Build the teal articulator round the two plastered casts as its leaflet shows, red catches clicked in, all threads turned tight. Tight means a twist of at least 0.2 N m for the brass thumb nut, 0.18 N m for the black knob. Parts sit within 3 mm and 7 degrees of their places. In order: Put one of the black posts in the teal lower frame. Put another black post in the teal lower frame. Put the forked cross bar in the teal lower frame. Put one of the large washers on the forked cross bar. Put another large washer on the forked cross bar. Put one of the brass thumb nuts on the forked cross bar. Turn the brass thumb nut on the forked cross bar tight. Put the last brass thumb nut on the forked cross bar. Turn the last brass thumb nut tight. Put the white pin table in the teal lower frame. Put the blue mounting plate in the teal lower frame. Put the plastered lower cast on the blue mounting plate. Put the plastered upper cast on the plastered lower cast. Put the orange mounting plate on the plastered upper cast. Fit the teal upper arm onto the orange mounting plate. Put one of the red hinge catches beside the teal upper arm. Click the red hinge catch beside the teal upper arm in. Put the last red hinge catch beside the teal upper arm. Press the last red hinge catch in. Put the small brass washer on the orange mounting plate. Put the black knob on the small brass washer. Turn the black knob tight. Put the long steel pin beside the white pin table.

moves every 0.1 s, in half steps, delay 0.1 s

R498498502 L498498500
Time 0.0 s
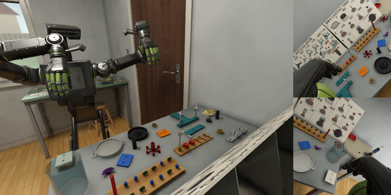C519 R410528388500600500535500406096t515488623i521606624m504606625r487607622l472604602e330491383 L499511440501600500465500594096t515512623i521394624m504394625r487393622l472396602e487503526

R498494502 L498494500
R498484500e502486500 L496482501e500488500
R498470500e502470500 L496468501e502474500
R496456501e502458500 L498456500e500462500
R496450501e502454502 L498448500e498450500
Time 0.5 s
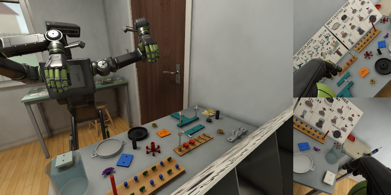C519 R410522388500600500535500406096t515488623i521606624m504606625r487607622l472604602e330486383 L499505440501600500465500594096t515512623i521394624m504394625r487393622l472396602e487497526

R498450502e504454503 L498448500e498452500
R498452502e504456503 L496452501e500456500
R498456502e502458500 L496454501e500460500
R498458500e502460500 L498456502e502462500
R498458500e502460500 L498456500e502462500
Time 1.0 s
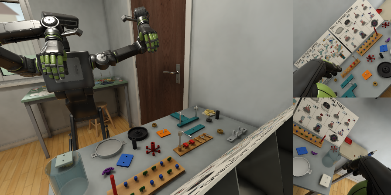C519 R410509388500600500535500406096t515488623i521606624m504606625r487607622l472604602e330474384 L499492440501600500465500594096t515512623i521394624m504394625r487393622l472396602e486484527

R496460501e502460500 L496458499e502464498
R496460501e502460500 L496460501e502464500
R496458501e502458500 L498458502e502462500
R498458502e502458500 L498456502e502462498
R498466502e502464498 L496464501e504472499
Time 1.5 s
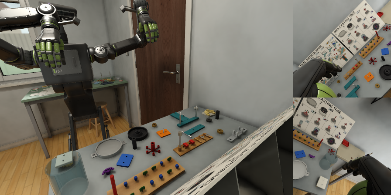C519 R410498388500600500535500406096t515488623i521606624m504606625r487607622l472604602e330462384 L499481440501600500465500594096t515512623i521394624m504394625r487393622l472396602e486473526

R498478502e502476498 L496478501e504486499
hold
hold
hold
hold
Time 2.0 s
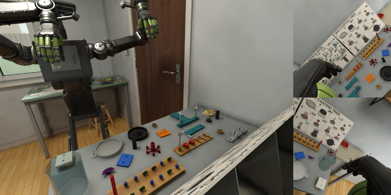C519 R410495388500600500535500406096t515488623i521606624m504606625r487607622l472604602e330459383 L499479440500600500465500594096t515512623i521394624m504394625r487393622l472396602e487471526

hold
B502500500
B508501501
B518502502
B528503503
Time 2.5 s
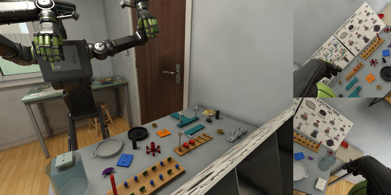C519 R411495386500600499535499406096t515488623i521606624m504606625r487607622l472604602e332459380 L500478439501600499465501594096t515512623i521394624m504394625r487393622l472396602e488471523

B537504504
B545505505
B550506506
B552506507
B553506507
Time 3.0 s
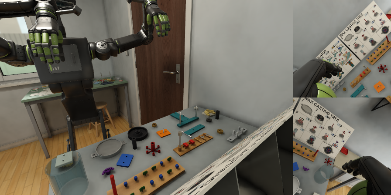C519 R426495363500600500537500407096t515488623i521606624m504606625r487607622l472604602e346459357 L513479418500600500463500593096t515512623i521394624m504394625r487393622l472396602e499471504

B552506506
B549506505
B544505505
B536504505
B527503503
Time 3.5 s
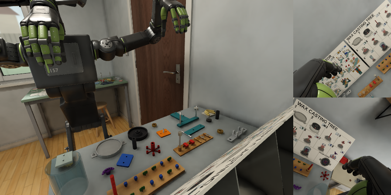C519 R440496341500600500539500408096t515488623i521606624m504606625r487607622l472604602e360459334 L527479397500600500461500592096t515512623i521394624m504394625r487393622l472396602e510471484

B518502502
hold
hold
hold
hold
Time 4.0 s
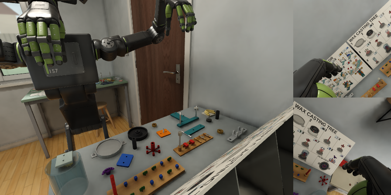C519 R442495339500600499539499408096t515488623i521606624m504606625r487607622l472604602e363459330 L528478395501600500461501592096t515512623i521394624m504394625r487393622l472396602e512471481

hold
R501502494
hold
hold
hold
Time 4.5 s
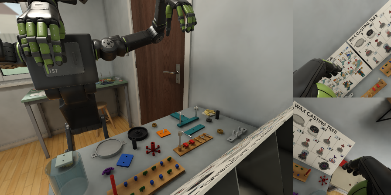C519 R443495338500600500539500408096t515488623i521606624m504606625r487607622l472604602e363459330 L529479394500600500461500592096t515512623i521394624m504394625r487393622l472396602e512471480

hold
hold
L496500497
L493506493502504500500
L486512488502508498500e510514487
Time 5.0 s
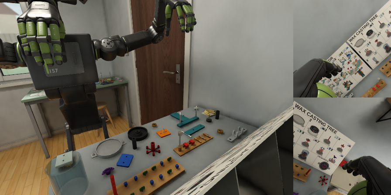C519 R442495338500600500539500408096t515488623i521606624m504606625r487607622l472604602e363459330 L528480394500600500462500592096t515512623i521394624m504394625r487393622l472396602e512471480

L480520481502510498500e517526478
L477530477502514498500e517528476
L471536476502516498500e517536476
L469542478502518500500e517544476
L468548481502518502500e516554474
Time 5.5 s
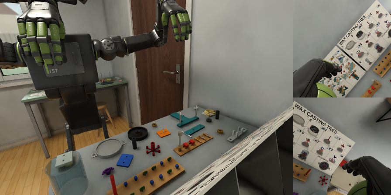C519 R442495338500600500539500408096t515488623i521606624m504606625r487607622l472604602e363459330 L522489388502600503475498597096t515512623i521394624m504394625r487393622l472396602e517479474

L470550486500516502500
Re504500501 L471554492498512502500e508566487
L476552501498510502500e501566496
L480552511498508502500e495572505
L484548516498504502500e490568511
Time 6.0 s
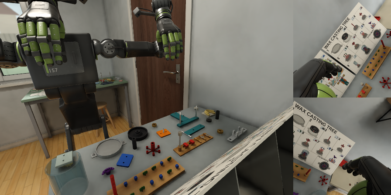C519 R442495338500600500539500408096t515488623i521606624m504606625r487607622l472604602e363459330 L516504386500600501486499599096t515512623i521394624m504394625r487393622l472396602e518497472

L489546523498500502500e484560516
L494538527498496502500e479550523
L496538530500494500500e478546527
L498530530500494500500e478536527
L498522528500494500500e480528526
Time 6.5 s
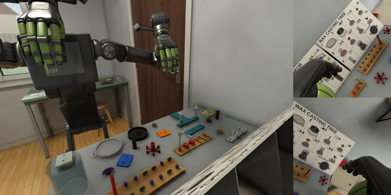C519 R442495338500600500539500408096t515488623i521606624m504606625r487607622l472604602e363459330 L514516393499600500483500598096t515512623i521394624m504394625r487393622l472396602e513511478

L499516522500496498500e483520520
L498512516500496498500e488512514
L499504510
hold
hold
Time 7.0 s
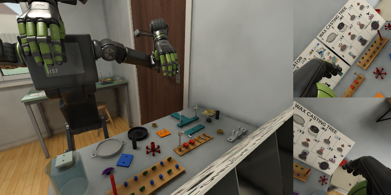C519 R442495338500600500539500408096t515488623i521606624m504606625r487607622l472604602e363459330 L515519397500600500480500598096t515512623i521394624m504394625r487393622l472396602e510515481

hold
hold
hold
L494496501
L494494501
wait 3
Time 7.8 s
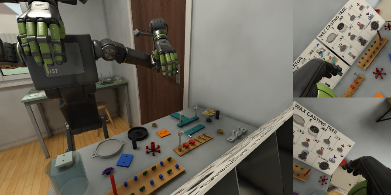C519 R442495338500600500539500408096t515488623i521606624m504606625r487607622l472604602e363459330 L514518397500600500480500598096t515512623i521394624m504394625r487393622l472396602e510514481

hold
Li501500500r500508501l500501501
Li502500500m501500500r500538496l502520507
L496498501m502500500r502562471l505552498
Li502500500r503551451l507561471
Lr503523453l505538452
Ll502511465
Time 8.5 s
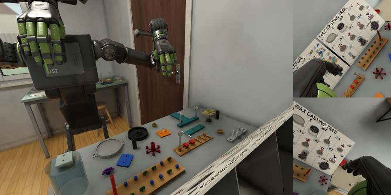C519 R442495338500600500539500408096t515488623i521606624m504606625r487607622l472604602e363459330 L514518397500600500480500598096t515512623i524395624m506394625r490460575l479462576e510514481

Ll500499484
Lr500500498
L509504505500498500500t500489501i500515501m500512500r500500499l500500497
L529516510500494500500t500488501
L550530517500488500500t500486501i500512500m500512500
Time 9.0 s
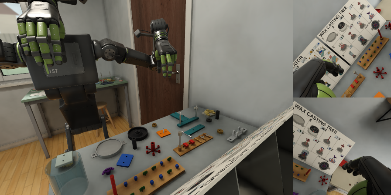C519 R442495338500600500539500408096t515488623i521606624m504606625r487607622l472604602e363459330 L517520398500600500478500597082t515503624i524408626m506403625r490460566l478461560e509516482

L570540522500484498500t500488500i500511500m500512500
L579546525500482498500t500488500i500512500m500512500
L583548526500482500500t500488500i500511500m500512500e478522515
L581546525498482498500t500489500i500512500m500512500e482514514
L581546525500482498500t500490500i500507500m500512500
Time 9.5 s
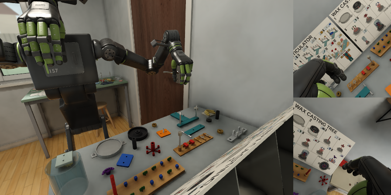C519 R442495338500600500539500408096t515488623i521606624m504606625r487607622l472604602e363459330 L537532404499600500464500593050t515486625i524423626m506420625r490460566l478461559e504522485

L581548525500482498500t500491500i500506500m501505500
L583546526498482498500t500497500i500504500m501505500
L583546526498482498500t500497500
L581546525500482498500t500495499i499504499m500504499r500500499
L581546525500482498500t501484496i499508498m499508497r500500497l501499498
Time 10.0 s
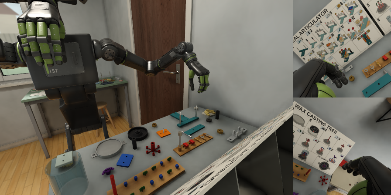C519 R442495338500600500539500408096t515488623i521606624m504606625r487607622l472604602e363459330 L560547411499600500449500586030t515477625i524432626m507431625r490460566l478461559e502525485

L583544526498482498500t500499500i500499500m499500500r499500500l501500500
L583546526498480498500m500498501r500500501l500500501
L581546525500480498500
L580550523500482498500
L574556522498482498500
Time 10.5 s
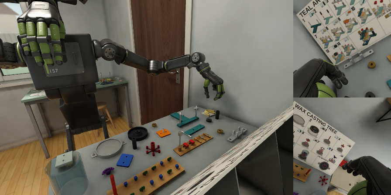C519 R442495338500600500539500408096t515488623i521606624m504606625r487607622l472604602e363459330 L585563419499600501433499575027t515474624i524432625m506432625r490460566l478461560e508522479

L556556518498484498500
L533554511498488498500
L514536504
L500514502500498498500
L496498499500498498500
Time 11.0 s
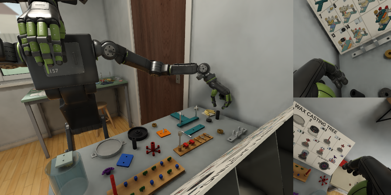C519 R442495338500600500539500408096t515488623i521606624m504606625r487607622l472604602e363459330 L594576422499600500427499569027t515474624i524432625m506432625r490460566l478461560e510524473

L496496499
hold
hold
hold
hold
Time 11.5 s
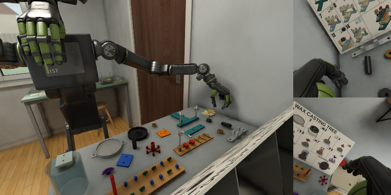C519 R442495338500600500539500408096t515488623i521606624m504606625r487607622l472604602e363459330 L594576422500600500427500568027t515474624i524432625m506432625r490460566l478461560e510524473

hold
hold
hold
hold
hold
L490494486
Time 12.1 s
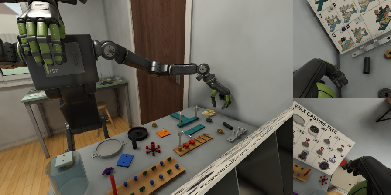C519 R442495338500600500539500408096t515488623i521606624m504606625r487607622l472604602e363459330 L593576422500600500427500568027t515474624i524432625m506432625r490460566l478461560e510524473

L482490471
L475488458
L473488450
L476488454
L480490467
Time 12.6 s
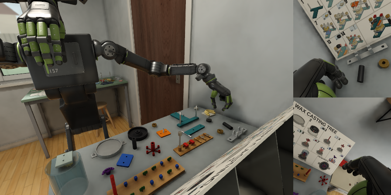C519 R442495338500600500539500408096t515488623i521606624m504606625r487607622l472604602e363459330 L589574412500600500427500568027t515474624i524432625m506432625r490460566l478461560e510525472

L488494484
hold
L498496502
hold
hold
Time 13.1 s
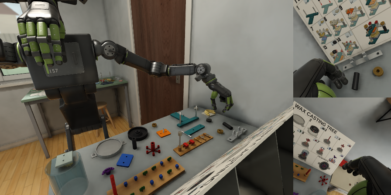C519 R442495338500600500539500408096t515488623i521606624m504606625r487607622l472604602e363459330 L587573408500600500427500568027t515474624i524432625m506432625r490460566l478461560e510525471

hold
Lt500502500i500498500
Lt500509501i499489502m499507496
Lt500522502i496476502m499519478
Lt500531500i494470499m500523460
Lt500527497i494476496m499514460
Li498487497
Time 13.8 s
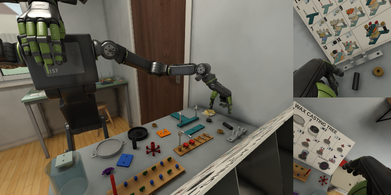C519 R442495338500600500539500408096t515488623i521606624m504606625r487607622l472604602e363459330 L587573408500600500427500568063t515506625i518399625m505456585r490460566l478461560e510525471

Li497496498m501500490
Lm501500496
hold
hold
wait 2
L500500500493490505500t500492502i500507502
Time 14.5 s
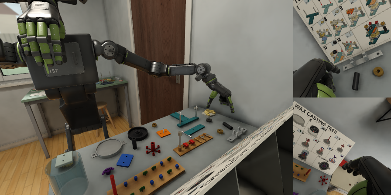C519 R442495338500600500539500408096t515488623i521606624m504606625r487607622l472604602e363459330 L587573408500600500427500568071t515512623i515395623m506456575r490460566l478461560e510525471

L504504499486478510500t500483502i500518502
L506506499484474512500i500517501
L504506499484474512500t500490500i500512500
L504506499482474512500t500491499i500511500
L504506499481474509500t500490499i500512500e497510495
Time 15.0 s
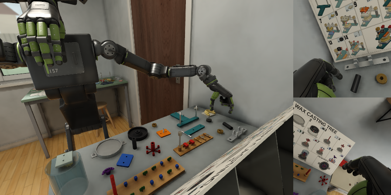C519 R442495338500600500539500408096t515488623i521606624m504606625r487607622l472604602e363459330 L589575407492599487415500552043t515494625i515415625m506456575r490460566l478461560e509528469

L504506499481474509500t500489500i500512500
L504506501483474508500t500490500i500507500
L504506501481474505500t500491500i500505500
L502506498481476505500t500498499i500506499
L502506498481476505500t502483496i503522494m500500498r500500498l500500498
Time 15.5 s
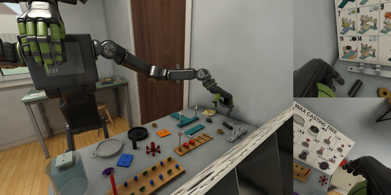C519 R442495338500600500539500408096t515488623i521606624m504606625r487607622l472604602e363459330 L590577406490594469405500531022t515480624i515428626m506457574r490460566l478461560e507532469

L502508500481474505500t500497500i500501500m500500499r499500500l501500500
L502506500479474503500t500502501i499496501m500500501
L500508500480474501500t499505502i498490503m500500501r500500501l500500501
L500508500480474501500i499496501
L500508500480474499500
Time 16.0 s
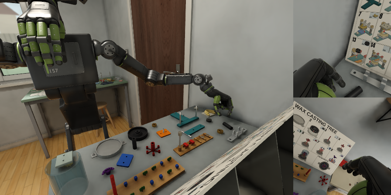C519 R442495338500600500539500408096t515488623i521606624m504606625r487607622l472604602e363459330 L592580404496586450400500507015t515476624i515433625m506457574r490460566l479461560e502539468

L500510500480476499500
L498512502480476499500
L498514502484480498500
L498518502488484496500
L498512502
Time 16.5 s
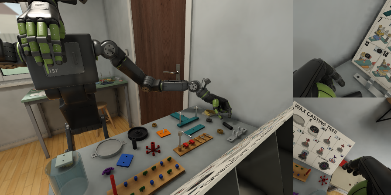C519 R442495338500600500539500408096t515488623i521606624m504606625r487607622l472604602e363459330 L593584403511575435401500484016t515475625i515431626m506456574r490460566l478461560e493548464

L498502502498498500500
hold
hold
L494500497498498500500
L491506493496498499500
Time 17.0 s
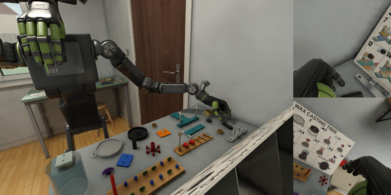C519 R442495338500600500539500408096t515488623i521606624m504606625r487607622l472604602e363459330 L593585403513574434402500481016t515475625i515431626m506456574r490460566l478461560e493549464

L493518493
L496526499
L498524502
L498518502
L498510500
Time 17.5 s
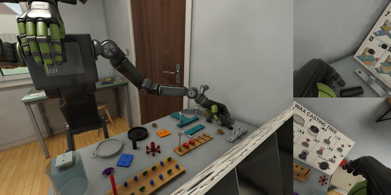C519 R442495338500600500539500408096t515488623i521606624m504606625r487607622l472604602e363459330 L592591402513572432402500481016t515475625i515431626m506456574r490460566l478461560e492550462

L496504499
L496502501
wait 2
Lt499494500i500506500
hold
Lt499494500i500506500
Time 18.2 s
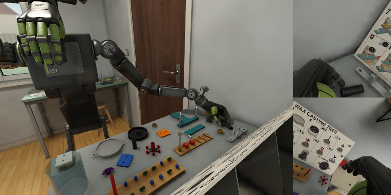C519 R442495338500600500539500408096t515488623i521606624m504606625r487607622l472604602e363459330 L592592402513572432402500481012t516472625i515434626m506457574r490460566l478461560e492550462

Lt499495500i500507500
Lt499495500i500507500
Lt499497500
Lt500495498i501506498
Lt500491497i502510496m500500497r500500497l501500498
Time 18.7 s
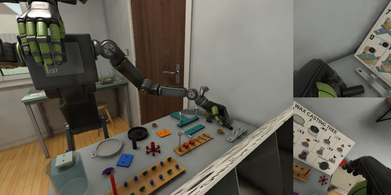C519 R442495338500600500539500408096t515488623i521606624m504606625r487607622l472604602e363459330 L592592402514572432402501481005t516468625i515439627m506457574r490460566l478461560e492550462

Lt500489496i502511496
Lm500500497r500500497l501499497
Lm500500497r500500497
L498498502m500500497r500500497l501500498
L498496502m500500497r500500497l500500498
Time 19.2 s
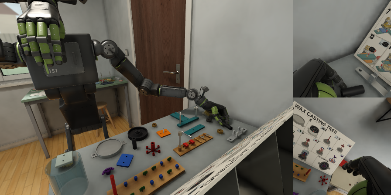C519 R442495338500600500539500408096t515488623i521606624m504606625r487607622l472604602e363459330 L592592402513572432402500481004t516468624i516440626m506456570r490460562l479460556e492551462

L496494501
L496492501t500493498i501507498m500500497r500499497l500500498
L498490502t500495499i500504499m500500497l500499498
L498488500t501495499m500500499r499498499l500499499
L498486500m500500501r499499501
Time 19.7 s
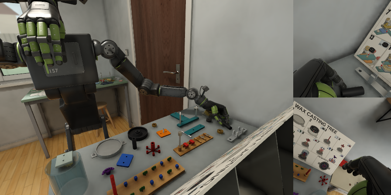C519 R442495338500600500539500408096t515488623i521606624m504606625r487607622l472604602e363459330 L592591402513573433402500481005t515469624i515440626m507456565r490459558l479459553e492550462

L496476499506502501500l500500501
L494460501516508502500
L488446502532514504500
L477440507548520507500t502493498i501506498r500500501
L466440511556524504500t502492498r501500500
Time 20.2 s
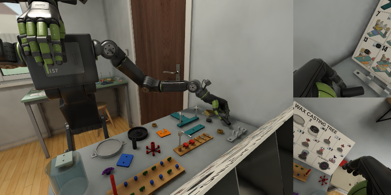C519 R442495338500600500539500408096t515488623i521606624m504606625r487607622l472604602e363459330 L590583403507584446401500488005t515469624i515440626m507456567r490458559l478459554e495547465

L460444515558526502500t501491498i501507498m500500499r500500499l501500499
L457448516559526500500t501490497i501509497m500499498r500499498
L455452518559526498500t501490497r500499498l500499498
L453456520559526494500t501489497i501510497m500499498r500499498e533440521
L451456519560526492500m500500498
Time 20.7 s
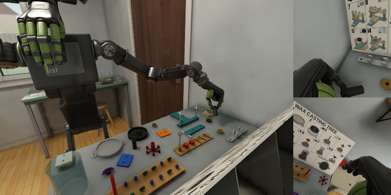C519 R442495338500600500539500408096t515488623i521606624m504606625r487607622l472604602e363459330 L579568411502600503401501514005t516468624i516440625m507455565r490457557l478459552e506530473

L451458519560526490500l500500499
L449460519556526488500
L447464521557526484500
L446468523555526479500
L453486522549524481500
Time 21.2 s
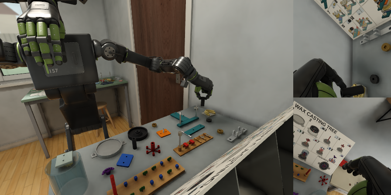C519 R442495338500600500539500408096t515488623i521606624m504606625r487607622l472604602e363459330 L567558417519586548407501535005t516467624i515440626m507455563r490457557l478459551e511518476

L461512519541518483500
L476520513526512487500
L489510505511506495500
L496500501t501491497i501509497r500499499
Lt501494499i501506499
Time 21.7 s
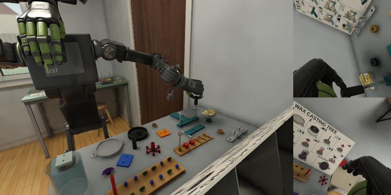C519 R442495338500600500539500408096t515488623i521606624m504606625r487607622l472604602e363459330 L561559421535568565412500547005t516467624i515440626m507455563r490457556l478459551e513513477

Lt501495499i501505499m500500502r500501502l501500502
L500496502498498500500t501495499m500501503l501501502
L504496503494498499500m500501503r500501503l501501502e499496506
L504500503494500499500m500500502l500501502e499494506
L502504502
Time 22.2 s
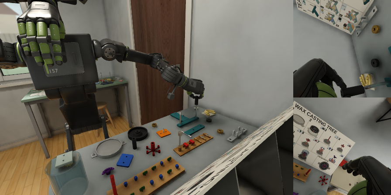C519 R442495338500600500539500408096t515488623i521606624m504606625r487607622l472604602e363459330 L562559422535569563412502547005t516468625i516439626m507456566r490458559l479460554e513512478

L498506500498500500500
L498506500
L498506502
L498506502
hold
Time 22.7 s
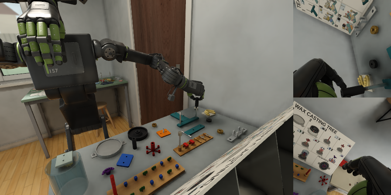C519 R442495338500600500539500408096t515488623i521606624m504606625r487607622l472604602e363459330 L563562421535570563412502547005t516468625i516439626m507456567r490458560l478460554e512513477

hold
hold
L496508501
L496520501
L498538502
L498550502
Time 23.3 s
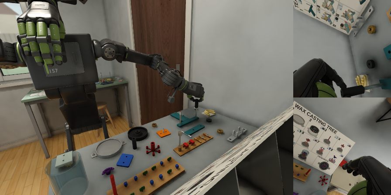C519 R442495338500600500539500408096t515488623i521606624m504606625r487607622l472604602e363459330 L562566421535570563412502547005t516468625i516439626m507456567r490458560l478460554e512516477

L498552502
L498542502
L498530502
L498518502
L498510502
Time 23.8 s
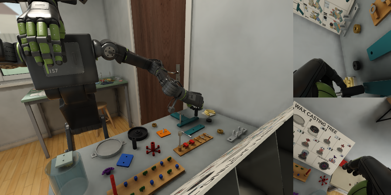C519 R442495338500600500539500408096t515488623i521606624m504606625r487607622l472604602e363459330 L562578421535570563412502547005t516468625i516439626m507456567r490458560l478460554e509523476

L498506502
L498504502
hold
hold
Lt501496499i500504499m500500501
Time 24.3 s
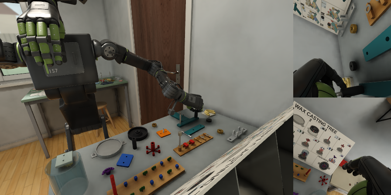C519 R442495338500600500539500408096t515488623i521606624m504606625r487607622l472604602e363459330 L562579421535570562412502547005t516468625i516439626m507456567r490458560l478460554e509524475

Lt500499500i500501500m500500501
Lt500501500i500499500m500500499
Lt500503500i500497500m500500499
Lt500505500i499495500
Lt500506500i500493500m500501503r500501503l500500502
Lt500503500i500496500m500501505r500502503l500500503
Li500499499m499500505r500502503
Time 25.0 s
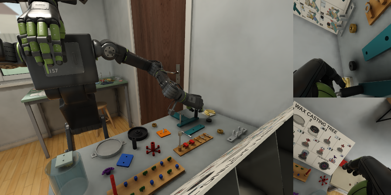C519 R442495338500600500539500408096t515488623i521606624m504606625r487607622l472604602e363459330 L562580421535570562412502547014t516474625i515433626m507456568r490459561l478460556e509524475

Lm499500504r500501503
Ll500500502
Lm500500502r500500502
Ll501501502
L498492502
L498472502
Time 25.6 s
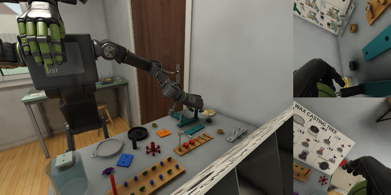C519 R442495338500600500539500408096t515488623i521606624m504606625r487607622l472604602e363459330 L562580421535570562412502547014t516474625i515432625m506457574r490460565l479461559e509523476

L498448500
L501424494
L502412486e521456495
L511424465
L518452446
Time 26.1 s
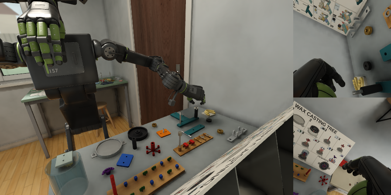C519 R442495338500600500539500408096t515488623i521606624m504606625r487607622l472604602e363459330 L563563419535570562412502547014t516474625i515432625m506457574r490460566l479461560e513515474

L518506446
L514552456
L506564475
L499552492
L498528502
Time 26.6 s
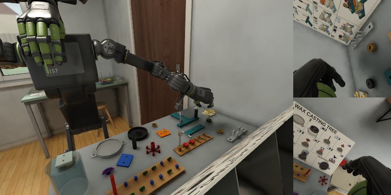C519 R443495338500600500539500408096t515488623i521606624m504606625r487607622l472604602e363459330 L567570407535570563412502547014t516474625i515432625m506457574r490460566l479461560e512527463

hold
L498498502
hold
hold
hold
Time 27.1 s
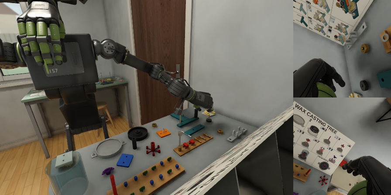C519 R442495338500600500539500408096t515488623i521606624m504606625r487607622l472604602e363459330 L567572407535570562412502547014t516474625i515432625m506457574r490460566l479461560e511528463

Lt499501500i500498501m500500501
Lt499508501i500489502m499499511
Lt499522502i501477502m498487534
Lt500531499i504472499m498456546
Lt501528496i508477497m499443535
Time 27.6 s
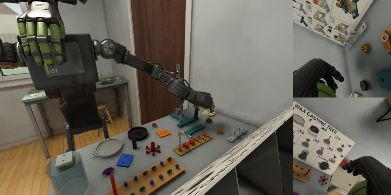C519 R442495338500600500539500408096t515488623i521606624m504606625r487607622l472604602e363459330 L567572407535570562412502547055t515495626i517409627m504441611r490460566l479461560e511527463

Lt501517497i507485497m502460515
Lt500508498m502477501
Lm502490499
hold
hold
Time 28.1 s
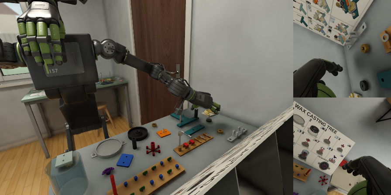C519 R442495338500600500539500408096t515488623i521606624m504606625r487607622l472604602e363459330 L567572407535570562412502547096t515512623i524394624m507394625r490460566l479461560e511527463

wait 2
L490470499494508503500t500491501i500506501m500506500
L478444495487516508500t500483501i500514501m500513500
L454440486482522512500t500484501i500514500m500513500
L429450474482524514500t500486501i500511500m500513501
L414468468482526516500t500486500i500512500m500512500
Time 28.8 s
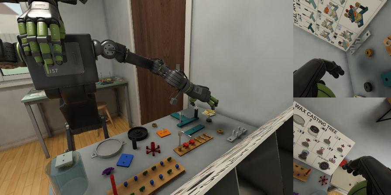C519 R442495339500600500539500408096t515488623i521606624m504606625r487607622l472604602e363459330 L561563404537578550419502558072t515496624i524409625m507407625r490460566l479461560e513518472

L408484465481528518500t500488500i500513500m500512500e494486525
L406494465481528520500t500490500i500512500m500512500e491498521
L408496465481526520500t500491500i500512500m500512500e489508519
L408498465483526520500t500502500i500501500m500501500
L408496465485526522500t500496499i500503499m500502499r500499499l500500499
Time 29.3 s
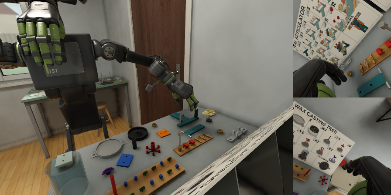C519 R442495338500600500539500408096t515488623i521606624m504606625r487607622l472604602e363459330 L536560393533591525436502577036t515479625i524428625m507427625r490460566l479461560e511518477

L406496465487528522500t500497500i500504500m500505500r500499501l501500500
L408498463487528522500i500504500m500505500l500500501
L408498463487526524500t500497500i500502500m500504500l500500501
L408498463489526525500t500496500i500501500m500501500r500500499l500500499
L410498463491528525500t500501500i500499500r499500500l500500499
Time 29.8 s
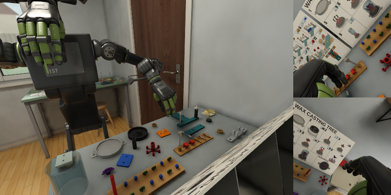C519 R442495338500600500539500408096t515488623i521606624m504606625r487607622l472604602e363459330 L511560382517598507457501590029t515476624i524431625m507431625r490459566l479461560e509523475

L410498461491528525500t500496499i500502500m500502500r500500499
L410504461492526525500t500501500i500501500m500501500r500500501
L412514464494526525500t500500501
L426534468496526526500t500501500i500499500
L441556474496526526500
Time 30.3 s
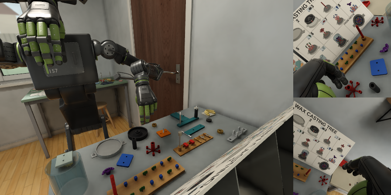C519 R442495338500600500539500408096t515488623i521606624m504606625r487607622l472604602e363459330 L486563371494600498482500598027t515475625i524432625m506432625r490460566l479461559e507532466

L464564485497520520500
L487556494498514514500
L496532499
L500510502
Lr500500499
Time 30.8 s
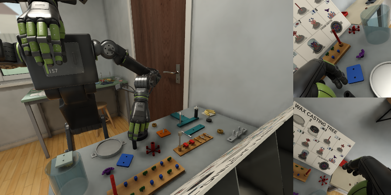C519 R443495338500600500539500408096t515488623i521606624m504606625r487607622l472604602e363459330 L479576367480598499497500600028t515475624i524431625m506432625r490460567l479461559e504536467

hold
hold
hold
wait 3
L498506502
L498516502500502500500
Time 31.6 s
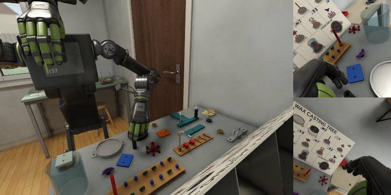C519 R442495338500600500539500408096t515488623i521606624m504606625r487607622l472604602e363459330 L479577367480598499496500600028t515474624i524431625m506432625r490460566l479461559e504536467

L498520502
L498518502
L498514502
L498512502
hold
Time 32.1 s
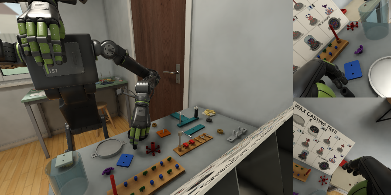C519 R442495338500600500539500408096t515488623i521606624m504606625r487607622l472604602e363459330 L479582368480598499497500600028t515474624i524431625m506432625r490460566l479461559e503538468

hold
hold
Lt500496500i500504500m500505500
hold
Li500504500m500505500
Lt500497500i500504500m500505500
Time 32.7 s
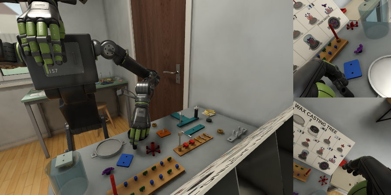C519 R442495338500600500539500408096t515488623i521606624m504606625r487607622l472604602e363459330 L479583368480598499497500600020t515471624i524435625m506437625r490460566l479461559e503538468

Lt500497500i500504500m500505500
Li500505500m500505500
Lt500497500i500505500m500505500
Lt500501500i500505500m500505500
Lt500498499i500501499m500501499
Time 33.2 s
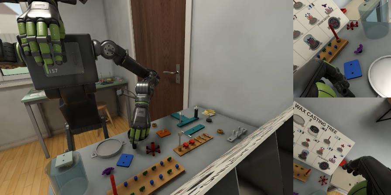C519 R442495338500600500539500408096t515488623i521606624m504606625r487607622l472604602e363459330 L479582368480598499497500600012t515470624i524441626m507444626r490460566l479461559e503538468

Lt500493498i499501499m500501498r500500498l500500499
Lt501489497i499501499m499501498r500500497l501500497
Lt501491498i499503499m499503499r500500497
L500486502t501493499r500500497l501499497
L505464505i499505499r500500497
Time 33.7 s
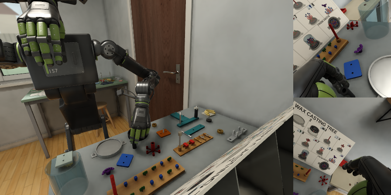C519 R442495338500600500539500408096t515488623i521606624m504606625r487607622l472604602e363459330 L479582368480598499497500600010t515467624i524440625m506443625r490460562l479461556e503537468

L522448517r500500497l500500498
L548444535r500500497l500500498
L566448547
L574456551r500499497l500499498e521410553
L576462551e499442552
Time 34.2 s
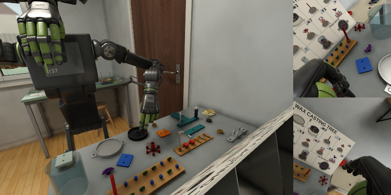C519 R443495339500600500539500408096t515488623i521606624m504606625r487607622l472604602e363459330 L494569378480598499497500600010t515467624i523441626m506443625r491460558l479460553e510518478

L578464551
L581464554t500493498r499499499l500499499
L581464554
L581464556500502498500
L581464556r500498499
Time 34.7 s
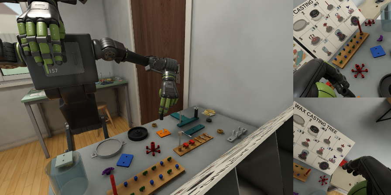C519 R442495338500600500539500408096t515488623i521606624m504606625r487607622l472604602e363459330 L517559393480598499497501600010t515467624i523441626m506443625r490458556l478458551e504518488

L581468556e495498509
L583474554
L570492546
L544516532
L522524517
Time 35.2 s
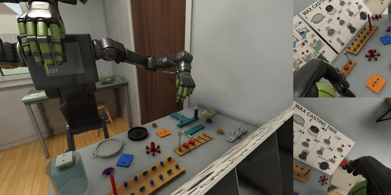C519 R443495338500600500539500408096t515488623i521606624m504606625r487607622l472604602e363459330 L536557406480598499497500600010t515467624i523441626m506443625r490457556l478458551e503518489

L507514507
hold
hold
hold
hold
L498500500498500498500
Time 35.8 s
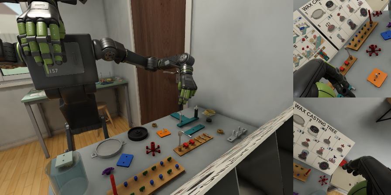C519 R442495338500600500539500408096t515488623i521606624m504606625r487607622l472604602e363459330 L537559406480598500497500600010t515467624i523441626m506443625r490457556l478458551e503519489

L500504500497500495500
L498508500
L498508502
L498508502
L498508500
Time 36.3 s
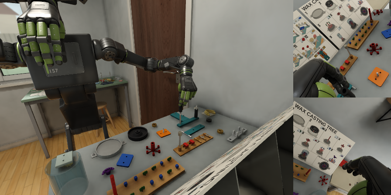C519 R442495338500600500539500408096t515488623i521606624m504606625r487607622l472604602e363459330 L537562406482598498497501600010t515467624i523441626m506443625r490457556l478458551e502520489

L498506500
L498504502
L496500501
hold
hold
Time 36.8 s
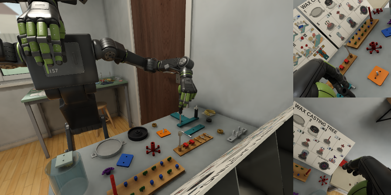C519 R442495338500600500539500408096t515488623i521606624m504606625r487607622l472604602e363459330 L537563406482598498497501600010t515467624i523441626m506443625r490457556l478458551e502520489

hold
L498508502
L498520502
L500536500
L498550500
L498552500498498500500e496510497
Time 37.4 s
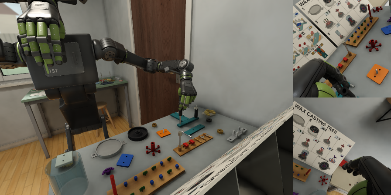C519 R442495338500600500539500408096t515488623i521606624m504606625r487607622l472604602e363459330 L538570406482598498498501600010t515467624i523441626m506443625r490457556l478458551e501523489

L498544502e496508497
L498530502e499508496
L498518500e499508496
L498510500
L498506502
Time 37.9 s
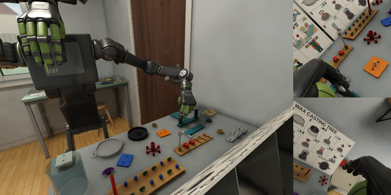C519 R442495338500600500539500408096t515488623i521606624m504606625r487607622l472604602e363459330 L537579406482598498497502600010t515468624i523441626m506444625r490457556l478458551e500524488

Lm501501499
L498500500
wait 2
L498500502t500494499i500503499m500501500
Lt500498500i500501500
Lt500501500i500499500m500499500
Lt500503500i499497500m500497500
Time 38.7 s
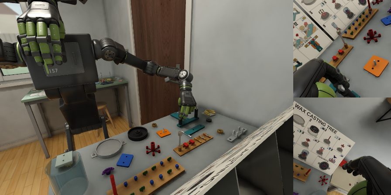C519 R442495338500600500539500408096t515488623i521606624m504606625r487607622l472604602e363459330 L537580406482598498497502600012t515469625i524440626m507443625r490457556l478458551e500525488

Lt500505500i499495500m500494500
Lt500508500i500491500m500490500r500502504l500501501
Lt500504500i501494500l501502505
R496498501 Lr500502507l500501504
Lr500500504l500501503
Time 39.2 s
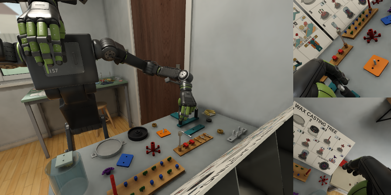C519 R442495338500600500539500408096t515488623i521606624m504606625r487607622l472604602e363459330 L537580406482598498497502600028t515476625i524432626m507432625r490459561l478460555e500525488

Lr500500503l500500502
Lr500500502
Lr500500502l500500502
L498492500r500500502
L498474500l500500502
L504456499r500501501l501500501
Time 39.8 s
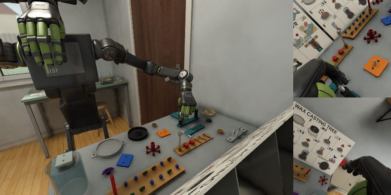C519 R442495338500600500539500408096t515488623i521606624m504606625r487607622l472604602e363459330 L537578406482598498497502600028t515475625i524432626m507432625r490459565l478460558e500524488

L530460486l501500501
L556474471
L559488470
L548498476
L526500489
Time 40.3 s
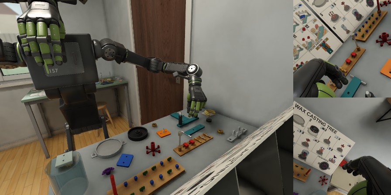C519 R443495338500600500539500408096t515488623i521606624m504606625r487607622l472604602e363459330 L550573400482598498497501600028t515475625i524432626m507432625r490460566l479460559e509519479

hold
hold
hold
hold
hold
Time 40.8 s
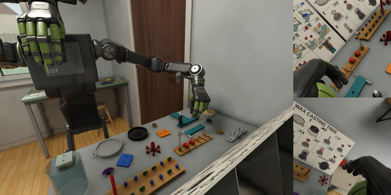C519 R442495338500600500539500408096t515488623i521606624m504606625r487607622l472604602e363459330 L551573400482598498497502600028t515475625i524432626m507432625r490460566l479460559e510519478

Li500498500
Lt500508502i498489502m499507496
Lt500521502i496476502m498521478
Lt501531499i496469498m499523462
Lt501527497i495476496m499513460
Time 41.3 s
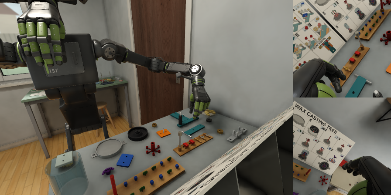C519 R442495338500600500539500408096t515488623i521606624m504606625r487607622l472604602e363459330 L551573400482598498497502600050t515496627i521407628m505453601r490460566l479460559e510519478

Lm501504478
Lt500507498i496496498m501500489
Lm501500495
hold
hold
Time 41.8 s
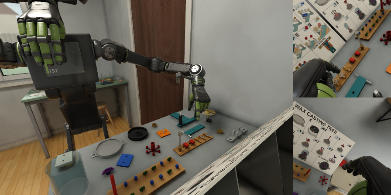C519 R442495338500600500539500408096t515488623i521606624m504606625r487607622l472604602e363459330 L551573400482598498497502600071t515512623i515395623m506457574r490460566l479460559e510519478

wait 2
L517496494500476502500t500495501i500510502
L536496487499450506500t500489501i500517502
L543498484499440506500t500485501i500509501
L545498482499436506500t500488500i500505500e506484501
L547496480497434506500t500498500i500504500
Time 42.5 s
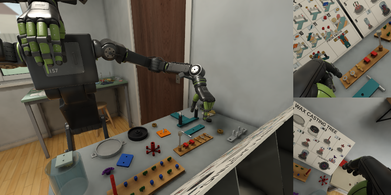C519 R442495338500600500539500408096t515488623i521606624m504606625r487607622l472604602e363459330 L559573396480598491462501592051t515499624i515408625m506457574r490460566l479460559e510517478

L547496480495434505500t500494500i500511500m500500497r500500498l500500498
L545496482495434505500t500496500i500502500m500500499r499500500l500501500
L545496482495434505500t500499500i500498500m500500501r500500501
L545496482495432505500e510506473
L545498482494432503500l500500501
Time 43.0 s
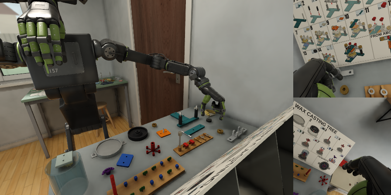C519 R442495338500600500539500408096t515488623i521606624m504606625r487607622l472604602e363459330 L573573391486596476415500553044t515494624i515413625m506457574r490460566l479461559e513514474

L545500482494432501500
L545498482494434501500
L545500482494434501500
L545506484492432501500
L543514484492432499500
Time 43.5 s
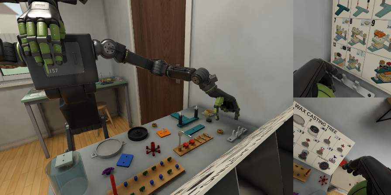C519 R442495338500600500539500408096t515488623i521606624m504606625r487607622l472604602e363459330 L587574384503594466400500492045t516495624i515412625m506457574r490460566l478461560e513527459

L537520483494434499500
L524530487496444499500
L511536493498460498500
L500526500498478498500
hold
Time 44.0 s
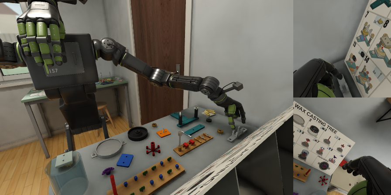C519 R442495338500600500539500408096t515488623i521606624m504606625r487607622l472604602e363459330 L595580380520592467415500448045t516495624i515412625m506457574r490460566l478461560e511533440

hold
hold
hold
hold
hold
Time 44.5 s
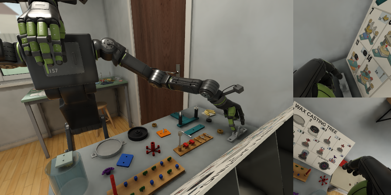C519 R442495338500600500539500408096t515488623i521606624m504606625r487607622l472604602e363459330 L595581380521592467416500445045t516495624i515412625m506457574r490460566l478461560e510534439

hold
hold
L496506501
L498516502502502500500
L498520500
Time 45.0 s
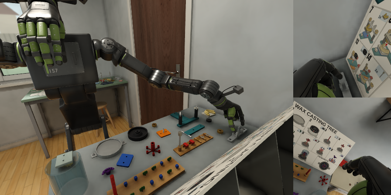C519 R442495338500600500539500408096t515488623i521606624m504606625r487607622l472604602e363459330 L595583380521592468416500446045t516495624i515412625m506457574r490460566l478461560e510534439

L498520500
L496520501
L496514501
hold
L498498502
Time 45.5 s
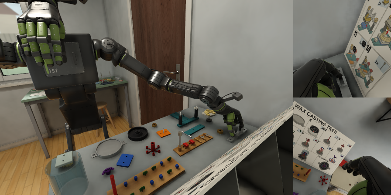C519 R442495338500600500539500408096t515488623i521606624m504606625r487607622l472604602e363459330 L595588380521592468416500446045t516495624i515412625m506457574r490460566l478461560e509535437

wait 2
Lt500496500i500505500
hold
Lt500496500i500505500
Lt500496500i500505500
Li500505500
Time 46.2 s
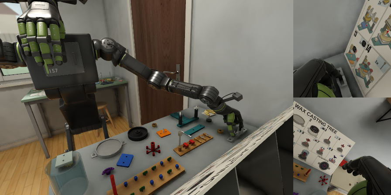C519 R442495338500600500539500408096t515488623i521606624m504606625r487607622l472604602e363459330 L595588380521592468416500446039t516491624i515417625m506457574r490460566l478461560e509535437

Lt500496500i500505500
Lt500499500i500502500
Lt500494500i500506500m500500498r500500498l501499499
Lt500490499i501510499m500500497r500500497l501500497
Lm500500497r500500497l501500497
L496494501t500489499i501511499m500500497r500500497l501500497
L493474505m500500497r500500497
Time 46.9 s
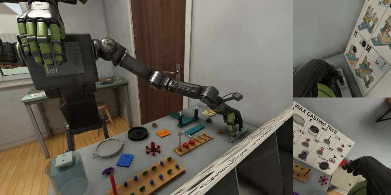C519 R442495338500600500539500408096t515488623i521606624m504606625r487607622l472604602e363459330 L595588380521592468416500446034t515488624i515421626m506456572r490460564l479461557e509535437

L484452512m500500497r500500497l500500498
L464440527m500500497r500500497l500500498
L442438542e504492587
L426444552t501490499m500500497r500499497l500499498e501486597
L420452556e495480594
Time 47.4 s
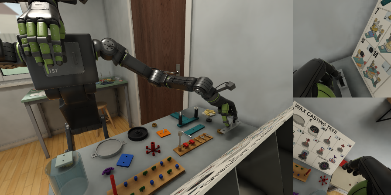C519 R442495338500600500539500408096t515488623i521606624m504606625r487607622l472604602e363459330 L586576387521592468416500446033t515487624i515422626m506456567r491460559l479461554e509533456

L419458558m500500497l500499498
L419460558500502500500m500499498r499499499
L419460558
L419458558
L419464560m500499499r500499499l500499499e463500564
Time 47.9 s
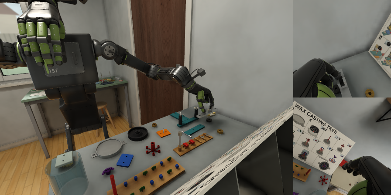C519 R442495338500600500539500408096t515488623i521606624m504606625r487607622l472604602e363459330 L564565403522592467416500446033t515487624i515422626m506455563r490459557l478459552e503529479

L423474558e458506559
L441500544
L464522527
L482520514
hold
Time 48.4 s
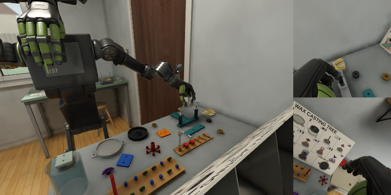C519 R442495338500600500539500408096t515488623i521606624m504606625r487607622l472604602e363459330 L549564414521592467416500446033t515487624i515422626m506455562r490458556l478458551e494532489

hold
hold
L500496502502502498500
L502498502505502497500
L500502502
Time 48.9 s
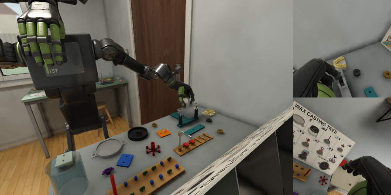C519 R442495338500600500539500408096t515488623i521606624m504606625r487607622l472604602e363459330 L549565415521592468416501446033t515487624i515422626m506455562r490458556l478458551e494532489

L498504502
L498506502
L498508502
L498508502t502491499r500499500
L498508500
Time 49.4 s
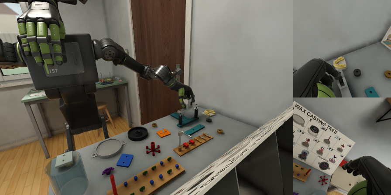C519 R442495338500600500539500408096t515488623i521606624m504606625r487607622l472604602e363459330 L549567415522592469416502446033t515487624i515422626m506455562r490458556l478458551e494532489

L498512500
L498516502e498500502
L498516502e500498502
L496512501
L496506501
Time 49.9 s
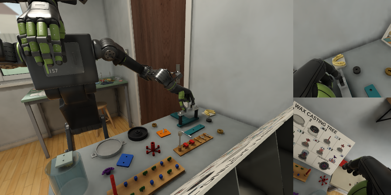C519 R442495338500600500539500408096t515488623i521606624m504606625r487607622l472604602e363459330 L549571415522592469416502447034t516487624i515422626m506455562r490457556l478458551e493533489

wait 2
Lt500495500i500505500
Lt499500500i499500500
Lt500502500i500498500
Lt500504500i500496500
Lt500507500i500491500m500501503r500501502l500501501
Lm500502507r500502504l501502505
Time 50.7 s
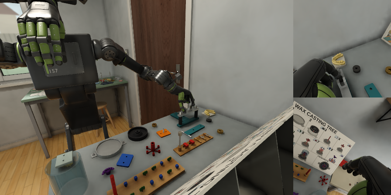C519 R442495338500600500539500408096t515488623i521606624m504606625r487607622l472604602e363459330 L549572415522592469416502447039t516491624i515418626m506455562r490457556l478458551e493533489

L498496500t500502500i500496500m500502507r500501503l500501504
Lm500501507r500501506l501502504
Lm500500505l500501504
Lr500501505l501500504
L498484500t499500500r500500502
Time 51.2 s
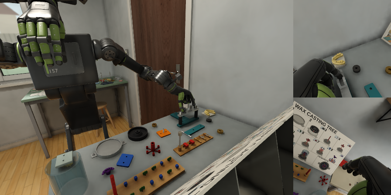C519 R442495338500600500539500408096t515488623i521606624m504606625r487607622l472604602e363459330 L549572415522592469416502447044t516494624i515412626m506457573r490460564l478461558e493533489

L498460500m500500501r500500502
L504450482
L514458454
L521476436e554482443
L520492440
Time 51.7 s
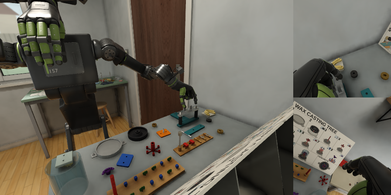C519 R442495339500600500539500408096t515488623i521606624m504606625r487607622l472604602e363459330 L552563408522592469416502446044t515494624i515412626m506457574r490460566l479461559e501530481

L514500459
L502498484
L498496500
hold
hold
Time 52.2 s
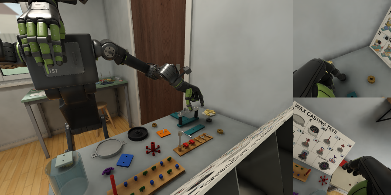C519 R442495339500600500539500408096t515488623i521606624m504606625r487607622l472604602e363459330 L555564401522592469416502447044t515494624i515412626m506457574r490460566l479461559e505530476

Li500499500
Lt500504501i499495500
Lt500511500i500488499
Lt500515499i500485498
Lt500513498i500488498
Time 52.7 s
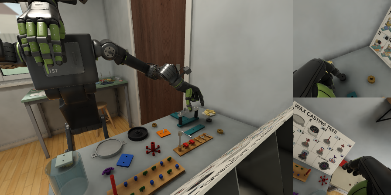C519 R442495338500600500539500408096t515488623i521606624m504606625r487607622l472604602e363459330 L555564401522592469415502447057t515502625i515403625m506457574r490460566l479461559e505530476

hold
hold
hold
hold
L501502492504516501500t500485501i500512502
L504508484508530503500t500483500
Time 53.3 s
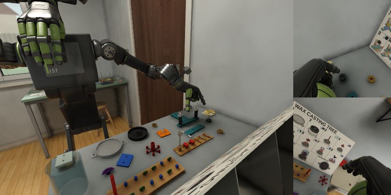C519 R442495338500600500539500408096t515488623i521606624m504606625r487607622l472604602e363459330 L555564400522593469415502448070t515511623i515395624m506457574r490460566l479461559e505529477

L507512481507536505500t500486497i500512500
L507512481508536503500t500490491i500511491e509476509
L505510480508536501500t501489484i500512486e511474508
L505512480508536503500t501490486i501511484e512478504
L505512480508536503500t501489492i502510491e510480501
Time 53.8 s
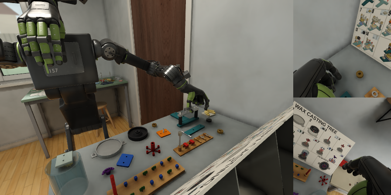C519 R442495338500600500539500408096t515488623i521606624m504606625r487607622l472604602e363459330 L556568395508596472402502480033t516486612i515419614m506457574r490460566l479461559e508523478

L504510482508534501500t501490497i502510496e510480499
L504510482508534499500t501489499i501511499e512478498
L505512480508536499500i500505500
L505512480506536499500t501495500i501505500
L505512480506536499500t500502501i500501500
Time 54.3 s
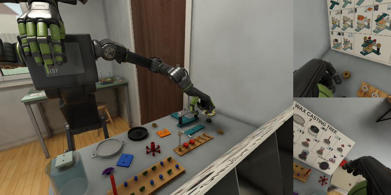C519 R442495338500600500539500408096t515488623i521606624m504606625r487607622l472604602e363459330 L558572390499598479401502514011t517471606i517433608m506457574r490460566l479461559e511517477

L505512480508536499500t500505500i501505499m500500499r500500498l500500499
L505510480508536497500t500499500i500502500m500499500r499500500l500501500
L504512482506534497500t500499499i500501500
L504514482507534495500t500495498i500503499m500500498r500500498l500500499
L502516484507536495500t500500499i500501500m500500501r501500500l500500501
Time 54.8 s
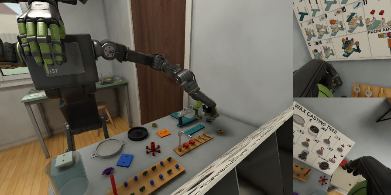C519 R442495338500600500539500408096t515488623i521606624m504606625r487607622l472604602e363459330 L560577385494599488411501547010t517472606i518436607m506456574r490460566l479461559e514514473

L502516484507536495500t500498499i500503499m500500499r500500499l500499500
L502516486507536495500t500499501i500498501m500500501r500500501l500500501
L502518488507536495500t500499501r500500501
L501520490505536493500
L499520492505534493500
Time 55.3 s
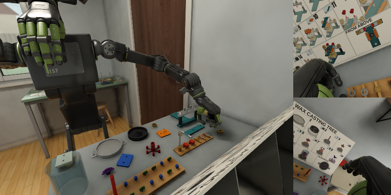C519 R442495338500600500539500408096t515488623i521606624m504606625r487607622l472604602e363459330 L561583380496600496433500574008t517469606i518436608m507457574r490460566l478461560e515517468

L497524495505528493500
L496526497503522494500
L498516500501514496500
hold
L498496502500500500500
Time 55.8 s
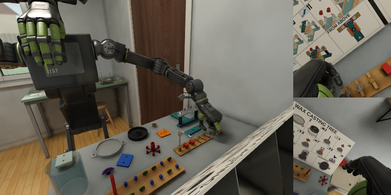C519 R442495338500600500539500408096t515488623i521606624m504606625r487607622l472604602e363459330 L562589379501600500450501586008t517469606i518436608m507457574r490460566l478461560e515520465

hold
L498498502
L498504502
L497510504
L499514504
L498514502502500500500
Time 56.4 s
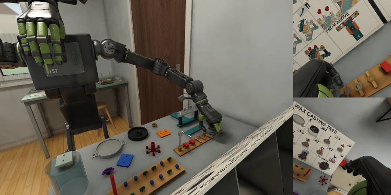C519 R442495338500600500539500408096t515488623i521606624m504606625r487607622l472604602e363459330 L562591380500600500450500586008t517469606i518436608m507457574r490460566l478461560e514521465

L496510499
L498506502
L497504504
hold
hold
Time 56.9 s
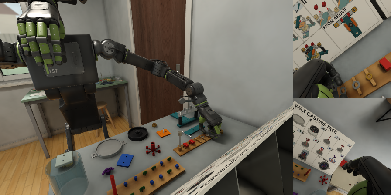C519 R442495338500600500539500408096t515488623i521606624m504606625r487607622l472604602e363459330 L562593379500600500450500586008t517469606i518437607m507457574r490460566l478461560e514523464

Lt500495501i500504501
hold
Lt500496500i500504500
Li500505501
Lt500502499i500502499
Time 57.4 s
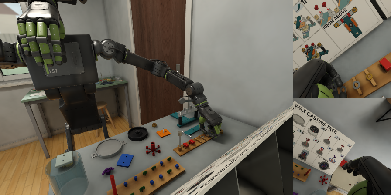C519 R442495338500600500539500408096t515488623i521606624m504606625r487607622l472604602e363459330 L562593379500600500450500586002t517466607i518440608m507457574r490460566l478461560e514523464

L495504503t501500498i501503498m500500497r500500497l501500498
Li500501499
Lt500497499i500502500m500500497r500500497l501500497
Lm500500497r500500497
Lm500500497l500500498
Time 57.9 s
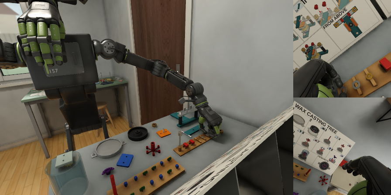C519 R442495338500600500539500408096t515488623i521606624m504606625r487607622l472604602e363459330 L562593379500600500450500586003t518467606i518441607m507456570r490460562l479461557e514523464

Lm500500497r500499498l500499498
L495498503
L495478503
L496454501i501503499r499499499l500499499
L498438500
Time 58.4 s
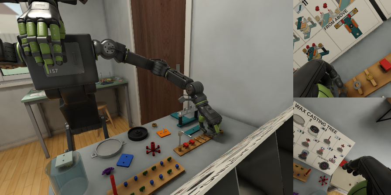C519 R443495338500600500539500408096t515488623i521606624m504606625r487607622l472604602e363459330 L562590380500600501450499586003t517467606i518441608m507456567r490459560l479460555e514521465

L496442501
L496464501
Lm500500501
Lr500500501l501501501
hold
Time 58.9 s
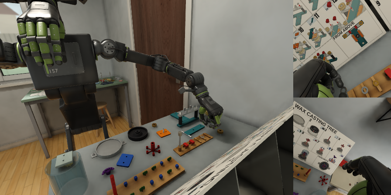C519 R442495338500600500539500408096t515488623i521606624m504606625r487607622l472604602e363459330 L562581380500600501449499586003t517467606i519441608m507456568r490459560l478459554e516515467

hold
L498494502
L502490502500502500500
L505484505500504500500e498508498
L509478505500508500500e494516499
L511474510500510500500e492520499
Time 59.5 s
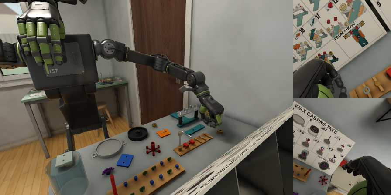C519 R442495338500600500539500408096t515488623i521606624m504606625r487607622l472604602e363459330 L563579380500600501451499587003t517467606i519441608m507456568r490459560l479460555e516516467

L516466514500512498500e492522497
L516464518500514500500e491526495
L515462524500516500500e489530494
L515460534500518498500e487534492
L514458544500522498500e485536490
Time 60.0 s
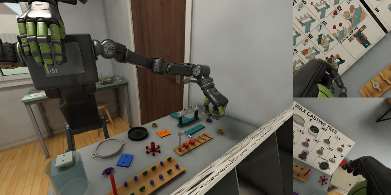C519 R442495338500600500539500408096t515488623i521606624m504606625r487607622l472604602e363459330 L568570385500600501463499593003t517467606i519441608m507456568r490459560l479460555e513523466

L511460552500526500500e486532488
L504464561500528500500e488530486
L499468568500530500500e488528486
L492474574502532498500t501498499e490524484
L486480575502534498500i500503498r500500499l500500499e492518487
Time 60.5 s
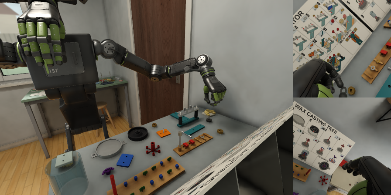C519 R442495338500600500539500408096t515488623i521606624m504606625r487607622l472604602e363459330 L570562401500600500488500599003t517467606i519441608m507456568r490459560l479460555e508532464

L482486574502534500500t501497499m500500499e493514491
L478490570502532500500r500499499e495512493
L478494560502528498500e495510495
L478496545500524500500e494508497
L483498532502516500500e498504498
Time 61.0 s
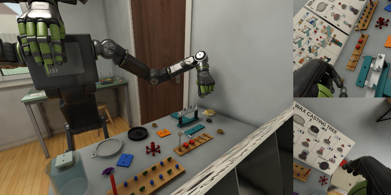C519 R442495338500600500539500408096t515488623i521606624m504606625r487607622l472604602e363459330 L565560419500600500518500598003t518467606i518441607m507456567r490458559l478460554e506536462

L490498517502508500500
L495496505t500497499
Lt500498499
Lm500500501
Li500502499r500500501
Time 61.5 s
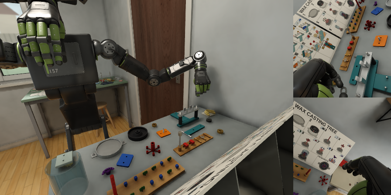C519 R442495338500600500539500408096t515488623i521606624m504606625r487607622l472604602e363459330 L563560422500600500523500597003t518467607i518441607m507456567r490458559l478460554e506537462

Ll500500501
L496498501
L496506499e498496512
L496532499e495496524
L498554500e492498525
L498554500e492504513
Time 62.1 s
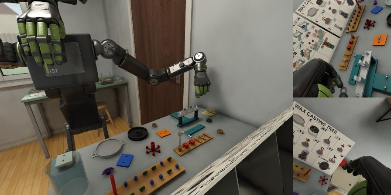C519 R442495338500600500539500408096t515488623i521606624m504606625r487607622l472604602e363459330 L563565422500600501523499597003t518467606i518441607m507456568r490458560l478460555e504536466

L498540500500500500500
L498520500
hold
L496496501
hold
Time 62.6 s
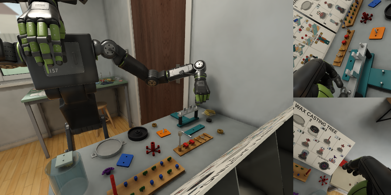C519 R442495338500600500539500408096t515488623i521606624m504606625r487607622l472604602e363459330 L563573422500600501523499597003t518467606i518441607m507456568r490458560l478460555e503537467

hold
L498496500502500502500
L498498500
L496502499502500502500
L496506499
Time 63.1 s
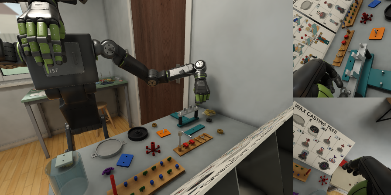C519 R442495338500600500539500408096t515488623i521606624m504606625r487607622l472604602e363459330 L563573422498600502523499597003t518467606i518441607m507456568r490458560l478460555e504537466

L498506500
L498506502
L496508501
L496508501
L498510502l501500500
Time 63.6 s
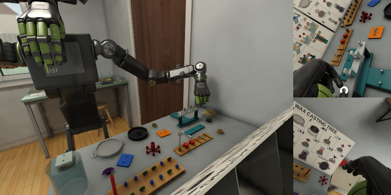C519 R442495338500600500539500408096t515488623i521606624m504606625r487607622l472604602e363459330 L563575422498600502523499597002t518467606i518441607m507456568r490458560l478460555e503538466

L498510502
L498506500i500501500
L498502500
Lt500499500i500501500
Li500502500
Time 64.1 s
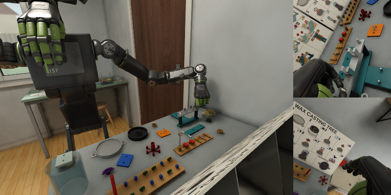C519 R442495338500600500539500408096t515488623i521606624m504606625r487607622l472604602e363459330 L563578421498600502523499597000t518465605i519443607m507456568r490458560l479460555e503538466

Lt500499500
hold
L498498502t499498499i500502499r500500499l500500499
Lt500498499m500500499
hold
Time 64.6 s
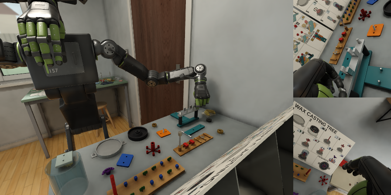C519 R442495338500600500539500408096t515488623i521606624m504606625r487607622l472604602e363459330 L563578421498600502523499597000t518464605i519444607m507456568r490458560l479460554e503538466

hold
Lt500499500i500502500
Li500501500
Lt500501500i500499500
Lt500503500i500497499
Lt500505501i499495500
Lt500505501i499494500m500500503r500500502l500500502
Li499495501m500500505r500502503l500501504
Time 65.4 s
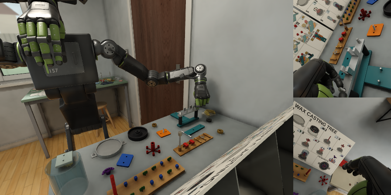C519 R442495338500600500539500408096t515488623i521606624m504606625r487607622l472604602e363459330 L563578422498600502523499597004t518467606i518440607m507457567r490458560l478460554e503538466

Lm500500505r500502503
Lt500501500m500500504r500501503
Ll501500502
Lr500500502
Lr500500502
L496496501
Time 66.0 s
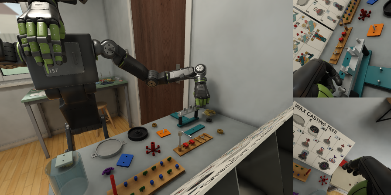C519 R442495338500600500539500408096t515488623i521606624m504606625r487607622l472604602e363459330 L563578422498600502523499597008t518470606i518436608m507457574r490460565l479461559e503538466

L496480501
L498460502500496500500
L499460506500476502500
L502478512499454504500
L505494519499442504500m499500501
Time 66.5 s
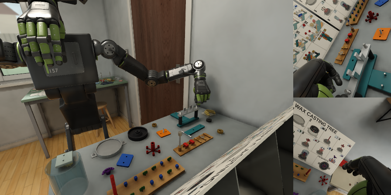C519 R442495338500600500539500408096t515488623i521606624m504606625r487607622l472604602e363459330 L563572423496600501505499600008t518470606i518436608m507457574r490460566l479461559e501539468

L507500521499436504500
L505506521497436504500
L504512517497438504500
L502516512497438504500
L501518510497438504500
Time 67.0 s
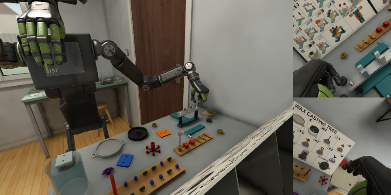C519 R442495338500600500539500408096t515488623i521606624m504606625r487607622l472604602e363459330 L565575427493600496448499585008t518470606i518436608m506457574r490460566l479461559e490549469

L499520508497438504500
L499520506495438503500
L497534504496450501500
L498554502498466502500
L498560500500482500500
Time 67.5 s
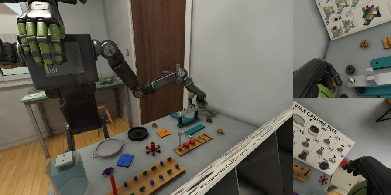C519 R442495338500600500539500408096t515488623i521606624m504606625r487607622l472604602e363459330 L565584428493599490413499550008t518470606i518436608m506457574r490460566l479461559e479558465

L498554502500494500500
L498534502
hold
L496498499
hold
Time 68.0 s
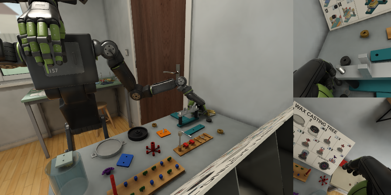C519 R442495338500600500539500408096t515488623i521606624m504606625r487607622l472604602e363459330 L565592428493599490412499548008t518470606i518436608m506457574r490460566l479461559e477559463

Li500501500
L498502500
L498510498
L498514498
L498514500
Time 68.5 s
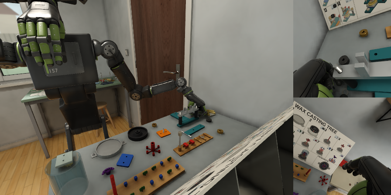C519 R442495338500600500539500408096t515488623i521606624m504606625r487607622l472604602e363459330 L565595427493599490412499548008t518470606i518436608m506457574r490460566l479461559e476560463

L498510502
L498508502
hold
hold
hold
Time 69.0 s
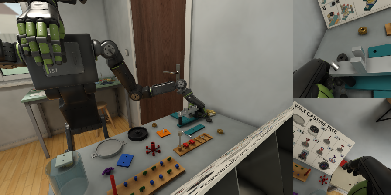C519 R442495338500600500539500408096t515488623i521606624m504606625r487607622l472604602e363459330 L565597427494599489412499548008t518470606i518436607m506457574r490460566l479461559e476560463

Lt500495501i501505501
hold
Li500505500
Lt500499500
Lt500501499i500502499m500500499r500500499
Lt500500498i501503498m500500497r500500497l500500498
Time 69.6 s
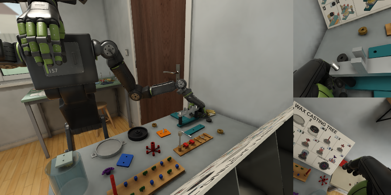C519 R442495338500600500539500408096t515488623i521606624m504606625r487607622l472604602e363459330 L565597427494599489412500548003t518467606i518440608m506457574r490460566l479461559e476560463

Lt500498499i501504499
Lm500500497r500500497l501500497
Lm500500497r500500497
Lt500498499m500500497l500500498
hold
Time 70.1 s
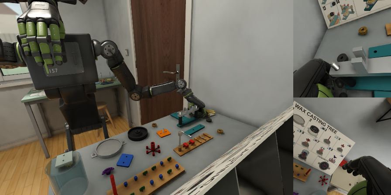C519 R442495338500600500539500408096t515488623i521606624m504606625r487607622l472604602e363459330 L565597427494599489412500548003t518467606i519441608m506457569r490460561l479461556e476560463

L496496501m500499498r500499498l500499498e499504494
L496472501
L496442499
L496416499t500499499i500502498r499499500
L494404497
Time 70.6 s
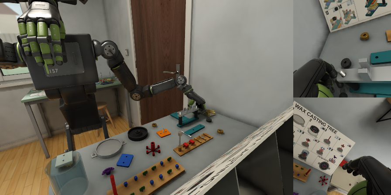C519 R443495338500600500539500408096t515488623i521606624m504606625r487607622l472604602e363459330 L565586427494599490412499548003t518467606i518441608m506456567r490459559l479460554e478559463

L491402491m500500501r500499501l500500501
L488420482
L483466475
L483504475
L490510486
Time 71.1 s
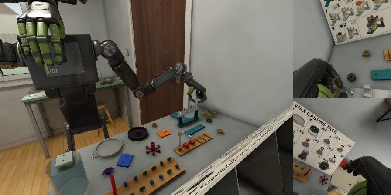C519 R442495338500600500539500408096t515488623i521606624m504606625r487607622l472604602e363459330 L562572422494599490412499548003t518467606i518441608m506456568r490458560l478460555e482557463

hold
hold
hold
L496500499505500495500
L496504499507500491500
L496504499507500491500
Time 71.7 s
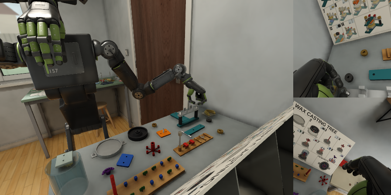C519 R442495338500600500539500408096t515488623i521606624m504606625r487607622l472604602e363459330 L562573422497600492412501548003t518467606i518441608m506456568r490458560l478460555e480558463

L498502500507500491500
L498500500
hold
L498498502500500498500
hold
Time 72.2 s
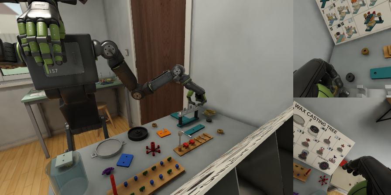C519 R442495338500600500539500408096t515488623i521606624m504606625r487607622l472604602e363459330 L562574422501600496412503548003t518467606i518441608m506456568r490458560l478460555e479558463

hold
L498498500
hold
L498500500
L498502500
L496502501
L496502501
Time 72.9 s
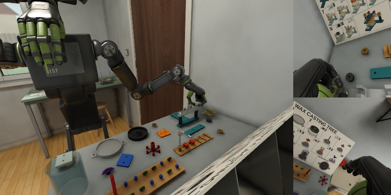C519 R442495338500600500539500408096t515488623i521606624m504606625r487607622l472604602e363459330 L562575422501600496412503548003t518467606i518441607m506456568r490458560l478460555e478559463

L498500502t500499500i501503500
Li500502500
Lt499496501i500503501m500501507r500501506l500501505
Li499499501
Lt500496500
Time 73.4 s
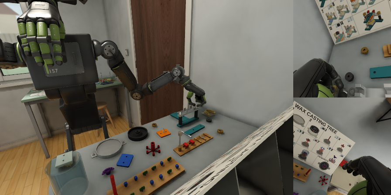C519 R442495338500600500539500408096t515488623i521606624m504606625r487607622l472604602e363459330 L562575422502600496412503548000t517464606i519444608m506457572r490459564l478461558e478559463

Lt500497500m500499501
Lt500507500i499495500
Lt500509500
Lt500507500
Lt500502500
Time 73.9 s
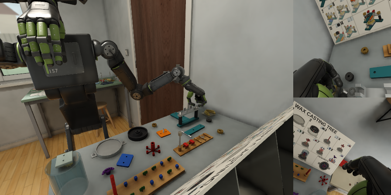C519 R442495338500600500539500408096t515488623i521606624m504606625r487607622l472604602e363459330 L562575422501600496412503548007t517469606i518438608m506456574r490459566l478461560e478559463

hold
Lt500499500
hold
L498494500
L498490500
L498486502
L496486501
L492488497502502498500
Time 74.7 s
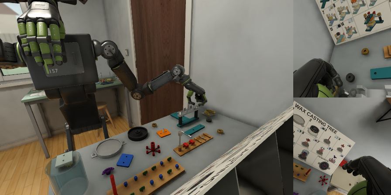C519 R442495338500600500539500408096t515488623i521606624m504606625r487607622l472604602e363459330 L562573422502600496412503548006t517469606i518438608m506456574r490459566l478461560e479558463

L491490495506502497500
L487494492508504497500
L487498492508504497500
L489498494506502497500
L490498497505502497500
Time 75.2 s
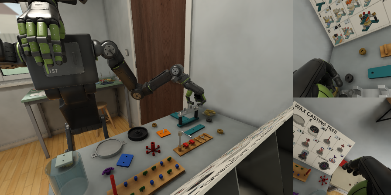C519 R442495338500600500539500408096t515488623i521606624m504606625r487607622l472604602e363459330 L560572420504600502414502550006t517469606i518438608m506456574r490459566l478461560e479558464

hold
L496498499502500500500
hold
hold
L500508502
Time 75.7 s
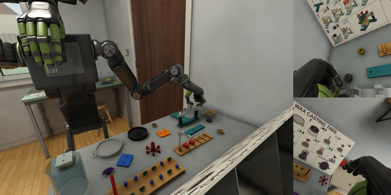C519 R442495338500600500539500408096t515488623i521606624m504606625r487607622l472604602e363459330 L560572419505600504414502551006t517469606i518438608m506456574r490459566l478461560e479558464

L499516504
L498520502
L498518502
L498514502
L498510500
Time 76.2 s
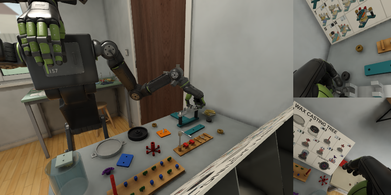C519 R442495338500600500539500408096t515488623i521606624m504606625r487607622l472604602e363459330 L560578420505600504414502551006t517469606i518438608m506456574r490459566l478461560e477559464

L498504500
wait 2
Lt501495501i501505500
hold
Lt500496500i500505500
Lt500502499i500501499
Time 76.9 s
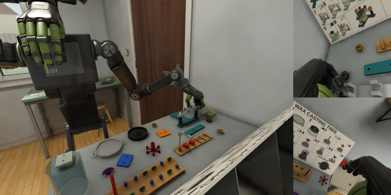C519 R442495338500600500539500408096t515488623i521606624m504606625r487607622l472604602e363459330 L560578420505600504414502551002t518466607i518440609m506456574r490459566l478461560e477559464

Lt500500498i500503498m500500499r500500499l501500499
Li501503498m500500497r500500497l501500497
Lt500498499m500500497
Lt500498500m500500497r500500497l500500497
L496500501i500503499m500500497r500500497
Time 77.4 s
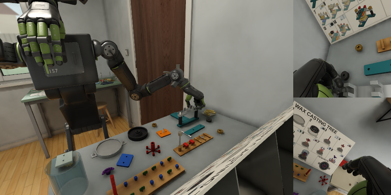C519 R442495338500600500539500408096t515488623i521606624m504606625r487607622l472604602e363459330 L560578420505600504414502551002t518466606i519441607m506456571r490459563l479461557e476560464

Lm500500497l500499498
Lm500500497r500499498l500499498
hold
L496496501
L496492501
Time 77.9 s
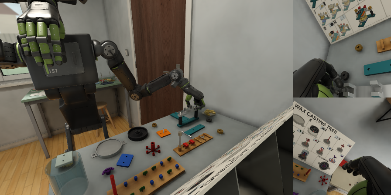C519 R442495338500600500539500408096t515488623i521606624m504606625r487607622l472604602e363459330 L560578420505600504414502551002t517466606i518441608m506456567r491459560l479460554e476559464

L498486502
L498480502
L498478500r499500499
L498478500r499500500
L501480504498500500500m500500501l500500501
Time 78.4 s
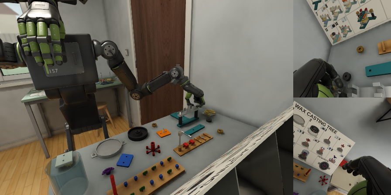C519 R442495338500600500539500408096t515488623i521606624m504606625r487607622l472604602e363459330 L560574420505600504414502551002t517466606i518441608m506456567r490459560l478460554e478559464

L507486509498500502500e509496495
L511492512
L509498511
L507502509498500500500
L503502506
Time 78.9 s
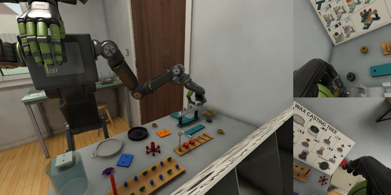C519 R442495338500600500539500408096t515488623i521606624m504606625r487607622l472604602e363459330 L563573422504600503414502551002t517466606i518441608m506456568r490459560l478460555e480558464

hold
hold
hold
L498498500501500504500
L500498500501500508500
L500500500
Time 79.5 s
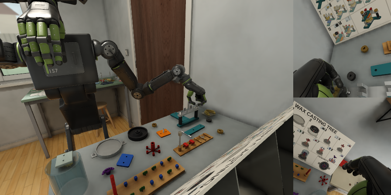C519 R442495338500600500539500408096t515488623i521606624m504606625r487607622l472604602e363459330 L563574422502600503414500551002t517466606i518441608m506456568r490459560l478460555e481557464

L498502500
hold
L498500502
hold
hold
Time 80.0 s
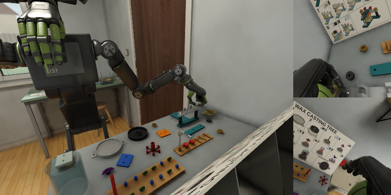C519 R442495338500600500539500408096t515488623i521606624m504606625r487607622l472604602e363459330 L563575422500600503414499551002t517466606i518442608m506456568r490459560l478460555e481557463

hold
Lt500499499i500501500
Lt500499500i500500501
Lt500502500i500498500
Lt500505501i500496499
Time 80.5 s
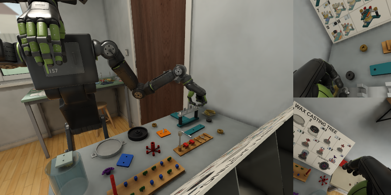C519 R442495338500600500539500408096t515488623i521606624m504606625r487607622l472604602e363459330 L563575422500600503414499551002t517466606i518441608m506456568r490459560l478460555e481557463

Lt500504500i499495499m500500501r500500501l500500501
Lm500500504r500500502l501501502
Lm500500505r500500503l501501503
Lm500500504l501501503
Lr500500502l500500502
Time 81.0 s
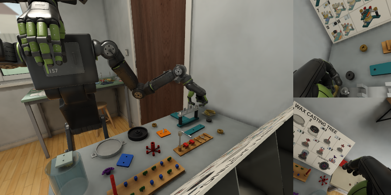C519 R442495338500600500539500408096t515488623i521606624m504606625r487607622l472604602e363459330 L563575422500600503414499551009t517470606i518436607m506456571r490459562l479461557e481557463

Lm500500502r500500502l500500502
hold
Lr500501501
Lr500501501
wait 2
L498492502t500495500i500505500
L498486500500506500500
L496486499500530500500i500505500
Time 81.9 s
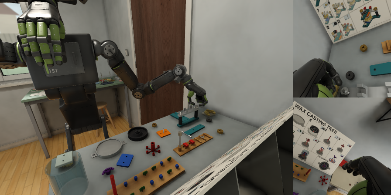C519 R442495338500600500539500408096t515488623i521606624m504606625r487607622l472604602e363459330 L563574422500600503414499551005t517468606i518438608m506457574r490460566l478461560e482557464

L496490499500556502500i500503500
L498494500498568502500t500499500
L498496502498570500500t500502500
L498496500498570500500t501499499i501503499m500500498r500500498l501500498
L498496498498568502500t500500499i500501500m500499500r501500500l501500500
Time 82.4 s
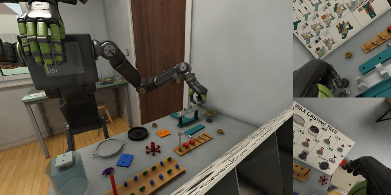C519 R443495339500600500539500408096t515488623i521606624m504606625r487607622l472604602e363459330 L563573422500600502454499589001t517466606i518442608m506457574r490460566l478461560e491548471

L496496497498568502500t500497499i500503499m500500498r500500499l500500499e547462492
L496496497498570500500t500499501i500499501m500500501r500500501l500500501
L496496497498570500500
L498496498500564502500
L498498500500540500500
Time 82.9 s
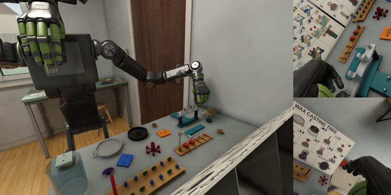C519 R442495338500600500539500408096t515488623i521606624m504606625r487607622l472604602e363459330 L563573421499600500518500598000t518464606i519443608m506457574r490460566l479461559e504536468

hold
hold
hold
L497500504
L497502504
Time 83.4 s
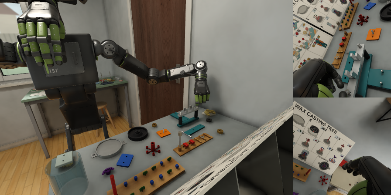C519 R442495338500600500539500408096t515488623i521606624m504606625r487607622l472604602e363459330 L563573421499600500529500596000t518464606i519442608m506456574r490460566l479461560e505535467

L498504502502498500500
hold
L496500501500500500500
L496502501
L498502502
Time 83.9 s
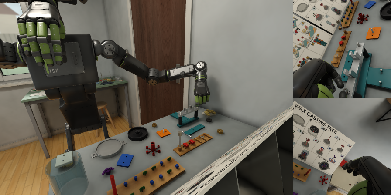C519 R442495338500600500539500408096t515488623i521606624m504606625r487607622l472604602e363459330 L563574421499600501528499596000t518464606i519442608m506456574r490460566l479461560e504536467

L498500502
L498500502
L498500502
hold
hold
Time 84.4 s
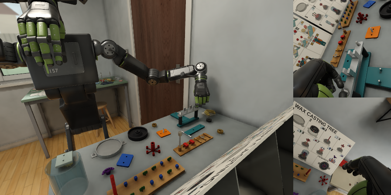C519 R442495338500600500539500408096t515488623i521606624m504606625r487607622l472604602e363459330 L563575422499600501529499596000t518464606i519442608m506456574r490460566l479461560e504536467

L495476491500492500500t500506500i499494500
L491460477500484500500
L486470454500476500500
L483488431500468500500
L483502421500464500500
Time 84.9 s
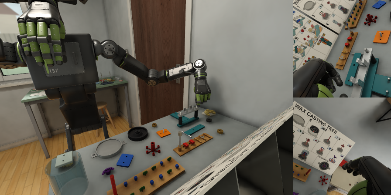C519 R442495338500600500539500408096t515488623i521606624m504606625r487607622l472604602e363459330 L561570414499600501514499599008t518470606i518437608m506456574r490460566l479461560e503539465

L483510419498464500500
L483516421498464500500
L482516423500464498500
L480518423500464498500e478532457
L482524425498464500500
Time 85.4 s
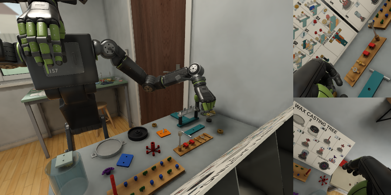C519 R442495338500600500539500408096t515488623i521606624m504606625r487607622l472604602e363459330 L557574391499600501480499598008t518470606i518436608m506456574r490460566l479461560e497548456

L483536431498464500500
L486548444500466500500
L490554466500472500500
L494550487500480498500
L496530497500490498500
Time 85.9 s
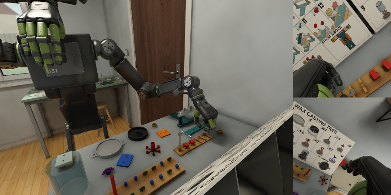C519 R442495338500600500539500408096t515488623i521606624m504606625r487607622l472604602e363459330 L554586376499600501452499588008t518470606i518436608m506456574r490460566l479461560e490555447

hold
hold
hold
L498504502
L498512502498500500500
L498514500
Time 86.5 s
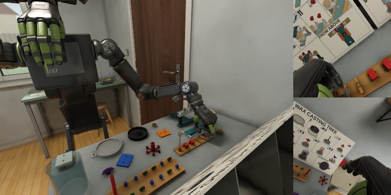C519 R442495338500600500539500408096t515488623i521606624m504606625r487607622l472604602e363459330 L554590376500600501450499587008t518470606i518436608m506456574r490460566l479461560e489555447

L498512500
L498508502
L498506502
L498504502
hold
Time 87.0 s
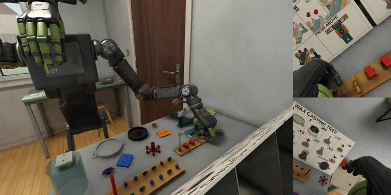C519 R442495338500600500539500408096t515488623i521606624m504606625r487607622l472604602e363459330 L554593375500600500450500586008t518470606i518437608m506456574r490460566l479461560e488556447

hold
Lt500495500i500505500
hold
hold
Lt500499500
Lt500501499i500502499m500500499l500500499
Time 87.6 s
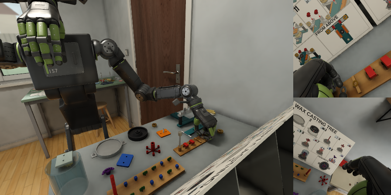C519 R442495338500600500539500408096t515488623i521606624m504606625r487607622l472604602e363459330 L554593375500600500450500586003t518466606i518440608m506456574r490460566l479461560e488556447

Lt500500499m500500497r500500497l500500497
Lt500499499i500503499m500500497l501500497
Lm500500497r500500497
Lm500500497r500500497l501499498
Lt500498499m500500497
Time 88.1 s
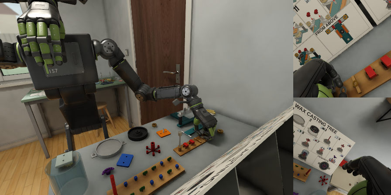C519 R442495338500600500539500408096t515488623i521606624m504606625r487607622l472604602e363459330 L554593375500600500450500586003t518467606i518441607m507456570r490460562l479461556e488556447

Lm500500497r500499498l500499498
L495488505502502500500
L493464509502504500500
L485440524500508500500i500504499r500499499l500500499
L469428546500512500500i500503499
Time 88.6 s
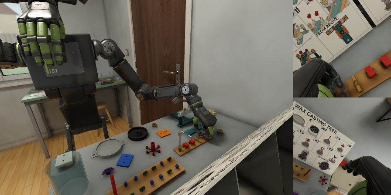C519 R443495338500600500539500408096t515488623i521606624m504606625r487607622l472604602e363459330 L554588377500600500452500588003t517466606i518441607m507456567r490459560l479460554e489555450

L458430567500516500500l500500501e492496555
L453436576500518500500m500500501r500500501l500500501
L451444580500518500500
L448452582500516502500
L456472571502514502500r499500499
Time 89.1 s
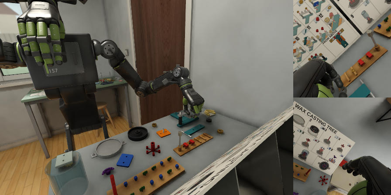C519 R442495339500600500539500408096t515488623i521606624m504606625r487607622l472604602e363459330 L543572396500600500465500594003t517466606i518441608m507456567r490458560l478460555e485554467

L467504550502512500500m500499499l500500499
L480518530500508500500
L492510513
Lt500499500l501500500
L498498500502500502500m500501501r500500501l501500501
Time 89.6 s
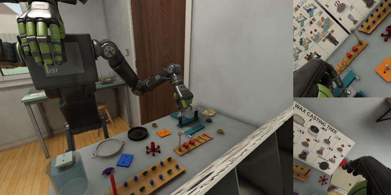C519 R442495338500600500539500408096t515488623i521606624m504606625r487607622l472604602e363459330 L537572406500600500471500596003t517466606i518441608m507456567r490459559l478460554e480554472

hold
L498498502500500500500t501498499
L498498502
L498500500
L498504498500500502500
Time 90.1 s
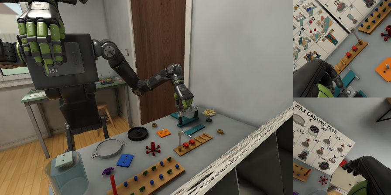C519 R442495338500600500539500408096t515488623i521606624m504606625r487607622l472604602e363459330 L537572406499600500471499596003t518467607i518441608m507457567r490459560l479460555e480554472

L498504498
L498500500498500502500
hold
L498498502500500500500
hold
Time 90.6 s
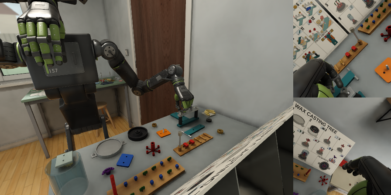C519 R442495338500600500539500408096t515488623i521606624m504606625r487607622l472604602e363459330 L537574405497600500472500596003t518467607i518441608m507457567r490459560l479460555e480554472

hold
L500498500
L502498500
L500500500
L498500500
L498500500
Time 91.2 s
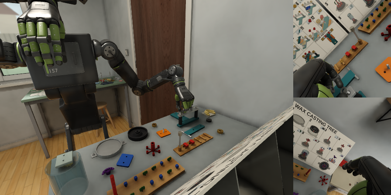C519 R442495338500600500539500408096t515488623i521606624m504606625r487607622l472604602e363459330 L537574405497600500472499596003t518467607i518441608m507457567r490459560l479460555e481554472

L498500502
L498500502t500498499
hold
hold
L496498501
L496500501
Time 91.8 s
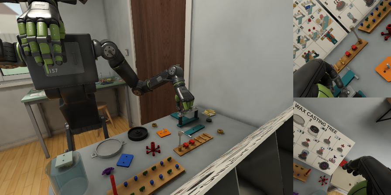C519 R442495338500600500539500408096t515488623i521606624m504606625r487607622l472604602e363459330 L537575405497600500472499596002t518467606i518442607m507457567r490459560l479460555e480554472

hold
L498502502
L498506500
L498506500
L498506502
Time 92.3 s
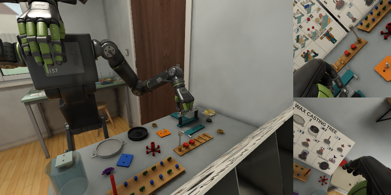C519 R442495338500600500539500408096t515488623i521606624m504606625r487607622l472604602e363459330 L537576405497600500471499596002t518467606i518442607m507457567r490459560l479460555e480555472

L496506501
hold
L498500502
hold
hold
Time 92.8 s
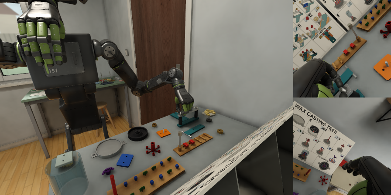C519 R442495338500600500539500408096t515488623i521606624m504606625r487607622l472604602e363459330 L537578405497600500472499596002t518467606i518442607m507457567r490459560l479460555e479555472

hold
Lt500499500i500501500
Lt499500500i500501500
L498496500t500502500i500498500
Lt500505500i499495500
Lt500503500i499495500m500500501r500500501l500500501
Lm500500504r500501503l500500502
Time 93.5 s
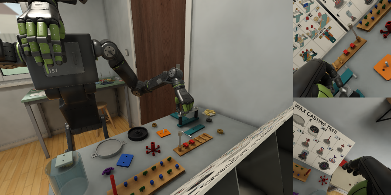C519 R442495338500600500539500408096t515488623i521606624m504606625r487607622l472604602e363459330 L537578405497600500472499596007t518470606i518438608m507457568r490459560l479460555e479555472

Li500498500m500500505r500502503
Li500499500m500500504r500501503l500500502
Lm500500503r500500502
Lr500500502l500500501
Ll500500501
Lr500500501
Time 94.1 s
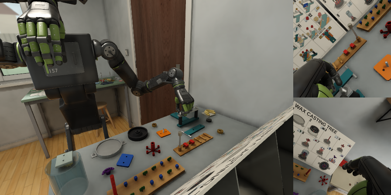C519 R442495338500600500539500408096t515488623i521606624m504606625r487607622l472604602e363459330 L537578405497600500472499596009t517470606i518436608m507457574r490460566l478460558e479555472

L498490502
L498476502l501501501
L498466502
L496464499
L496470499
hold
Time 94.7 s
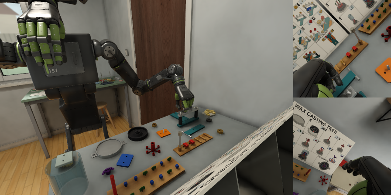C519 R442495338500600500539500408096t515488623i521606624m504606625r487607622l472604602e363459330 L537571405498600500471500596009t517470607i518436608m507457574r490460566l479461559e482553472

hold
hold
Lt500501501i500499502m500500501
Lt501507509i499491511m499499512
Lt501521517i500475517m498487534
Lt498534515i503466513m499456547
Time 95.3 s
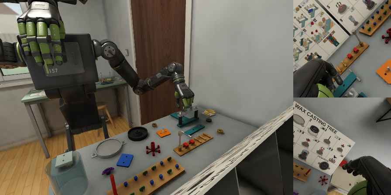C519 R442495338500600500539500408096t515488623i521606624m504606625r487607622l472604602e363459330 L537570405497600500471499596025t518479617i517423621m505455591r490460566l479461559e482553472

Lt499532506i506472504m501443535
Lt497519500i506486499m502460514
Lt498508498i504495499m501477501
Lm500490499
hold
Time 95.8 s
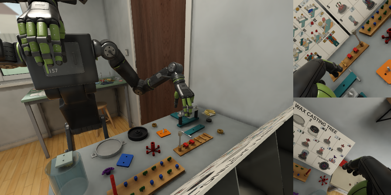C519 R442495338500600500539500408096t515488623i521606624m504606625r487607622l472604602e363459330 L537570405497600500471499596096t515511623i524395625m506396626r490460566l479461559e482553472

Lt500501500
hold
hold
L504482499500496500500t500488502i500507501m500507500e510500489
L513468494500492500500i500512500m500512500
L530464486500488500500t500487501i500509500m500512500
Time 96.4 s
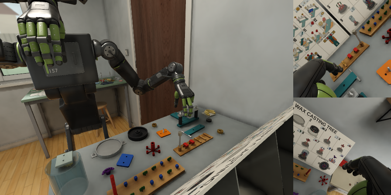C519 R442495338500600500539500408096t515488623i521606624m504606625r487607622l472604602e363459330 L538568405497600500469499595090t515506625i524402627m506398625r490460566l479461559e484553470

L547470478500484498500t500490499i500505498m500512500
L558480474500482498500t500491499i500508499m500512500
L564486473500482500500t500489500i500511500m500512500
L567492471500482498500t500487500i500512500m500512500
L565494471500482498500t500489500i500512500m500511500
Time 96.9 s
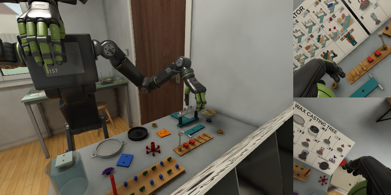C519 R443495338500600500539500408096t515488623i521606624m504606625r487607622l472604602e363459330 L554563398497600500455499589055t515488624i524417625m506419625r490460566l479461559e496547462

L565498471498482498500t500492500i500505500m500505500
L565502471498482498500t500498500i500505500m500504500
L560514472500482498500t500502500i500501500m500501500
L556528475500482498500t500497499i500504499m500503499r500500499l500500499
L545546480498482498500t500501500i500501500m501500500r500499500l500500501
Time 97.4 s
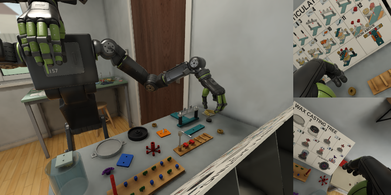C519 R442495338500600500539500408096t515488623i521606624m504606625r487607622l472604602e363459330 L572565390498600500441498581038t515480624i524427625m506427625r490460566l479461559e504542452

L532558484499482496500t500496500i500502500m500502500r500500499l501500500
L517564490501482496500t500495500i500502500m500502500r500500497l500500498
L507564495500484498500t500501500i500499500m499500500r500500501l500501500
L500554498500488500500t500502500i500499500m500499500l500500501
L498538500t500502500r500500502
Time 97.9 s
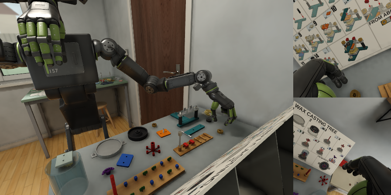C519 R442495338500600500539500408096t515488623i521606624m504606625r487607622l472604602e363459330 L579582386499600500429499570033t515477624i524429625m506429625r490460565l479461559e501545447

L498518502500498498500
hold
hold
hold
L498504500
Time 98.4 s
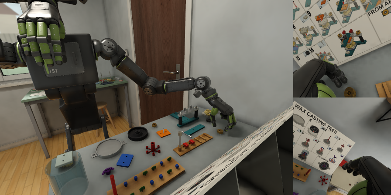C519 R442495338500600500539500408096t515488623i521606624m504606625r487607622l472604602e363459330 L579586386500600501428499569035t515478624i524428625m506429625r490460566l479461559e500546446

L496512497
L496516497
L498514500
L498510502
L498506502
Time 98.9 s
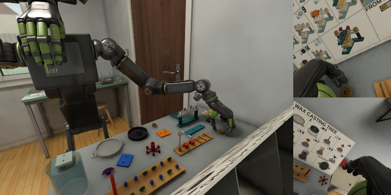C519 R442495338500600500539500408096t515488623i521606624m504606625r487607622l472604602e363459330 L579590386500600501428499569035t515478624i524428625m506428625r490460566l479461559e500546445

L498502502
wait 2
Lt500495500i500504500m500504500
hold
Li500504500m500505500
Lt500496500i500504500m500505500
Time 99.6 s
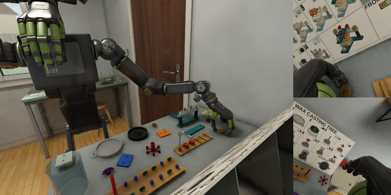C519 R442495338500600500539500408096t515488623i521606624m504606625r487607622l472604602e363459330 L579591386500600501428499569027t515474624i524432625m506432625r490460566l479461559e500547445

Li500504500m500505500
L496498501t500497500i500504500m500505500
Lt500501500i500504500m500499500
Li500505500m500499500
L498498502t500497500i500501500m500502500
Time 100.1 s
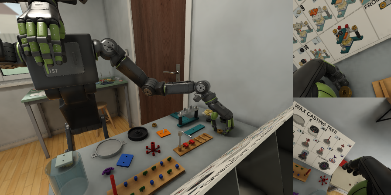C519 R442495338500600500539500408096t515488623i521606624m504606625r487607622l472604602e363459330 L579591386500600501428499569021t515473624i524437625m506436625r490460566l479461559e499547446

Lt501491498i499501499m500505499r500500498l500500499
Lt501489498i499501499m500505498r500500497l501500497
Lt501492498r500500497
L497484504500498500500t500492498i500504499m500505498r500500497l501500497
L495464505500494500500t500491498r500500497
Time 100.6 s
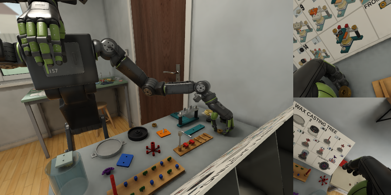C519 R442495338500600500539500408096t515488623i521606624m504606625r487607622l472604602e363459330 L579591386499600501428499569019t516471624i523437625m506437625r490460563l479461557e499547446

L487446520500486500500m500506498r500500497l500500498e492506513
L478434541500478500500t500490497i499504499r500500497l500500498
L470434558500474500500t501489497i499505499l500499498
L466438570500472500500t501488496i499505498m499507497r500499497l500499498
L464442574500470500500t501487496i499506498m499508497l500499498
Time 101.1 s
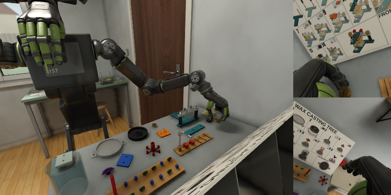C519 R442495338500600500539500408096t515488623i521606624m504606625r487607622l472604602e363459330 L574576396500600500416500555018t515471624i524438625m507437625r490460559l479460553e495550455

L463444576500470502500
L461450577500472502500r500499499l500499499
L461456577502472502500l500499499
L467474566502474502500
L478504545502482500500r499499499
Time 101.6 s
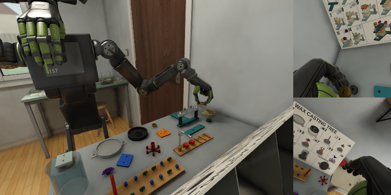C519 R442495338500600500539500408096t515488623i521606624m504606625r487607622l472604602e363459330 L565563417500600500404500530017t515470624i524438625m506437625r490459557l478458551e488553464

L486518526500490500500
L492510511
hold
L498498500502500500500
hold
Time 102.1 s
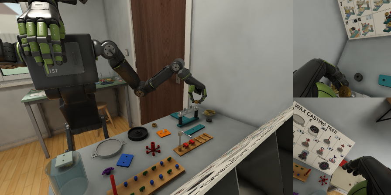C519 R442495338500600500539500408096t515488623i521606624m504606625r487607622l472604602e363459330 L562566422499600500403499523017t515470624i524438625m506437625r490458556l478458551e485555465

hold
L498502500
L498510500498500502500
L498512500
L498508502
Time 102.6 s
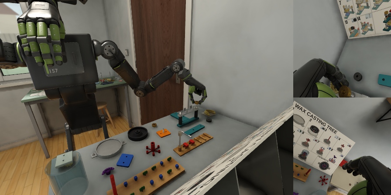C519 R442495338500600500539500408096t515488623i521606624m504606625r487607622l472604602e363459330 L562568421498600499403498523017t515470624i524438625m506437625r490458556l478458551e484555465

L498508502
L498508502
L496506499
L496506499
L498506502
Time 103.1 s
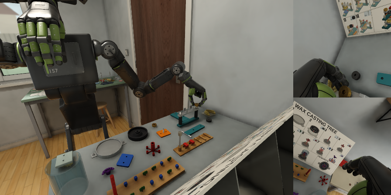C519 R442495338500600500539500408096t515488623i521606624m504606625r487607622l472604602e363459330 L562570421498600499403498523017t515470624i524438625m506437625r490458556l478458551e483556465

L498504502
hold
hold
L496498501500540498500t501486496i499507498r500499500
L496498501500582498500t501485496m500508497
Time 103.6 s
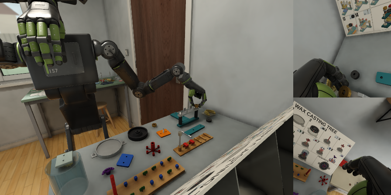C519 R442495338500600500539500408096t515488623i521606624m504606625r487607622l472604602e363459330 L562572421498600500404499527017t515470624i524438625m506437625r490458556l478458551e482555468

L496498501500596498500
L498498502500596500500t501485496e536460533
L498498502500596500500
L498498502498596500500
L498498502498598500500
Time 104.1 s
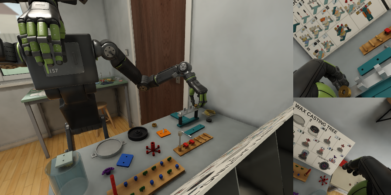C519 R442495338500600500539500408096t515488623i521606624m504606625r487607622l472604602e363459330 L562572422499600501461499592017t515470624i524438625m506437625r490457556l478458551e493543476

L498498502500590500500
L498498502500556500500
L498496502
hold
hold
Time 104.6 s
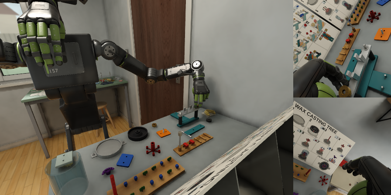C519 R443495338500600500539500408096t515488623i521606624m504606625r487607622l472604602e363459330 L562572422499600501513499599017t516470624i524438625m506437625r490457556l478458551e502535474

L498498502t500492498i499504499m500504498
Lt500501500i500501500m500501500
Lt500502500i500498500m500498500
Lt500504500i500496500m500496500
Lt500505500i500494500m500494500r500501502l500501501
Li500495500m500495500r500501504l501503503
Ll500501504
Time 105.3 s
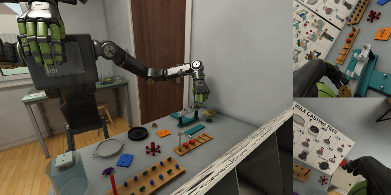C519 R442495338500600500539500408096t515488623i521606624m504606625r487607622l472604602e363459330 L562572422499600501513499599030t516476624i524431625m506431626r490458558l478460552e502535474

Lt499500500r500501506l500501503
Lr500501505l500499504
Li499500500r500501505
L498494502m501500500r500500502
L498492502r500500501l500500501
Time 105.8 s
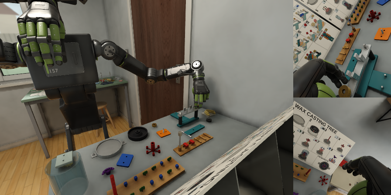C519 R442495338500600500539500408096t515488623i521606624m504606625r487607622l472604602e363459330 L562572422499600501513499599031t515476624i524430625m506430625r490460565l478460557e502535474

L496488501
L496484501
L498480502l501501501
L498478502
L498482502
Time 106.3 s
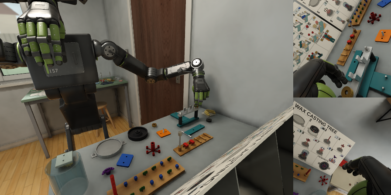C519 R442495338500600500539500408096t515488623i521606624m504606625r487607622l472604602e363459330 L562568422499600501513499599031t515476624i523430625m507430625r490460566l479461559e503534474

L498488500l500500501
hold
hold
L496498501
L496498501500478498500t500490500i500510500m500511500
L496498501500436498500t500496499i500502499m500503499l501500499
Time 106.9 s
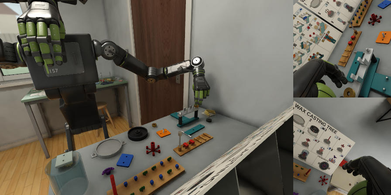C519 R442495338500600500539500408096t515488623i521606624m504606625r487607622l472604602e363459330 L562567422499600501510499599030t515476624i523431625m507430626r490460566l478461560e502535475

L496498501498406500500t500497500i500503500m500504500l501500500e440556514
L496496501498398500500t500497500i500504500m500504500
L496496499500398500500t500498500i500503500
L498498498500398500500t500496500i500505500e461544476
L498498500500396500500t500497499i500501499m499502499
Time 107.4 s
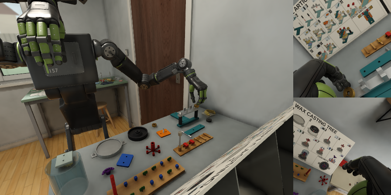C519 R442495338500600500539500408096t515488623i521606624m504606625r487607622l472604602e363459330 L562567422499600501430499571014t515469624i523438625m507440625r490460566l479461560e487549475

L498498500500396502500t501491498i499504499m499504498r500500498l500500498
L498498500500398500500t500499500i500501500m500502500r500501500l500501500
L498498500500396500500t501495499i500503500m500503499r500500499l500500499
L498498500500396500500t500504501i501498501m500498501r500500501l500500501
L498500500502396502500t500503501i500499501
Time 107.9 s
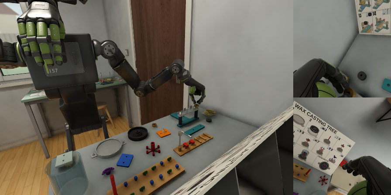C519 R442495338500600500539500408096t515488623i521606624m504606625r487607622l472604602e363459330 L562567421500600499402500481004t516462623i523442625m506443624r490460565l479461559e486556457

L498504500502420502500
L496514499502462502500
L495518503502516500500
L497510504502572500500
L495508503502608502500
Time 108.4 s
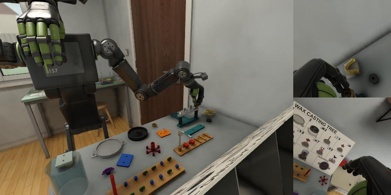C519 R442495338500600500539500408096t515488623i521606624m504606625r487607622l472604602e363459330 L562568421501600500412501452009t516466624i523441626m506443623r490460566l479461559e486556454

L495506503502618502500t498500500m501497502e486486601
L496506501500618502500m501496503
L498506500500618502500i501501499m501495503
L496506499500618500500t498500501m501494504
L496506501500620500500m501493504
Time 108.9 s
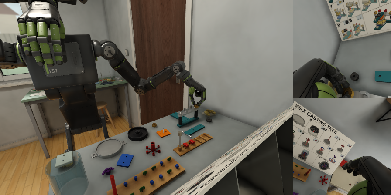C519 R442495339500600500539500408096t515488623i521606624m504606625r487607622l472604602e363459330 L562569422499600501416499555008t515466624i524440625m506444623r490460566l479461559e487548477

L496506501500620500500m501492504e552446517
L498506502500618502500
L498506500500618502500m500491504
L496506499498618502500i499500500
L498498502498592502500t500501499m500490505
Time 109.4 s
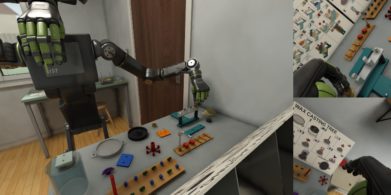C519 R442495339500600500539500408096t515488623i521606624m504606625r487607622l472604602e363459330 L563569422500600502501498600008t514466625i524441625m506444624r490460566l479461559e501535477

L498488502498546502500m501489505
L496484499498486500500m501489505
L494490501500430500500t501500500m501495502
L494494503500396500500m500505498e430566539
L495494503500386500500m499507496
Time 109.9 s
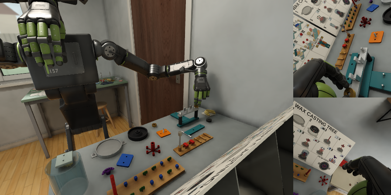C519 R443496338500600500539500408096t515488623i521606624m504606625r487607622l472604602e363459330 L563568422499600501517499599014t514466624i523440625m507433629r490460566l479461559e504531476

L496494499500384500500
L496496497500384500500e446554499
L498498498498384500500m500501500
L498498498498384500500
L498498500500384500500
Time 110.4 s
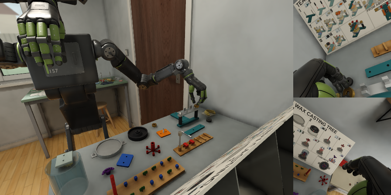C519 R442495338500600500539500408096t515488623i521606624m504606625r487607622l472604602e363459330 L562568422499600500414499551010t515466624i523441625m506440625r490460566l479461559e486549476

L498498500502384500500
L498498500502384500500
L498498500502382502500
L498502500502408502500
L496512499502456500500
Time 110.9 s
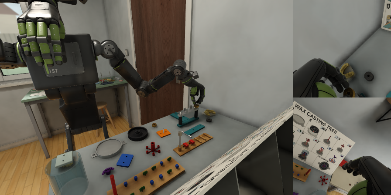C519 R442495338500600500539500408096t515488623i521606624m504606625r487607622l472604602e363459330 L562567421500600499410499456010t515466624i523441625m506440625r490460566l479461559e489554458

L496516501502516500500
L497510504502574502500
L496508501502606502500t500499500
L496506501500618502500t500492498i500503499m500500501r500500499l500500499
L496506501500620502500t500487496i499506498m500502499r500500497l501500497
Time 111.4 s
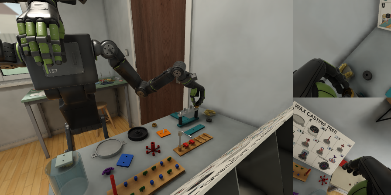C519 R442495339500600500539500408096t515488623i521606624m504606625r487607622l472604602e363459330 L562569422500600500400500492008t516465624i523440625m506444623r490460566l479461559e486552469

L496506499500618500500t500486495i499507498m500503499
L498506500500618500500t500490497i499505499m500502500r500500497l501499497
L498506502500618500500t501492498i499504499m500499501r500500497
L498506502500618500500t501495498i500502499m500497501l500500498
L498506500500620500500t501497499i500502500m500497501r500500497l500500498
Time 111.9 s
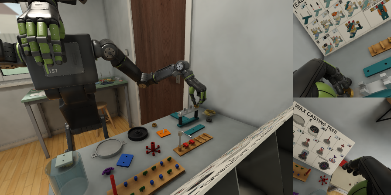C519 R442495339500600500539500408096t515488623i521606624m504606625r487607622l472604602e363459330 L562570422499600500448499585004t515462624i523441625m506445623r490460561l479460555e493539482

L498506500500618500500t500499499i500501500m500497501r500499498e574442464
L498506498500618500500t500499500
L498504500500592500500t500499500i500499500m500497501r500499501l500500501
L499504504500546500500i500499500r500499502
hold
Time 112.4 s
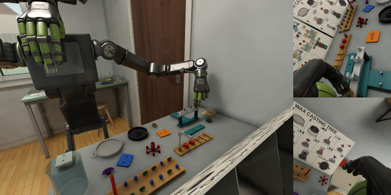C519 R442495338500600500539500408096t515488623i521606624m504606625r487607622l472604602e363459330 L562570422499600501539499592006t516464624i523442625m506443623r490459560l479460554e509525473

Lt499498499
Lt499496499i500501500m500499501r500500499
L498498502t500495499i500502500m500500501l500499499
L498488502t500492498i499504499m500502500r499499497l500499498
L496484501500476500500t500494498i499503499m500501500
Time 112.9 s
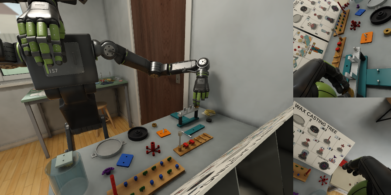C519 R442495338500600500539500408096t515488623i521606624m504606625r487607622l472604602e363459330 L563569422499600501541499591005t516463624i524441625m506443624r490459560l478459554e509525473

L496486499498428500500t500497499i500502499r500499498l500499498
L494494501498396500500t499508502i501497501m501497501r500502507l501502506
L494494503500384500500
L496494501500384500500m500497501
L496496497498388500500r500500502e449548505
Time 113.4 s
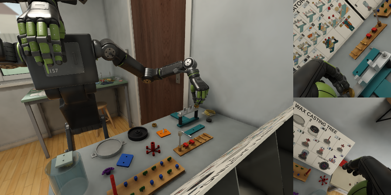C519 R442495339500600500539500408096t515488623i521606624m504606625r487607622l472604602e363459330 L562568423499600501463499593008t515464624i524441625m507441625r490460564l479461558e496536482

L497498495500388500500r500500501l500500501
L498498498500386500500e479542463
L500498500500384500500
L498498500500384500500
L498498500502384500500
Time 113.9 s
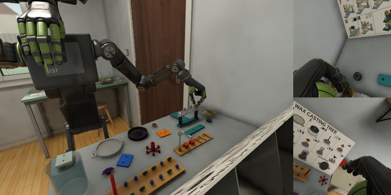C519 R442495338500600500539500408096t515488623i521606624m504606625r487607622l472604602e363459330 L562567422500600499400500501009t515465624i524441625m506440625r490460566l479461560e488549472

L498498500502384500500
L498502500502404500500
L498512500502450502500
L498516502502510502500
L495510503500568502500
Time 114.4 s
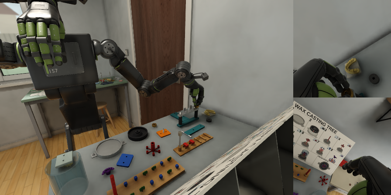C519 R442495338500600500539500408096t515488623i521606624m504606625r487607622l472604602e363459330 L562569421500600500419500441009t515466624i524441625m506441624r490460566l479461560e492552456

L494508503500604502500m501498502e474490597
L496508501502616502500e478476602
L496508501502620500500t498501500m501497503
L496508501500620500500
L496506501500616502500t497501500m500495503
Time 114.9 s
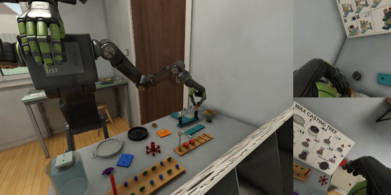C519 R442495339500600500539500408096t515488623i521606624m504606625r487607622l472604602e363459330 L562569422500600500410500544008t516465624i524441625m506443624r490460566l479461560e488545481

L496506501500614502500
L498506502500614500500t498502501i500500501m500494504e541456508
L498506500500612500500m501493504
L498506500500614502500m501492504
L498508500500616502500i500499500m501491505
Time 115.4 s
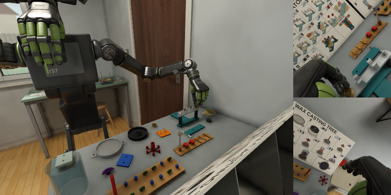C519 R442495339500600500539500408096t515488623i521606624m504606625r487607622l472604602e363459330 L563570422500600501494498600008t514467625i524441626m506444624r490460566l479461560e501531482

L498504500498604502500m501490505
L498492502498560500500i500498500m501488505
L498486502500504500500t501499499m501487505
L494488499500446500500
L494492501498404500500i500501500m500501499
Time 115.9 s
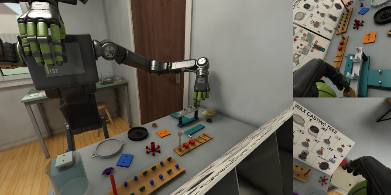C519 R443496338500600500539500408096t515488623i521606624m504606625r487607622l472604602e363459330 L563568422499600502523499597014t514466624i524440626m507433629r490460566l479461560e506526478

L493494505498390500500i500501500m499507497
L495494503498388500500m499507497
L496494497500392500500e449542515
L497496495500394500500
L499498496500392500500
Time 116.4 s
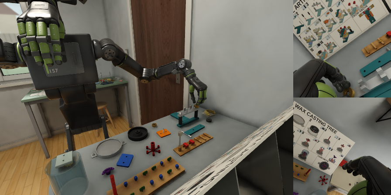C519 R442495338500600500539500408096t515488623i521606624m504606625r487607622l472604602e363459330 L562568422499600501428499569010t515466624i524441626m506440625r490460566l479461560e490538486

L498500500500390500500e491538460
L498498500500388500500
L498498500500384500500
L500498502500382500500
L500498502502386502500
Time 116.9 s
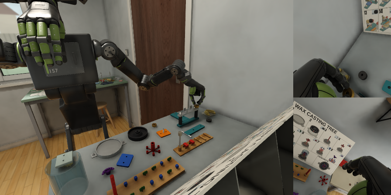C519 R442495338500600500539500408096t515488623i521606624m504606625r487607622l472604602e363459330 L562567421500600499405500470010t515466624i524441626m506440625r490460566l479461560e492548470

L498506502502424502500
L498516502
L497514504502532500500
L495510503502586502500
L496508501502612502500e472478601
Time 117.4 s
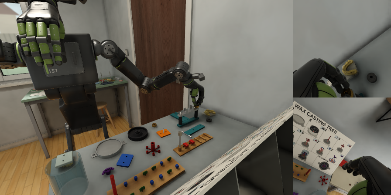C519 R442495339500600500539500408096t515488623i521606624m504606625r487607622l472604602e363459330 L562569421500600500406500466008t515465624i524441626m506443623r490460566l479461560e492548468

L496506501500618502500m501496503e476468598
L496506501500616502500t499501501
L496506499500614500500m501495504
L496506499500610500500m501494504
L496506501500606500500i500500499m501493504
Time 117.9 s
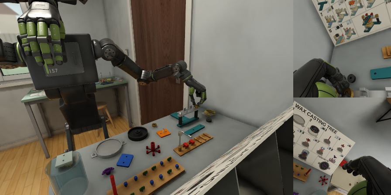C519 R442495339500600500539500408096t515488623i521606624m504606625r487607622l472604602e363459330 L562570422500600501425499566008t515466625i524440626m506444624r490460566l479461560e491537488

L498506502500604500500m501492504
L498506502500600502500m501491504
L498506500498562502500m501490504
Li500500501m501489505
L498506502500504500500
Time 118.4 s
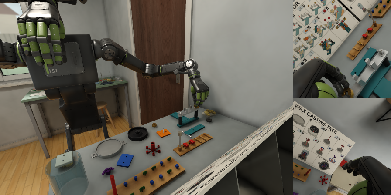C519 R442495339500600500539500408096t515488623i521606624m504606625r487607622l472604602e363459330 L562570422500600500480500598008t515466625i524440625m506444624r490460566l479461560e499529486

Lm500488505
Lm500487505
L500498500500500500500m500487505
Lm500486506
Lm501489504
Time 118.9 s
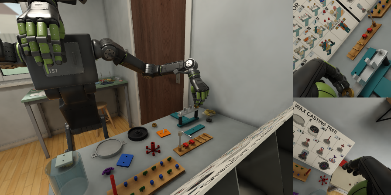C519 R442495339500600500539500408096t515488623i521606624m504606625r487607622l472604602e363459330 L563569423501600500481500598011t515466625i524440626m506439626r490460566l479461560e499529486

hold
hold
Lt501500500m500506498
Lm499510496
L496494501t500499499
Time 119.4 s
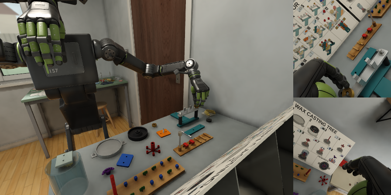C519 R442495338500600500539500408096t515488623i521606624m504606625r487607622l472604602e363459330 L563570422500600501481500598013t515467625i524441626m507437627r490460566l479461560e499529486

L496492499
L498490500m500502499
L498490502
L498492502
hold
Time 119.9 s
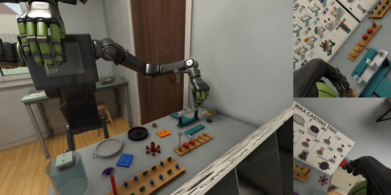C519 R442495338500600500539500408096t515488623i521606624m504606625r487607622l472604602e363459330 L563568422500600500481500598010t515466624i524441626m506440625r490460566l479461560e499529486

hold
L496496501500458500500
L495496503500414500500e455538516
L494496503500400500500e452556497
L496494499498398500500
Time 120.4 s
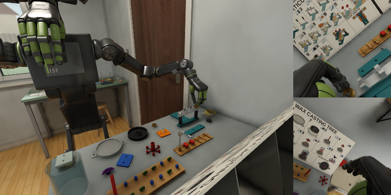C519 R442495338500600500539500408096t515488623i521606624m504606625r487607622l472604602e363459330 L562568423500600501443499582010t515466624i524441626m506440625r490460566l479461560e494533489

L498498498500396500500
L500498498500394500500e498538455
L500498500500392500500
L498498500500392500500
L498496500500392500500
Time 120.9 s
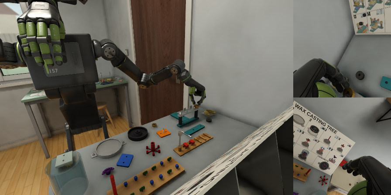C519 R442495338500600500539500408096t515488623i521606624m504606625r487607622l472604602e363459330 L562568422500600500401500487010t515466624i524441626m506440625r490460566l479461560e491546475

L498498502502396500500
L498508502502430500500
L496516501
L495514503502534502500
L495510503502586502500e479488582
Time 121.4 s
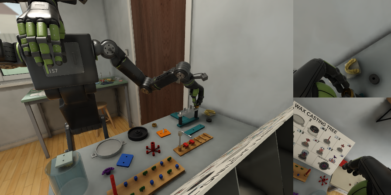C519 R442495338500600500539500408096t515488623i521606624m504606625r487607622l472604602e363459330 L562569421501600500414501449009t515466624i524441626m506442624r490460566l479461560e494548465

L496508501502612502500t500500501m500498502e472476601
L496508501502618502500e475468593
L496508501500618502500m501497503
L496508501500614502500t498502500i500501499m501496503
L495508503500610500500
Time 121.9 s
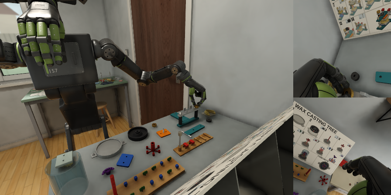C519 R442495339500600500539500408096t515488623i521606624m504606625r487607622l472604602e363459330 L562569422500600501413499550008t516465624i524440626m506443624r490460566l479461560e490538487

L497508504500606500500m501495503
L497508504500604500500
L498508502500606502500m501493504
L498508502500608502500m500492504
L498508500500610502500
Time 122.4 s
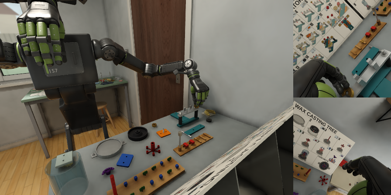C519 R442495339500600500539500408096t515488623i521606624m504606625r487607622l472604602e363459330 L563570423500600501494499600008t515466624i524441625m506444624r490460566l479461560e502526485

L498504500500602500500t499501501m500490505
L498494502500562500500i500499501
L498486502500510500500m501488506
L496488501498454502500t501499499
L494492503498410500500m500497501
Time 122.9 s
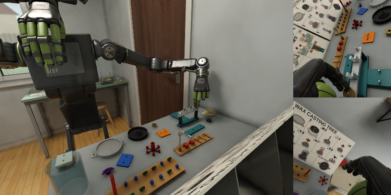C519 R443496338500600500539500408096t515488623i521606624m504606625r487607622l472604602e363459330 L563569422499600501525499597015t514467625i524440626m507433629r490460566l479461560e507521480

L493494505500396500500m500505497
L496492501498398500500m500507496
L496494497498400500500e452536528
L496498497500402500500
L498498498500402500500
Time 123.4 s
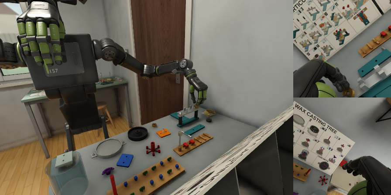C519 R442495338500600500539500408096t515488623i521606624m504606625r487607622l472604602e363459330 L562568423500600501443499582011t515466624i524440626m507440625r490460566l479461560e494530490

L498498498500398500500e487534478
L498498500500394500500
L498498500500388500500
L500498500500384500500
L500498500502384500500
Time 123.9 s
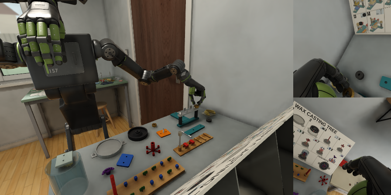C519 R442495338500600500539500408096t515488623i521606624m504606625r487607622l472604602e363459330 L562568422500600499401500485011t515466624i524440626m507440625r490460566l479461560e494541478

L500500502502394500500
L498508502502436500500
L495516503502490500500
L497512506502550502500
L495510503501596504500
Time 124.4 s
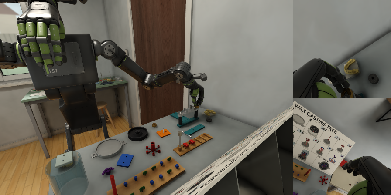C519 R442495338500600500539500408096t515488623i521606624m504606625r487607622l472604602e363459330 L562569421501600500411501454009t515466624i524440626m506443623r490460566l479461560e497543470

L495508503500616502500e466472598
L495508503500618500500m500496503e472464589
L496506501500612500500i500501499
L496506501500604500500t498501501m500495504
L497506504500600500500m500494504
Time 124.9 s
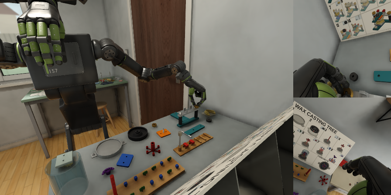C519 R442495339500600500539500408096t515488623i521606624m504606625r487607622l472604602e363459330 L562570422500600500415500553008t516465624i524441625m506444623r490460566l479461560e491533491

L497506504500596500500m500493504
L499508504500596500500m501492504
L500508502500596500500m501491504
L500508502500598502500t499500500m501490505
L500508500500600502500i500500501m501489505
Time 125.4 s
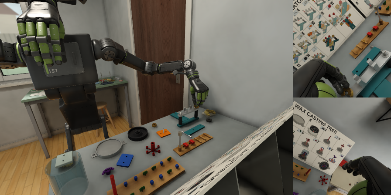C519 R442495339500600500539500408096t515488623i521606624m504606625r487607622l472604602e363459330 L562570423500600501480499598008t515466625i524441625m506444623r490460566l479461560e498526490

L500508498500602500500
L500506500500576500500m501487506
L500504502500534500500
Lm501486506
Lm501486506
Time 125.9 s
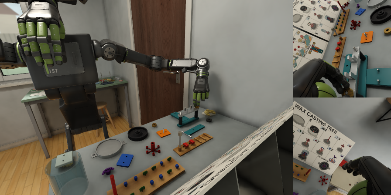C519 R442495338500600500539500408096t515488623i521606624m504606625r487607622l472604602e363459330 L563570423500600501541499591009t514466625i524440626m506444624r490460566l479461560e511516478

Lm501485506
hold
Lt501500500i500500499m501484506
L498500500
L498490500m500484506
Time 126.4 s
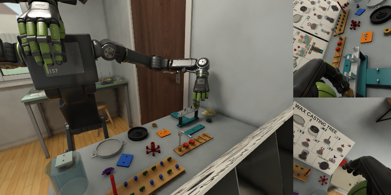C519 R442495339500600500539500408096t515488623i521606624m504606625r487607622l472604602e363459330 L563569423500600501541499591010t515466625i524440625m506441626r490460566l479461560e511516478

L496490499500476502500m500485505
L496492499500434500500m500502499
L494494503500406500500m500511496
L493492505498396500500m500511496
L495494503498396498500m500507497e439550536
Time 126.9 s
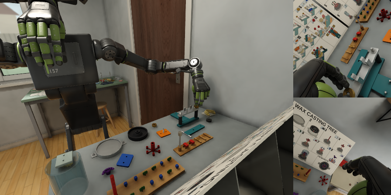C519 R442495339500600500539500408096t515488623i521606624m504606625r487607622l472604602e363459330 L563569423499600501479499598012t515466625i524440625m507438627r490460566l479461560e500524489

L496494499498400498500e451550516
L499496496498402500500
L498498498500400502500
L498498500500400500500e494532473
L498498500500396500500
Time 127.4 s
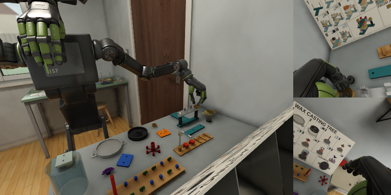C519 R442495338500600500539500408096t515488623i521606624m504606625r487607622l472604602e363459330 L562568422499600500413499549010t515466625i524440625m507440625r490460566l479461560e492533491

L498498500500388500500
L500500500502384500500
L500498500502384500500
L500502502502406500500
L497512504502450500500
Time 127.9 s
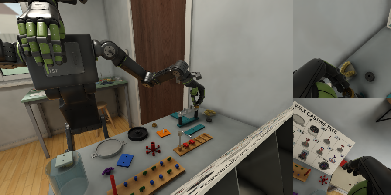C519 R443495338500600500539500408096t515488623i521606624m504606625r487607622l472604602e363459330 L562568421500600500417500444010t515466625i524440625m507440625r490460566l479461560e499542468

L497516504502508500500
L495510505502568502500
L494508503500606502500
L495508503500616502500m500497502e467470594
L498506502502616502500t498500500m500495503e477460582
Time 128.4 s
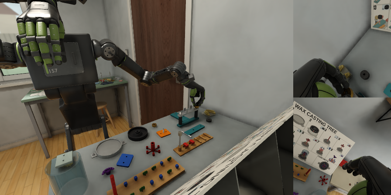C519 R442495339500600500539500408096t515488623i521606624m504606625r487607622l472604602e363459330 L562570422500600500400500501008t516466625i524440625m506444623r490460566l479461560e493538483

L498506502502610500500m500494503
L498506502500604500500m500493504
L497506504498598500500t498500499m500492504
L499506504498596500500i500501501
L499506504500596500500m501491505
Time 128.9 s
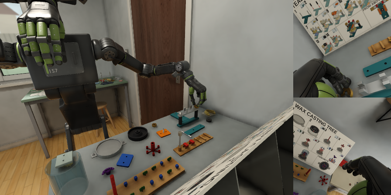C519 R442495339500600500539500408096t515488623i521606624m504606625r487607622l472604602e363459330 L562570423500600501444499583008t514466624i524440625m506444623r490460566l479461560e494527493

L502506502500596500500m501490505
L502506500500598500500m501489505
L500508498500600500500t501500501
L500506498500596502500m501488506
L502496500500564502500m501486506
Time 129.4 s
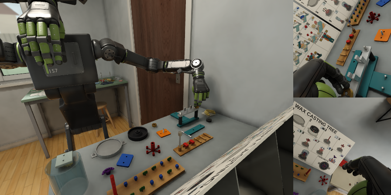C519 R442495339500600499539500408096t515488623i521606624m504606625r487607622l472604602e363459330 L562570423499600501530499595008t514466624i524442626m506445623r490460566l479461560e509518480

L500486502i500499499m501485506
L496488499500474500500
L494492501500430498500i500499500m500499500
L493494505498408498500m500508497
L495492505498400498500m499509497
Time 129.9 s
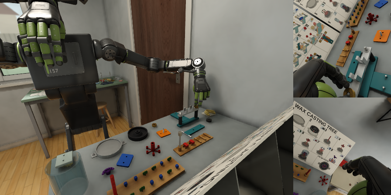C519 R442495338500600500539500408096t515488623i521606624m504606625r487607622l472604602e363459330 L563569423500600501498499600013t515466625i524440625m507434628r490460566l479461560e503522487

L496494501498400500500m499506498e441552530
L496496499498400500500e447570503
L498498498500398500500m500501499
L498498498500396500500e478542481
L498498498500396500500
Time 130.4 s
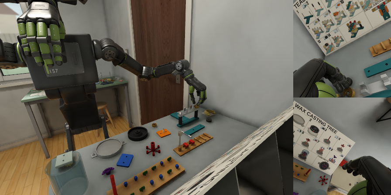C519 R442495338500600500539500408096t515488623i521606624m504606625r487607622l472604602e363459330 L562568423499600501417499555010t515466625i524440626m506441625r490460566l479461560e491536489

L498498500500392500500
L500498502500386500500
L500498502500384500500
L500498500502382500500
L498504500502412500500
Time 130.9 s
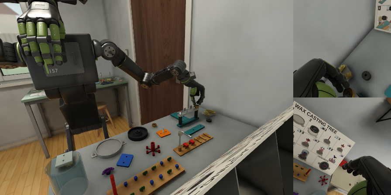C519 R442495338500600500539500408096t515488623i521606624m504606625r487607622l472604602e363459330 L562568421500600499411500454010t515466625i524440626m506441625r490460566l479461560e496544470

L498516502502462500500
L497516506502522502500
L495510505502578502500
L495508505502608502500
L495508503502616502500m501496503e471466595
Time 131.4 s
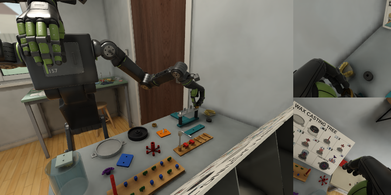C519 R442495339500600500539500408096t515488623i521606624m504606625r487607622l472604602e363459330 L562570422500600500401500483008t516465625i524440626m506444623r490460566l479461560e493543477

L497506504502616500500
L497506504502612500500m501495504
L497506504500606500500m501494504
L497506504500602500500t498501500m500493504
L499508504500600500500t497501499
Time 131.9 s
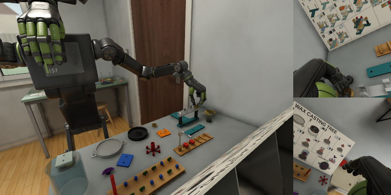C519 R442495339500600500539500408096t515488623i521606624m504606625r487607622l472604602e363459330 L562570423500600501434499575008t516465625i524440626m506444624r490460566l479461560e493531492

L500508502500600502500i500501499m500491504
L500508502500602502500m501490504
L500508500500604500500t500500501m501489505
L500508498500602500500t501500500m501488505
L500506500500584502500m501487506
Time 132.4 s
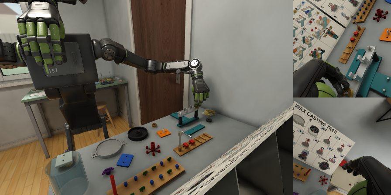C519 R442495339500600499539500408096t515488623i521606624m504606625r487607622l472604602e363459330 L563570423500600501523499597008t513466624i524441625m506445623r490460566l479461560e507520481

L500504502500542502500t502499500i499500501m501486506
L500504502500512500500m501485507
Lm501485506
Lm501484506
Li500501500m501484506
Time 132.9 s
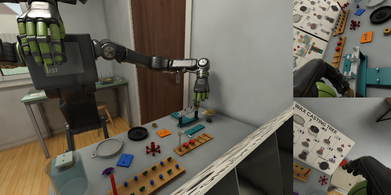C519 R442495339500600500539500408096t515488623i521606624m504606625r487607622l472604602e363459330 L563570423500600501541499591008t515465624i523440626m506443624r490460566l479461560e511517477

Lm501484506
Lm501484505
Li500501499m501483506
hold
hold
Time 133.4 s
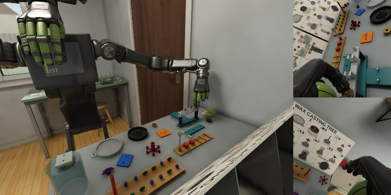C519 R442495339500600500539500408096t515488623i521606624m504606625r487607622l472604602e363459330 L563570423500600501541499591009t515465624i524440625m506442625r490460566l479461560e511517477

L496496499m501483506
L494488499500494500500
L494490499500458500500m501489503
L496492501500420500500m499509497
L495494505500402500500m499514495
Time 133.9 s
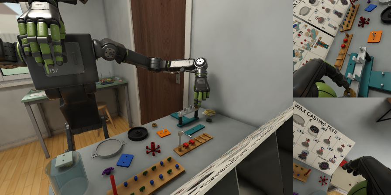C519 R443496338500600500539500408096t515488623i521606624m504606625r487607622l472604602e363459330 L563569422499600502511499599015t515465624i524441625m507429629r490460566l479461560e505521484

L495494503498396500500i500499500e437548546
L496494501498396500500m500505498e442554526
L496496497500400500500
L499496496500402500500e472536498
L498498498500398500500
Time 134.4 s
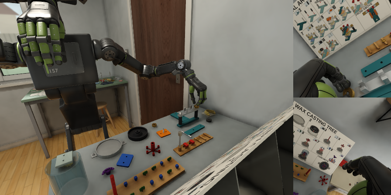C519 R442495338500600500539500408096t515488623i521606624m504606625r487607622l472604602e363459330 L562568422499600501425499566010t515465624i524440625m506440625r490460566l479461560e492533490

L498498500500396500500
L498498500500390500500
L500500502500384500500
L500498502502382500500
L500498502502388500500
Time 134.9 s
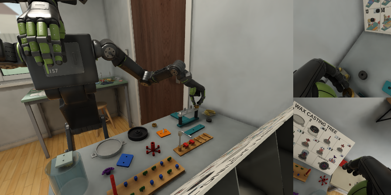C519 R442495338500600500539500408096t515488623i521606624m504606625r487607622l472604602e363459330 L562568422500600499405499468010t515465624i524440625m506440625r490460566l479461560e496542475

L500506502502428500500
L498516502502478500500
L495514505502540500500
L494510503502590502500
L494508503502614502500t499501500m500498502
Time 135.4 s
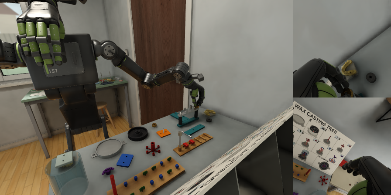C519 R442495339500600500539500408096t515488623i521606624m504606625r487607622l472604602e363459330 L562570422501600500405501469008t517464624i524440625m506443624r490460566l479461560e495542475

L495508503502618502500
L498508502502612502500t497502501m500497503
L498508502502606500500t497503501m500496503
L497508504500602500500m501495503
L497508504500598500500t497503500m501494503
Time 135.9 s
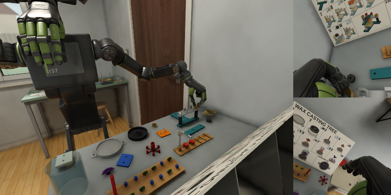C519 R442495339500600500539500408096t515488623i521606624m504606625r487607622l472604602e363459330 L562570422500600501424499565008t516465624i524440625m506444624r490460566l479461560e492532491

L499508504500594500500m501493503
L499508504500594502500m501493503
L499508504500598502500m501492504
L500506502500600502500m501491505
L498506500500598500500i500501500m501489505
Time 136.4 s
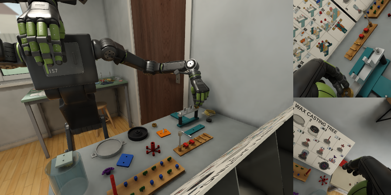C519 R442495339500600500539500408096t515488623i521606624m504606625r487607622l472604602e363459330 L563570423499600501504499600010t514467624i524440625m506445623r490460566l479461560e504522485

L500502500500582500500m500488506
L500490502500546502500t500499500m500487506
L498484502500500500500m500486506
L494490501500448500500t501499500
L494494503498412500500t501499500m500504498
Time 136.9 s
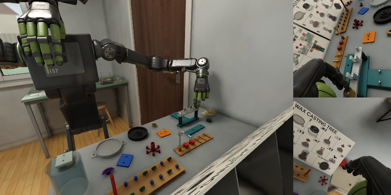C519 R443496338500600500539500408096t515488623i521606624m504606625r487607622l472604602e363459330 L563569422499600502524498597015t514467624i524441625m506431629r490460566l479461560e508519482

L495494505498400500500m500508496
L495492503498400500500t501499500m500508497e442540542
L496494497498400500500e448544523
L499498496500402500500
L499498496500402500500e476534497
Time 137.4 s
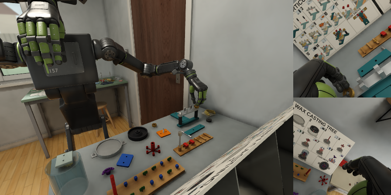C519 R442495338500600500539500408096t515488623i521606624m504606625r487607622l472604602e363459330 L562568423499600500435499576010t515466624i524441625m506441626r490460566l479461560e493530492

L498498500500402500500
L498498500500398500500
L498498502500392500500
L500498502502386500500
L500498500502382500500
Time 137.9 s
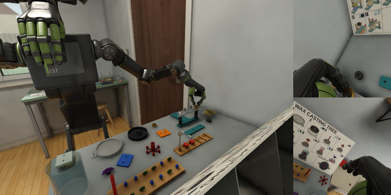C519 R442495338500600500539500408096t515488623i521606624m504606625r487607622l472604602e363459330 L562568422499600499401499488009t515466624i524441625m506441626r490460566l479461560e495539480

L500498500502390498500
L500508502502432500500
L497516504502484500500
L495512505502546502500
L493510505502594502500
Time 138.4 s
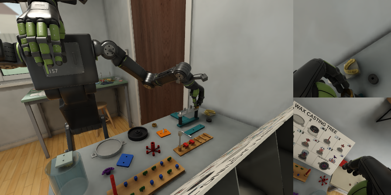C519 R442495338500600500539500408096t515488623i521606624m504606625r487607622l472604602e363459330 L563569421501600500416501445009t515466624i524441625m506442624r490460566l479461560e499542468

L495510503500614502500m500497502
L496508501500616502500t499501500
L496508501502612502500m501494503
L498506502502606500500e495454554
L498506502500602500500t498502501m501493504
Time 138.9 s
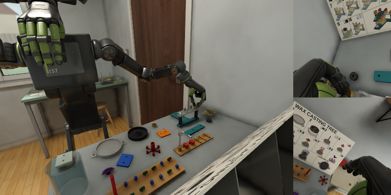C519 R442495339500600500539500408096t515488623i521606624m504606625r487607622l472604602e363459330 L562570422500600501414499551007t516465624i524441625m506444623r490460566l479461560e492532491

L497506504498598500500i500499501m501492504
L499506504498594500500m501491505
L499506504500596500500m501491504
L500508502500598500500m501490505
L500508498500598502500t499501500m501489505
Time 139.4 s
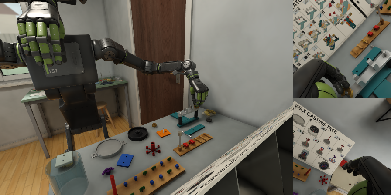C519 R442495339500600500539500408096t515488623i521606624m504606625r487607622l472604602e363459330 L562570423500600501487499599009t515466625i524441626m506444624r490460566l479461560e501523488

L500508498502598502500
L500506500500580502500t499500499m501487505
L500506502500542500500m501486506
hold
Lt501500500i500499499m500486505
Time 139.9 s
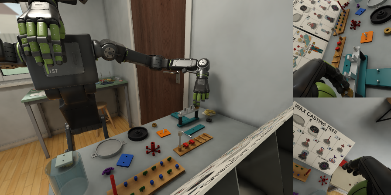C519 R442495338500600500539500408096t515488623i521606624m504606625r487607622l472604602e363459330 L563570422500600501541499591010t514467624i524440626m506443624r490460566l479461560e511516478

Lt501499500m500486505
Lm501486506
Li500501500m501486506
L498502500
L498492498m501486506
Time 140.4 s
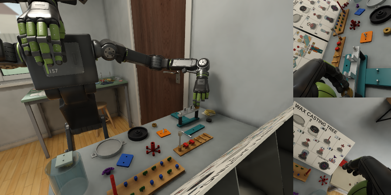C519 R442495339500600500539500408096t515488623i521606624m504606625r487607622l472604602e363459330 L563570423500600501541499591010t515466624i524440625m506441625r490460566l479461560e511516478

L499488496500482502500m501486505
L496492497500444500500
L496494501498416500500m500507497
L495492505498406498500m499512496
L495494503498404500500m499510496
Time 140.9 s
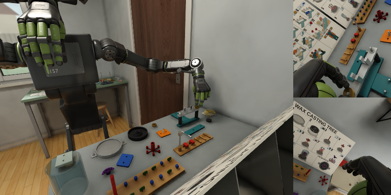C519 R442495338500600500539500408096t515488623i521606624m504606625r487607622l472604602e363459330 L563569422500600501487499599012t515466624i524441625m507436627r490460566l479461560e502523488

L494496499498406500500
L496496497500408500500m500502499e462538511
L498496498500408500500
L498498498500408500500e484538484
L498500500500406500500
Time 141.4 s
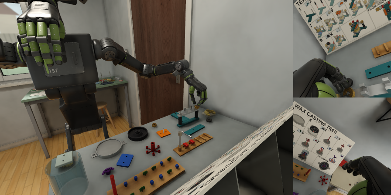C519 R442495338500600500539500408096t515488623i521606624m504606625r487607622l472604602e363459330 L562568422499600501415499553010t515466624i524441625m506440625r490460566l479461560e492532491

L498500500500414500500
L500510502500450500500
L500516502500498498500
L497512504500548500500
L495508503502582502500
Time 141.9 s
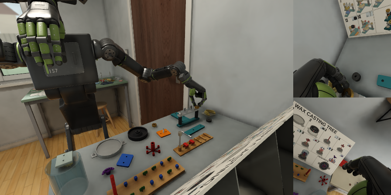C519 R442495338500600500539500408096t515488623i521606624m504606625r487607622l472604602e363459330 L563570421501600500403501525009t515465624i524441625m506442624r490460566l479461560e493536487

L497506504502592502500m500498502
L497506504500594500500t499501501m500497503
L497506504498594500500m501495503
L499506504500594500500t499501501m501494504
L500506502500594500500m501493504
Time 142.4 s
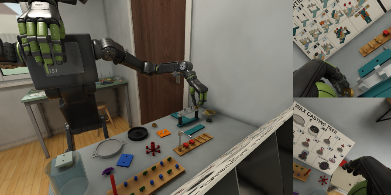C519 R442495339500600500539500408096t515488623i521606624m504606625r487607622l472604602e363459330 L563570422500600501463499593007t515465625i524440625m506444623r490460566l479461560e498525491

L498506502500596502500t499502500m501492504
L498506500500596502500i500500501
L498506500500590502500m501490505
L500504502500558500500m501489505
L499504504500522500500m501488505
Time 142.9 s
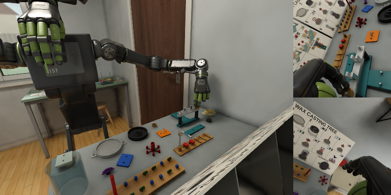C519 R442495338500600500539500408096t515488623i521606624m504606625r487607622l472604602e363459330 L563570422500600501539499592009t515467625i524440626m506444624r490460566l479461560e511516477

Lm501488505
Lt500499500m500487505
Li500501499
Lm501487505
L496496499
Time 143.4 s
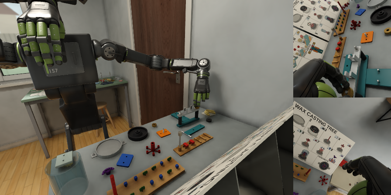C519 R442495339500600500539500408096t515488623i521606624m504606625r487607622l472604602e363459330 L563570422499600501541499591009t515466625i524440626m506443624r490460566l479461560e512515477

L496486497500496500500m501487506
L496488497500466500500m501489505
L496494499500430500500m500501499
L493494505498410498500m499509496
L495492505498404498500m499509496
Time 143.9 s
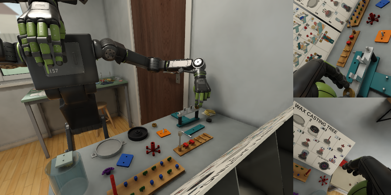C519 R442495338500600500539500408096t515488623i521606624m504606625r487607622l472604602e363459330 L563569422499600501497499600013t515466625i524441625m507435628r490460566l479461560e503521486

L496494501498404500500
L496496497500406500500m500502499e459534521
L497498495500406500500
L499498496500406500500e479538491
L498498500500406500500
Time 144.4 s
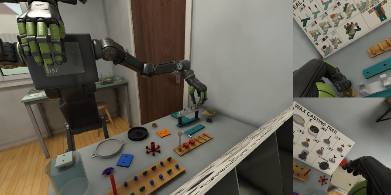C519 R442495338500600500539500408096t515488623i521606624m504606625r487607622l472604602e363459330 L562569421499600501426499567010t515466625i524441625m506440625r490460566l479461560e494528492

L498498502500404500500
L498498502500402500500
L500498500500400500500
L500496500500426498500
L500496502502468498500
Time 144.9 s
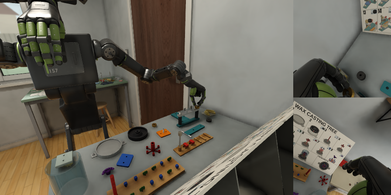C519 R442495338500600500539500408096t515488623i521606624m504606625r487607622l472604602e363459330 L562568420500600499402500480010t515466625i524441625m506440625r490460566l479461560e497538479

L497506504
L497516504
L497520504500522502500
L496518501500556502500
L494518501502578502500e478480556
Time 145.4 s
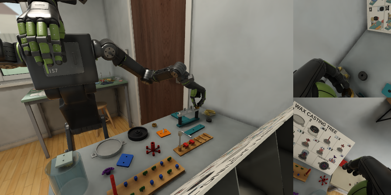C519 R442495339500600500539500408096t515488623i521606624m504606625r487607622l472604602e363459330 L563570421501600500401501489009t516466625i524441625m506442624r490460566l479461560e496538480

L495518503502584502500m500498502e482470554
L497516504500584502500m501497503e488468545
L497516504500584502500t498501500
L497516504500586502500m501495504
L497516504500586502500t497501500m501494504
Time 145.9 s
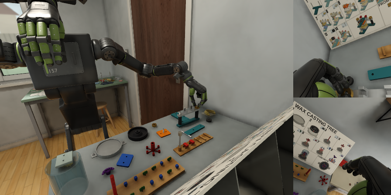C519 R442495339500600500539500408096t515488623i521606624m504606625r487607622l472604602e363459330 L563571421500600500427500569007t517465624i524441625m506445623r490460566l479461560e494527493

L497516506500584500500t496502500i500499500m501492504
L499516506500584500500m501490505
L499514504502584500500t495504501m501489506
L500514502502586500500t494504501i500501500m501488506
L500516500502586502500t494505501m501486506
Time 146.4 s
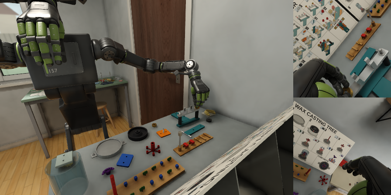C519 R442495339500600500539500408096t515488623i521606624m504606625r487607622l472604602e363459330 L563571422500600501490499599005t517463623i524439625m506447623r490460566l479461560e501522489

L500516500500586502500t493506501m501484506
L500514502500564502500t493506502i499502500m501483507
Lt493507502m501482507
Lt496505501m501481507
L497514504500502500500t500501500m501480507
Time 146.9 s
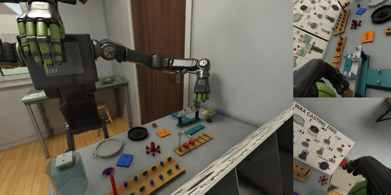C519 R442495338500600500539500408096t515488623i521606624m504606625r487607622l472604602e363459330 L563571421500600501541499591012t510470625i523439626m506445623r490460566l479461560e512515477

Lt503497500m501480508
Lt504496499i500504499m502479508
L496504501t504497499m502479508
L498488498m502478508
L497486495502478502500i499504499m501479507
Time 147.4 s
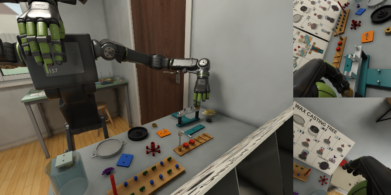C519 R442495339500600500539500408096t515488623i521606624m504606625r487607622l472604602e363459330 L563570422500600501541499591011t515466624i524440626m507440626r490460566l479461560e512515477

L495492495500442502500i500501500m500488503
L494494501500416500500i500498500m499511496
L493492505500406498500m499516495
L494494503498404498500m499513495
L496496499498404500500e450550523
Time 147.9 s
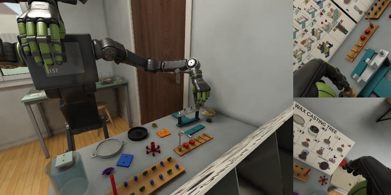C519 R442495339500600500539500408096t515488623i521606624m504606625r487607622l472604602e362459330 L563569422500600501468499595011t515466624i523441625m506438626r490460566l479461560e499522491

L498496498498406500500m500503499e451582487
L500496498498434500500m500501500e467568475
hold
L498508502502496500500
L498518502502502500500
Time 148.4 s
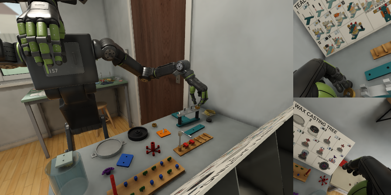C519 R442495338500600500539500408096t515488623i521606624m504606625r487607622l472604602e363459330 L563569421500600500428500570010t515466624i523441625m506440625r490460566l479461560e492535489

L497520504500528500500
L495516503500560500500
L495516505502576500500
L497516506504580503500
L497514504504582503500t497501501m501496503
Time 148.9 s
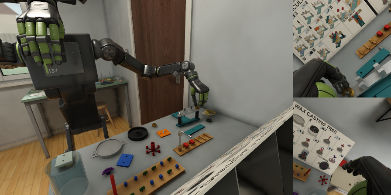C519 R442495339500600500539500408096t515488623i521606624m504606625r487607622l472604602e363459330 L563571421501600500472500596008t517465624i523440625m506445623r490460566l479461560e498529487

L498514502502582502500m501494504
L498514502502584502500m501492505
L497514504502580502500t495501501i500502500m501490505
L499514506500554502500t494502500m501489505
L499514504500522500500t493503500i500502500m501488505
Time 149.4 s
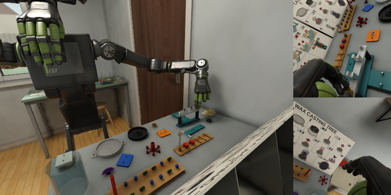C519 R442495339500600500539500408096t515488623i521606624m504606625r487607622l472604602e363459330 L563571421500600501539500592005t518463624i524439626m506446623r490460566l479461560e511520475

L497514504502506500500t493505500m501487505
Lt494505501i500503499m501486506
Lt497504501i500504499m501485506
Lt501501500m501484506
L496500501t503498500m501483507
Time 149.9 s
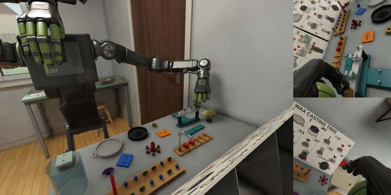C519 R442495339500600500539500408096t515488623i521606624m504606625r487607622l472604602e363459330 L564571421500600501541499591011t511468625i524439626m506445623r490460566l479461560e511519474

L496486499500498500500t504498500i499504499m501482507
L494486497500464500500i499504499
L492492497500422500500i499500500m500496501
L492492503500400500500i500498501m499509497
L493492505498394500500m499511496
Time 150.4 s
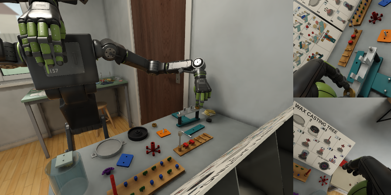C519 R443495338500600500539500408096t515488623i521606624m504606625r487607622l472604602e363459330 L563569421500600502493498600014t515466625i523442625m507432629r490460566l479461560e502526484

L496496501498394500500i500499500m500509497e440558522
L496498497500398500500m500504498e452560499
L499496496498428500500
L498496498498470500500
L498506500
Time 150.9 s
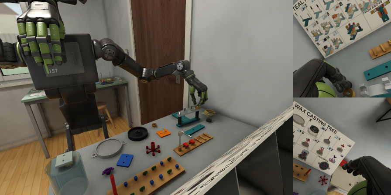C519 R442495338500600500539500408096t515488623i521606624m504606625r487607622l472604602e363459330 L563568420500600500428500570010t515466625i523441625m506441625r490460566l479461560e492537487

L498518502
L497520504502524500500
L497516504502558500500
L497516504502576500500
L497516504502580502500m500497503
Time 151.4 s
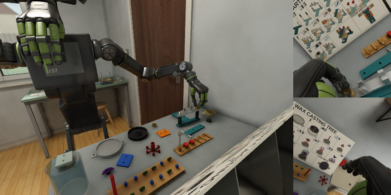C519 R442495339500600500539500408096t515488623i521606624m504606625r487607622l472604602e363459330 L563571420501600500457500590008t518465624i523441626m506443623r490460566l479461560e495533486

L499514504502582502500t496501500i501500500
L499514504502582502500m501494504
L500516502502582502500t494503500m501492504
L500514502500582500500t492503500m501490504
L500512502500558500500t492504500m501488505
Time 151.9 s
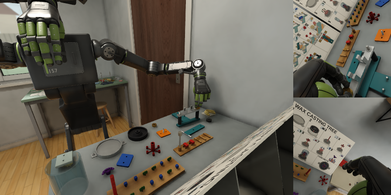C519 R442495339500600499539500408096t515488623i521606624m504606625r487607622l472604602e363459330 L563571420500600501531499595005t519463623i524440626m506447623r490460566l479461560e509523476

L500512502500526500500t491505501i499501499m501487506
Lt490506502m501487506
Li499502499m501486506
Lm501485507
L498502502502500502500t501500500m501484507
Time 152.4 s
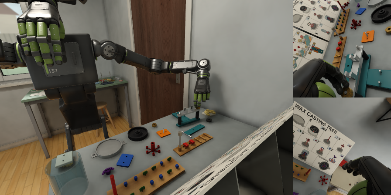C519 R442495339500600500539500408096t515488623i521606624m504606625r487607622l472604602e363459330 L563571420501600500541499591011t509469625i524439625m506445623r490460566l479461560e511521474

L498486500502498502500t505498500i499503500m501483507
L497484495502468502500t505497499m501483506
L494492497500426500500t504498499i500501500
L494494503498400500500i501499500m500507497
L493492507498394500500t501500500m499512496
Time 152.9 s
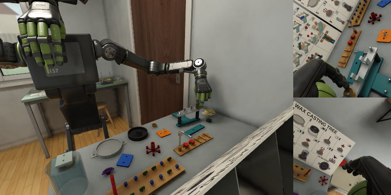C519 R443495338500600500539500408096t515488623i521606624m504606625r487607622l472604602e363459330 L564569420499600501495499600015t515466624i523442625m507430629r490460566l479461560e502527483

L494494503500394500500e442552528
L496496497500398500500e451558501
L499496494498424500500m500502499
L500496498498466500500
L498506502500492500500
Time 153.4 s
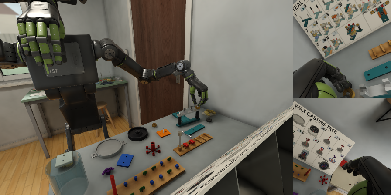C519 R442495338500600500539500408096t515488623i521606624m504606625r487607622l472604602e363459330 L563568420500600500429500570010t515466624i524441625m506441625r490460566l479461560e492538486

L498516502
L498518502502522500500
L497516504502554500500
L497516506502574500500m500498502
L497516504502582500500m500496502
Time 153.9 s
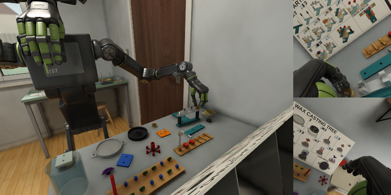C519 R442495338500600500539500408096t515488623i521606624m504606625r487607622l472604602e363459330 L563571420501600500455500589008t518465624i524440625m506444623r490460566l479461560e495534486

L497514504502582502500m501495503
L500514502502582502500t495502501m501493504
L500514502502582502500t494503501i499501500m501492504
L500514502500582502500t492503501m501491505
L500514502500560502500t492504501m501489505
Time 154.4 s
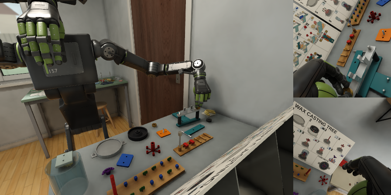C519 R442495339500600499539500408096t515488623i521606624m504606625r487607622l472604602e363459330 L563571420500600501530499595005t519463624i523440626m506446623r490460566l479461560e509523475

L500514502500528500500t491505501m501488506
Lt490506501i500502499m501488505
Lm501487505
Lt492507501m501486506
L498514502t495506501m501485506
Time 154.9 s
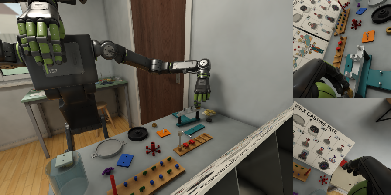C519 R442495339500600500539500408096t515488623i521606624m504606625r487607622l472604602e363459330 L563571420500600500541499591009t510467624i524440625m506445623r490460566l479461560e511522473

Lt499503501m501484507
Lt504498500i500502500
L496508501t506496499m501483507
L496488501m501482507
L493464495m501482507
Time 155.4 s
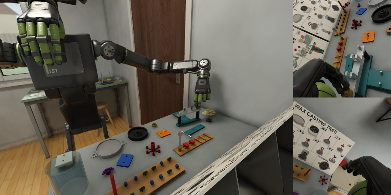C519 R442495339500600500539500408096t515488623i521606624m504606625r487607622l472604602e363459330 L564570420500600501541499591012t514466624i524441625m507437627r490460566l479461560e511521473

L485440480m500488504
L479424465i500499500m499508497
L472424456m499513495
L472434454m500512495
L477450461m500505498
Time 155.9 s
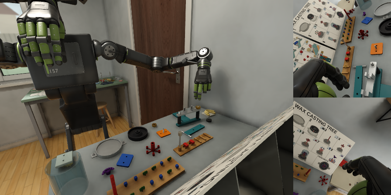C519 R442495338500600500539500408096t515488623i521606624m504606625r487607622l472604602e362459330 L559552410500600501541499591011t514466624i524441625m506439626r490460566l479461560e513517473

L483466473
L489482488
hold
hold
L498498502
hold
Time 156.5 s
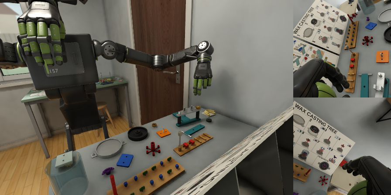C519 R442495338500600500539500408096t515488623i521606624m504606625r487607622l472604602e363459330 L557548407500600501541499591010t514466624i524441625m506440625r490460566l479461560e514515472

hold
B498500500
B489498501
B477496502
B472495503
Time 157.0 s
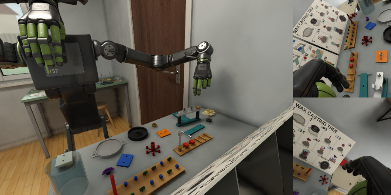C519 R441496341499600500539501408096t515488623i521606624m504606625r487607622l472604602e360459334 L556549410499600501541499591010t514466624i524441625m506440625r490460566l479461560e511515477

B479496502
hold
hold
hold
hold
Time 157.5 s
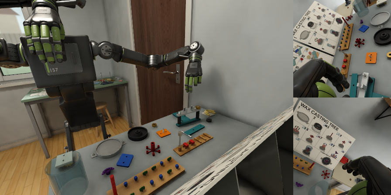C519 R438496347500600500540500408096t515488623i521606624m504606625r487607622l472604602e358460338 L552548416500600501540499591010t514466624i524441625m506440625r490460566l479461560e508515481

hold
hold
hold
hold
hold
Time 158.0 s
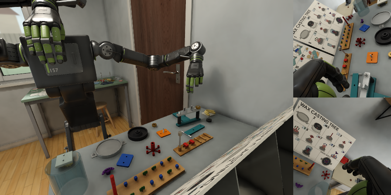C519 R437495348500600499540499408096t515488623i521606624m504606625r487607622l472604602e358459338 L552548417500600501540499591010t514466624i524441625m506440625r490460566l479461560e508515481

hold
L478510497500498500500t501512500i500488500m500489500
R495496503 L454524498500496500500i500487500m500488500
L432536497500494500500
L420542493500492500500
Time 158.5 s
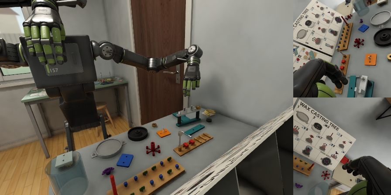C519 R437495347500600500540500408096t515488623i521606624m504606625r487607622l472604602e358459338 L544553415500600501538499593032t515477624i524429625m506429625r490460566l479461560e503523485

R496498501 L417546491500492500500
L417546491500492500500
L417548491500492500500
L417548491500492500500e450538527
L417548491498492500500e450534525
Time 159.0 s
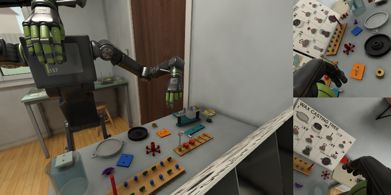C519 R437495347500600500540500408096t515488623i521606624m504606625r487607622l472604602e358459338 L521567412500600501530499595034t515478624i524428625m506428625r490460566l479461560e490536492

L418550491498492502500
L424556492500492502500
L434560493500492500500
L456556496500494500500
L478546499
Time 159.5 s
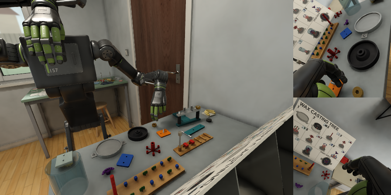C519 R437495347500600500540500408096t515488623i521606624m504606625r487607622l472604602e358459338 L503582409500600500523500597034t515478624i524428625m506428625r490460566l479461560e476545496

L492526501
hold
hold
L498498500
hold
L498504502500498500500
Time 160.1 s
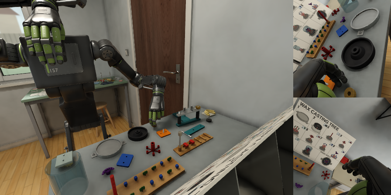C519 R437495347500600500540500408096t515488623i521606624m504606625r487607622l472604602e358459338 L502586409500600500523500597034t515478624i524428625m506428625r490460566l479461560e475546496

L495512503
L495514503
L497512504
L498510502
L498508500
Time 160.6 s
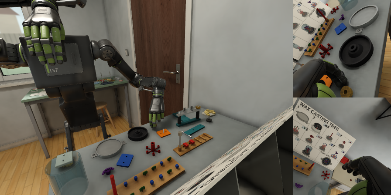C519 R437495347500600500540500408096t515488623i521606624m504606625r487607622l472604602e358459338 L502590409499600501523500597034t515478624i524428625m506428625r490460566l479461560e473546496

L498504500
hold
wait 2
Lt500496500i500505500m500505500
hold
Li500505500m500505500
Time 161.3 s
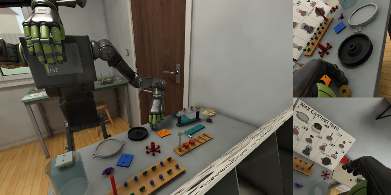C519 R437495347500600500540500408096t515488623i521606624m504606625r487607622l472604602e358459338 L502591409500600501523500597030t515476624i524431625m506431625r490460566l479461560e473547496

Lt500497500i500505500m500505500
Li500505500m500505500
Lt500497501i500505500m500505500
Lt500502500i500501500m500505500
Lt500496499i500502499m500502499
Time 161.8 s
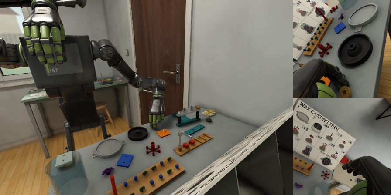C519 R437495347500600500540500408096t515488623i521606624m504606625r487607622l472604602e358459338 L502591409500600500523500597021t515474625i524437626m506438626r490460566l479461560e473547496

Lt501489497i499504499m500503498r500500497l500500498
Li499504499m500502498l501500497
L500488502498496498500t500492498i499503499r500500497
L502470500498488498500t500492498i499505498m500503498r500500497l501499497
L512450498500474500500
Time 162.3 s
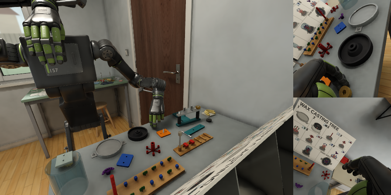C519 R437495347500600500540500408096t515488623i521606624m504606625r487607622l472604602e358459338 L502589409500600500520500598019t516472624i523437625m506438625r490460563l479461557e472547497

L533438496500458500500r500500497l500500498
L551434497500448500500r500499497l500500498e506508485
L561438496500444500500t500490498m500504499l500500498e511510475
L565442495500442500500t501489498i499506499r500499498l500499498
L570444493500440500500t501488496i499506498m499505498r500499498l500499498
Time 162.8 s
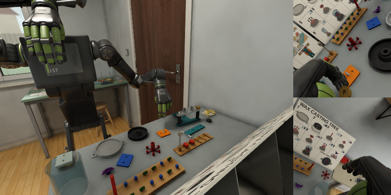C519 R437495347500600500540500408096t515488623i521606624m504606625r487607622l472604602e358459338 L515574408500600500476500597019t515472624i523437625m507438625r490459558l479460553e475548493

L572448494500440500500t501488497i499507498m499506498
L573454496500442500500t501487497i499509498m500508498r500499499l500499499
L561474496500450500500t501487497m500507498r500499499
L539504497500464500500
L516516500500480498500
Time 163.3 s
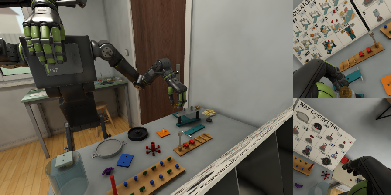C519 R437495347500600500540500408096t515488623i521606624m504606625r487607622l472604602e358459338 L534564407499600500431500573018t515472624i524438626m506439625r490458556l478459551e483548483

L504510501500492498500
L498500502
hold
hold
L500502500495500505500
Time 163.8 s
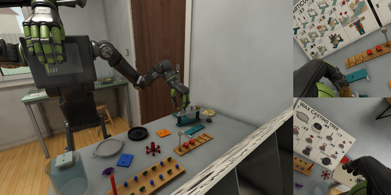C519 R437495347500600500540500408096t515488623i521606624m504606625r487607622l472604602e358459338 L535566407500600500427500568018t515472624i524438626m506439625r490458556l478458551e482549483

L502506502493500509500
L500508502493500507500
L498510502
L496508501
L496506499
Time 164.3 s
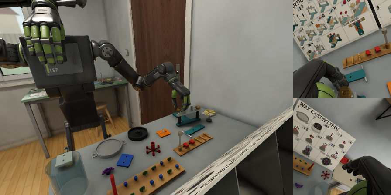C519 R437495347500600500540500408096t515488623i521606624m504606625r487607622l472604602e358459338 L536569407495600495427499568018t515472624i524438626m506439625r490458556l478458551e480550483

L498508500
L498508502
L498506502
L498504502
hold
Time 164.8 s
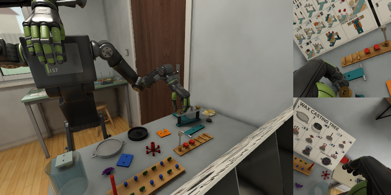C519 R437495347500600500540500408096t515488623i521606624m504606625r487607622l472604602e358459338 L536571407495600496427499568018t515472624i524438626m506439625r490458556l478458551e479551483

hold
hold
L496498501503526496500t501483495i499509497r499499500
L496498501505550493500
L496500501505556493500t501483495
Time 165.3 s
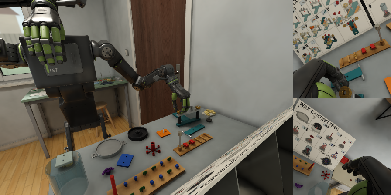C519 R437495347500600500540500408096t515488623i521606624m504606625r487607622l472604602e358459338 L535571407497600498441500581017t516471624i524439626m506439625r490457556l478458551e482548485

L495498503503562494500i498509497
L495498503503582496500e540464503
L497500504500604498500
L498500502500616500500
L500498502500608502500
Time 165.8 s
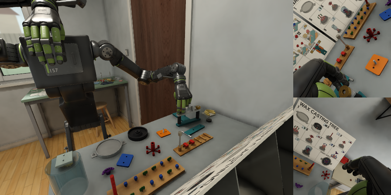C519 R437495347500600500540500408096t515488623i521606624m504606625r487607622l472604602e358459338 L535572407500600501520499598017t516470624i524438626m506438625r489457556l478458551e495536484

L500498502500568502500
hold
hold
Lt498485495i498511496m500507497
L497498504500500500500t499489497i498508497m500506498
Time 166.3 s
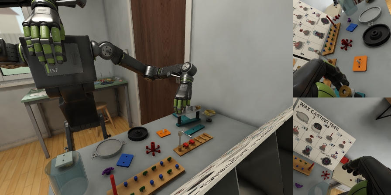C519 R437495347500600500540500408096t515488623i521606624m504606625r487607622l472604602e358459338 L535572407499600501548500588017t517470624i524438626m506438625r489457556l478458551e500532480

Lt500496499i499503499m500502499
L498498502t501501500i500499500m500499500
Lt500503500i500497500m500497500
Lt500505500i500495500m500495500
L498498502t499506500i500493500m500493500r500502503l501502502
Lt499503500i499495500r500501503l501502505
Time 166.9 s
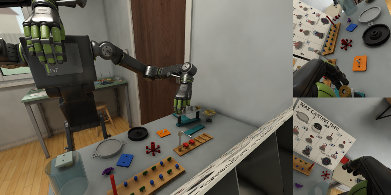C519 R437495347500600500540500408096t515488623i521606624m504606625r487607622l472604602e358459338 L536572407499600501548500588026t517474624i524433626m506433625r489457556l478459551e500532480

Li499499500m500498500r500502506l500501504
Ll500500503
Li500501500r500500503
Lr500500502l501500502
L498494500t499500501r500500502
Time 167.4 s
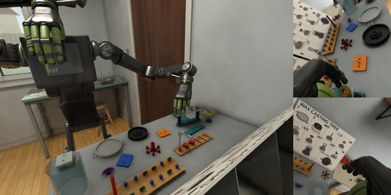C519 R437495347500600500540500408096t515488623i521606624m504606625r487607622l472604602e358459338 L536572407499600501548500588031t516477624i524430626m506430626r490459563l478460557e500532480

L498490500r500500502l500500502
L498486502t499500500r500500502
L498482502
L496478501l501500501
L496478501
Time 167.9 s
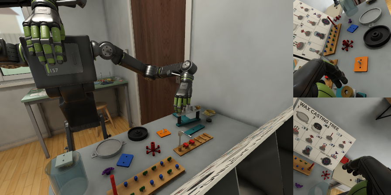C519 R437495347500600500540500408096t515488623i521606624m504606625r487607622l472604602e358459338 L536568407499600501548500588031t515477624i524430626m506430626r490459566l478460559e501531480

L498486502
hold
hold
hold
L496498501500458498500t500489500i500506500m501511500e473524519
L496498501500416498500
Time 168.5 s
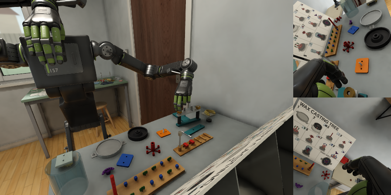C519 R437495347500600500540500408096t515488623i521606624m504606625r487607622l472604602e358459338 L536567407499600501544499590031t515476624i524430626m506430626r490459566l479460559e499532482

L495496503500402500500t500495500i500506500m500506500
L496496501500400500500t500497500i500506500m500502500
L496496499500400500500t500496499i500503499m500503499e452544512
L496498499500400500500t500498500i500503500m500501500
L498498500500400498500i500501500e467546473
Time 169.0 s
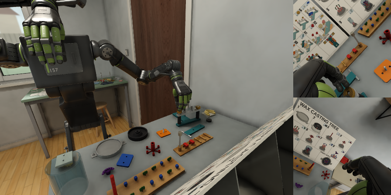C519 R437495347500600500540500408096t515488623i521606624m504606625r487607622l472604602e358459338 L535567407499600500454499589010t515465624i524440625m507441625r490459566l479460559e485544488

L498498500500398498500m500499500
L498498500500398500500
L498500500500406500500
L498508500500442500500
L498516500502488500500
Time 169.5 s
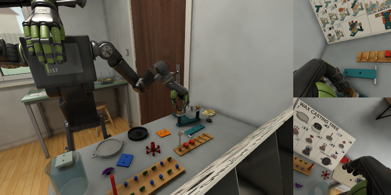C519 R437495347500600500540500408096t515488623i521606624m504606625r487607622l472604602e358459338 L535567406500600499402500520010t515466625i524440625m507440625r490459566l479460559e481553474

L500514502502546500500
L497510504502592500500
L495508505502614500500
L497508504502618502500
L498506502500616502500m500497503e540442532
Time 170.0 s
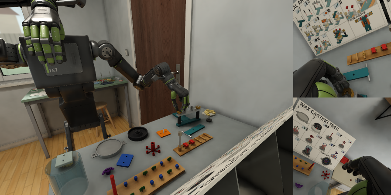C519 R437495348500600500540500408096t515488623i521606624m504606625r487607622l472604602e358459338 L535569407500600501434500575008t516465624i524440626m506443624r490459566l479460559e485543489

L498504502500612500500t498501500m500496503
L498506502500614500500m500495503
L498506500500616502500t498501500i500501500e565454456
L500506500500616502500t498501500m500494504
L500506502500614502500m501493504
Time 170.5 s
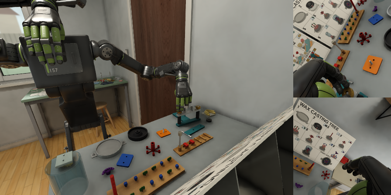C519 R437495347500600500540500408096t515488623i521606624m504606625r487607622l472604602e358459338 L535569407500600501534499594008t515466624i524441625m506444624r490459566l479460559e501529482

L500506502500612502500m501491504e548468412
L502508502500608500500
L500498502500580500500m501490505
L497488504500536502500m501490505
L497486504500486502500t501500500m500490504e502486518
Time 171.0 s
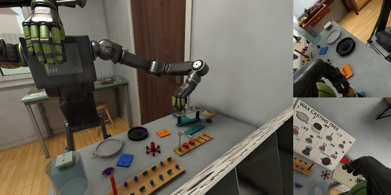C519 R437495347500600500540500408096t515488623i521606624m504606625r487607622l472604602e358459338 L536568406500600501594499534010t514466624i524440626m507441626r490459566l479460559e510523464

L495490503500440500500e492488559
L495492503500414500500m500504498e479498580
L494494503500406500500m500507497e468510582
L494496499500404500500
L496498499500400500500
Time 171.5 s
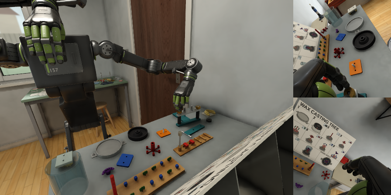C519 R437495348500600500540500408096t515488623i521606624m504606625r487607622l472604602e358459338 L535567407500600501554499584011t515466624i524441626m507439626r490459566l479460559e503524484

L498498502500394500500
L497498504500392500500e445540545
L496496501500396500500
L496498499500398500500e465540507
L496498499500396498500
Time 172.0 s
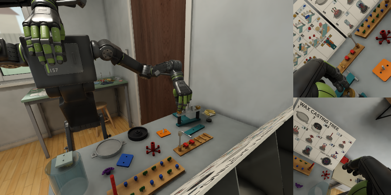C519 R437495347500600500540500408096t515488623i521606624m504606625r487607622l472604602e358459338 L535567407499600501460499592010t515466624i524441626m507440626r490459566l479460559e490534494

L498500500500394500500e483546463
L500498500500390500500
L498500500502396500500
L498510500502436500500
L498518500502490500500
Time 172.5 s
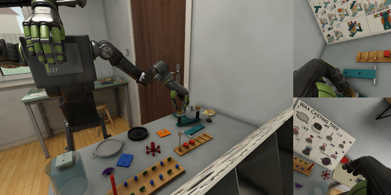C519 R437495347500600500540500408096t515488623i521606624m504606625r487607622l472604602e358459338 L535567406500600499402500520010t515466624i524441626m507440626r490459566l479460559e488545481

L497514504502552500500
L495510505502596500500m500499501
L495508505502610502500
L495508503502608502500
L496506499500604500500m500496503
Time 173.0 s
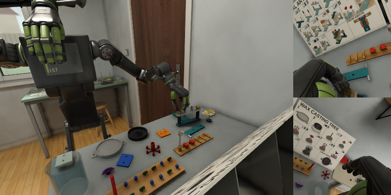C519 R437495348500600500540500408096t515488623i521606624m504606625r487607622l472604602e358459338 L535569407500600500434500575008t516465624i524441626m506443624r490459566l479460559e490534494

L496504499500600500500e532456502
L498504502500600502500m501494503
L498506500500604502500
L498506500500604502500m501493504
L498504502500598502500i500499500m501491505e549470436
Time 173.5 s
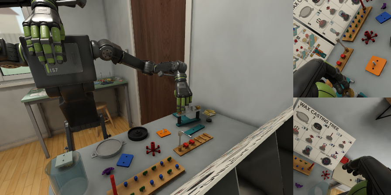C519 R437495347500600500540500408096t515488623i521606624m504606625r487607622l472604602e358459338 L536569407500600501523499597008t515466624i524441625m506445623r490459566l479460559e502522488

L500506502500590502500
L500506502500586502500m501490505
L499506504500586500500t499500501m500489505
L499506504500584500500m500488505
L500506502500556502500m500487505
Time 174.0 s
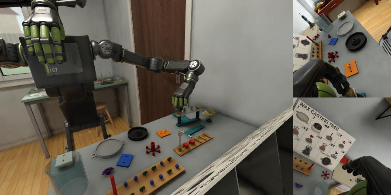C519 R437495347500600500540500408096t515488623i521606624m504606625r487607622l472604602e358459338 L536569407501600500588499548009t515466625i524440626m506444624r490459566l479460559e510519468

L498506502502522502500t499500500m501487505
L496506501500506500500
L496506501500502500500t500500499m501487505
Li500502499
L494498501m501487505
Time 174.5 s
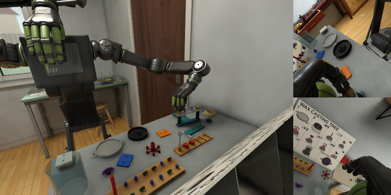C519 R437495348500600500540500408096t515488623i521606624m504606625r487607622l472604602e358459338 L536569407500600500595500532010t514466625i524439626m506442624r490459566l479460559e511520465

L494486501t501500500
L496486501500478500500i500501500e502482527
L498490502500448500500m500503499e501470555
L495492503500432500500i500499501m499509497
L495494503500430500500m499509496e485484567
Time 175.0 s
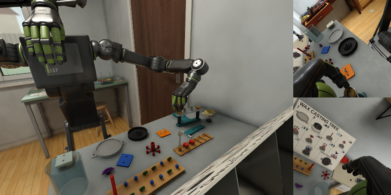C519 R437495347500600500540500408096t515488623i521606624m504606625r487607622l472604602e358459338 L536567407500600501583499555013t515466624i524441625m507433628r490459566l479460559e510514476

L496496501500430500500e472518557
L496498501498430500500m500502499
L498498502498426500500m500501500
L497498504500414500500
L495496503500404500500e451538550
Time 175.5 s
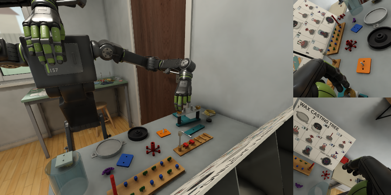C519 R437495347500600500540500408096t515488623i521606624m504606625r487607622l472604602e358459338 L536567407500600501528499596010t515466624i524440626m506440625r490459566l479460559e501520491

L495496503500402500500e447556531
L496498501500402500500e456556512
L498498500500402500500
L498498498500400500500e482540483
L498498498502398500500
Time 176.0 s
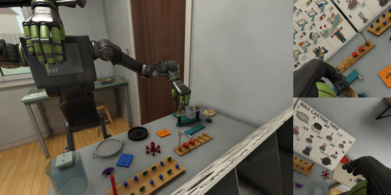C519 R437495347500600500540500408096t515488623i521606624m504606625r487607622l472604602e358459338 L535567408499600500440500580010t515466624i524440626m506440625r490459566l479460559e490533495

L498500500502390500500e503544438
L500502500500400498500
L500510500500442498500
L498518502502496500500
L497512504502556500500
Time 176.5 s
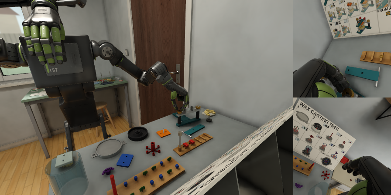C519 R437495347500600500540500408096t515488623i521606624m504606625r487607622l472604602e358459338 L535568406500600499402500518010t515466624i524440626m506441625r490459566l479460559e490541484

L495508505502598502500
L495506505502608502500
L497506504500604500500t498501500m501497502
L498504502500600500500i500501499
L498504502500596500500m501495503
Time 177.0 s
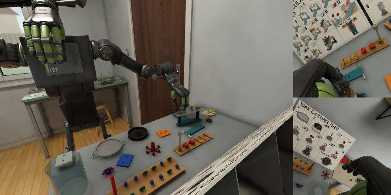C519 R437495348500600500540500408096t515488623i521606624m504606625r487607622l472604602e358459338 L535569408500600501449500586008t515465624i524440626m506444623r490459566l479460559e493527497

L498504500500596502500m501494504
L498504500500600502500i499501500m501493504
L500504500500600502500m500492505e548472446
L498504500500590502500i500501500m500490505
L498504500498580502500t500500501i500501500
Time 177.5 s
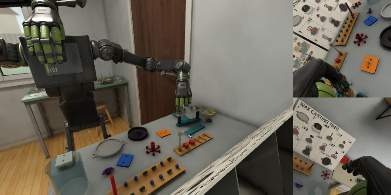C519 R437495347500600500540500408096t515488623i521606624m504606625r487607622l472604602e358459338 L536569407500600501529499596008t515466624i523440625m506445623r490459566l479460559e503519489

L500504502498578500500m501488506
L500504502500578500500m501487506
L500504500500578500500m501486506e513530417
L498504500500574502500m501486505
L496494499500546502500t500500499m501486505
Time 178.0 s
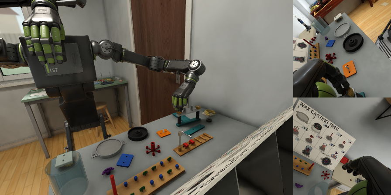C519 R437495347500600500540500408096t515488623i521606624m504606625r487607622l472604602e358459338 L536569407501600501589499545009t515466625i524440626m506444624r490459566l479460559e511520468

L496486499500510500500m501485505e500506486
L496488501500468500500
L495490503500434500500m499505498
L497494506500420500500i500499500m499510496
L497496504500418500500m499509497
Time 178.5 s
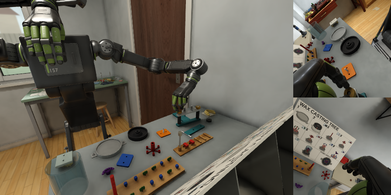C519 R437495347500600500540500408096t515488623i521606624m504606625r487607622l472604602e358459338 L536567407500600501578499562013t515466624i523441625m506433628r490459566l479460559e508519477

L498496502500418500500
L496498501500414500500m500502499
L495498503500404500500
L495496503500398498500e443552547
L495496503500396498500e442566524
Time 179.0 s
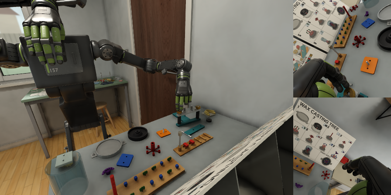C519 R437495347500600500540500408096t515488623i521606624m504606625r487607622l472604602e358459338 L536567408500600501505499600010t515466624i523440625m506440625r490459566l479460559e496526494

L496498499498398500500
L498498498498398500500e469546492
L498500498500396500500
L498500500502390500500
L498500500502386500500e504546426
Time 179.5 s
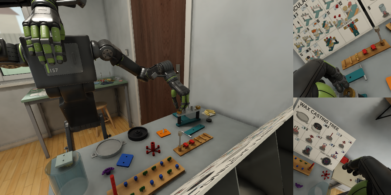C519 R437495347500600500540500408096t515488623i521606624m504606625r487607622l472604602e358459338 L535567407500600500420500560010t515466624i523440625m506441625r490459566l479460559e489539489

L498504500500418500500
L498516500
L497518504502528500500
L495508505502582500500
L495506505502608500500t500498500i500501500
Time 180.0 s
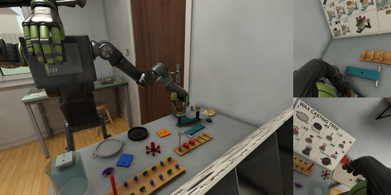C519 R437495347500600500540500408096t515488623i521606624m504606625r487607622l472604602e358459338 L535569407500600499406501535009t516465624i523440625m506442624r490459566l479460559e488541488

L497506504502610500500t500492498i500505499m500501500r500500498l500500498
L498504502502606500500t501486495i499508497m500504499r500500497
L498504502500602502500r500500497l501500497
L498504502500600502500t501492497i499506498m500501500r500500497
L498504500500600500500t502495499i499504499m500498501r500500497l501499498e545468466
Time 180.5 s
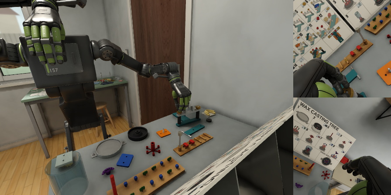C519 R437495347500600500540500408096t515488623i521606624m504606625r487607622l472604602e358459338 L536569408500600500477499597003t514462623i524441625m506446623r490459563l479460557e495526495

L498504500500602500500t501498500i499503500m500497502r500500497l500500498
L498504500500596500500t501499500m500497502r500500497l500500498
L500504500500588500500t501499500i500501500m500496502r500499498l500500499
L500504502500582500500t501500500r500499500
L500504502500582500500r500500502l500500501
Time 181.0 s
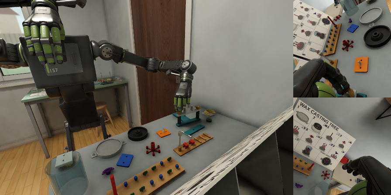C519 R437495347500600500540500408096t515488623i521606624m504606625r487607622l472604602e358459338 L536569407500600501560499580005t515463624i523442625m506445624r490459559l479460554e508518480

L498504502500582500500l500500502
L498504502500576500500t500501500r500500502l501501502
L498504502500548502500r500500502l501501502
Lt499501500r500500502
L499504504500504500500i500500499l500500501
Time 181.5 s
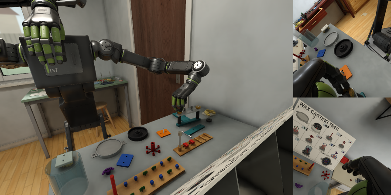C519 R437495347500600500540500408096t515488623i521606624m504606625r487607622l472604602e358459338 L535569406500600501594500533006t516464624i524442625m506444624r490459562l479461556e511520466

Li500500499r500500501l500500501
Lr500500501
L498502502t500497500i500502500m500499501
L498492502t500493498i499504499m500501500r500500498l500499498
L498484502t500490497i499505499m500502500r500500497l501499497
L498484502t500494498m500501500
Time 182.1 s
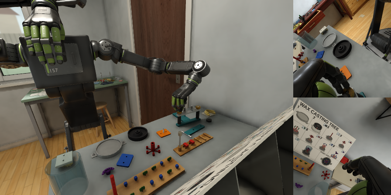C519 R437495347500600500540500408096t515488623i521606624m504606625r487607622l472604602e358459338 L536569406500600501595500532002t516461623i523442625m506444624r490459563l478460557e511519466

Lt499508502i501497501m501496501r500501503l500501503
Lr500501503l500501504
Lm500497501
Lr500500502
Ll500500501
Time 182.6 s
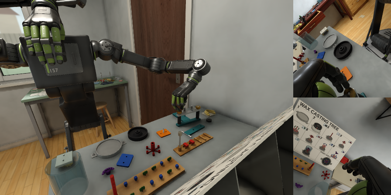C519 R437495347500600500540500408096t515488623i521606624m504606625r487607622l472604602e358459338 L536567407500600501595500532009t515466624i524441625m506441625r490460565l479461559e511519466

Lr500499501
hold
L497496504
hold
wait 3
Le493520489
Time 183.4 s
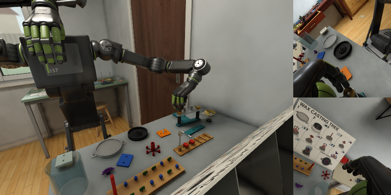C519 R437495347500600500540500408096t515488623i521606624m504606625r487607622l472604602e358459338 L536567407500600501595500532010t515466624i524441625m506441625r490460566l479461560e511519466

Le486536482
Le485538480
Le485536478
L498498502500500498500e489528480
Le493514489
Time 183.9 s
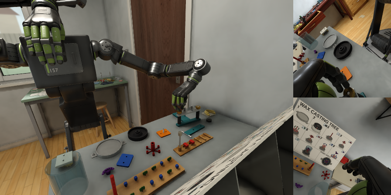C519 R437495347500600500540500408096t515488623i521606624m504606625r487607622l472604602e358459338 L536567407500600501595500532010t515466624i524441625m506441625r490460566l479461560e508528462

hold
hold
L496498501500456500500e501484551
L496498501500412500500e489486593
L494496501500396500500
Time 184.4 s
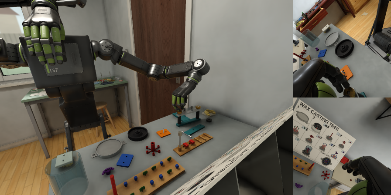C519 R437495347500600500540500408096t515488623i521606624m504606625r487607622l472604602e358459338 L536568407500600501585499552010t515466624i524441625m506441625r490460566l479461560e506527472

L494494499500394500500
L496496499498396500500
L496496501498396500500
L496496501500394500500
L496498499500394500500
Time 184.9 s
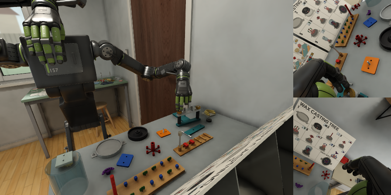C519 R437495347500600500540500408096t515488623i521606624m504606625r487607622l472604602e358459338 L535567407500600501502499600010t515466624i524441625m506441625r490460566l479461560e492536489

L496500499500396500500e455544504
L498498502500396500500
L498498500500394500500
L498498500500394500500e484546441
L498498500500394500500
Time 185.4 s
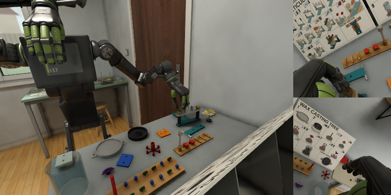C519 R437495347500600500540500408096t515488623i521606624m504606625r487607622l472604602e358459338 L535567407499600500417500556010t515466624i524441625m506441625r490460566l479461560e483548483

L498500500502402500500
L498508500502440500500
L498518502502486500500
L497516504502546500500e489496535
L495508503502594502500
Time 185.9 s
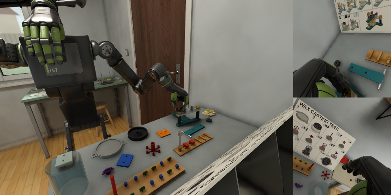C519 R437495347500600500540500408096t515488623i521606624m504606625r487607622l472604602e358459338 L535569406500600499400501504009t515466624i524441625m506442624r490460566l479461560e482553472

L495508503502614502500m501498502
L496508501502618500500
L496506501502616500500m501496502
L496506501500612502500i499500500m501495503e541444524
L498506502500612502500
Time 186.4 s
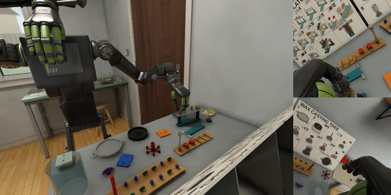C519 R437495348500600500540500408096t515488623i521606624m504606625r487607622l472604602e358459338 L535569407500600501458499591008t516465624i524441625m506443624r490460566l479461560e489538491

L498506502500612502500m500494504e556456471
L498506500500614502500
L498506500500616502500m500493504
L498506502500614502500t498501501m501491505e556462419
L500506502500610502500m501490505
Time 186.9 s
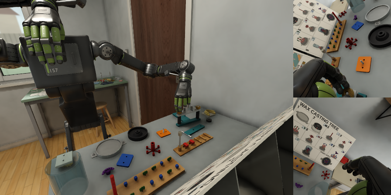C519 R437495348500600500540500408096t515488623i521606624m504606625r487607622l472604602e358459338 L535569407500600501558499581008t515466624i523441625m506444624r490460566l479461560e505526477

L500498502500582502500i501500501m501489505
L499488504500536500500m501489505
L495486503500484500500t500500499m501489504
L494490503500434500500t501499499i500500499m500493502
L494494503500406500500m499504498e465518580
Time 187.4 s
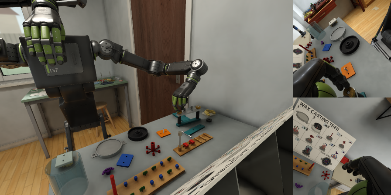C519 R438495347500600500540500408096t515488623i521606624m504606625r487607622l472604602e358459338 L536568407500600501581499559014t514466625i524441626m507433629r490460566l479461560e507523475

L495494503498392500500m499507497
L496496501498388500500m500506497
L498496502500390500500
L498498500500392500500m500501499e447540535
L496498499500396500500m500501500
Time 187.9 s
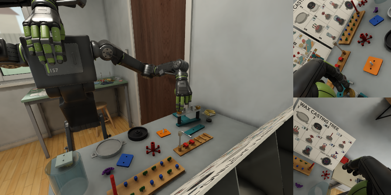C519 R437495347500600500540500408096t515488623i521606624m504606625r487607622l472604602e358459338 L535568407500600501492499600010t515466624i524440625m507440625r490460566l479461560e492533492

L496498499500394500500e464544499
L498500500500390500500
L498498500500386500500e485550449
L498498500500384500500
L498500500500388500500
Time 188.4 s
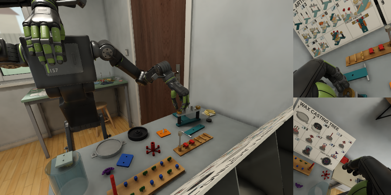C519 R437495347500600500540500408096t515488623i521606624m504606625r487607622l472604602e358459338 L535567407499600500410500545010t515466624i524440625m506441625r490460566l479461560e486546483

L498508500502426500500
L498516502502478500500
L499514504502538500500
L495510505504590503500
L495508505504614503500m500497502
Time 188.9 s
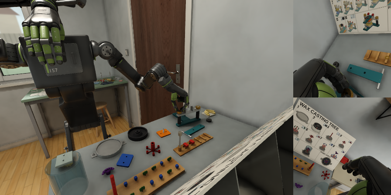C519 R437495347500600500540500408096t515488623i521606624m504606625r487607622l472604602e358459338 L535569406500600499403500524008t516465624i524440625m506443624r490460566l479461560e486546483

L495508503502618502500
L498506500500612500500m500495503
L498506500498606500500m500494503
L498504500500604502500t499501501m501493504
L498504500500602502500m501492504
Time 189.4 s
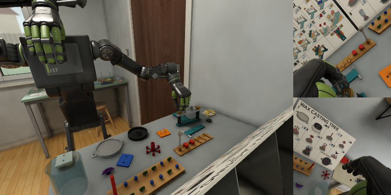C519 R437495348500600500540500408096t515488623i521606624m504606625r487607622l472604602e358459338 L535570407500600501463499593008t515466624i524440625m506445623r490460566l479461560e491533494

L498506500500602502500m501491505e548468458
L498506500500602502500m501490505
L500506500500602502500
L500506502498596502500m501488505
L500506502498588502500
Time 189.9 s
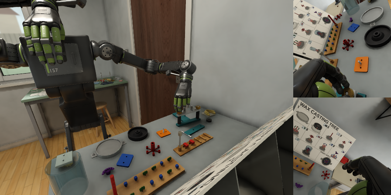C519 R437495348500600499540500408096t515488623i521606624m504606625r487607622l472604602e358459338 L535570407500600501561499579008t515466625i524440625m506444624r490460566l479461560e507520479

L500506502500574500500t500501499m501487505
L498506502500544500500m501487505
Lm500487505
Lm500486505
Lm500486506
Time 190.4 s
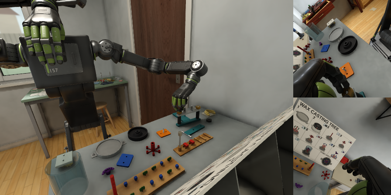C519 R437495347500600500540500408096t515488623i521606624m504606625r487607622l472604602e358459338 L536569407501600500589499546010t515466624i524440625m506443624r490460566l479461560e510520470

L496506499t500499500m501486506
Lm501486506
L496502499m501485506
L496494499
L496486499500492502500e503484510
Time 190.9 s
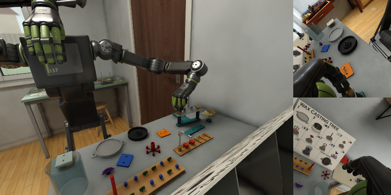C519 R437495347500600500540500408096t515488623i521606624m504606625r487607622l472604602e358459338 L536569407501600501589499546010t515466624i524440625m506440626r490460566l479461560e510520469

L496490501500464502500e501474538
L497492504500438500500m499508497e491476563
L495494505500430500500m499512495e481494566
L495494503500426500500
L495498503500422500500m500504498
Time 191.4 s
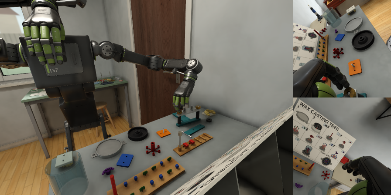C519 R437495347500600500540500408096t515488623i521606624m504606625r487607622l472604602e358459338 L536568407500600501559499581011t515466624i524440625m506438626r490460566l479461560e506517484

L496498501500418500500
L496498501500410500500m500501500
L495496503500404500500e443562533
L495498503500400500500e438584510
L498500500500398500500e452570493
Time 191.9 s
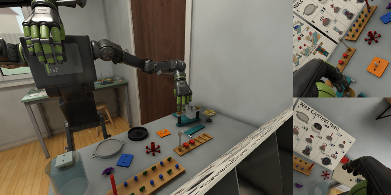C519 R437495347500600500540500408096t515488623i521606624m504606625r487607622l472604602e358459338 L535568408499600500479499598010t515466624i524440625m506440625r490460566l479461560e492531495

L498500500502396500500
L498498500502392500500e485548464
L500498500500388498500
L498500498502386498500
L498504500502406500500
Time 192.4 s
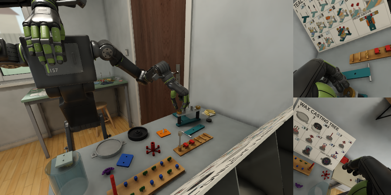C519 R437495347500600500540500408096t515488623i521606624m504606625r487607622l472604602e358459338 L535567407500600499406500534010t515466624i524440625m506440625r490460566l479461560e488544483

L498512500502450500500
L498516502502510500500
L497510504502568500500
L495508505502604502500
L495508505502614502500t499501501
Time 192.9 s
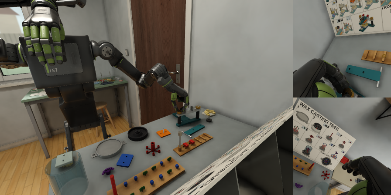C519 R437495347500600500540500408096t515488623i521606624m504606625r487607622l472604602e358459338 L535569407500600500406500534008t516465624i524440625m506443624r490460566l479461560e488541488

L495508503500610500500m501497502
L496506501500604500500m501496503
L496506501502600500500t498503501
L498506502500600502500i499501500m500495503
L498506502500598502500t498504500
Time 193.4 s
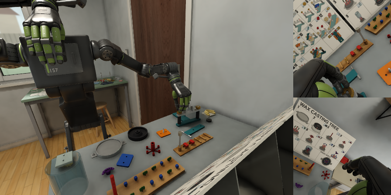C519 R437495347500600500540500408096t515488623i521606624m504606625r487607622l472604602e358459338 L536569408501600501477499597007t516464624i524440625m506443624r490460566l479461560e495526495

L498506502500596502500t498504501m501494504
L498508502500594502500m501493504e546474442
L498508502500594500500m501492504e544478433
L498506502500590500500m501491505e538486427
L497506504502586500500m501490505
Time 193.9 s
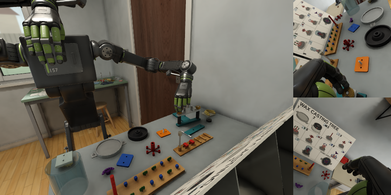C519 R437495347500600500540500408096t515488623i521606624m504606625r487607622l472604602e358459338 L536570407500600500554499584010t514468625i523441625m506445624r490460566l479461560e506519483

L497504504500576500500t501499499m501489504
L497494504500546502500t501498499i501501500m501488504
L497486504502510502500
L495488503500470500500t501499500m500492503
L495492503500438498500m499503499
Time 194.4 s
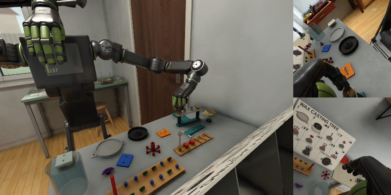C519 R438495347500600500540500408096t515488623i521606624m504606625r487607622l472604602e358459338 L536568407500600501586500550014t514467624i524441625m507433628r490460566l479461560e510518473

L495494503500426500500m499507498
L496496501500424500500m500507497
L496498501500422500500
L498498502498418500500
L497496504500410500500
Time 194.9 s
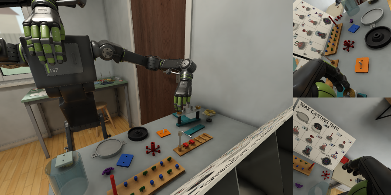C519 R437495347500600500540500408096t515488623i521606624m504606625r487607622l472604602e358459338 L536568407500600501539499592010t515466625i524441625m507440625r490460566l479461560e504517488

L495496503500404500500e443564533
L495498503500400500500e438588510
L496498499500398500500e452572493
L498498498500396500500
L498500498502394500500e485546464
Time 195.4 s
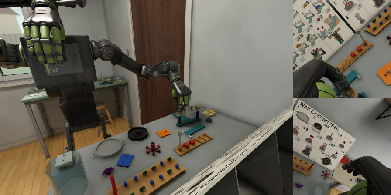C519 R437495347500600500540500408096t515488623i521606624m504606625r487607622l472604602e358459338 L535568408499600500443500582010t515466625i524441625m507440625r490460566l479461560e489536494

L498500500502388500500
L498498500502386498500
L498502500500406498500
L498512500500450500500
L498518502502508500500
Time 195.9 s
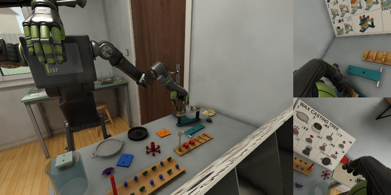C519 R437495347500600500540500408096t515488623i521606624m504606625r487607622l472604602e358459338 L535568406500600498400500504010t515466625i524441625m507440625r490460566l479461560e488546478

L497510506504568501500
L495508505504604503500m500499502
L497508506502614502500t498500500m500498502
L497508504500612500500i499500500
L496506501500606500500t498500500i499500500m500495503
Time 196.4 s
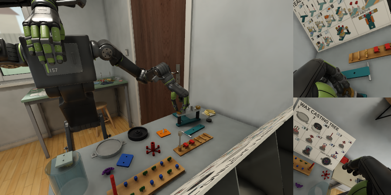C519 R437495348500600500540500408096t515488623i521606624m504606625r487607622l472604602e358459338 L535569408500600500428500570008t516466624i524440626m506444623r490460566l479461560e489534495

L498506502500600500500
L498506502500598502500m500494504
L498506502500598502500i500501500e543468468
L498506502500596500500m501493504
L498506500500594500500m501491504
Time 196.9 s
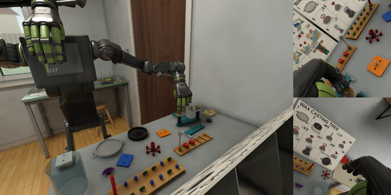C519 R437495347500600500540500408096t515488623i521606624m504606625r487607622l472604602e358459338 L536570408500600500513500599008t514466625i523440626m506444624r490460566l479461560e500522490

L498508500502592502500
L500506502502588502500m501489505e539486425
L498506502500584500500
L498506502500578500500m501488505
L498506502500548502500t500500499
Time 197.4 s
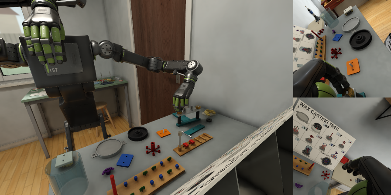C519 R437495347500600500540500408096t515488623i521606624m504606625r487607622l472604602e358459338 L536570407501600501582499558008t514466625i524441626m506444624r490460566l479461560e510519472

L496506501500518502500i500501499m501487505
Lt501500500
Lm501486505
hold
Lm501486506
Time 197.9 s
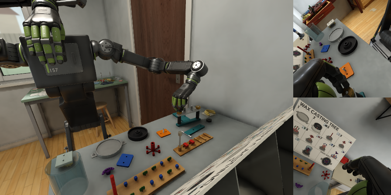C519 R437495348500600500540500408096t515488623i521606624m504606625r487607622l472604602e358459338 L536569407500600500589500546009t515466624i524440625m506443624r490460566l479461560e510520469

L496504501m501486506
L496496501m501485506e504492503
L496488501500496500500e505484509
L496488501500472500500e502474533
L498490502500446500500m499504498e494470556
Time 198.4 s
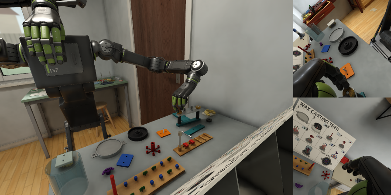C519 R437495347500600500540500408096t515488623i521606624m504606625r487607622l472604602e358459338 L536568407500600501587500549015t515466624i524441625m507429630r490460566l479461560e511516473

L495494503500434500500i500500501m499511496e482496560
L497496504500428500500m499510496e469520560
L497498504500422500500m500506498
L497496504500418500500
L495496503500412498500
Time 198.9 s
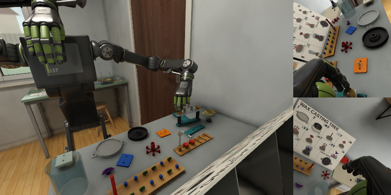C519 R437495347500600500540500408096t515488623i521606624m504606625r487607622l472604602e358459338 L536568408500600501537499593010t515466624i524441626m506440626r490460566l479461560e502519490

L495498503500408498500e448546541
L496496501498404500500e441574518
L498498502500400500500e448576499
L498500500500398500500
L498498498500394500500e478550469
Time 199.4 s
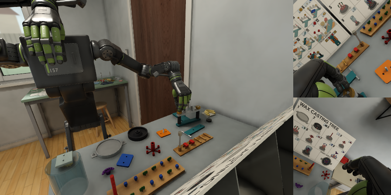C519 R437495347500600500540500408096t515488623i521606624m504606625r487607622l472604602e358459338 L535568408500600500450499586010t515466624i524441626m506441625r490460566l479461560e489535494

L498498500502390500500
L498500500502388500500
L498502500500394500500
L498508500502432500500
L498516502504484501500
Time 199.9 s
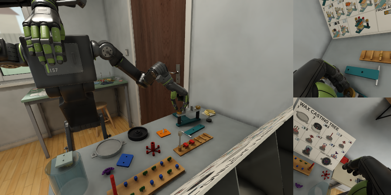C519 R437495347500600500540500408096t515488623i521606624m504606625r487607622l472604602e358459338 L535568407500600498400500507010t515466624i524441626m506441625r490460566l479461560e488546478

L497514504502546500500
L495510505502592500500
L495508505502612500500
L495508503502612502500t498501500m500497502
L496508501502606502500m500496502
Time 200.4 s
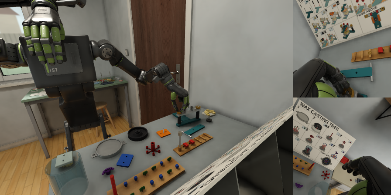C519 R437495348500600500540500408096t515488623i521606624m504606625r487607622l472604602e358459338 L535569408500600500423500564008t516465624i524440626m506443624r490460566l479461560e489535494

L496506501502602500500t499501500i500501499m500495502
L496506501500600500500m500495503e535458497
L498506502500598502500m501495503
L498506502500598502500m501494503
L496506501502598502500m501493504
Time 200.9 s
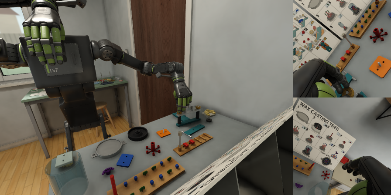C519 R437495347500600500540500408096t515488623i521606624m504606625r487607622l472604602e358459338 L536570408500600500497500600009t515466624i524440625m506443624r490460566l479461560e497525494

L496506501502596502500m501492504e550472432
L497506504500592502500t500500501
L497506504500588502500m501491505
L497506504500584500500i499501500m501490505
L497498504500556500500m501490505
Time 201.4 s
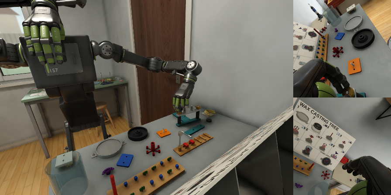C519 R437495347500600500540500408096t515488623i521606624m504606625r487607622l472604602e358459338 L536570407500600500580500561009t515466625i524440625m506443624r490460566l479461560e510519473

L495488503t500501500m501489505
L495486503502480500500
L495490505502446500500t500500499m500495501
L497494506500430500500i501499500m499505497
L495496503498424500500m499507497e475500565
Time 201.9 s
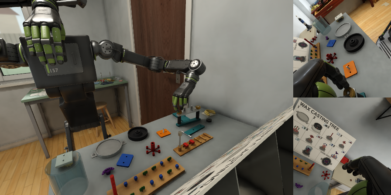C519 R437495347500600500540500408096t515488623i521606624m504606625r487607622l472604602e358459338 L536568407500600501573499568013t515466624i523441625m507433628r490460566l479461560e508516480

L496496501500422500500m500506498
L496498501500420500500m500503499
L496498501500414500500
L495496503500406500500e448550541
L497496504500400500500e439580518
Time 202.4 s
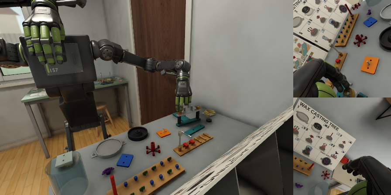C519 R437495347500600500540500408096t515488623i521606624m504606625r487607622l472604602e358459338 L536568408500600501503499600010t515466624i524440625m506440625r490460566l479461560e497524495

L498498502500398500500e448576499
L498498500500396500500
L498500500500394500500e480548469
L498500500502390500500
L498500498502388500500
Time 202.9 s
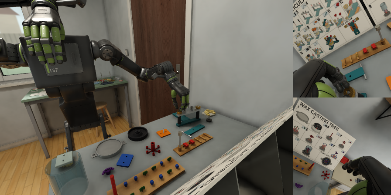C519 R437495347500600500540500408096t515488623i521606624m504606625r487607622l472604602e358459338 L535568408499600500419500558010t515466624i524440625m506440625r490460566l479461560e488541489

L498500498502396498500
L498510500502436498500
L498518502502490500500
L497514504502550500500
L495508505502596502500
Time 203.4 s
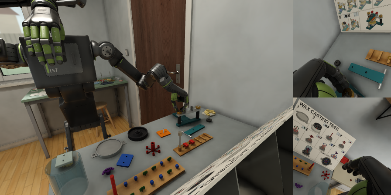C519 R437495347500600500540500408096t515488623i521606624m504606625r487607622l472604602e358459338 L536569407501600499401501510009t515466624i524440625m506442624r490460566l479461560e488545482

L493508505504614503500
L495508503502614500500t499501501m500497502
L496506501500606502500
L496506501500600502500i500501500m500496503
L496506501502598500500i499502500e535458493
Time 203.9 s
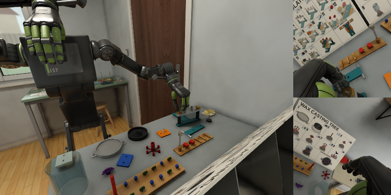C519 R437495348500600500540500408096t515488623i521606624m504606625r487607622l472604602e358459338 L536570408500600500446500584010t515466625i524439625m506443624r490460566l479461560e491532496

L496506501502600500500m501495503
L496506501500598502500
L498508502500596502500m501494503
L498508502502594502500m501493504
L497506504502590502500t500499499i500501500m501492504e540482427
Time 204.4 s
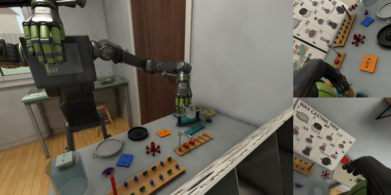C519 R437495347500600500540500408096t515488623i521606624m504606625r487607622l472604602e358459338 L536570407500600500542500591009t515467625i523441625m506444624r490460566l479461560e505519485

L497506504500584500500m501491504
L495508503500580500500m501491504
L497506504502558500500i500501500m501490504
L497506504502526502500
Lm501489504
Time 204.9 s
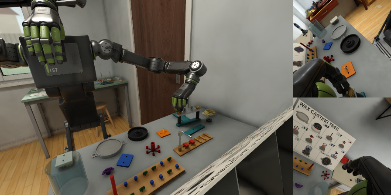C519 R437495347500600500540500408096t515488623i521606624m504606625r487607622l472604602e358459338 L536570407500600501588500547009t515465624i524441626m507443624r490460566l479461560e510520470

Li500501499m500489504
hold
Lm500489504
Lm501489505
L496498501
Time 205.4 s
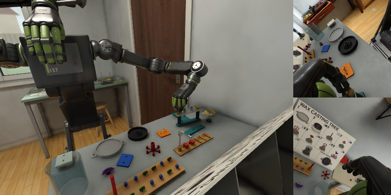C519 R437495347500600500540500408096t515488623i521606624m504606625r487607622l472604602e358459338 L536570407500600500589500546009t515465624i524441625m506442624r490460566l479461560e510520469

L496488501m501488505e506488501
L498486502500480500500e504472527
L498490502500452498500i500500501m500501500e499464554
L495492503500436500500m499508497e487480563
L494496503500430500500i500499500m499509496e474514559
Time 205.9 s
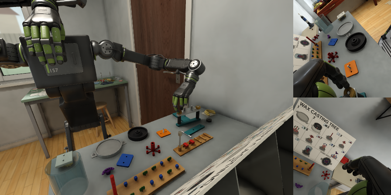C519 R437495347500600500540500408096t515488623i521606624m504606625r487607622l472604602e358459338 L536568407500600501571499570012t515465624i524441626m507435628r490460566l479461560e509514479

L495498503500426500500
L497498504500422500500m500502499
L497496504500416500500
L497496504500408500500e451536550
L495496503500402500500e444562529
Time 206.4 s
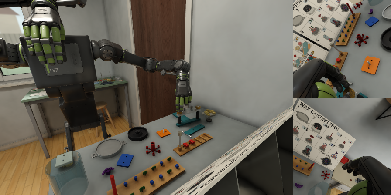C519 R437495347500600500540500408096t515488623i521606624m504606625r487607622l472604602e358459338 L536568408500600501501499600010t515466624i524440625m506440625r490460566l479461560e498522494

L496498501500400500500e443582506
L498498500500400498500e457570488
L498498500500398500500
L498502500500408500500
L498512500500446500500
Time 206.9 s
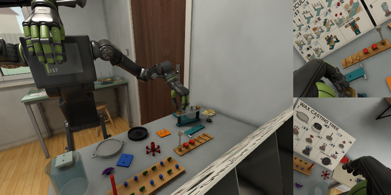C519 R437495347500600500540500408096t515488623i521606624m504606625r487607622l472604602e358459338 L535568408499600499425500567010t515465624i524440625m506440625r490460566l479461560e488537493

L498518500502496500500
L498512502502554500500
L495506503502594500500
L497506504502604500500t500501501m500498502
L499504504500602500500i500501500e536452499
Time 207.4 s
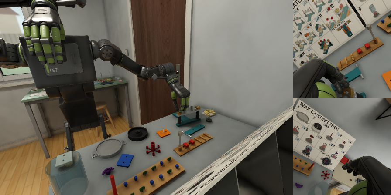C519 R437495348500600500540500408096t515488623i521606624m504606625r487607622l472604602e358459338 L535570408500600501459500591009t515466624i524440625m506444623r490460566l479461560e491531496

L498504502500602502500m501496503
L498506500500602502500i500502500m501495503
L498506500500598502500i500502500m501494504
L498506502502596502500m501492504e549472434
L498506502500592500500
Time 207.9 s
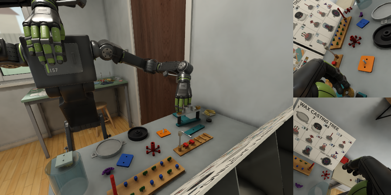C519 R437495347500600500540500408096t515488623i521606624m504606625r487607622l472604602e358459338 L536570407500600501548499588009t515467625i524441626m506445623r490460566l479461560e504521484

L498506502500588500500m501490505
L497506504500584500500t500499500m500489505
L497504504500558502500t500498499m500488505
L498506502502526502500
Lm501488504
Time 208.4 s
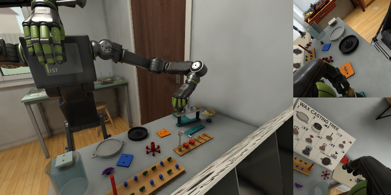C519 R437495347500600500540500408096t515488623i521606624m504606625r487607622l472604602e358459338 L536570407500600501589500546008t515465624i524440626m506444624r490460566l479461560e510520469

Lt500501500m501487505
L496506501500500500500
Lm501487505
L496498501i499501499
L495488503m501486506
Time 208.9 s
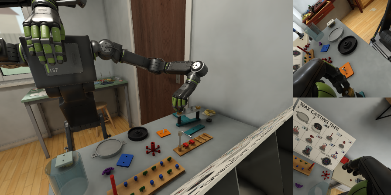C519 R437495347500600500540500408096t515488623i521606624m504606625r487607622l472604602e358459338 L536570407500600501589500546009t515466624i524440626m506442624r490460566l479461560e510520469

L495486503500480500500e504474527
L498490502500450500500m500501499
L497492504500434500500m499509496e487482563
L495494503498430500500m499509496e471516561
L495496503498426500500i501499501m500506498
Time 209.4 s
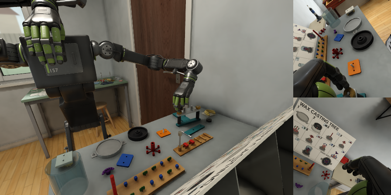C519 R437495347500600500540500408096t515488623i521606624m504606625r487607622l472604602e358459338 L536568407500600501560499580011t515466624i523441625m506438626r490460566l479461560e507517482

L497498504500420500500
L498498502500414500500
L496496501500408500500e453534546
L495496503500406500500e449550531
L496498501500404500500e454558512
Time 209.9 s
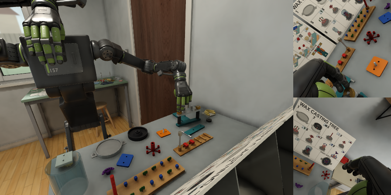C519 R437495347500600500540500408096t515488623i521606624m504606625r487607622l472604602e358459338 L535568408500600500482500598011t515466624i524440626m507440625r490460566l479461560e494526496

L496500499500402500500
L498498500502398500500e479546479
L498498500500402500500
L500496500500438498500
L500500500500478498500
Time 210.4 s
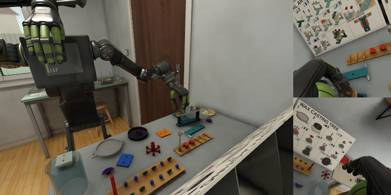C519 R437495347500600500540500408096t515488623i521606624m504606625r487607622l472604602e358459338 L535568407500600499415500553011t515466624i524440626m507440625r490460566l479461560e489538491

L498510502
L495520503502506500500
L497518504502540500500
L497518504502576502500
L495516503502590502500m500498502
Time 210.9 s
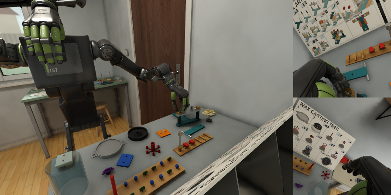C519 R437495347500600500540500408096t515488623i521606624m504606625r487607622l472604602e358459338 L535570407501600500433501574009t516466624i524440626m506443623r490460566l479461560e489534495

L495514503502592502500m500496503
L497514504502594502500t498500500i499501499
L497514504502594502500m500494504e538468477
L497514504502594502500m500493504e542476459
L497514504500594502500t497500500m501491505e546476448
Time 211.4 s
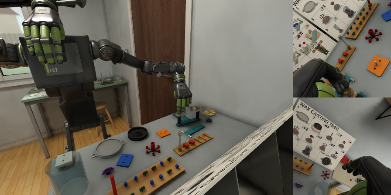C519 R437495347500600500540500408096t515488623i521606624m504606625r487607622l472604602e358459338 L536570407501600501513499599008t517466624i523440625m506445623r490460566l479461560e499523492

L500514502500590502500t496500501i500502500e545476440
L500514502502586502500m501489506e540484431
L498514502502584500500t495501501m501488507e530498425
L498514502500582500500t494502500i500503499m501487506e525506423
L498514502500568502500t494503500i500503499m501486506e515508435
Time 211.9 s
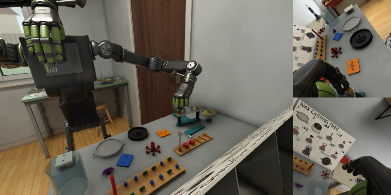C519 R437495348500600499540500408096t515488623i521606624m504606625r487607622l472604602e358459338 L536570407501600500581499559005t517463624i524440626m506446624r490460566l479461560e509518474

L498514502502536502500t494505500i500503499m502484506
L496514501t495505501m502483506
Lm501482506
Lt502500500m501481507
L495506503t504498500m501481507
L496492501i499503499m501480507
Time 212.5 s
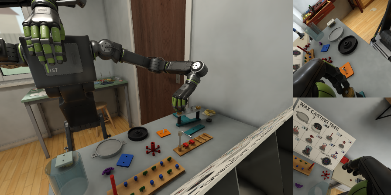C519 R437495347500600500540500408096t515488623i521606624m504606625r487607622l472604602e358459338 L536570407500600501589500546010t512467625i524440625m506444624r490460566l479461560e511519470

L496484501500488500500m501480507e502484518
L496488501500462500500i499501500e500470542
L495492503500442500500i500498501m500508497e492472559
L494494503500434500500m499515495e480500560
L495496503500430500500m499513495e468524558
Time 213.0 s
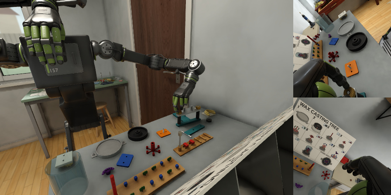C519 R437495347500600500540500408096t515488623i521606624m504606625r487607622l472604602e358459338 L536568407500600501570499572014t515466625i523441625m507431629r490460566l479461560e509514481

L495498503500424500500
L498496502500420498500
L498496502500414500500m500501500
L495496503498418500500e463514545
L496496501498450500500
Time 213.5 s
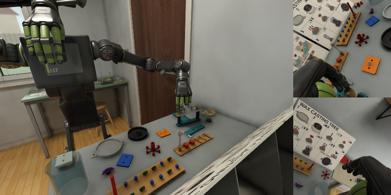C519 R437495347500600500540500408096t515488623i521606624m504606625r487607622l472604602e358459338 L536568408500600501501499600010t515466625i523441625m506440625r490460566l479461560e498521496

L496500499
L498510500
L498520502500508500500
L498518502500536500500
L497516504502566500500
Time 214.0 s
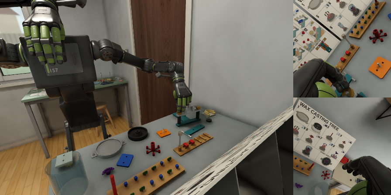C519 R437495347500600500540500408096t515488623i521606624m504606625r487607622l472604602e358459338 L536570408500600499489501599009t515466625i523441625m506442624r490460566l479461560e497521496

L498516502502580500500
L500516502502582500500t498500499m501496502
L500516502502578502500m501495503
L500514502502576502500t495502500i501500500m501493504
L500514502502576500500t493502501
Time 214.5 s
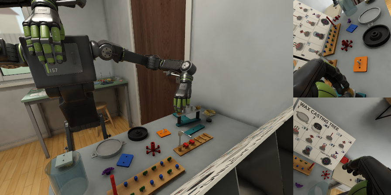C519 R437495348500600499540500408096t515488623i521606624m504606625r487607622l472604602e358459338 L535570407500600501560500580006t520464623i523440626m506446623r490460566l479461560e509515480

L500514502500576500500t492503501m501490505
L498512502500554502500t491505501i500502499m501489505
Lt491506501i499503499m501488505
Lt492507501m500487505
L496512501t495506501m500486506
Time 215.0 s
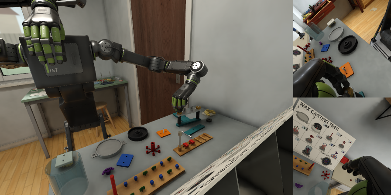C519 R437495347500600500540500408096t515488623i521606624m504606625r487607622l472604602e358459338 L536570407500600500589500546007t512465624i524439625m506446623r490460566l479461560e511518470

Lt498503501i499503500m500484507
L496498499t503499500m501483507
L496484499502500500500t505497500i499504499m501482507
L498484500502480500500m501485506
L496490501500456500500t503498500i501500500m500498501e497466550
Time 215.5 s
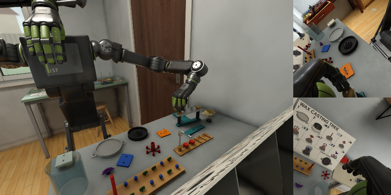C519 R437495347500600500540500408096t515488623i521606624m504606625r487607622l472604602e358459338 L536569406500600501588500548015t513467625i523443625m507431629r490460566l479461560e511517472

L493494505500442500500i501498501m500509497e495458562
L494494503500438500500m500511496e484484558
L496496501500436500500m500508497e471520552
L497498504500434498500
L497498504500428498500
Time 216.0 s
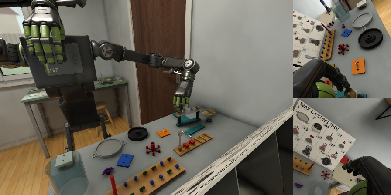C519 R437495348500600500540500408096t515488623i521606624m504606625r487607622l472604602e358459338 L536568407499600501548499588010t515466624i524441626m507440626r490460566l479461560e505515487

L495496503500418500500
L495496503498416500500
L496496501498444500500
L498496500500478500500
L498508500
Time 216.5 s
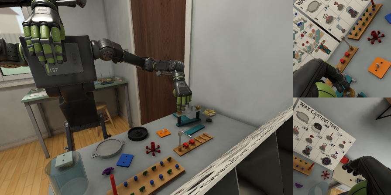C519 R437495347500600500540500408096t515488623i521606624m504606625r487607622l472604602e358459338 L535568408500600500487500599010t515466625i524441626m507440626r490460566l479461560e497520497

L498520500500504500500
L498520502500532500500
L497516504502562500500
L497516504502578500500t499500500
L500516502502582502500t497500500m500496502
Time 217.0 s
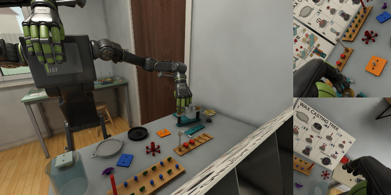C519 R437495348500600500540500408096t515488623i521606624m504606625r487607622l472604602e358459338 L536570407500600500517500599007t518465624i524441626m506444623r490460566l479461560e503517491

L500514502502578502500t496501500i499500499m500494502
L502514502500574500500t494502500m500493503
L502514502500574500500t492503501m500492504
L500514502500576502500t490504501m501491505
L498512500500560502500t491505501m501490505
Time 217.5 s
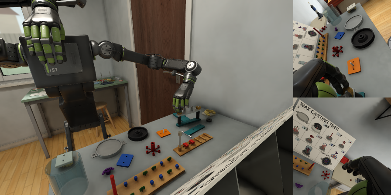C519 R437495348500600499540500408096t515488623i521606624m504606625r487607622l472604602e358459338 L536570407500600501573499568006t519463623i523439625m506445623r490460566l479461560e510515478

L496514499500530500500t491506501m501490505
L496514501502510500500t493507501i500503499m501489505
Li500503500m501488506
Lt500503501i500503500m501486506
L496504501t504499501i500504500m501485507
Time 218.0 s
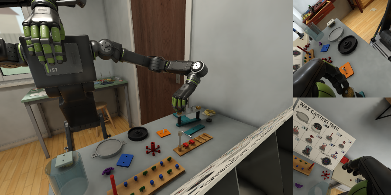C519 R437495347500600500540500408096t515488623i521606624m504606625r487607622l472604602e358459338 L536570407500600501589500546011t509469624i524439625m506445623r490460566l479461560e511518469

L496488501t505497500m501484507
L496482501500490500500e506478517
L496488501500468500500i500501499m500489503e503464539
L495492505500454500500t501499500i500498500m499506498
L495494503500450500500m499510496
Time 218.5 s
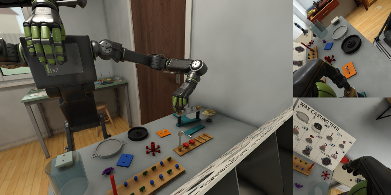C519 R438495347500600500540500408096t515488623i521606624m504606625r487607622l472604602e358459338 L536568407500600501580499559015t514466625i524443625m507429630r490460566l479461560e511511477

L494498501500450500500m500509497e490480543
L494498499500448500500m500504498e478514545
L496498501500444500500m500502499e468544544
L499498504500444498500
L499496506498436498500
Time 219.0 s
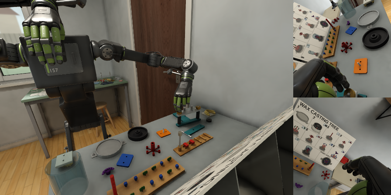C519 R437495347500600500540500408096t515488623i521606624m504606625r487607622l472604602e358459338 L536568407499600501541499591010t515466625i524441625m506440625r490460566l479461560e505514489

L495496503498420500500
L496496501500422500500
L496494499500454500500
L498500500
L498512500
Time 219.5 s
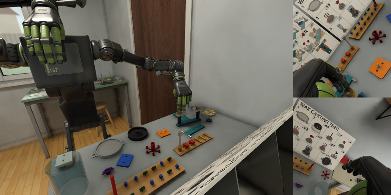C519 R437495347500600500540500408096t515488623i521606624m504606625r487607622l472604602e358459338 L536568408500600500487500599010t515466625i524441625m506440625r490460566l479461560e498518497

L498520502500510500500
L498518502500540500500
L497516504502568500500
L497516504502580500500
L500516502502582502500t498501500m501497502
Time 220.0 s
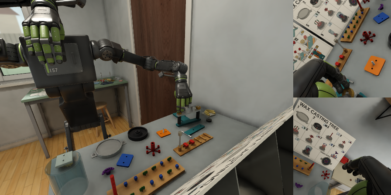C519 R437495348500600500540500408096t515488623i521606624m504606625r487607622l472604602e358459338 L536570407500600500522500598007t517465624i524441625m506443624r490460566l479461560e504515490

L502516502502576502500t496502500m501495503
L502514502500570500500
L499514504500572500500t492503500m501492504
L498514502500576502500t491504501m500491505
L496514501502556502500t492505501m500490505
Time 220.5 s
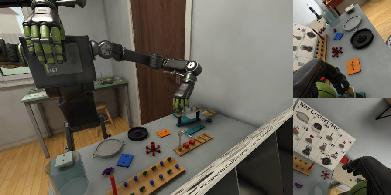C519 R437495348500600500540500408096t515488623i521606624m504606625r487607622l472604602e358459338 L536570407500600500580499561005t518463623i524439626m506446623r490460566l479461560e511516473

L496514499502524500500t492506501i500502499m501489505
L496514501i500503499m501487505
L496514501500502500500t494507502m501486506
Lt498504501m501485506
Lt502500501i499503500m501484507
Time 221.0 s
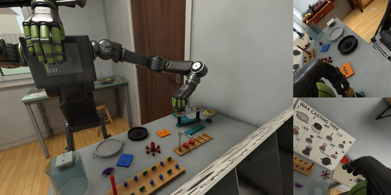C519 R437495347500600500540500408096t515488623i521606624m504606625r487607622l472604602e358459338 L536570406500600500589500546011t509469625i524440625m506446622r490460566l479461560e511517470

L496500501t505497500m501483507
L496486501m501482507
L496484501502488500500t503498499i499503499m501484506e504476517
L496488501502468500500i500501500m500494502e503464535
L495492503500458500500i500499500m499509497
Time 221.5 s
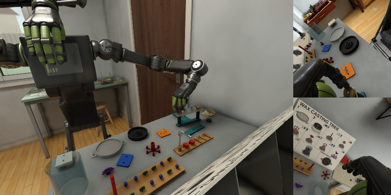C519 R438495347500600500540500408096t515488623i521606624m504606625r487607622l472604602e358459338 L536569406500600501587499549016t514467625i523442625m507429630r490460566l479461560e512515471

L495496503498456500500i501498500m499512496
L495496503500456500500
L496498499500454500500i500499500m500504498e489486537
L496498499500452500500e476524541
L495498503500450500500
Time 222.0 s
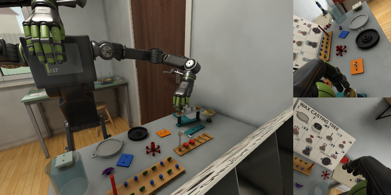C519 R437495347500600500540500408096t515488623i521606624m504606625r487607622l472604602e358459338 L536568407500600501555499583010t515466624i524441625m506440625r490460566l479461560e509507485

L497496504498450500500
L497496504498446498500
L495498503500432498500e468518544
L494498501500418500500
L496496501500412500500e462542529
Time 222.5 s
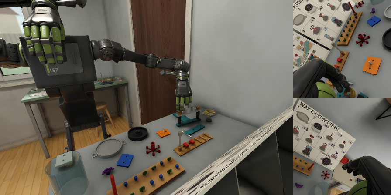C519 R437495347500600500540500408096t515488623i521606624m504606625r487607622l472604602e358459338 L536568408500600501501499600010t515466624i523441625m506441625r490460566l479461560e500514497

L498496502500410500500e455580508
L498498500500414500500e463576493
L500498500500446500500
L500500500
L498512502
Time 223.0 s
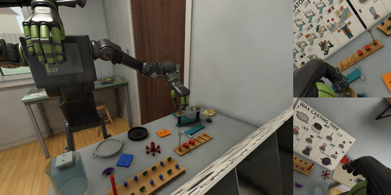C519 R437495347500600500540500408096t515488623i521606624m504606625r487607622l472604602e358459338 L535568407500600500439500580010t515466624i523441625m506441625r490460566l479461560e493527497

L498522502500504500500
L498522502500532500500
L497522506502562500500t500499500
L497522506502574500500m500497502
L499522504502576502500m501496503
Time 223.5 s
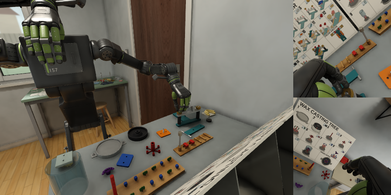C519 R437495348500600500540500408096t515488623i521606624m504606625r487607622l472604602e358459338 L535570407501600500466500594007t517465624i524440625m506444623r490460566l479461560e496522497

L501522504502578502500m501495504
L502522502502578500500t495503501m501493504
L502522502502578500500t493503501m501491505
L502522502500578502500t491504501m501488506
L502520502500578502500t490504501m501486507e531498438
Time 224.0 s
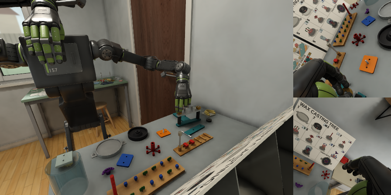C519 R437495348500600499540499408096t515488623i521606624m504606625r487607622l472604602e358459338 L535571407500600501537499593004t521463624i524439626m506448622r490460566l479461560e506516487

L502520502500576500500t489505501i500502500m501484507e523514433
L502522500500576500500t487506502i500503500m501483508
L500522500502574500500t486507502m501481508
L498522498502550502500t486508502i500505499m502481508
Lt490507501m502479508
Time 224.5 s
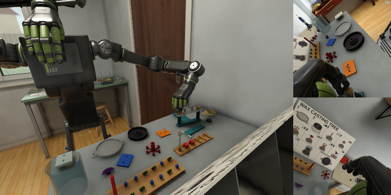C519 R437495348500600499540499408096t515488623i521606624m504606625r487607622l472604602e358459338 L536570407501600501587499549007t513465625i524438626m506447622r490460566l479461560e511518470

Li499505498m502477508
L495520503502502500500t505498499i498506498m502476509
L495516503t508498499i498504498m502472509
L496498501t508508499i499494498m501459507
L496480499502498500500i499492498m501456506
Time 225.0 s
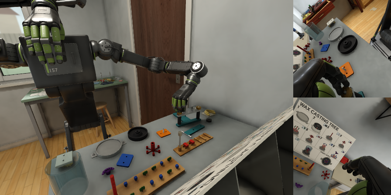C519 R437495348500600500540500408096t515488623i521606624m504606625r487607622l472604602e358459338 L536570407500600500589499546012t512468625i524438626m506444622r490460566l479461560e511518470

L494480499502474500500i499491500m501462503e502476531
L496484499500446500500i500495501m499507498e498464556
L494492501500434500500m499522498e486486561
L495494503498430500500m499522497e474512559
L497498504498428500500m500511498
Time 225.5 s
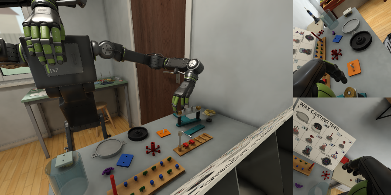C519 R437495347500600500540500408096t515488623i521606624m504606625r487607622l472604602e357459338 L536568406500600501564499577036t515477624i524429625m506422627r490460566l479461560e508515483

L497498504500424500500
L495496503500416500500
L495496503500408500500e453536548
L495498503500404500500e444570525
L496498501500402500500e447580503
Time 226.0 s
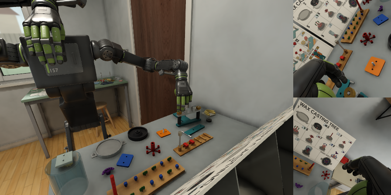C519 R437495347500600500540500408096t515488623i521606624m504606625r487607622l472604602e358459338 L536568407500600501489499599033t515477624i524429625m506429625r490460566l479461560e495526496

L498498500500400500500
L498498498500406498500e479544479
L498498498500440498500
L500500500500478500500
L497512504
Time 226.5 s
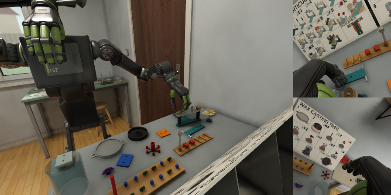C519 R437495347500600500540500408096t515488623i521606624m504606625r487607622l472604602e358459338 L535567407500600500425500567033t515477624i524429625m506429625r490460566l479461560e489536492

L498522502
L498522502
L498514502
L498506502
hold
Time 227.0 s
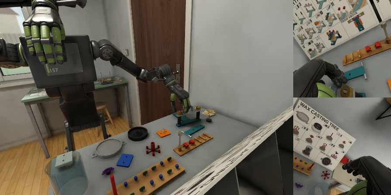C519 R437495347500600500540500408096t515488623i521606624m504606625r487607622l472604602e358459338 L535572407500600500425500567033t515477624i524429625m506429625r490460566l479461560e487538493

hold
Lt500497500i500504500m500505500
hold
L496498499t500496500i500504500m500505500
Lt500496500i500504500m500505500
Lt500496500i500504500m500505500
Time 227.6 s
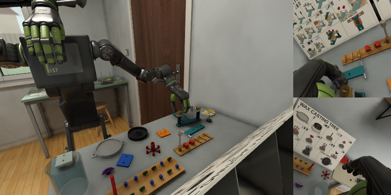C519 R437495347500600500540500408096t515488623i521606624m504606625r487607622l472604602e358459338 L535573407500600500425500567026t515474624i524433625m506434625r490460566l479461560e487538493

Lt500496500i500504500m500502500
Lt500496500i500499500m500499500
Lt501486496i499507498m500507497r500500499l500500499
Lt503472489i498515495m499515493r500500497l501500497
Lt505462481i497521492m499521490
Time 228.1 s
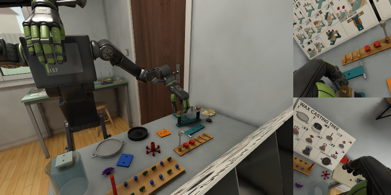C519 R437495347500600500540500408096t515488623i521606624m504606625r487607622l472604602e358459338 L535573407500600500425500567017t515469624i524436625m506437625r490460564l479461558e487538493

Lr500500497l501499497
L498504500t505463481i496521492m498521490r500500497
L496508499500502500500l500500498
L496508499500520500500r500500497l500500498
L500508502502538500500
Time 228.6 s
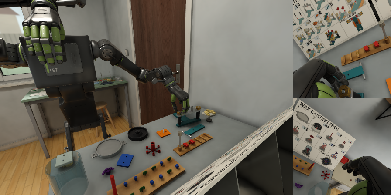C519 R437495347500600500540500408096t515488623i521606624m504606625r487607622l472604602e358459338 L535573406500600500430500571014t514468623i523438625m501439624r491460560l479460555e488537493

L502506502502546500500r499499497l500499498
L500506502500550500500
L500506502500550500500
L498506500500546500500t500463481i497521491m504516492r500499498l500499498
L498504500500528500500
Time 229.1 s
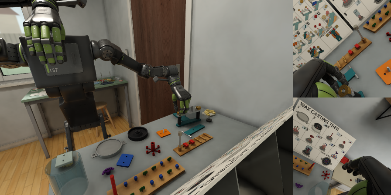C519 R437495348500600500540500408096t515488623i521606624m504606625r487607622l472604602e358459338 L536573407501600500467500594013t522467623i523436625m503442624r490459557l478459552e492529496

Lt495464482i498522491m502514493r500499499
hold
Lt491463481m499513493r500499500
Lt497472488i497517494m500510495
L492502499502488502500t497490497i499506498m500504498
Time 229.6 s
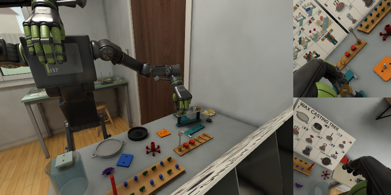C519 R437495347500600500540500408096t515488623i521606624m504606625r487607622l472604602e358459338 L536573407501600500471500596013t524468623i524436625m506442624r490457556l478458551e493529496

L492500499502472502500t500501500i500499500m500499500r500501500
L490498499500464500500t500503500i500497500m500497500
L490494499500466500500t501504500i499495500m500495500
L492492499500476500500t496508500i499491500m501489500r500501504l500501504
L496488501500488500500t493506500i500496500m501489500l500501503
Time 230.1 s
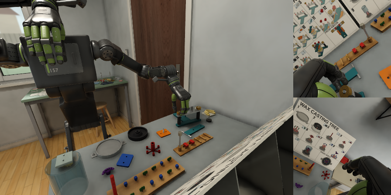C519 R437495347500600500540500408096t515488623i521606624m504606625r487607622l472604602e358459338 L535573407500600501446499584026t523474624i524430625m506435624r490459557l478459552e491532495

L498480502t493503501m501492501r500501507l501502506
L498472502t495501501m500498501l500500503
L498466502m500501500r500500504l500500503
L504464503t499500500m500502500r500500502l500500502
L534476515500496500500r500500502
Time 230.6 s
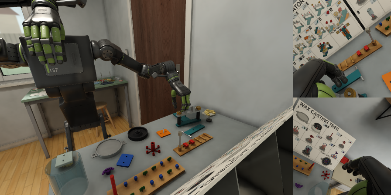C519 R437495347500600500540500408096t515488623i521606624m504606625r487607622l472604602e358459338 L536566407500600500445499583034t516478625i524429625m507429625r490460565l478460558e492530495

L569488528500490498500e514484498
L584494532500490498500t499500500l501500501e517482494
L586496532500490500500e517484490
L586496534498490500500e520484487
L579496531498490498500
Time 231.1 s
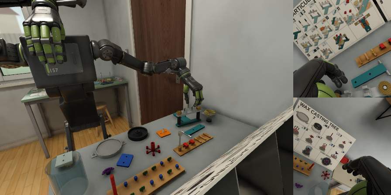C519 R437495347500600500540500408096t515488623i521606624m504606625r487607622l472604602e358459338 L558565416499600500437499578033t515478625i524429625m507429625r490460566l479460559e497526493

L546496518500494498500l500501500
L511496506
L498496502
hold
hold
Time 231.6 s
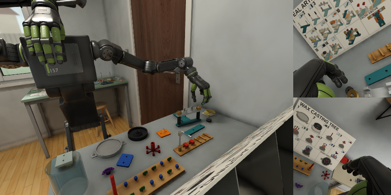C519 R437495347500600500540500408096t515488623i521606624m504606625r487607622l472604602e358459338 L564565418500600500435500576033t515478625i524429625m507429625r490460566l479461559e498524492

hold
L496502501500458500500t500488500i500512500m500511500e486534488
L494508503500418500500t501489498i499505499m499504499r500500499
L494508499500402500500t500494500i500506500m500505500r499500500e494538467
L496508499500398500500t500497500i500504500m500504500e507530450
L498508498500398500500t500499501i500504501m500504501e513526435
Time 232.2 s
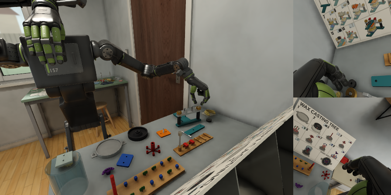C519 R437495347500600500540500408096t515488623i521606624m504606625r487607622l472604602e358459338 L563567418499600500404499528017t515468624i524436625m506436625r490460566l479461559e497533485

L500508500500404498500t500495498i499503499m500503499
L500504500500438498500t502479492i498511496m499510496r500499498l500499498
L496498499500476500500t500495499i500504499m500503499r501500500l500499500
Lt501489496i499506498m500506498r501500498l500500499
L496498501t499510504i501496502m500496503r500500501l500500501
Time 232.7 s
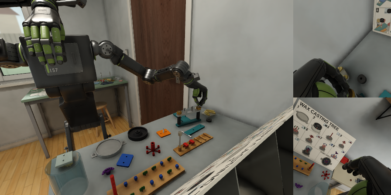C519 R437495347500600500540500408096t515488623i521606624m504606625r487607622l472604602e358459338 L563568417500600500404500471000t516457621i523445624m506444623r490460565l478461559e499536474

L498510502m500496502
L498522502500504500500
L498524500500530500500l501500501
L496524499502560500500t500502500i500499500m500497502
L495526503502574502500m501496502
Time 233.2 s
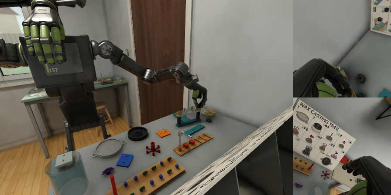C519 R437495347500600500540500408096t515488623i521606624m504606625r487607622l472604602e358459338 L564570417501600500401501486006t515464624i524441626m506444623r490460566l479461560e497536480

L495526503502578502500t499503501m501495503e488478561
L497524504502578502500t498504501m501493504e491474553
L499524506502578502500t497505501e494474542
L499524508502578500500t495505501m501491504e500474530
L499522508502578500500t494505501m501489505
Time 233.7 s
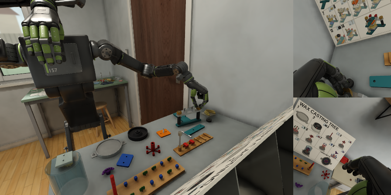C519 R437495347500600500540500408096t515488623i521606624m504606625r487607622l472604602e358459338 L563571417500600500413500549005t519464624i524440626m506446622r490460566l479461560e497529490

L499522508502576502500t493505501m501487506
L501522506500576502500t492506502m501486507
L503522506500578500500t490506502i500501499m501485507
L503522506502576500500t489507501m501484507
L503522505500550500500t491505501m502483508
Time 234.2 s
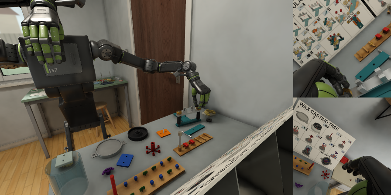C519 R436495348500600500540500408096t515488623i521606624m504606625r487607622l472604602e358459338 L563571418500600500473500596008t516466625i524441625m506446622r490460566l479461560e503521487

Lt493503500m502482508
L499520504502504502500t498500500i500500501m502481509
Lt501498500m501480509
Lt505496499m501479508
Lt506496499m501479508
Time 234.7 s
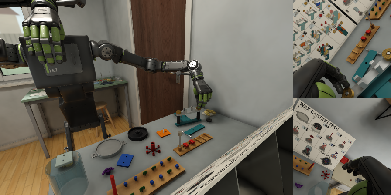C519 R437495348500600500540500408096t515488623i521606624m504606625r487607622l472604602e358459338 L564571418501600499488501599013t509470625i524440626m506444623r490460566l479461560e504521486

L495520503t505500499i499497499m501475507
L495504503t504510499i500488499m500465505
L494484503504496503500t502512499i499487499m500464504
L494482501502470502500t500507500m500470502
L498486500500438500500i500499500m500505498
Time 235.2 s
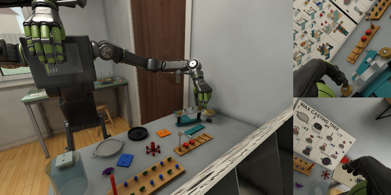C519 R438495347500600500540500408096t515488623i521606624m504606625r487607622l472604602e358459338 L564569418500600501484499599043t516477624i523428625m506410629r490460566l479461560e503520488

L494492501500422500500m500519498
L494492501500422500500m500519498
L496494501498448500500m500511498
L498498500498480500500
L500510500500496500500
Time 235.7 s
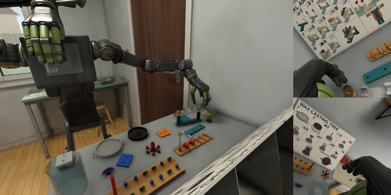C519 R437495347500600500540500408096t515488623i521606624m504606625r487607622l472604602e358459338 L564568418500600500433500574034t515478624i524429625m506428626r490460566l479461560e499522494

L500520502
L498520502
L496516501
L496508501
hold
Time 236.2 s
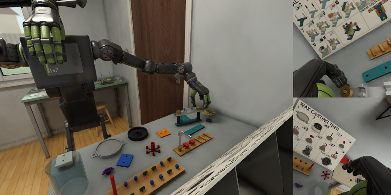C519 R437495347500600500540500408096t515488623i521606624m504606625r487607622l472604602e358459338 L564573418500600500432500574033t515478624i524429625m506429625r490460566l479461560e498524493

hold
Lt500497500i500503500m500505500
Li500504500
Lt500496500m500505500
Lt500496500i500504500m500505500
Lt500496500m500505500
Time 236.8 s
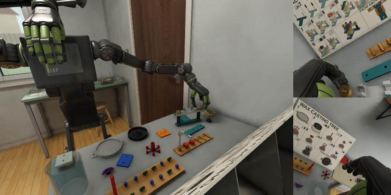C519 R437495347500600500540500408096t515488623i521606624m504606625r487607622l472604602e358459338 L564573418500600500432500574025t515474624i524432625m506434625r490460566l479461560e498524493

Lt500496500i500504500m500500499
Lt500496500i500504500m500499499
Lt500501500i500499500m500501499
Lt501488496i499505498m500509497r500500499l500500499
Lt502477492i498511496m499514495r500500497l500500497
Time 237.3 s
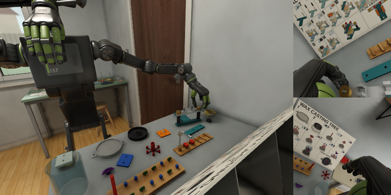C519 R437495347500600500540500408096t515488623i521606624m504606625r487607622l472604602e358459338 L564573418500600500432500574019t515470624i524435625m506436625r490460566l479461560e498524493

Lt502477491i498512496
L496502499t503474490i498513496m499514494r500500497l501500497
L498508500500502500500t503474489i498514496r500500497
L498508500500516500500t503471488m500515494l501499498
L498506502502530500500t504467485i498516495m500516493r500500497l500500498
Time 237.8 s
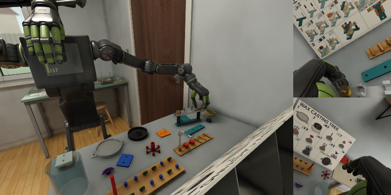C519 R437495347500600500540500408096t515488623i521606624m504606625r487607622l472604602e358459338 L564573418500600500436500577016t516468624i523436625m506438624r490460561l479460555e498523493

L498508500502538500500t504464482i498518493m500518491l500500498
L498508500500542500500r500499497l500500498
L496506499500542502500t500463482i497518493m499516492l500499498
L494506499502542502500t498464482m498516493r500499498l500499498
L494506499502542500500
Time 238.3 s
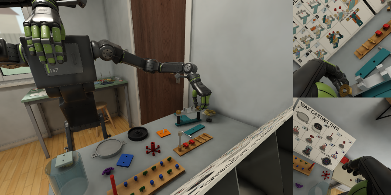C519 R437495348500600500540500408096t515488623i521606624m504606625r487607622l472604602e358459338 L565574418500600500464499593015t521468624i525436625m506440624r490459558l478459552e501522490

L494506499500540500500
L494506499500528500500t496464482m501514493r499499499l500499499
hold
L494506501t494464482r500498499
hold
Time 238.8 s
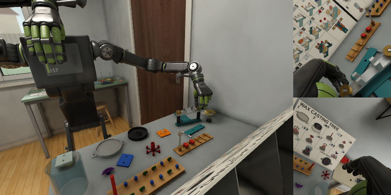C519 R437495347500600500540500408096t515488623i521606624m504606625r487607622l472604602e358459338 L565574418500600501487499599014t522468624i524436625m506441624r490458556l478458551e504520485

L492506501500504500500
L494506501500518500500t493464482m499514494
L494506501502536502500
L496506501502544502500t492464482
L496506501500544500500
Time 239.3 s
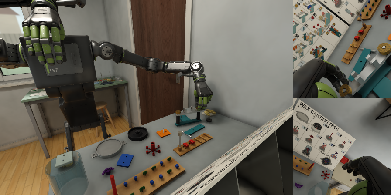C519 R437495347500600500540500408096t515488623i521606624m504606625r487607622l472604602e358459338 L564574417499600501507499600014t521468623i524436625m505441624r490457556l478458551e507520480

L495506503500530500500
Lt491464482
hold
hold
L494502501500486500500t495480492i498512496m500508496
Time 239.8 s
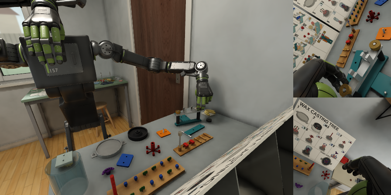C519 R437495347500600500540500408096t515488623i521606624m504606625r487607622l472604602e358459338 L565574417500600500520500598006t506461621i525435625m505444623r490457556l478458551e508519476

L490498501502470500500t511504502i499501500m500498501
L490492503502464498500t511518507i501491502m499494502
L489490505500468500500t510519506i501489502m499493501
L489490505500478500500t509519504i501490501m500490501r500501502l500501501
L492486501500488500500t511517503i500496501m501491501r500502504l500502504
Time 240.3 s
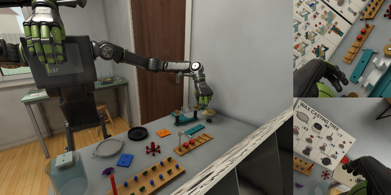C519 R437495348500600500540500408096t515488623i521606624m504606625r487607622l472604602e357459338 L565573417500600501493499600021t511469623i524431625m504436624r490457556l478458551e505519485

L494478501t509514502i499499500r500503505l501503504
L494470501t508510501r500501506l501501505
L494464501t506508501r500501504
L496464501t500501500i500499500m501499500r500500504l501501502e506480503
L498476502t496495500l500500502
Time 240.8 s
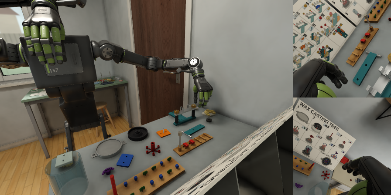C519 R437495347500600500540500408096t515488623i521606624m504606625r487607622l472604602e357459338 L564566417500600501490499600039t520484625i524430625m506430625r490460564l479461557e505516486

L498490502t495494499r500500502l500500502
hold
Lt498498500
L497498504500496500500t499500500i500499500m500499500
L502502518500478500500
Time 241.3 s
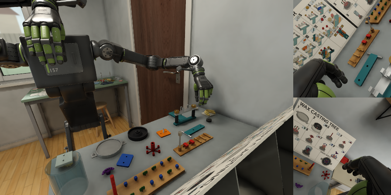C519 R437495347500600500540500408096t515488623i521606624m504606625r487607622l472604602e358459338 L564565417500600501490499599033t515478624i524429625m506429625r490460566l479461559e506516486

L505508537500456500500
L507512549500444500500
L511514552500440498500
L511514550500438498500
L511514550500436500500
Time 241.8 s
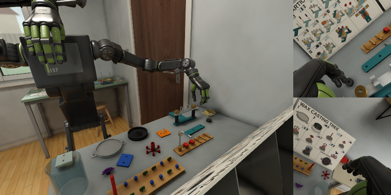C519 R437495347500600500540500408096t515488623i521606624m504606625r487607622l472604602e358459338 L567569430500600501442499581035t515478624i524428625m506429625r490460566l479461559e496522497

L511514550500436500500
L511514550500438500500
L509514550500438500500
L509516550500436498500
L512518548500436498500e488520498
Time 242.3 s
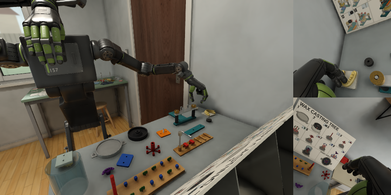C519 R437495347500600500540500408096t515488623i521606624m504606625r487607622l472604602e358459338 L570574443500600501406500534035t515478624i524428625m506429625r490460566l479461559e489529500

L512520546500438500500
L510526544500438500500
L509532540500440500500
L504536527500450500500
L500536514500464500500
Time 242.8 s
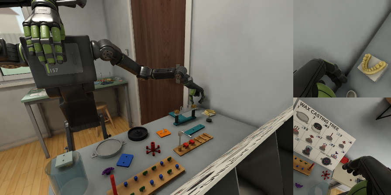C519 R437495347500600500540500408096t515488623i521606624m504606625r487607622l472604602e358459338 L573582454500600500402500479035t515478624i524428625m506428625r490460566l479461559e488535496

L499522506500480498500
hold
hold
hold
L496506501
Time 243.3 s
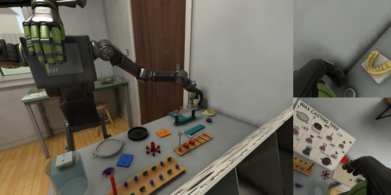C519 R437495347500600500540500408096t515488623i521606624m504606625r487607622l472604602e358459338 L573585454500600500404500471035t515478624i524428625m506428625r490460566l479461559e488537494

L496516501500502502500
L496518501
L498516502500500500500
L498514502
L498510502
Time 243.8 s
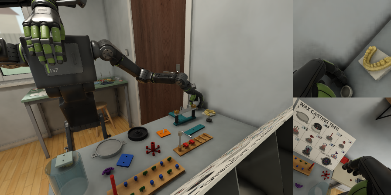C519 R437495347500600500540500408096t515488623i521606624m504606625r487607622l472604602e358459338 L573590454499600501404500471035t515478624i524428625m506428625r490460566l479461559e487538493

hold
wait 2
Lt500495500i500505500m500505500
hold
Li500505500m500505500
Lt500497500i500505500m500505500
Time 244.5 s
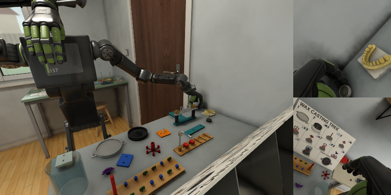C519 R437495347500600500540500408096t515488623i521606624m504606625r487607622l472604602e358459338 L573591454499600500404500471026t515474624i524433625m506433625r490460566l479461559e487539493

Lt500497500i500505500m500505500
Lt500497500i500505500m500505500
Lt500501500i500501500m500505500
Lt500496499i500502499m500501499
Lt501490497i499504498m500502498r500500498l500500499
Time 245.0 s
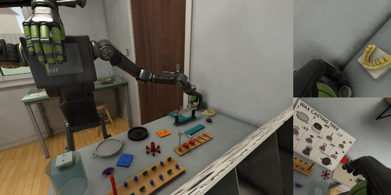C519 R437495347500600500540500408096t515488623i521606624m504606625r487607622l472604602e358459338 L573591454499600500404500471021t515474625i524437626m506439626r490460566l479461559e487539493

Lt501486497i499505499m500503498r500500497l501500497
L494488499i499505499m500504498
L490468499i499507498m499505498r500500497l501499497
L473456492m499506498r500500497e496490516
L446454484r500500497l500500498e485496522
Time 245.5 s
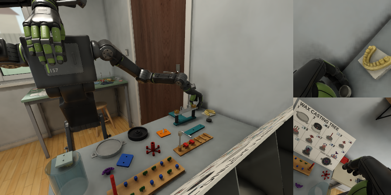C519 R437495347500600500540500408096t515488623i521606624m504606625r487607622l472604602e358459338 L572587454500600500404500471018t515471624i524437625m506438625r490460562l479460555e486538495

L422462477t502487497i499507498r500500497l500500498e473506522
L412472476t502487496l500500498e467512520
L411478474r500499497l500499498e468512516
L409484473e470514512
L409490473e470514510
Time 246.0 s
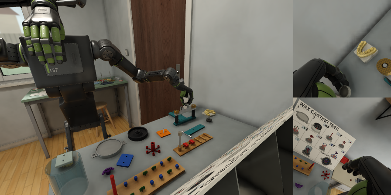C519 R437495347500600500540500408096t515488623i521606624m504606625r487607622l472604602e358459338 L551579447500600500404500471018t515471624i524437625m506438625r491459558l479460552e477540500

L411498474r499499499l500499499
L424512477
L453528488
L476528495i498508498r500498499
L490514499
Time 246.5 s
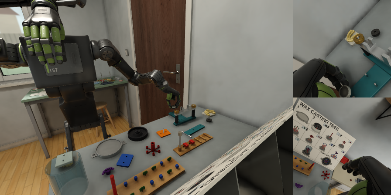C519 R437495347500600500540500408096t515488623i521606624m504606625r487607622l472604602e358459338 L533582441500600500404500471018t515471624i524437625m506438625r490458556l478459551e470544501

hold
hold
hold
L500500502496500497500
L502502502491500495500
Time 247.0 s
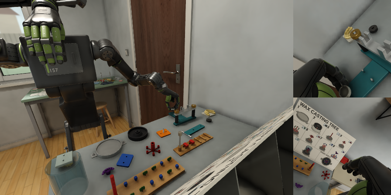C519 R437495347500600500540500408096t515488623i521606624m504606625r487607622l472604602e358459338 L532583441501600499404500471018t515471624i523437626m506438625r490457556l478459551e469545501

L499504504
L498506502498500498500
L498508500
L498510500
L498508502e499498504
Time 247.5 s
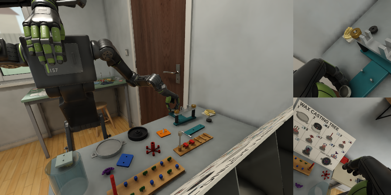C519 R437495347500600500540500408096t515488623i521606624m504606625r487607622l472604602e358459338 L533586441502600496404501471018t515471624i523437626m506438625r490457556l478459551e467546502

L498508502t500488497e501496504
hold
hold
hold
Lt501493499i500504499m500503499
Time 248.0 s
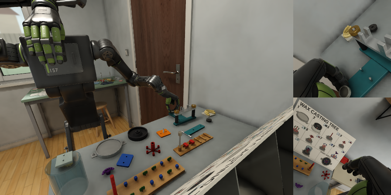C519 R437495347500600500540500408096t515488623i521606624m504606625r487607622l472604602e358459338 L533587441503600496404501471018t514471624i523438626m506438625r490457556l478459551e467545502

Lt501500500i500499500m500501500
Lt500502500i500498500m500498500
Lt500504500i499496500m500496500
Lt500507500i500491500m500490500r500501502l500501501
Lm500492500r500504503l501503503
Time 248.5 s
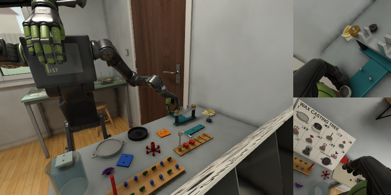C519 R437495347500600500540500408096t515488623i521606624m504606625r487607622l472604602e358459338 L533587441503600496404501471028t514476624i523432626m506433625r490457556l478459551e467545502

Lt501502500i500496500r500501505l501502505
Lr500501503l500501503
Lr500500502l500500502
Lr500499504l500500502
L498486500r500499504
L499466496l501500502
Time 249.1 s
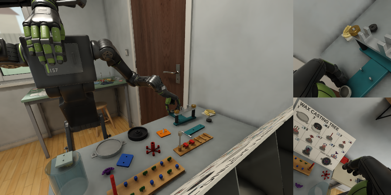C519 R437495347500600500540500408096t515488623i521606624m504606625r487607622l472604602e358459338 L533587441502600496404501471035t515478624i523428626m506428625r490459563l478461557e467545502

L505460478r500501501
L517472450r500501501l500500502
L521488436
L520498442
L513500463r500500501
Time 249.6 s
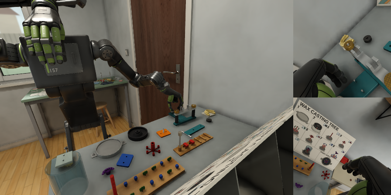C519 R437495347500600500540500408096t515488623i521606624m504606625r487607622l472604602e358459338 L536581432503600496404501471035t515478624i523428626m506428625r490459565l478461559e475546494

L504498486e514498490
hold
L496498501
hold
Lt500501500i500498500m500501500
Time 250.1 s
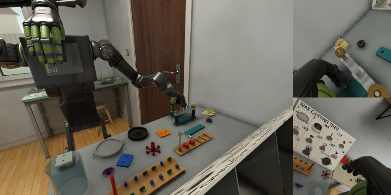C519 R437495348500600500540500408096t515488623i521606624m504606625r487607622l472604602e358459338 L538581427503600496404501471035t515478624i523428626m506428625r490459566l478461559e479547491

Lt500508502i499490502m500508496
Lt500520501i496478501m499524477
Lt500528499i493473498m500525462
Lt500525497i494479496m501515463
Li496489497m501505478
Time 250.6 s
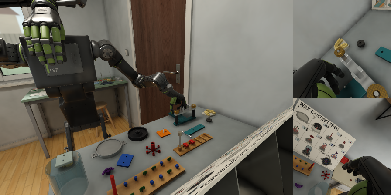C519 R437495347500600500540500408096t515488623i521606624m504606625r487607622l472604602e358459338 L538581427503600496404501471059t515503625i518401626m505455593r490459566l478461559e479547491

Lm500502491
Lm500501494
Lm500500495
L498482500t500489502i500511502
L498456500
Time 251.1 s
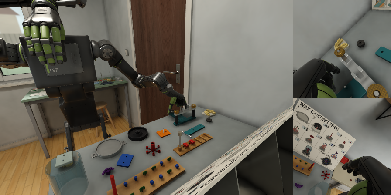C519 R437495347500600500540500408096t515488623i521606624m504606625r487607622l472604602e358459338 L538581427502600496404501471071t515512623i515395624m506457575r490459566l478461559e479547490

L496428499500504500500t500487500i500513499
L493406495500512500500t500491496i500511492e532472500
L477410479500526500500t500491491i500506495e535470499
L454432453502540500500t500495493i500502494e531478492
L437458433502548500500t500498500i500502499e528484484
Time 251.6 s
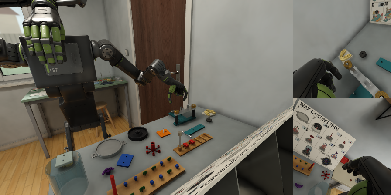C519 R437495347500600500540500408096t515488623i521606624m504606625r487607622l472604602e358459338 L535561423502600496401501485041t515492619i515414620m506457574r490459566l478461559e487541489

L430480424502550502500t501501501i500501498e525488479
L426494421502550502500t500500498e523492477
L426498419500552500500t497499497e524494471
L426498421500552500500t499499498e525496465
L426498421500550502500e524498455
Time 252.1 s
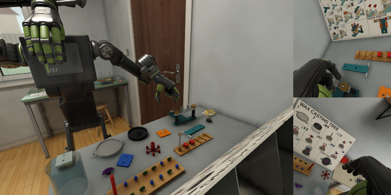C519 R437495347500600500540500408096t515488623i521606624m504606625r487607622l472604602e358459338 L516557402500600497405501533039t514491617i515416617m506457574r490459566l478461559e495538482

L426498419500550502500
L426498419500550502500
L426498419500552502500
L426498419498552502500
L425500417498550500500
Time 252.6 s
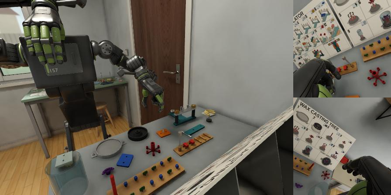C519 R437495347500600500540500408096t515488623i521606624m504606625r487607622l472604602e358459338 L497557380499600499432500573039t515491616i515415617m506457574r490459566l478461559e499540465

L425500417500550500500
L426506419500550502500
L430518424498550502500
L439540433498552500500
L451568449498552500500
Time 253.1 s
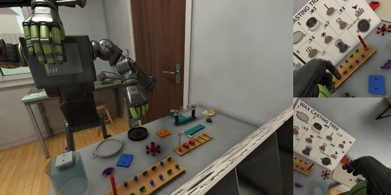C519 R437495347500600500540500408096t515488623i521606624m504606625r487607622l472604602e358459338 L478560358499600500474500596039t515491616i515415617m506457574r490459566l478461559e496544446

L464590465498550500500
L479600479498550500500
L487594490498542500500
L494578497498530500500
L496552499500518502500
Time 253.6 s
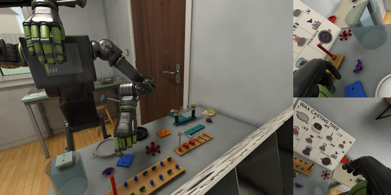C519 R437495347500600500540500408096t515488623i521606624m504606625r487607622l472604602e358459339 L471584350501600500518500598039t515491616i515415617m506457574r490459566l478461559e494546448

L498522500
hold
hold
hold
L498504500498500498500
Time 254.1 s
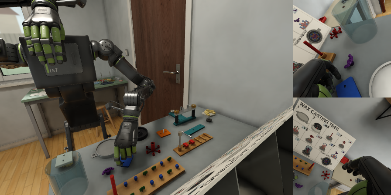C519 R437495347500600500540500408096t515488623i521606624m504606625r487607622l472604602e358459338 L471589350500600500523500597039t515491616i515415617m506457574r490459566l478461559e494547448

L498510500
L496510499
L498510500
L498508502
L498506502
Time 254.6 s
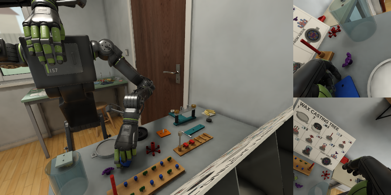C519 R437495347500600500540500408096t515488623i521606624m504606625r487607622l472604602e358459338 L471592350501600500523500597039t515491616i515415617m506457574r490459566l478461559e493548448

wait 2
Lt500501500
hold
Lt501498497i500505493
L498504502t501495493
L498508502t501495493i501504493
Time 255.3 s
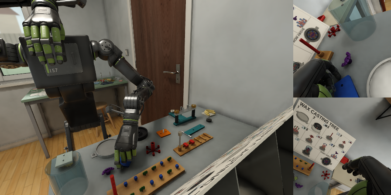C519 R437495347500600500540500408096t515488623i521606624m504606625r487607622l472604602e358459338 L471593350501600500523500597036t515490614i515419613m506457574r490459566l478461559e492548448

L498506502t501495494i501504496
L498506502t500499502i500502501
Lt499498503i500504501m500500498r500500498l501500498
L498506502m500500497r500500497
Lm500500497l501500497
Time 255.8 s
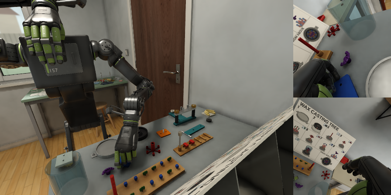C519 R437495348500600500540500408096t515488623i521606624m504606625r487607622l472604602e358459338 L471593350501600499523501597032t516487610i516421610m506457573r490459565l479461558e492548448

Lt500496501m500500497r500500497
hold
Li500503500m500499498r500499498l500499499
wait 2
L499502504
L499498504
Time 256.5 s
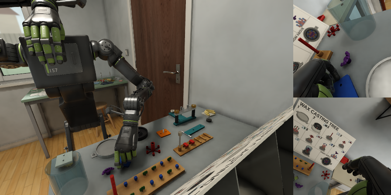C519 R437495347500600500540500408096t515488623i521606624m504606625r487607622l472604602e358459338 L471593350501600500523500597033t516486611i515421610m506456568r491459561l479460555e492548448

L500496502
hold
L498494502i501505499m500500499r499500499l500500499
L498494502
L498494502
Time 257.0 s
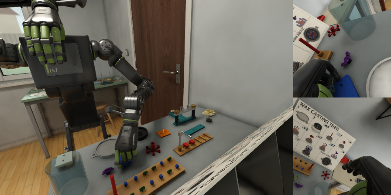C519 R437495347500600500540500408096t515488623i521606624m504606625r487607622l472604602e358459338 L471593350501600500523500597032t516486612i516422610m506456568r490459561l479460555e492548448

L498488500t499495499m500500499r500499499
L498470500498494500500i501505498m500500498r500499498l500499499
L500448502498484500500t500493498i501506498r500499498l500499498
L501426506500468500500m501500498r500499498
L505410511502456500500t501492498i501507498m501499498r500499498l500499498
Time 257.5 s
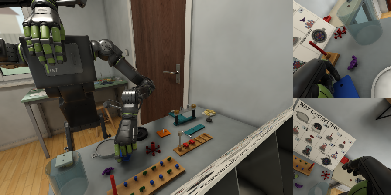C519 R437495347500600500540500408096t515488623i521606624m504606625r487607622l472604602e358459338 L471582350501600499510501599032t515486611i516422610m506456566r490458558l478459553e493547448

L513404520500450500500m500499498r500499498
L524408530500448498500
L540426546502446498500
L552448562502448500500
L561472573502448500500
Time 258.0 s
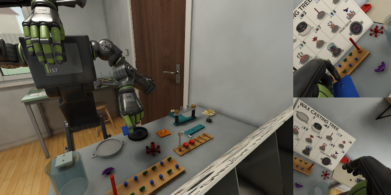C519 R437495347500600500540500408096t515488623i521606624m504606625r487607622l472604602e358459338 L480561361500600499461501592033t516486611i516422610m506455564r490457557l478458551e495545450

L564490577502448500500
L566498578502448500500
L566500578502448498500
L564500577502448498500
L566500576502448498500
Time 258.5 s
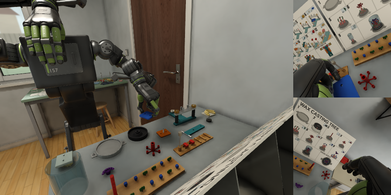C519 R437495347500600500540500408096t515488623i521606624m504606625r487607622l472604602e358459338 L499560382500600499422501562033t516486611i516422610m506455564r490457556l478458551e497542467

L566498576502448498500
L566498578500448500500
L566500578500448500500
L568500578502448498500
L568500578502448498500
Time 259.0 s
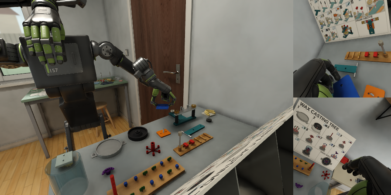C519 R437495347500600500540500408096t515488623i521606624m504606625r487607622l472604602e358459338 L517560403500600498402500517033t516486611i516422610m506455564r490457556l478458551e493541480

L566500578502448500500
L566502578502448500500
L566508576502448500500
L561526571502448500500e486506510
L550548561502450500500e485510506
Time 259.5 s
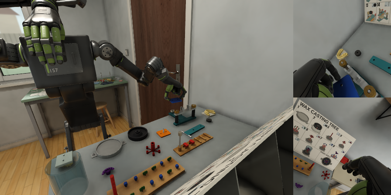C519 R437495347500600500540500408096t515488623i521606624m504606625r487607622l472604602e358459338 L535563424500600499405499468033t516486611i516422610m506455564r490457556l478458551e489542484

L531572539502464498500
L510586516500482498500
L499578504
L496560499500498500500
L496532499
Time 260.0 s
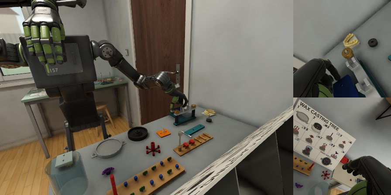C519 R437495347500600500540500408096t515488623i521606624m504606625r487607622l472604602e358459338 L540582429500600500412500452033t516486611i516422610m506455564r490457556l478458551e483547485

hold
hold
hold
L498498502496502499500
L499500504492504501500e494496515
L499504504
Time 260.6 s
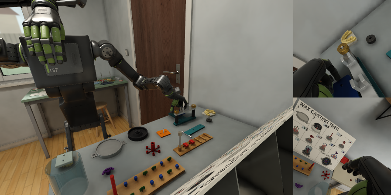C519 R437495347500600500540500408096t515488623i521606624m504606625r487607622l472604602e358459338 L540585428500600498412499453033t516486611i516422610m506455564r490457556l478458551e481548486

L498506502496500499500
L498508500
L498508500
L498508500
L498508502
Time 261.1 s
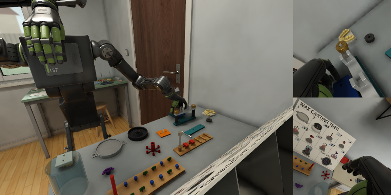C519 R437495347500600500540500408096t515488623i521606624m504606625r487607622l472604602e358459338 L540588428500600495412497453033t516486611i516422610m506455564r490457556l478458551e480549486

L498508502
L498510502
hold
L498500502t502492499i500507499m500500499r500500499
hold
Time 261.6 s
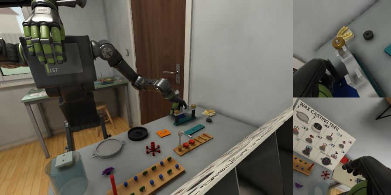C519 R437495347500600500540500408096t515488623i521606624m504606625r487607622l472604602e358459338 L540590428500600495412497453033t516486611i516422610m506455564r490457556l478458551e479549486

hold
Lt500496499i500503499
Lt499500500i501500500m500500501
Lt499501502i500498503
Lt499504506i500496507
Lt499504507i499496507
Lt499503505i500498504
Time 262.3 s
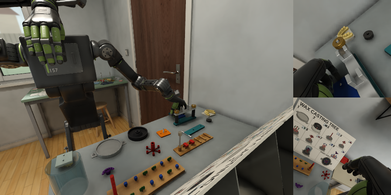C519 R437495347500600500540500408096t515488623i521606624m504606625r487607622l472604602e358459338 L540590429500600495412497453038t516490615i516418616m506455564r490457556l478458551e479549486

Lt500501502
Li500499501m500501503r500502502l500501502
Lt500500499i500498501m500501506r500503504l501502503
Lm500501507r500502506l501503504
Lm500500506r500501504l501501504
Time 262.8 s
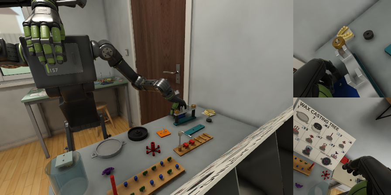C519 R437495347500600500540500408096t515488623i521606624m504606625r487607622l472604602e358459338 L540590429500600495412497453040t515491618i516415619m506456569r490460560l478461554e479549486

L498496500m500500504l500500504
L498488500t500501500m500500503r500500502
L498476500r500500502
L498468502r500500502l501500501
L498466502i499499500r500500502l501500501
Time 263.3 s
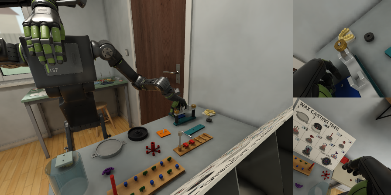C519 R437495347500600500540500408096t515488623i521606624m504606625r487607622l472604602e358459338 L540586429500600495412497453041t515492618i516415619m506456574r490460564l478461558e480549486

L498472502r500500502
hold
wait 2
Li500499501
Lt500505504i500494504
Lt502511506i500487506
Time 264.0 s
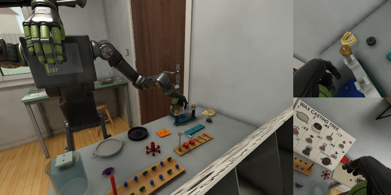C519 R437495347500600500540500408096t515488623i521606624m504606625r487607622l472604602e358459338 L540583429500600495412497453043t515493618i515413620m506456574r490460566l479461559e481548486

Lt500516505i501487504
Lt499513502i501490501
Lt500508499i500494499
Lt499503499i500497499
hold
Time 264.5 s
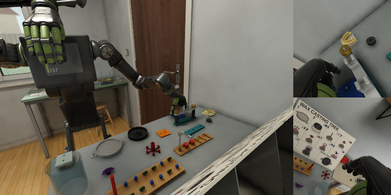C519 R437495347500600500540500408096t515488623i521606624m504606625r487607622l472604602e358459338 L540583429500600495412497453070t516511623i515395624m506456574r490460566l479461559e481548486

hold
hold
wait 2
L500468500500502498500t500490502i500511502e514488504
L504438501498502498500e522482503
L522418505496502497500t500492501i500509501e531476498
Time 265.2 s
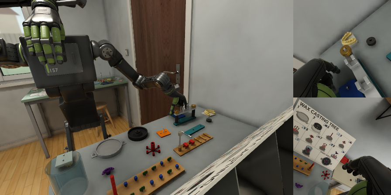C519 R437495347500600500540500408096t515488623i521606624m504606625r487607622l472604602e358459338 L540579429501600495411498454062t515506624i515402625m506456574r490460566l479461559e483546487

L541414508496502497500t500496500i500505500e537472493
L567430509496502497500t500497500e542468490
L589454512497502495500t500497500i500502500e540468487
L599476516497502495500t500499500i500502500e534470487
L601494516497502495500t500495500i500507500m500500499r500500499l500500499e532472484
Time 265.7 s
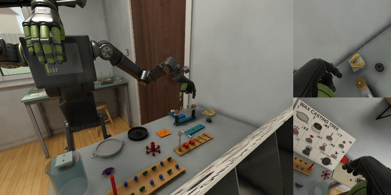C519 R437495347500600500540500408096t515488623i521606624m504606625r487607622l472604602e358459338 L558562431503600492411499455051t515499625i515409625m506456574r490460566l479461559e494538484

L603510516497502495500t500499500i500502500m500501500r500499500l500500501
L597526515497502495500t500499500i500498500m500500501r500500501l500500501
L577552513495500495500i500496500m500500501r500500501
L551578509495500495500
L525580506497502495500
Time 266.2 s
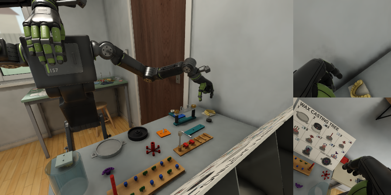C519 R437495347500600500540500408096t515488623i521606624m504606625r487607622l472604602e358459338 L583571435504599488410499457049t515497625i515410625m506456575r490460566l479461560e499535478

L507564505
L498536502
hold
hold
L498498502500500498500
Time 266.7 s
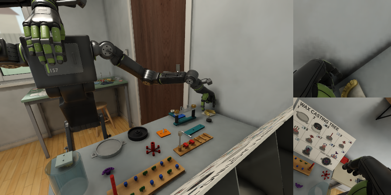C519 R437495347500600500540500408096t515488623i521606624m504606625r487607622l472604602e358459338 L585583435506599487409500458049t515497625i515410625m506456575r490460566l479461560e497538477

L498498502
hold
L498506502
L498518502
L498528502
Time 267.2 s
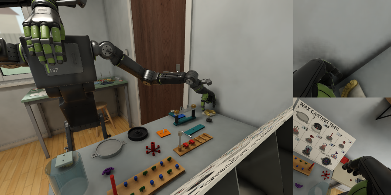C519 R437495347500600500540500408096t515488623i521606624m504606625r487607622l472604602e358459338 L585584435506599487409500458049t515497625i515410625m506456575r490460566l479461560e496539476

L498532502e497506495
L498526500e499504496
L498516502e499502496
L498510502
L498506502
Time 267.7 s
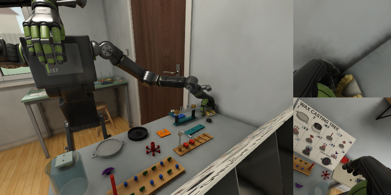C519 R437495347500600500540500408096t515488623i521606624m504606625r487607622l472604602e358459338 L586592435506599487409501458049t515497625i515410625m506456575r490460566l479461560e496540475

L496506501
hold
hold
Lt500496500i500505500
hold
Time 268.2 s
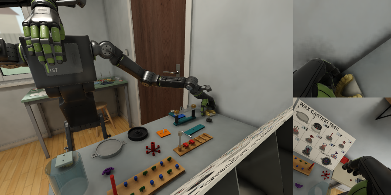C519 R437495347500600500540500408096t515488623i521606624m504606625r487607622l472604602e358459338 L586592435506599487409500458049t515498625i515411625m506456575r490460566l479461560e496540475

Li500505500
Lt500495500i500505500
Li500505500
Lt500495500i500505500
Lt500494500i500505500
Li500505500
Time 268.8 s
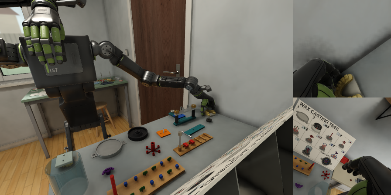C519 R437495347500600500540500408096t515488623i521606624m504606625r487607622l472604602e358459338 L586592435506599487409500458045t515496624i515417625m506456575r490460566l479461560e496540475

Lt500499500i500505500
Li500505500
Lt500496500i500502500
Lt500490501i500507500m500500498r500500498l500500498
Lt501484500i501513499m500500497r500500497
Lt501482500i501514499m500500497r500500497l501500497
Lt501482499i501514498m500500497r500500497
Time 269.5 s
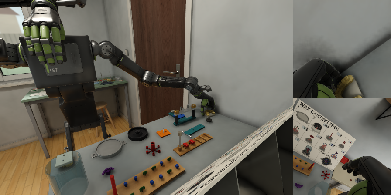C519 R437495347500600500540500408096t515488623i521606624m504606625r487607622l472604602e358459338 L586592435506599487409500458042t515495624i515420625m506456573r490460564l478461558e496540475

Lm500500497r500500497l501499497
Lm500500497r500500497
Lm500500497r500500497l500500498
L496506501500498500500m500500497r500500497l500500498
hold
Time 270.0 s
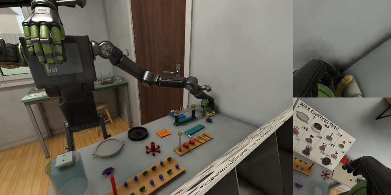C519 R437495347500600500540500408096t515488623i521606624m504606625r487607622l472604602e358459338 L586592435506599487409500458041t515494624i515421625m506456567r490460559l479460554e496540475

L496506501500500500500m500500497r500499498l500499498
L496494501
L496474501
L496442501i502515498m500499498r499499499l500499499
L490414499500498498500
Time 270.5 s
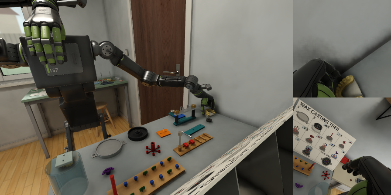C519 R438495347500600500540500408096t515488623i521606624m504606625r487607622l472604602e358459338 L585589435506599487409500457040t515494624i515420625m506456564r491459557l479459552e496540476

L484400498
L478398497500498500500r500498499
L466406497e510476517
L450414495500498502500e505482519
L434432493
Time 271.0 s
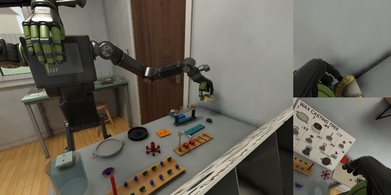C519 R437495347500600500540500408096t515488623i521606624m504606625r487607622l472604602e357459338 L580563435507599487410501455041t515494624i515420625m506455563r490457556l478458551e498534480

L417458489500498500500
L405478487500498500500
L401490488
L401502488500498502500e470524514
L403514489500496502500e468524514
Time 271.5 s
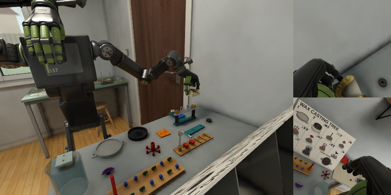C519 R437495347500600500540500408096t515488623i521606624m504606625r487607622l472604602e358459338 L554555431508599487412501453041t515494624i515420625m506455563r490457556l478458551e491539486

L415536490e464528511
L437562491e458532512
L460580495500498502500e456530512
L482588498e460524511
L494582501e466518510
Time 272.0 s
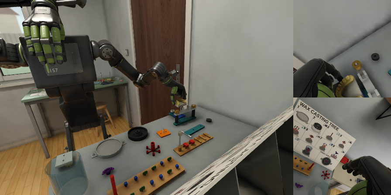C519 R437495347500600500540500408096t515488623i521606624m504606625r487607622l472604602e358459338 L540573429508599487412500452041t515494624i515420625m506455563r490457556l478458551e480547489

L498566502
L498542502
L496516501
hold
hold
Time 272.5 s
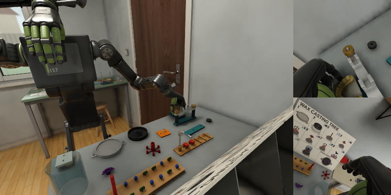C519 R437495347500600500540500408096t515488623i521606624m504606625r487607622l472604602e358459338 L539583429507599487412500452041t515494624i515420625m506455563r490457556l478458551e476549489

hold
L501498504489500494500
L505498507481500491500
L501500506487500494500
L498504502494500497500
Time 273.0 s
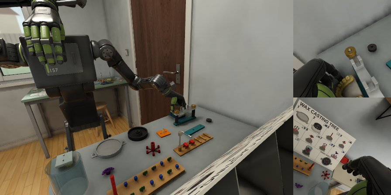C519 R437495347500600500540500408096t515488623i521606624m504606625r487607622l472604602e358459338 L540584429511597478412499452041t515494624i515420625m506455563r490457556l478458551e472550492

L498508500498500498500
L498508500
L498506500
L498504502
hold
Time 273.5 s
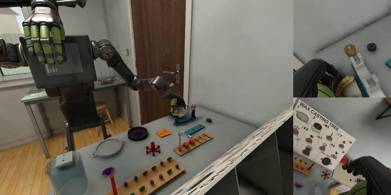C519 R437495347500600500540500408096t515488623i521606624m504606625r487607622l472604602e358459338 L540586429512597478412500452041t514494624i515420625m506455563r490457556l478458551e470551492

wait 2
Lt501492500i500507499
Lt501500500i500501500
Lt500502500i500498500
Lt500504500i500496500
Lt500506500i500490500m500501503r500501502l500501501
Lm500501507r500503503l500500503
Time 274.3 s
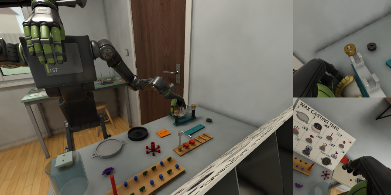C519 R437495347500600500540500408096t515488623i521606624m504606625r487607622l472604602e358459338 L540586429512597477412500452048t514498624i515414625m506456563r490457556l478458551e470551492

Lt500499500m500502507r500501505l500501504
Li500499500m500500506r500501504
Lm500500505l501503504
Lt501499500r500500502l501502503
L498482500r500500502l501501503e510494503
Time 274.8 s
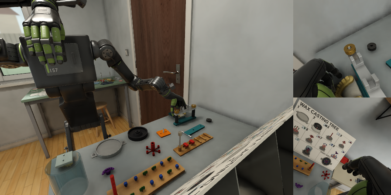C519 R437495347500600500540500408096t515488623i521606624m504606625r487607622l472604602e358459338 L540586429512597477412500452049t514498624i515409625m506457573r490459562l479461557e470551492

L498456500r500500502e518488502
L483440492r500500502e519490497
L455438476r500500502l500500501e516500488
L432450462500502500500r500500502e511508479
L418472452e504516470
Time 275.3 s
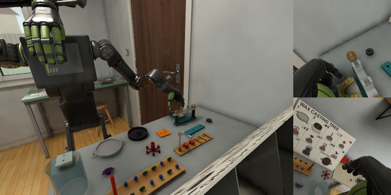C519 R437495347500600500540500408096t515488623i521606624m504606625r487607622l472604602e358459338 L532573424512597477412500452049t515498624i515409625m506457574r490459565l479461560e474550490

L429490460502502500500
L464496481
hold
hold
hold
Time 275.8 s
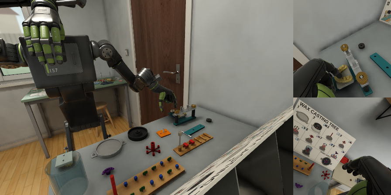C519 R437495347500600500540500408096t515488623i521606624m504606625r487607622l472604602e358459338 L523572418512597478412500453049t515498624i515409625m506457574r490459566l479461560e474552487

Le509490507
L496498499e526474518
Le537460521
L498498500e541456522
Le540456518
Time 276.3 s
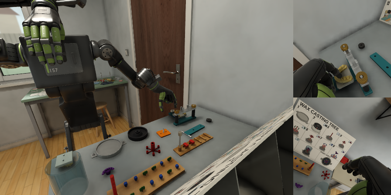C519 R437495347500600500540500408096t515488623i521606624m504606625r487607622l472604602e358459338 L523572419512597478412500453049t515498624i515409625m506457574r490459566l479461560e481545491

hold
hold
L496496499
hold
hold
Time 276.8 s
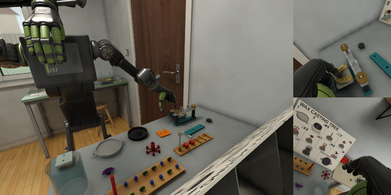C519 R437495347500600500540500408096t515488623i521606624m504606625r487607622l472604602e358459338 L523572418512597478412500453049t515498624i515409625m506457574r490459566l479461560e484542492

L459498478500504502500e506508485
L425498459500506502500e507520463
L434498463500506500500
L457498476
L466498481500504500500e509504479
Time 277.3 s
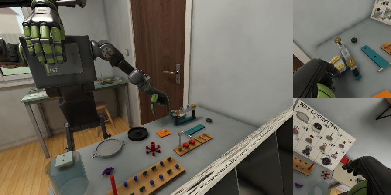C519 R437495347500600500540500408096t515488623i521606624m504606625r487607622l472604602e358459338 L511572411511597477410500456049t515498624i515409625m506457574r490459566l479461560e485546484

L465496475498506500500e566448479
L466498481500504502500e603404472
L469500490e586412465
L466500485502504502500e563432454
L460498480502506500500e552442443
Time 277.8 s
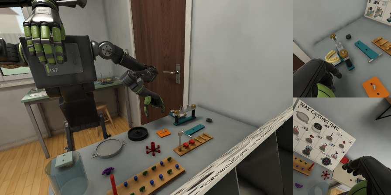C519 R437495347500600500540500408096t515488623i521606624m504606625r487607622l472604602e358459338 L502572405510597477408500460049t515498624i515409625m506457574r490459566l479461560e504529475

L460498480502506502500e545446440
L460498480502506502500e535452434
L459498478502508502500e528458429
L455498478502510502500e523460424
L451500475502510502500e515468419
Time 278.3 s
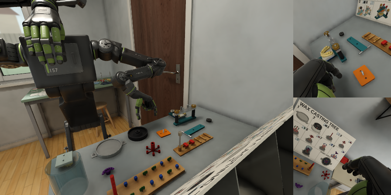C519 R437495347500600500540500408096t515488623i521606624m504606625r487607622l472604602e358459338 L491572398508597477406500467049t515498624i515409625m506457574r490459566l479461560e513517456

L451498473502510500500e506474416
L446498468504512501500e498476409
L427498458504520501500e489478389
L412498450504526501500e475482375
L408498447506530501500e460488379
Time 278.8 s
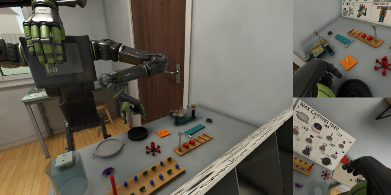C519 R437495347500600500540500408096t515488623i521606624m504606625r487607622l472604602e358459338 L474572388504598479402501482049t515498624i515409625m506457574r490459566l479461560e511511427

L408498447506534501500e450496394
L408498447506538501500e448502410
L408498447506540501500e444502420
L408500447508542501500e441500427
L406500447508546499500e441494431
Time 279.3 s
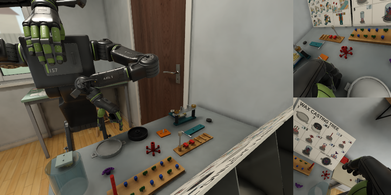C519 R437495347500600500540500408096t515488623i521606624m504606625r487607622l472604602e358459338 L451572374499599484401501514049t515498624i515409625m506457574r490459566l479461560e499511406

L409498445506552499500e440488439
L409498445506556497500e443484446
L408498447506558497500e440476449
L408502447506560497500e443476456
L410510449507564495500e446484464
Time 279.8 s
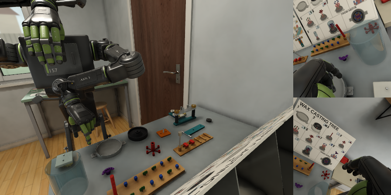C519 R437495347500600500540500408096t515488623i521606624m504606625r487607622l472604602e358459339 L424573357497600494425501566049t515498624i515409625m506457574r490459566l479461560e479506386

L423522457505560493500e457500476
L451536473503546494500
L477538489502530498500
L494522499
hold
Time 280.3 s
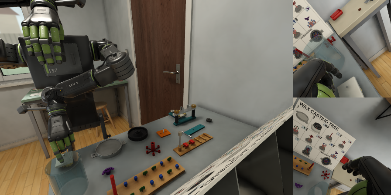C519 R437495347500600500540500408096t515488623i521606624m504606625r487607622l472604602e358459339 L412580350501600499454501589049t515498624i515409625m506457574r490459566l479461560e472507383

hold
L500498502
L500500500
L504502501498502500500
L506508501
L502518500
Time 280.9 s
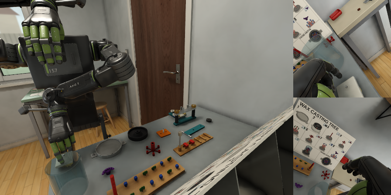C519 R437495347500600500540500408096t515488623i521606624m504606625r487607622l472604602e358459339 L413581350501600498454502589049t515498624i515409625m506457574r490459566l479461560e473508383

L500524502
L498522502
L498514502
L498508502
hold
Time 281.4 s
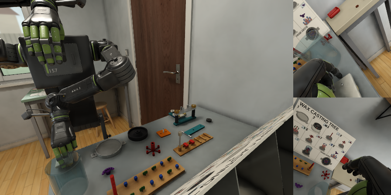C519 R437495347500600500540500408096t515488623i521606624m504606625r487607622l472604602e358459339 L413586350501600498454502589049t515498624i515409625m506457574r490459566l479461560e472511384

L500500502
hold
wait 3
Lt500494500i500505500
hold
Lt500494500i500505500
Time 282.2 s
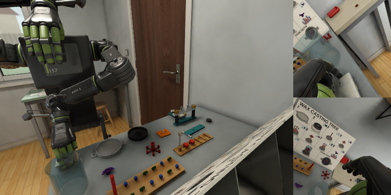C519 R437495347500600500540500408096t515488623i521606624m504606625r487607622l472604602e358459339 L413587350501600498454502589043t515493624i515413625m506457574r490459566l479461560e472512384

Lt500495500i500505500
Lt500495500i500505500
hold
Lt500489500i501510500m500500498r500500498l500499498
Lt501482499i502517499m500500497r500500497l501500497
L500488502i502517499m500500497r500500497l501499497
L500468502500504500500t501482498i501518498m500500497r500500497l501499497e506476497
L503442505500512500500m500500497r500500497e520456499
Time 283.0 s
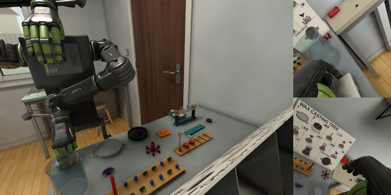C519 R437495347500600500540500408096t515488623i521606624m504606625r487607622l472604602e358459339 L413585350501600498455502589038t515490625i516416626m506457571r490459563l479460556e473509384

L513418512500520500500m500500497r500500497l500500498e540436505
L530412520500526500500m500500497r500500497l500500498e560428520
L552424533500528500500e579430541
L571444542500528500500m500500497r500499497l500499498e590442563
L582470550500528500500e601458585
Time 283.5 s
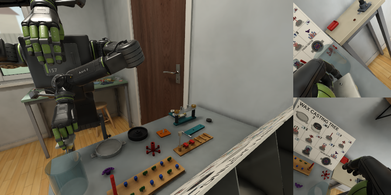C519 R437495347500600500540500408096t515488623i521606624m504606625r487607622l472604602e358459338 L422566356501600498475502597038t515489624i515416625m506457566r490459558l479460553e490492392

L588488552500528500500e597468602
L587494554500528500500m500499498r499499499l500499499e589472617
L587496554500528500500e580476634
L587496554500528500500e571494657
L587496554500528500500e556516677
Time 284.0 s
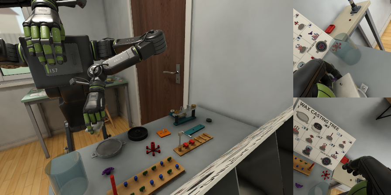C519 R437495347500600500540500408096t515488623i521606624m504606625r487607622l472604602e358459338 L446563370501600499502501600038t515489624i515416625m506456563r490458556l478458551e514486428

L587498554502528500500e535524685
L575496545500524500500e511516651
L539496524
hold
hold
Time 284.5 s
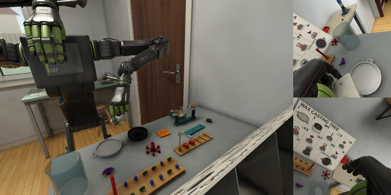C519 R438495348500600499540500408096t515488623i521606624m504606625r487607622l472604602e358459338 L463563381500600499520501598038t515489624i515416625m506456563r490458556l478458551e518489458

L498498498500500498500
hold
Re504502501 Le499516510
Le498530516
Le498526512
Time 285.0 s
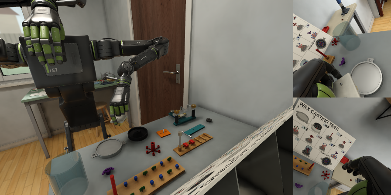C519 R437495347500600500540500408096t515488623i521606624m504606625r487607622l472604602e358459338 L464563381501600499520501598038t515489624i515416625m506456563r490458556l478458551e518493460

Le498524512
Le496528512
L500498502e496524514
Le496522514
Le495524509
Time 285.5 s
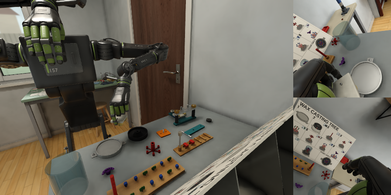C519 R437495347500600500540500408096t515488623i521606624m504606625r487607622l472604602e358459338 L464563381501600499520501598038t515489624i515416625m506456563r490458556l478458551e517499463

Le495524507
Le495524507
L496496499500502498500e495524505
Le493526505
Le493528509
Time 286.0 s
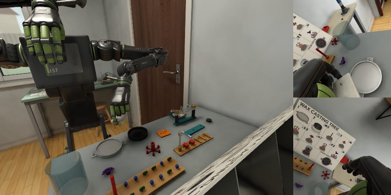C519 R437495347500600500540500408096t515488623i521606624m504606625r487607622l472604602e358459338 L463563381501600499521500598038t515489624i515416625m506456563r490458556l478458551e515506465

Le492528511
Le491530509
Le489534509
L498498502e486538512
Le484542512
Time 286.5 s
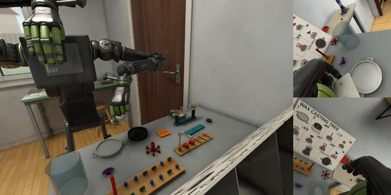C519 R437495347500600500540500408096t515488623i521606624m504606625r487607622l472604602e358459338 L463563381501600499520500598038t515489624i515416625m506456563r490458556l478458551e512515468

Le480546511
Le476552511
Le471556508
Le465562507
L498496500498500498500e459566504
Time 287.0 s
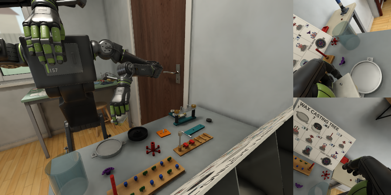C519 R437495347500600500540500408096t515488623i521606624m504606625r487607622l472604602e358459338 L463563381500600499520500598038t515489624i515416625m506456563r490458556l478458551e505530470

Le451570501
Le444572498
L498498502e438570494
Le447556491
hold
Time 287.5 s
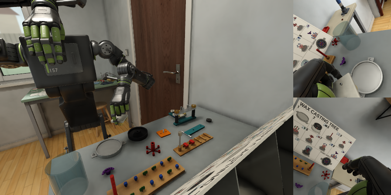C519 R437495347500600500540500408096t515488623i521606624m504606625r487607622l472604602e358459338 L463563381501600499520501598038t515489624i515416625m506456563r490458556l478458551e490548470

hold
L505496505500502500500
L535496523500512500500
L567496544502522500500e527448568
L583496554500526500500e520442573
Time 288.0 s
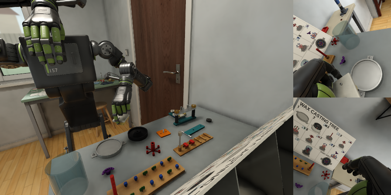C519 R437495347500600500540500408096t515488623i521606624m504606625r487607622l472604602e358459338 L469563384501600499526500597038t515489624i515416625m506456563r490458556l478458551e493542477

L588494552500528500500e515446565
L588494552500528500500e510456548
L586494550500528500500
L586494552500530500500
L588494552500530498500
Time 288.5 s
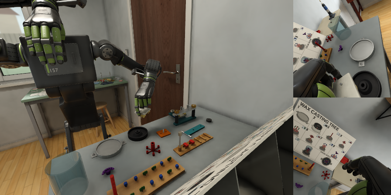C519 R437495347500600500540500408096t515488623i521606624m504606625r487607622l472604602e358460338 L494563399500600499550501587038t515489624i515416625m506456563r490458556l478458551e495531490

L588494552500528498500
L586496552502528500500
L586496552502530498500
L588494552500530498500
L588496552500528498500
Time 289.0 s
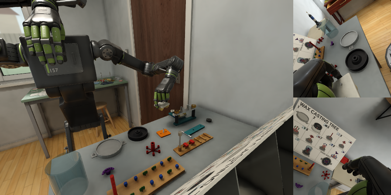C519 R437495347500600500540500408096t515488623i521606624m504606625r487607622l472604602e358459338 L519563414500600500572500570038t515489624i515416625m506456563r490458556l478458551e500525489

L586502552500528498500
L580516549502528498500
L569532542502526498500
L541546526500518498500
L513548510500508498500
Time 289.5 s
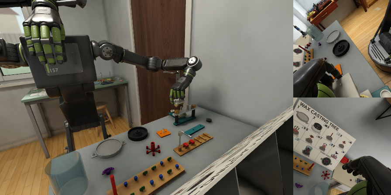C519 R437495347500600500540500408096t515488623i521606624m504606625r487607622l472604602e358459338 L540568427499600500587501550038t515490624i515416625m506456563r490458556l478458551e507517482

L497532504
hold
hold
hold
L496496501504496501500
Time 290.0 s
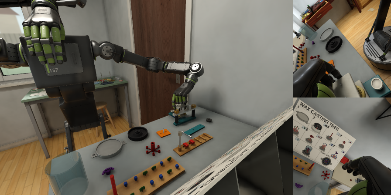C519 R437495347500600500540500408096t515488623i521606624m504606625r487607622l472604602e358459338 L540574428500600500588500548038t515490624i515416625m506456563r490458556l478458551e507519481

L495498503506494501500
L497502504504496501500
L495506503
L496508501
L496506501
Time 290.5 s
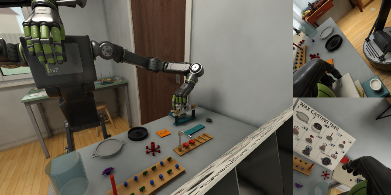C519 R437495347500600500540500408096t515488623i521606624m504606625r487607622l472604602e358459338 L540575428499600503586499551038t515490624i515416625m506456563r490458556l478458551e506519481

L498502502
L498500502
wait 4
L496496501
hold
L496496501
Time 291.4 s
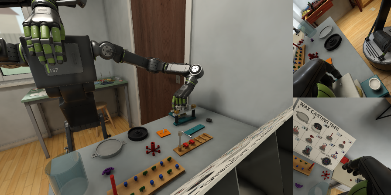C519 R437495347500600500540500408096t515488623i521606624m504606625r487607622l472604602e358459338 L540577428499600503586499550038t515490624i515416625m506456563r490458556l478458551e506520481

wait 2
Lt500491500i501509500
Lt501500500i500501500
Lt500502500i500498500
Lt500504500i500496500
Lt500506500i500493500m500501503r500501502l500501501
Lt500506500i500495500m500501506r500503503l501502505
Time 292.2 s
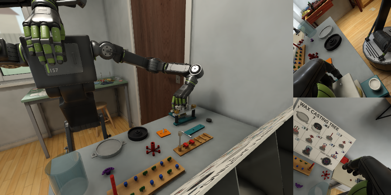C519 R437495347500600500540500408096t515488623i521606624m504606625r487607622l472604602e358459338 L540577428499600503586499551046t515494625i515411626m506456563r490458557l478458551e506520481

Lt500503500m500501507r500501506l500501503
Lm500500506r500500504l501502503
Lm500499505r500501503l501502503
Lm500499504r500500502
L496488501r500500502
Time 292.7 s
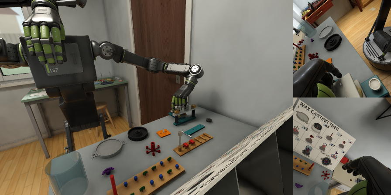C519 R437495347500600500540500408096t515488623i521606624m504606625r487607622l472604602e358459338 L540577428499600503586499551050t515498625i515409625m506456573r490461563l479462557e506520481

L496474501m500500501r500500502l500500501
L496464501r500500502l500500501
L496462501
L496472501l500499501
L498486500
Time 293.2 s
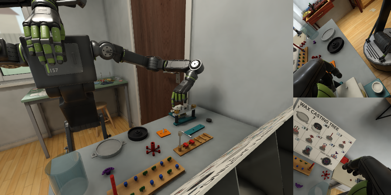C519 R437495347500600500540500408096t515488623i521606624m504606625r487607622l472604602e358459338 L540569428499600503586499551050t515498625i515409625m506456574r490460565l479462559e507517483

hold
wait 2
L496496501t500501500
Lt500504500i500496500
Lt500509500i500491500
Lt500512499i501488499
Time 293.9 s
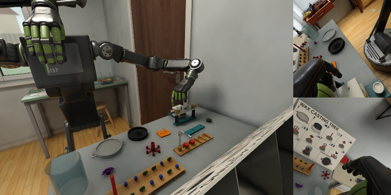C519 R437495347500600500540500408096t515488623i521606624m504606625r487607622l472604602e358459338 L540569428499600503586499551054t515500625i515406626m506456574r490460566l478461559e507517482

Lt500510498i501491498
hold
hold
hold
hold
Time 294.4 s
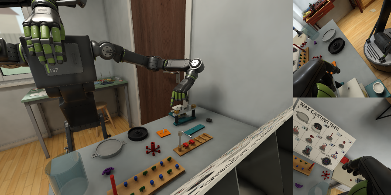C519 R437495347500600500540500408096t515488623i521606624m504606625r487607622l472604602e358459338 L540569428499600503586499551072t515512623i515394624m506456574r490460566l478461559e507517482

L489478492t500485502i499511502
L480458481500502500500t500483499e506484501
L463458459t500485497i500513500e507486495
L448470438498502500500t500492494i500511493
L439482427498504500500t500496495
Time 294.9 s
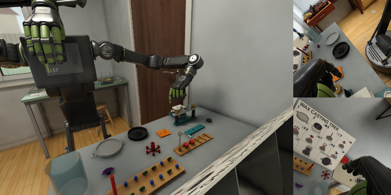C519 R437495347500600500540500408096t515488623i521606624m504606625r487607622l472604602e358459338 L533561419499600503587499549044t515493621i515412624m506456574r490460566l478461559e508515481

L438494425t500495499i500503502
L440500425498502500500t500499498i500499500
L440508425t500497498i501503498
L445526432498502500500t500492498i501509496m500500497r500499498l501500498
L452548441498504500500t501487498i501513497r500500497
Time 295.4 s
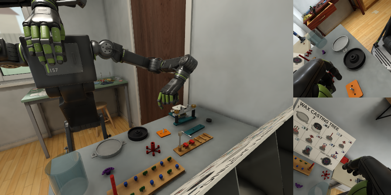C519 R437495347500600500540500408096t515488623i521606624m504606625r487607622l472604602e358459338 L518564398500600503588499547034t515487617i516419620m506456573r490460565l479461559e509522471

L465570459496504499500t500504500i499496499m500500501r500500501l500500501
L477580477i499492498
L487572490498502500500
L494554497i500497499
L498528502t498501500i500499500
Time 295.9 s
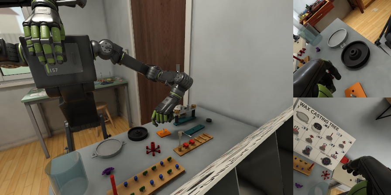C519 R437495347500600500540500408096t515488623i521606624m504606625r487607622l472604602e358459338 L512583391500600501590499544039t515490617i515416617m506456574r490460566l478461560e504532465

L498508502
Lt500501499
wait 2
Lt501500500
L500496502
hold
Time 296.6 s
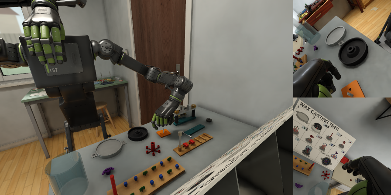C519 R437495347500600500540500408096t515488623i521606624m504606625r487607622l472604602e358459338 L512584391500600501590499544040t515491616i515415617m506456574r490460566l478461560e504532465

hold
L498496500
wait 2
L498508502
L496518501498502500500
L496528501
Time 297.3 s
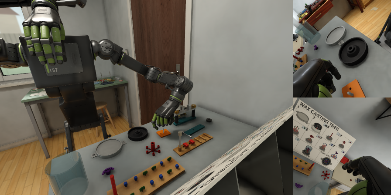C519 R437495347500600500540500408096t515488623i521606624m504606625r487607622l472604602e358459338 L513584391500600501590499544040t515491616i515415617m506456574r490460566l478461560e504533465

L498534502
L498528502
L498518502
L498510502
L498506502
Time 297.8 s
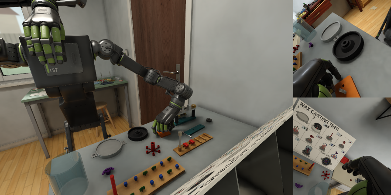C519 R437495347500600500540500408096t515488623i521606624m504606625r487607622l472604602e358459338 L512593391500600500590500543040t515491616i515415617m506456574r490460566l478461560e502536464

hold
L498502502
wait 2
L498506502t500495493i500505493
L498510502
L498510500t501495493i501504492
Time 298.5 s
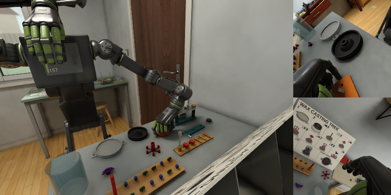C519 R437495347500600500540500408096t515488623i521606624m504606625r487607622l472604602e358459338 L512593391501600500590499543038t515490614i515417615m506456574r490460566l478461560e502536464

L498504500t500499502i500501502
L496502501t499497503i500505503m500500498r500500498l501500498
L496504501m500500497r500500497
Lt499495499i501506498m500500497r500500497l501500497
Li501505498m500500497r500500497
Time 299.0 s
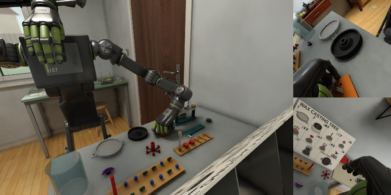C519 R437495347500600500540500408096t515488623i521606624m504606625r487607622l472604602e358459338 L512594391500600500590500543034t516487611i515420612m506456572r490460564l479461558e502536463

hold
Lm500500497r500499498l500499498
hold
hold
L498500502
L498496502
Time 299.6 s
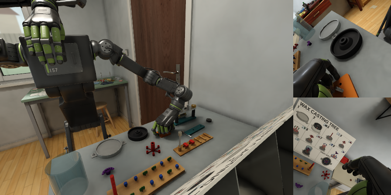C519 R437495347500600500540500408096t515488623i521606624m504606625r487607622l472604602e358459338 L512595391500600500590500543034t515487610i515420611m506456568r490459561l479460555e502536463

L498496502
L498494502
hold
L498494502t501496500
L498494502
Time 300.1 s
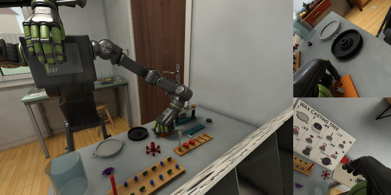C519 R437495347500600500540500408096t515488623i521606624m504606625r487607622l472604602e358459338 L512594391500600500590500543032t515486610i515421611m506456568r490459561l479460555e502536463

L498488502r500499499
L498470502t500495499i500504499
L497448504i501505499m500500499r500499498l500500499
L503424508500498500500t500494499i501506499m500499498l500499498
L508408515t500493499i501507499m500500497r499499498
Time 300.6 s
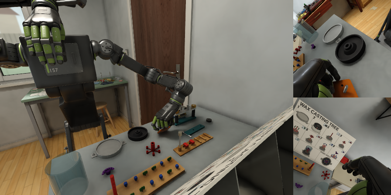C519 R437495347500600500540500408096t515488623i521606624m504606625r487607622l472604602e358459338 L513583391500600500590500544032t515486610i516421611m506456567r490458559l479459554e504532466

L520406531500498500500m500500497r499499498l500499498
L532418547502498500500m500500498r500499498
L546442565502498500500
L554466576500498500500
L558482581500498500500
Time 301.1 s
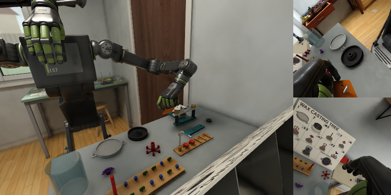C519 R437495347500600500540500408096t515488623i521606624m504606625r487607622l472604602e358459338 L524565406500600500589500546032t515486610i516421611m506456564r490457557l478458552e508519477

L559490583500498500500
L560500581
L556510576502498500500
L539524556
L520534533
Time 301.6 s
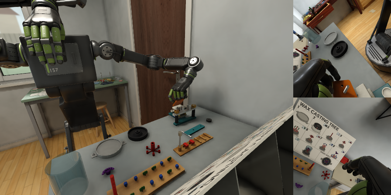C519 R437495347500600500540500408096t515488623i521606624m504606625r487607622l472604602e358459338 L538566425499600500588500548032t515486610i516421611m506456564r490457557l478458552e507515483

L506526515
hold
L496498501500500498500
hold
hold
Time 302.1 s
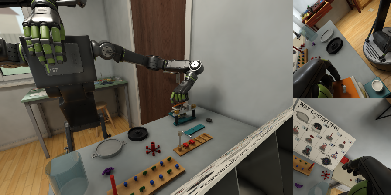C519 R437495347500600500540500408096t515488623i521606624m504606625r487607622l472604602e358459338 L540571428500600501588500548032t515486610i516421611m506456564r490457557l478458552e507516483

L498498498513498508500
L501500496526498518500
L503500496530498520500
L501502496528498518500
L498498498517498510500
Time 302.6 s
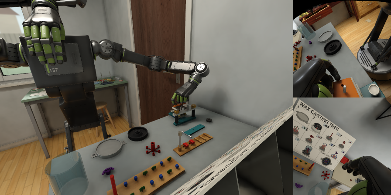C519 R437495347500600500540500408096t515488623i521606624m504606625r487607622l472604602e358459338 L540572428486597521587502549032t515486610i516421611m506456564r490457557l478458552e511518470

L496496499506500503500
hold
hold
Lt501492499m500499499r500500499l500500499
hold
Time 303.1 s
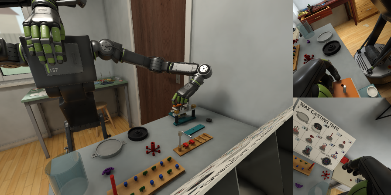C519 R437495347500600500540500408096t515488623i521606624m504606625r487607622l472604602e358459338 L540572428484596524587502549032t515486610i516421611m506455563r490457556l478458551e511518468

L496496499
L494496499
hold
hold
hold
L497498504502502498500e504490501
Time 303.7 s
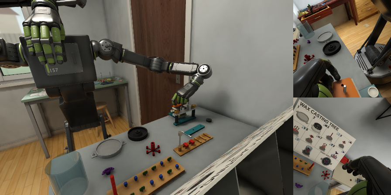C519 R437495347500600500540500408096t515488623i521606624m504606625r487607622l472604602e358459338 L540572427484596523587502549032t516485611i516421611m506455563r490457556l478458551e511518468

L497498504503504496500e506486503
L497498504e504490501
L497502504e502492498
L498502502e501498496
L496502501
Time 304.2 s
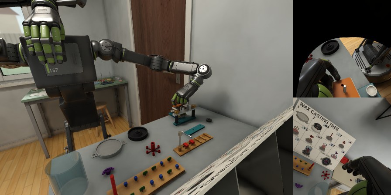C519 R437495347500600500540500408096t515488623i521606624m504606625r487607622l472604602e358459338 L540572428486596525588500548032t516485611i516421611m506455563r490457556l478458551e512515469

L496500501
L498500502
L498500502
L496500501
L496502501
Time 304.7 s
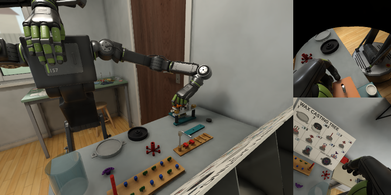C519 R437495347500600500540500408096t515488623i521606624m504606625r487607622l472604602e358459338 L540573428486596525588500548032t516485611i516421611m506455563r490457556l478458551e512516468

hold
L496500501
L496500499
hold
L498498502
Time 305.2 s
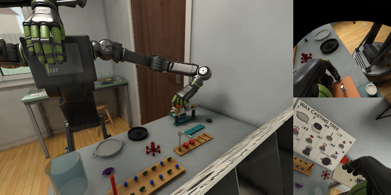C519 R437495347500600500540500408096t515488623i521606624m504606625r487607622l472604602e358459338 L540574428486596525588500548032t516485611i516421611m506455563r490457556l478458551e512516468

hold
hold
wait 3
L495496503
hold
hold
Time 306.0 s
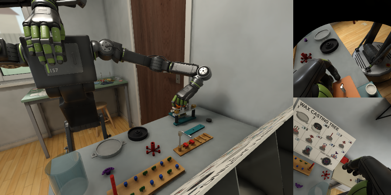C519 R437495347500600500540500408096t515488623i521606624m504606625r487607622l472604602e358459338 L540574428486596525588500548032t516485611i516421611m506455563r490457556l478458551e512516468

hold
L496494501t500496499i500504499
L496492501t500501500i500501500
L498490502t500501503i500498504
L498490502t500504506i500495507
L496490501t500506509i500494509m500501503r500501502l500501501
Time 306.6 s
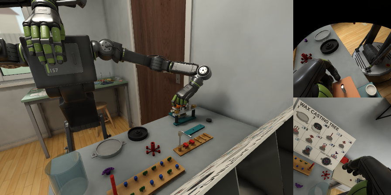C519 R437495347500600500540500408096t515488623i521606624m504606625r487607622l472604602e358459338 L540573428486596525588500548034t516486613i515419614m506455563r490457556l478458551e512516469

L496490501i500496505m500501506r500503503l501502505
L498490502t499503503i500498502m500500506r500502506l500501504e504490499
L498490502m500500506r500501504l501502504e504486499
L496486501t499501500i500499500m500501505l501501504
L496482501t500501500m500501504r500500502l501500504
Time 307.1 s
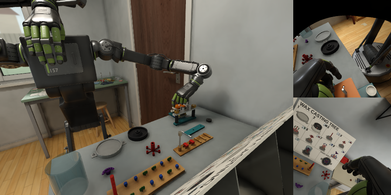C519 R437495347500600500540500408096t515488623i521606624m504606625r487607622l472604602e358459338 L540571428486596525588500548042t515492620i515413621m506456571r490460561l478461556e513513470

Lt500501500r500500502
L496494501r500500502
Lr500500502l500500501
Lr500500502
L498492502500498500500t500498497i500504494
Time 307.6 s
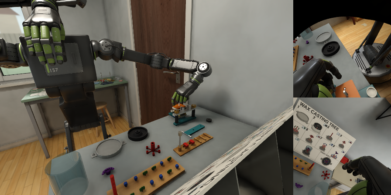C519 R437495347500600500540500408096t515488623i521606624m504606625r487607622l472604602e358459338 L540570428486596525588500548043t515493620i515413621m506456574r490460565l479461560e513512470

L498472498498492498500t501490489i501512487
L501454492497482495500t501489487i501511488
L508460473491464493500t501491490i501504493
L513478451487446490500t500499496i500502498
L516496440486438486500t500498499i500502500
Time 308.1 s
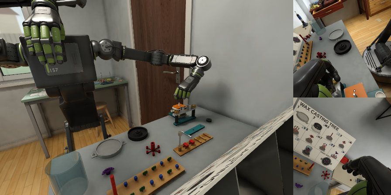C519 R437495347500600500540500408096t515488623i521606624m504606625r487607622l472604602e358459338 L542562422486598516572499569025t516481607i516425607m506456574r490460566l479461560e513506476

L516504440488440486500l500500499e496466532
L509504463491462491500l501500500
L502500488t500499500i500502500l500500499
Lt500501500i500501500l500500501
Lt500499500i500499500
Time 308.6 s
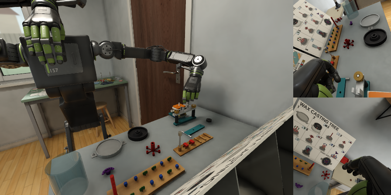C519 R437495347500600500540500408096t515488623i521606624m504606625r487607622l472604602e358460338 L546564413490599506549499587023t516480606i517428608m506456574r490460566l479461560e512501480

Li500499500
Lt500499500
Ll500500499e498518498
Le492540499
Le488558496
L497498504e485568490
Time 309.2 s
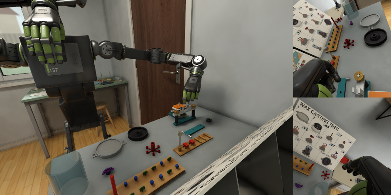C519 R437495347500600500540500408096t515488623i521606624m504606625r487607622l472604602e358459338 L546564413490599506549500587022t516479606i517427608m506456574r490460566l479461559e511508480

L497496504e484568484
L497496504e483564475
L498496502500500498500e484562470
L498498502e483558463
L497498504e484554457
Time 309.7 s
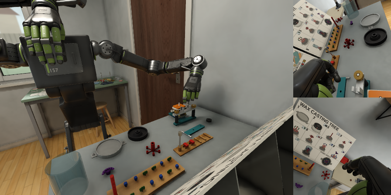C519 R437495347500600500540500408096t515488623i521606624m504606625r487607622l472604602e358459338 L546564413490599506549500587022t516479606i517427608m506456574r490460566l479461559e506526473

Le483548451
L497498504e483544447
Le490528458
hold
L498498502
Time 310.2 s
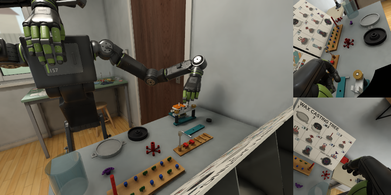C519 R437495347500600500540500408096t515488623i521606624m504606625r487607622l472604602e358459338 L546564413490599506549500587022t516479606i517427608m506456574r490460566l479461559e503536463

hold
hold
L504506470497472492500e492508515
L510516441494446485500e482518528
L511528437494438483500e471532520
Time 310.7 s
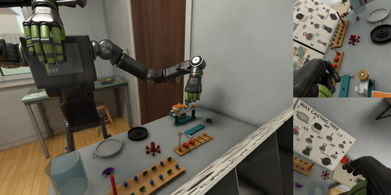C519 R437495347500600500540500408096t515488623i521606624m504606625r487607622l472604602e358459338 L547566407495600503531499595022t516479606i517427608m506456574r490460566l479461559e501537466

L512538445495436481500
L508550455497436479500
L507558465501436478500
L504564474503436478500
L500566482505438480500
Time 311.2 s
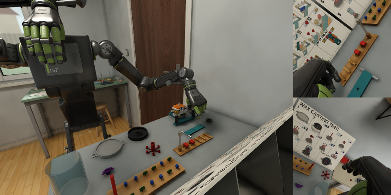C519 R437495347500600500540500408096t515488623i521606624m504606625r487607622l472604602e358459338 L551581395512599505472498596022t516479606i517427608m506456574r490460566l479461559e488551466

L497562490504448484500
L497552495504462488500
L498530500503480492500
L498508500
hold
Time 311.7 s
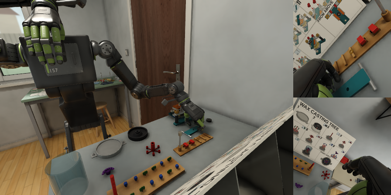C519 R437495347500600500540500408096t515488623i521606624m504606625r487607622l472604602e358459338 L551592394518598513446499584022t516479606i517427608m506456574r490460566l479461559e479557463

hold
L496504499498502500500
L496512497
L496514497
L496514499
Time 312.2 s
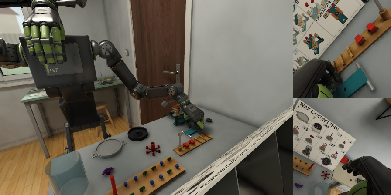C519 R437495347500600500540500408096t515488623i521606624m504606625r487607622l472604602e358459338 L551594393518598512446500584022t516479606i517427608m506456574r490460566l479461559e479558463

L498510502
L498508502
L498506502
hold
hold
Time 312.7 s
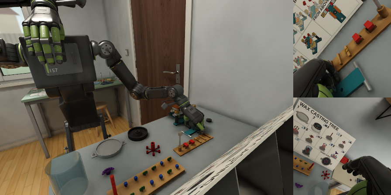C519 R437495347500600500540500408096t515488623i521606624m504606625r487607622l472604602e358459338 L551596393519598511446500584022t516479606i517428607m506456574r490460566l479461559e478558462

L496500501t501501500i500499501e495504495
L496494501
L496498501i500499502
L496502501
L496504501
Lt500499500
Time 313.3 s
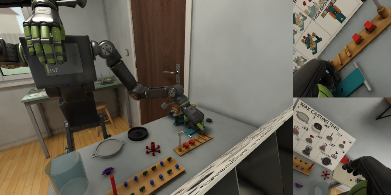C519 R437495347500600500540500408096t515488623i521606624m504606625r487607622l472604602e358459338 L551595393519598511446500584023t517480606i517427608m506456574r490460566l479461559e477558462

hold
hold
Lt500495500i500505500
hold
hold
Lt500498500i500504501
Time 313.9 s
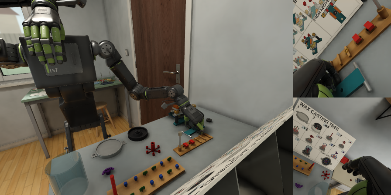C519 R437495347500600500540500408096t515488623i521606624m504606625r487607622l472604602e358459338 L551595393519598511446501584016t517475606i517431607m506456574r490460566l479461559e477558462

Li500504501
Lt500501500i500501500
Lt500497498i500504498m500500498r500500498l500500499
Lt501493497i501507497m500500497r500500497l501500497
Lt501492498m500500497
Lt501491498i501509498m500500497r500500497l501499497
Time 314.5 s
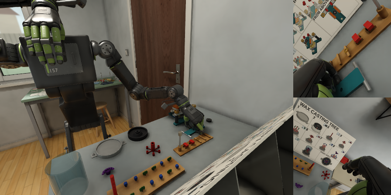C519 R437495347500600500540500408096t515488623i521606624m504606625r487607622l472604602e358459338 L551596393519598511446500584014t517474606i517433606m506456571r491460563l479461557e477558462

Lm500500497r500500497
Lm500500497l500500498
Lm500500497r500500497l500500498
L497490504
L495466503m500500497r499499497l500499498
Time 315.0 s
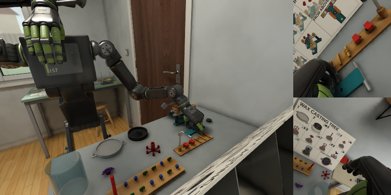C519 R437495347500600500540500408096t515488623i521606624m504606625r487607622l472604602e358459338 L550595393518598512446500584014t517474607i517433608m506456566r491460559l479460553e478558462

L498436502t500493497i501508497m500500497l500499498
L498414500t500496498i501505498
L498406502500492500500t500495498i501506498m500499498r500499499l500499499
L497408506500474500500t500494497i501507497r500498499
L494422515500458500500t500493497i501508497
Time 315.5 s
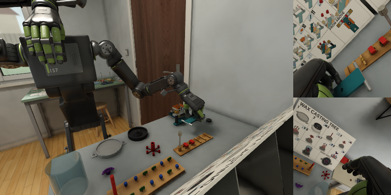C519 R437495347500600500540500408096t515488623i521606624m504606625r487607622l472604602e358459338 L551574394517598513439500579014t517474607i517433608m506455563r490458556l478458551e483555461

L490436529500446500500t501492496i502509496
L484452544500438500500t501491497e488508472
L480466556500436500500
L479478562500436500500
L479488564502436500500
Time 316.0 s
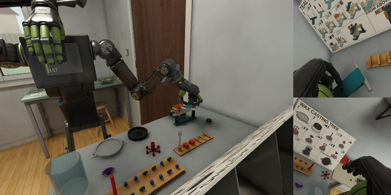C519 R437495347500600500540500408096t515488623i521606624m504606625r487607622l472604602e358459338 L546563406508598519406501534014t517474607i518433608m506455562r490458556l478458551e480557455

L479494566502436500500
L479496566502436502500
L479502566502436502500
L479508564500436500500e472516468
L482520554502442500500e458520452
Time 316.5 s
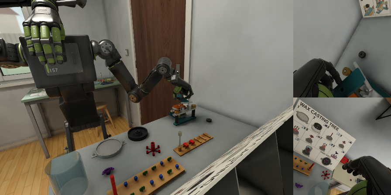C519 R437495347500600500540500408096t515488623i521606624m504606625r487607622l472604602e358459338 L541563424495598520403500474014t517474607i518433608m506455562r490458556l478458551e475560450

L487534537502454500500e458516452
L491530519502470500500e470510468
L495516507e488504484
L497502504502498500500
hold
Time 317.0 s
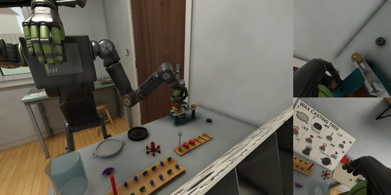C519 R437495347500600500540500408096t515488623i521606624m504606625r487607622l472604602e358459338 L539568429490598519412500452014t517474607i518433608m506455562r490458556l478458551e468563443

hold
L496498501498502498500
Le487504492
L496500501498502498500
L498504500
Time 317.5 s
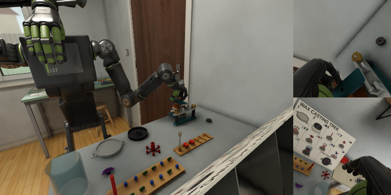C519 R437495347500600500540500408096t515488623i521606624m504606625r487607622l472604602e358459338 L539569429491598518412501453014t517474607i518433608m506455562r490458556l478458551e466563442

L498508500
L498508500
L498512500
L498516500
L498516500
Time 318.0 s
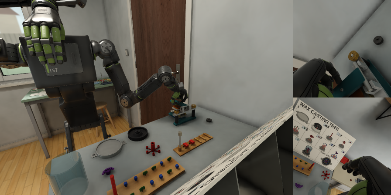C519 R437495347500600500540500408096t515488623i521606624m504606625r487607622l472604602e358459338 L539573429491598518411501453014t518474607i518433608m506455562r490458556l478458551e464564443

L498512502
L498504502
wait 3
Lt500493497i501507497
Lt500498499i500502499
Lt500501500i500499500
Lt500504500i500497500
Lt500506500i500495500
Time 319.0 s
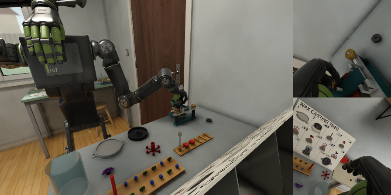C519 R437495347500600500540500408096t515488623i521606624m504606625r487607622l472604602e358459338 L539575429491598518411501453016t517475607i518432608m506455562r490458556l478458551e464564443

Lt499505500i499494500m500501505r500500503l501502502
Lt499502500m500501506r500501504l500501503
Li498497500m500499507r500502507l500502506
Lm500500506r500500504
Lm500500505r500500503l500500503
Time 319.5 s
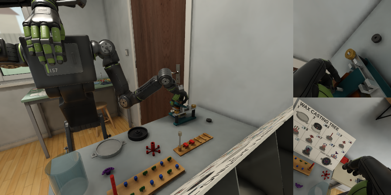C519 R437495347500600500540500408096t515488623i521606624m504606625r487607622l472604602e358459338 L539575429491598518411501453024t517480607i516425608m506456571r490459563l478461557e464564443

Li500501500r500500502l501500502
Lm500500502
Lr500500502
L498488500i500501500r500501501l500500501
L498476500i500501500r500501501
L498472502
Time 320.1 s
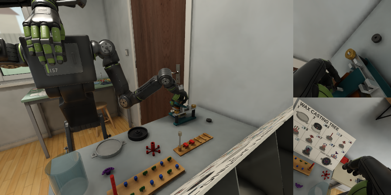C519 R437495347500600500540500408096t515488623i521606624m504606625r487607622l472604602e358459338 L539573429491598518411501453023t516480607i516427608m506456574r490460565l479461559e465564443

L498474502
L496484501
L498492500
hold
hold
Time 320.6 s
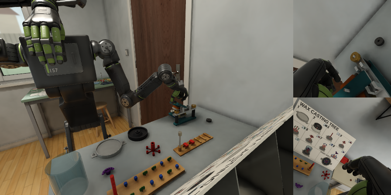C519 R437495347500600500540500408096t515488623i521606624m504606625r487607622l472604602e358459338 L539569428491598518411501453023t516480607i517427608m506456574r490460566l478461560e466563442

hold
Lt500501504i499497506
Lt502509513i498487515
Lt500521516i498475515
Lt499528511i500474508
Lt500521503
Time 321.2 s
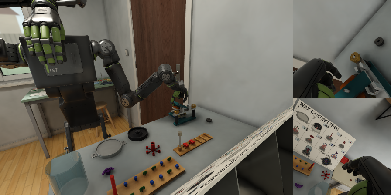C519 R437495347500600500540500408096t515488623i521606624m504606625r487607622l472604602e358459338 L539569429491598518412501453049t517495623i514405624m506456574r490460566l478461560e466563442

Lt499510499i501494499
Lt498504499
hold
hold
hold
hold
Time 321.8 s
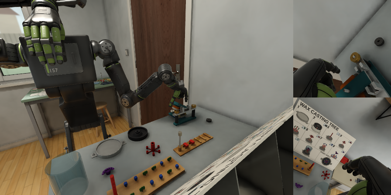C519 R437495347500600500540500408096t515488623i521606624m504606625r487607622l472604602e358459338 L539569429491598518412501453071t515512623i515395624m506456574r490460566l478461560e466563442

hold
L496480497498510500500t500489501i500518502e499498490
L495462489498522498500e499496478
L497454465496532497500t500486501i500514501e505494476
L496458443494540499500t500488500i500511500
L496470429494544499500t500488500i500511500
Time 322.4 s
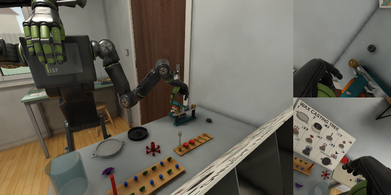C519 R437495347500600500540500408096t515488623i521606624m504606625r487607622l472604602e358459338 L539561421496599517403500475045t515496625i515415626m506456574r490460566l478461560e467562438

L497484421494546499500t500488500i500511500
L497492419494546499500t500489500i500512500
L497496419492546499500t500490500i500506500
L497498419492546501500t500491500i500505500
L497498419494544501500t500499500i500506499
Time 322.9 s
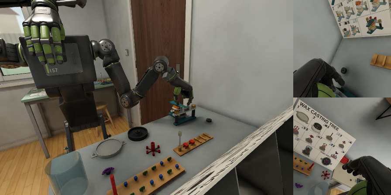C519 R437495347500600500540500408096t515488623i521606624m504606625r487607622l472604602e358459338 L539559398502599511402500519021t514479625i515430626m506456574r490460566l478461560e468561433

L497496419494544501500t501494499i501511498m500500498r500500498l500500498
L497498419494546503500t501498499i500502499m500501500r500500501l501500500
L499508421494546503500t500498500i499496501m500500501r500500501
L498520423494546503500i499494501l500500501e520490499
L499538435494546503500e518496513
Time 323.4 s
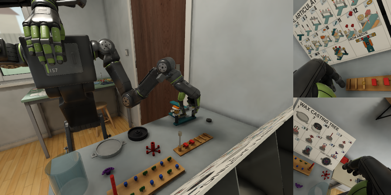C519 R437495347500600500540500408096t515488623i521606624m504606625r487607622l472604602e358459338 L539562376503600505419499559016t515476624i515432625m506456575r490460566l479461560e473557429

L499554451494544503500
L498568469494544503500
L498572484495542503500
L499562494495530503500
L500544500498516502500
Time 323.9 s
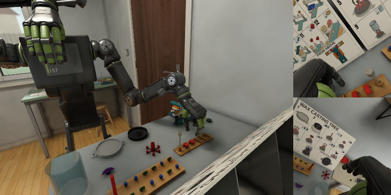C519 R437495347500600500540500408096t515488623i521606624m504606625r487607622l472604602e358459338 L539579367501600501447500585017t515476624i515431625m506456575r490460566l478461560e475558434

L499522504498508500500
hold
L498498502500500500500
hold
hold
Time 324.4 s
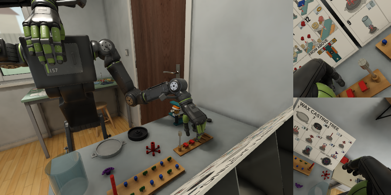C519 R437495347500600500540500408096t515488623i521606624m504606625r487607622l472604602e358459338 L539582367500600500450500587017t515476624i515431625m506456575r490460566l478461560e475558435

L498506500
L496514499
L496516501
L498514502500498500500
L498514502
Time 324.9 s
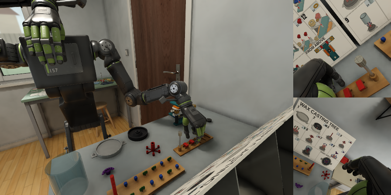C519 R437495347500600500540500408096t515488623i521606624m504606625r487607622l472604602e358459338 L539586367500600500450500586017t515476624i515431625m506456575r490460566l478461560e474559436

L498510502
hold
L498498500
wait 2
Lt500494500i500505500
hold
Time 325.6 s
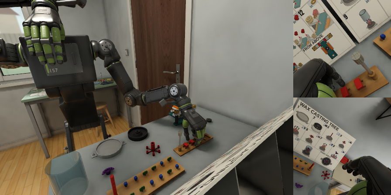C519 R437495347500600500540500408096t515488623i521606624m504606625r487607622l472604602e358459338 L539588367500600500449500586016t515475624i515432625m506456575r490460566l478461560e473559436

Lt500495500i500505500
Lt500496500i500505500
Lt500496500i501505500
Lt500498499i500503499
Lt501494498i501506498m500500498r500500499l501500499
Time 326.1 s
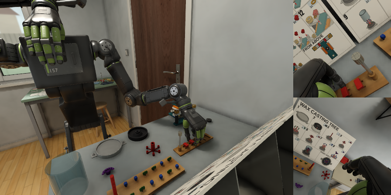C519 R437495347500600500540500408096t515488623i521606624m504606625r487607622l472604602e358459338 L539588366500600500449500586007t515470625i515438626m506456575r490460566l478461560e473559436

Lt501490497i501510497m500500497r500500497l501500497
L498494502t501489497i502511497m500500497
L498474502t501488497m500500497r500500497l501500497
L497450506m500500497r500500497
L502432527m500500497r500500497l500500498
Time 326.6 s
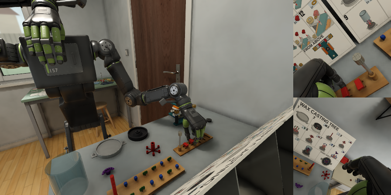C519 R437495347500600500540500408096t515488623i521606624m504606625r487607622l472604602e358459338 L539584367500600500449500586006t515469624i516439626m507456571r490460562l479461556e475558436

L509426552500502500500i501511496m500500497r500500497l500500498
L514436575
L518450589500502500500m500500497r500499497l500499498e519494537
L519458596
L519462596502502500500m500500497l500499498
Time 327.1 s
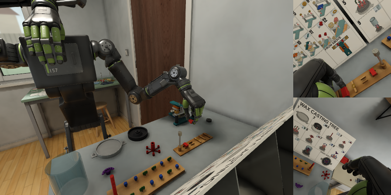C519 R437495347500600500540500408096t515488623i521606624m504606625r487607622l472604602e358459338 L543569385500600500450500587006t515469624i515439625m507456566r491460558l479460553e480557445

L519464596502502500500m500500497r499499499
L519464597500502500500
L519470597
L519478594500502500500m500499499r500499499l500499499
L513502570
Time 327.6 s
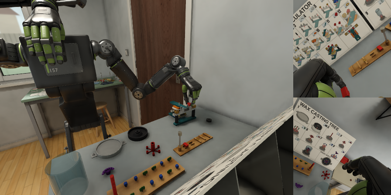C519 R437495347500600500540500408096t515488623i521606624m504606625r487607622l472604602e358459338 L549561409500600500451500587006t515469624i515439625m507456563r490459557l478459552e483555456

L506524541
L502520518502500500500
L499506504
hold
hold
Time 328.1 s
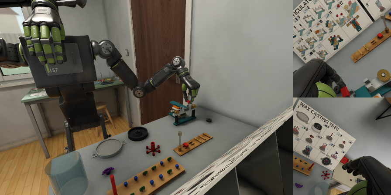C519 R437495347500600500540500408096t515488623i521606624m504606625r487607622l472604602e358459338 L551564420500600500452500588007t515469624i515439625m507455562r490458556l478458551e482555462

L495502503497502504500
L495508505495502505500
L497508504
L498506500
L498502498
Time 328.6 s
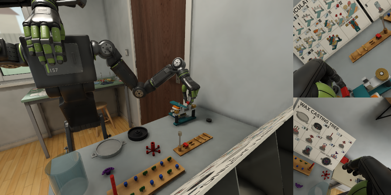C519 R437495347500600500540500408096t515488623i521606624m504606625r487607622l472604602e358459338 L551566420497600498453500588007t515469624i515439625m507455562r490458556l478458551e482555462

L499500496
L501498496
L501498496
L498500500
L498500502
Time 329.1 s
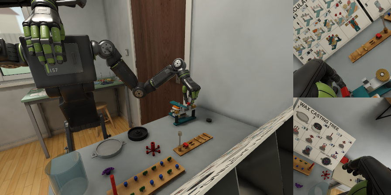C519 R437495347500600500540500408096t515488623i521606624m504606625r487607622l472604602e358459338 L551567419497600499453500588007t515469624i515439625m507455562r490458556l478458551e482555461

L495500503
L495500503
hold
L498498502
hold
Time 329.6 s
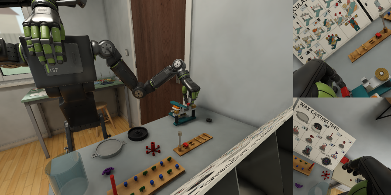C519 R437495347500600500540500408096t515488623i521606624m504606625r487607622l472604602e358459338 L551568419497600498453500588007t515469624i515439625m507455562r490458556l478458551e482556462

hold
Lt501491498i501508498r500499500
Lt500497499i500503499
Lt500501500i500499500r500501500
Lt500503500i500497500r500501500
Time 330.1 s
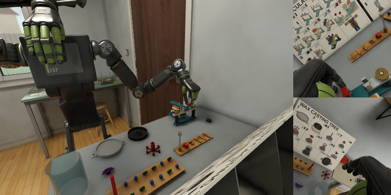C519 R437495347500600500540500408096t515488623i521606624m504606625r487607622l472604602e358459338 L551568419497600498453500588008t515469624i515438625m507455562r490457556l478458551e482556462

Lt500504500i500496500
hold
Lm500501504r500501502l500501501
Lm500501506r500501506l501502505
Lm500500506r500501505l500501504
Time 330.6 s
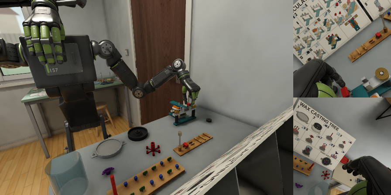C519 R437495347500600500540500408096t515488623i521606624m504606625r487607622l472604602e358459338 L551568419497600498453500588013t515473624i515433625m507456565r490459557l478459551e482556462

Lm500500502l501502503
Lm499502504r500500502l500501504
L496492501m499502504r500500502
L496486501m500500505r500500502e505498493
L498480502m500500502r500500502l501500502
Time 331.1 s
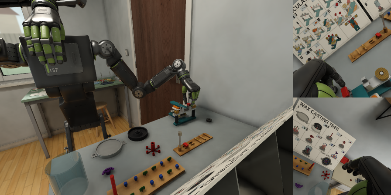C519 R437495347500600500540500408096t515488623i521606624m504606625r487607622l472604602e358459338 L551567419497600498453500588013t515473624i515433625m506458572r490460563l478461558e482556461

L498480500m500499502r500500502
L498486500r500500502
hold
hold
Lt500495500i500505500
hold
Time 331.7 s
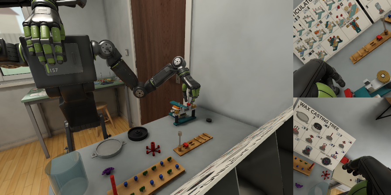C519 R437495347500600500540500408096t515488623i521606624m504606625r487607622l472604602e358459338 L551564419497600498453500588013t515473624i515433625m506457574r490460566l479461560e483555461

Lt500495500i500505500
Lt500496500i500505500
Lt500496500i500505500
Lt500496500i501506500
Lt500496500i501506500
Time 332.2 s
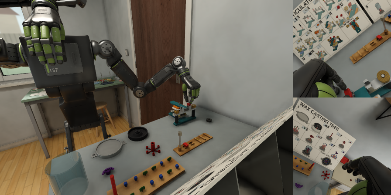C519 R437495347500600500540500408096t515488623i521606624m504606625r487607622l472604602e358459338 L551564419497600498453500588002t515466624i516441626m506457574r490460566l479461560e483555461

Lt500495500i501506500
Lt500495500i501505500
Lt500495500
Lt500498499i500504499
L498498500t501492497i501510497m500500499r500500499l500499499
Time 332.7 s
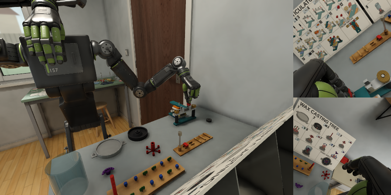C519 R437495347500600500540500408096t515488623i521606624m504606625r487607622l472604602e358459338 L551564419497600498453500588000t515460625i517448626m506456574r490460566l479461560e483555461

L500502500t501495498i501506498m500500497r500500497l500500497
L500510500t500495499
L498518502t500493498i501507498m500500497r500500497l500500498
L498524502t501486495i502514495m500500497r500500497l500499498
L498530500t501482493i503518493m500500497r500500497l501499498
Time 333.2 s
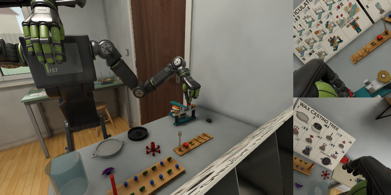C519 R437495347500600500540500408096t515488623i521606624m504606625r487607622l472604602e358459338 L551565419498600498453501588000t515460624i517449625m506456571r490460562l479461557e483555461

L500532500m500500497r500500497l501499498
L500534500t501488496i502511496m500500497r500500497l500499498
Lt500491497i501508497m500499498r499499499
Lt501486495i502513495
Lt501488496i502511496m500500499r500498500l500500499
L500532500i502510496
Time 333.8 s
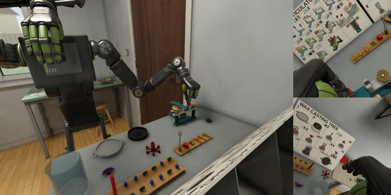C519 R436495348500600500540500408096t515488623i521606624m504606625r487607622l472604602e358459338 L551565419498600498452501588000t516459624i517450625m506456566r490459559l478459553e483555461

L500518500i502511496
L498502500t500491497i501508497m500500501l501500500
L498490500t500492498i501507498m500500502r500501501l501500501
L498480500l500500502
L496478501t501493498i501504499m500500502r500501502l500501502
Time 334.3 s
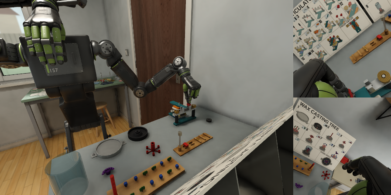C519 R438495347500600500540500408096t515488623i521606624m504606625r487607622l472604602e358459338 L552564419497600499453500588000t515461625i517450625m506456567r490459559l479459554e484554461

Lt500494498i500502499m500500503r500501503l500501503
Lt501490497i501507497
Lt501489497i501509497m500501500r499500500l501500500
Lt500497499i500499500m500501500r499500500
Lt500498499i500498500m500500502r500500501l500500501
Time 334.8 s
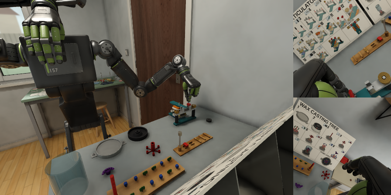C519 R437495347500600500540500408096t515488623i521606624m504606625r487607622l472604602e358459338 L551562419497600498453500588000t514461625i517450625m506457569r490459562l479460556e484554461

L500498500m500500503r500500503l500500503
Lt501497499m500500503r500500503
Lt501496499m500500502l500500502
Li500499500
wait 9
Lt500497499
hold
hold
hold
Lt500496499
hold
hold
hold
hold
Li500498500
Lt500497499
hold
hold
hold
Li500499500l501500499
hold
hold
hold
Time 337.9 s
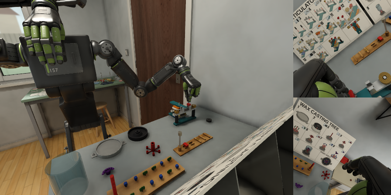C519 R437495347500600500540500408096t515488623i521606624m504606625r487607622l472604602e358459338 L551562419497600498453500588000t514462625i518450625m506457573r490460565l479461558e484554461

hold
hold
hold
hold
hold
hold
hold
Li500498500
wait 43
L492482485t500498499i500497501
L485472464t500503499i499491501
L474486438t500512500i498483502m500500501r500500501l500500501
L467506417t500515500i498481500e486512456
L464520408500498498500e479516451
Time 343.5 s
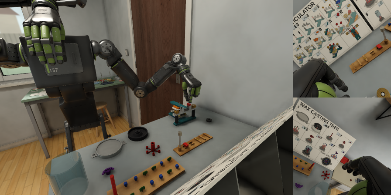C519 R437495347500600500540500408096t515488623i521606624m504606625r487607622l472604602e358459338 L547560406497600499453500588010t514472624i516437628m506457574r490460566l479461559e484555454

L462526406i499493498
L464530408i499497499
L466530409500498498500
L464530408t501499500
L464530408
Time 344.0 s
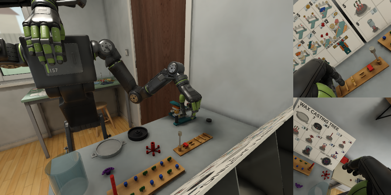C519 R437495347500600500540500408096t515488623i521606624m504606625r487607622l472604602e358459338 L538568380499600500451500587018t514477624i515430626m506457574r490460566l479461559e478558442

L467538415500498498500
L470546423
L479550449
L487546476
L493528493
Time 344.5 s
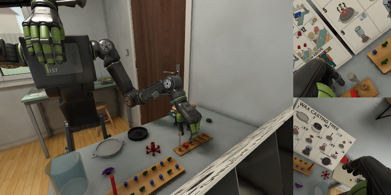C519 R437495347500600500540500408096t515488623i521606624m504606625r487607622l472604602e358459338 L532581362500600500451500587017t515476624i515430626m506457574r490460566l479461559e472559434

hold
hold
hold
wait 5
L500504502502498500500
L500512502
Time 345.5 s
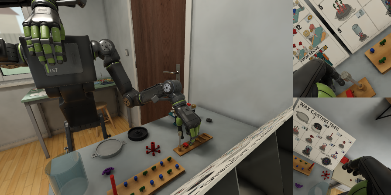C519 R437495347500600500540500408096t515488623i521606624m504606625r487607622l472604602e358459338 L532582362500600500451500587017t515476624i515430626m506457574r490460566l479461559e471560435

L498516502
L498516502
L498512502
L498508502
L496504501
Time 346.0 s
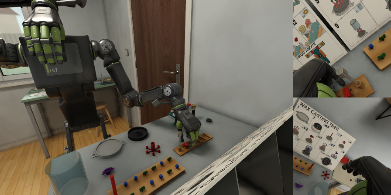C519 R437495347500600500540500408096t515488623i521606624m504606625r487607622l472604602e358459338 L532587362500600501450499587017t515476624i515430626m506457574r490460566l479461559e470560435

hold
hold
hold
Lt500496500i500505500
hold
Lt500496500i500505500
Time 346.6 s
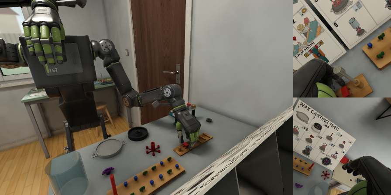C519 R437495347500600500540500408096t515488623i521606624m504606625r487607622l472604602e358459338 L532588362500600501450499587013t515473624i515433626m506457574r490460566l479461559e470560435

Lt500497500i500505500
Lt500497500i501505500
Lt500497500i501505500
Lt500497500i500501499
Lt500498500i500504499
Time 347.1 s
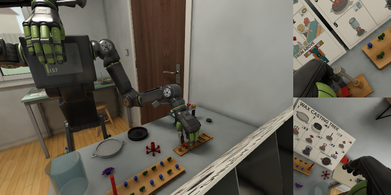C519 R437495347500600500540500408096t515488623i521606624m504606625r487607622l472604602e358459338 L532588362500600501450499587007t515470624i516437626m506457574r490460566l479461559e470560435

Lt500494498i501509497m500500498r500500498l500500499
Lt501490497i502513496m500500497r500500497l500500497
L498486502m500500497r500500497l501500497
L498464502t501489497i502512497m500500497r500500497e504496488
L500440514m500500497r500500497l501499498
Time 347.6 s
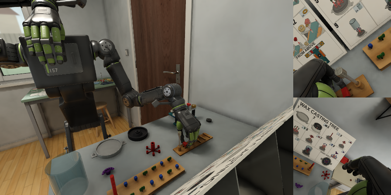C519 R437495347500600500540500408096t515488623i521606624m504606625r487607622l472604602e358459338 L532584363500600501450499587006t515469624i516439625m506456571r490460562l479461556e471560435

L503428535m500500497l500500498
L510430560500502500500m500500497r500500497l500500498
L513444581
L514454591500502500500m500500497r500499497l500499498
L513460595500502500500
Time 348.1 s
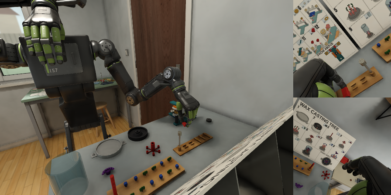C519 R437495347500600500540500408096t515488623i521606624m504606625r487607622l472604602e358459338 L535569380500600500451500587006t515469624i516439626m507456566r490459558l479460553e476559443

L513462595500502500500m500500497l500499498
L515464595500502500500m500499498r500499499e514494542
L515468595e513494540
L515474595502502500500e512492544
L511490580502502500500r499499499l500499499
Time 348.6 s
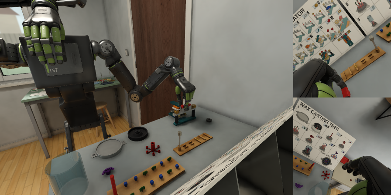C519 R437495347500600500540500408096t515488623i521606624m504606625r487607622l472604602e358459338 L539561406500600500452500588007t515469624i516439626m507455563r490458557l478459551e479558456

L507516553
L502524529
L501512510
L498500502
hold
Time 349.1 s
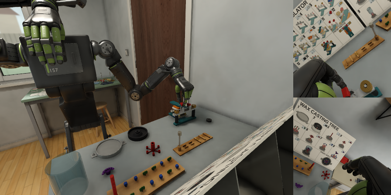C519 R437495347500600500540500408096t515488623i521606624m504606625r487607622l472604602e358459338 L541564414499600500452500588007t515469624i516439626m507455563r490457556l478458551e477559460

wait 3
L498498500
hold
hold
L496498501
hold
L498498502
L498502502496500501500
L497504504494498503500
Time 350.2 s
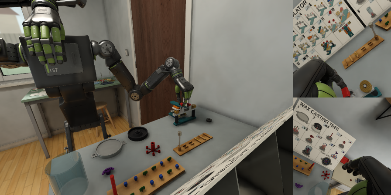C519 R437495347500600500540500408096t515488623i521606624m504606625r487607622l472604602e358459338 L541564414499600500452500588007t515469624i516439626m507455563r490457556l478458551e476559460

L497506504
L498506502t502489496i501511496
L498502498
L501500496
L501498496
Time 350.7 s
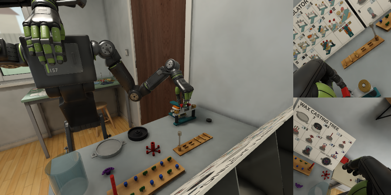C519 R437495347500600500540500408096t515488623i521606624m504606625r487607622l472604602e358459338 L541566414498600498452501588007t516469624i516440626m507455563r490457556l478458551e475560460

L501498496
L498500500
L498500502
L496502501
L495502503
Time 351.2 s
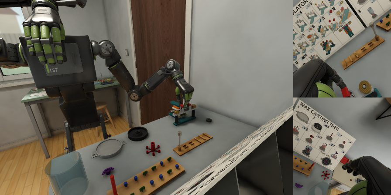C519 R437495347500600500540500408096t515488623i521606624m504606625r487607622l472604602e358459338 L541567413498600498452501588007t516470624i516440625m507455563r490457556l478458551e475560460

hold
hold
Lt501491498i501508498
Lt500497499i500503499
Lt500501500i500499500
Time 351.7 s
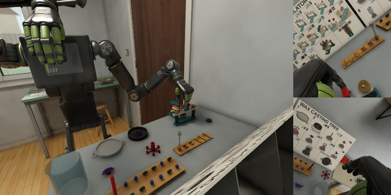C519 R437495347500600500540500408096t515488623i521606624m504606625r487607622l472604602e358459338 L541567414498600498452501588007t516470623i515439626m507455563r490457556l478458551e475560460

Lt500504500i500497500
hold
hold
Lt500499500i500497499m500501503r500502502l500501501
Lt500500501i500497500m500500504r500502506l501503503
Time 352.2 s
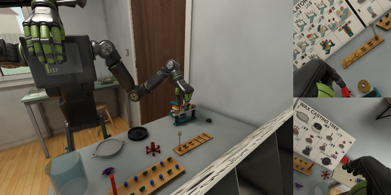C519 R437495347500600500540500408096t515488623i521606624m504606625r487607622l472604602e358459338 L541567414498600498452501588012t516473623i515436626m507455563r490458556l478458551e475560460

Lt499500501m500502505r500500505l501502504
Lm500501506r500500503l501501506
Lm500500505r500500502
L498490502m500499504r500500502l500500504
L498484502t500501500r500500502l500500502
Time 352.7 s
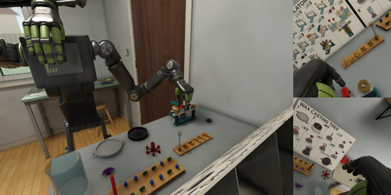C519 R437495347500600500540500408096t515488623i521606624m504606625r487607622l472604602e358459338 L541567414498600498452501588013t515473624i515433626m507457572r490459562l478461558e475560460

L498482500m500500502r500500502
L498480500r500500502
hold
hold
L496496501r500501501
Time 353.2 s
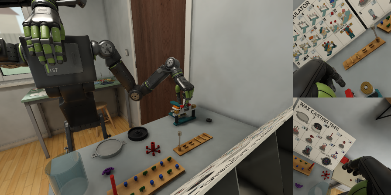C519 R437495347500600500540500408096t515488623i521606624m504606625r487607622l472604602e358459338 L541564414498600498452501587014t515474624i515433626m507457574r490459565l478461559e477559460

hold
Lt500495500i500506500
hold
Lt500495500i500506500
Lt500495500i501506500
Lt500495500i501506500
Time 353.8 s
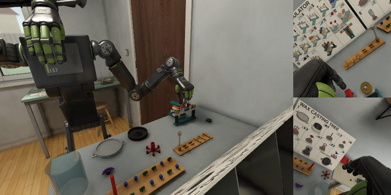C519 R437495347500600500540500408096t515488623i521606624m504606625r487607622l472604602e358459338 L541564414498600498452501587004t515468625i516440626m507457574r490460566l478461559e477559460

Lt500495500i501507500
Lt500495500i501506500
Lt500495500i501505499
Lt500495500i500503499
L498500500i500502500
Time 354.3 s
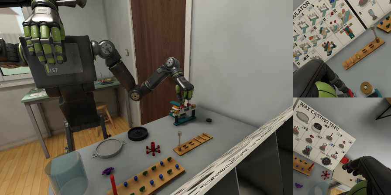C519 R437495347500600500540500408096t515488623i521606624m504606625r487607622l472604602e358459338 L541564414498600498452501588000t515462625i517449625m507457574r490460566l478461559e477559460

L498504500t500496499i500501500
L498512502t500493498i500505499m500500499r500500499
L498518502t500491497i501508497m500500498r500499498l501500498
L498524502t501485494i502514494m500500497r500500497
L500530500t500495499i500503499m500500497r500500497l501500497
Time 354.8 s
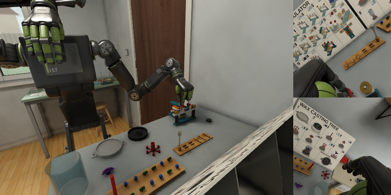C519 R437495347500600500540500408096t515488623i521606624m504606625r487607622l472604602e358459338 L541565414499600497452502587000t515460625i517450625m507457572r490460564l479461558e476559460

L500532500m500500499r500500499l500500499
L500534500t501491498i501507498
L500536500t502481493i504519492m500500497r500499498l500499498
Lt502484494i503517493r500500497
Lt501486495i502514495m500500497r500500497l501499498
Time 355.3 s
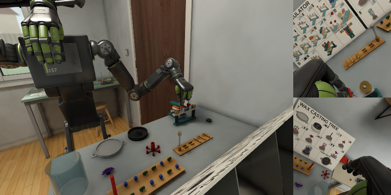C519 R436495348500600500540499408096t515488623i521606624m504606625r487607622l472604602e358459338 L540565414499600497452502587000t515458624i517449625m507456568r490459561l479460555e476559460

L500534498t502485494i503516493m500500497r500499497l500499498
L500520498l500499498
L500504498t502484494i503517493m500499498r500499498
L500490498500500502500t502482493i503518492m500499498r500499498l500500498
L500480498t502482493m500499498
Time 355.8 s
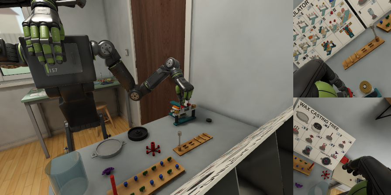C519 R438495347500600500540500408096t515488623i521606624m504606625r487607622l472604602e358459338 L541564414497600498452501587000t515458624i518449626m507456565r490458557l478458552e477559460

L496480501r500499499
Li501518492r500499499e501500492
Lm500500499
L498496500
L500496500
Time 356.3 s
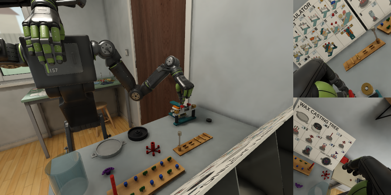C519 R437495347500600500540500408096t515488623i521606624m504606625r487607622l472604602e358459338 L541562414498600497451501587000t514458624i517449626m507455563r490457556l478459551e478559459

L500486502t502486495i502515494m500499499r499499499l500499499e509494507
L496476501t501496498i500505498m500499498r499499498e514490512
L496482501t501498499i500503499m500500501r500500501l501500501e511492510
Lt501497498m500501504r500501503l501501503
Lm500501505r500502504l501502503
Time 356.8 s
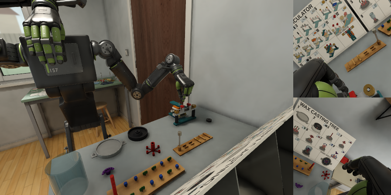C519 R437495347500600500540500408096t515488623i521606624m504606625r487607622l472604602e358459338 L541559414498600497451501587000t514459624i517448626m507455563r490457557l478458552e480557461

Lm500501504l501501503
Lt501497499
Lt500503500i499495501r500500501
Lt500520503i498475503m500500502r500500501
Lt499534503i498462502m500500505r500501503l500500502
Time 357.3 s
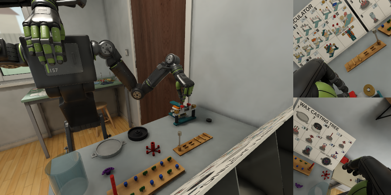C519 R437495347500600500540500408096t515488623i521606624m504606625r487607622l472604602e358459338 L541559414498600497451501587002t514465625i516440628m507456568r490458560l479459554e480557461

Lt501542500i499457497m499500506r500501505
Lt501531497i500473496r500501505
Lt501521496i500484496m500500502r500501503l500500502
Lt500510497
Lr500500501
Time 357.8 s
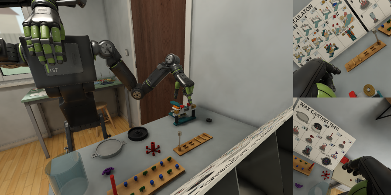C519 R437495347500600500540500408096t515488623i521606624m504606625r487607622l472604602e358459338 L541559414498600497451501587070t515512623i515396624m506456574r490460566l478460558e480557461

Lt500501500l500501501
hold
Li500499500
Ll501500501
L499496496t500488502i500511502
L500498486
L501500476t500488500i500514496
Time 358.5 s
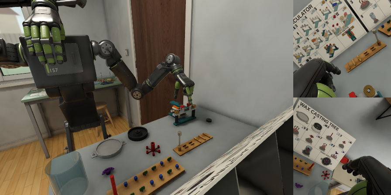C519 R437495347500600500540500408096t515488623i521606624m504606625r487607622l472604602e358459338 L541559412498600497451501587058t515503625i515404626m506456574r490460567l479460559e480557460

L502502468t500491496i499511492l500501500
L503502460t500490490i500513483
L506504454500498498500t501488483i501511486
L507504452t501490486i502510492
L505504450t501488492i502510498
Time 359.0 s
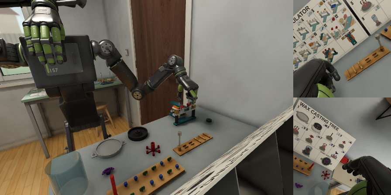C519 R437495347500600500540500408096t515488623i521606624m504606625r487607622l472604602e358459338 L543561401498600498451501587029t516485609i516425608m506456574r490460567l479461559e482556454

L505504450t501489498i502512500
L505504450t501488499i500505500
L507504450500498498500i500505500
L507506450
L505512452t499505500i500502500
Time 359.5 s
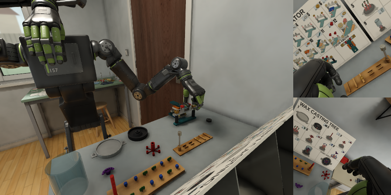C519 R437495347500600500540500408096t515488623i521606624m504606625r487607622l472604602e358459338 L546563386499600499450501587009t517470606i518436608m506456574r490460567l479461559e485554447

L504518454500500500500t500502499i501505498m500500499r500500498l500499499e499496465
L504524458t500501500i500501500m500500501r500500499l500499500
L503530462500500498500t501496499i501504499m500500499r500500499l500500499
L502538470502498498500t500497501i499498501m500500501r500500501l500500501
L501542476t500498499i500501499m499500500r500499500
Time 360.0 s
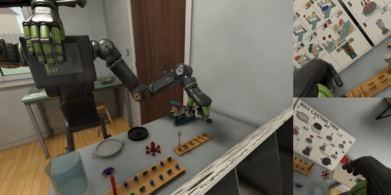C519 R437495347500600500540500408096t515488623i521606624m504606625r487607622l472604602e358459338 L547571375499600500450500587007t517470606i518439607m507456573r490460566l478461559e484553440

L500544482t500499500i499497500m500500501r500500501
L500546488
L499544494t500500501i500498501
L498538498
L498530500500500498500
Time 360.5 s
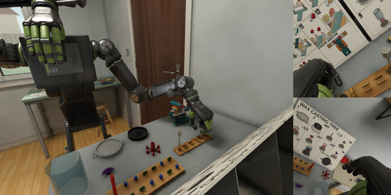C519 R437495347500600500540500408096t515488623i521606624m504606625r487607622l472604602e358459338 L548584372499600500450499587008t517469606i518436608m507456574r490460566l478461560e481555439

L496524499
L496516501
hold
hold
hold
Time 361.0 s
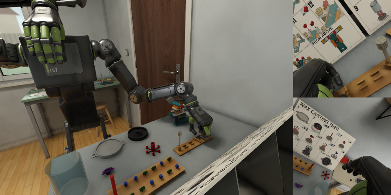C519 R437495347500600500540500408096t515488623i521606624m504606625r487607622l472604602e358459338 L548588372500600500450500587008t517469607i518436608m507456574r490460566l478461560e480556439

hold
hold
L500496500
hold
L498496502
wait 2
L496504501
L494512503
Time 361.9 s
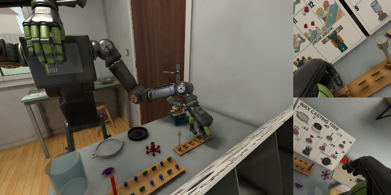C519 R437495347500600500540500408096t515488623i521606624m504606625r487607622l472604602e358459338 L548588372500600500450500587008t517469607i518436608m507456574r490460566l478461560e480556440

L494514503
L496512501
L498510502
L498508502
L498504500
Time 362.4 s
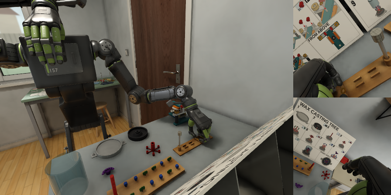C519 R437495347500600500540500408096t515488623i521606624m504606625r487607622l472604602e358459338 L547592372500600500450500587008t517469607i518437608m507456574r490460566l478461560e479557440

hold
hold
hold
Lt500495500i500505500
hold
Li500505500
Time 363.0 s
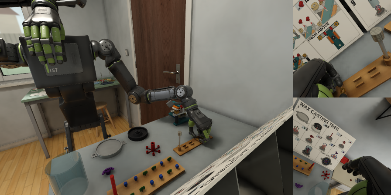C519 R437495347500600500540500408096t515488623i521606624m504606625r487607622l472604602e358459338 L547592372500600500450500587002t517466606i518440607m507456574r490460566l478461560e479557440

Lt500498500i500504500
Li500504501
Lt500502500i500501500
Lt500500498i500502498m500500498r500500498l501500499
Lt501499498i501502498m500500497r500500497l501500497
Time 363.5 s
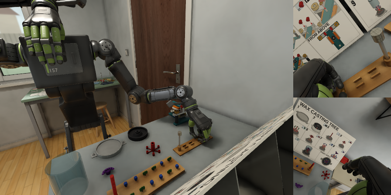C519 R437495347500600500540500408096t515488623i521606624m504606625r487607622l472604602e358459338 L547592372500600500450500587001t517466606i519443607m507456574r490460566l479461559e479557440

Lt501496499i501504499m500500497r500500497
Lm500500497r500500497l500500497
Lm500500497r500500497
Lm500500497r500500497l500500498
Lm500500497r500500497l501499498
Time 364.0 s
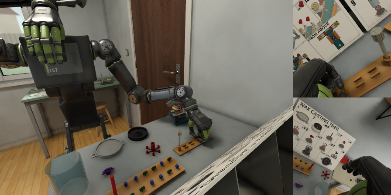C519 R437495347500600500540500408096t515488623i521606624m504606625r487607622l472604602e358459338 L547592372500600500450500587001t518465606i519443608m507456569r490460561l479460555e479557440

L495488503500496500500
L497464504500490500500m500500497r500499498l500499498
L499440508500482500500
L496426516500472500500
L494426531500466500500t500496498m500499499r500499499e491504491
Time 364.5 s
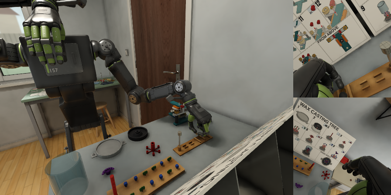C519 R437495347500600500540500408096t515488623i521606624m504606625r487607622l472604602e358459338 L547581374500600500438500579001t518466607i519444608m507456565r490459558l479459553e478557439

L491432547500466500500
L490446561500466500500
L490460571502466500500
L487472577502466500500
L487480579500466500500
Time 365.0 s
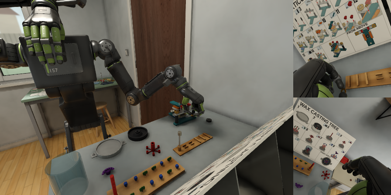C519 R437495347500600500540500408096t515488623i521606624m504606625r487607622l472604602e358459338 L545568391500600500416500554001t517465607i519444608m507455564r490459558l479459552e474560443

L487482579500464500500
L487482579502464500500
L487482581502466500500
L487482581502466500500
L487486581502466500500
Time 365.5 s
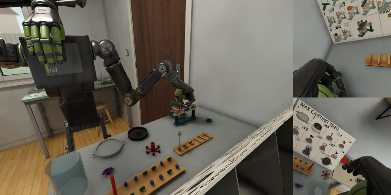C519 R437495347500600500540500408096t515488623i521606624m504606625r487607622l472604602e358459338 L542564413500600500403500523001t517465607i519444608m507455564r490459558l479459552e468563449

L487494581500466502500
L489508567500470502500
L492526543502476500500
L495528524502484498500
L497512510
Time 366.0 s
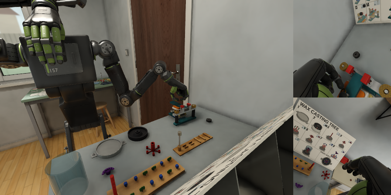C519 R437495347500600500540500408096t515488623i521606624m504606625r487607622l472604602e358459338 L540568427499600500400499499001t517465607i519444608m507455564r490459558l479459552e462565452

hold
hold
L498500502
L500500502498500502500
L498500502
L498500500
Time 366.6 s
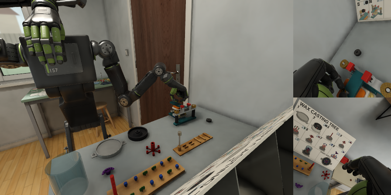C519 R437495347500600500540500408096t515488623i521606624m504606625r487607622l472604602e358459338 L540569428499600499400499497001t517465607i519444608m507455564r490459558l479459552e461566453

hold
L498500502
hold
hold
hold
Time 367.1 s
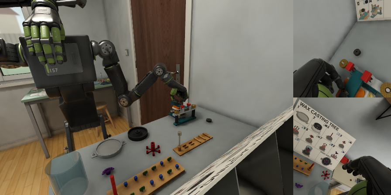C519 R437495347500600500540500408096t515488623i521606624m504606625r487607622l472604602e358459338 L540570428499600499400499497001t517465607i519444608m507455564r490459558l479459552e460566453

hold
L496498501
L498500500
L498500500e504498517
L498500500e505498525
L498500502e505498521
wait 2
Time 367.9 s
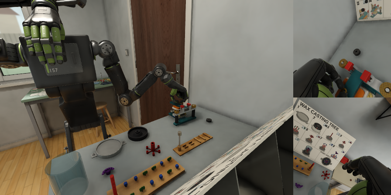C519 R437495347500600500540500408096t515488623i521606624m504606625r487607622l472604602e358459338 L540570428499600499400499497001t517465606i519444608m507455564r490459558l479459552e461566457

hold
hold
L498496502
L498494502
L498492500
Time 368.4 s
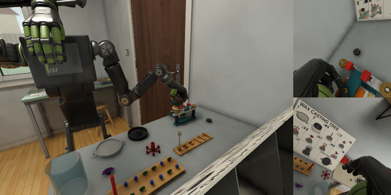C519 R437495347500600500540500408096t515488623i521606624m504606625r487607622l472604602e358459338 L540570428499600499400499497001t517465606i519444608m507455564r490459558l479459552e461566457

hold
hold
hold
L497496506486500498500
L497498508474500498500
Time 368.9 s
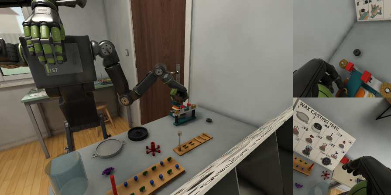C519 R437495347500600500540500408096t515488623i521606624m504606625r487607622l472604602e358459338 L540570428500600495400499497001t517465606i519444608m507455564r490459558l479459552e460566457

L497498508468500500500e482504516
L499498506468500500500e485502532
L499500506468500500500e485500538
L499500506468500500500e481500534
L497500506468500500500
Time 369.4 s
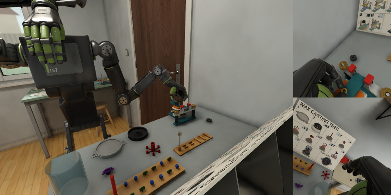C519 R437495347500600500540500408096t515488623i521606624m504606625r487607622l472604602e358459338 L540570428500594465400499497001t517465606i519444608m507455564r490459558l479459552e455567464

L497500506470500500500
L497500504482500500500t502496498i500504498r499499500
L498498502494500499500
L498498502
hold
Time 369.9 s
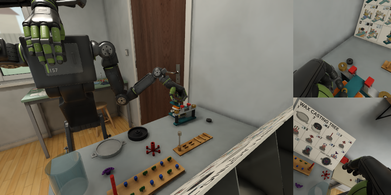C519 R437495347500600500540500408096t515488623i521606624m504606625r487607622l472604602e358459338 L540570428500588452400498498001t519465606i519444607m507455564r490458558l478459552e452567464

hold
hold
L498498502504500501500t499498499i500502499m500500501r500500501
L498500502506500503500m500501502l500500501
L498500500m500501503r500500502l500501502
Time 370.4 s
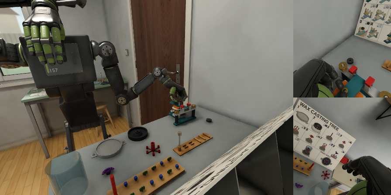C519 R437495347500600500540500408096t515488623i521606624m504606625r487607622l472604602e358459338 L540571429499589454400497498000t518465606i519444608m507456565r490458558l478459553e453567464

L498500500
L498502502
L498504502
L498504502
L496504501
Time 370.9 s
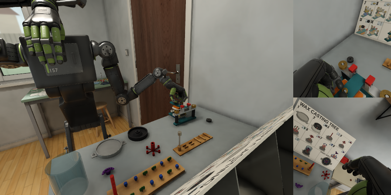C519 R437495347500600500540500408096t515488623i521606624m504606625r487607622l472604602e358459338 L540572428498589454400497498000t518465606i519444608m507456567r490458560l478460554e452567464

L496504501
L498504500
Lm500500501r500501501
hold
hold
Lt500499500i500501500
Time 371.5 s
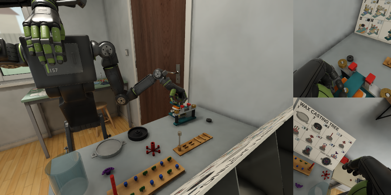C519 R437495347500600500540500408096t515488623i521606624m504606625r487607622l472604602e358459338 L540573428498589454400497498000t518465606i519444608m507456568r490459561l478460554e452567464

Lt501500500i500501500r500499500
Lt500502500i500498500
Lt500505500i500495500m500500499
Lt500506501i499492500m500500501r500501501l500500501
Lt500503500m500500504r500501503l500500502
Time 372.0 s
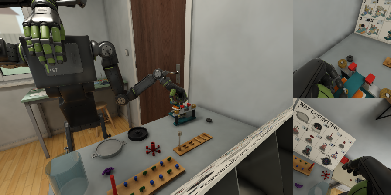C519 R437495347500600500540500408096t515488623i521606624m504606625r487607622l472604602e358459338 L540573428498589454400497498006t518469607i518439608m507456568r490459561l478460555e452567464

Lm500500505r500502503
Lm500500504r500501503l501500502
Lr500500502
Lm499500502r500500502l500500502
Ll500500502
Lm500500501r500500501
L498488502
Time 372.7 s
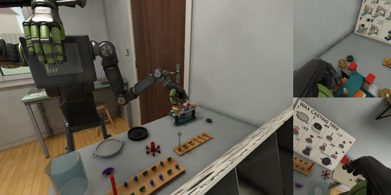C519 R437495347500600500540500408096t515488623i521606624m504606625r487607622l472604602e358459338 L540573428498589454400497498008t518470606i518436608m506457574r490460566l478460559e452567464

L498474502l501501501
L498464502
L498462502
L498470502
L496484501
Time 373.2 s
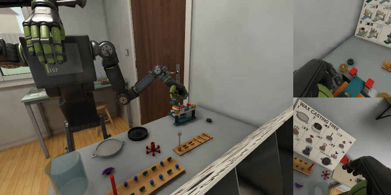C519 R437495347500600500540500408096t515488623i521606624m504606625r487607622l472604602e358459338 L540566429499589454400497497008t518470606i518436608m506457574r490460566l479461560e456566464

hold
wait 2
Lt500501501i500498502m500500501
Lt500507509i499490511m499499512
Lt501521517i501476517m498489532
Lt500531515i504469513m499460545
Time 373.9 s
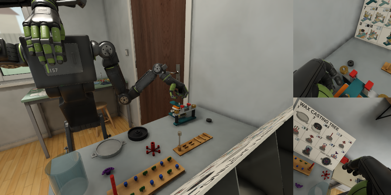C519 R437495347500600500540500408096t515488623i521606624m504606625r487607622l472604602e358459338 L540565429498589454400497498017t518475613i517428617m506457583r490460566l479461560e456566464

Lt497533506i505472504m501441535
Lt497521500i505486500m502456515
Li503494499m501475502
hold
Li501498499m500495500
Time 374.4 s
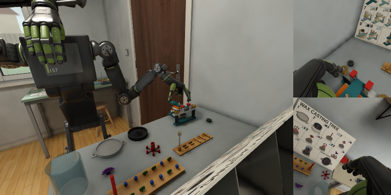C519 R437495347500600500540500408096t515488623i521606624m504606625r487607622l472604602e358459338 L540565429498589454400497498096t515512623i523396625m506396626r490460566l479461560e456566464

hold
L505488497504504499500t500489501i500512501m500511500
L515470492508512499500i500516501
L532462484512520500500t499486501i500513501m500511500
L552470477514526498500t499488500i500511500m500511500
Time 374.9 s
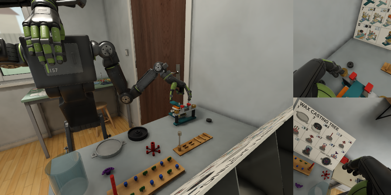C519 R437495347500600500540500408096t515488623i521606624m504606625r487607622l472604602e358459338 L543562428496591458400497504080t515502624i524408625m506404626r490460566l479461560e465563466

L565480471517528496500t500488500i500511500m500512500
L569486469517528496500t500488500i500510500m500512500
L569492469517528494500t500489500i500510500m500512500
L567498469515528492500t500491500i500505500m500505500
L563510470515528492500t500498500i500504500m500506500
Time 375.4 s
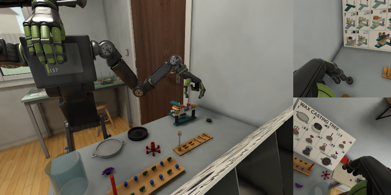C519 R437495347500600500540500408096t515488623i521606624m504606625r487607622l472604602e358459338 L561559420490596476405498530044t515483625i524424626m506423626r490460566l479461560e487551466

L558526472516528490500t500497500
L548542476514530490500t500497499i500504499m500503499r500500499l500500499
L537556483514530490500t500498500i500501500r500499500l500500499
L524566487512528487500r500499500l500499500
L512572489512528487500l500500501
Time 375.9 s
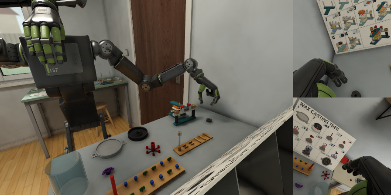C519 R437495347500600500540500408096t515488623i521606624m504606625r487607622l472604602e358459338 L574568415492599491415498553036t515479624i524428625m506427625r490460566l479461559e495545465

L503568494512524489500
L500558498507518491500r500501500
L496540499503510494500
L496516499501504496500
hold
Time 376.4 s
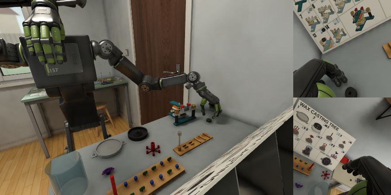C519 R437495347500600500540500408096t515488623i521606624m504606625r487607622l472604602e358459338 L577585414499600501427499569037t515479625i524427626m506427625r490460566l479461560e493546464

hold
hold
L498504502
L498514500
L498516500
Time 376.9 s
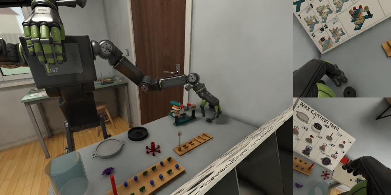C519 R437495347500600500540500408096t515488623i521606624m504606625r487607622l472604602e358459338 L577587414500600501427500569037t515479625i524427626m506427625r490460566l479461560e493546464

L498514500
L498512500500500500500
L496508501
hold
L498498502
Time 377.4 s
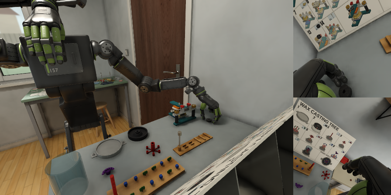C519 R437495347500600500540500408096t515488623i521606624m504606625r487607622l472604602e358459338 L577591413500600501428499569037t515479625i524427626m506427625r490460566l479461560e493547463

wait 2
Lt500494500i500506500m500504501
hold
Lt500495500i500506500m500505500
Lt500495500i500506500m500506500
Lt500495500i500506500m500505500
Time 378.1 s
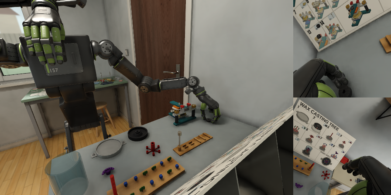C519 R437495347500600500540500408096t515488623i521606624m504606625r487607622l472604602e358459338 L577591413500600501428499569025t515473625i524434626m506432625r490460566l479461560e493547463

Lt500500499i500501500m500505500
Lt501496499i499504499m500501499
Lt501490497i499506498m500503498r500499499l500500498
Lt501484496i499508497m500505497r500500497l501500497
Lt502483496i499509498m500506498
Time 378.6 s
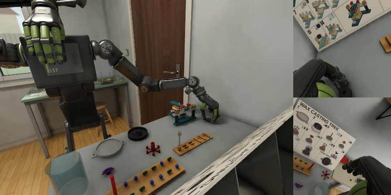C519 R437495347500600500540500408096t515488623i521606624m504606625r487607622l472604602e358459338 L577591413500600501428499569021t515472624i524437626m506435625r490460565l478461559e493547463

L498492500t502484496i499508498r500500497l501499497
L496474499500494500500r500500497
L496450501500488500500i498509497m500507497r500500497l500500498
L489428505500478500500r500500497l500500498
L483412508500470500500
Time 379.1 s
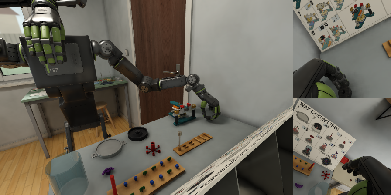C519 R437495347500600500540500408096t515488623i521606624m504606625r487607622l472604602e358459338 L577584413500600501423499564020t514471624i524437626m506435625r490460561l479460555e493547464

L470408510500466500500r500499497l500499498
L458412514500464500500
L440430522500466500500e481518503
L425446530502466502500m500506498r500499499l500499498e471524504
L413462532502464502500
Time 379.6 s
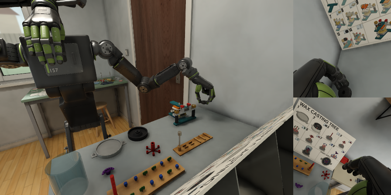C519 R437495347500600500540500408096t515488623i521606624m504606625r487607622l472604602e358460338 L566562418501600500406500535020t514471624i524437626m506435625r490459557l479459552e488550466

L409474534500464502500
L406486536500466502500t503485496r499499499
L411498532502468502500
L436516524502474502500
L462530515502482502500
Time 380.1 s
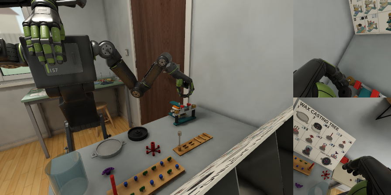C519 R437495347500600500540500408096t515488623i521606624m504606625r487607622l472604602e358459338 L542557426501600500400501503020t515471624i524437626m507435625r490458556l478459551e475558469

L483524506
L494508501
hold
L496498501500500500500
L498498502
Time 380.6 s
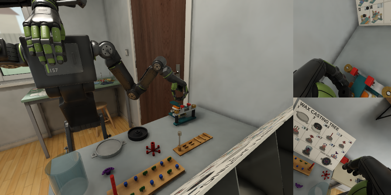C519 R437495347500600500540500408096t515488623i521606624m504606625r487607622l472604602e358459338 L539562427500600500400500497020t515471624i524437626m507435625r490458556l478459551e472560469

L499504504496500499500
L499508504492500501500
L497510504
L498510502
L498508500
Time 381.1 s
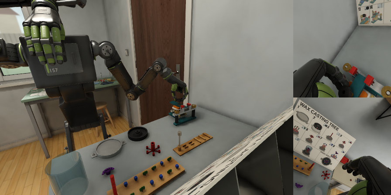C519 R437495347500600500540500408096t515488623i521606624m504606625r487607622l472604602e358459338 L539564428499600497400499497020t515471624i524437626m507435625r490458556l478459551e470561469

L498508500
L498508502
L498508502
L498504502
L498502502
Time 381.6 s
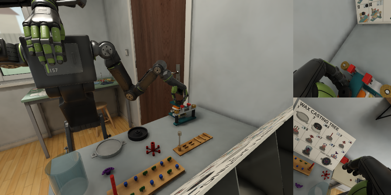C519 R437495347500600500540500408096t515488623i521606624m504606625r487607622l472604602e358459338 L539567428499600497400499497020t515471624i524437626m507435625r490458556l478459551e468562470

hold
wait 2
L496504501502500500500t502482494i499510497m499508497r500499500
L494508501506508499500t504473490i498514495m499512495
L496508501506548499500t504472489i497515495
L496508501504592501500
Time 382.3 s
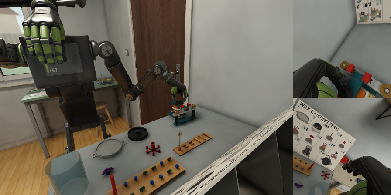C519 R437495347500600500540500408096t515488623i521606624m504606625r487607622l472604602e358459338 L539567428500600499400500505019t516470624i525437626m506436625r490457556l478459551e467561474

L495506503502612502500
L497506506500618502500
L497506504500618502500
L497506504500618502500
L500506502500618500500t501473490i498516494e567446509
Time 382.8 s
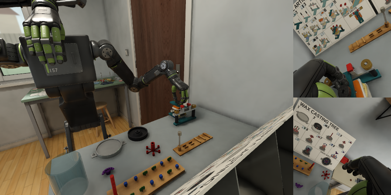C519 R437495348500600500540500408096t515488623i521606624m504606625r487607622l472604602e358459338 L539568428499600501454499589018t517470624i524437626m506436624r490457556l478459551e478547491

L500504502500608500500
L500504502500568500500
hold
L498504502500504500500
hold
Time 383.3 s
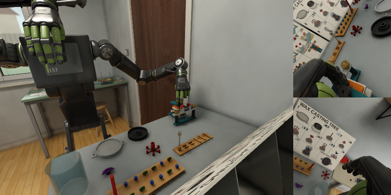C519 R437495347500600500540500408096t515488623i521606624m504606625r487607622l472604602e358459338 L540568429500600500515500599018t516470624i525438625m506436624r490457556l478459551e487540490

Lt501479493i497511497m500509497
L498504502t500493498i499504499m500503499
Lt500501500i500499500m500499500
Lt500503500i501497500m500497500
Lt500504500i500495500m500495500
Lt500506500i499492499m500492500r500502503l500500503
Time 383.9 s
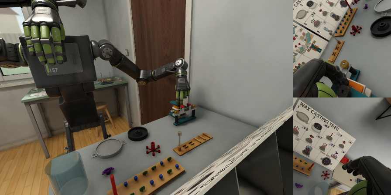C519 R437495347500600500540500408096t515488623i521606624m504606625r487607622l472604602e358459338 L540569429500600501516499599026t516474624i525434626m506432625r490457556l478459551e487540490

Li499494500m500496501r500501503l500501503
Lt499502500i499497500r500502506l501502505
Li499500500r500501505l500501503
Lr500500504
L498496502m501499500r500500502l500500502
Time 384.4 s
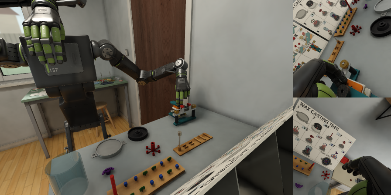C519 R437495347500600500540500408096t515488623i521606624m504606625r487607622l472604602e358459338 L540569429500600501516499599034t515478624i524428625m506429625r490459563l478460556e487540490

L500490502m501499500r500500502
L500482502
L498480500r500500502l501500502
L498480500
L498478502
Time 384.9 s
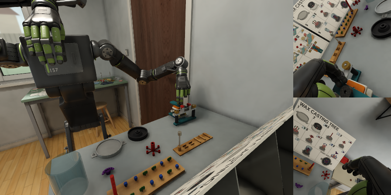C519 R437495347500600500540500408096t515488623i521606624m504606625r487607622l472604602e358459338 L540565429500600501516499599034t515478624i524428625m507428625r490459566l479461559e488539490

L498478502
hold
hold
hold
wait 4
L496498501500458500500t500489500i500511500m499512500
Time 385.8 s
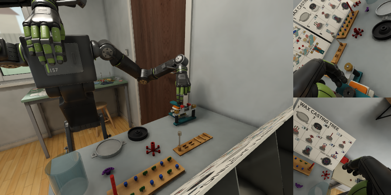C519 R437495347500600500540500408096t515488623i521606624m504606625r487607622l472604602e358459338 L540563429500600501516499599034t515478624i524428625m507428625r490459567l479460559e489538490

L494498499500416500500
L494496501500402500500t500497500i500503500m500502499
L496496499500400500500t501492498i499503499m500503498r500500498l500500499e450544493
L496496497500400500500t500497500i500503500m500503500r500501500l500501500
L498498498500400500500
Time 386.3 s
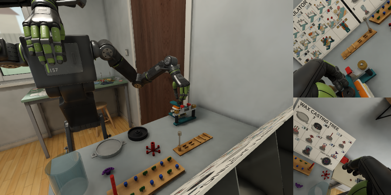C519 R437495347500600500540500408096t515488623i521606624m504606625r487607622l472604602e358460338 L539563429499600501441499581013t515466623i523438625m506438624r490459566l479460559e475550490

L500498500500400498500t500497500i500502500m500501500r500501500e480536455
L498498500500400498500t501485495i499508498m500507497r500500497l500499498
L498498500500398500500t500496499i500502499m500503499r500499499l500499500
L498500500500406500500t499505501i501498500m500498501r500499501
L498508502500442500500t499509503i501496501m500496502
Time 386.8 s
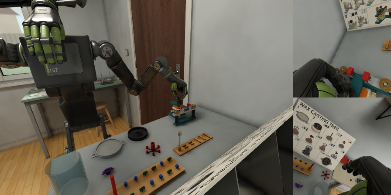C519 R437495347500600500540500408096t515488623i521606624m504606625r487607622l472604602e358459338 L539563428499600500400499508000t516457622i523445624m506445623r490460564l478461558e473557478

L498516502502488500500r500500501
L497514504502546500500
L497508504502594502500
L497506504502614502500
L497506504500618500500m501497502
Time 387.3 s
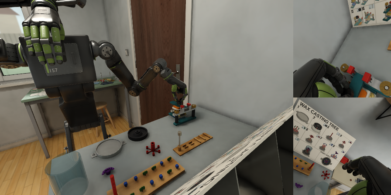C519 R437495347500600500540500408096t515488623i521606624m504606625r487607622l472604602e358459338 L539565428500600500402500518008t516465624i524441625m506443624r490460566l478460559e472556481

L498506502500618500500m501496502
L498506502500618502500m501495503
L500506502500618502500
L500506502498618502500t498502500m500494503e565450497
L500506502498618502500i499500501m500494504
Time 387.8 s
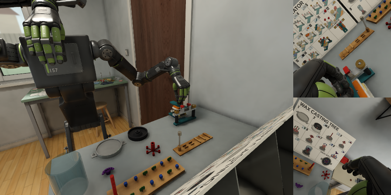C519 R437495348500600500540500408096t515488623i521606624m504606625r487607622l472604602e358460338 L540565429500600502481498598008t516465624i524440625m506443624r490460566l478460559e485540494

L500506502500618502500t497502500m500493504
L500504500500618502500
L500502500500610502500m501491504e576414460
L500492502498568500500e549430481
L500484502498516500500m501490505e516468500
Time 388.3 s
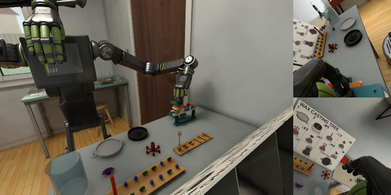C519 R437495347500600500540500408096t515488623i521606624m504606625r487607622l472604602e358459338 L540565429500600502575499566011t514467624i523440626m506442625r490460566l478460559e504521486

L494486501500456500500t501499500i500502499m501493503e478516527
L494492501500410500500m500501499
L494496503498388500500m499505497
L496496501500384500500t501500500i501499500m499506497
L496496499500384500500
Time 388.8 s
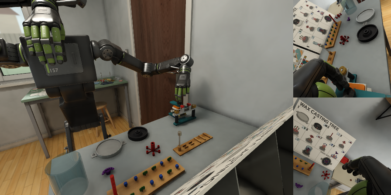C519 R437495348500600500540500408096t515488623i521606624m504606625r487607622l472604602e358459338 L540563429500600501520499598011t514466624i523441625m506438626r490460566l478460559e489532496

L496496499500384500500
L496496499500384500500
L496498497500384500500e461542489
L496498497500384498500
L498498498500384498500
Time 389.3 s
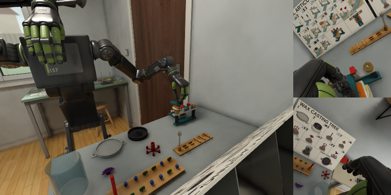C519 R437495347500600500540500408096t515488623i521606624m504606625r487607622l472604602e358459338 L539563429499600501422499562010t515466624i524440625m506441625r490460566l478460559e477544497

L498498500500384500500
L498500500500390500500
L500508500500430500500
L498516502502484500500
L497514504504546501500
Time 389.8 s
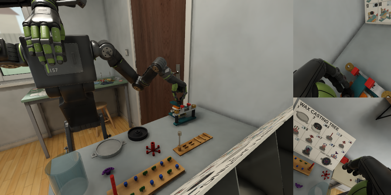C519 R437495347500600500540500408096t515488623i521606624m504606625r487607622l472604602e358459338 L540564427500600499401500483010t515466624i524440625m506441625r490460566l478460559e480550484

L495508503502594502500
L495506503502614502500
L498504502502618502500i499501500m501496503
L498504502500616502500m501495503
L498504502498614502500
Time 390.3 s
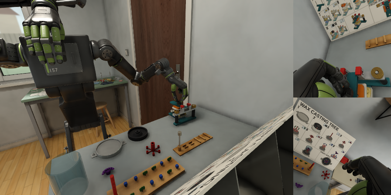C519 R437495348500600500540500408096t515488623i521606624m504606625r487607622l472604602e358459338 L540565429499600501425499566009t516466624i524440626m506444623r490460566l478460559e478539501

L500504502498612502500m501493504e544458504
L500504502500612500500i500502499m501492504
L500504500500614500500
L500506500500616502500t499500500m501491504
L500504498500616502500t499500501m500490505e582432447
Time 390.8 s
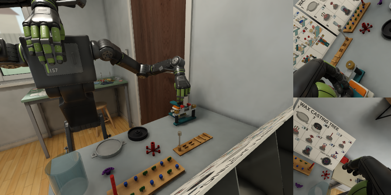C519 R437495348500600500540500408096t515488623i521606624m504606625r487607622l472604602e358460338 L540565429500600501521499598008t515466624i524441625m506444623r490460566l478460559e494526496

L500504498500614502500m500489505
L500504500500580502500m500488505
L500504502t499499500m501488505
L498504502500508500500m501488505
Li500501500m501488505
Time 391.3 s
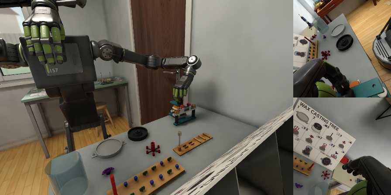C519 R437495347500600500540500408096t515488623i521606624m504606625r487607622l472604602e358460338 L540565429500600501577499563009t516465625i524441625m506443624r490460566l478460559e505515488

Lt498500499
Lm501488505
L498498502m501487505
L498488502500498502500
L496488499500466500500t501501500
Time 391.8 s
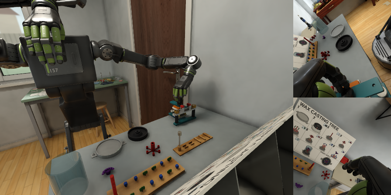C519 R437495347500600500540500408096t515488623i521606624m504606625r487607622l472604602e358460338 L541564429500600501578499563011t514465624i524441625m507438627r490460566l478460559e505515488

L494492499500420500500i500499500m500498501
L494494503500392500500m499508497e429558561
L493494505500384500500m499510496
L495496503500386500500
L496498499500388500500
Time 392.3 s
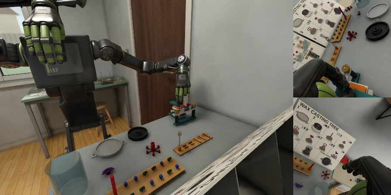C519 R437495348500600500540500408096t515488623i521606624m504606625r487607622l472604602e358459338 L540563429499600501504499600011t515466624i524441625m506439626r490460566l478460559e487529501

L496498497500392500500
L496496497500394498500e463534503
L496498497500394498500
L498498498498390500500
L498498500500388500500
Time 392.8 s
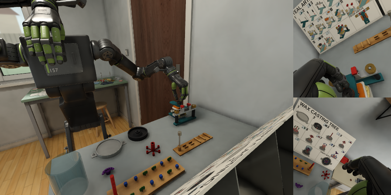C519 R437495347500600500540500408096t515488623i521606624m504606625r487607622l472604602e358460338 L539563428499600501417499556011t515466624i524440625m506440625r490460566l478460559e479538501

L500498500500386500500
L500502500500402498500
L500512500502446498500
L498516502502502500500
L495510503502562502500
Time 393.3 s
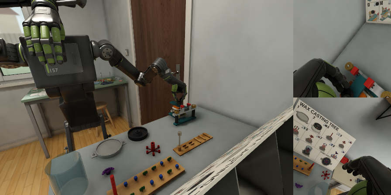C519 R437495347500600500540500408096t515488623i521606624m504606625r487607622l472604602e358459338 L540564427501600500401501484010t515466624i524440625m506441625r490460566l478460559e483543490

L494508503501600504500t500501500m500498501
L495506503502612502500t501492498i499504499m500501500r500500499l501500499
L497506504500612502500t502483494i498509497m500505498r500500497l501500498
L500504502500608502500t502478492i498512496m500507498l501500497
L500504502500604500500t502483493i498510496m500505498r500500497
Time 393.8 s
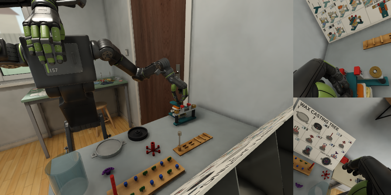C519 R437495348500600500540500408096t515488623i521606624m504606625r487607622l472604602e358459338 L539565429499600501421499561005t515463623i523441625m506445623r490460565l479460558e479535504

L502504502498604500500t502487495i499509497m500500501r500500497l500500498
L502504502498604500500t503492497i499506498m500496502r500500497l500500498
L502504500500606500500t502496499i499504499m500495502r500500497l500500498
L500504498500612500500t502498499i499503499m500496501r500500497l500499498
L500504498500614502500t502499500i499502500m500496502r500499498l500499498
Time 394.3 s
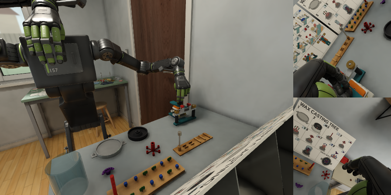C519 R437495348500600500540500408096t515488623i521606624m504606625r487607622l472604602e358459338 L540565429500600502516498599004t514463623i524441625m506446623r490460560l479460554e494522499

L500504498500612502500t501500500i500501500m500496502l500499499
L502498498498588500500t501496499m500497501r500499500
L500488500498544500500i500501499
L498484500498492500500t500496499r499499500
L496486501498438500500t499503502i500498501m501497502r500501507l501502507
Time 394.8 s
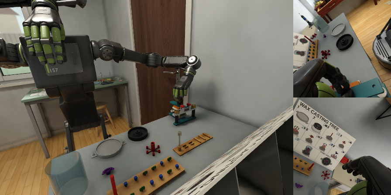C519 R437495347500600500540500408096t515488623i521606624m504606625r487607622l472604602e358460338 L540565429500600502577499564005t516463623i524442625m506443624r490459559l478459553e506512489

L494492503498402500500t499505502e437558560
L494496503500388500500i500498501l500501505
L496496501500386500500r500500502
L496496499498390500500
L496496499498394500500e439554518
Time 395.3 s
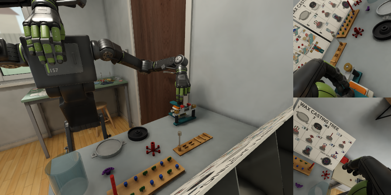C519 R437495348500600500540500408096t515488623i521606624m504606625r487607622l472604602e358459338 L540564429500600501503499600010t515466625i524441626m507440625r490460566l479461560e490525502

L496496499500394500500
L496498497500394500500e469544488
L498500500500392500500
L500498500500390500500
L500498498502388500500
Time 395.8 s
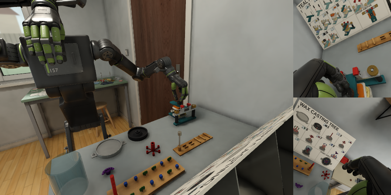C519 R437495347500600500540500408096t515488623i521606624m504606625r487607622l472604602e358459338 L539563428499600500417499555010t515466625i524441626m507440625r490460566l479461560e479537502

L500498498502388498500
L500506500502422498500
L498516502502472500500
L497516504502534502500
L495510505502586502500
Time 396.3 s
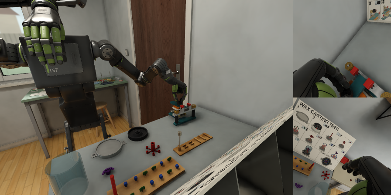C519 R437495347500600500540500408096t515488623i521606624m504606625r487607622l472604602e358459338 L540565427501600500401501486009t515466625i524441626m507441624r490460566l479461560e483542492

L493508505502610502500m500498502
L495506503502614502500
L498506502500610502500m500496503
L498506502500606502500m500495503
L498506502500602502500i500502499m500494503
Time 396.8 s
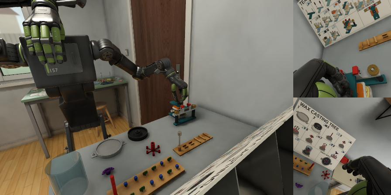C519 R437495348500600500540500408096t515488623i521606624m504606625r487607622l472604602e358460338 L540565429500600501434499575009t515466625i524440626m506444623r490460566l479461560e481531506

L500506502500602502500m500493504
L500506502500604502500m501492504
L500506500498610502500m501491505
L500506500498616502500t500499499m501490505
L500506500500614502500m501488505
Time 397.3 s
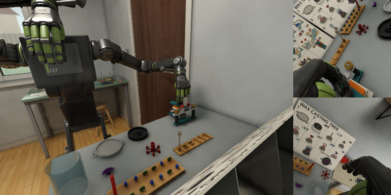C519 R437495348500600500540500408096t515488623i521606624m504606625r487607622l472604602e358460338 L540565429500600501527499596008t515467625i524441625m506445623r490460566l479461560e497520498

L500504498500604500500m501487505e574426433
L500504500500566500500i500500501m501486506
L500504500500526502500t500498500m501485506
Lm501486506
Lm501486506
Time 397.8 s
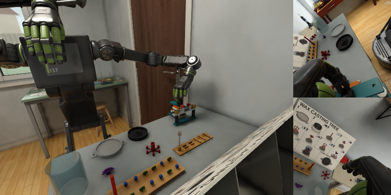C519 R437495347500600500540500408096t515488623i521606624m504606625r487607622l472604602e358460338 L541565429500600501578499563008t515466624i524441626m506443624r490460566l479461560e507509488

L498504502m501486506
L496498501500500500500m501485506
L496490501500496500500i499500499
L494490501500460500500t500501500
L494494501500416500500i500499500m500500499e446554557
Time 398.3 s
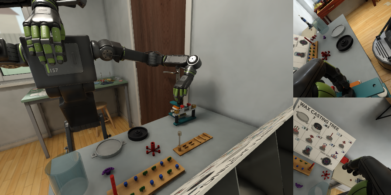C519 R437495347500600500540500408096t515488623i521606624m504606625r487607622l472604602e358460338 L541564429500600501574499567014t515465624i523441625m507430630r490460566l479461560e504513491

L495494505500392498500m499510496
L495494505500386498500m499511496
L494494501498386500500
L496496499498388500500e431566521
L498496498500390500500e438578495
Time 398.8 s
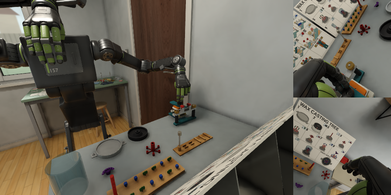C519 R437495348500600500540500408096t515488623i521606624m504606625r487607622l472604602e358460338 L540564430500600501482499598011t515466624i524440626m506440626r490460566l479461560e484529505

L499498496500392500500
L496500497500392500500e479542479
L496500499500388500500
L498498500500384500500
L500498500502382498500
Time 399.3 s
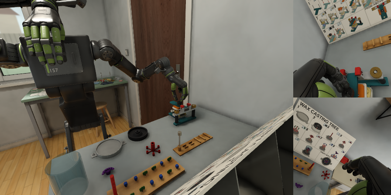C519 R437495347500600500540500408096t515488623i521606624m504606625r487607622l472604602e358460338 L539564428499600500410499544010t515466624i524440626m506440626r490460566l479461560e478540500

L502502500502410498500
L500512500502456500500
L497516504502514502500
L495512505502574502500
L493510505502608502500
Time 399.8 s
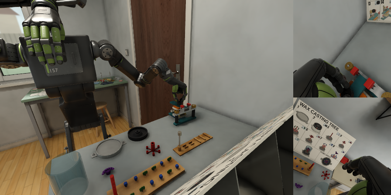C519 R437495347500600500540500408096t515488623i521606624m504606625r487607622l472604602e358459338 L540565428500600500400500497009t516466624i524440626m506443624r490460566l479461560e481543494

L494508503502616502500
L496508501502614502500t498500501i500501500m501496503
L498508502500610502500
L498506502500606502500t499500500i500502499m501495503
L498508502500604502500i500502499m501494503
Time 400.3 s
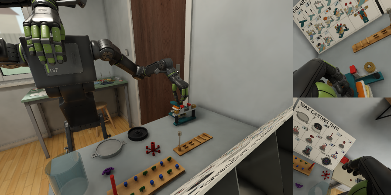C519 R437495348500600500540500408096t515488623i521606624m504606625r487607622l472604602e358460338 L540565429500600501447499585009t515466625i524440626m506444624r490460566l479461560e482530506

L498508502500606502500i500502499m501493503
L497508504500612502500m501492504
L498508502500616502500
L498508502500614502500m501491505
L500506502500608502500i499502500m501490505
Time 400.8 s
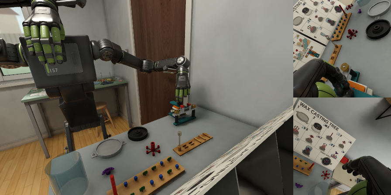C519 R437495348500600500540500408096t515488623i521606624m504606625r487607622l472604602e358460338 L540565429500600501535499594009t515466624i524441625m506444623r490460566l479461560e496521498

L499498504502572502500m501489505
L499488504m501488505
L496486501500468500500m500489505
L494490501498416500500i500501500
L493494505498390500500i500499500m499504498e428560565
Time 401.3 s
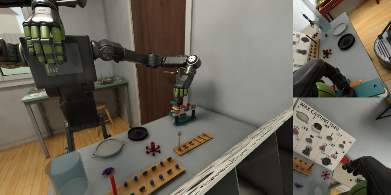C519 R438495347500600500540500408096t515488623i521606624m504606625r487607622l472604602e358460338 L541564429500600502563499578013t515466624i523442625m507433629r490460566l479461560e500519494

L494494503500384500500m500507496
L494496499500386500500m500507497
L496498499500388500500e432556525
L496498499500392500500e443558506
L498496498500392498500
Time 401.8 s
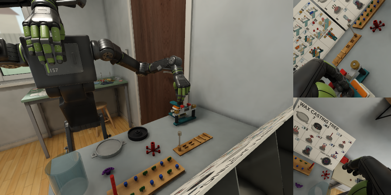C519 R437495347500600500540500408096t515488623i521606624m504606625r487607622l472604602e358460338 L540564429499600501462499592010t515466624i523441625m506440625r490460566l479461560e481533504

L498498498500392498500e480538483
L498498500500392500500
L498498500500388500500
L500498500500384498500
L500502500500406498500
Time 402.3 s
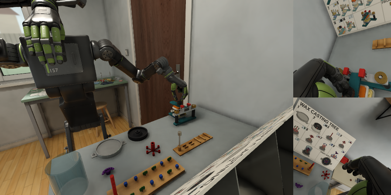C519 R437495347500600500540500408096t515488623i521606624m504606625r487607622l472604602e358460338 L539563428499600500401499514010t515466624i523441625m506441625r490460566l479461560e482543493

L500512500502452500500
L500518502502508500500
L495512505502568502500
L493510505503604505500i501498501
L495510505502612502500m500498501
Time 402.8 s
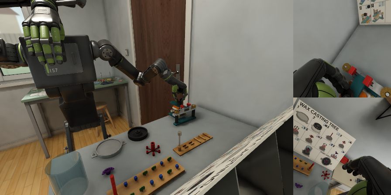C519 R437495347500600500540500408096t515488623i521606624m504606625r487607622l472604602e358459338 L540565428500600500401500515009t515466624i523441625m506442625r490460566l479461560e480540498

L495510503502612502500m500498501
L495510503502608502500m500498501
L497510504500604502500m500498501
L497510504500602502500
L497510504502602502500i501498501m500497501
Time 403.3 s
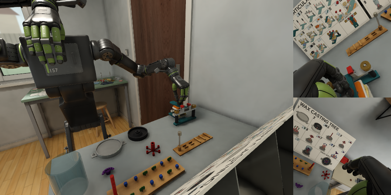C519 R437495347500600500540500408096t515488623i521606624m504606625r487607622l472604602e358460338 L540565429500600500460500592009t515466624i523442625m506442625r490460566l479461560e484528506

L499510504502608502500
L500510502502614502500i501497501
L500510502502614500500
L500510502500610500500i501496502m501497502
L499510504500584500500i501495502e556436447
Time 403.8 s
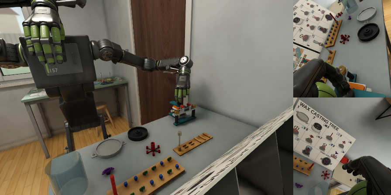C519 R437495347500600500540500408096t515488623i521606624m504606625r487607622l472604602e358460338 L540565429500600501557499582008t515466624i523443625m506441625r490460566l479461560e503515492

L501510508502540500500i501494502m501496502
L499510508
Li501495501
Li501495501m500497501
hold
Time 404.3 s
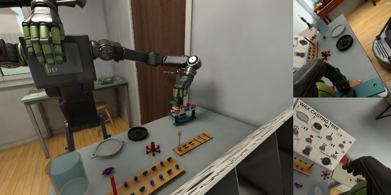C519 R437495347500600500540500408096t515488623i521606624m504606625r487607622l472604602e358459338 L541565429500600501578500563010t515466624i524441625m507440625r490460566l479461560e506510488

L497504506i501495502
L495492503m500498502
L494488501500478500500
L494490499500432500500i500500499m500501500
L494494503500400500500i499503499m500503499e435560564
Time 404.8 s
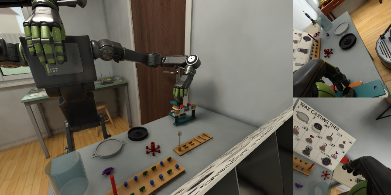C519 R438495347500600500540500408096t515488623i521606624m504606625r487607622l472604602e358459338 L540564429499600502561499579013t515466624i524437627m507438627r490460566l479461560e502515493

L494494503500386498500i499504499
L494494501500386498500
L496494499498388498500m500501499e429556533
L496496499498390500500e433578503
L498498498500392500500e449570489
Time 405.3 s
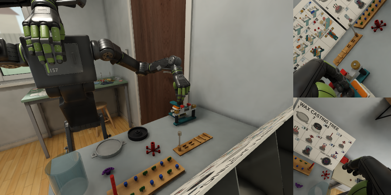C519 R437495347500600500540500408096t515488623i521606624m504606625r487607622l472604602e358460338 L539563429500600501460499592010t515466624i523441626m507441625r490460566l479461560e482532504

L498500498500392500500
L498498500500388500500
L498498500500386500500e509540449
L500500500502384498500
L500502500502394498500
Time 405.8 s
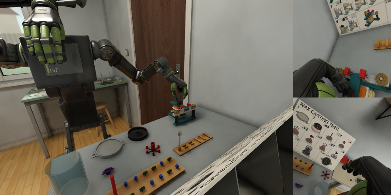C519 R437495347500600500540500408096t515488623i521606624m504606625r487607622l472604602e358460338 L539563428499600499402500521010t515466624i523441626m507441625r490460566l479461560e479542497

L500508500502436500500
L498516502502490500500
L495514503502552500500
L493508505502596502500m500498501
L495506505502614502500m500497502
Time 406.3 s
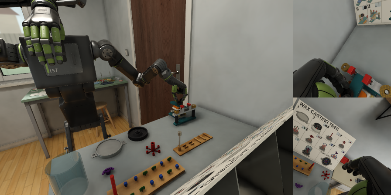C519 R437495347500600500540500408096t515488623i521606624m504606625r487607622l472604602e358460338 L539565428500600500402500519008t515465624i524440626m506443624r490460566l479461560e479543496

L497506504502618502500
L498506502502614502500i500501499m500496502
L498506502500608502500t500501500m500495503
L500506502500606502500
L499506504500608502500i500501500m500494504
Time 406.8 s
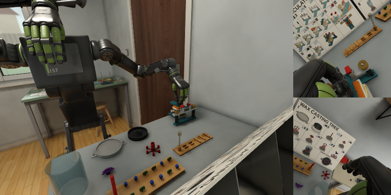C519 R437495347500600500540500408096t515488623i521606624m504606625r487607622l472604602e358460338 L540566429500600501467499594009t515466624i524440625m506444623r490460566l479461560e484530505

L500506502500610502500m501493504
L500506502500614502500i500502500m501492505
L500506502500614502500m501491505
L500506502500612502500m501490505
L500500502500586500500m501489505
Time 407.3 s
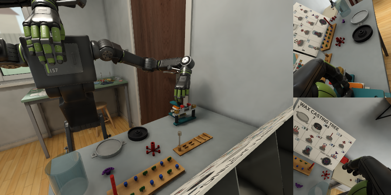C519 R437495348500600500540500408096t515488623i521606624m504606625r487607622l472604602e358460338 L540566429500600501565499576008t515467624i524441625m506445624r490460566l479461560e503516492

L499488504500540500500m501488506
L498486502500484502500m501488505
L494490501500430500500t500499500i500500499e458540543
L494494503500396500500i500499500m500502498e433556561
L494494503500386500500m499507496
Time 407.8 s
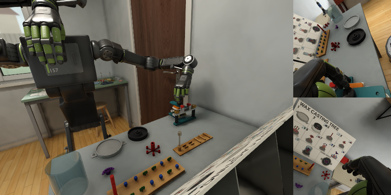C519 R437495347500600500540500408096t515488623i521606624m504606625r487607622l472604602e358459338 L540564429500600501551499586014t515466624i524442625m507432629r490460566l479461560e501518493

L494496501500384500500m499507497
L496496499500388500500e431552533
L498496500500390500500e440556512
L498496498500392498500
L496498497500392498500e472542486
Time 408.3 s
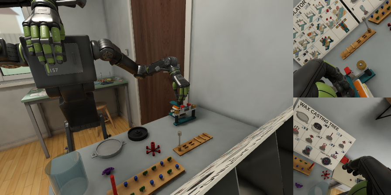C519 R437495347500600500540500408096t515488623i521606624m504606625r487607622l472604602e358459338 L540563429499600501440499580010t515466624i524441625m506440626r490460566l479461560e480534504

L496500499500390500500
L498498500500386500500
L500498500500382498500
L502500500500396498500
L500510500502442500500
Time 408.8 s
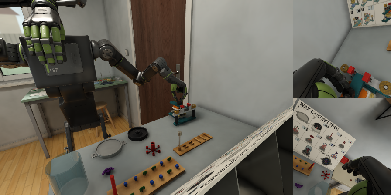C519 R437495347500600500540500408096t515488623i521606624m504606625r487607622l472604602e358459338 L539563428500600499400500498010t515466624i524441625m506440626r490460566l479461560e481543494

L498518502502496500500
L497512504502556500500
L493508505502600502500
L493508505502616502500
L495506503502616502500t499501500m501497502
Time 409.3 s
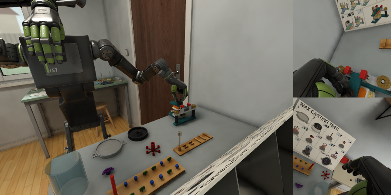C519 R437495348500600500540500408096t515488623i521606624m504606625r487607622l472604602e358459338 L539565429500600500409500542008t516465624i524440625m506443624r490460566l479461560e478539501

L498506502500610502500m501496502
L498506502500606502500
L498506502500604502500m501495503
L500506502500606502500i500501500m501494503
L500506502500610502500i500501500
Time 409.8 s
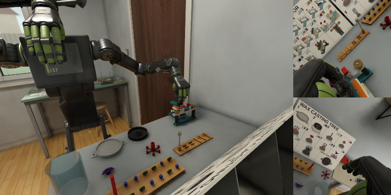C519 R437495348500600500540500408096t515488623i521606624m504606625r487607622l472604602e358459338 L540566429500600501487499599009t515466624i524440625m506443624r490460566l479461560e487526504

L500506502500614502500m500493504
L500506502500614502500m500492504
L500506500500612500500
L500506502500584500500m501491504e558438445
L499506504500540500500m501490505
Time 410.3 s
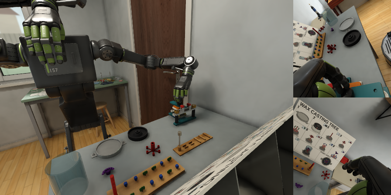C519 R437495347500600500540500408096t515488623i521606624m504606625r487607622l472604602e358459338 L540566429500600501575499567009t515466624i524441625m506444624r490460566l479461560e505512490

Lt500499501m501489505
L497506504
Lm500489505
Lm500488505
L498500502
L498490502i499501500m501488505
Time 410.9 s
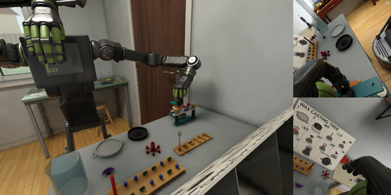C519 R437495347500600500540500408096t515488623i521606624m504606625r487607622l472604602e358459338 L541565429500600501578499563009t515465625i524440626m506442625r490460566l479461560e506511489

L496488499500476502500t500501499m501488504
L494492499500432500500m501493502
L494494501500400500500m500506498e437556562
L494494503500388500500i501499500m499509497
L494494501500386500500m499508497
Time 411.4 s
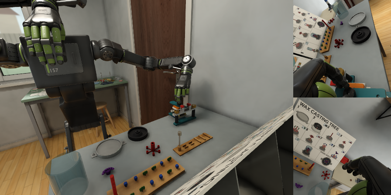C519 R437495347500600500540500408096t515488623i521606624m504606625r487607622l472604602e358459338 L540564429500600501533499595013t515466624i523441626m507435628r490460566l479461560e494522500

L496494499500388500500e429558533
L496496499500390498500e431580503
L498498498500392498500e445572488
L498498498500392500500
L498498500500388500500
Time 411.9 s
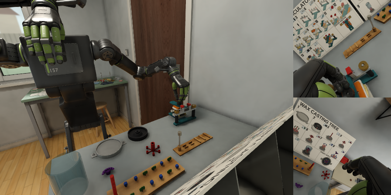C519 R437495347500600500540500408096t515488623i521606624m504606625r487607622l472604602e358459338 L540564429499600501434499576010t515466624i524440626m506440626r490460566l479461560e478538502

L498500500500386498500e507542448
L498500500500384498500
L500500500500394500500
L500508500502436500500
L500516502502490500500
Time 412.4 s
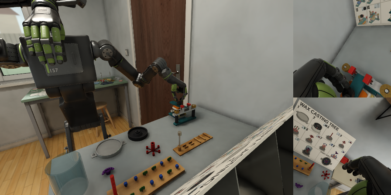C519 R437495347500600500540500408096t515488623i521606624m504606625r487607622l472604602e358460338 L539564427500600499401500486010t515466624i524440626m506440626r490460566l479461560e482547487

L497512504502552500500
L494510503502596502500e473466577
L494508503502614502500
L495508503502618502500m501497502
L498506502500614502500t499501501m501495503
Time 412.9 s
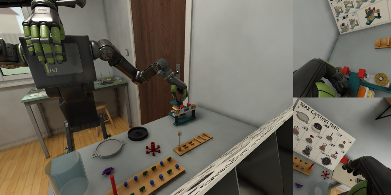C519 R437495348500600500540500408096t515488623i521606624m504606625r487607622l472604602e358460338 L539565428500600501408500540008t516465624i524440626m506444624r490460566l479461560e478540499

L498506502500610502500i499502500
L500506502500608502500m501494504
L500506502500606502500m501493504
L500506502500610502500i500501499m501492504
L500506502500616502500m501491504
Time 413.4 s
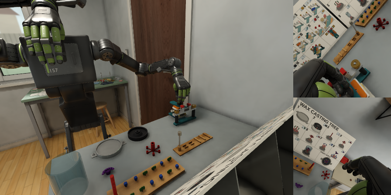C519 R437495348500600500540500408096t515488623i521606624m504606625r487607622l472604602e358460338 L540566429500600501497499600008t515466625i523440626m506445624r490460566l479461560e491525501

L500506500500614502500i500501499m501490504
L500508500500612502500m501489505
L500500502500584502500m501488505
L499488504500540500500m501487506
L498486502500486500500m501487505
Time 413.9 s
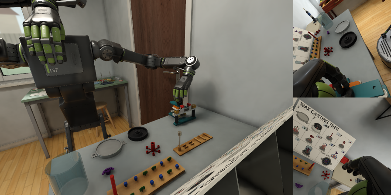C519 R437495347500600500540500408096t515488623i521606624m504606625r487607622l472604602e358460338 L541565429500600502577499564010t515466625i524440625m507442625r490460566l479461560e506513489

L496490501500434500500i500501500
L494494503498400500500i500500501m499503499
L494494503498388500500m499508497e425556560
L494494501500386500500m499508497
L494496499500386500500e431548535
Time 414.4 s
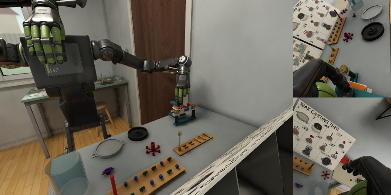C519 R437495348500600500540500408096t515488623i521606624m504606625r487607622l472604602e358459338 L540564429500600501522499597012t515466625i524441626m507436627r490460566l479461560e493524499

L496498497500390500500m500502499e438558512
L498496498498392500500
L498498498500394498500e472542486
L498500500500390498500
L498498500500384500500
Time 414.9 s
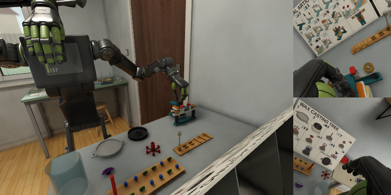C519 R437495347500600500540500408096t515488623i521606624m504606625r487607622l472604602e358459338 L539564429499600501427499568010t515466625i524441626m506440625r490460566l479461560e478537502

L498498500500384500500
L500500500502394498500
L500510500502436500500
L500516502502490500500
L497512504502550502500
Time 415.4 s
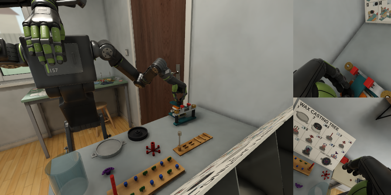C519 R437495347500600500540500408096t515488623i521606624m504606625r487607622l472604602e358459338 L540565427501600500401500483010t515466625i524441626m506441625r490460566l479461560e483546488

L493508505502596502500
L495508505502616502500m500497502
L497508504502618502500t500500499i500500499
L498506502500610502500
L498506502500604502500t499500499m501495503
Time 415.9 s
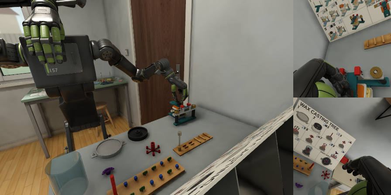C519 R437495348500600500540500408096t515488623i521606624m504606625r487607622l472604602e358459338 L540566428500600501426499567009t516466624i524440625m506443623r490460566l479461560e479534504

L499506504500604500500t499500500
L499506504500606500500i500501500m501493504
L500506502500610502500
L500506502500616502500m501492504
L500506502500614502500m501491505
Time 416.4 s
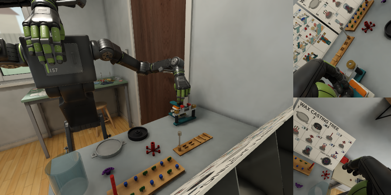C519 R437495348500600500540500408096t515488623i521606624m504606625r487607622l472604602e358459338 L540566429500600501516499599008t515466624i524440625m506444623r490460566l479461560e494523499

L500506500500608502500i500501500m501490505
L502506500500588502500m501489505e560434444
L502506502500548502500m501488505
Lm500487506
Lt499500501
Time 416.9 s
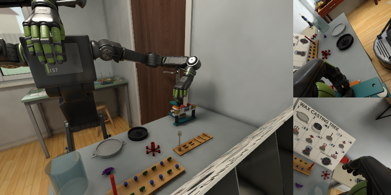C519 R437495347500600500540500408096t515488623i521606624m504606625r487607622l472604602e358459338 L541566429500600501578500563009t515466624i524440625m506443624r490460566l479461560e506511488

Li499502500m500487506
L498502502m501487506
L498492502m501486506
L496488499502484500500
L494492497502442500500t501500500
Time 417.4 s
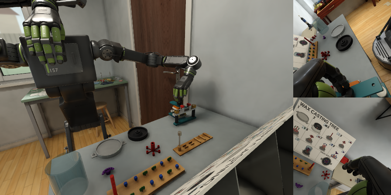C519 R437495347500600500540500408096t515488623i521606624m504606625r487607622l472604602e358460338 L541565429500600501577500564012t514466625i523442626m507435629r490460566l479461560e505512489

L492494501500404498500t501500499i500499500m500504498e439556562
L493494505500388498500m499510496e426554569
L494494503500386500500m499509496
L496496499498390500500e430550537
L496496497498392500500m500502499e437554520
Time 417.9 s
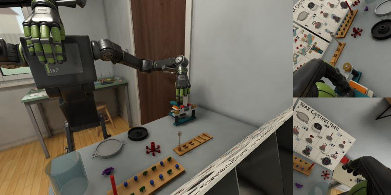C519 R437495348500600500540500408096t515488623i521606624m504606625r487607622l472604602e358459338 L540564429499600502494498600010t515466624i523441626m506439626r490460566l479461560e487527504

L496498497500396500500
L498498498500400500500e468538496
L498504500500428498500
L498516500
L498516502500524500500
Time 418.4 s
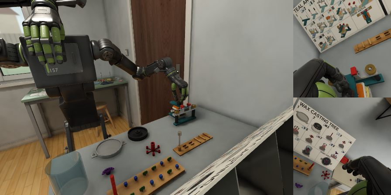C519 R437495347500600500540500408096t515488623i521606624m504606625r487607622l472604602e358459338 L539565428500600500424500565010t515466624i523441626m506440625r490460566l479461560e478536504

L497510504502572502500
L499508506502598502500
L499506506500604502500m501497502
L499506504500608502500t498501501i501500500m501496503
L502506502500614502500m501495503
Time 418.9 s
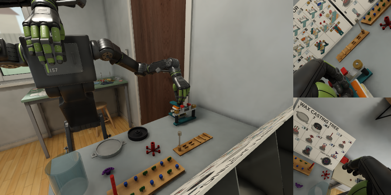C519 R437495348500600500540500408096t515488623i521606624m504606625r487607622l472604602e358459338 L540566429500600501487499599007t517465624i523440626m506444623r490460566l479461560e489526503

L502506502500614502500t497502501m501494504
L502508500500610500500m500493504
L500508500500602500500t496502501m500492504
L502506502500564502500t495503500m500491504e544448458
L502506502500524502500m501490504
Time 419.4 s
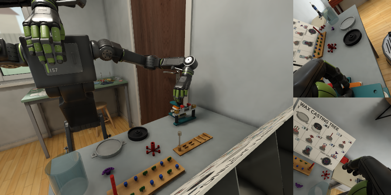C519 R437495348500600499540500408096t515488623i521606624m504606625r487607622l472604602e358459338 L540566429500600502575499567007t517464625i524440626m506444624r490460566l479461560e506512489

Lm501489504
Lm501489505
Li499501499m501488505
L498496502
L498488500500496500500t500501500m501487505
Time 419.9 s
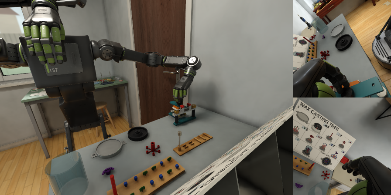C519 R437495347500600500540500408096t515488623i521606624m504606625r487607622l472604602e358459338 L541565429500600501578499563011t513467624i524440625m506441625r490460566l479461560e506511488

L496488499500462500500t502499500m500489504
L494492501500420500500m500496502
L494494503498398500500m499506498e433556563
L494494503498394500500t501499500i500500501m500509497
L494496501500394500500m500507497
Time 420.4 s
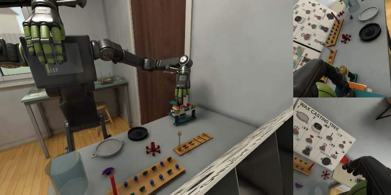C519 R437495347500600500540500408096t515488623i521606624m504606625r487607622l472604602e358459338 L540564429500600501528499596013t514466624i523441625m506435627r490460566l479461560e497520498

L496498497500394500500
L496498497500396500500e445544519
L496496499500398500500m500501500e454556498
L498498500500396500500
L498498500500398498500
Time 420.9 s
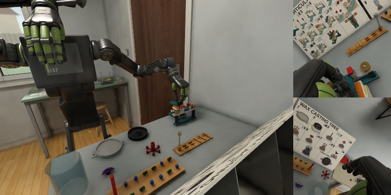C519 R437495347500600500540500408096t515488623i521606624m504606625r487607622l472604602e358460338 L539564428499600500428499569010t515466624i523441626m507440625r490460566l479461560e479534504

L498496500500430498500
L500498500500472500500
L500508502
L498518502500502500500
L498520502500530500500
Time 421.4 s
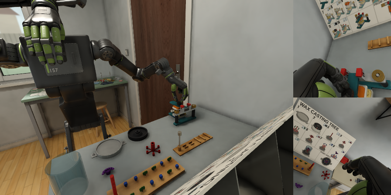C519 R437495347500600500540500408096t515488623i521606624m504606625r487607622l472604602e358459338 L540565428500600500410500544009t515466624i523441626m506442624r490460566l479461560e479538502

L495518503502566502500
L495518503502584502500m500497502
L499518506502588502500
L501518504502590502500i500500499m500494503
L501516504500590502500t496502500m501492504
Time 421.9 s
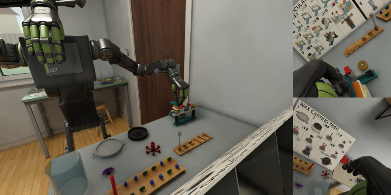C519 R437495348500600500540500408096t515488623i521606624m504606625r487607622l472604602e358459338 L539566428500600501462499593006t519465624i523440626m506446622r490460566l479461560e484528506

L501516504500590502500t495502500m501491505
L504514503500590500500t493503501m501489506
L504514503500590500500t492503501m501487507
L504514501500592500500t490503501i500502500m501485507
L504516499500592502500t489504501m501484507
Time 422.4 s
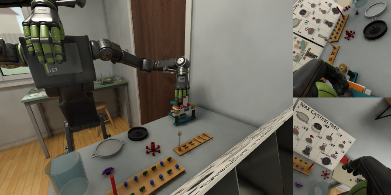C519 R437495348500600499540499408096t515488623i521606624m504606625r487607622l472604602e358459338 L539566429500600501544499590005t520464624i524440625m506447622r490460566l479461560e498519497

L504516499500588502500t488505501m501483507
L506514499500560500500t487505501m502482508
L504516499500524500500t488505501m502481508
L500518500t490506500m502482507
Lt494505500m501481507
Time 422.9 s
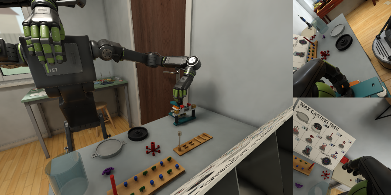C519 R437495348500600499540500408096t515488623i521606624m504606625r487607622l472604602e358459338 L540566429500600500578499563010t508467625i524440625m507443624r490460566l479461560e506512488

Lt501501500m501481507
L498516502t507498500
L498504502t508497500m501480508
L498490502502498500500
L494488499502466500500i500503499m501481507
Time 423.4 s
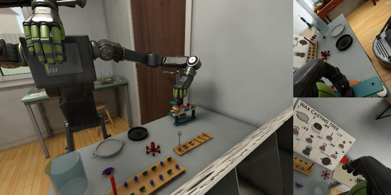C519 R437495348500600500540500408096t515488623i521606624m504606625r487607622l472604602e358459338 L541565429500600500577500564013t514467625i524441625m507436628r490460566l479461560e506512489

L492494499502422500500i500501500e453546550
L492494501500398500500i500499500m499510496e435554562
L492494503500394500500m499516494e429550559
L494496503500392500500m499514495e433540549
L496496499500396500500
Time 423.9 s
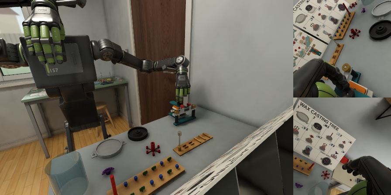C519 R437495348500600500540500408096t515488623i521606624m504606625r487607622l472604602e358459338 L540564429499600502499498600012t514466625i524441625m506438626r490460566l479461560e489525503

L498496498498430500500m500502499
L498498498498472500500
L498508500500494500500
L498518502500502500500
L498518502500528500500
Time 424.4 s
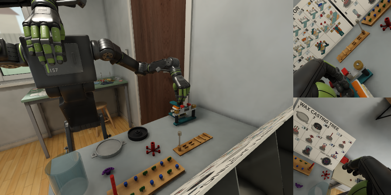C519 R437495347500600500540500408096t515488623i521606624m504606625r487607622l472604602e358459338 L540566428500600500468500595010t515466625i524441625m506441624r490460566l479461560e484528506

L497518504502560500500
L499518504502578502500
L499518504502582502500m500497502
L502518502502582502500m500495503
L502518502502582502500t495502500
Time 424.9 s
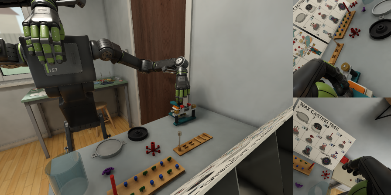C519 R437495348500600499540500408096t515488623i521606624m504606625r487607622l472604602e358459338 L540566429500600501533499594006t520464624i524440625m506445623r490460566l479461560e496521498

L502516500500582500500t492503500m501493504
L502516500500580500500t490504501i500501500m501491505
L502514500500554502500t489503501m501488506
L502514502500522502500t489503501m501486507
Lt488504501i499503500m502485507
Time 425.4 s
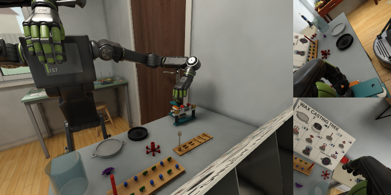C519 R437495348500600499540500408096t515488623i521606624m504606625r487607622l472604602e358459338 L540566429500600501577499564006t520463624i524438626m506446623r490460566l479461560e506512488

Lt487505501m502484507
L498514500t488509501i499501499m502480506
L498498500t490514500i499497498m501475505
L496474497502498500500t494515500i499496498m501474505e501488506
L489450476502488500500t504505500i500496500m500479504
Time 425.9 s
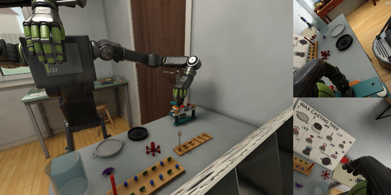C519 R438495347500600500540500408096t515488623i521606624m504606625r487607622l472604602e358460338 L541564429500600501577499564030t506475624i523436625m507425628r490460566l479461560e506512489

L483434451500476500500t508498500m499503499
L475448430498470500500t507495500m499513497
L473472416498468500500m500513497
L475488406500468500500m500507498
L477496404500468500500
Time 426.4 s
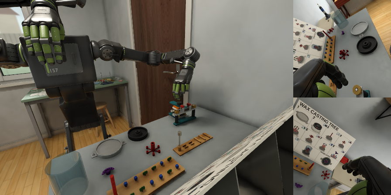C519 R437495347500600500540500408096t515488623i521606624m504606625r487607622l472604602e358460338 L536554409500600502557499582023t514472624i523434625m507433625r490460566l479461560e509507486

L480498423498472500500
L482498443498480500500e517428478
L486498456498484500500e520392470
L490498458498484500500e514392458
L483502445500482500500e510418445
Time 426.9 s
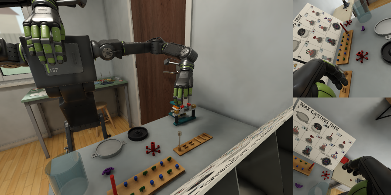C519 R437495347500600500540500408096t515488623i521606624m504606625r487607622l472604602e358459338 L532554392500600501540499592023t514472624i523434625m506434625r490460566l479461560e514484477

L476500422500476500500e508430428
L472502407498470500500e506440410
L471504403498468500500
L472514407500468500500
L473532418500468498500
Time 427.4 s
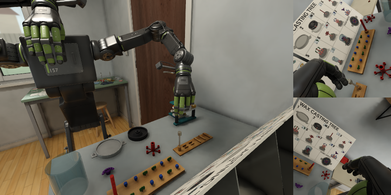C519 R437495347500600500540500408096t515488623i521606624m504606625r487607622l472604602e358459338 L527555368499600502514498599023t514472624i523434625m506434625r490460566l479461560e515468452

L480546437498470498500
L488550468498478500500
L497540492498488500500
L500518500
hold
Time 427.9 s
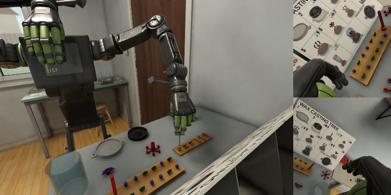C519 R437495347500600500540500408096t515488623i521606624m504606625r487607622l472604602e358459338 L525566359500600501497499600023t514472624i523434625m506434625r490460566l479461560e513468437

hold
hold
hold
hold
Le505512507
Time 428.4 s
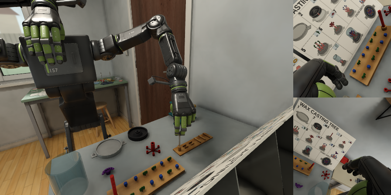C519 R437495347500600500540500408096t515488623i521606624m504606625r487607622l472604602e358459338 L525566359500600501497499600023t514472624i523434625m506434625r490460566l479461560e513468437

Le508518515
Le510524517
Le510526517
Le509528519
L496496501e509530521
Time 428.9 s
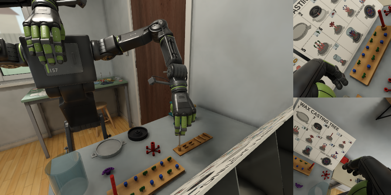C519 R437495347500600500540500408096t515488623i521606624m504606625r487607622l472604602e358459338 L525566359500600501497499600023t514472624i523434625m506434625r490460566l479461560e515473442

Le509534521
Le506524515
L498496502
hold
hold
L507500507500500498500
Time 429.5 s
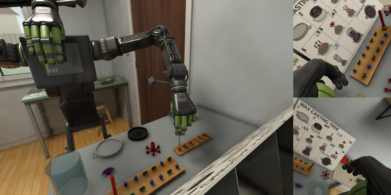C519 R437495347500600500540500408096t515488623i521606624m504606625r487607622l472604602e358459338 L525566359500600501497499600023t514472624i523434625m506434625r490460566l479461560e517477446

L516504512e500500500
L511514510498498498500
L501520504
L496520501
L496514499
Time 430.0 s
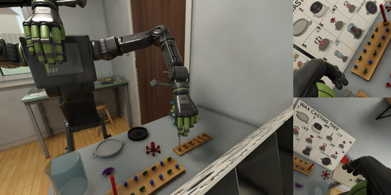C519 R437495347500600500540500408096t515488623i521606624m504606625r487607622l472604602e358459338 L528570361501600500496500600023t514472624i523434625m506434625r490460566l479461560e517478444

L496504499500500500500
hold
hold
hold
hold
hold
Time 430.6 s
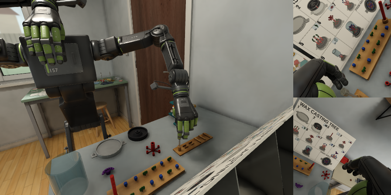C519 R437495347500600500540500408096t515488623i521606624m504606625r487607622l472604602e358459338 L528571360501600500496500600023t514472624i523434625m506434625r490460566l479461560e516477443

Lt501496500i500504500m500505500
hold
Lt500496500i500505500m500505500
Lt500496500i500505500m500505500
Lt500496500i500505500m500505500
Lt500496500i500505500m500505500
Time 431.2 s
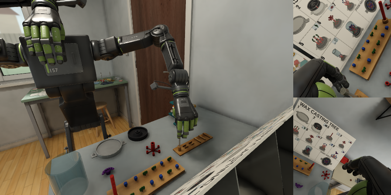C519 R437495347500600500540500408096t515488623i521606624m504606625r487607622l472604602e358459338 L528571360501600500496500600009t515466624i523441626m506442625r490460566l479461560e516477443

Lt500501500i501500500m500505500
Lt500499500i500501500m500501500
Lt501494498i499503499m500501499r500500499l500500499
L498498502t501493498r500500497l500500497
L498492502m500501499
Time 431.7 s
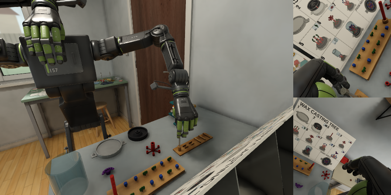C519 R437495347500600500540500408096t515488623i521606624m504606625r487607622l472604602e358459338 L528571360501600500496500600006t515465624i524442626m506444625r490460565l478461558e516477443

L496482501t500495499i500504499r500500497l501500498
L495482503l501499498
L495490503r500499498
L498494502
hold
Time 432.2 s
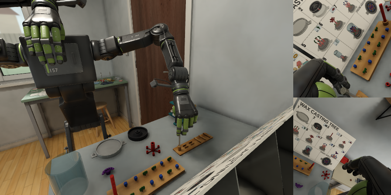C519 R437495347500600500540500408096t515488623i521606624m504606625r487607622l472604602e358459338 L527569361501600500496500600006t515465624i524442626m507444625r490459561l479460555e516476444

hold
L496474501
L496446501r499500499
L496422501l500500499
L496412501e493464523
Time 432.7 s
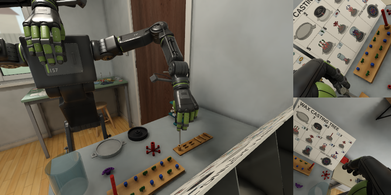C519 R437495347500600500540500408096t515488623i521606624m504606625r487607622l472604602e358459338 L527559360501600500496500600006t515465624i524442626m507444625r490459561l479460555e516471447

L496420501t501495499r500499499
L496440501t501494498i499504498m500502499
L496468501
L496488501r500500499
Ll500500499
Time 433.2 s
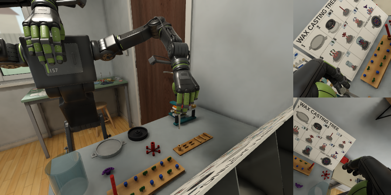C519 R437495347500600500540500408096t515488623i521606624m504606625r487607622l472604602e358459338 L527546360501600500496500600006t515465624i524443625m507445625r490459560l479460554e514466451

hold
hold
L495496503
L493492507500502500500
L488488513500504500500e503510519
L485482518500504498500e506520531
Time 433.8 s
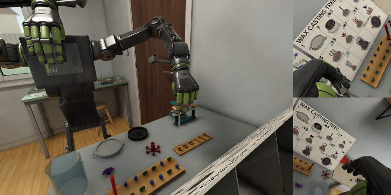C519 R437495347500600500540500408096t515488623i521606624m504606625r487607622l472604602e358459338 L526546361501600500497500600006t515465624i524443625m507445625r490459559l478460553e515467453

L487476524500504500500e508534545
L487472533500504500500e507542549
L493468539500504500500e505548555
L500462546500504500500e500552559
L506462557e495556564
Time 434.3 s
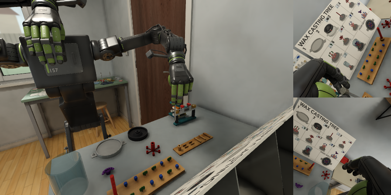C519 R437495347500600500540500408096t515488623i521606624m504606625r487607622l472604602e358460338 L524539369501600500501500600006t515465624i524443625m507445625r490459559l478460553e516479468

L513458568e491560567
L521456584500498498500e482564570
Re502498500 L529458601500494498500e474564575
L531462613500490500500e466558572
L532472621502486500500e458558573
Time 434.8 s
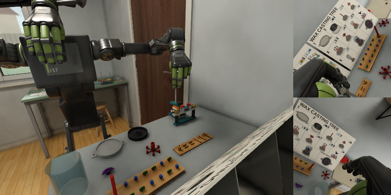C519 R437495347500600500540500408096t515488623i521606624m504606625r487607622l472604602e358459338 L530529392502600500497500600006t515465624i524443625m507445625r490459559l478460553e509497489

L525476623502484500500e453558566
L520482620502484500500e449554560
L515488613502484500500t502494499i499505499e451546550
L508494604502482500500e452538544
L502496591500484500500
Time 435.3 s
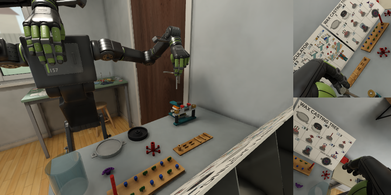C519 R437495347500600500540500408096t515488623i521606624m504606625r487607622l472604602e358459338 L536525425501600500482500598006t515465624i524443626m507445625r490459559l478460553e495511505

L499498579500486500500
L497498562502490500500
L496498542502492500500
L495498522
L497498508
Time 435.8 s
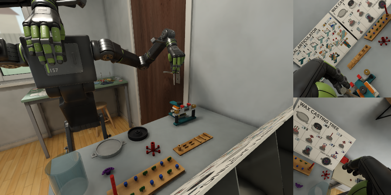C519 R437495347500600500540500408096t515488623i521606624m504606625r487607622l472604602e358459338 L535525442501600500471500596006t515465625i525443626m507445625r490459559l478460553e487517510

hold
hold
hold
L496478501e510506489
L496466501e519508478
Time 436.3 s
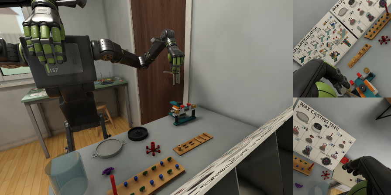C519 R437495347500600500540500408096t515488623i521606624m504606625r487607622l472604602e358459338 L535525443500600501471499596006t515465625i525443626m507445625r490459559l478460553e487517509

L496488499e508512487
L494522499
L492554499
L492574499500498500500
L492580499
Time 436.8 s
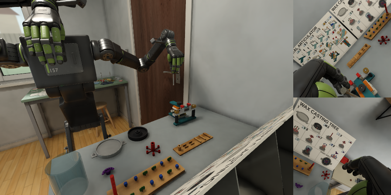C519 R437495347500600500540500408096t515488623i521606624m504606625r487607622l472604602e358459338 L534530442500600501471499596006t515465625i525443626m507445625r490459559l478460553e484523509

L492578499
L494564499i498505498m500501500
L496544499
L496522501
hold
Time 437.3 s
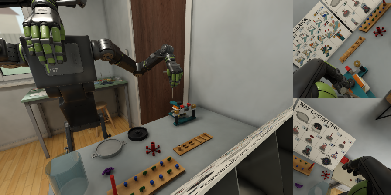C519 R437495347500600500540500408096t515488623i521606624m504606625r487607622l472604602e358459338 L533548442500600501470499596006t515465625i524442626m507445625r490459559l478460553e477529510

hold
hold
L500504500498500502500
L502510500496500501500e494502503
L500512502496500499500
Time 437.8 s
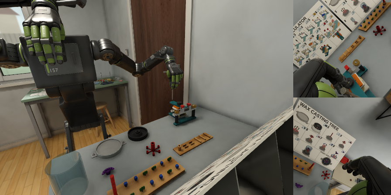C519 R437495347500600500540500408096t515488623i521606624m504606625r487607622l472604602e358459338 L533549442499600500470500596006t515465625i524442626m507445625r490459559l478460553e477529510

L498510502
L498508500
L498506500
L498506500
L498504500
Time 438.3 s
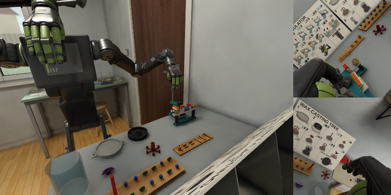C519 R437495347500600500540500408096t515488623i521606624m504606625r487607622l472604602e358459338 L533552442500600498470502596006t515465625i524442626m507445625r490459559l478460553e475530510

L498502502
hold
hold
Lt500494498
hold
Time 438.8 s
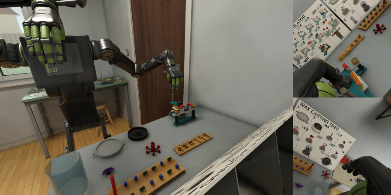C519 R437495347500600500540500408096t515488623i521606624m504606625r487607622l472604602e358459338 L534553442500600498471502596006t515465625i524442626m507445625r490459559l478460553e475530510

L498506500
L498518500
L498526502
L498530502
L498532502
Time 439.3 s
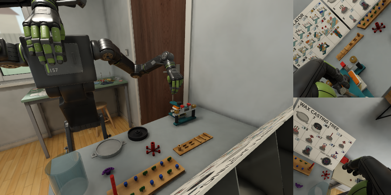C519 R437495347500600500540500408096t515488623i521606624m504606625r487607622l472604602e358459338 L534557442500600498471501596006t515465624i524442626m507445625r490459559l478460553e474532510

L498532500
L498528500
L498522500
L498514500
L498510502
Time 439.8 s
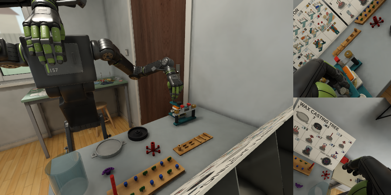C519 R437495347500600500540500408096t515488623i521606624m504606625r487607622l472604602e358459338 L533567442500600498471501596006t515465624i524443626m507445625r490459559l478460553e471535510

L498504502
hold
hold
Lt500497499i500502499
Lt500499500i500501500m500501500
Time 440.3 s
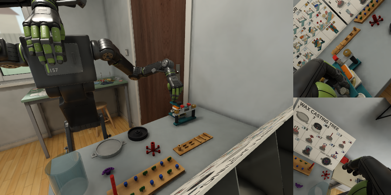C519 R437495347500600500540500408096t515488623i521606624m504606625r487607622l472604602e358459338 L533568442500600498471501596006t515465624i524442626m507445625r490459559l478460553e471535510

Lt500502500i500498500m500498500
Lt500504500i500496500m500495500
Lt500508500i500492500m500489500r500500502l500500502
Lt500506500l500501504
Lt500503500m500495500
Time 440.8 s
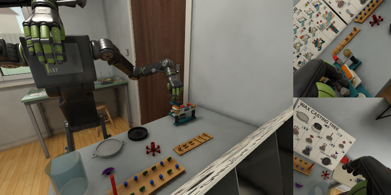C519 R437495347500600500540500408096t515488623i521606624m504606625r487607622l472604602e358459338 L533568442500600498471501596022t515472625i524435626m507435625r490459561l478460555e471535510

Li500499500r500500502l501501503
hold
Lr500500502l501500502
L496488499r500500502
L496468499r500500502l500500501
L488448500
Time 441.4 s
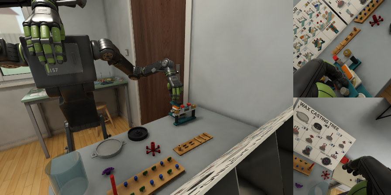C519 R437495347500600500540500408096t515488623i521606624m504606625r487607622l472604602e358459338 L533566442500600498471501596023t515473625i524434626m507434625r490459564l479461559e471534510

L470436500r500501501
L454432500r500501501
L443436500
L445446501r500500501
L455460502
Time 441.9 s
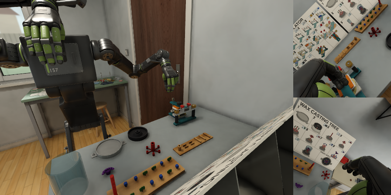C519 R437495347500600500540500408096t515488623i521606624m504606625r487607622l472604602e358459338 L524549442501600498470502595023t515473625i524434626m507434625r490460566l479461559e469531513

L470474500
hold
hold
hold
hold
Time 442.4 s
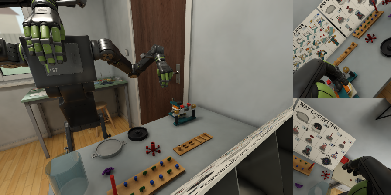C519 R437495347500600500540500408096t515488623i521606624m504606625r487607622l472604602e358459338 L519545442500600498470502595023t515473625i524434626m507434625r490460566l479461560e468531514

hold
hold
hold
hold
hold
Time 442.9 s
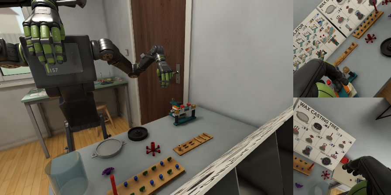C519 R437495347500600500540500408096t515488623i521606624m504606625r487607622l472604602e358459338 L519545442500600498470502595023t515473625i524434626m507434625r490460566l479461560e468531514

hold
hold
hold
hold
hold
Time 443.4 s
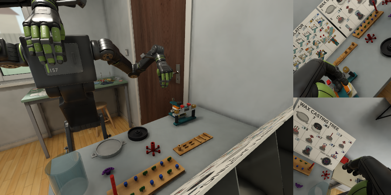C519 R437495347500600500540500408096t515488623i521606624m504606625r487607622l472604602e358459338 L519545442500600498470502595023t515473625i524434626m507434625r490460566l479461560e469531514

done
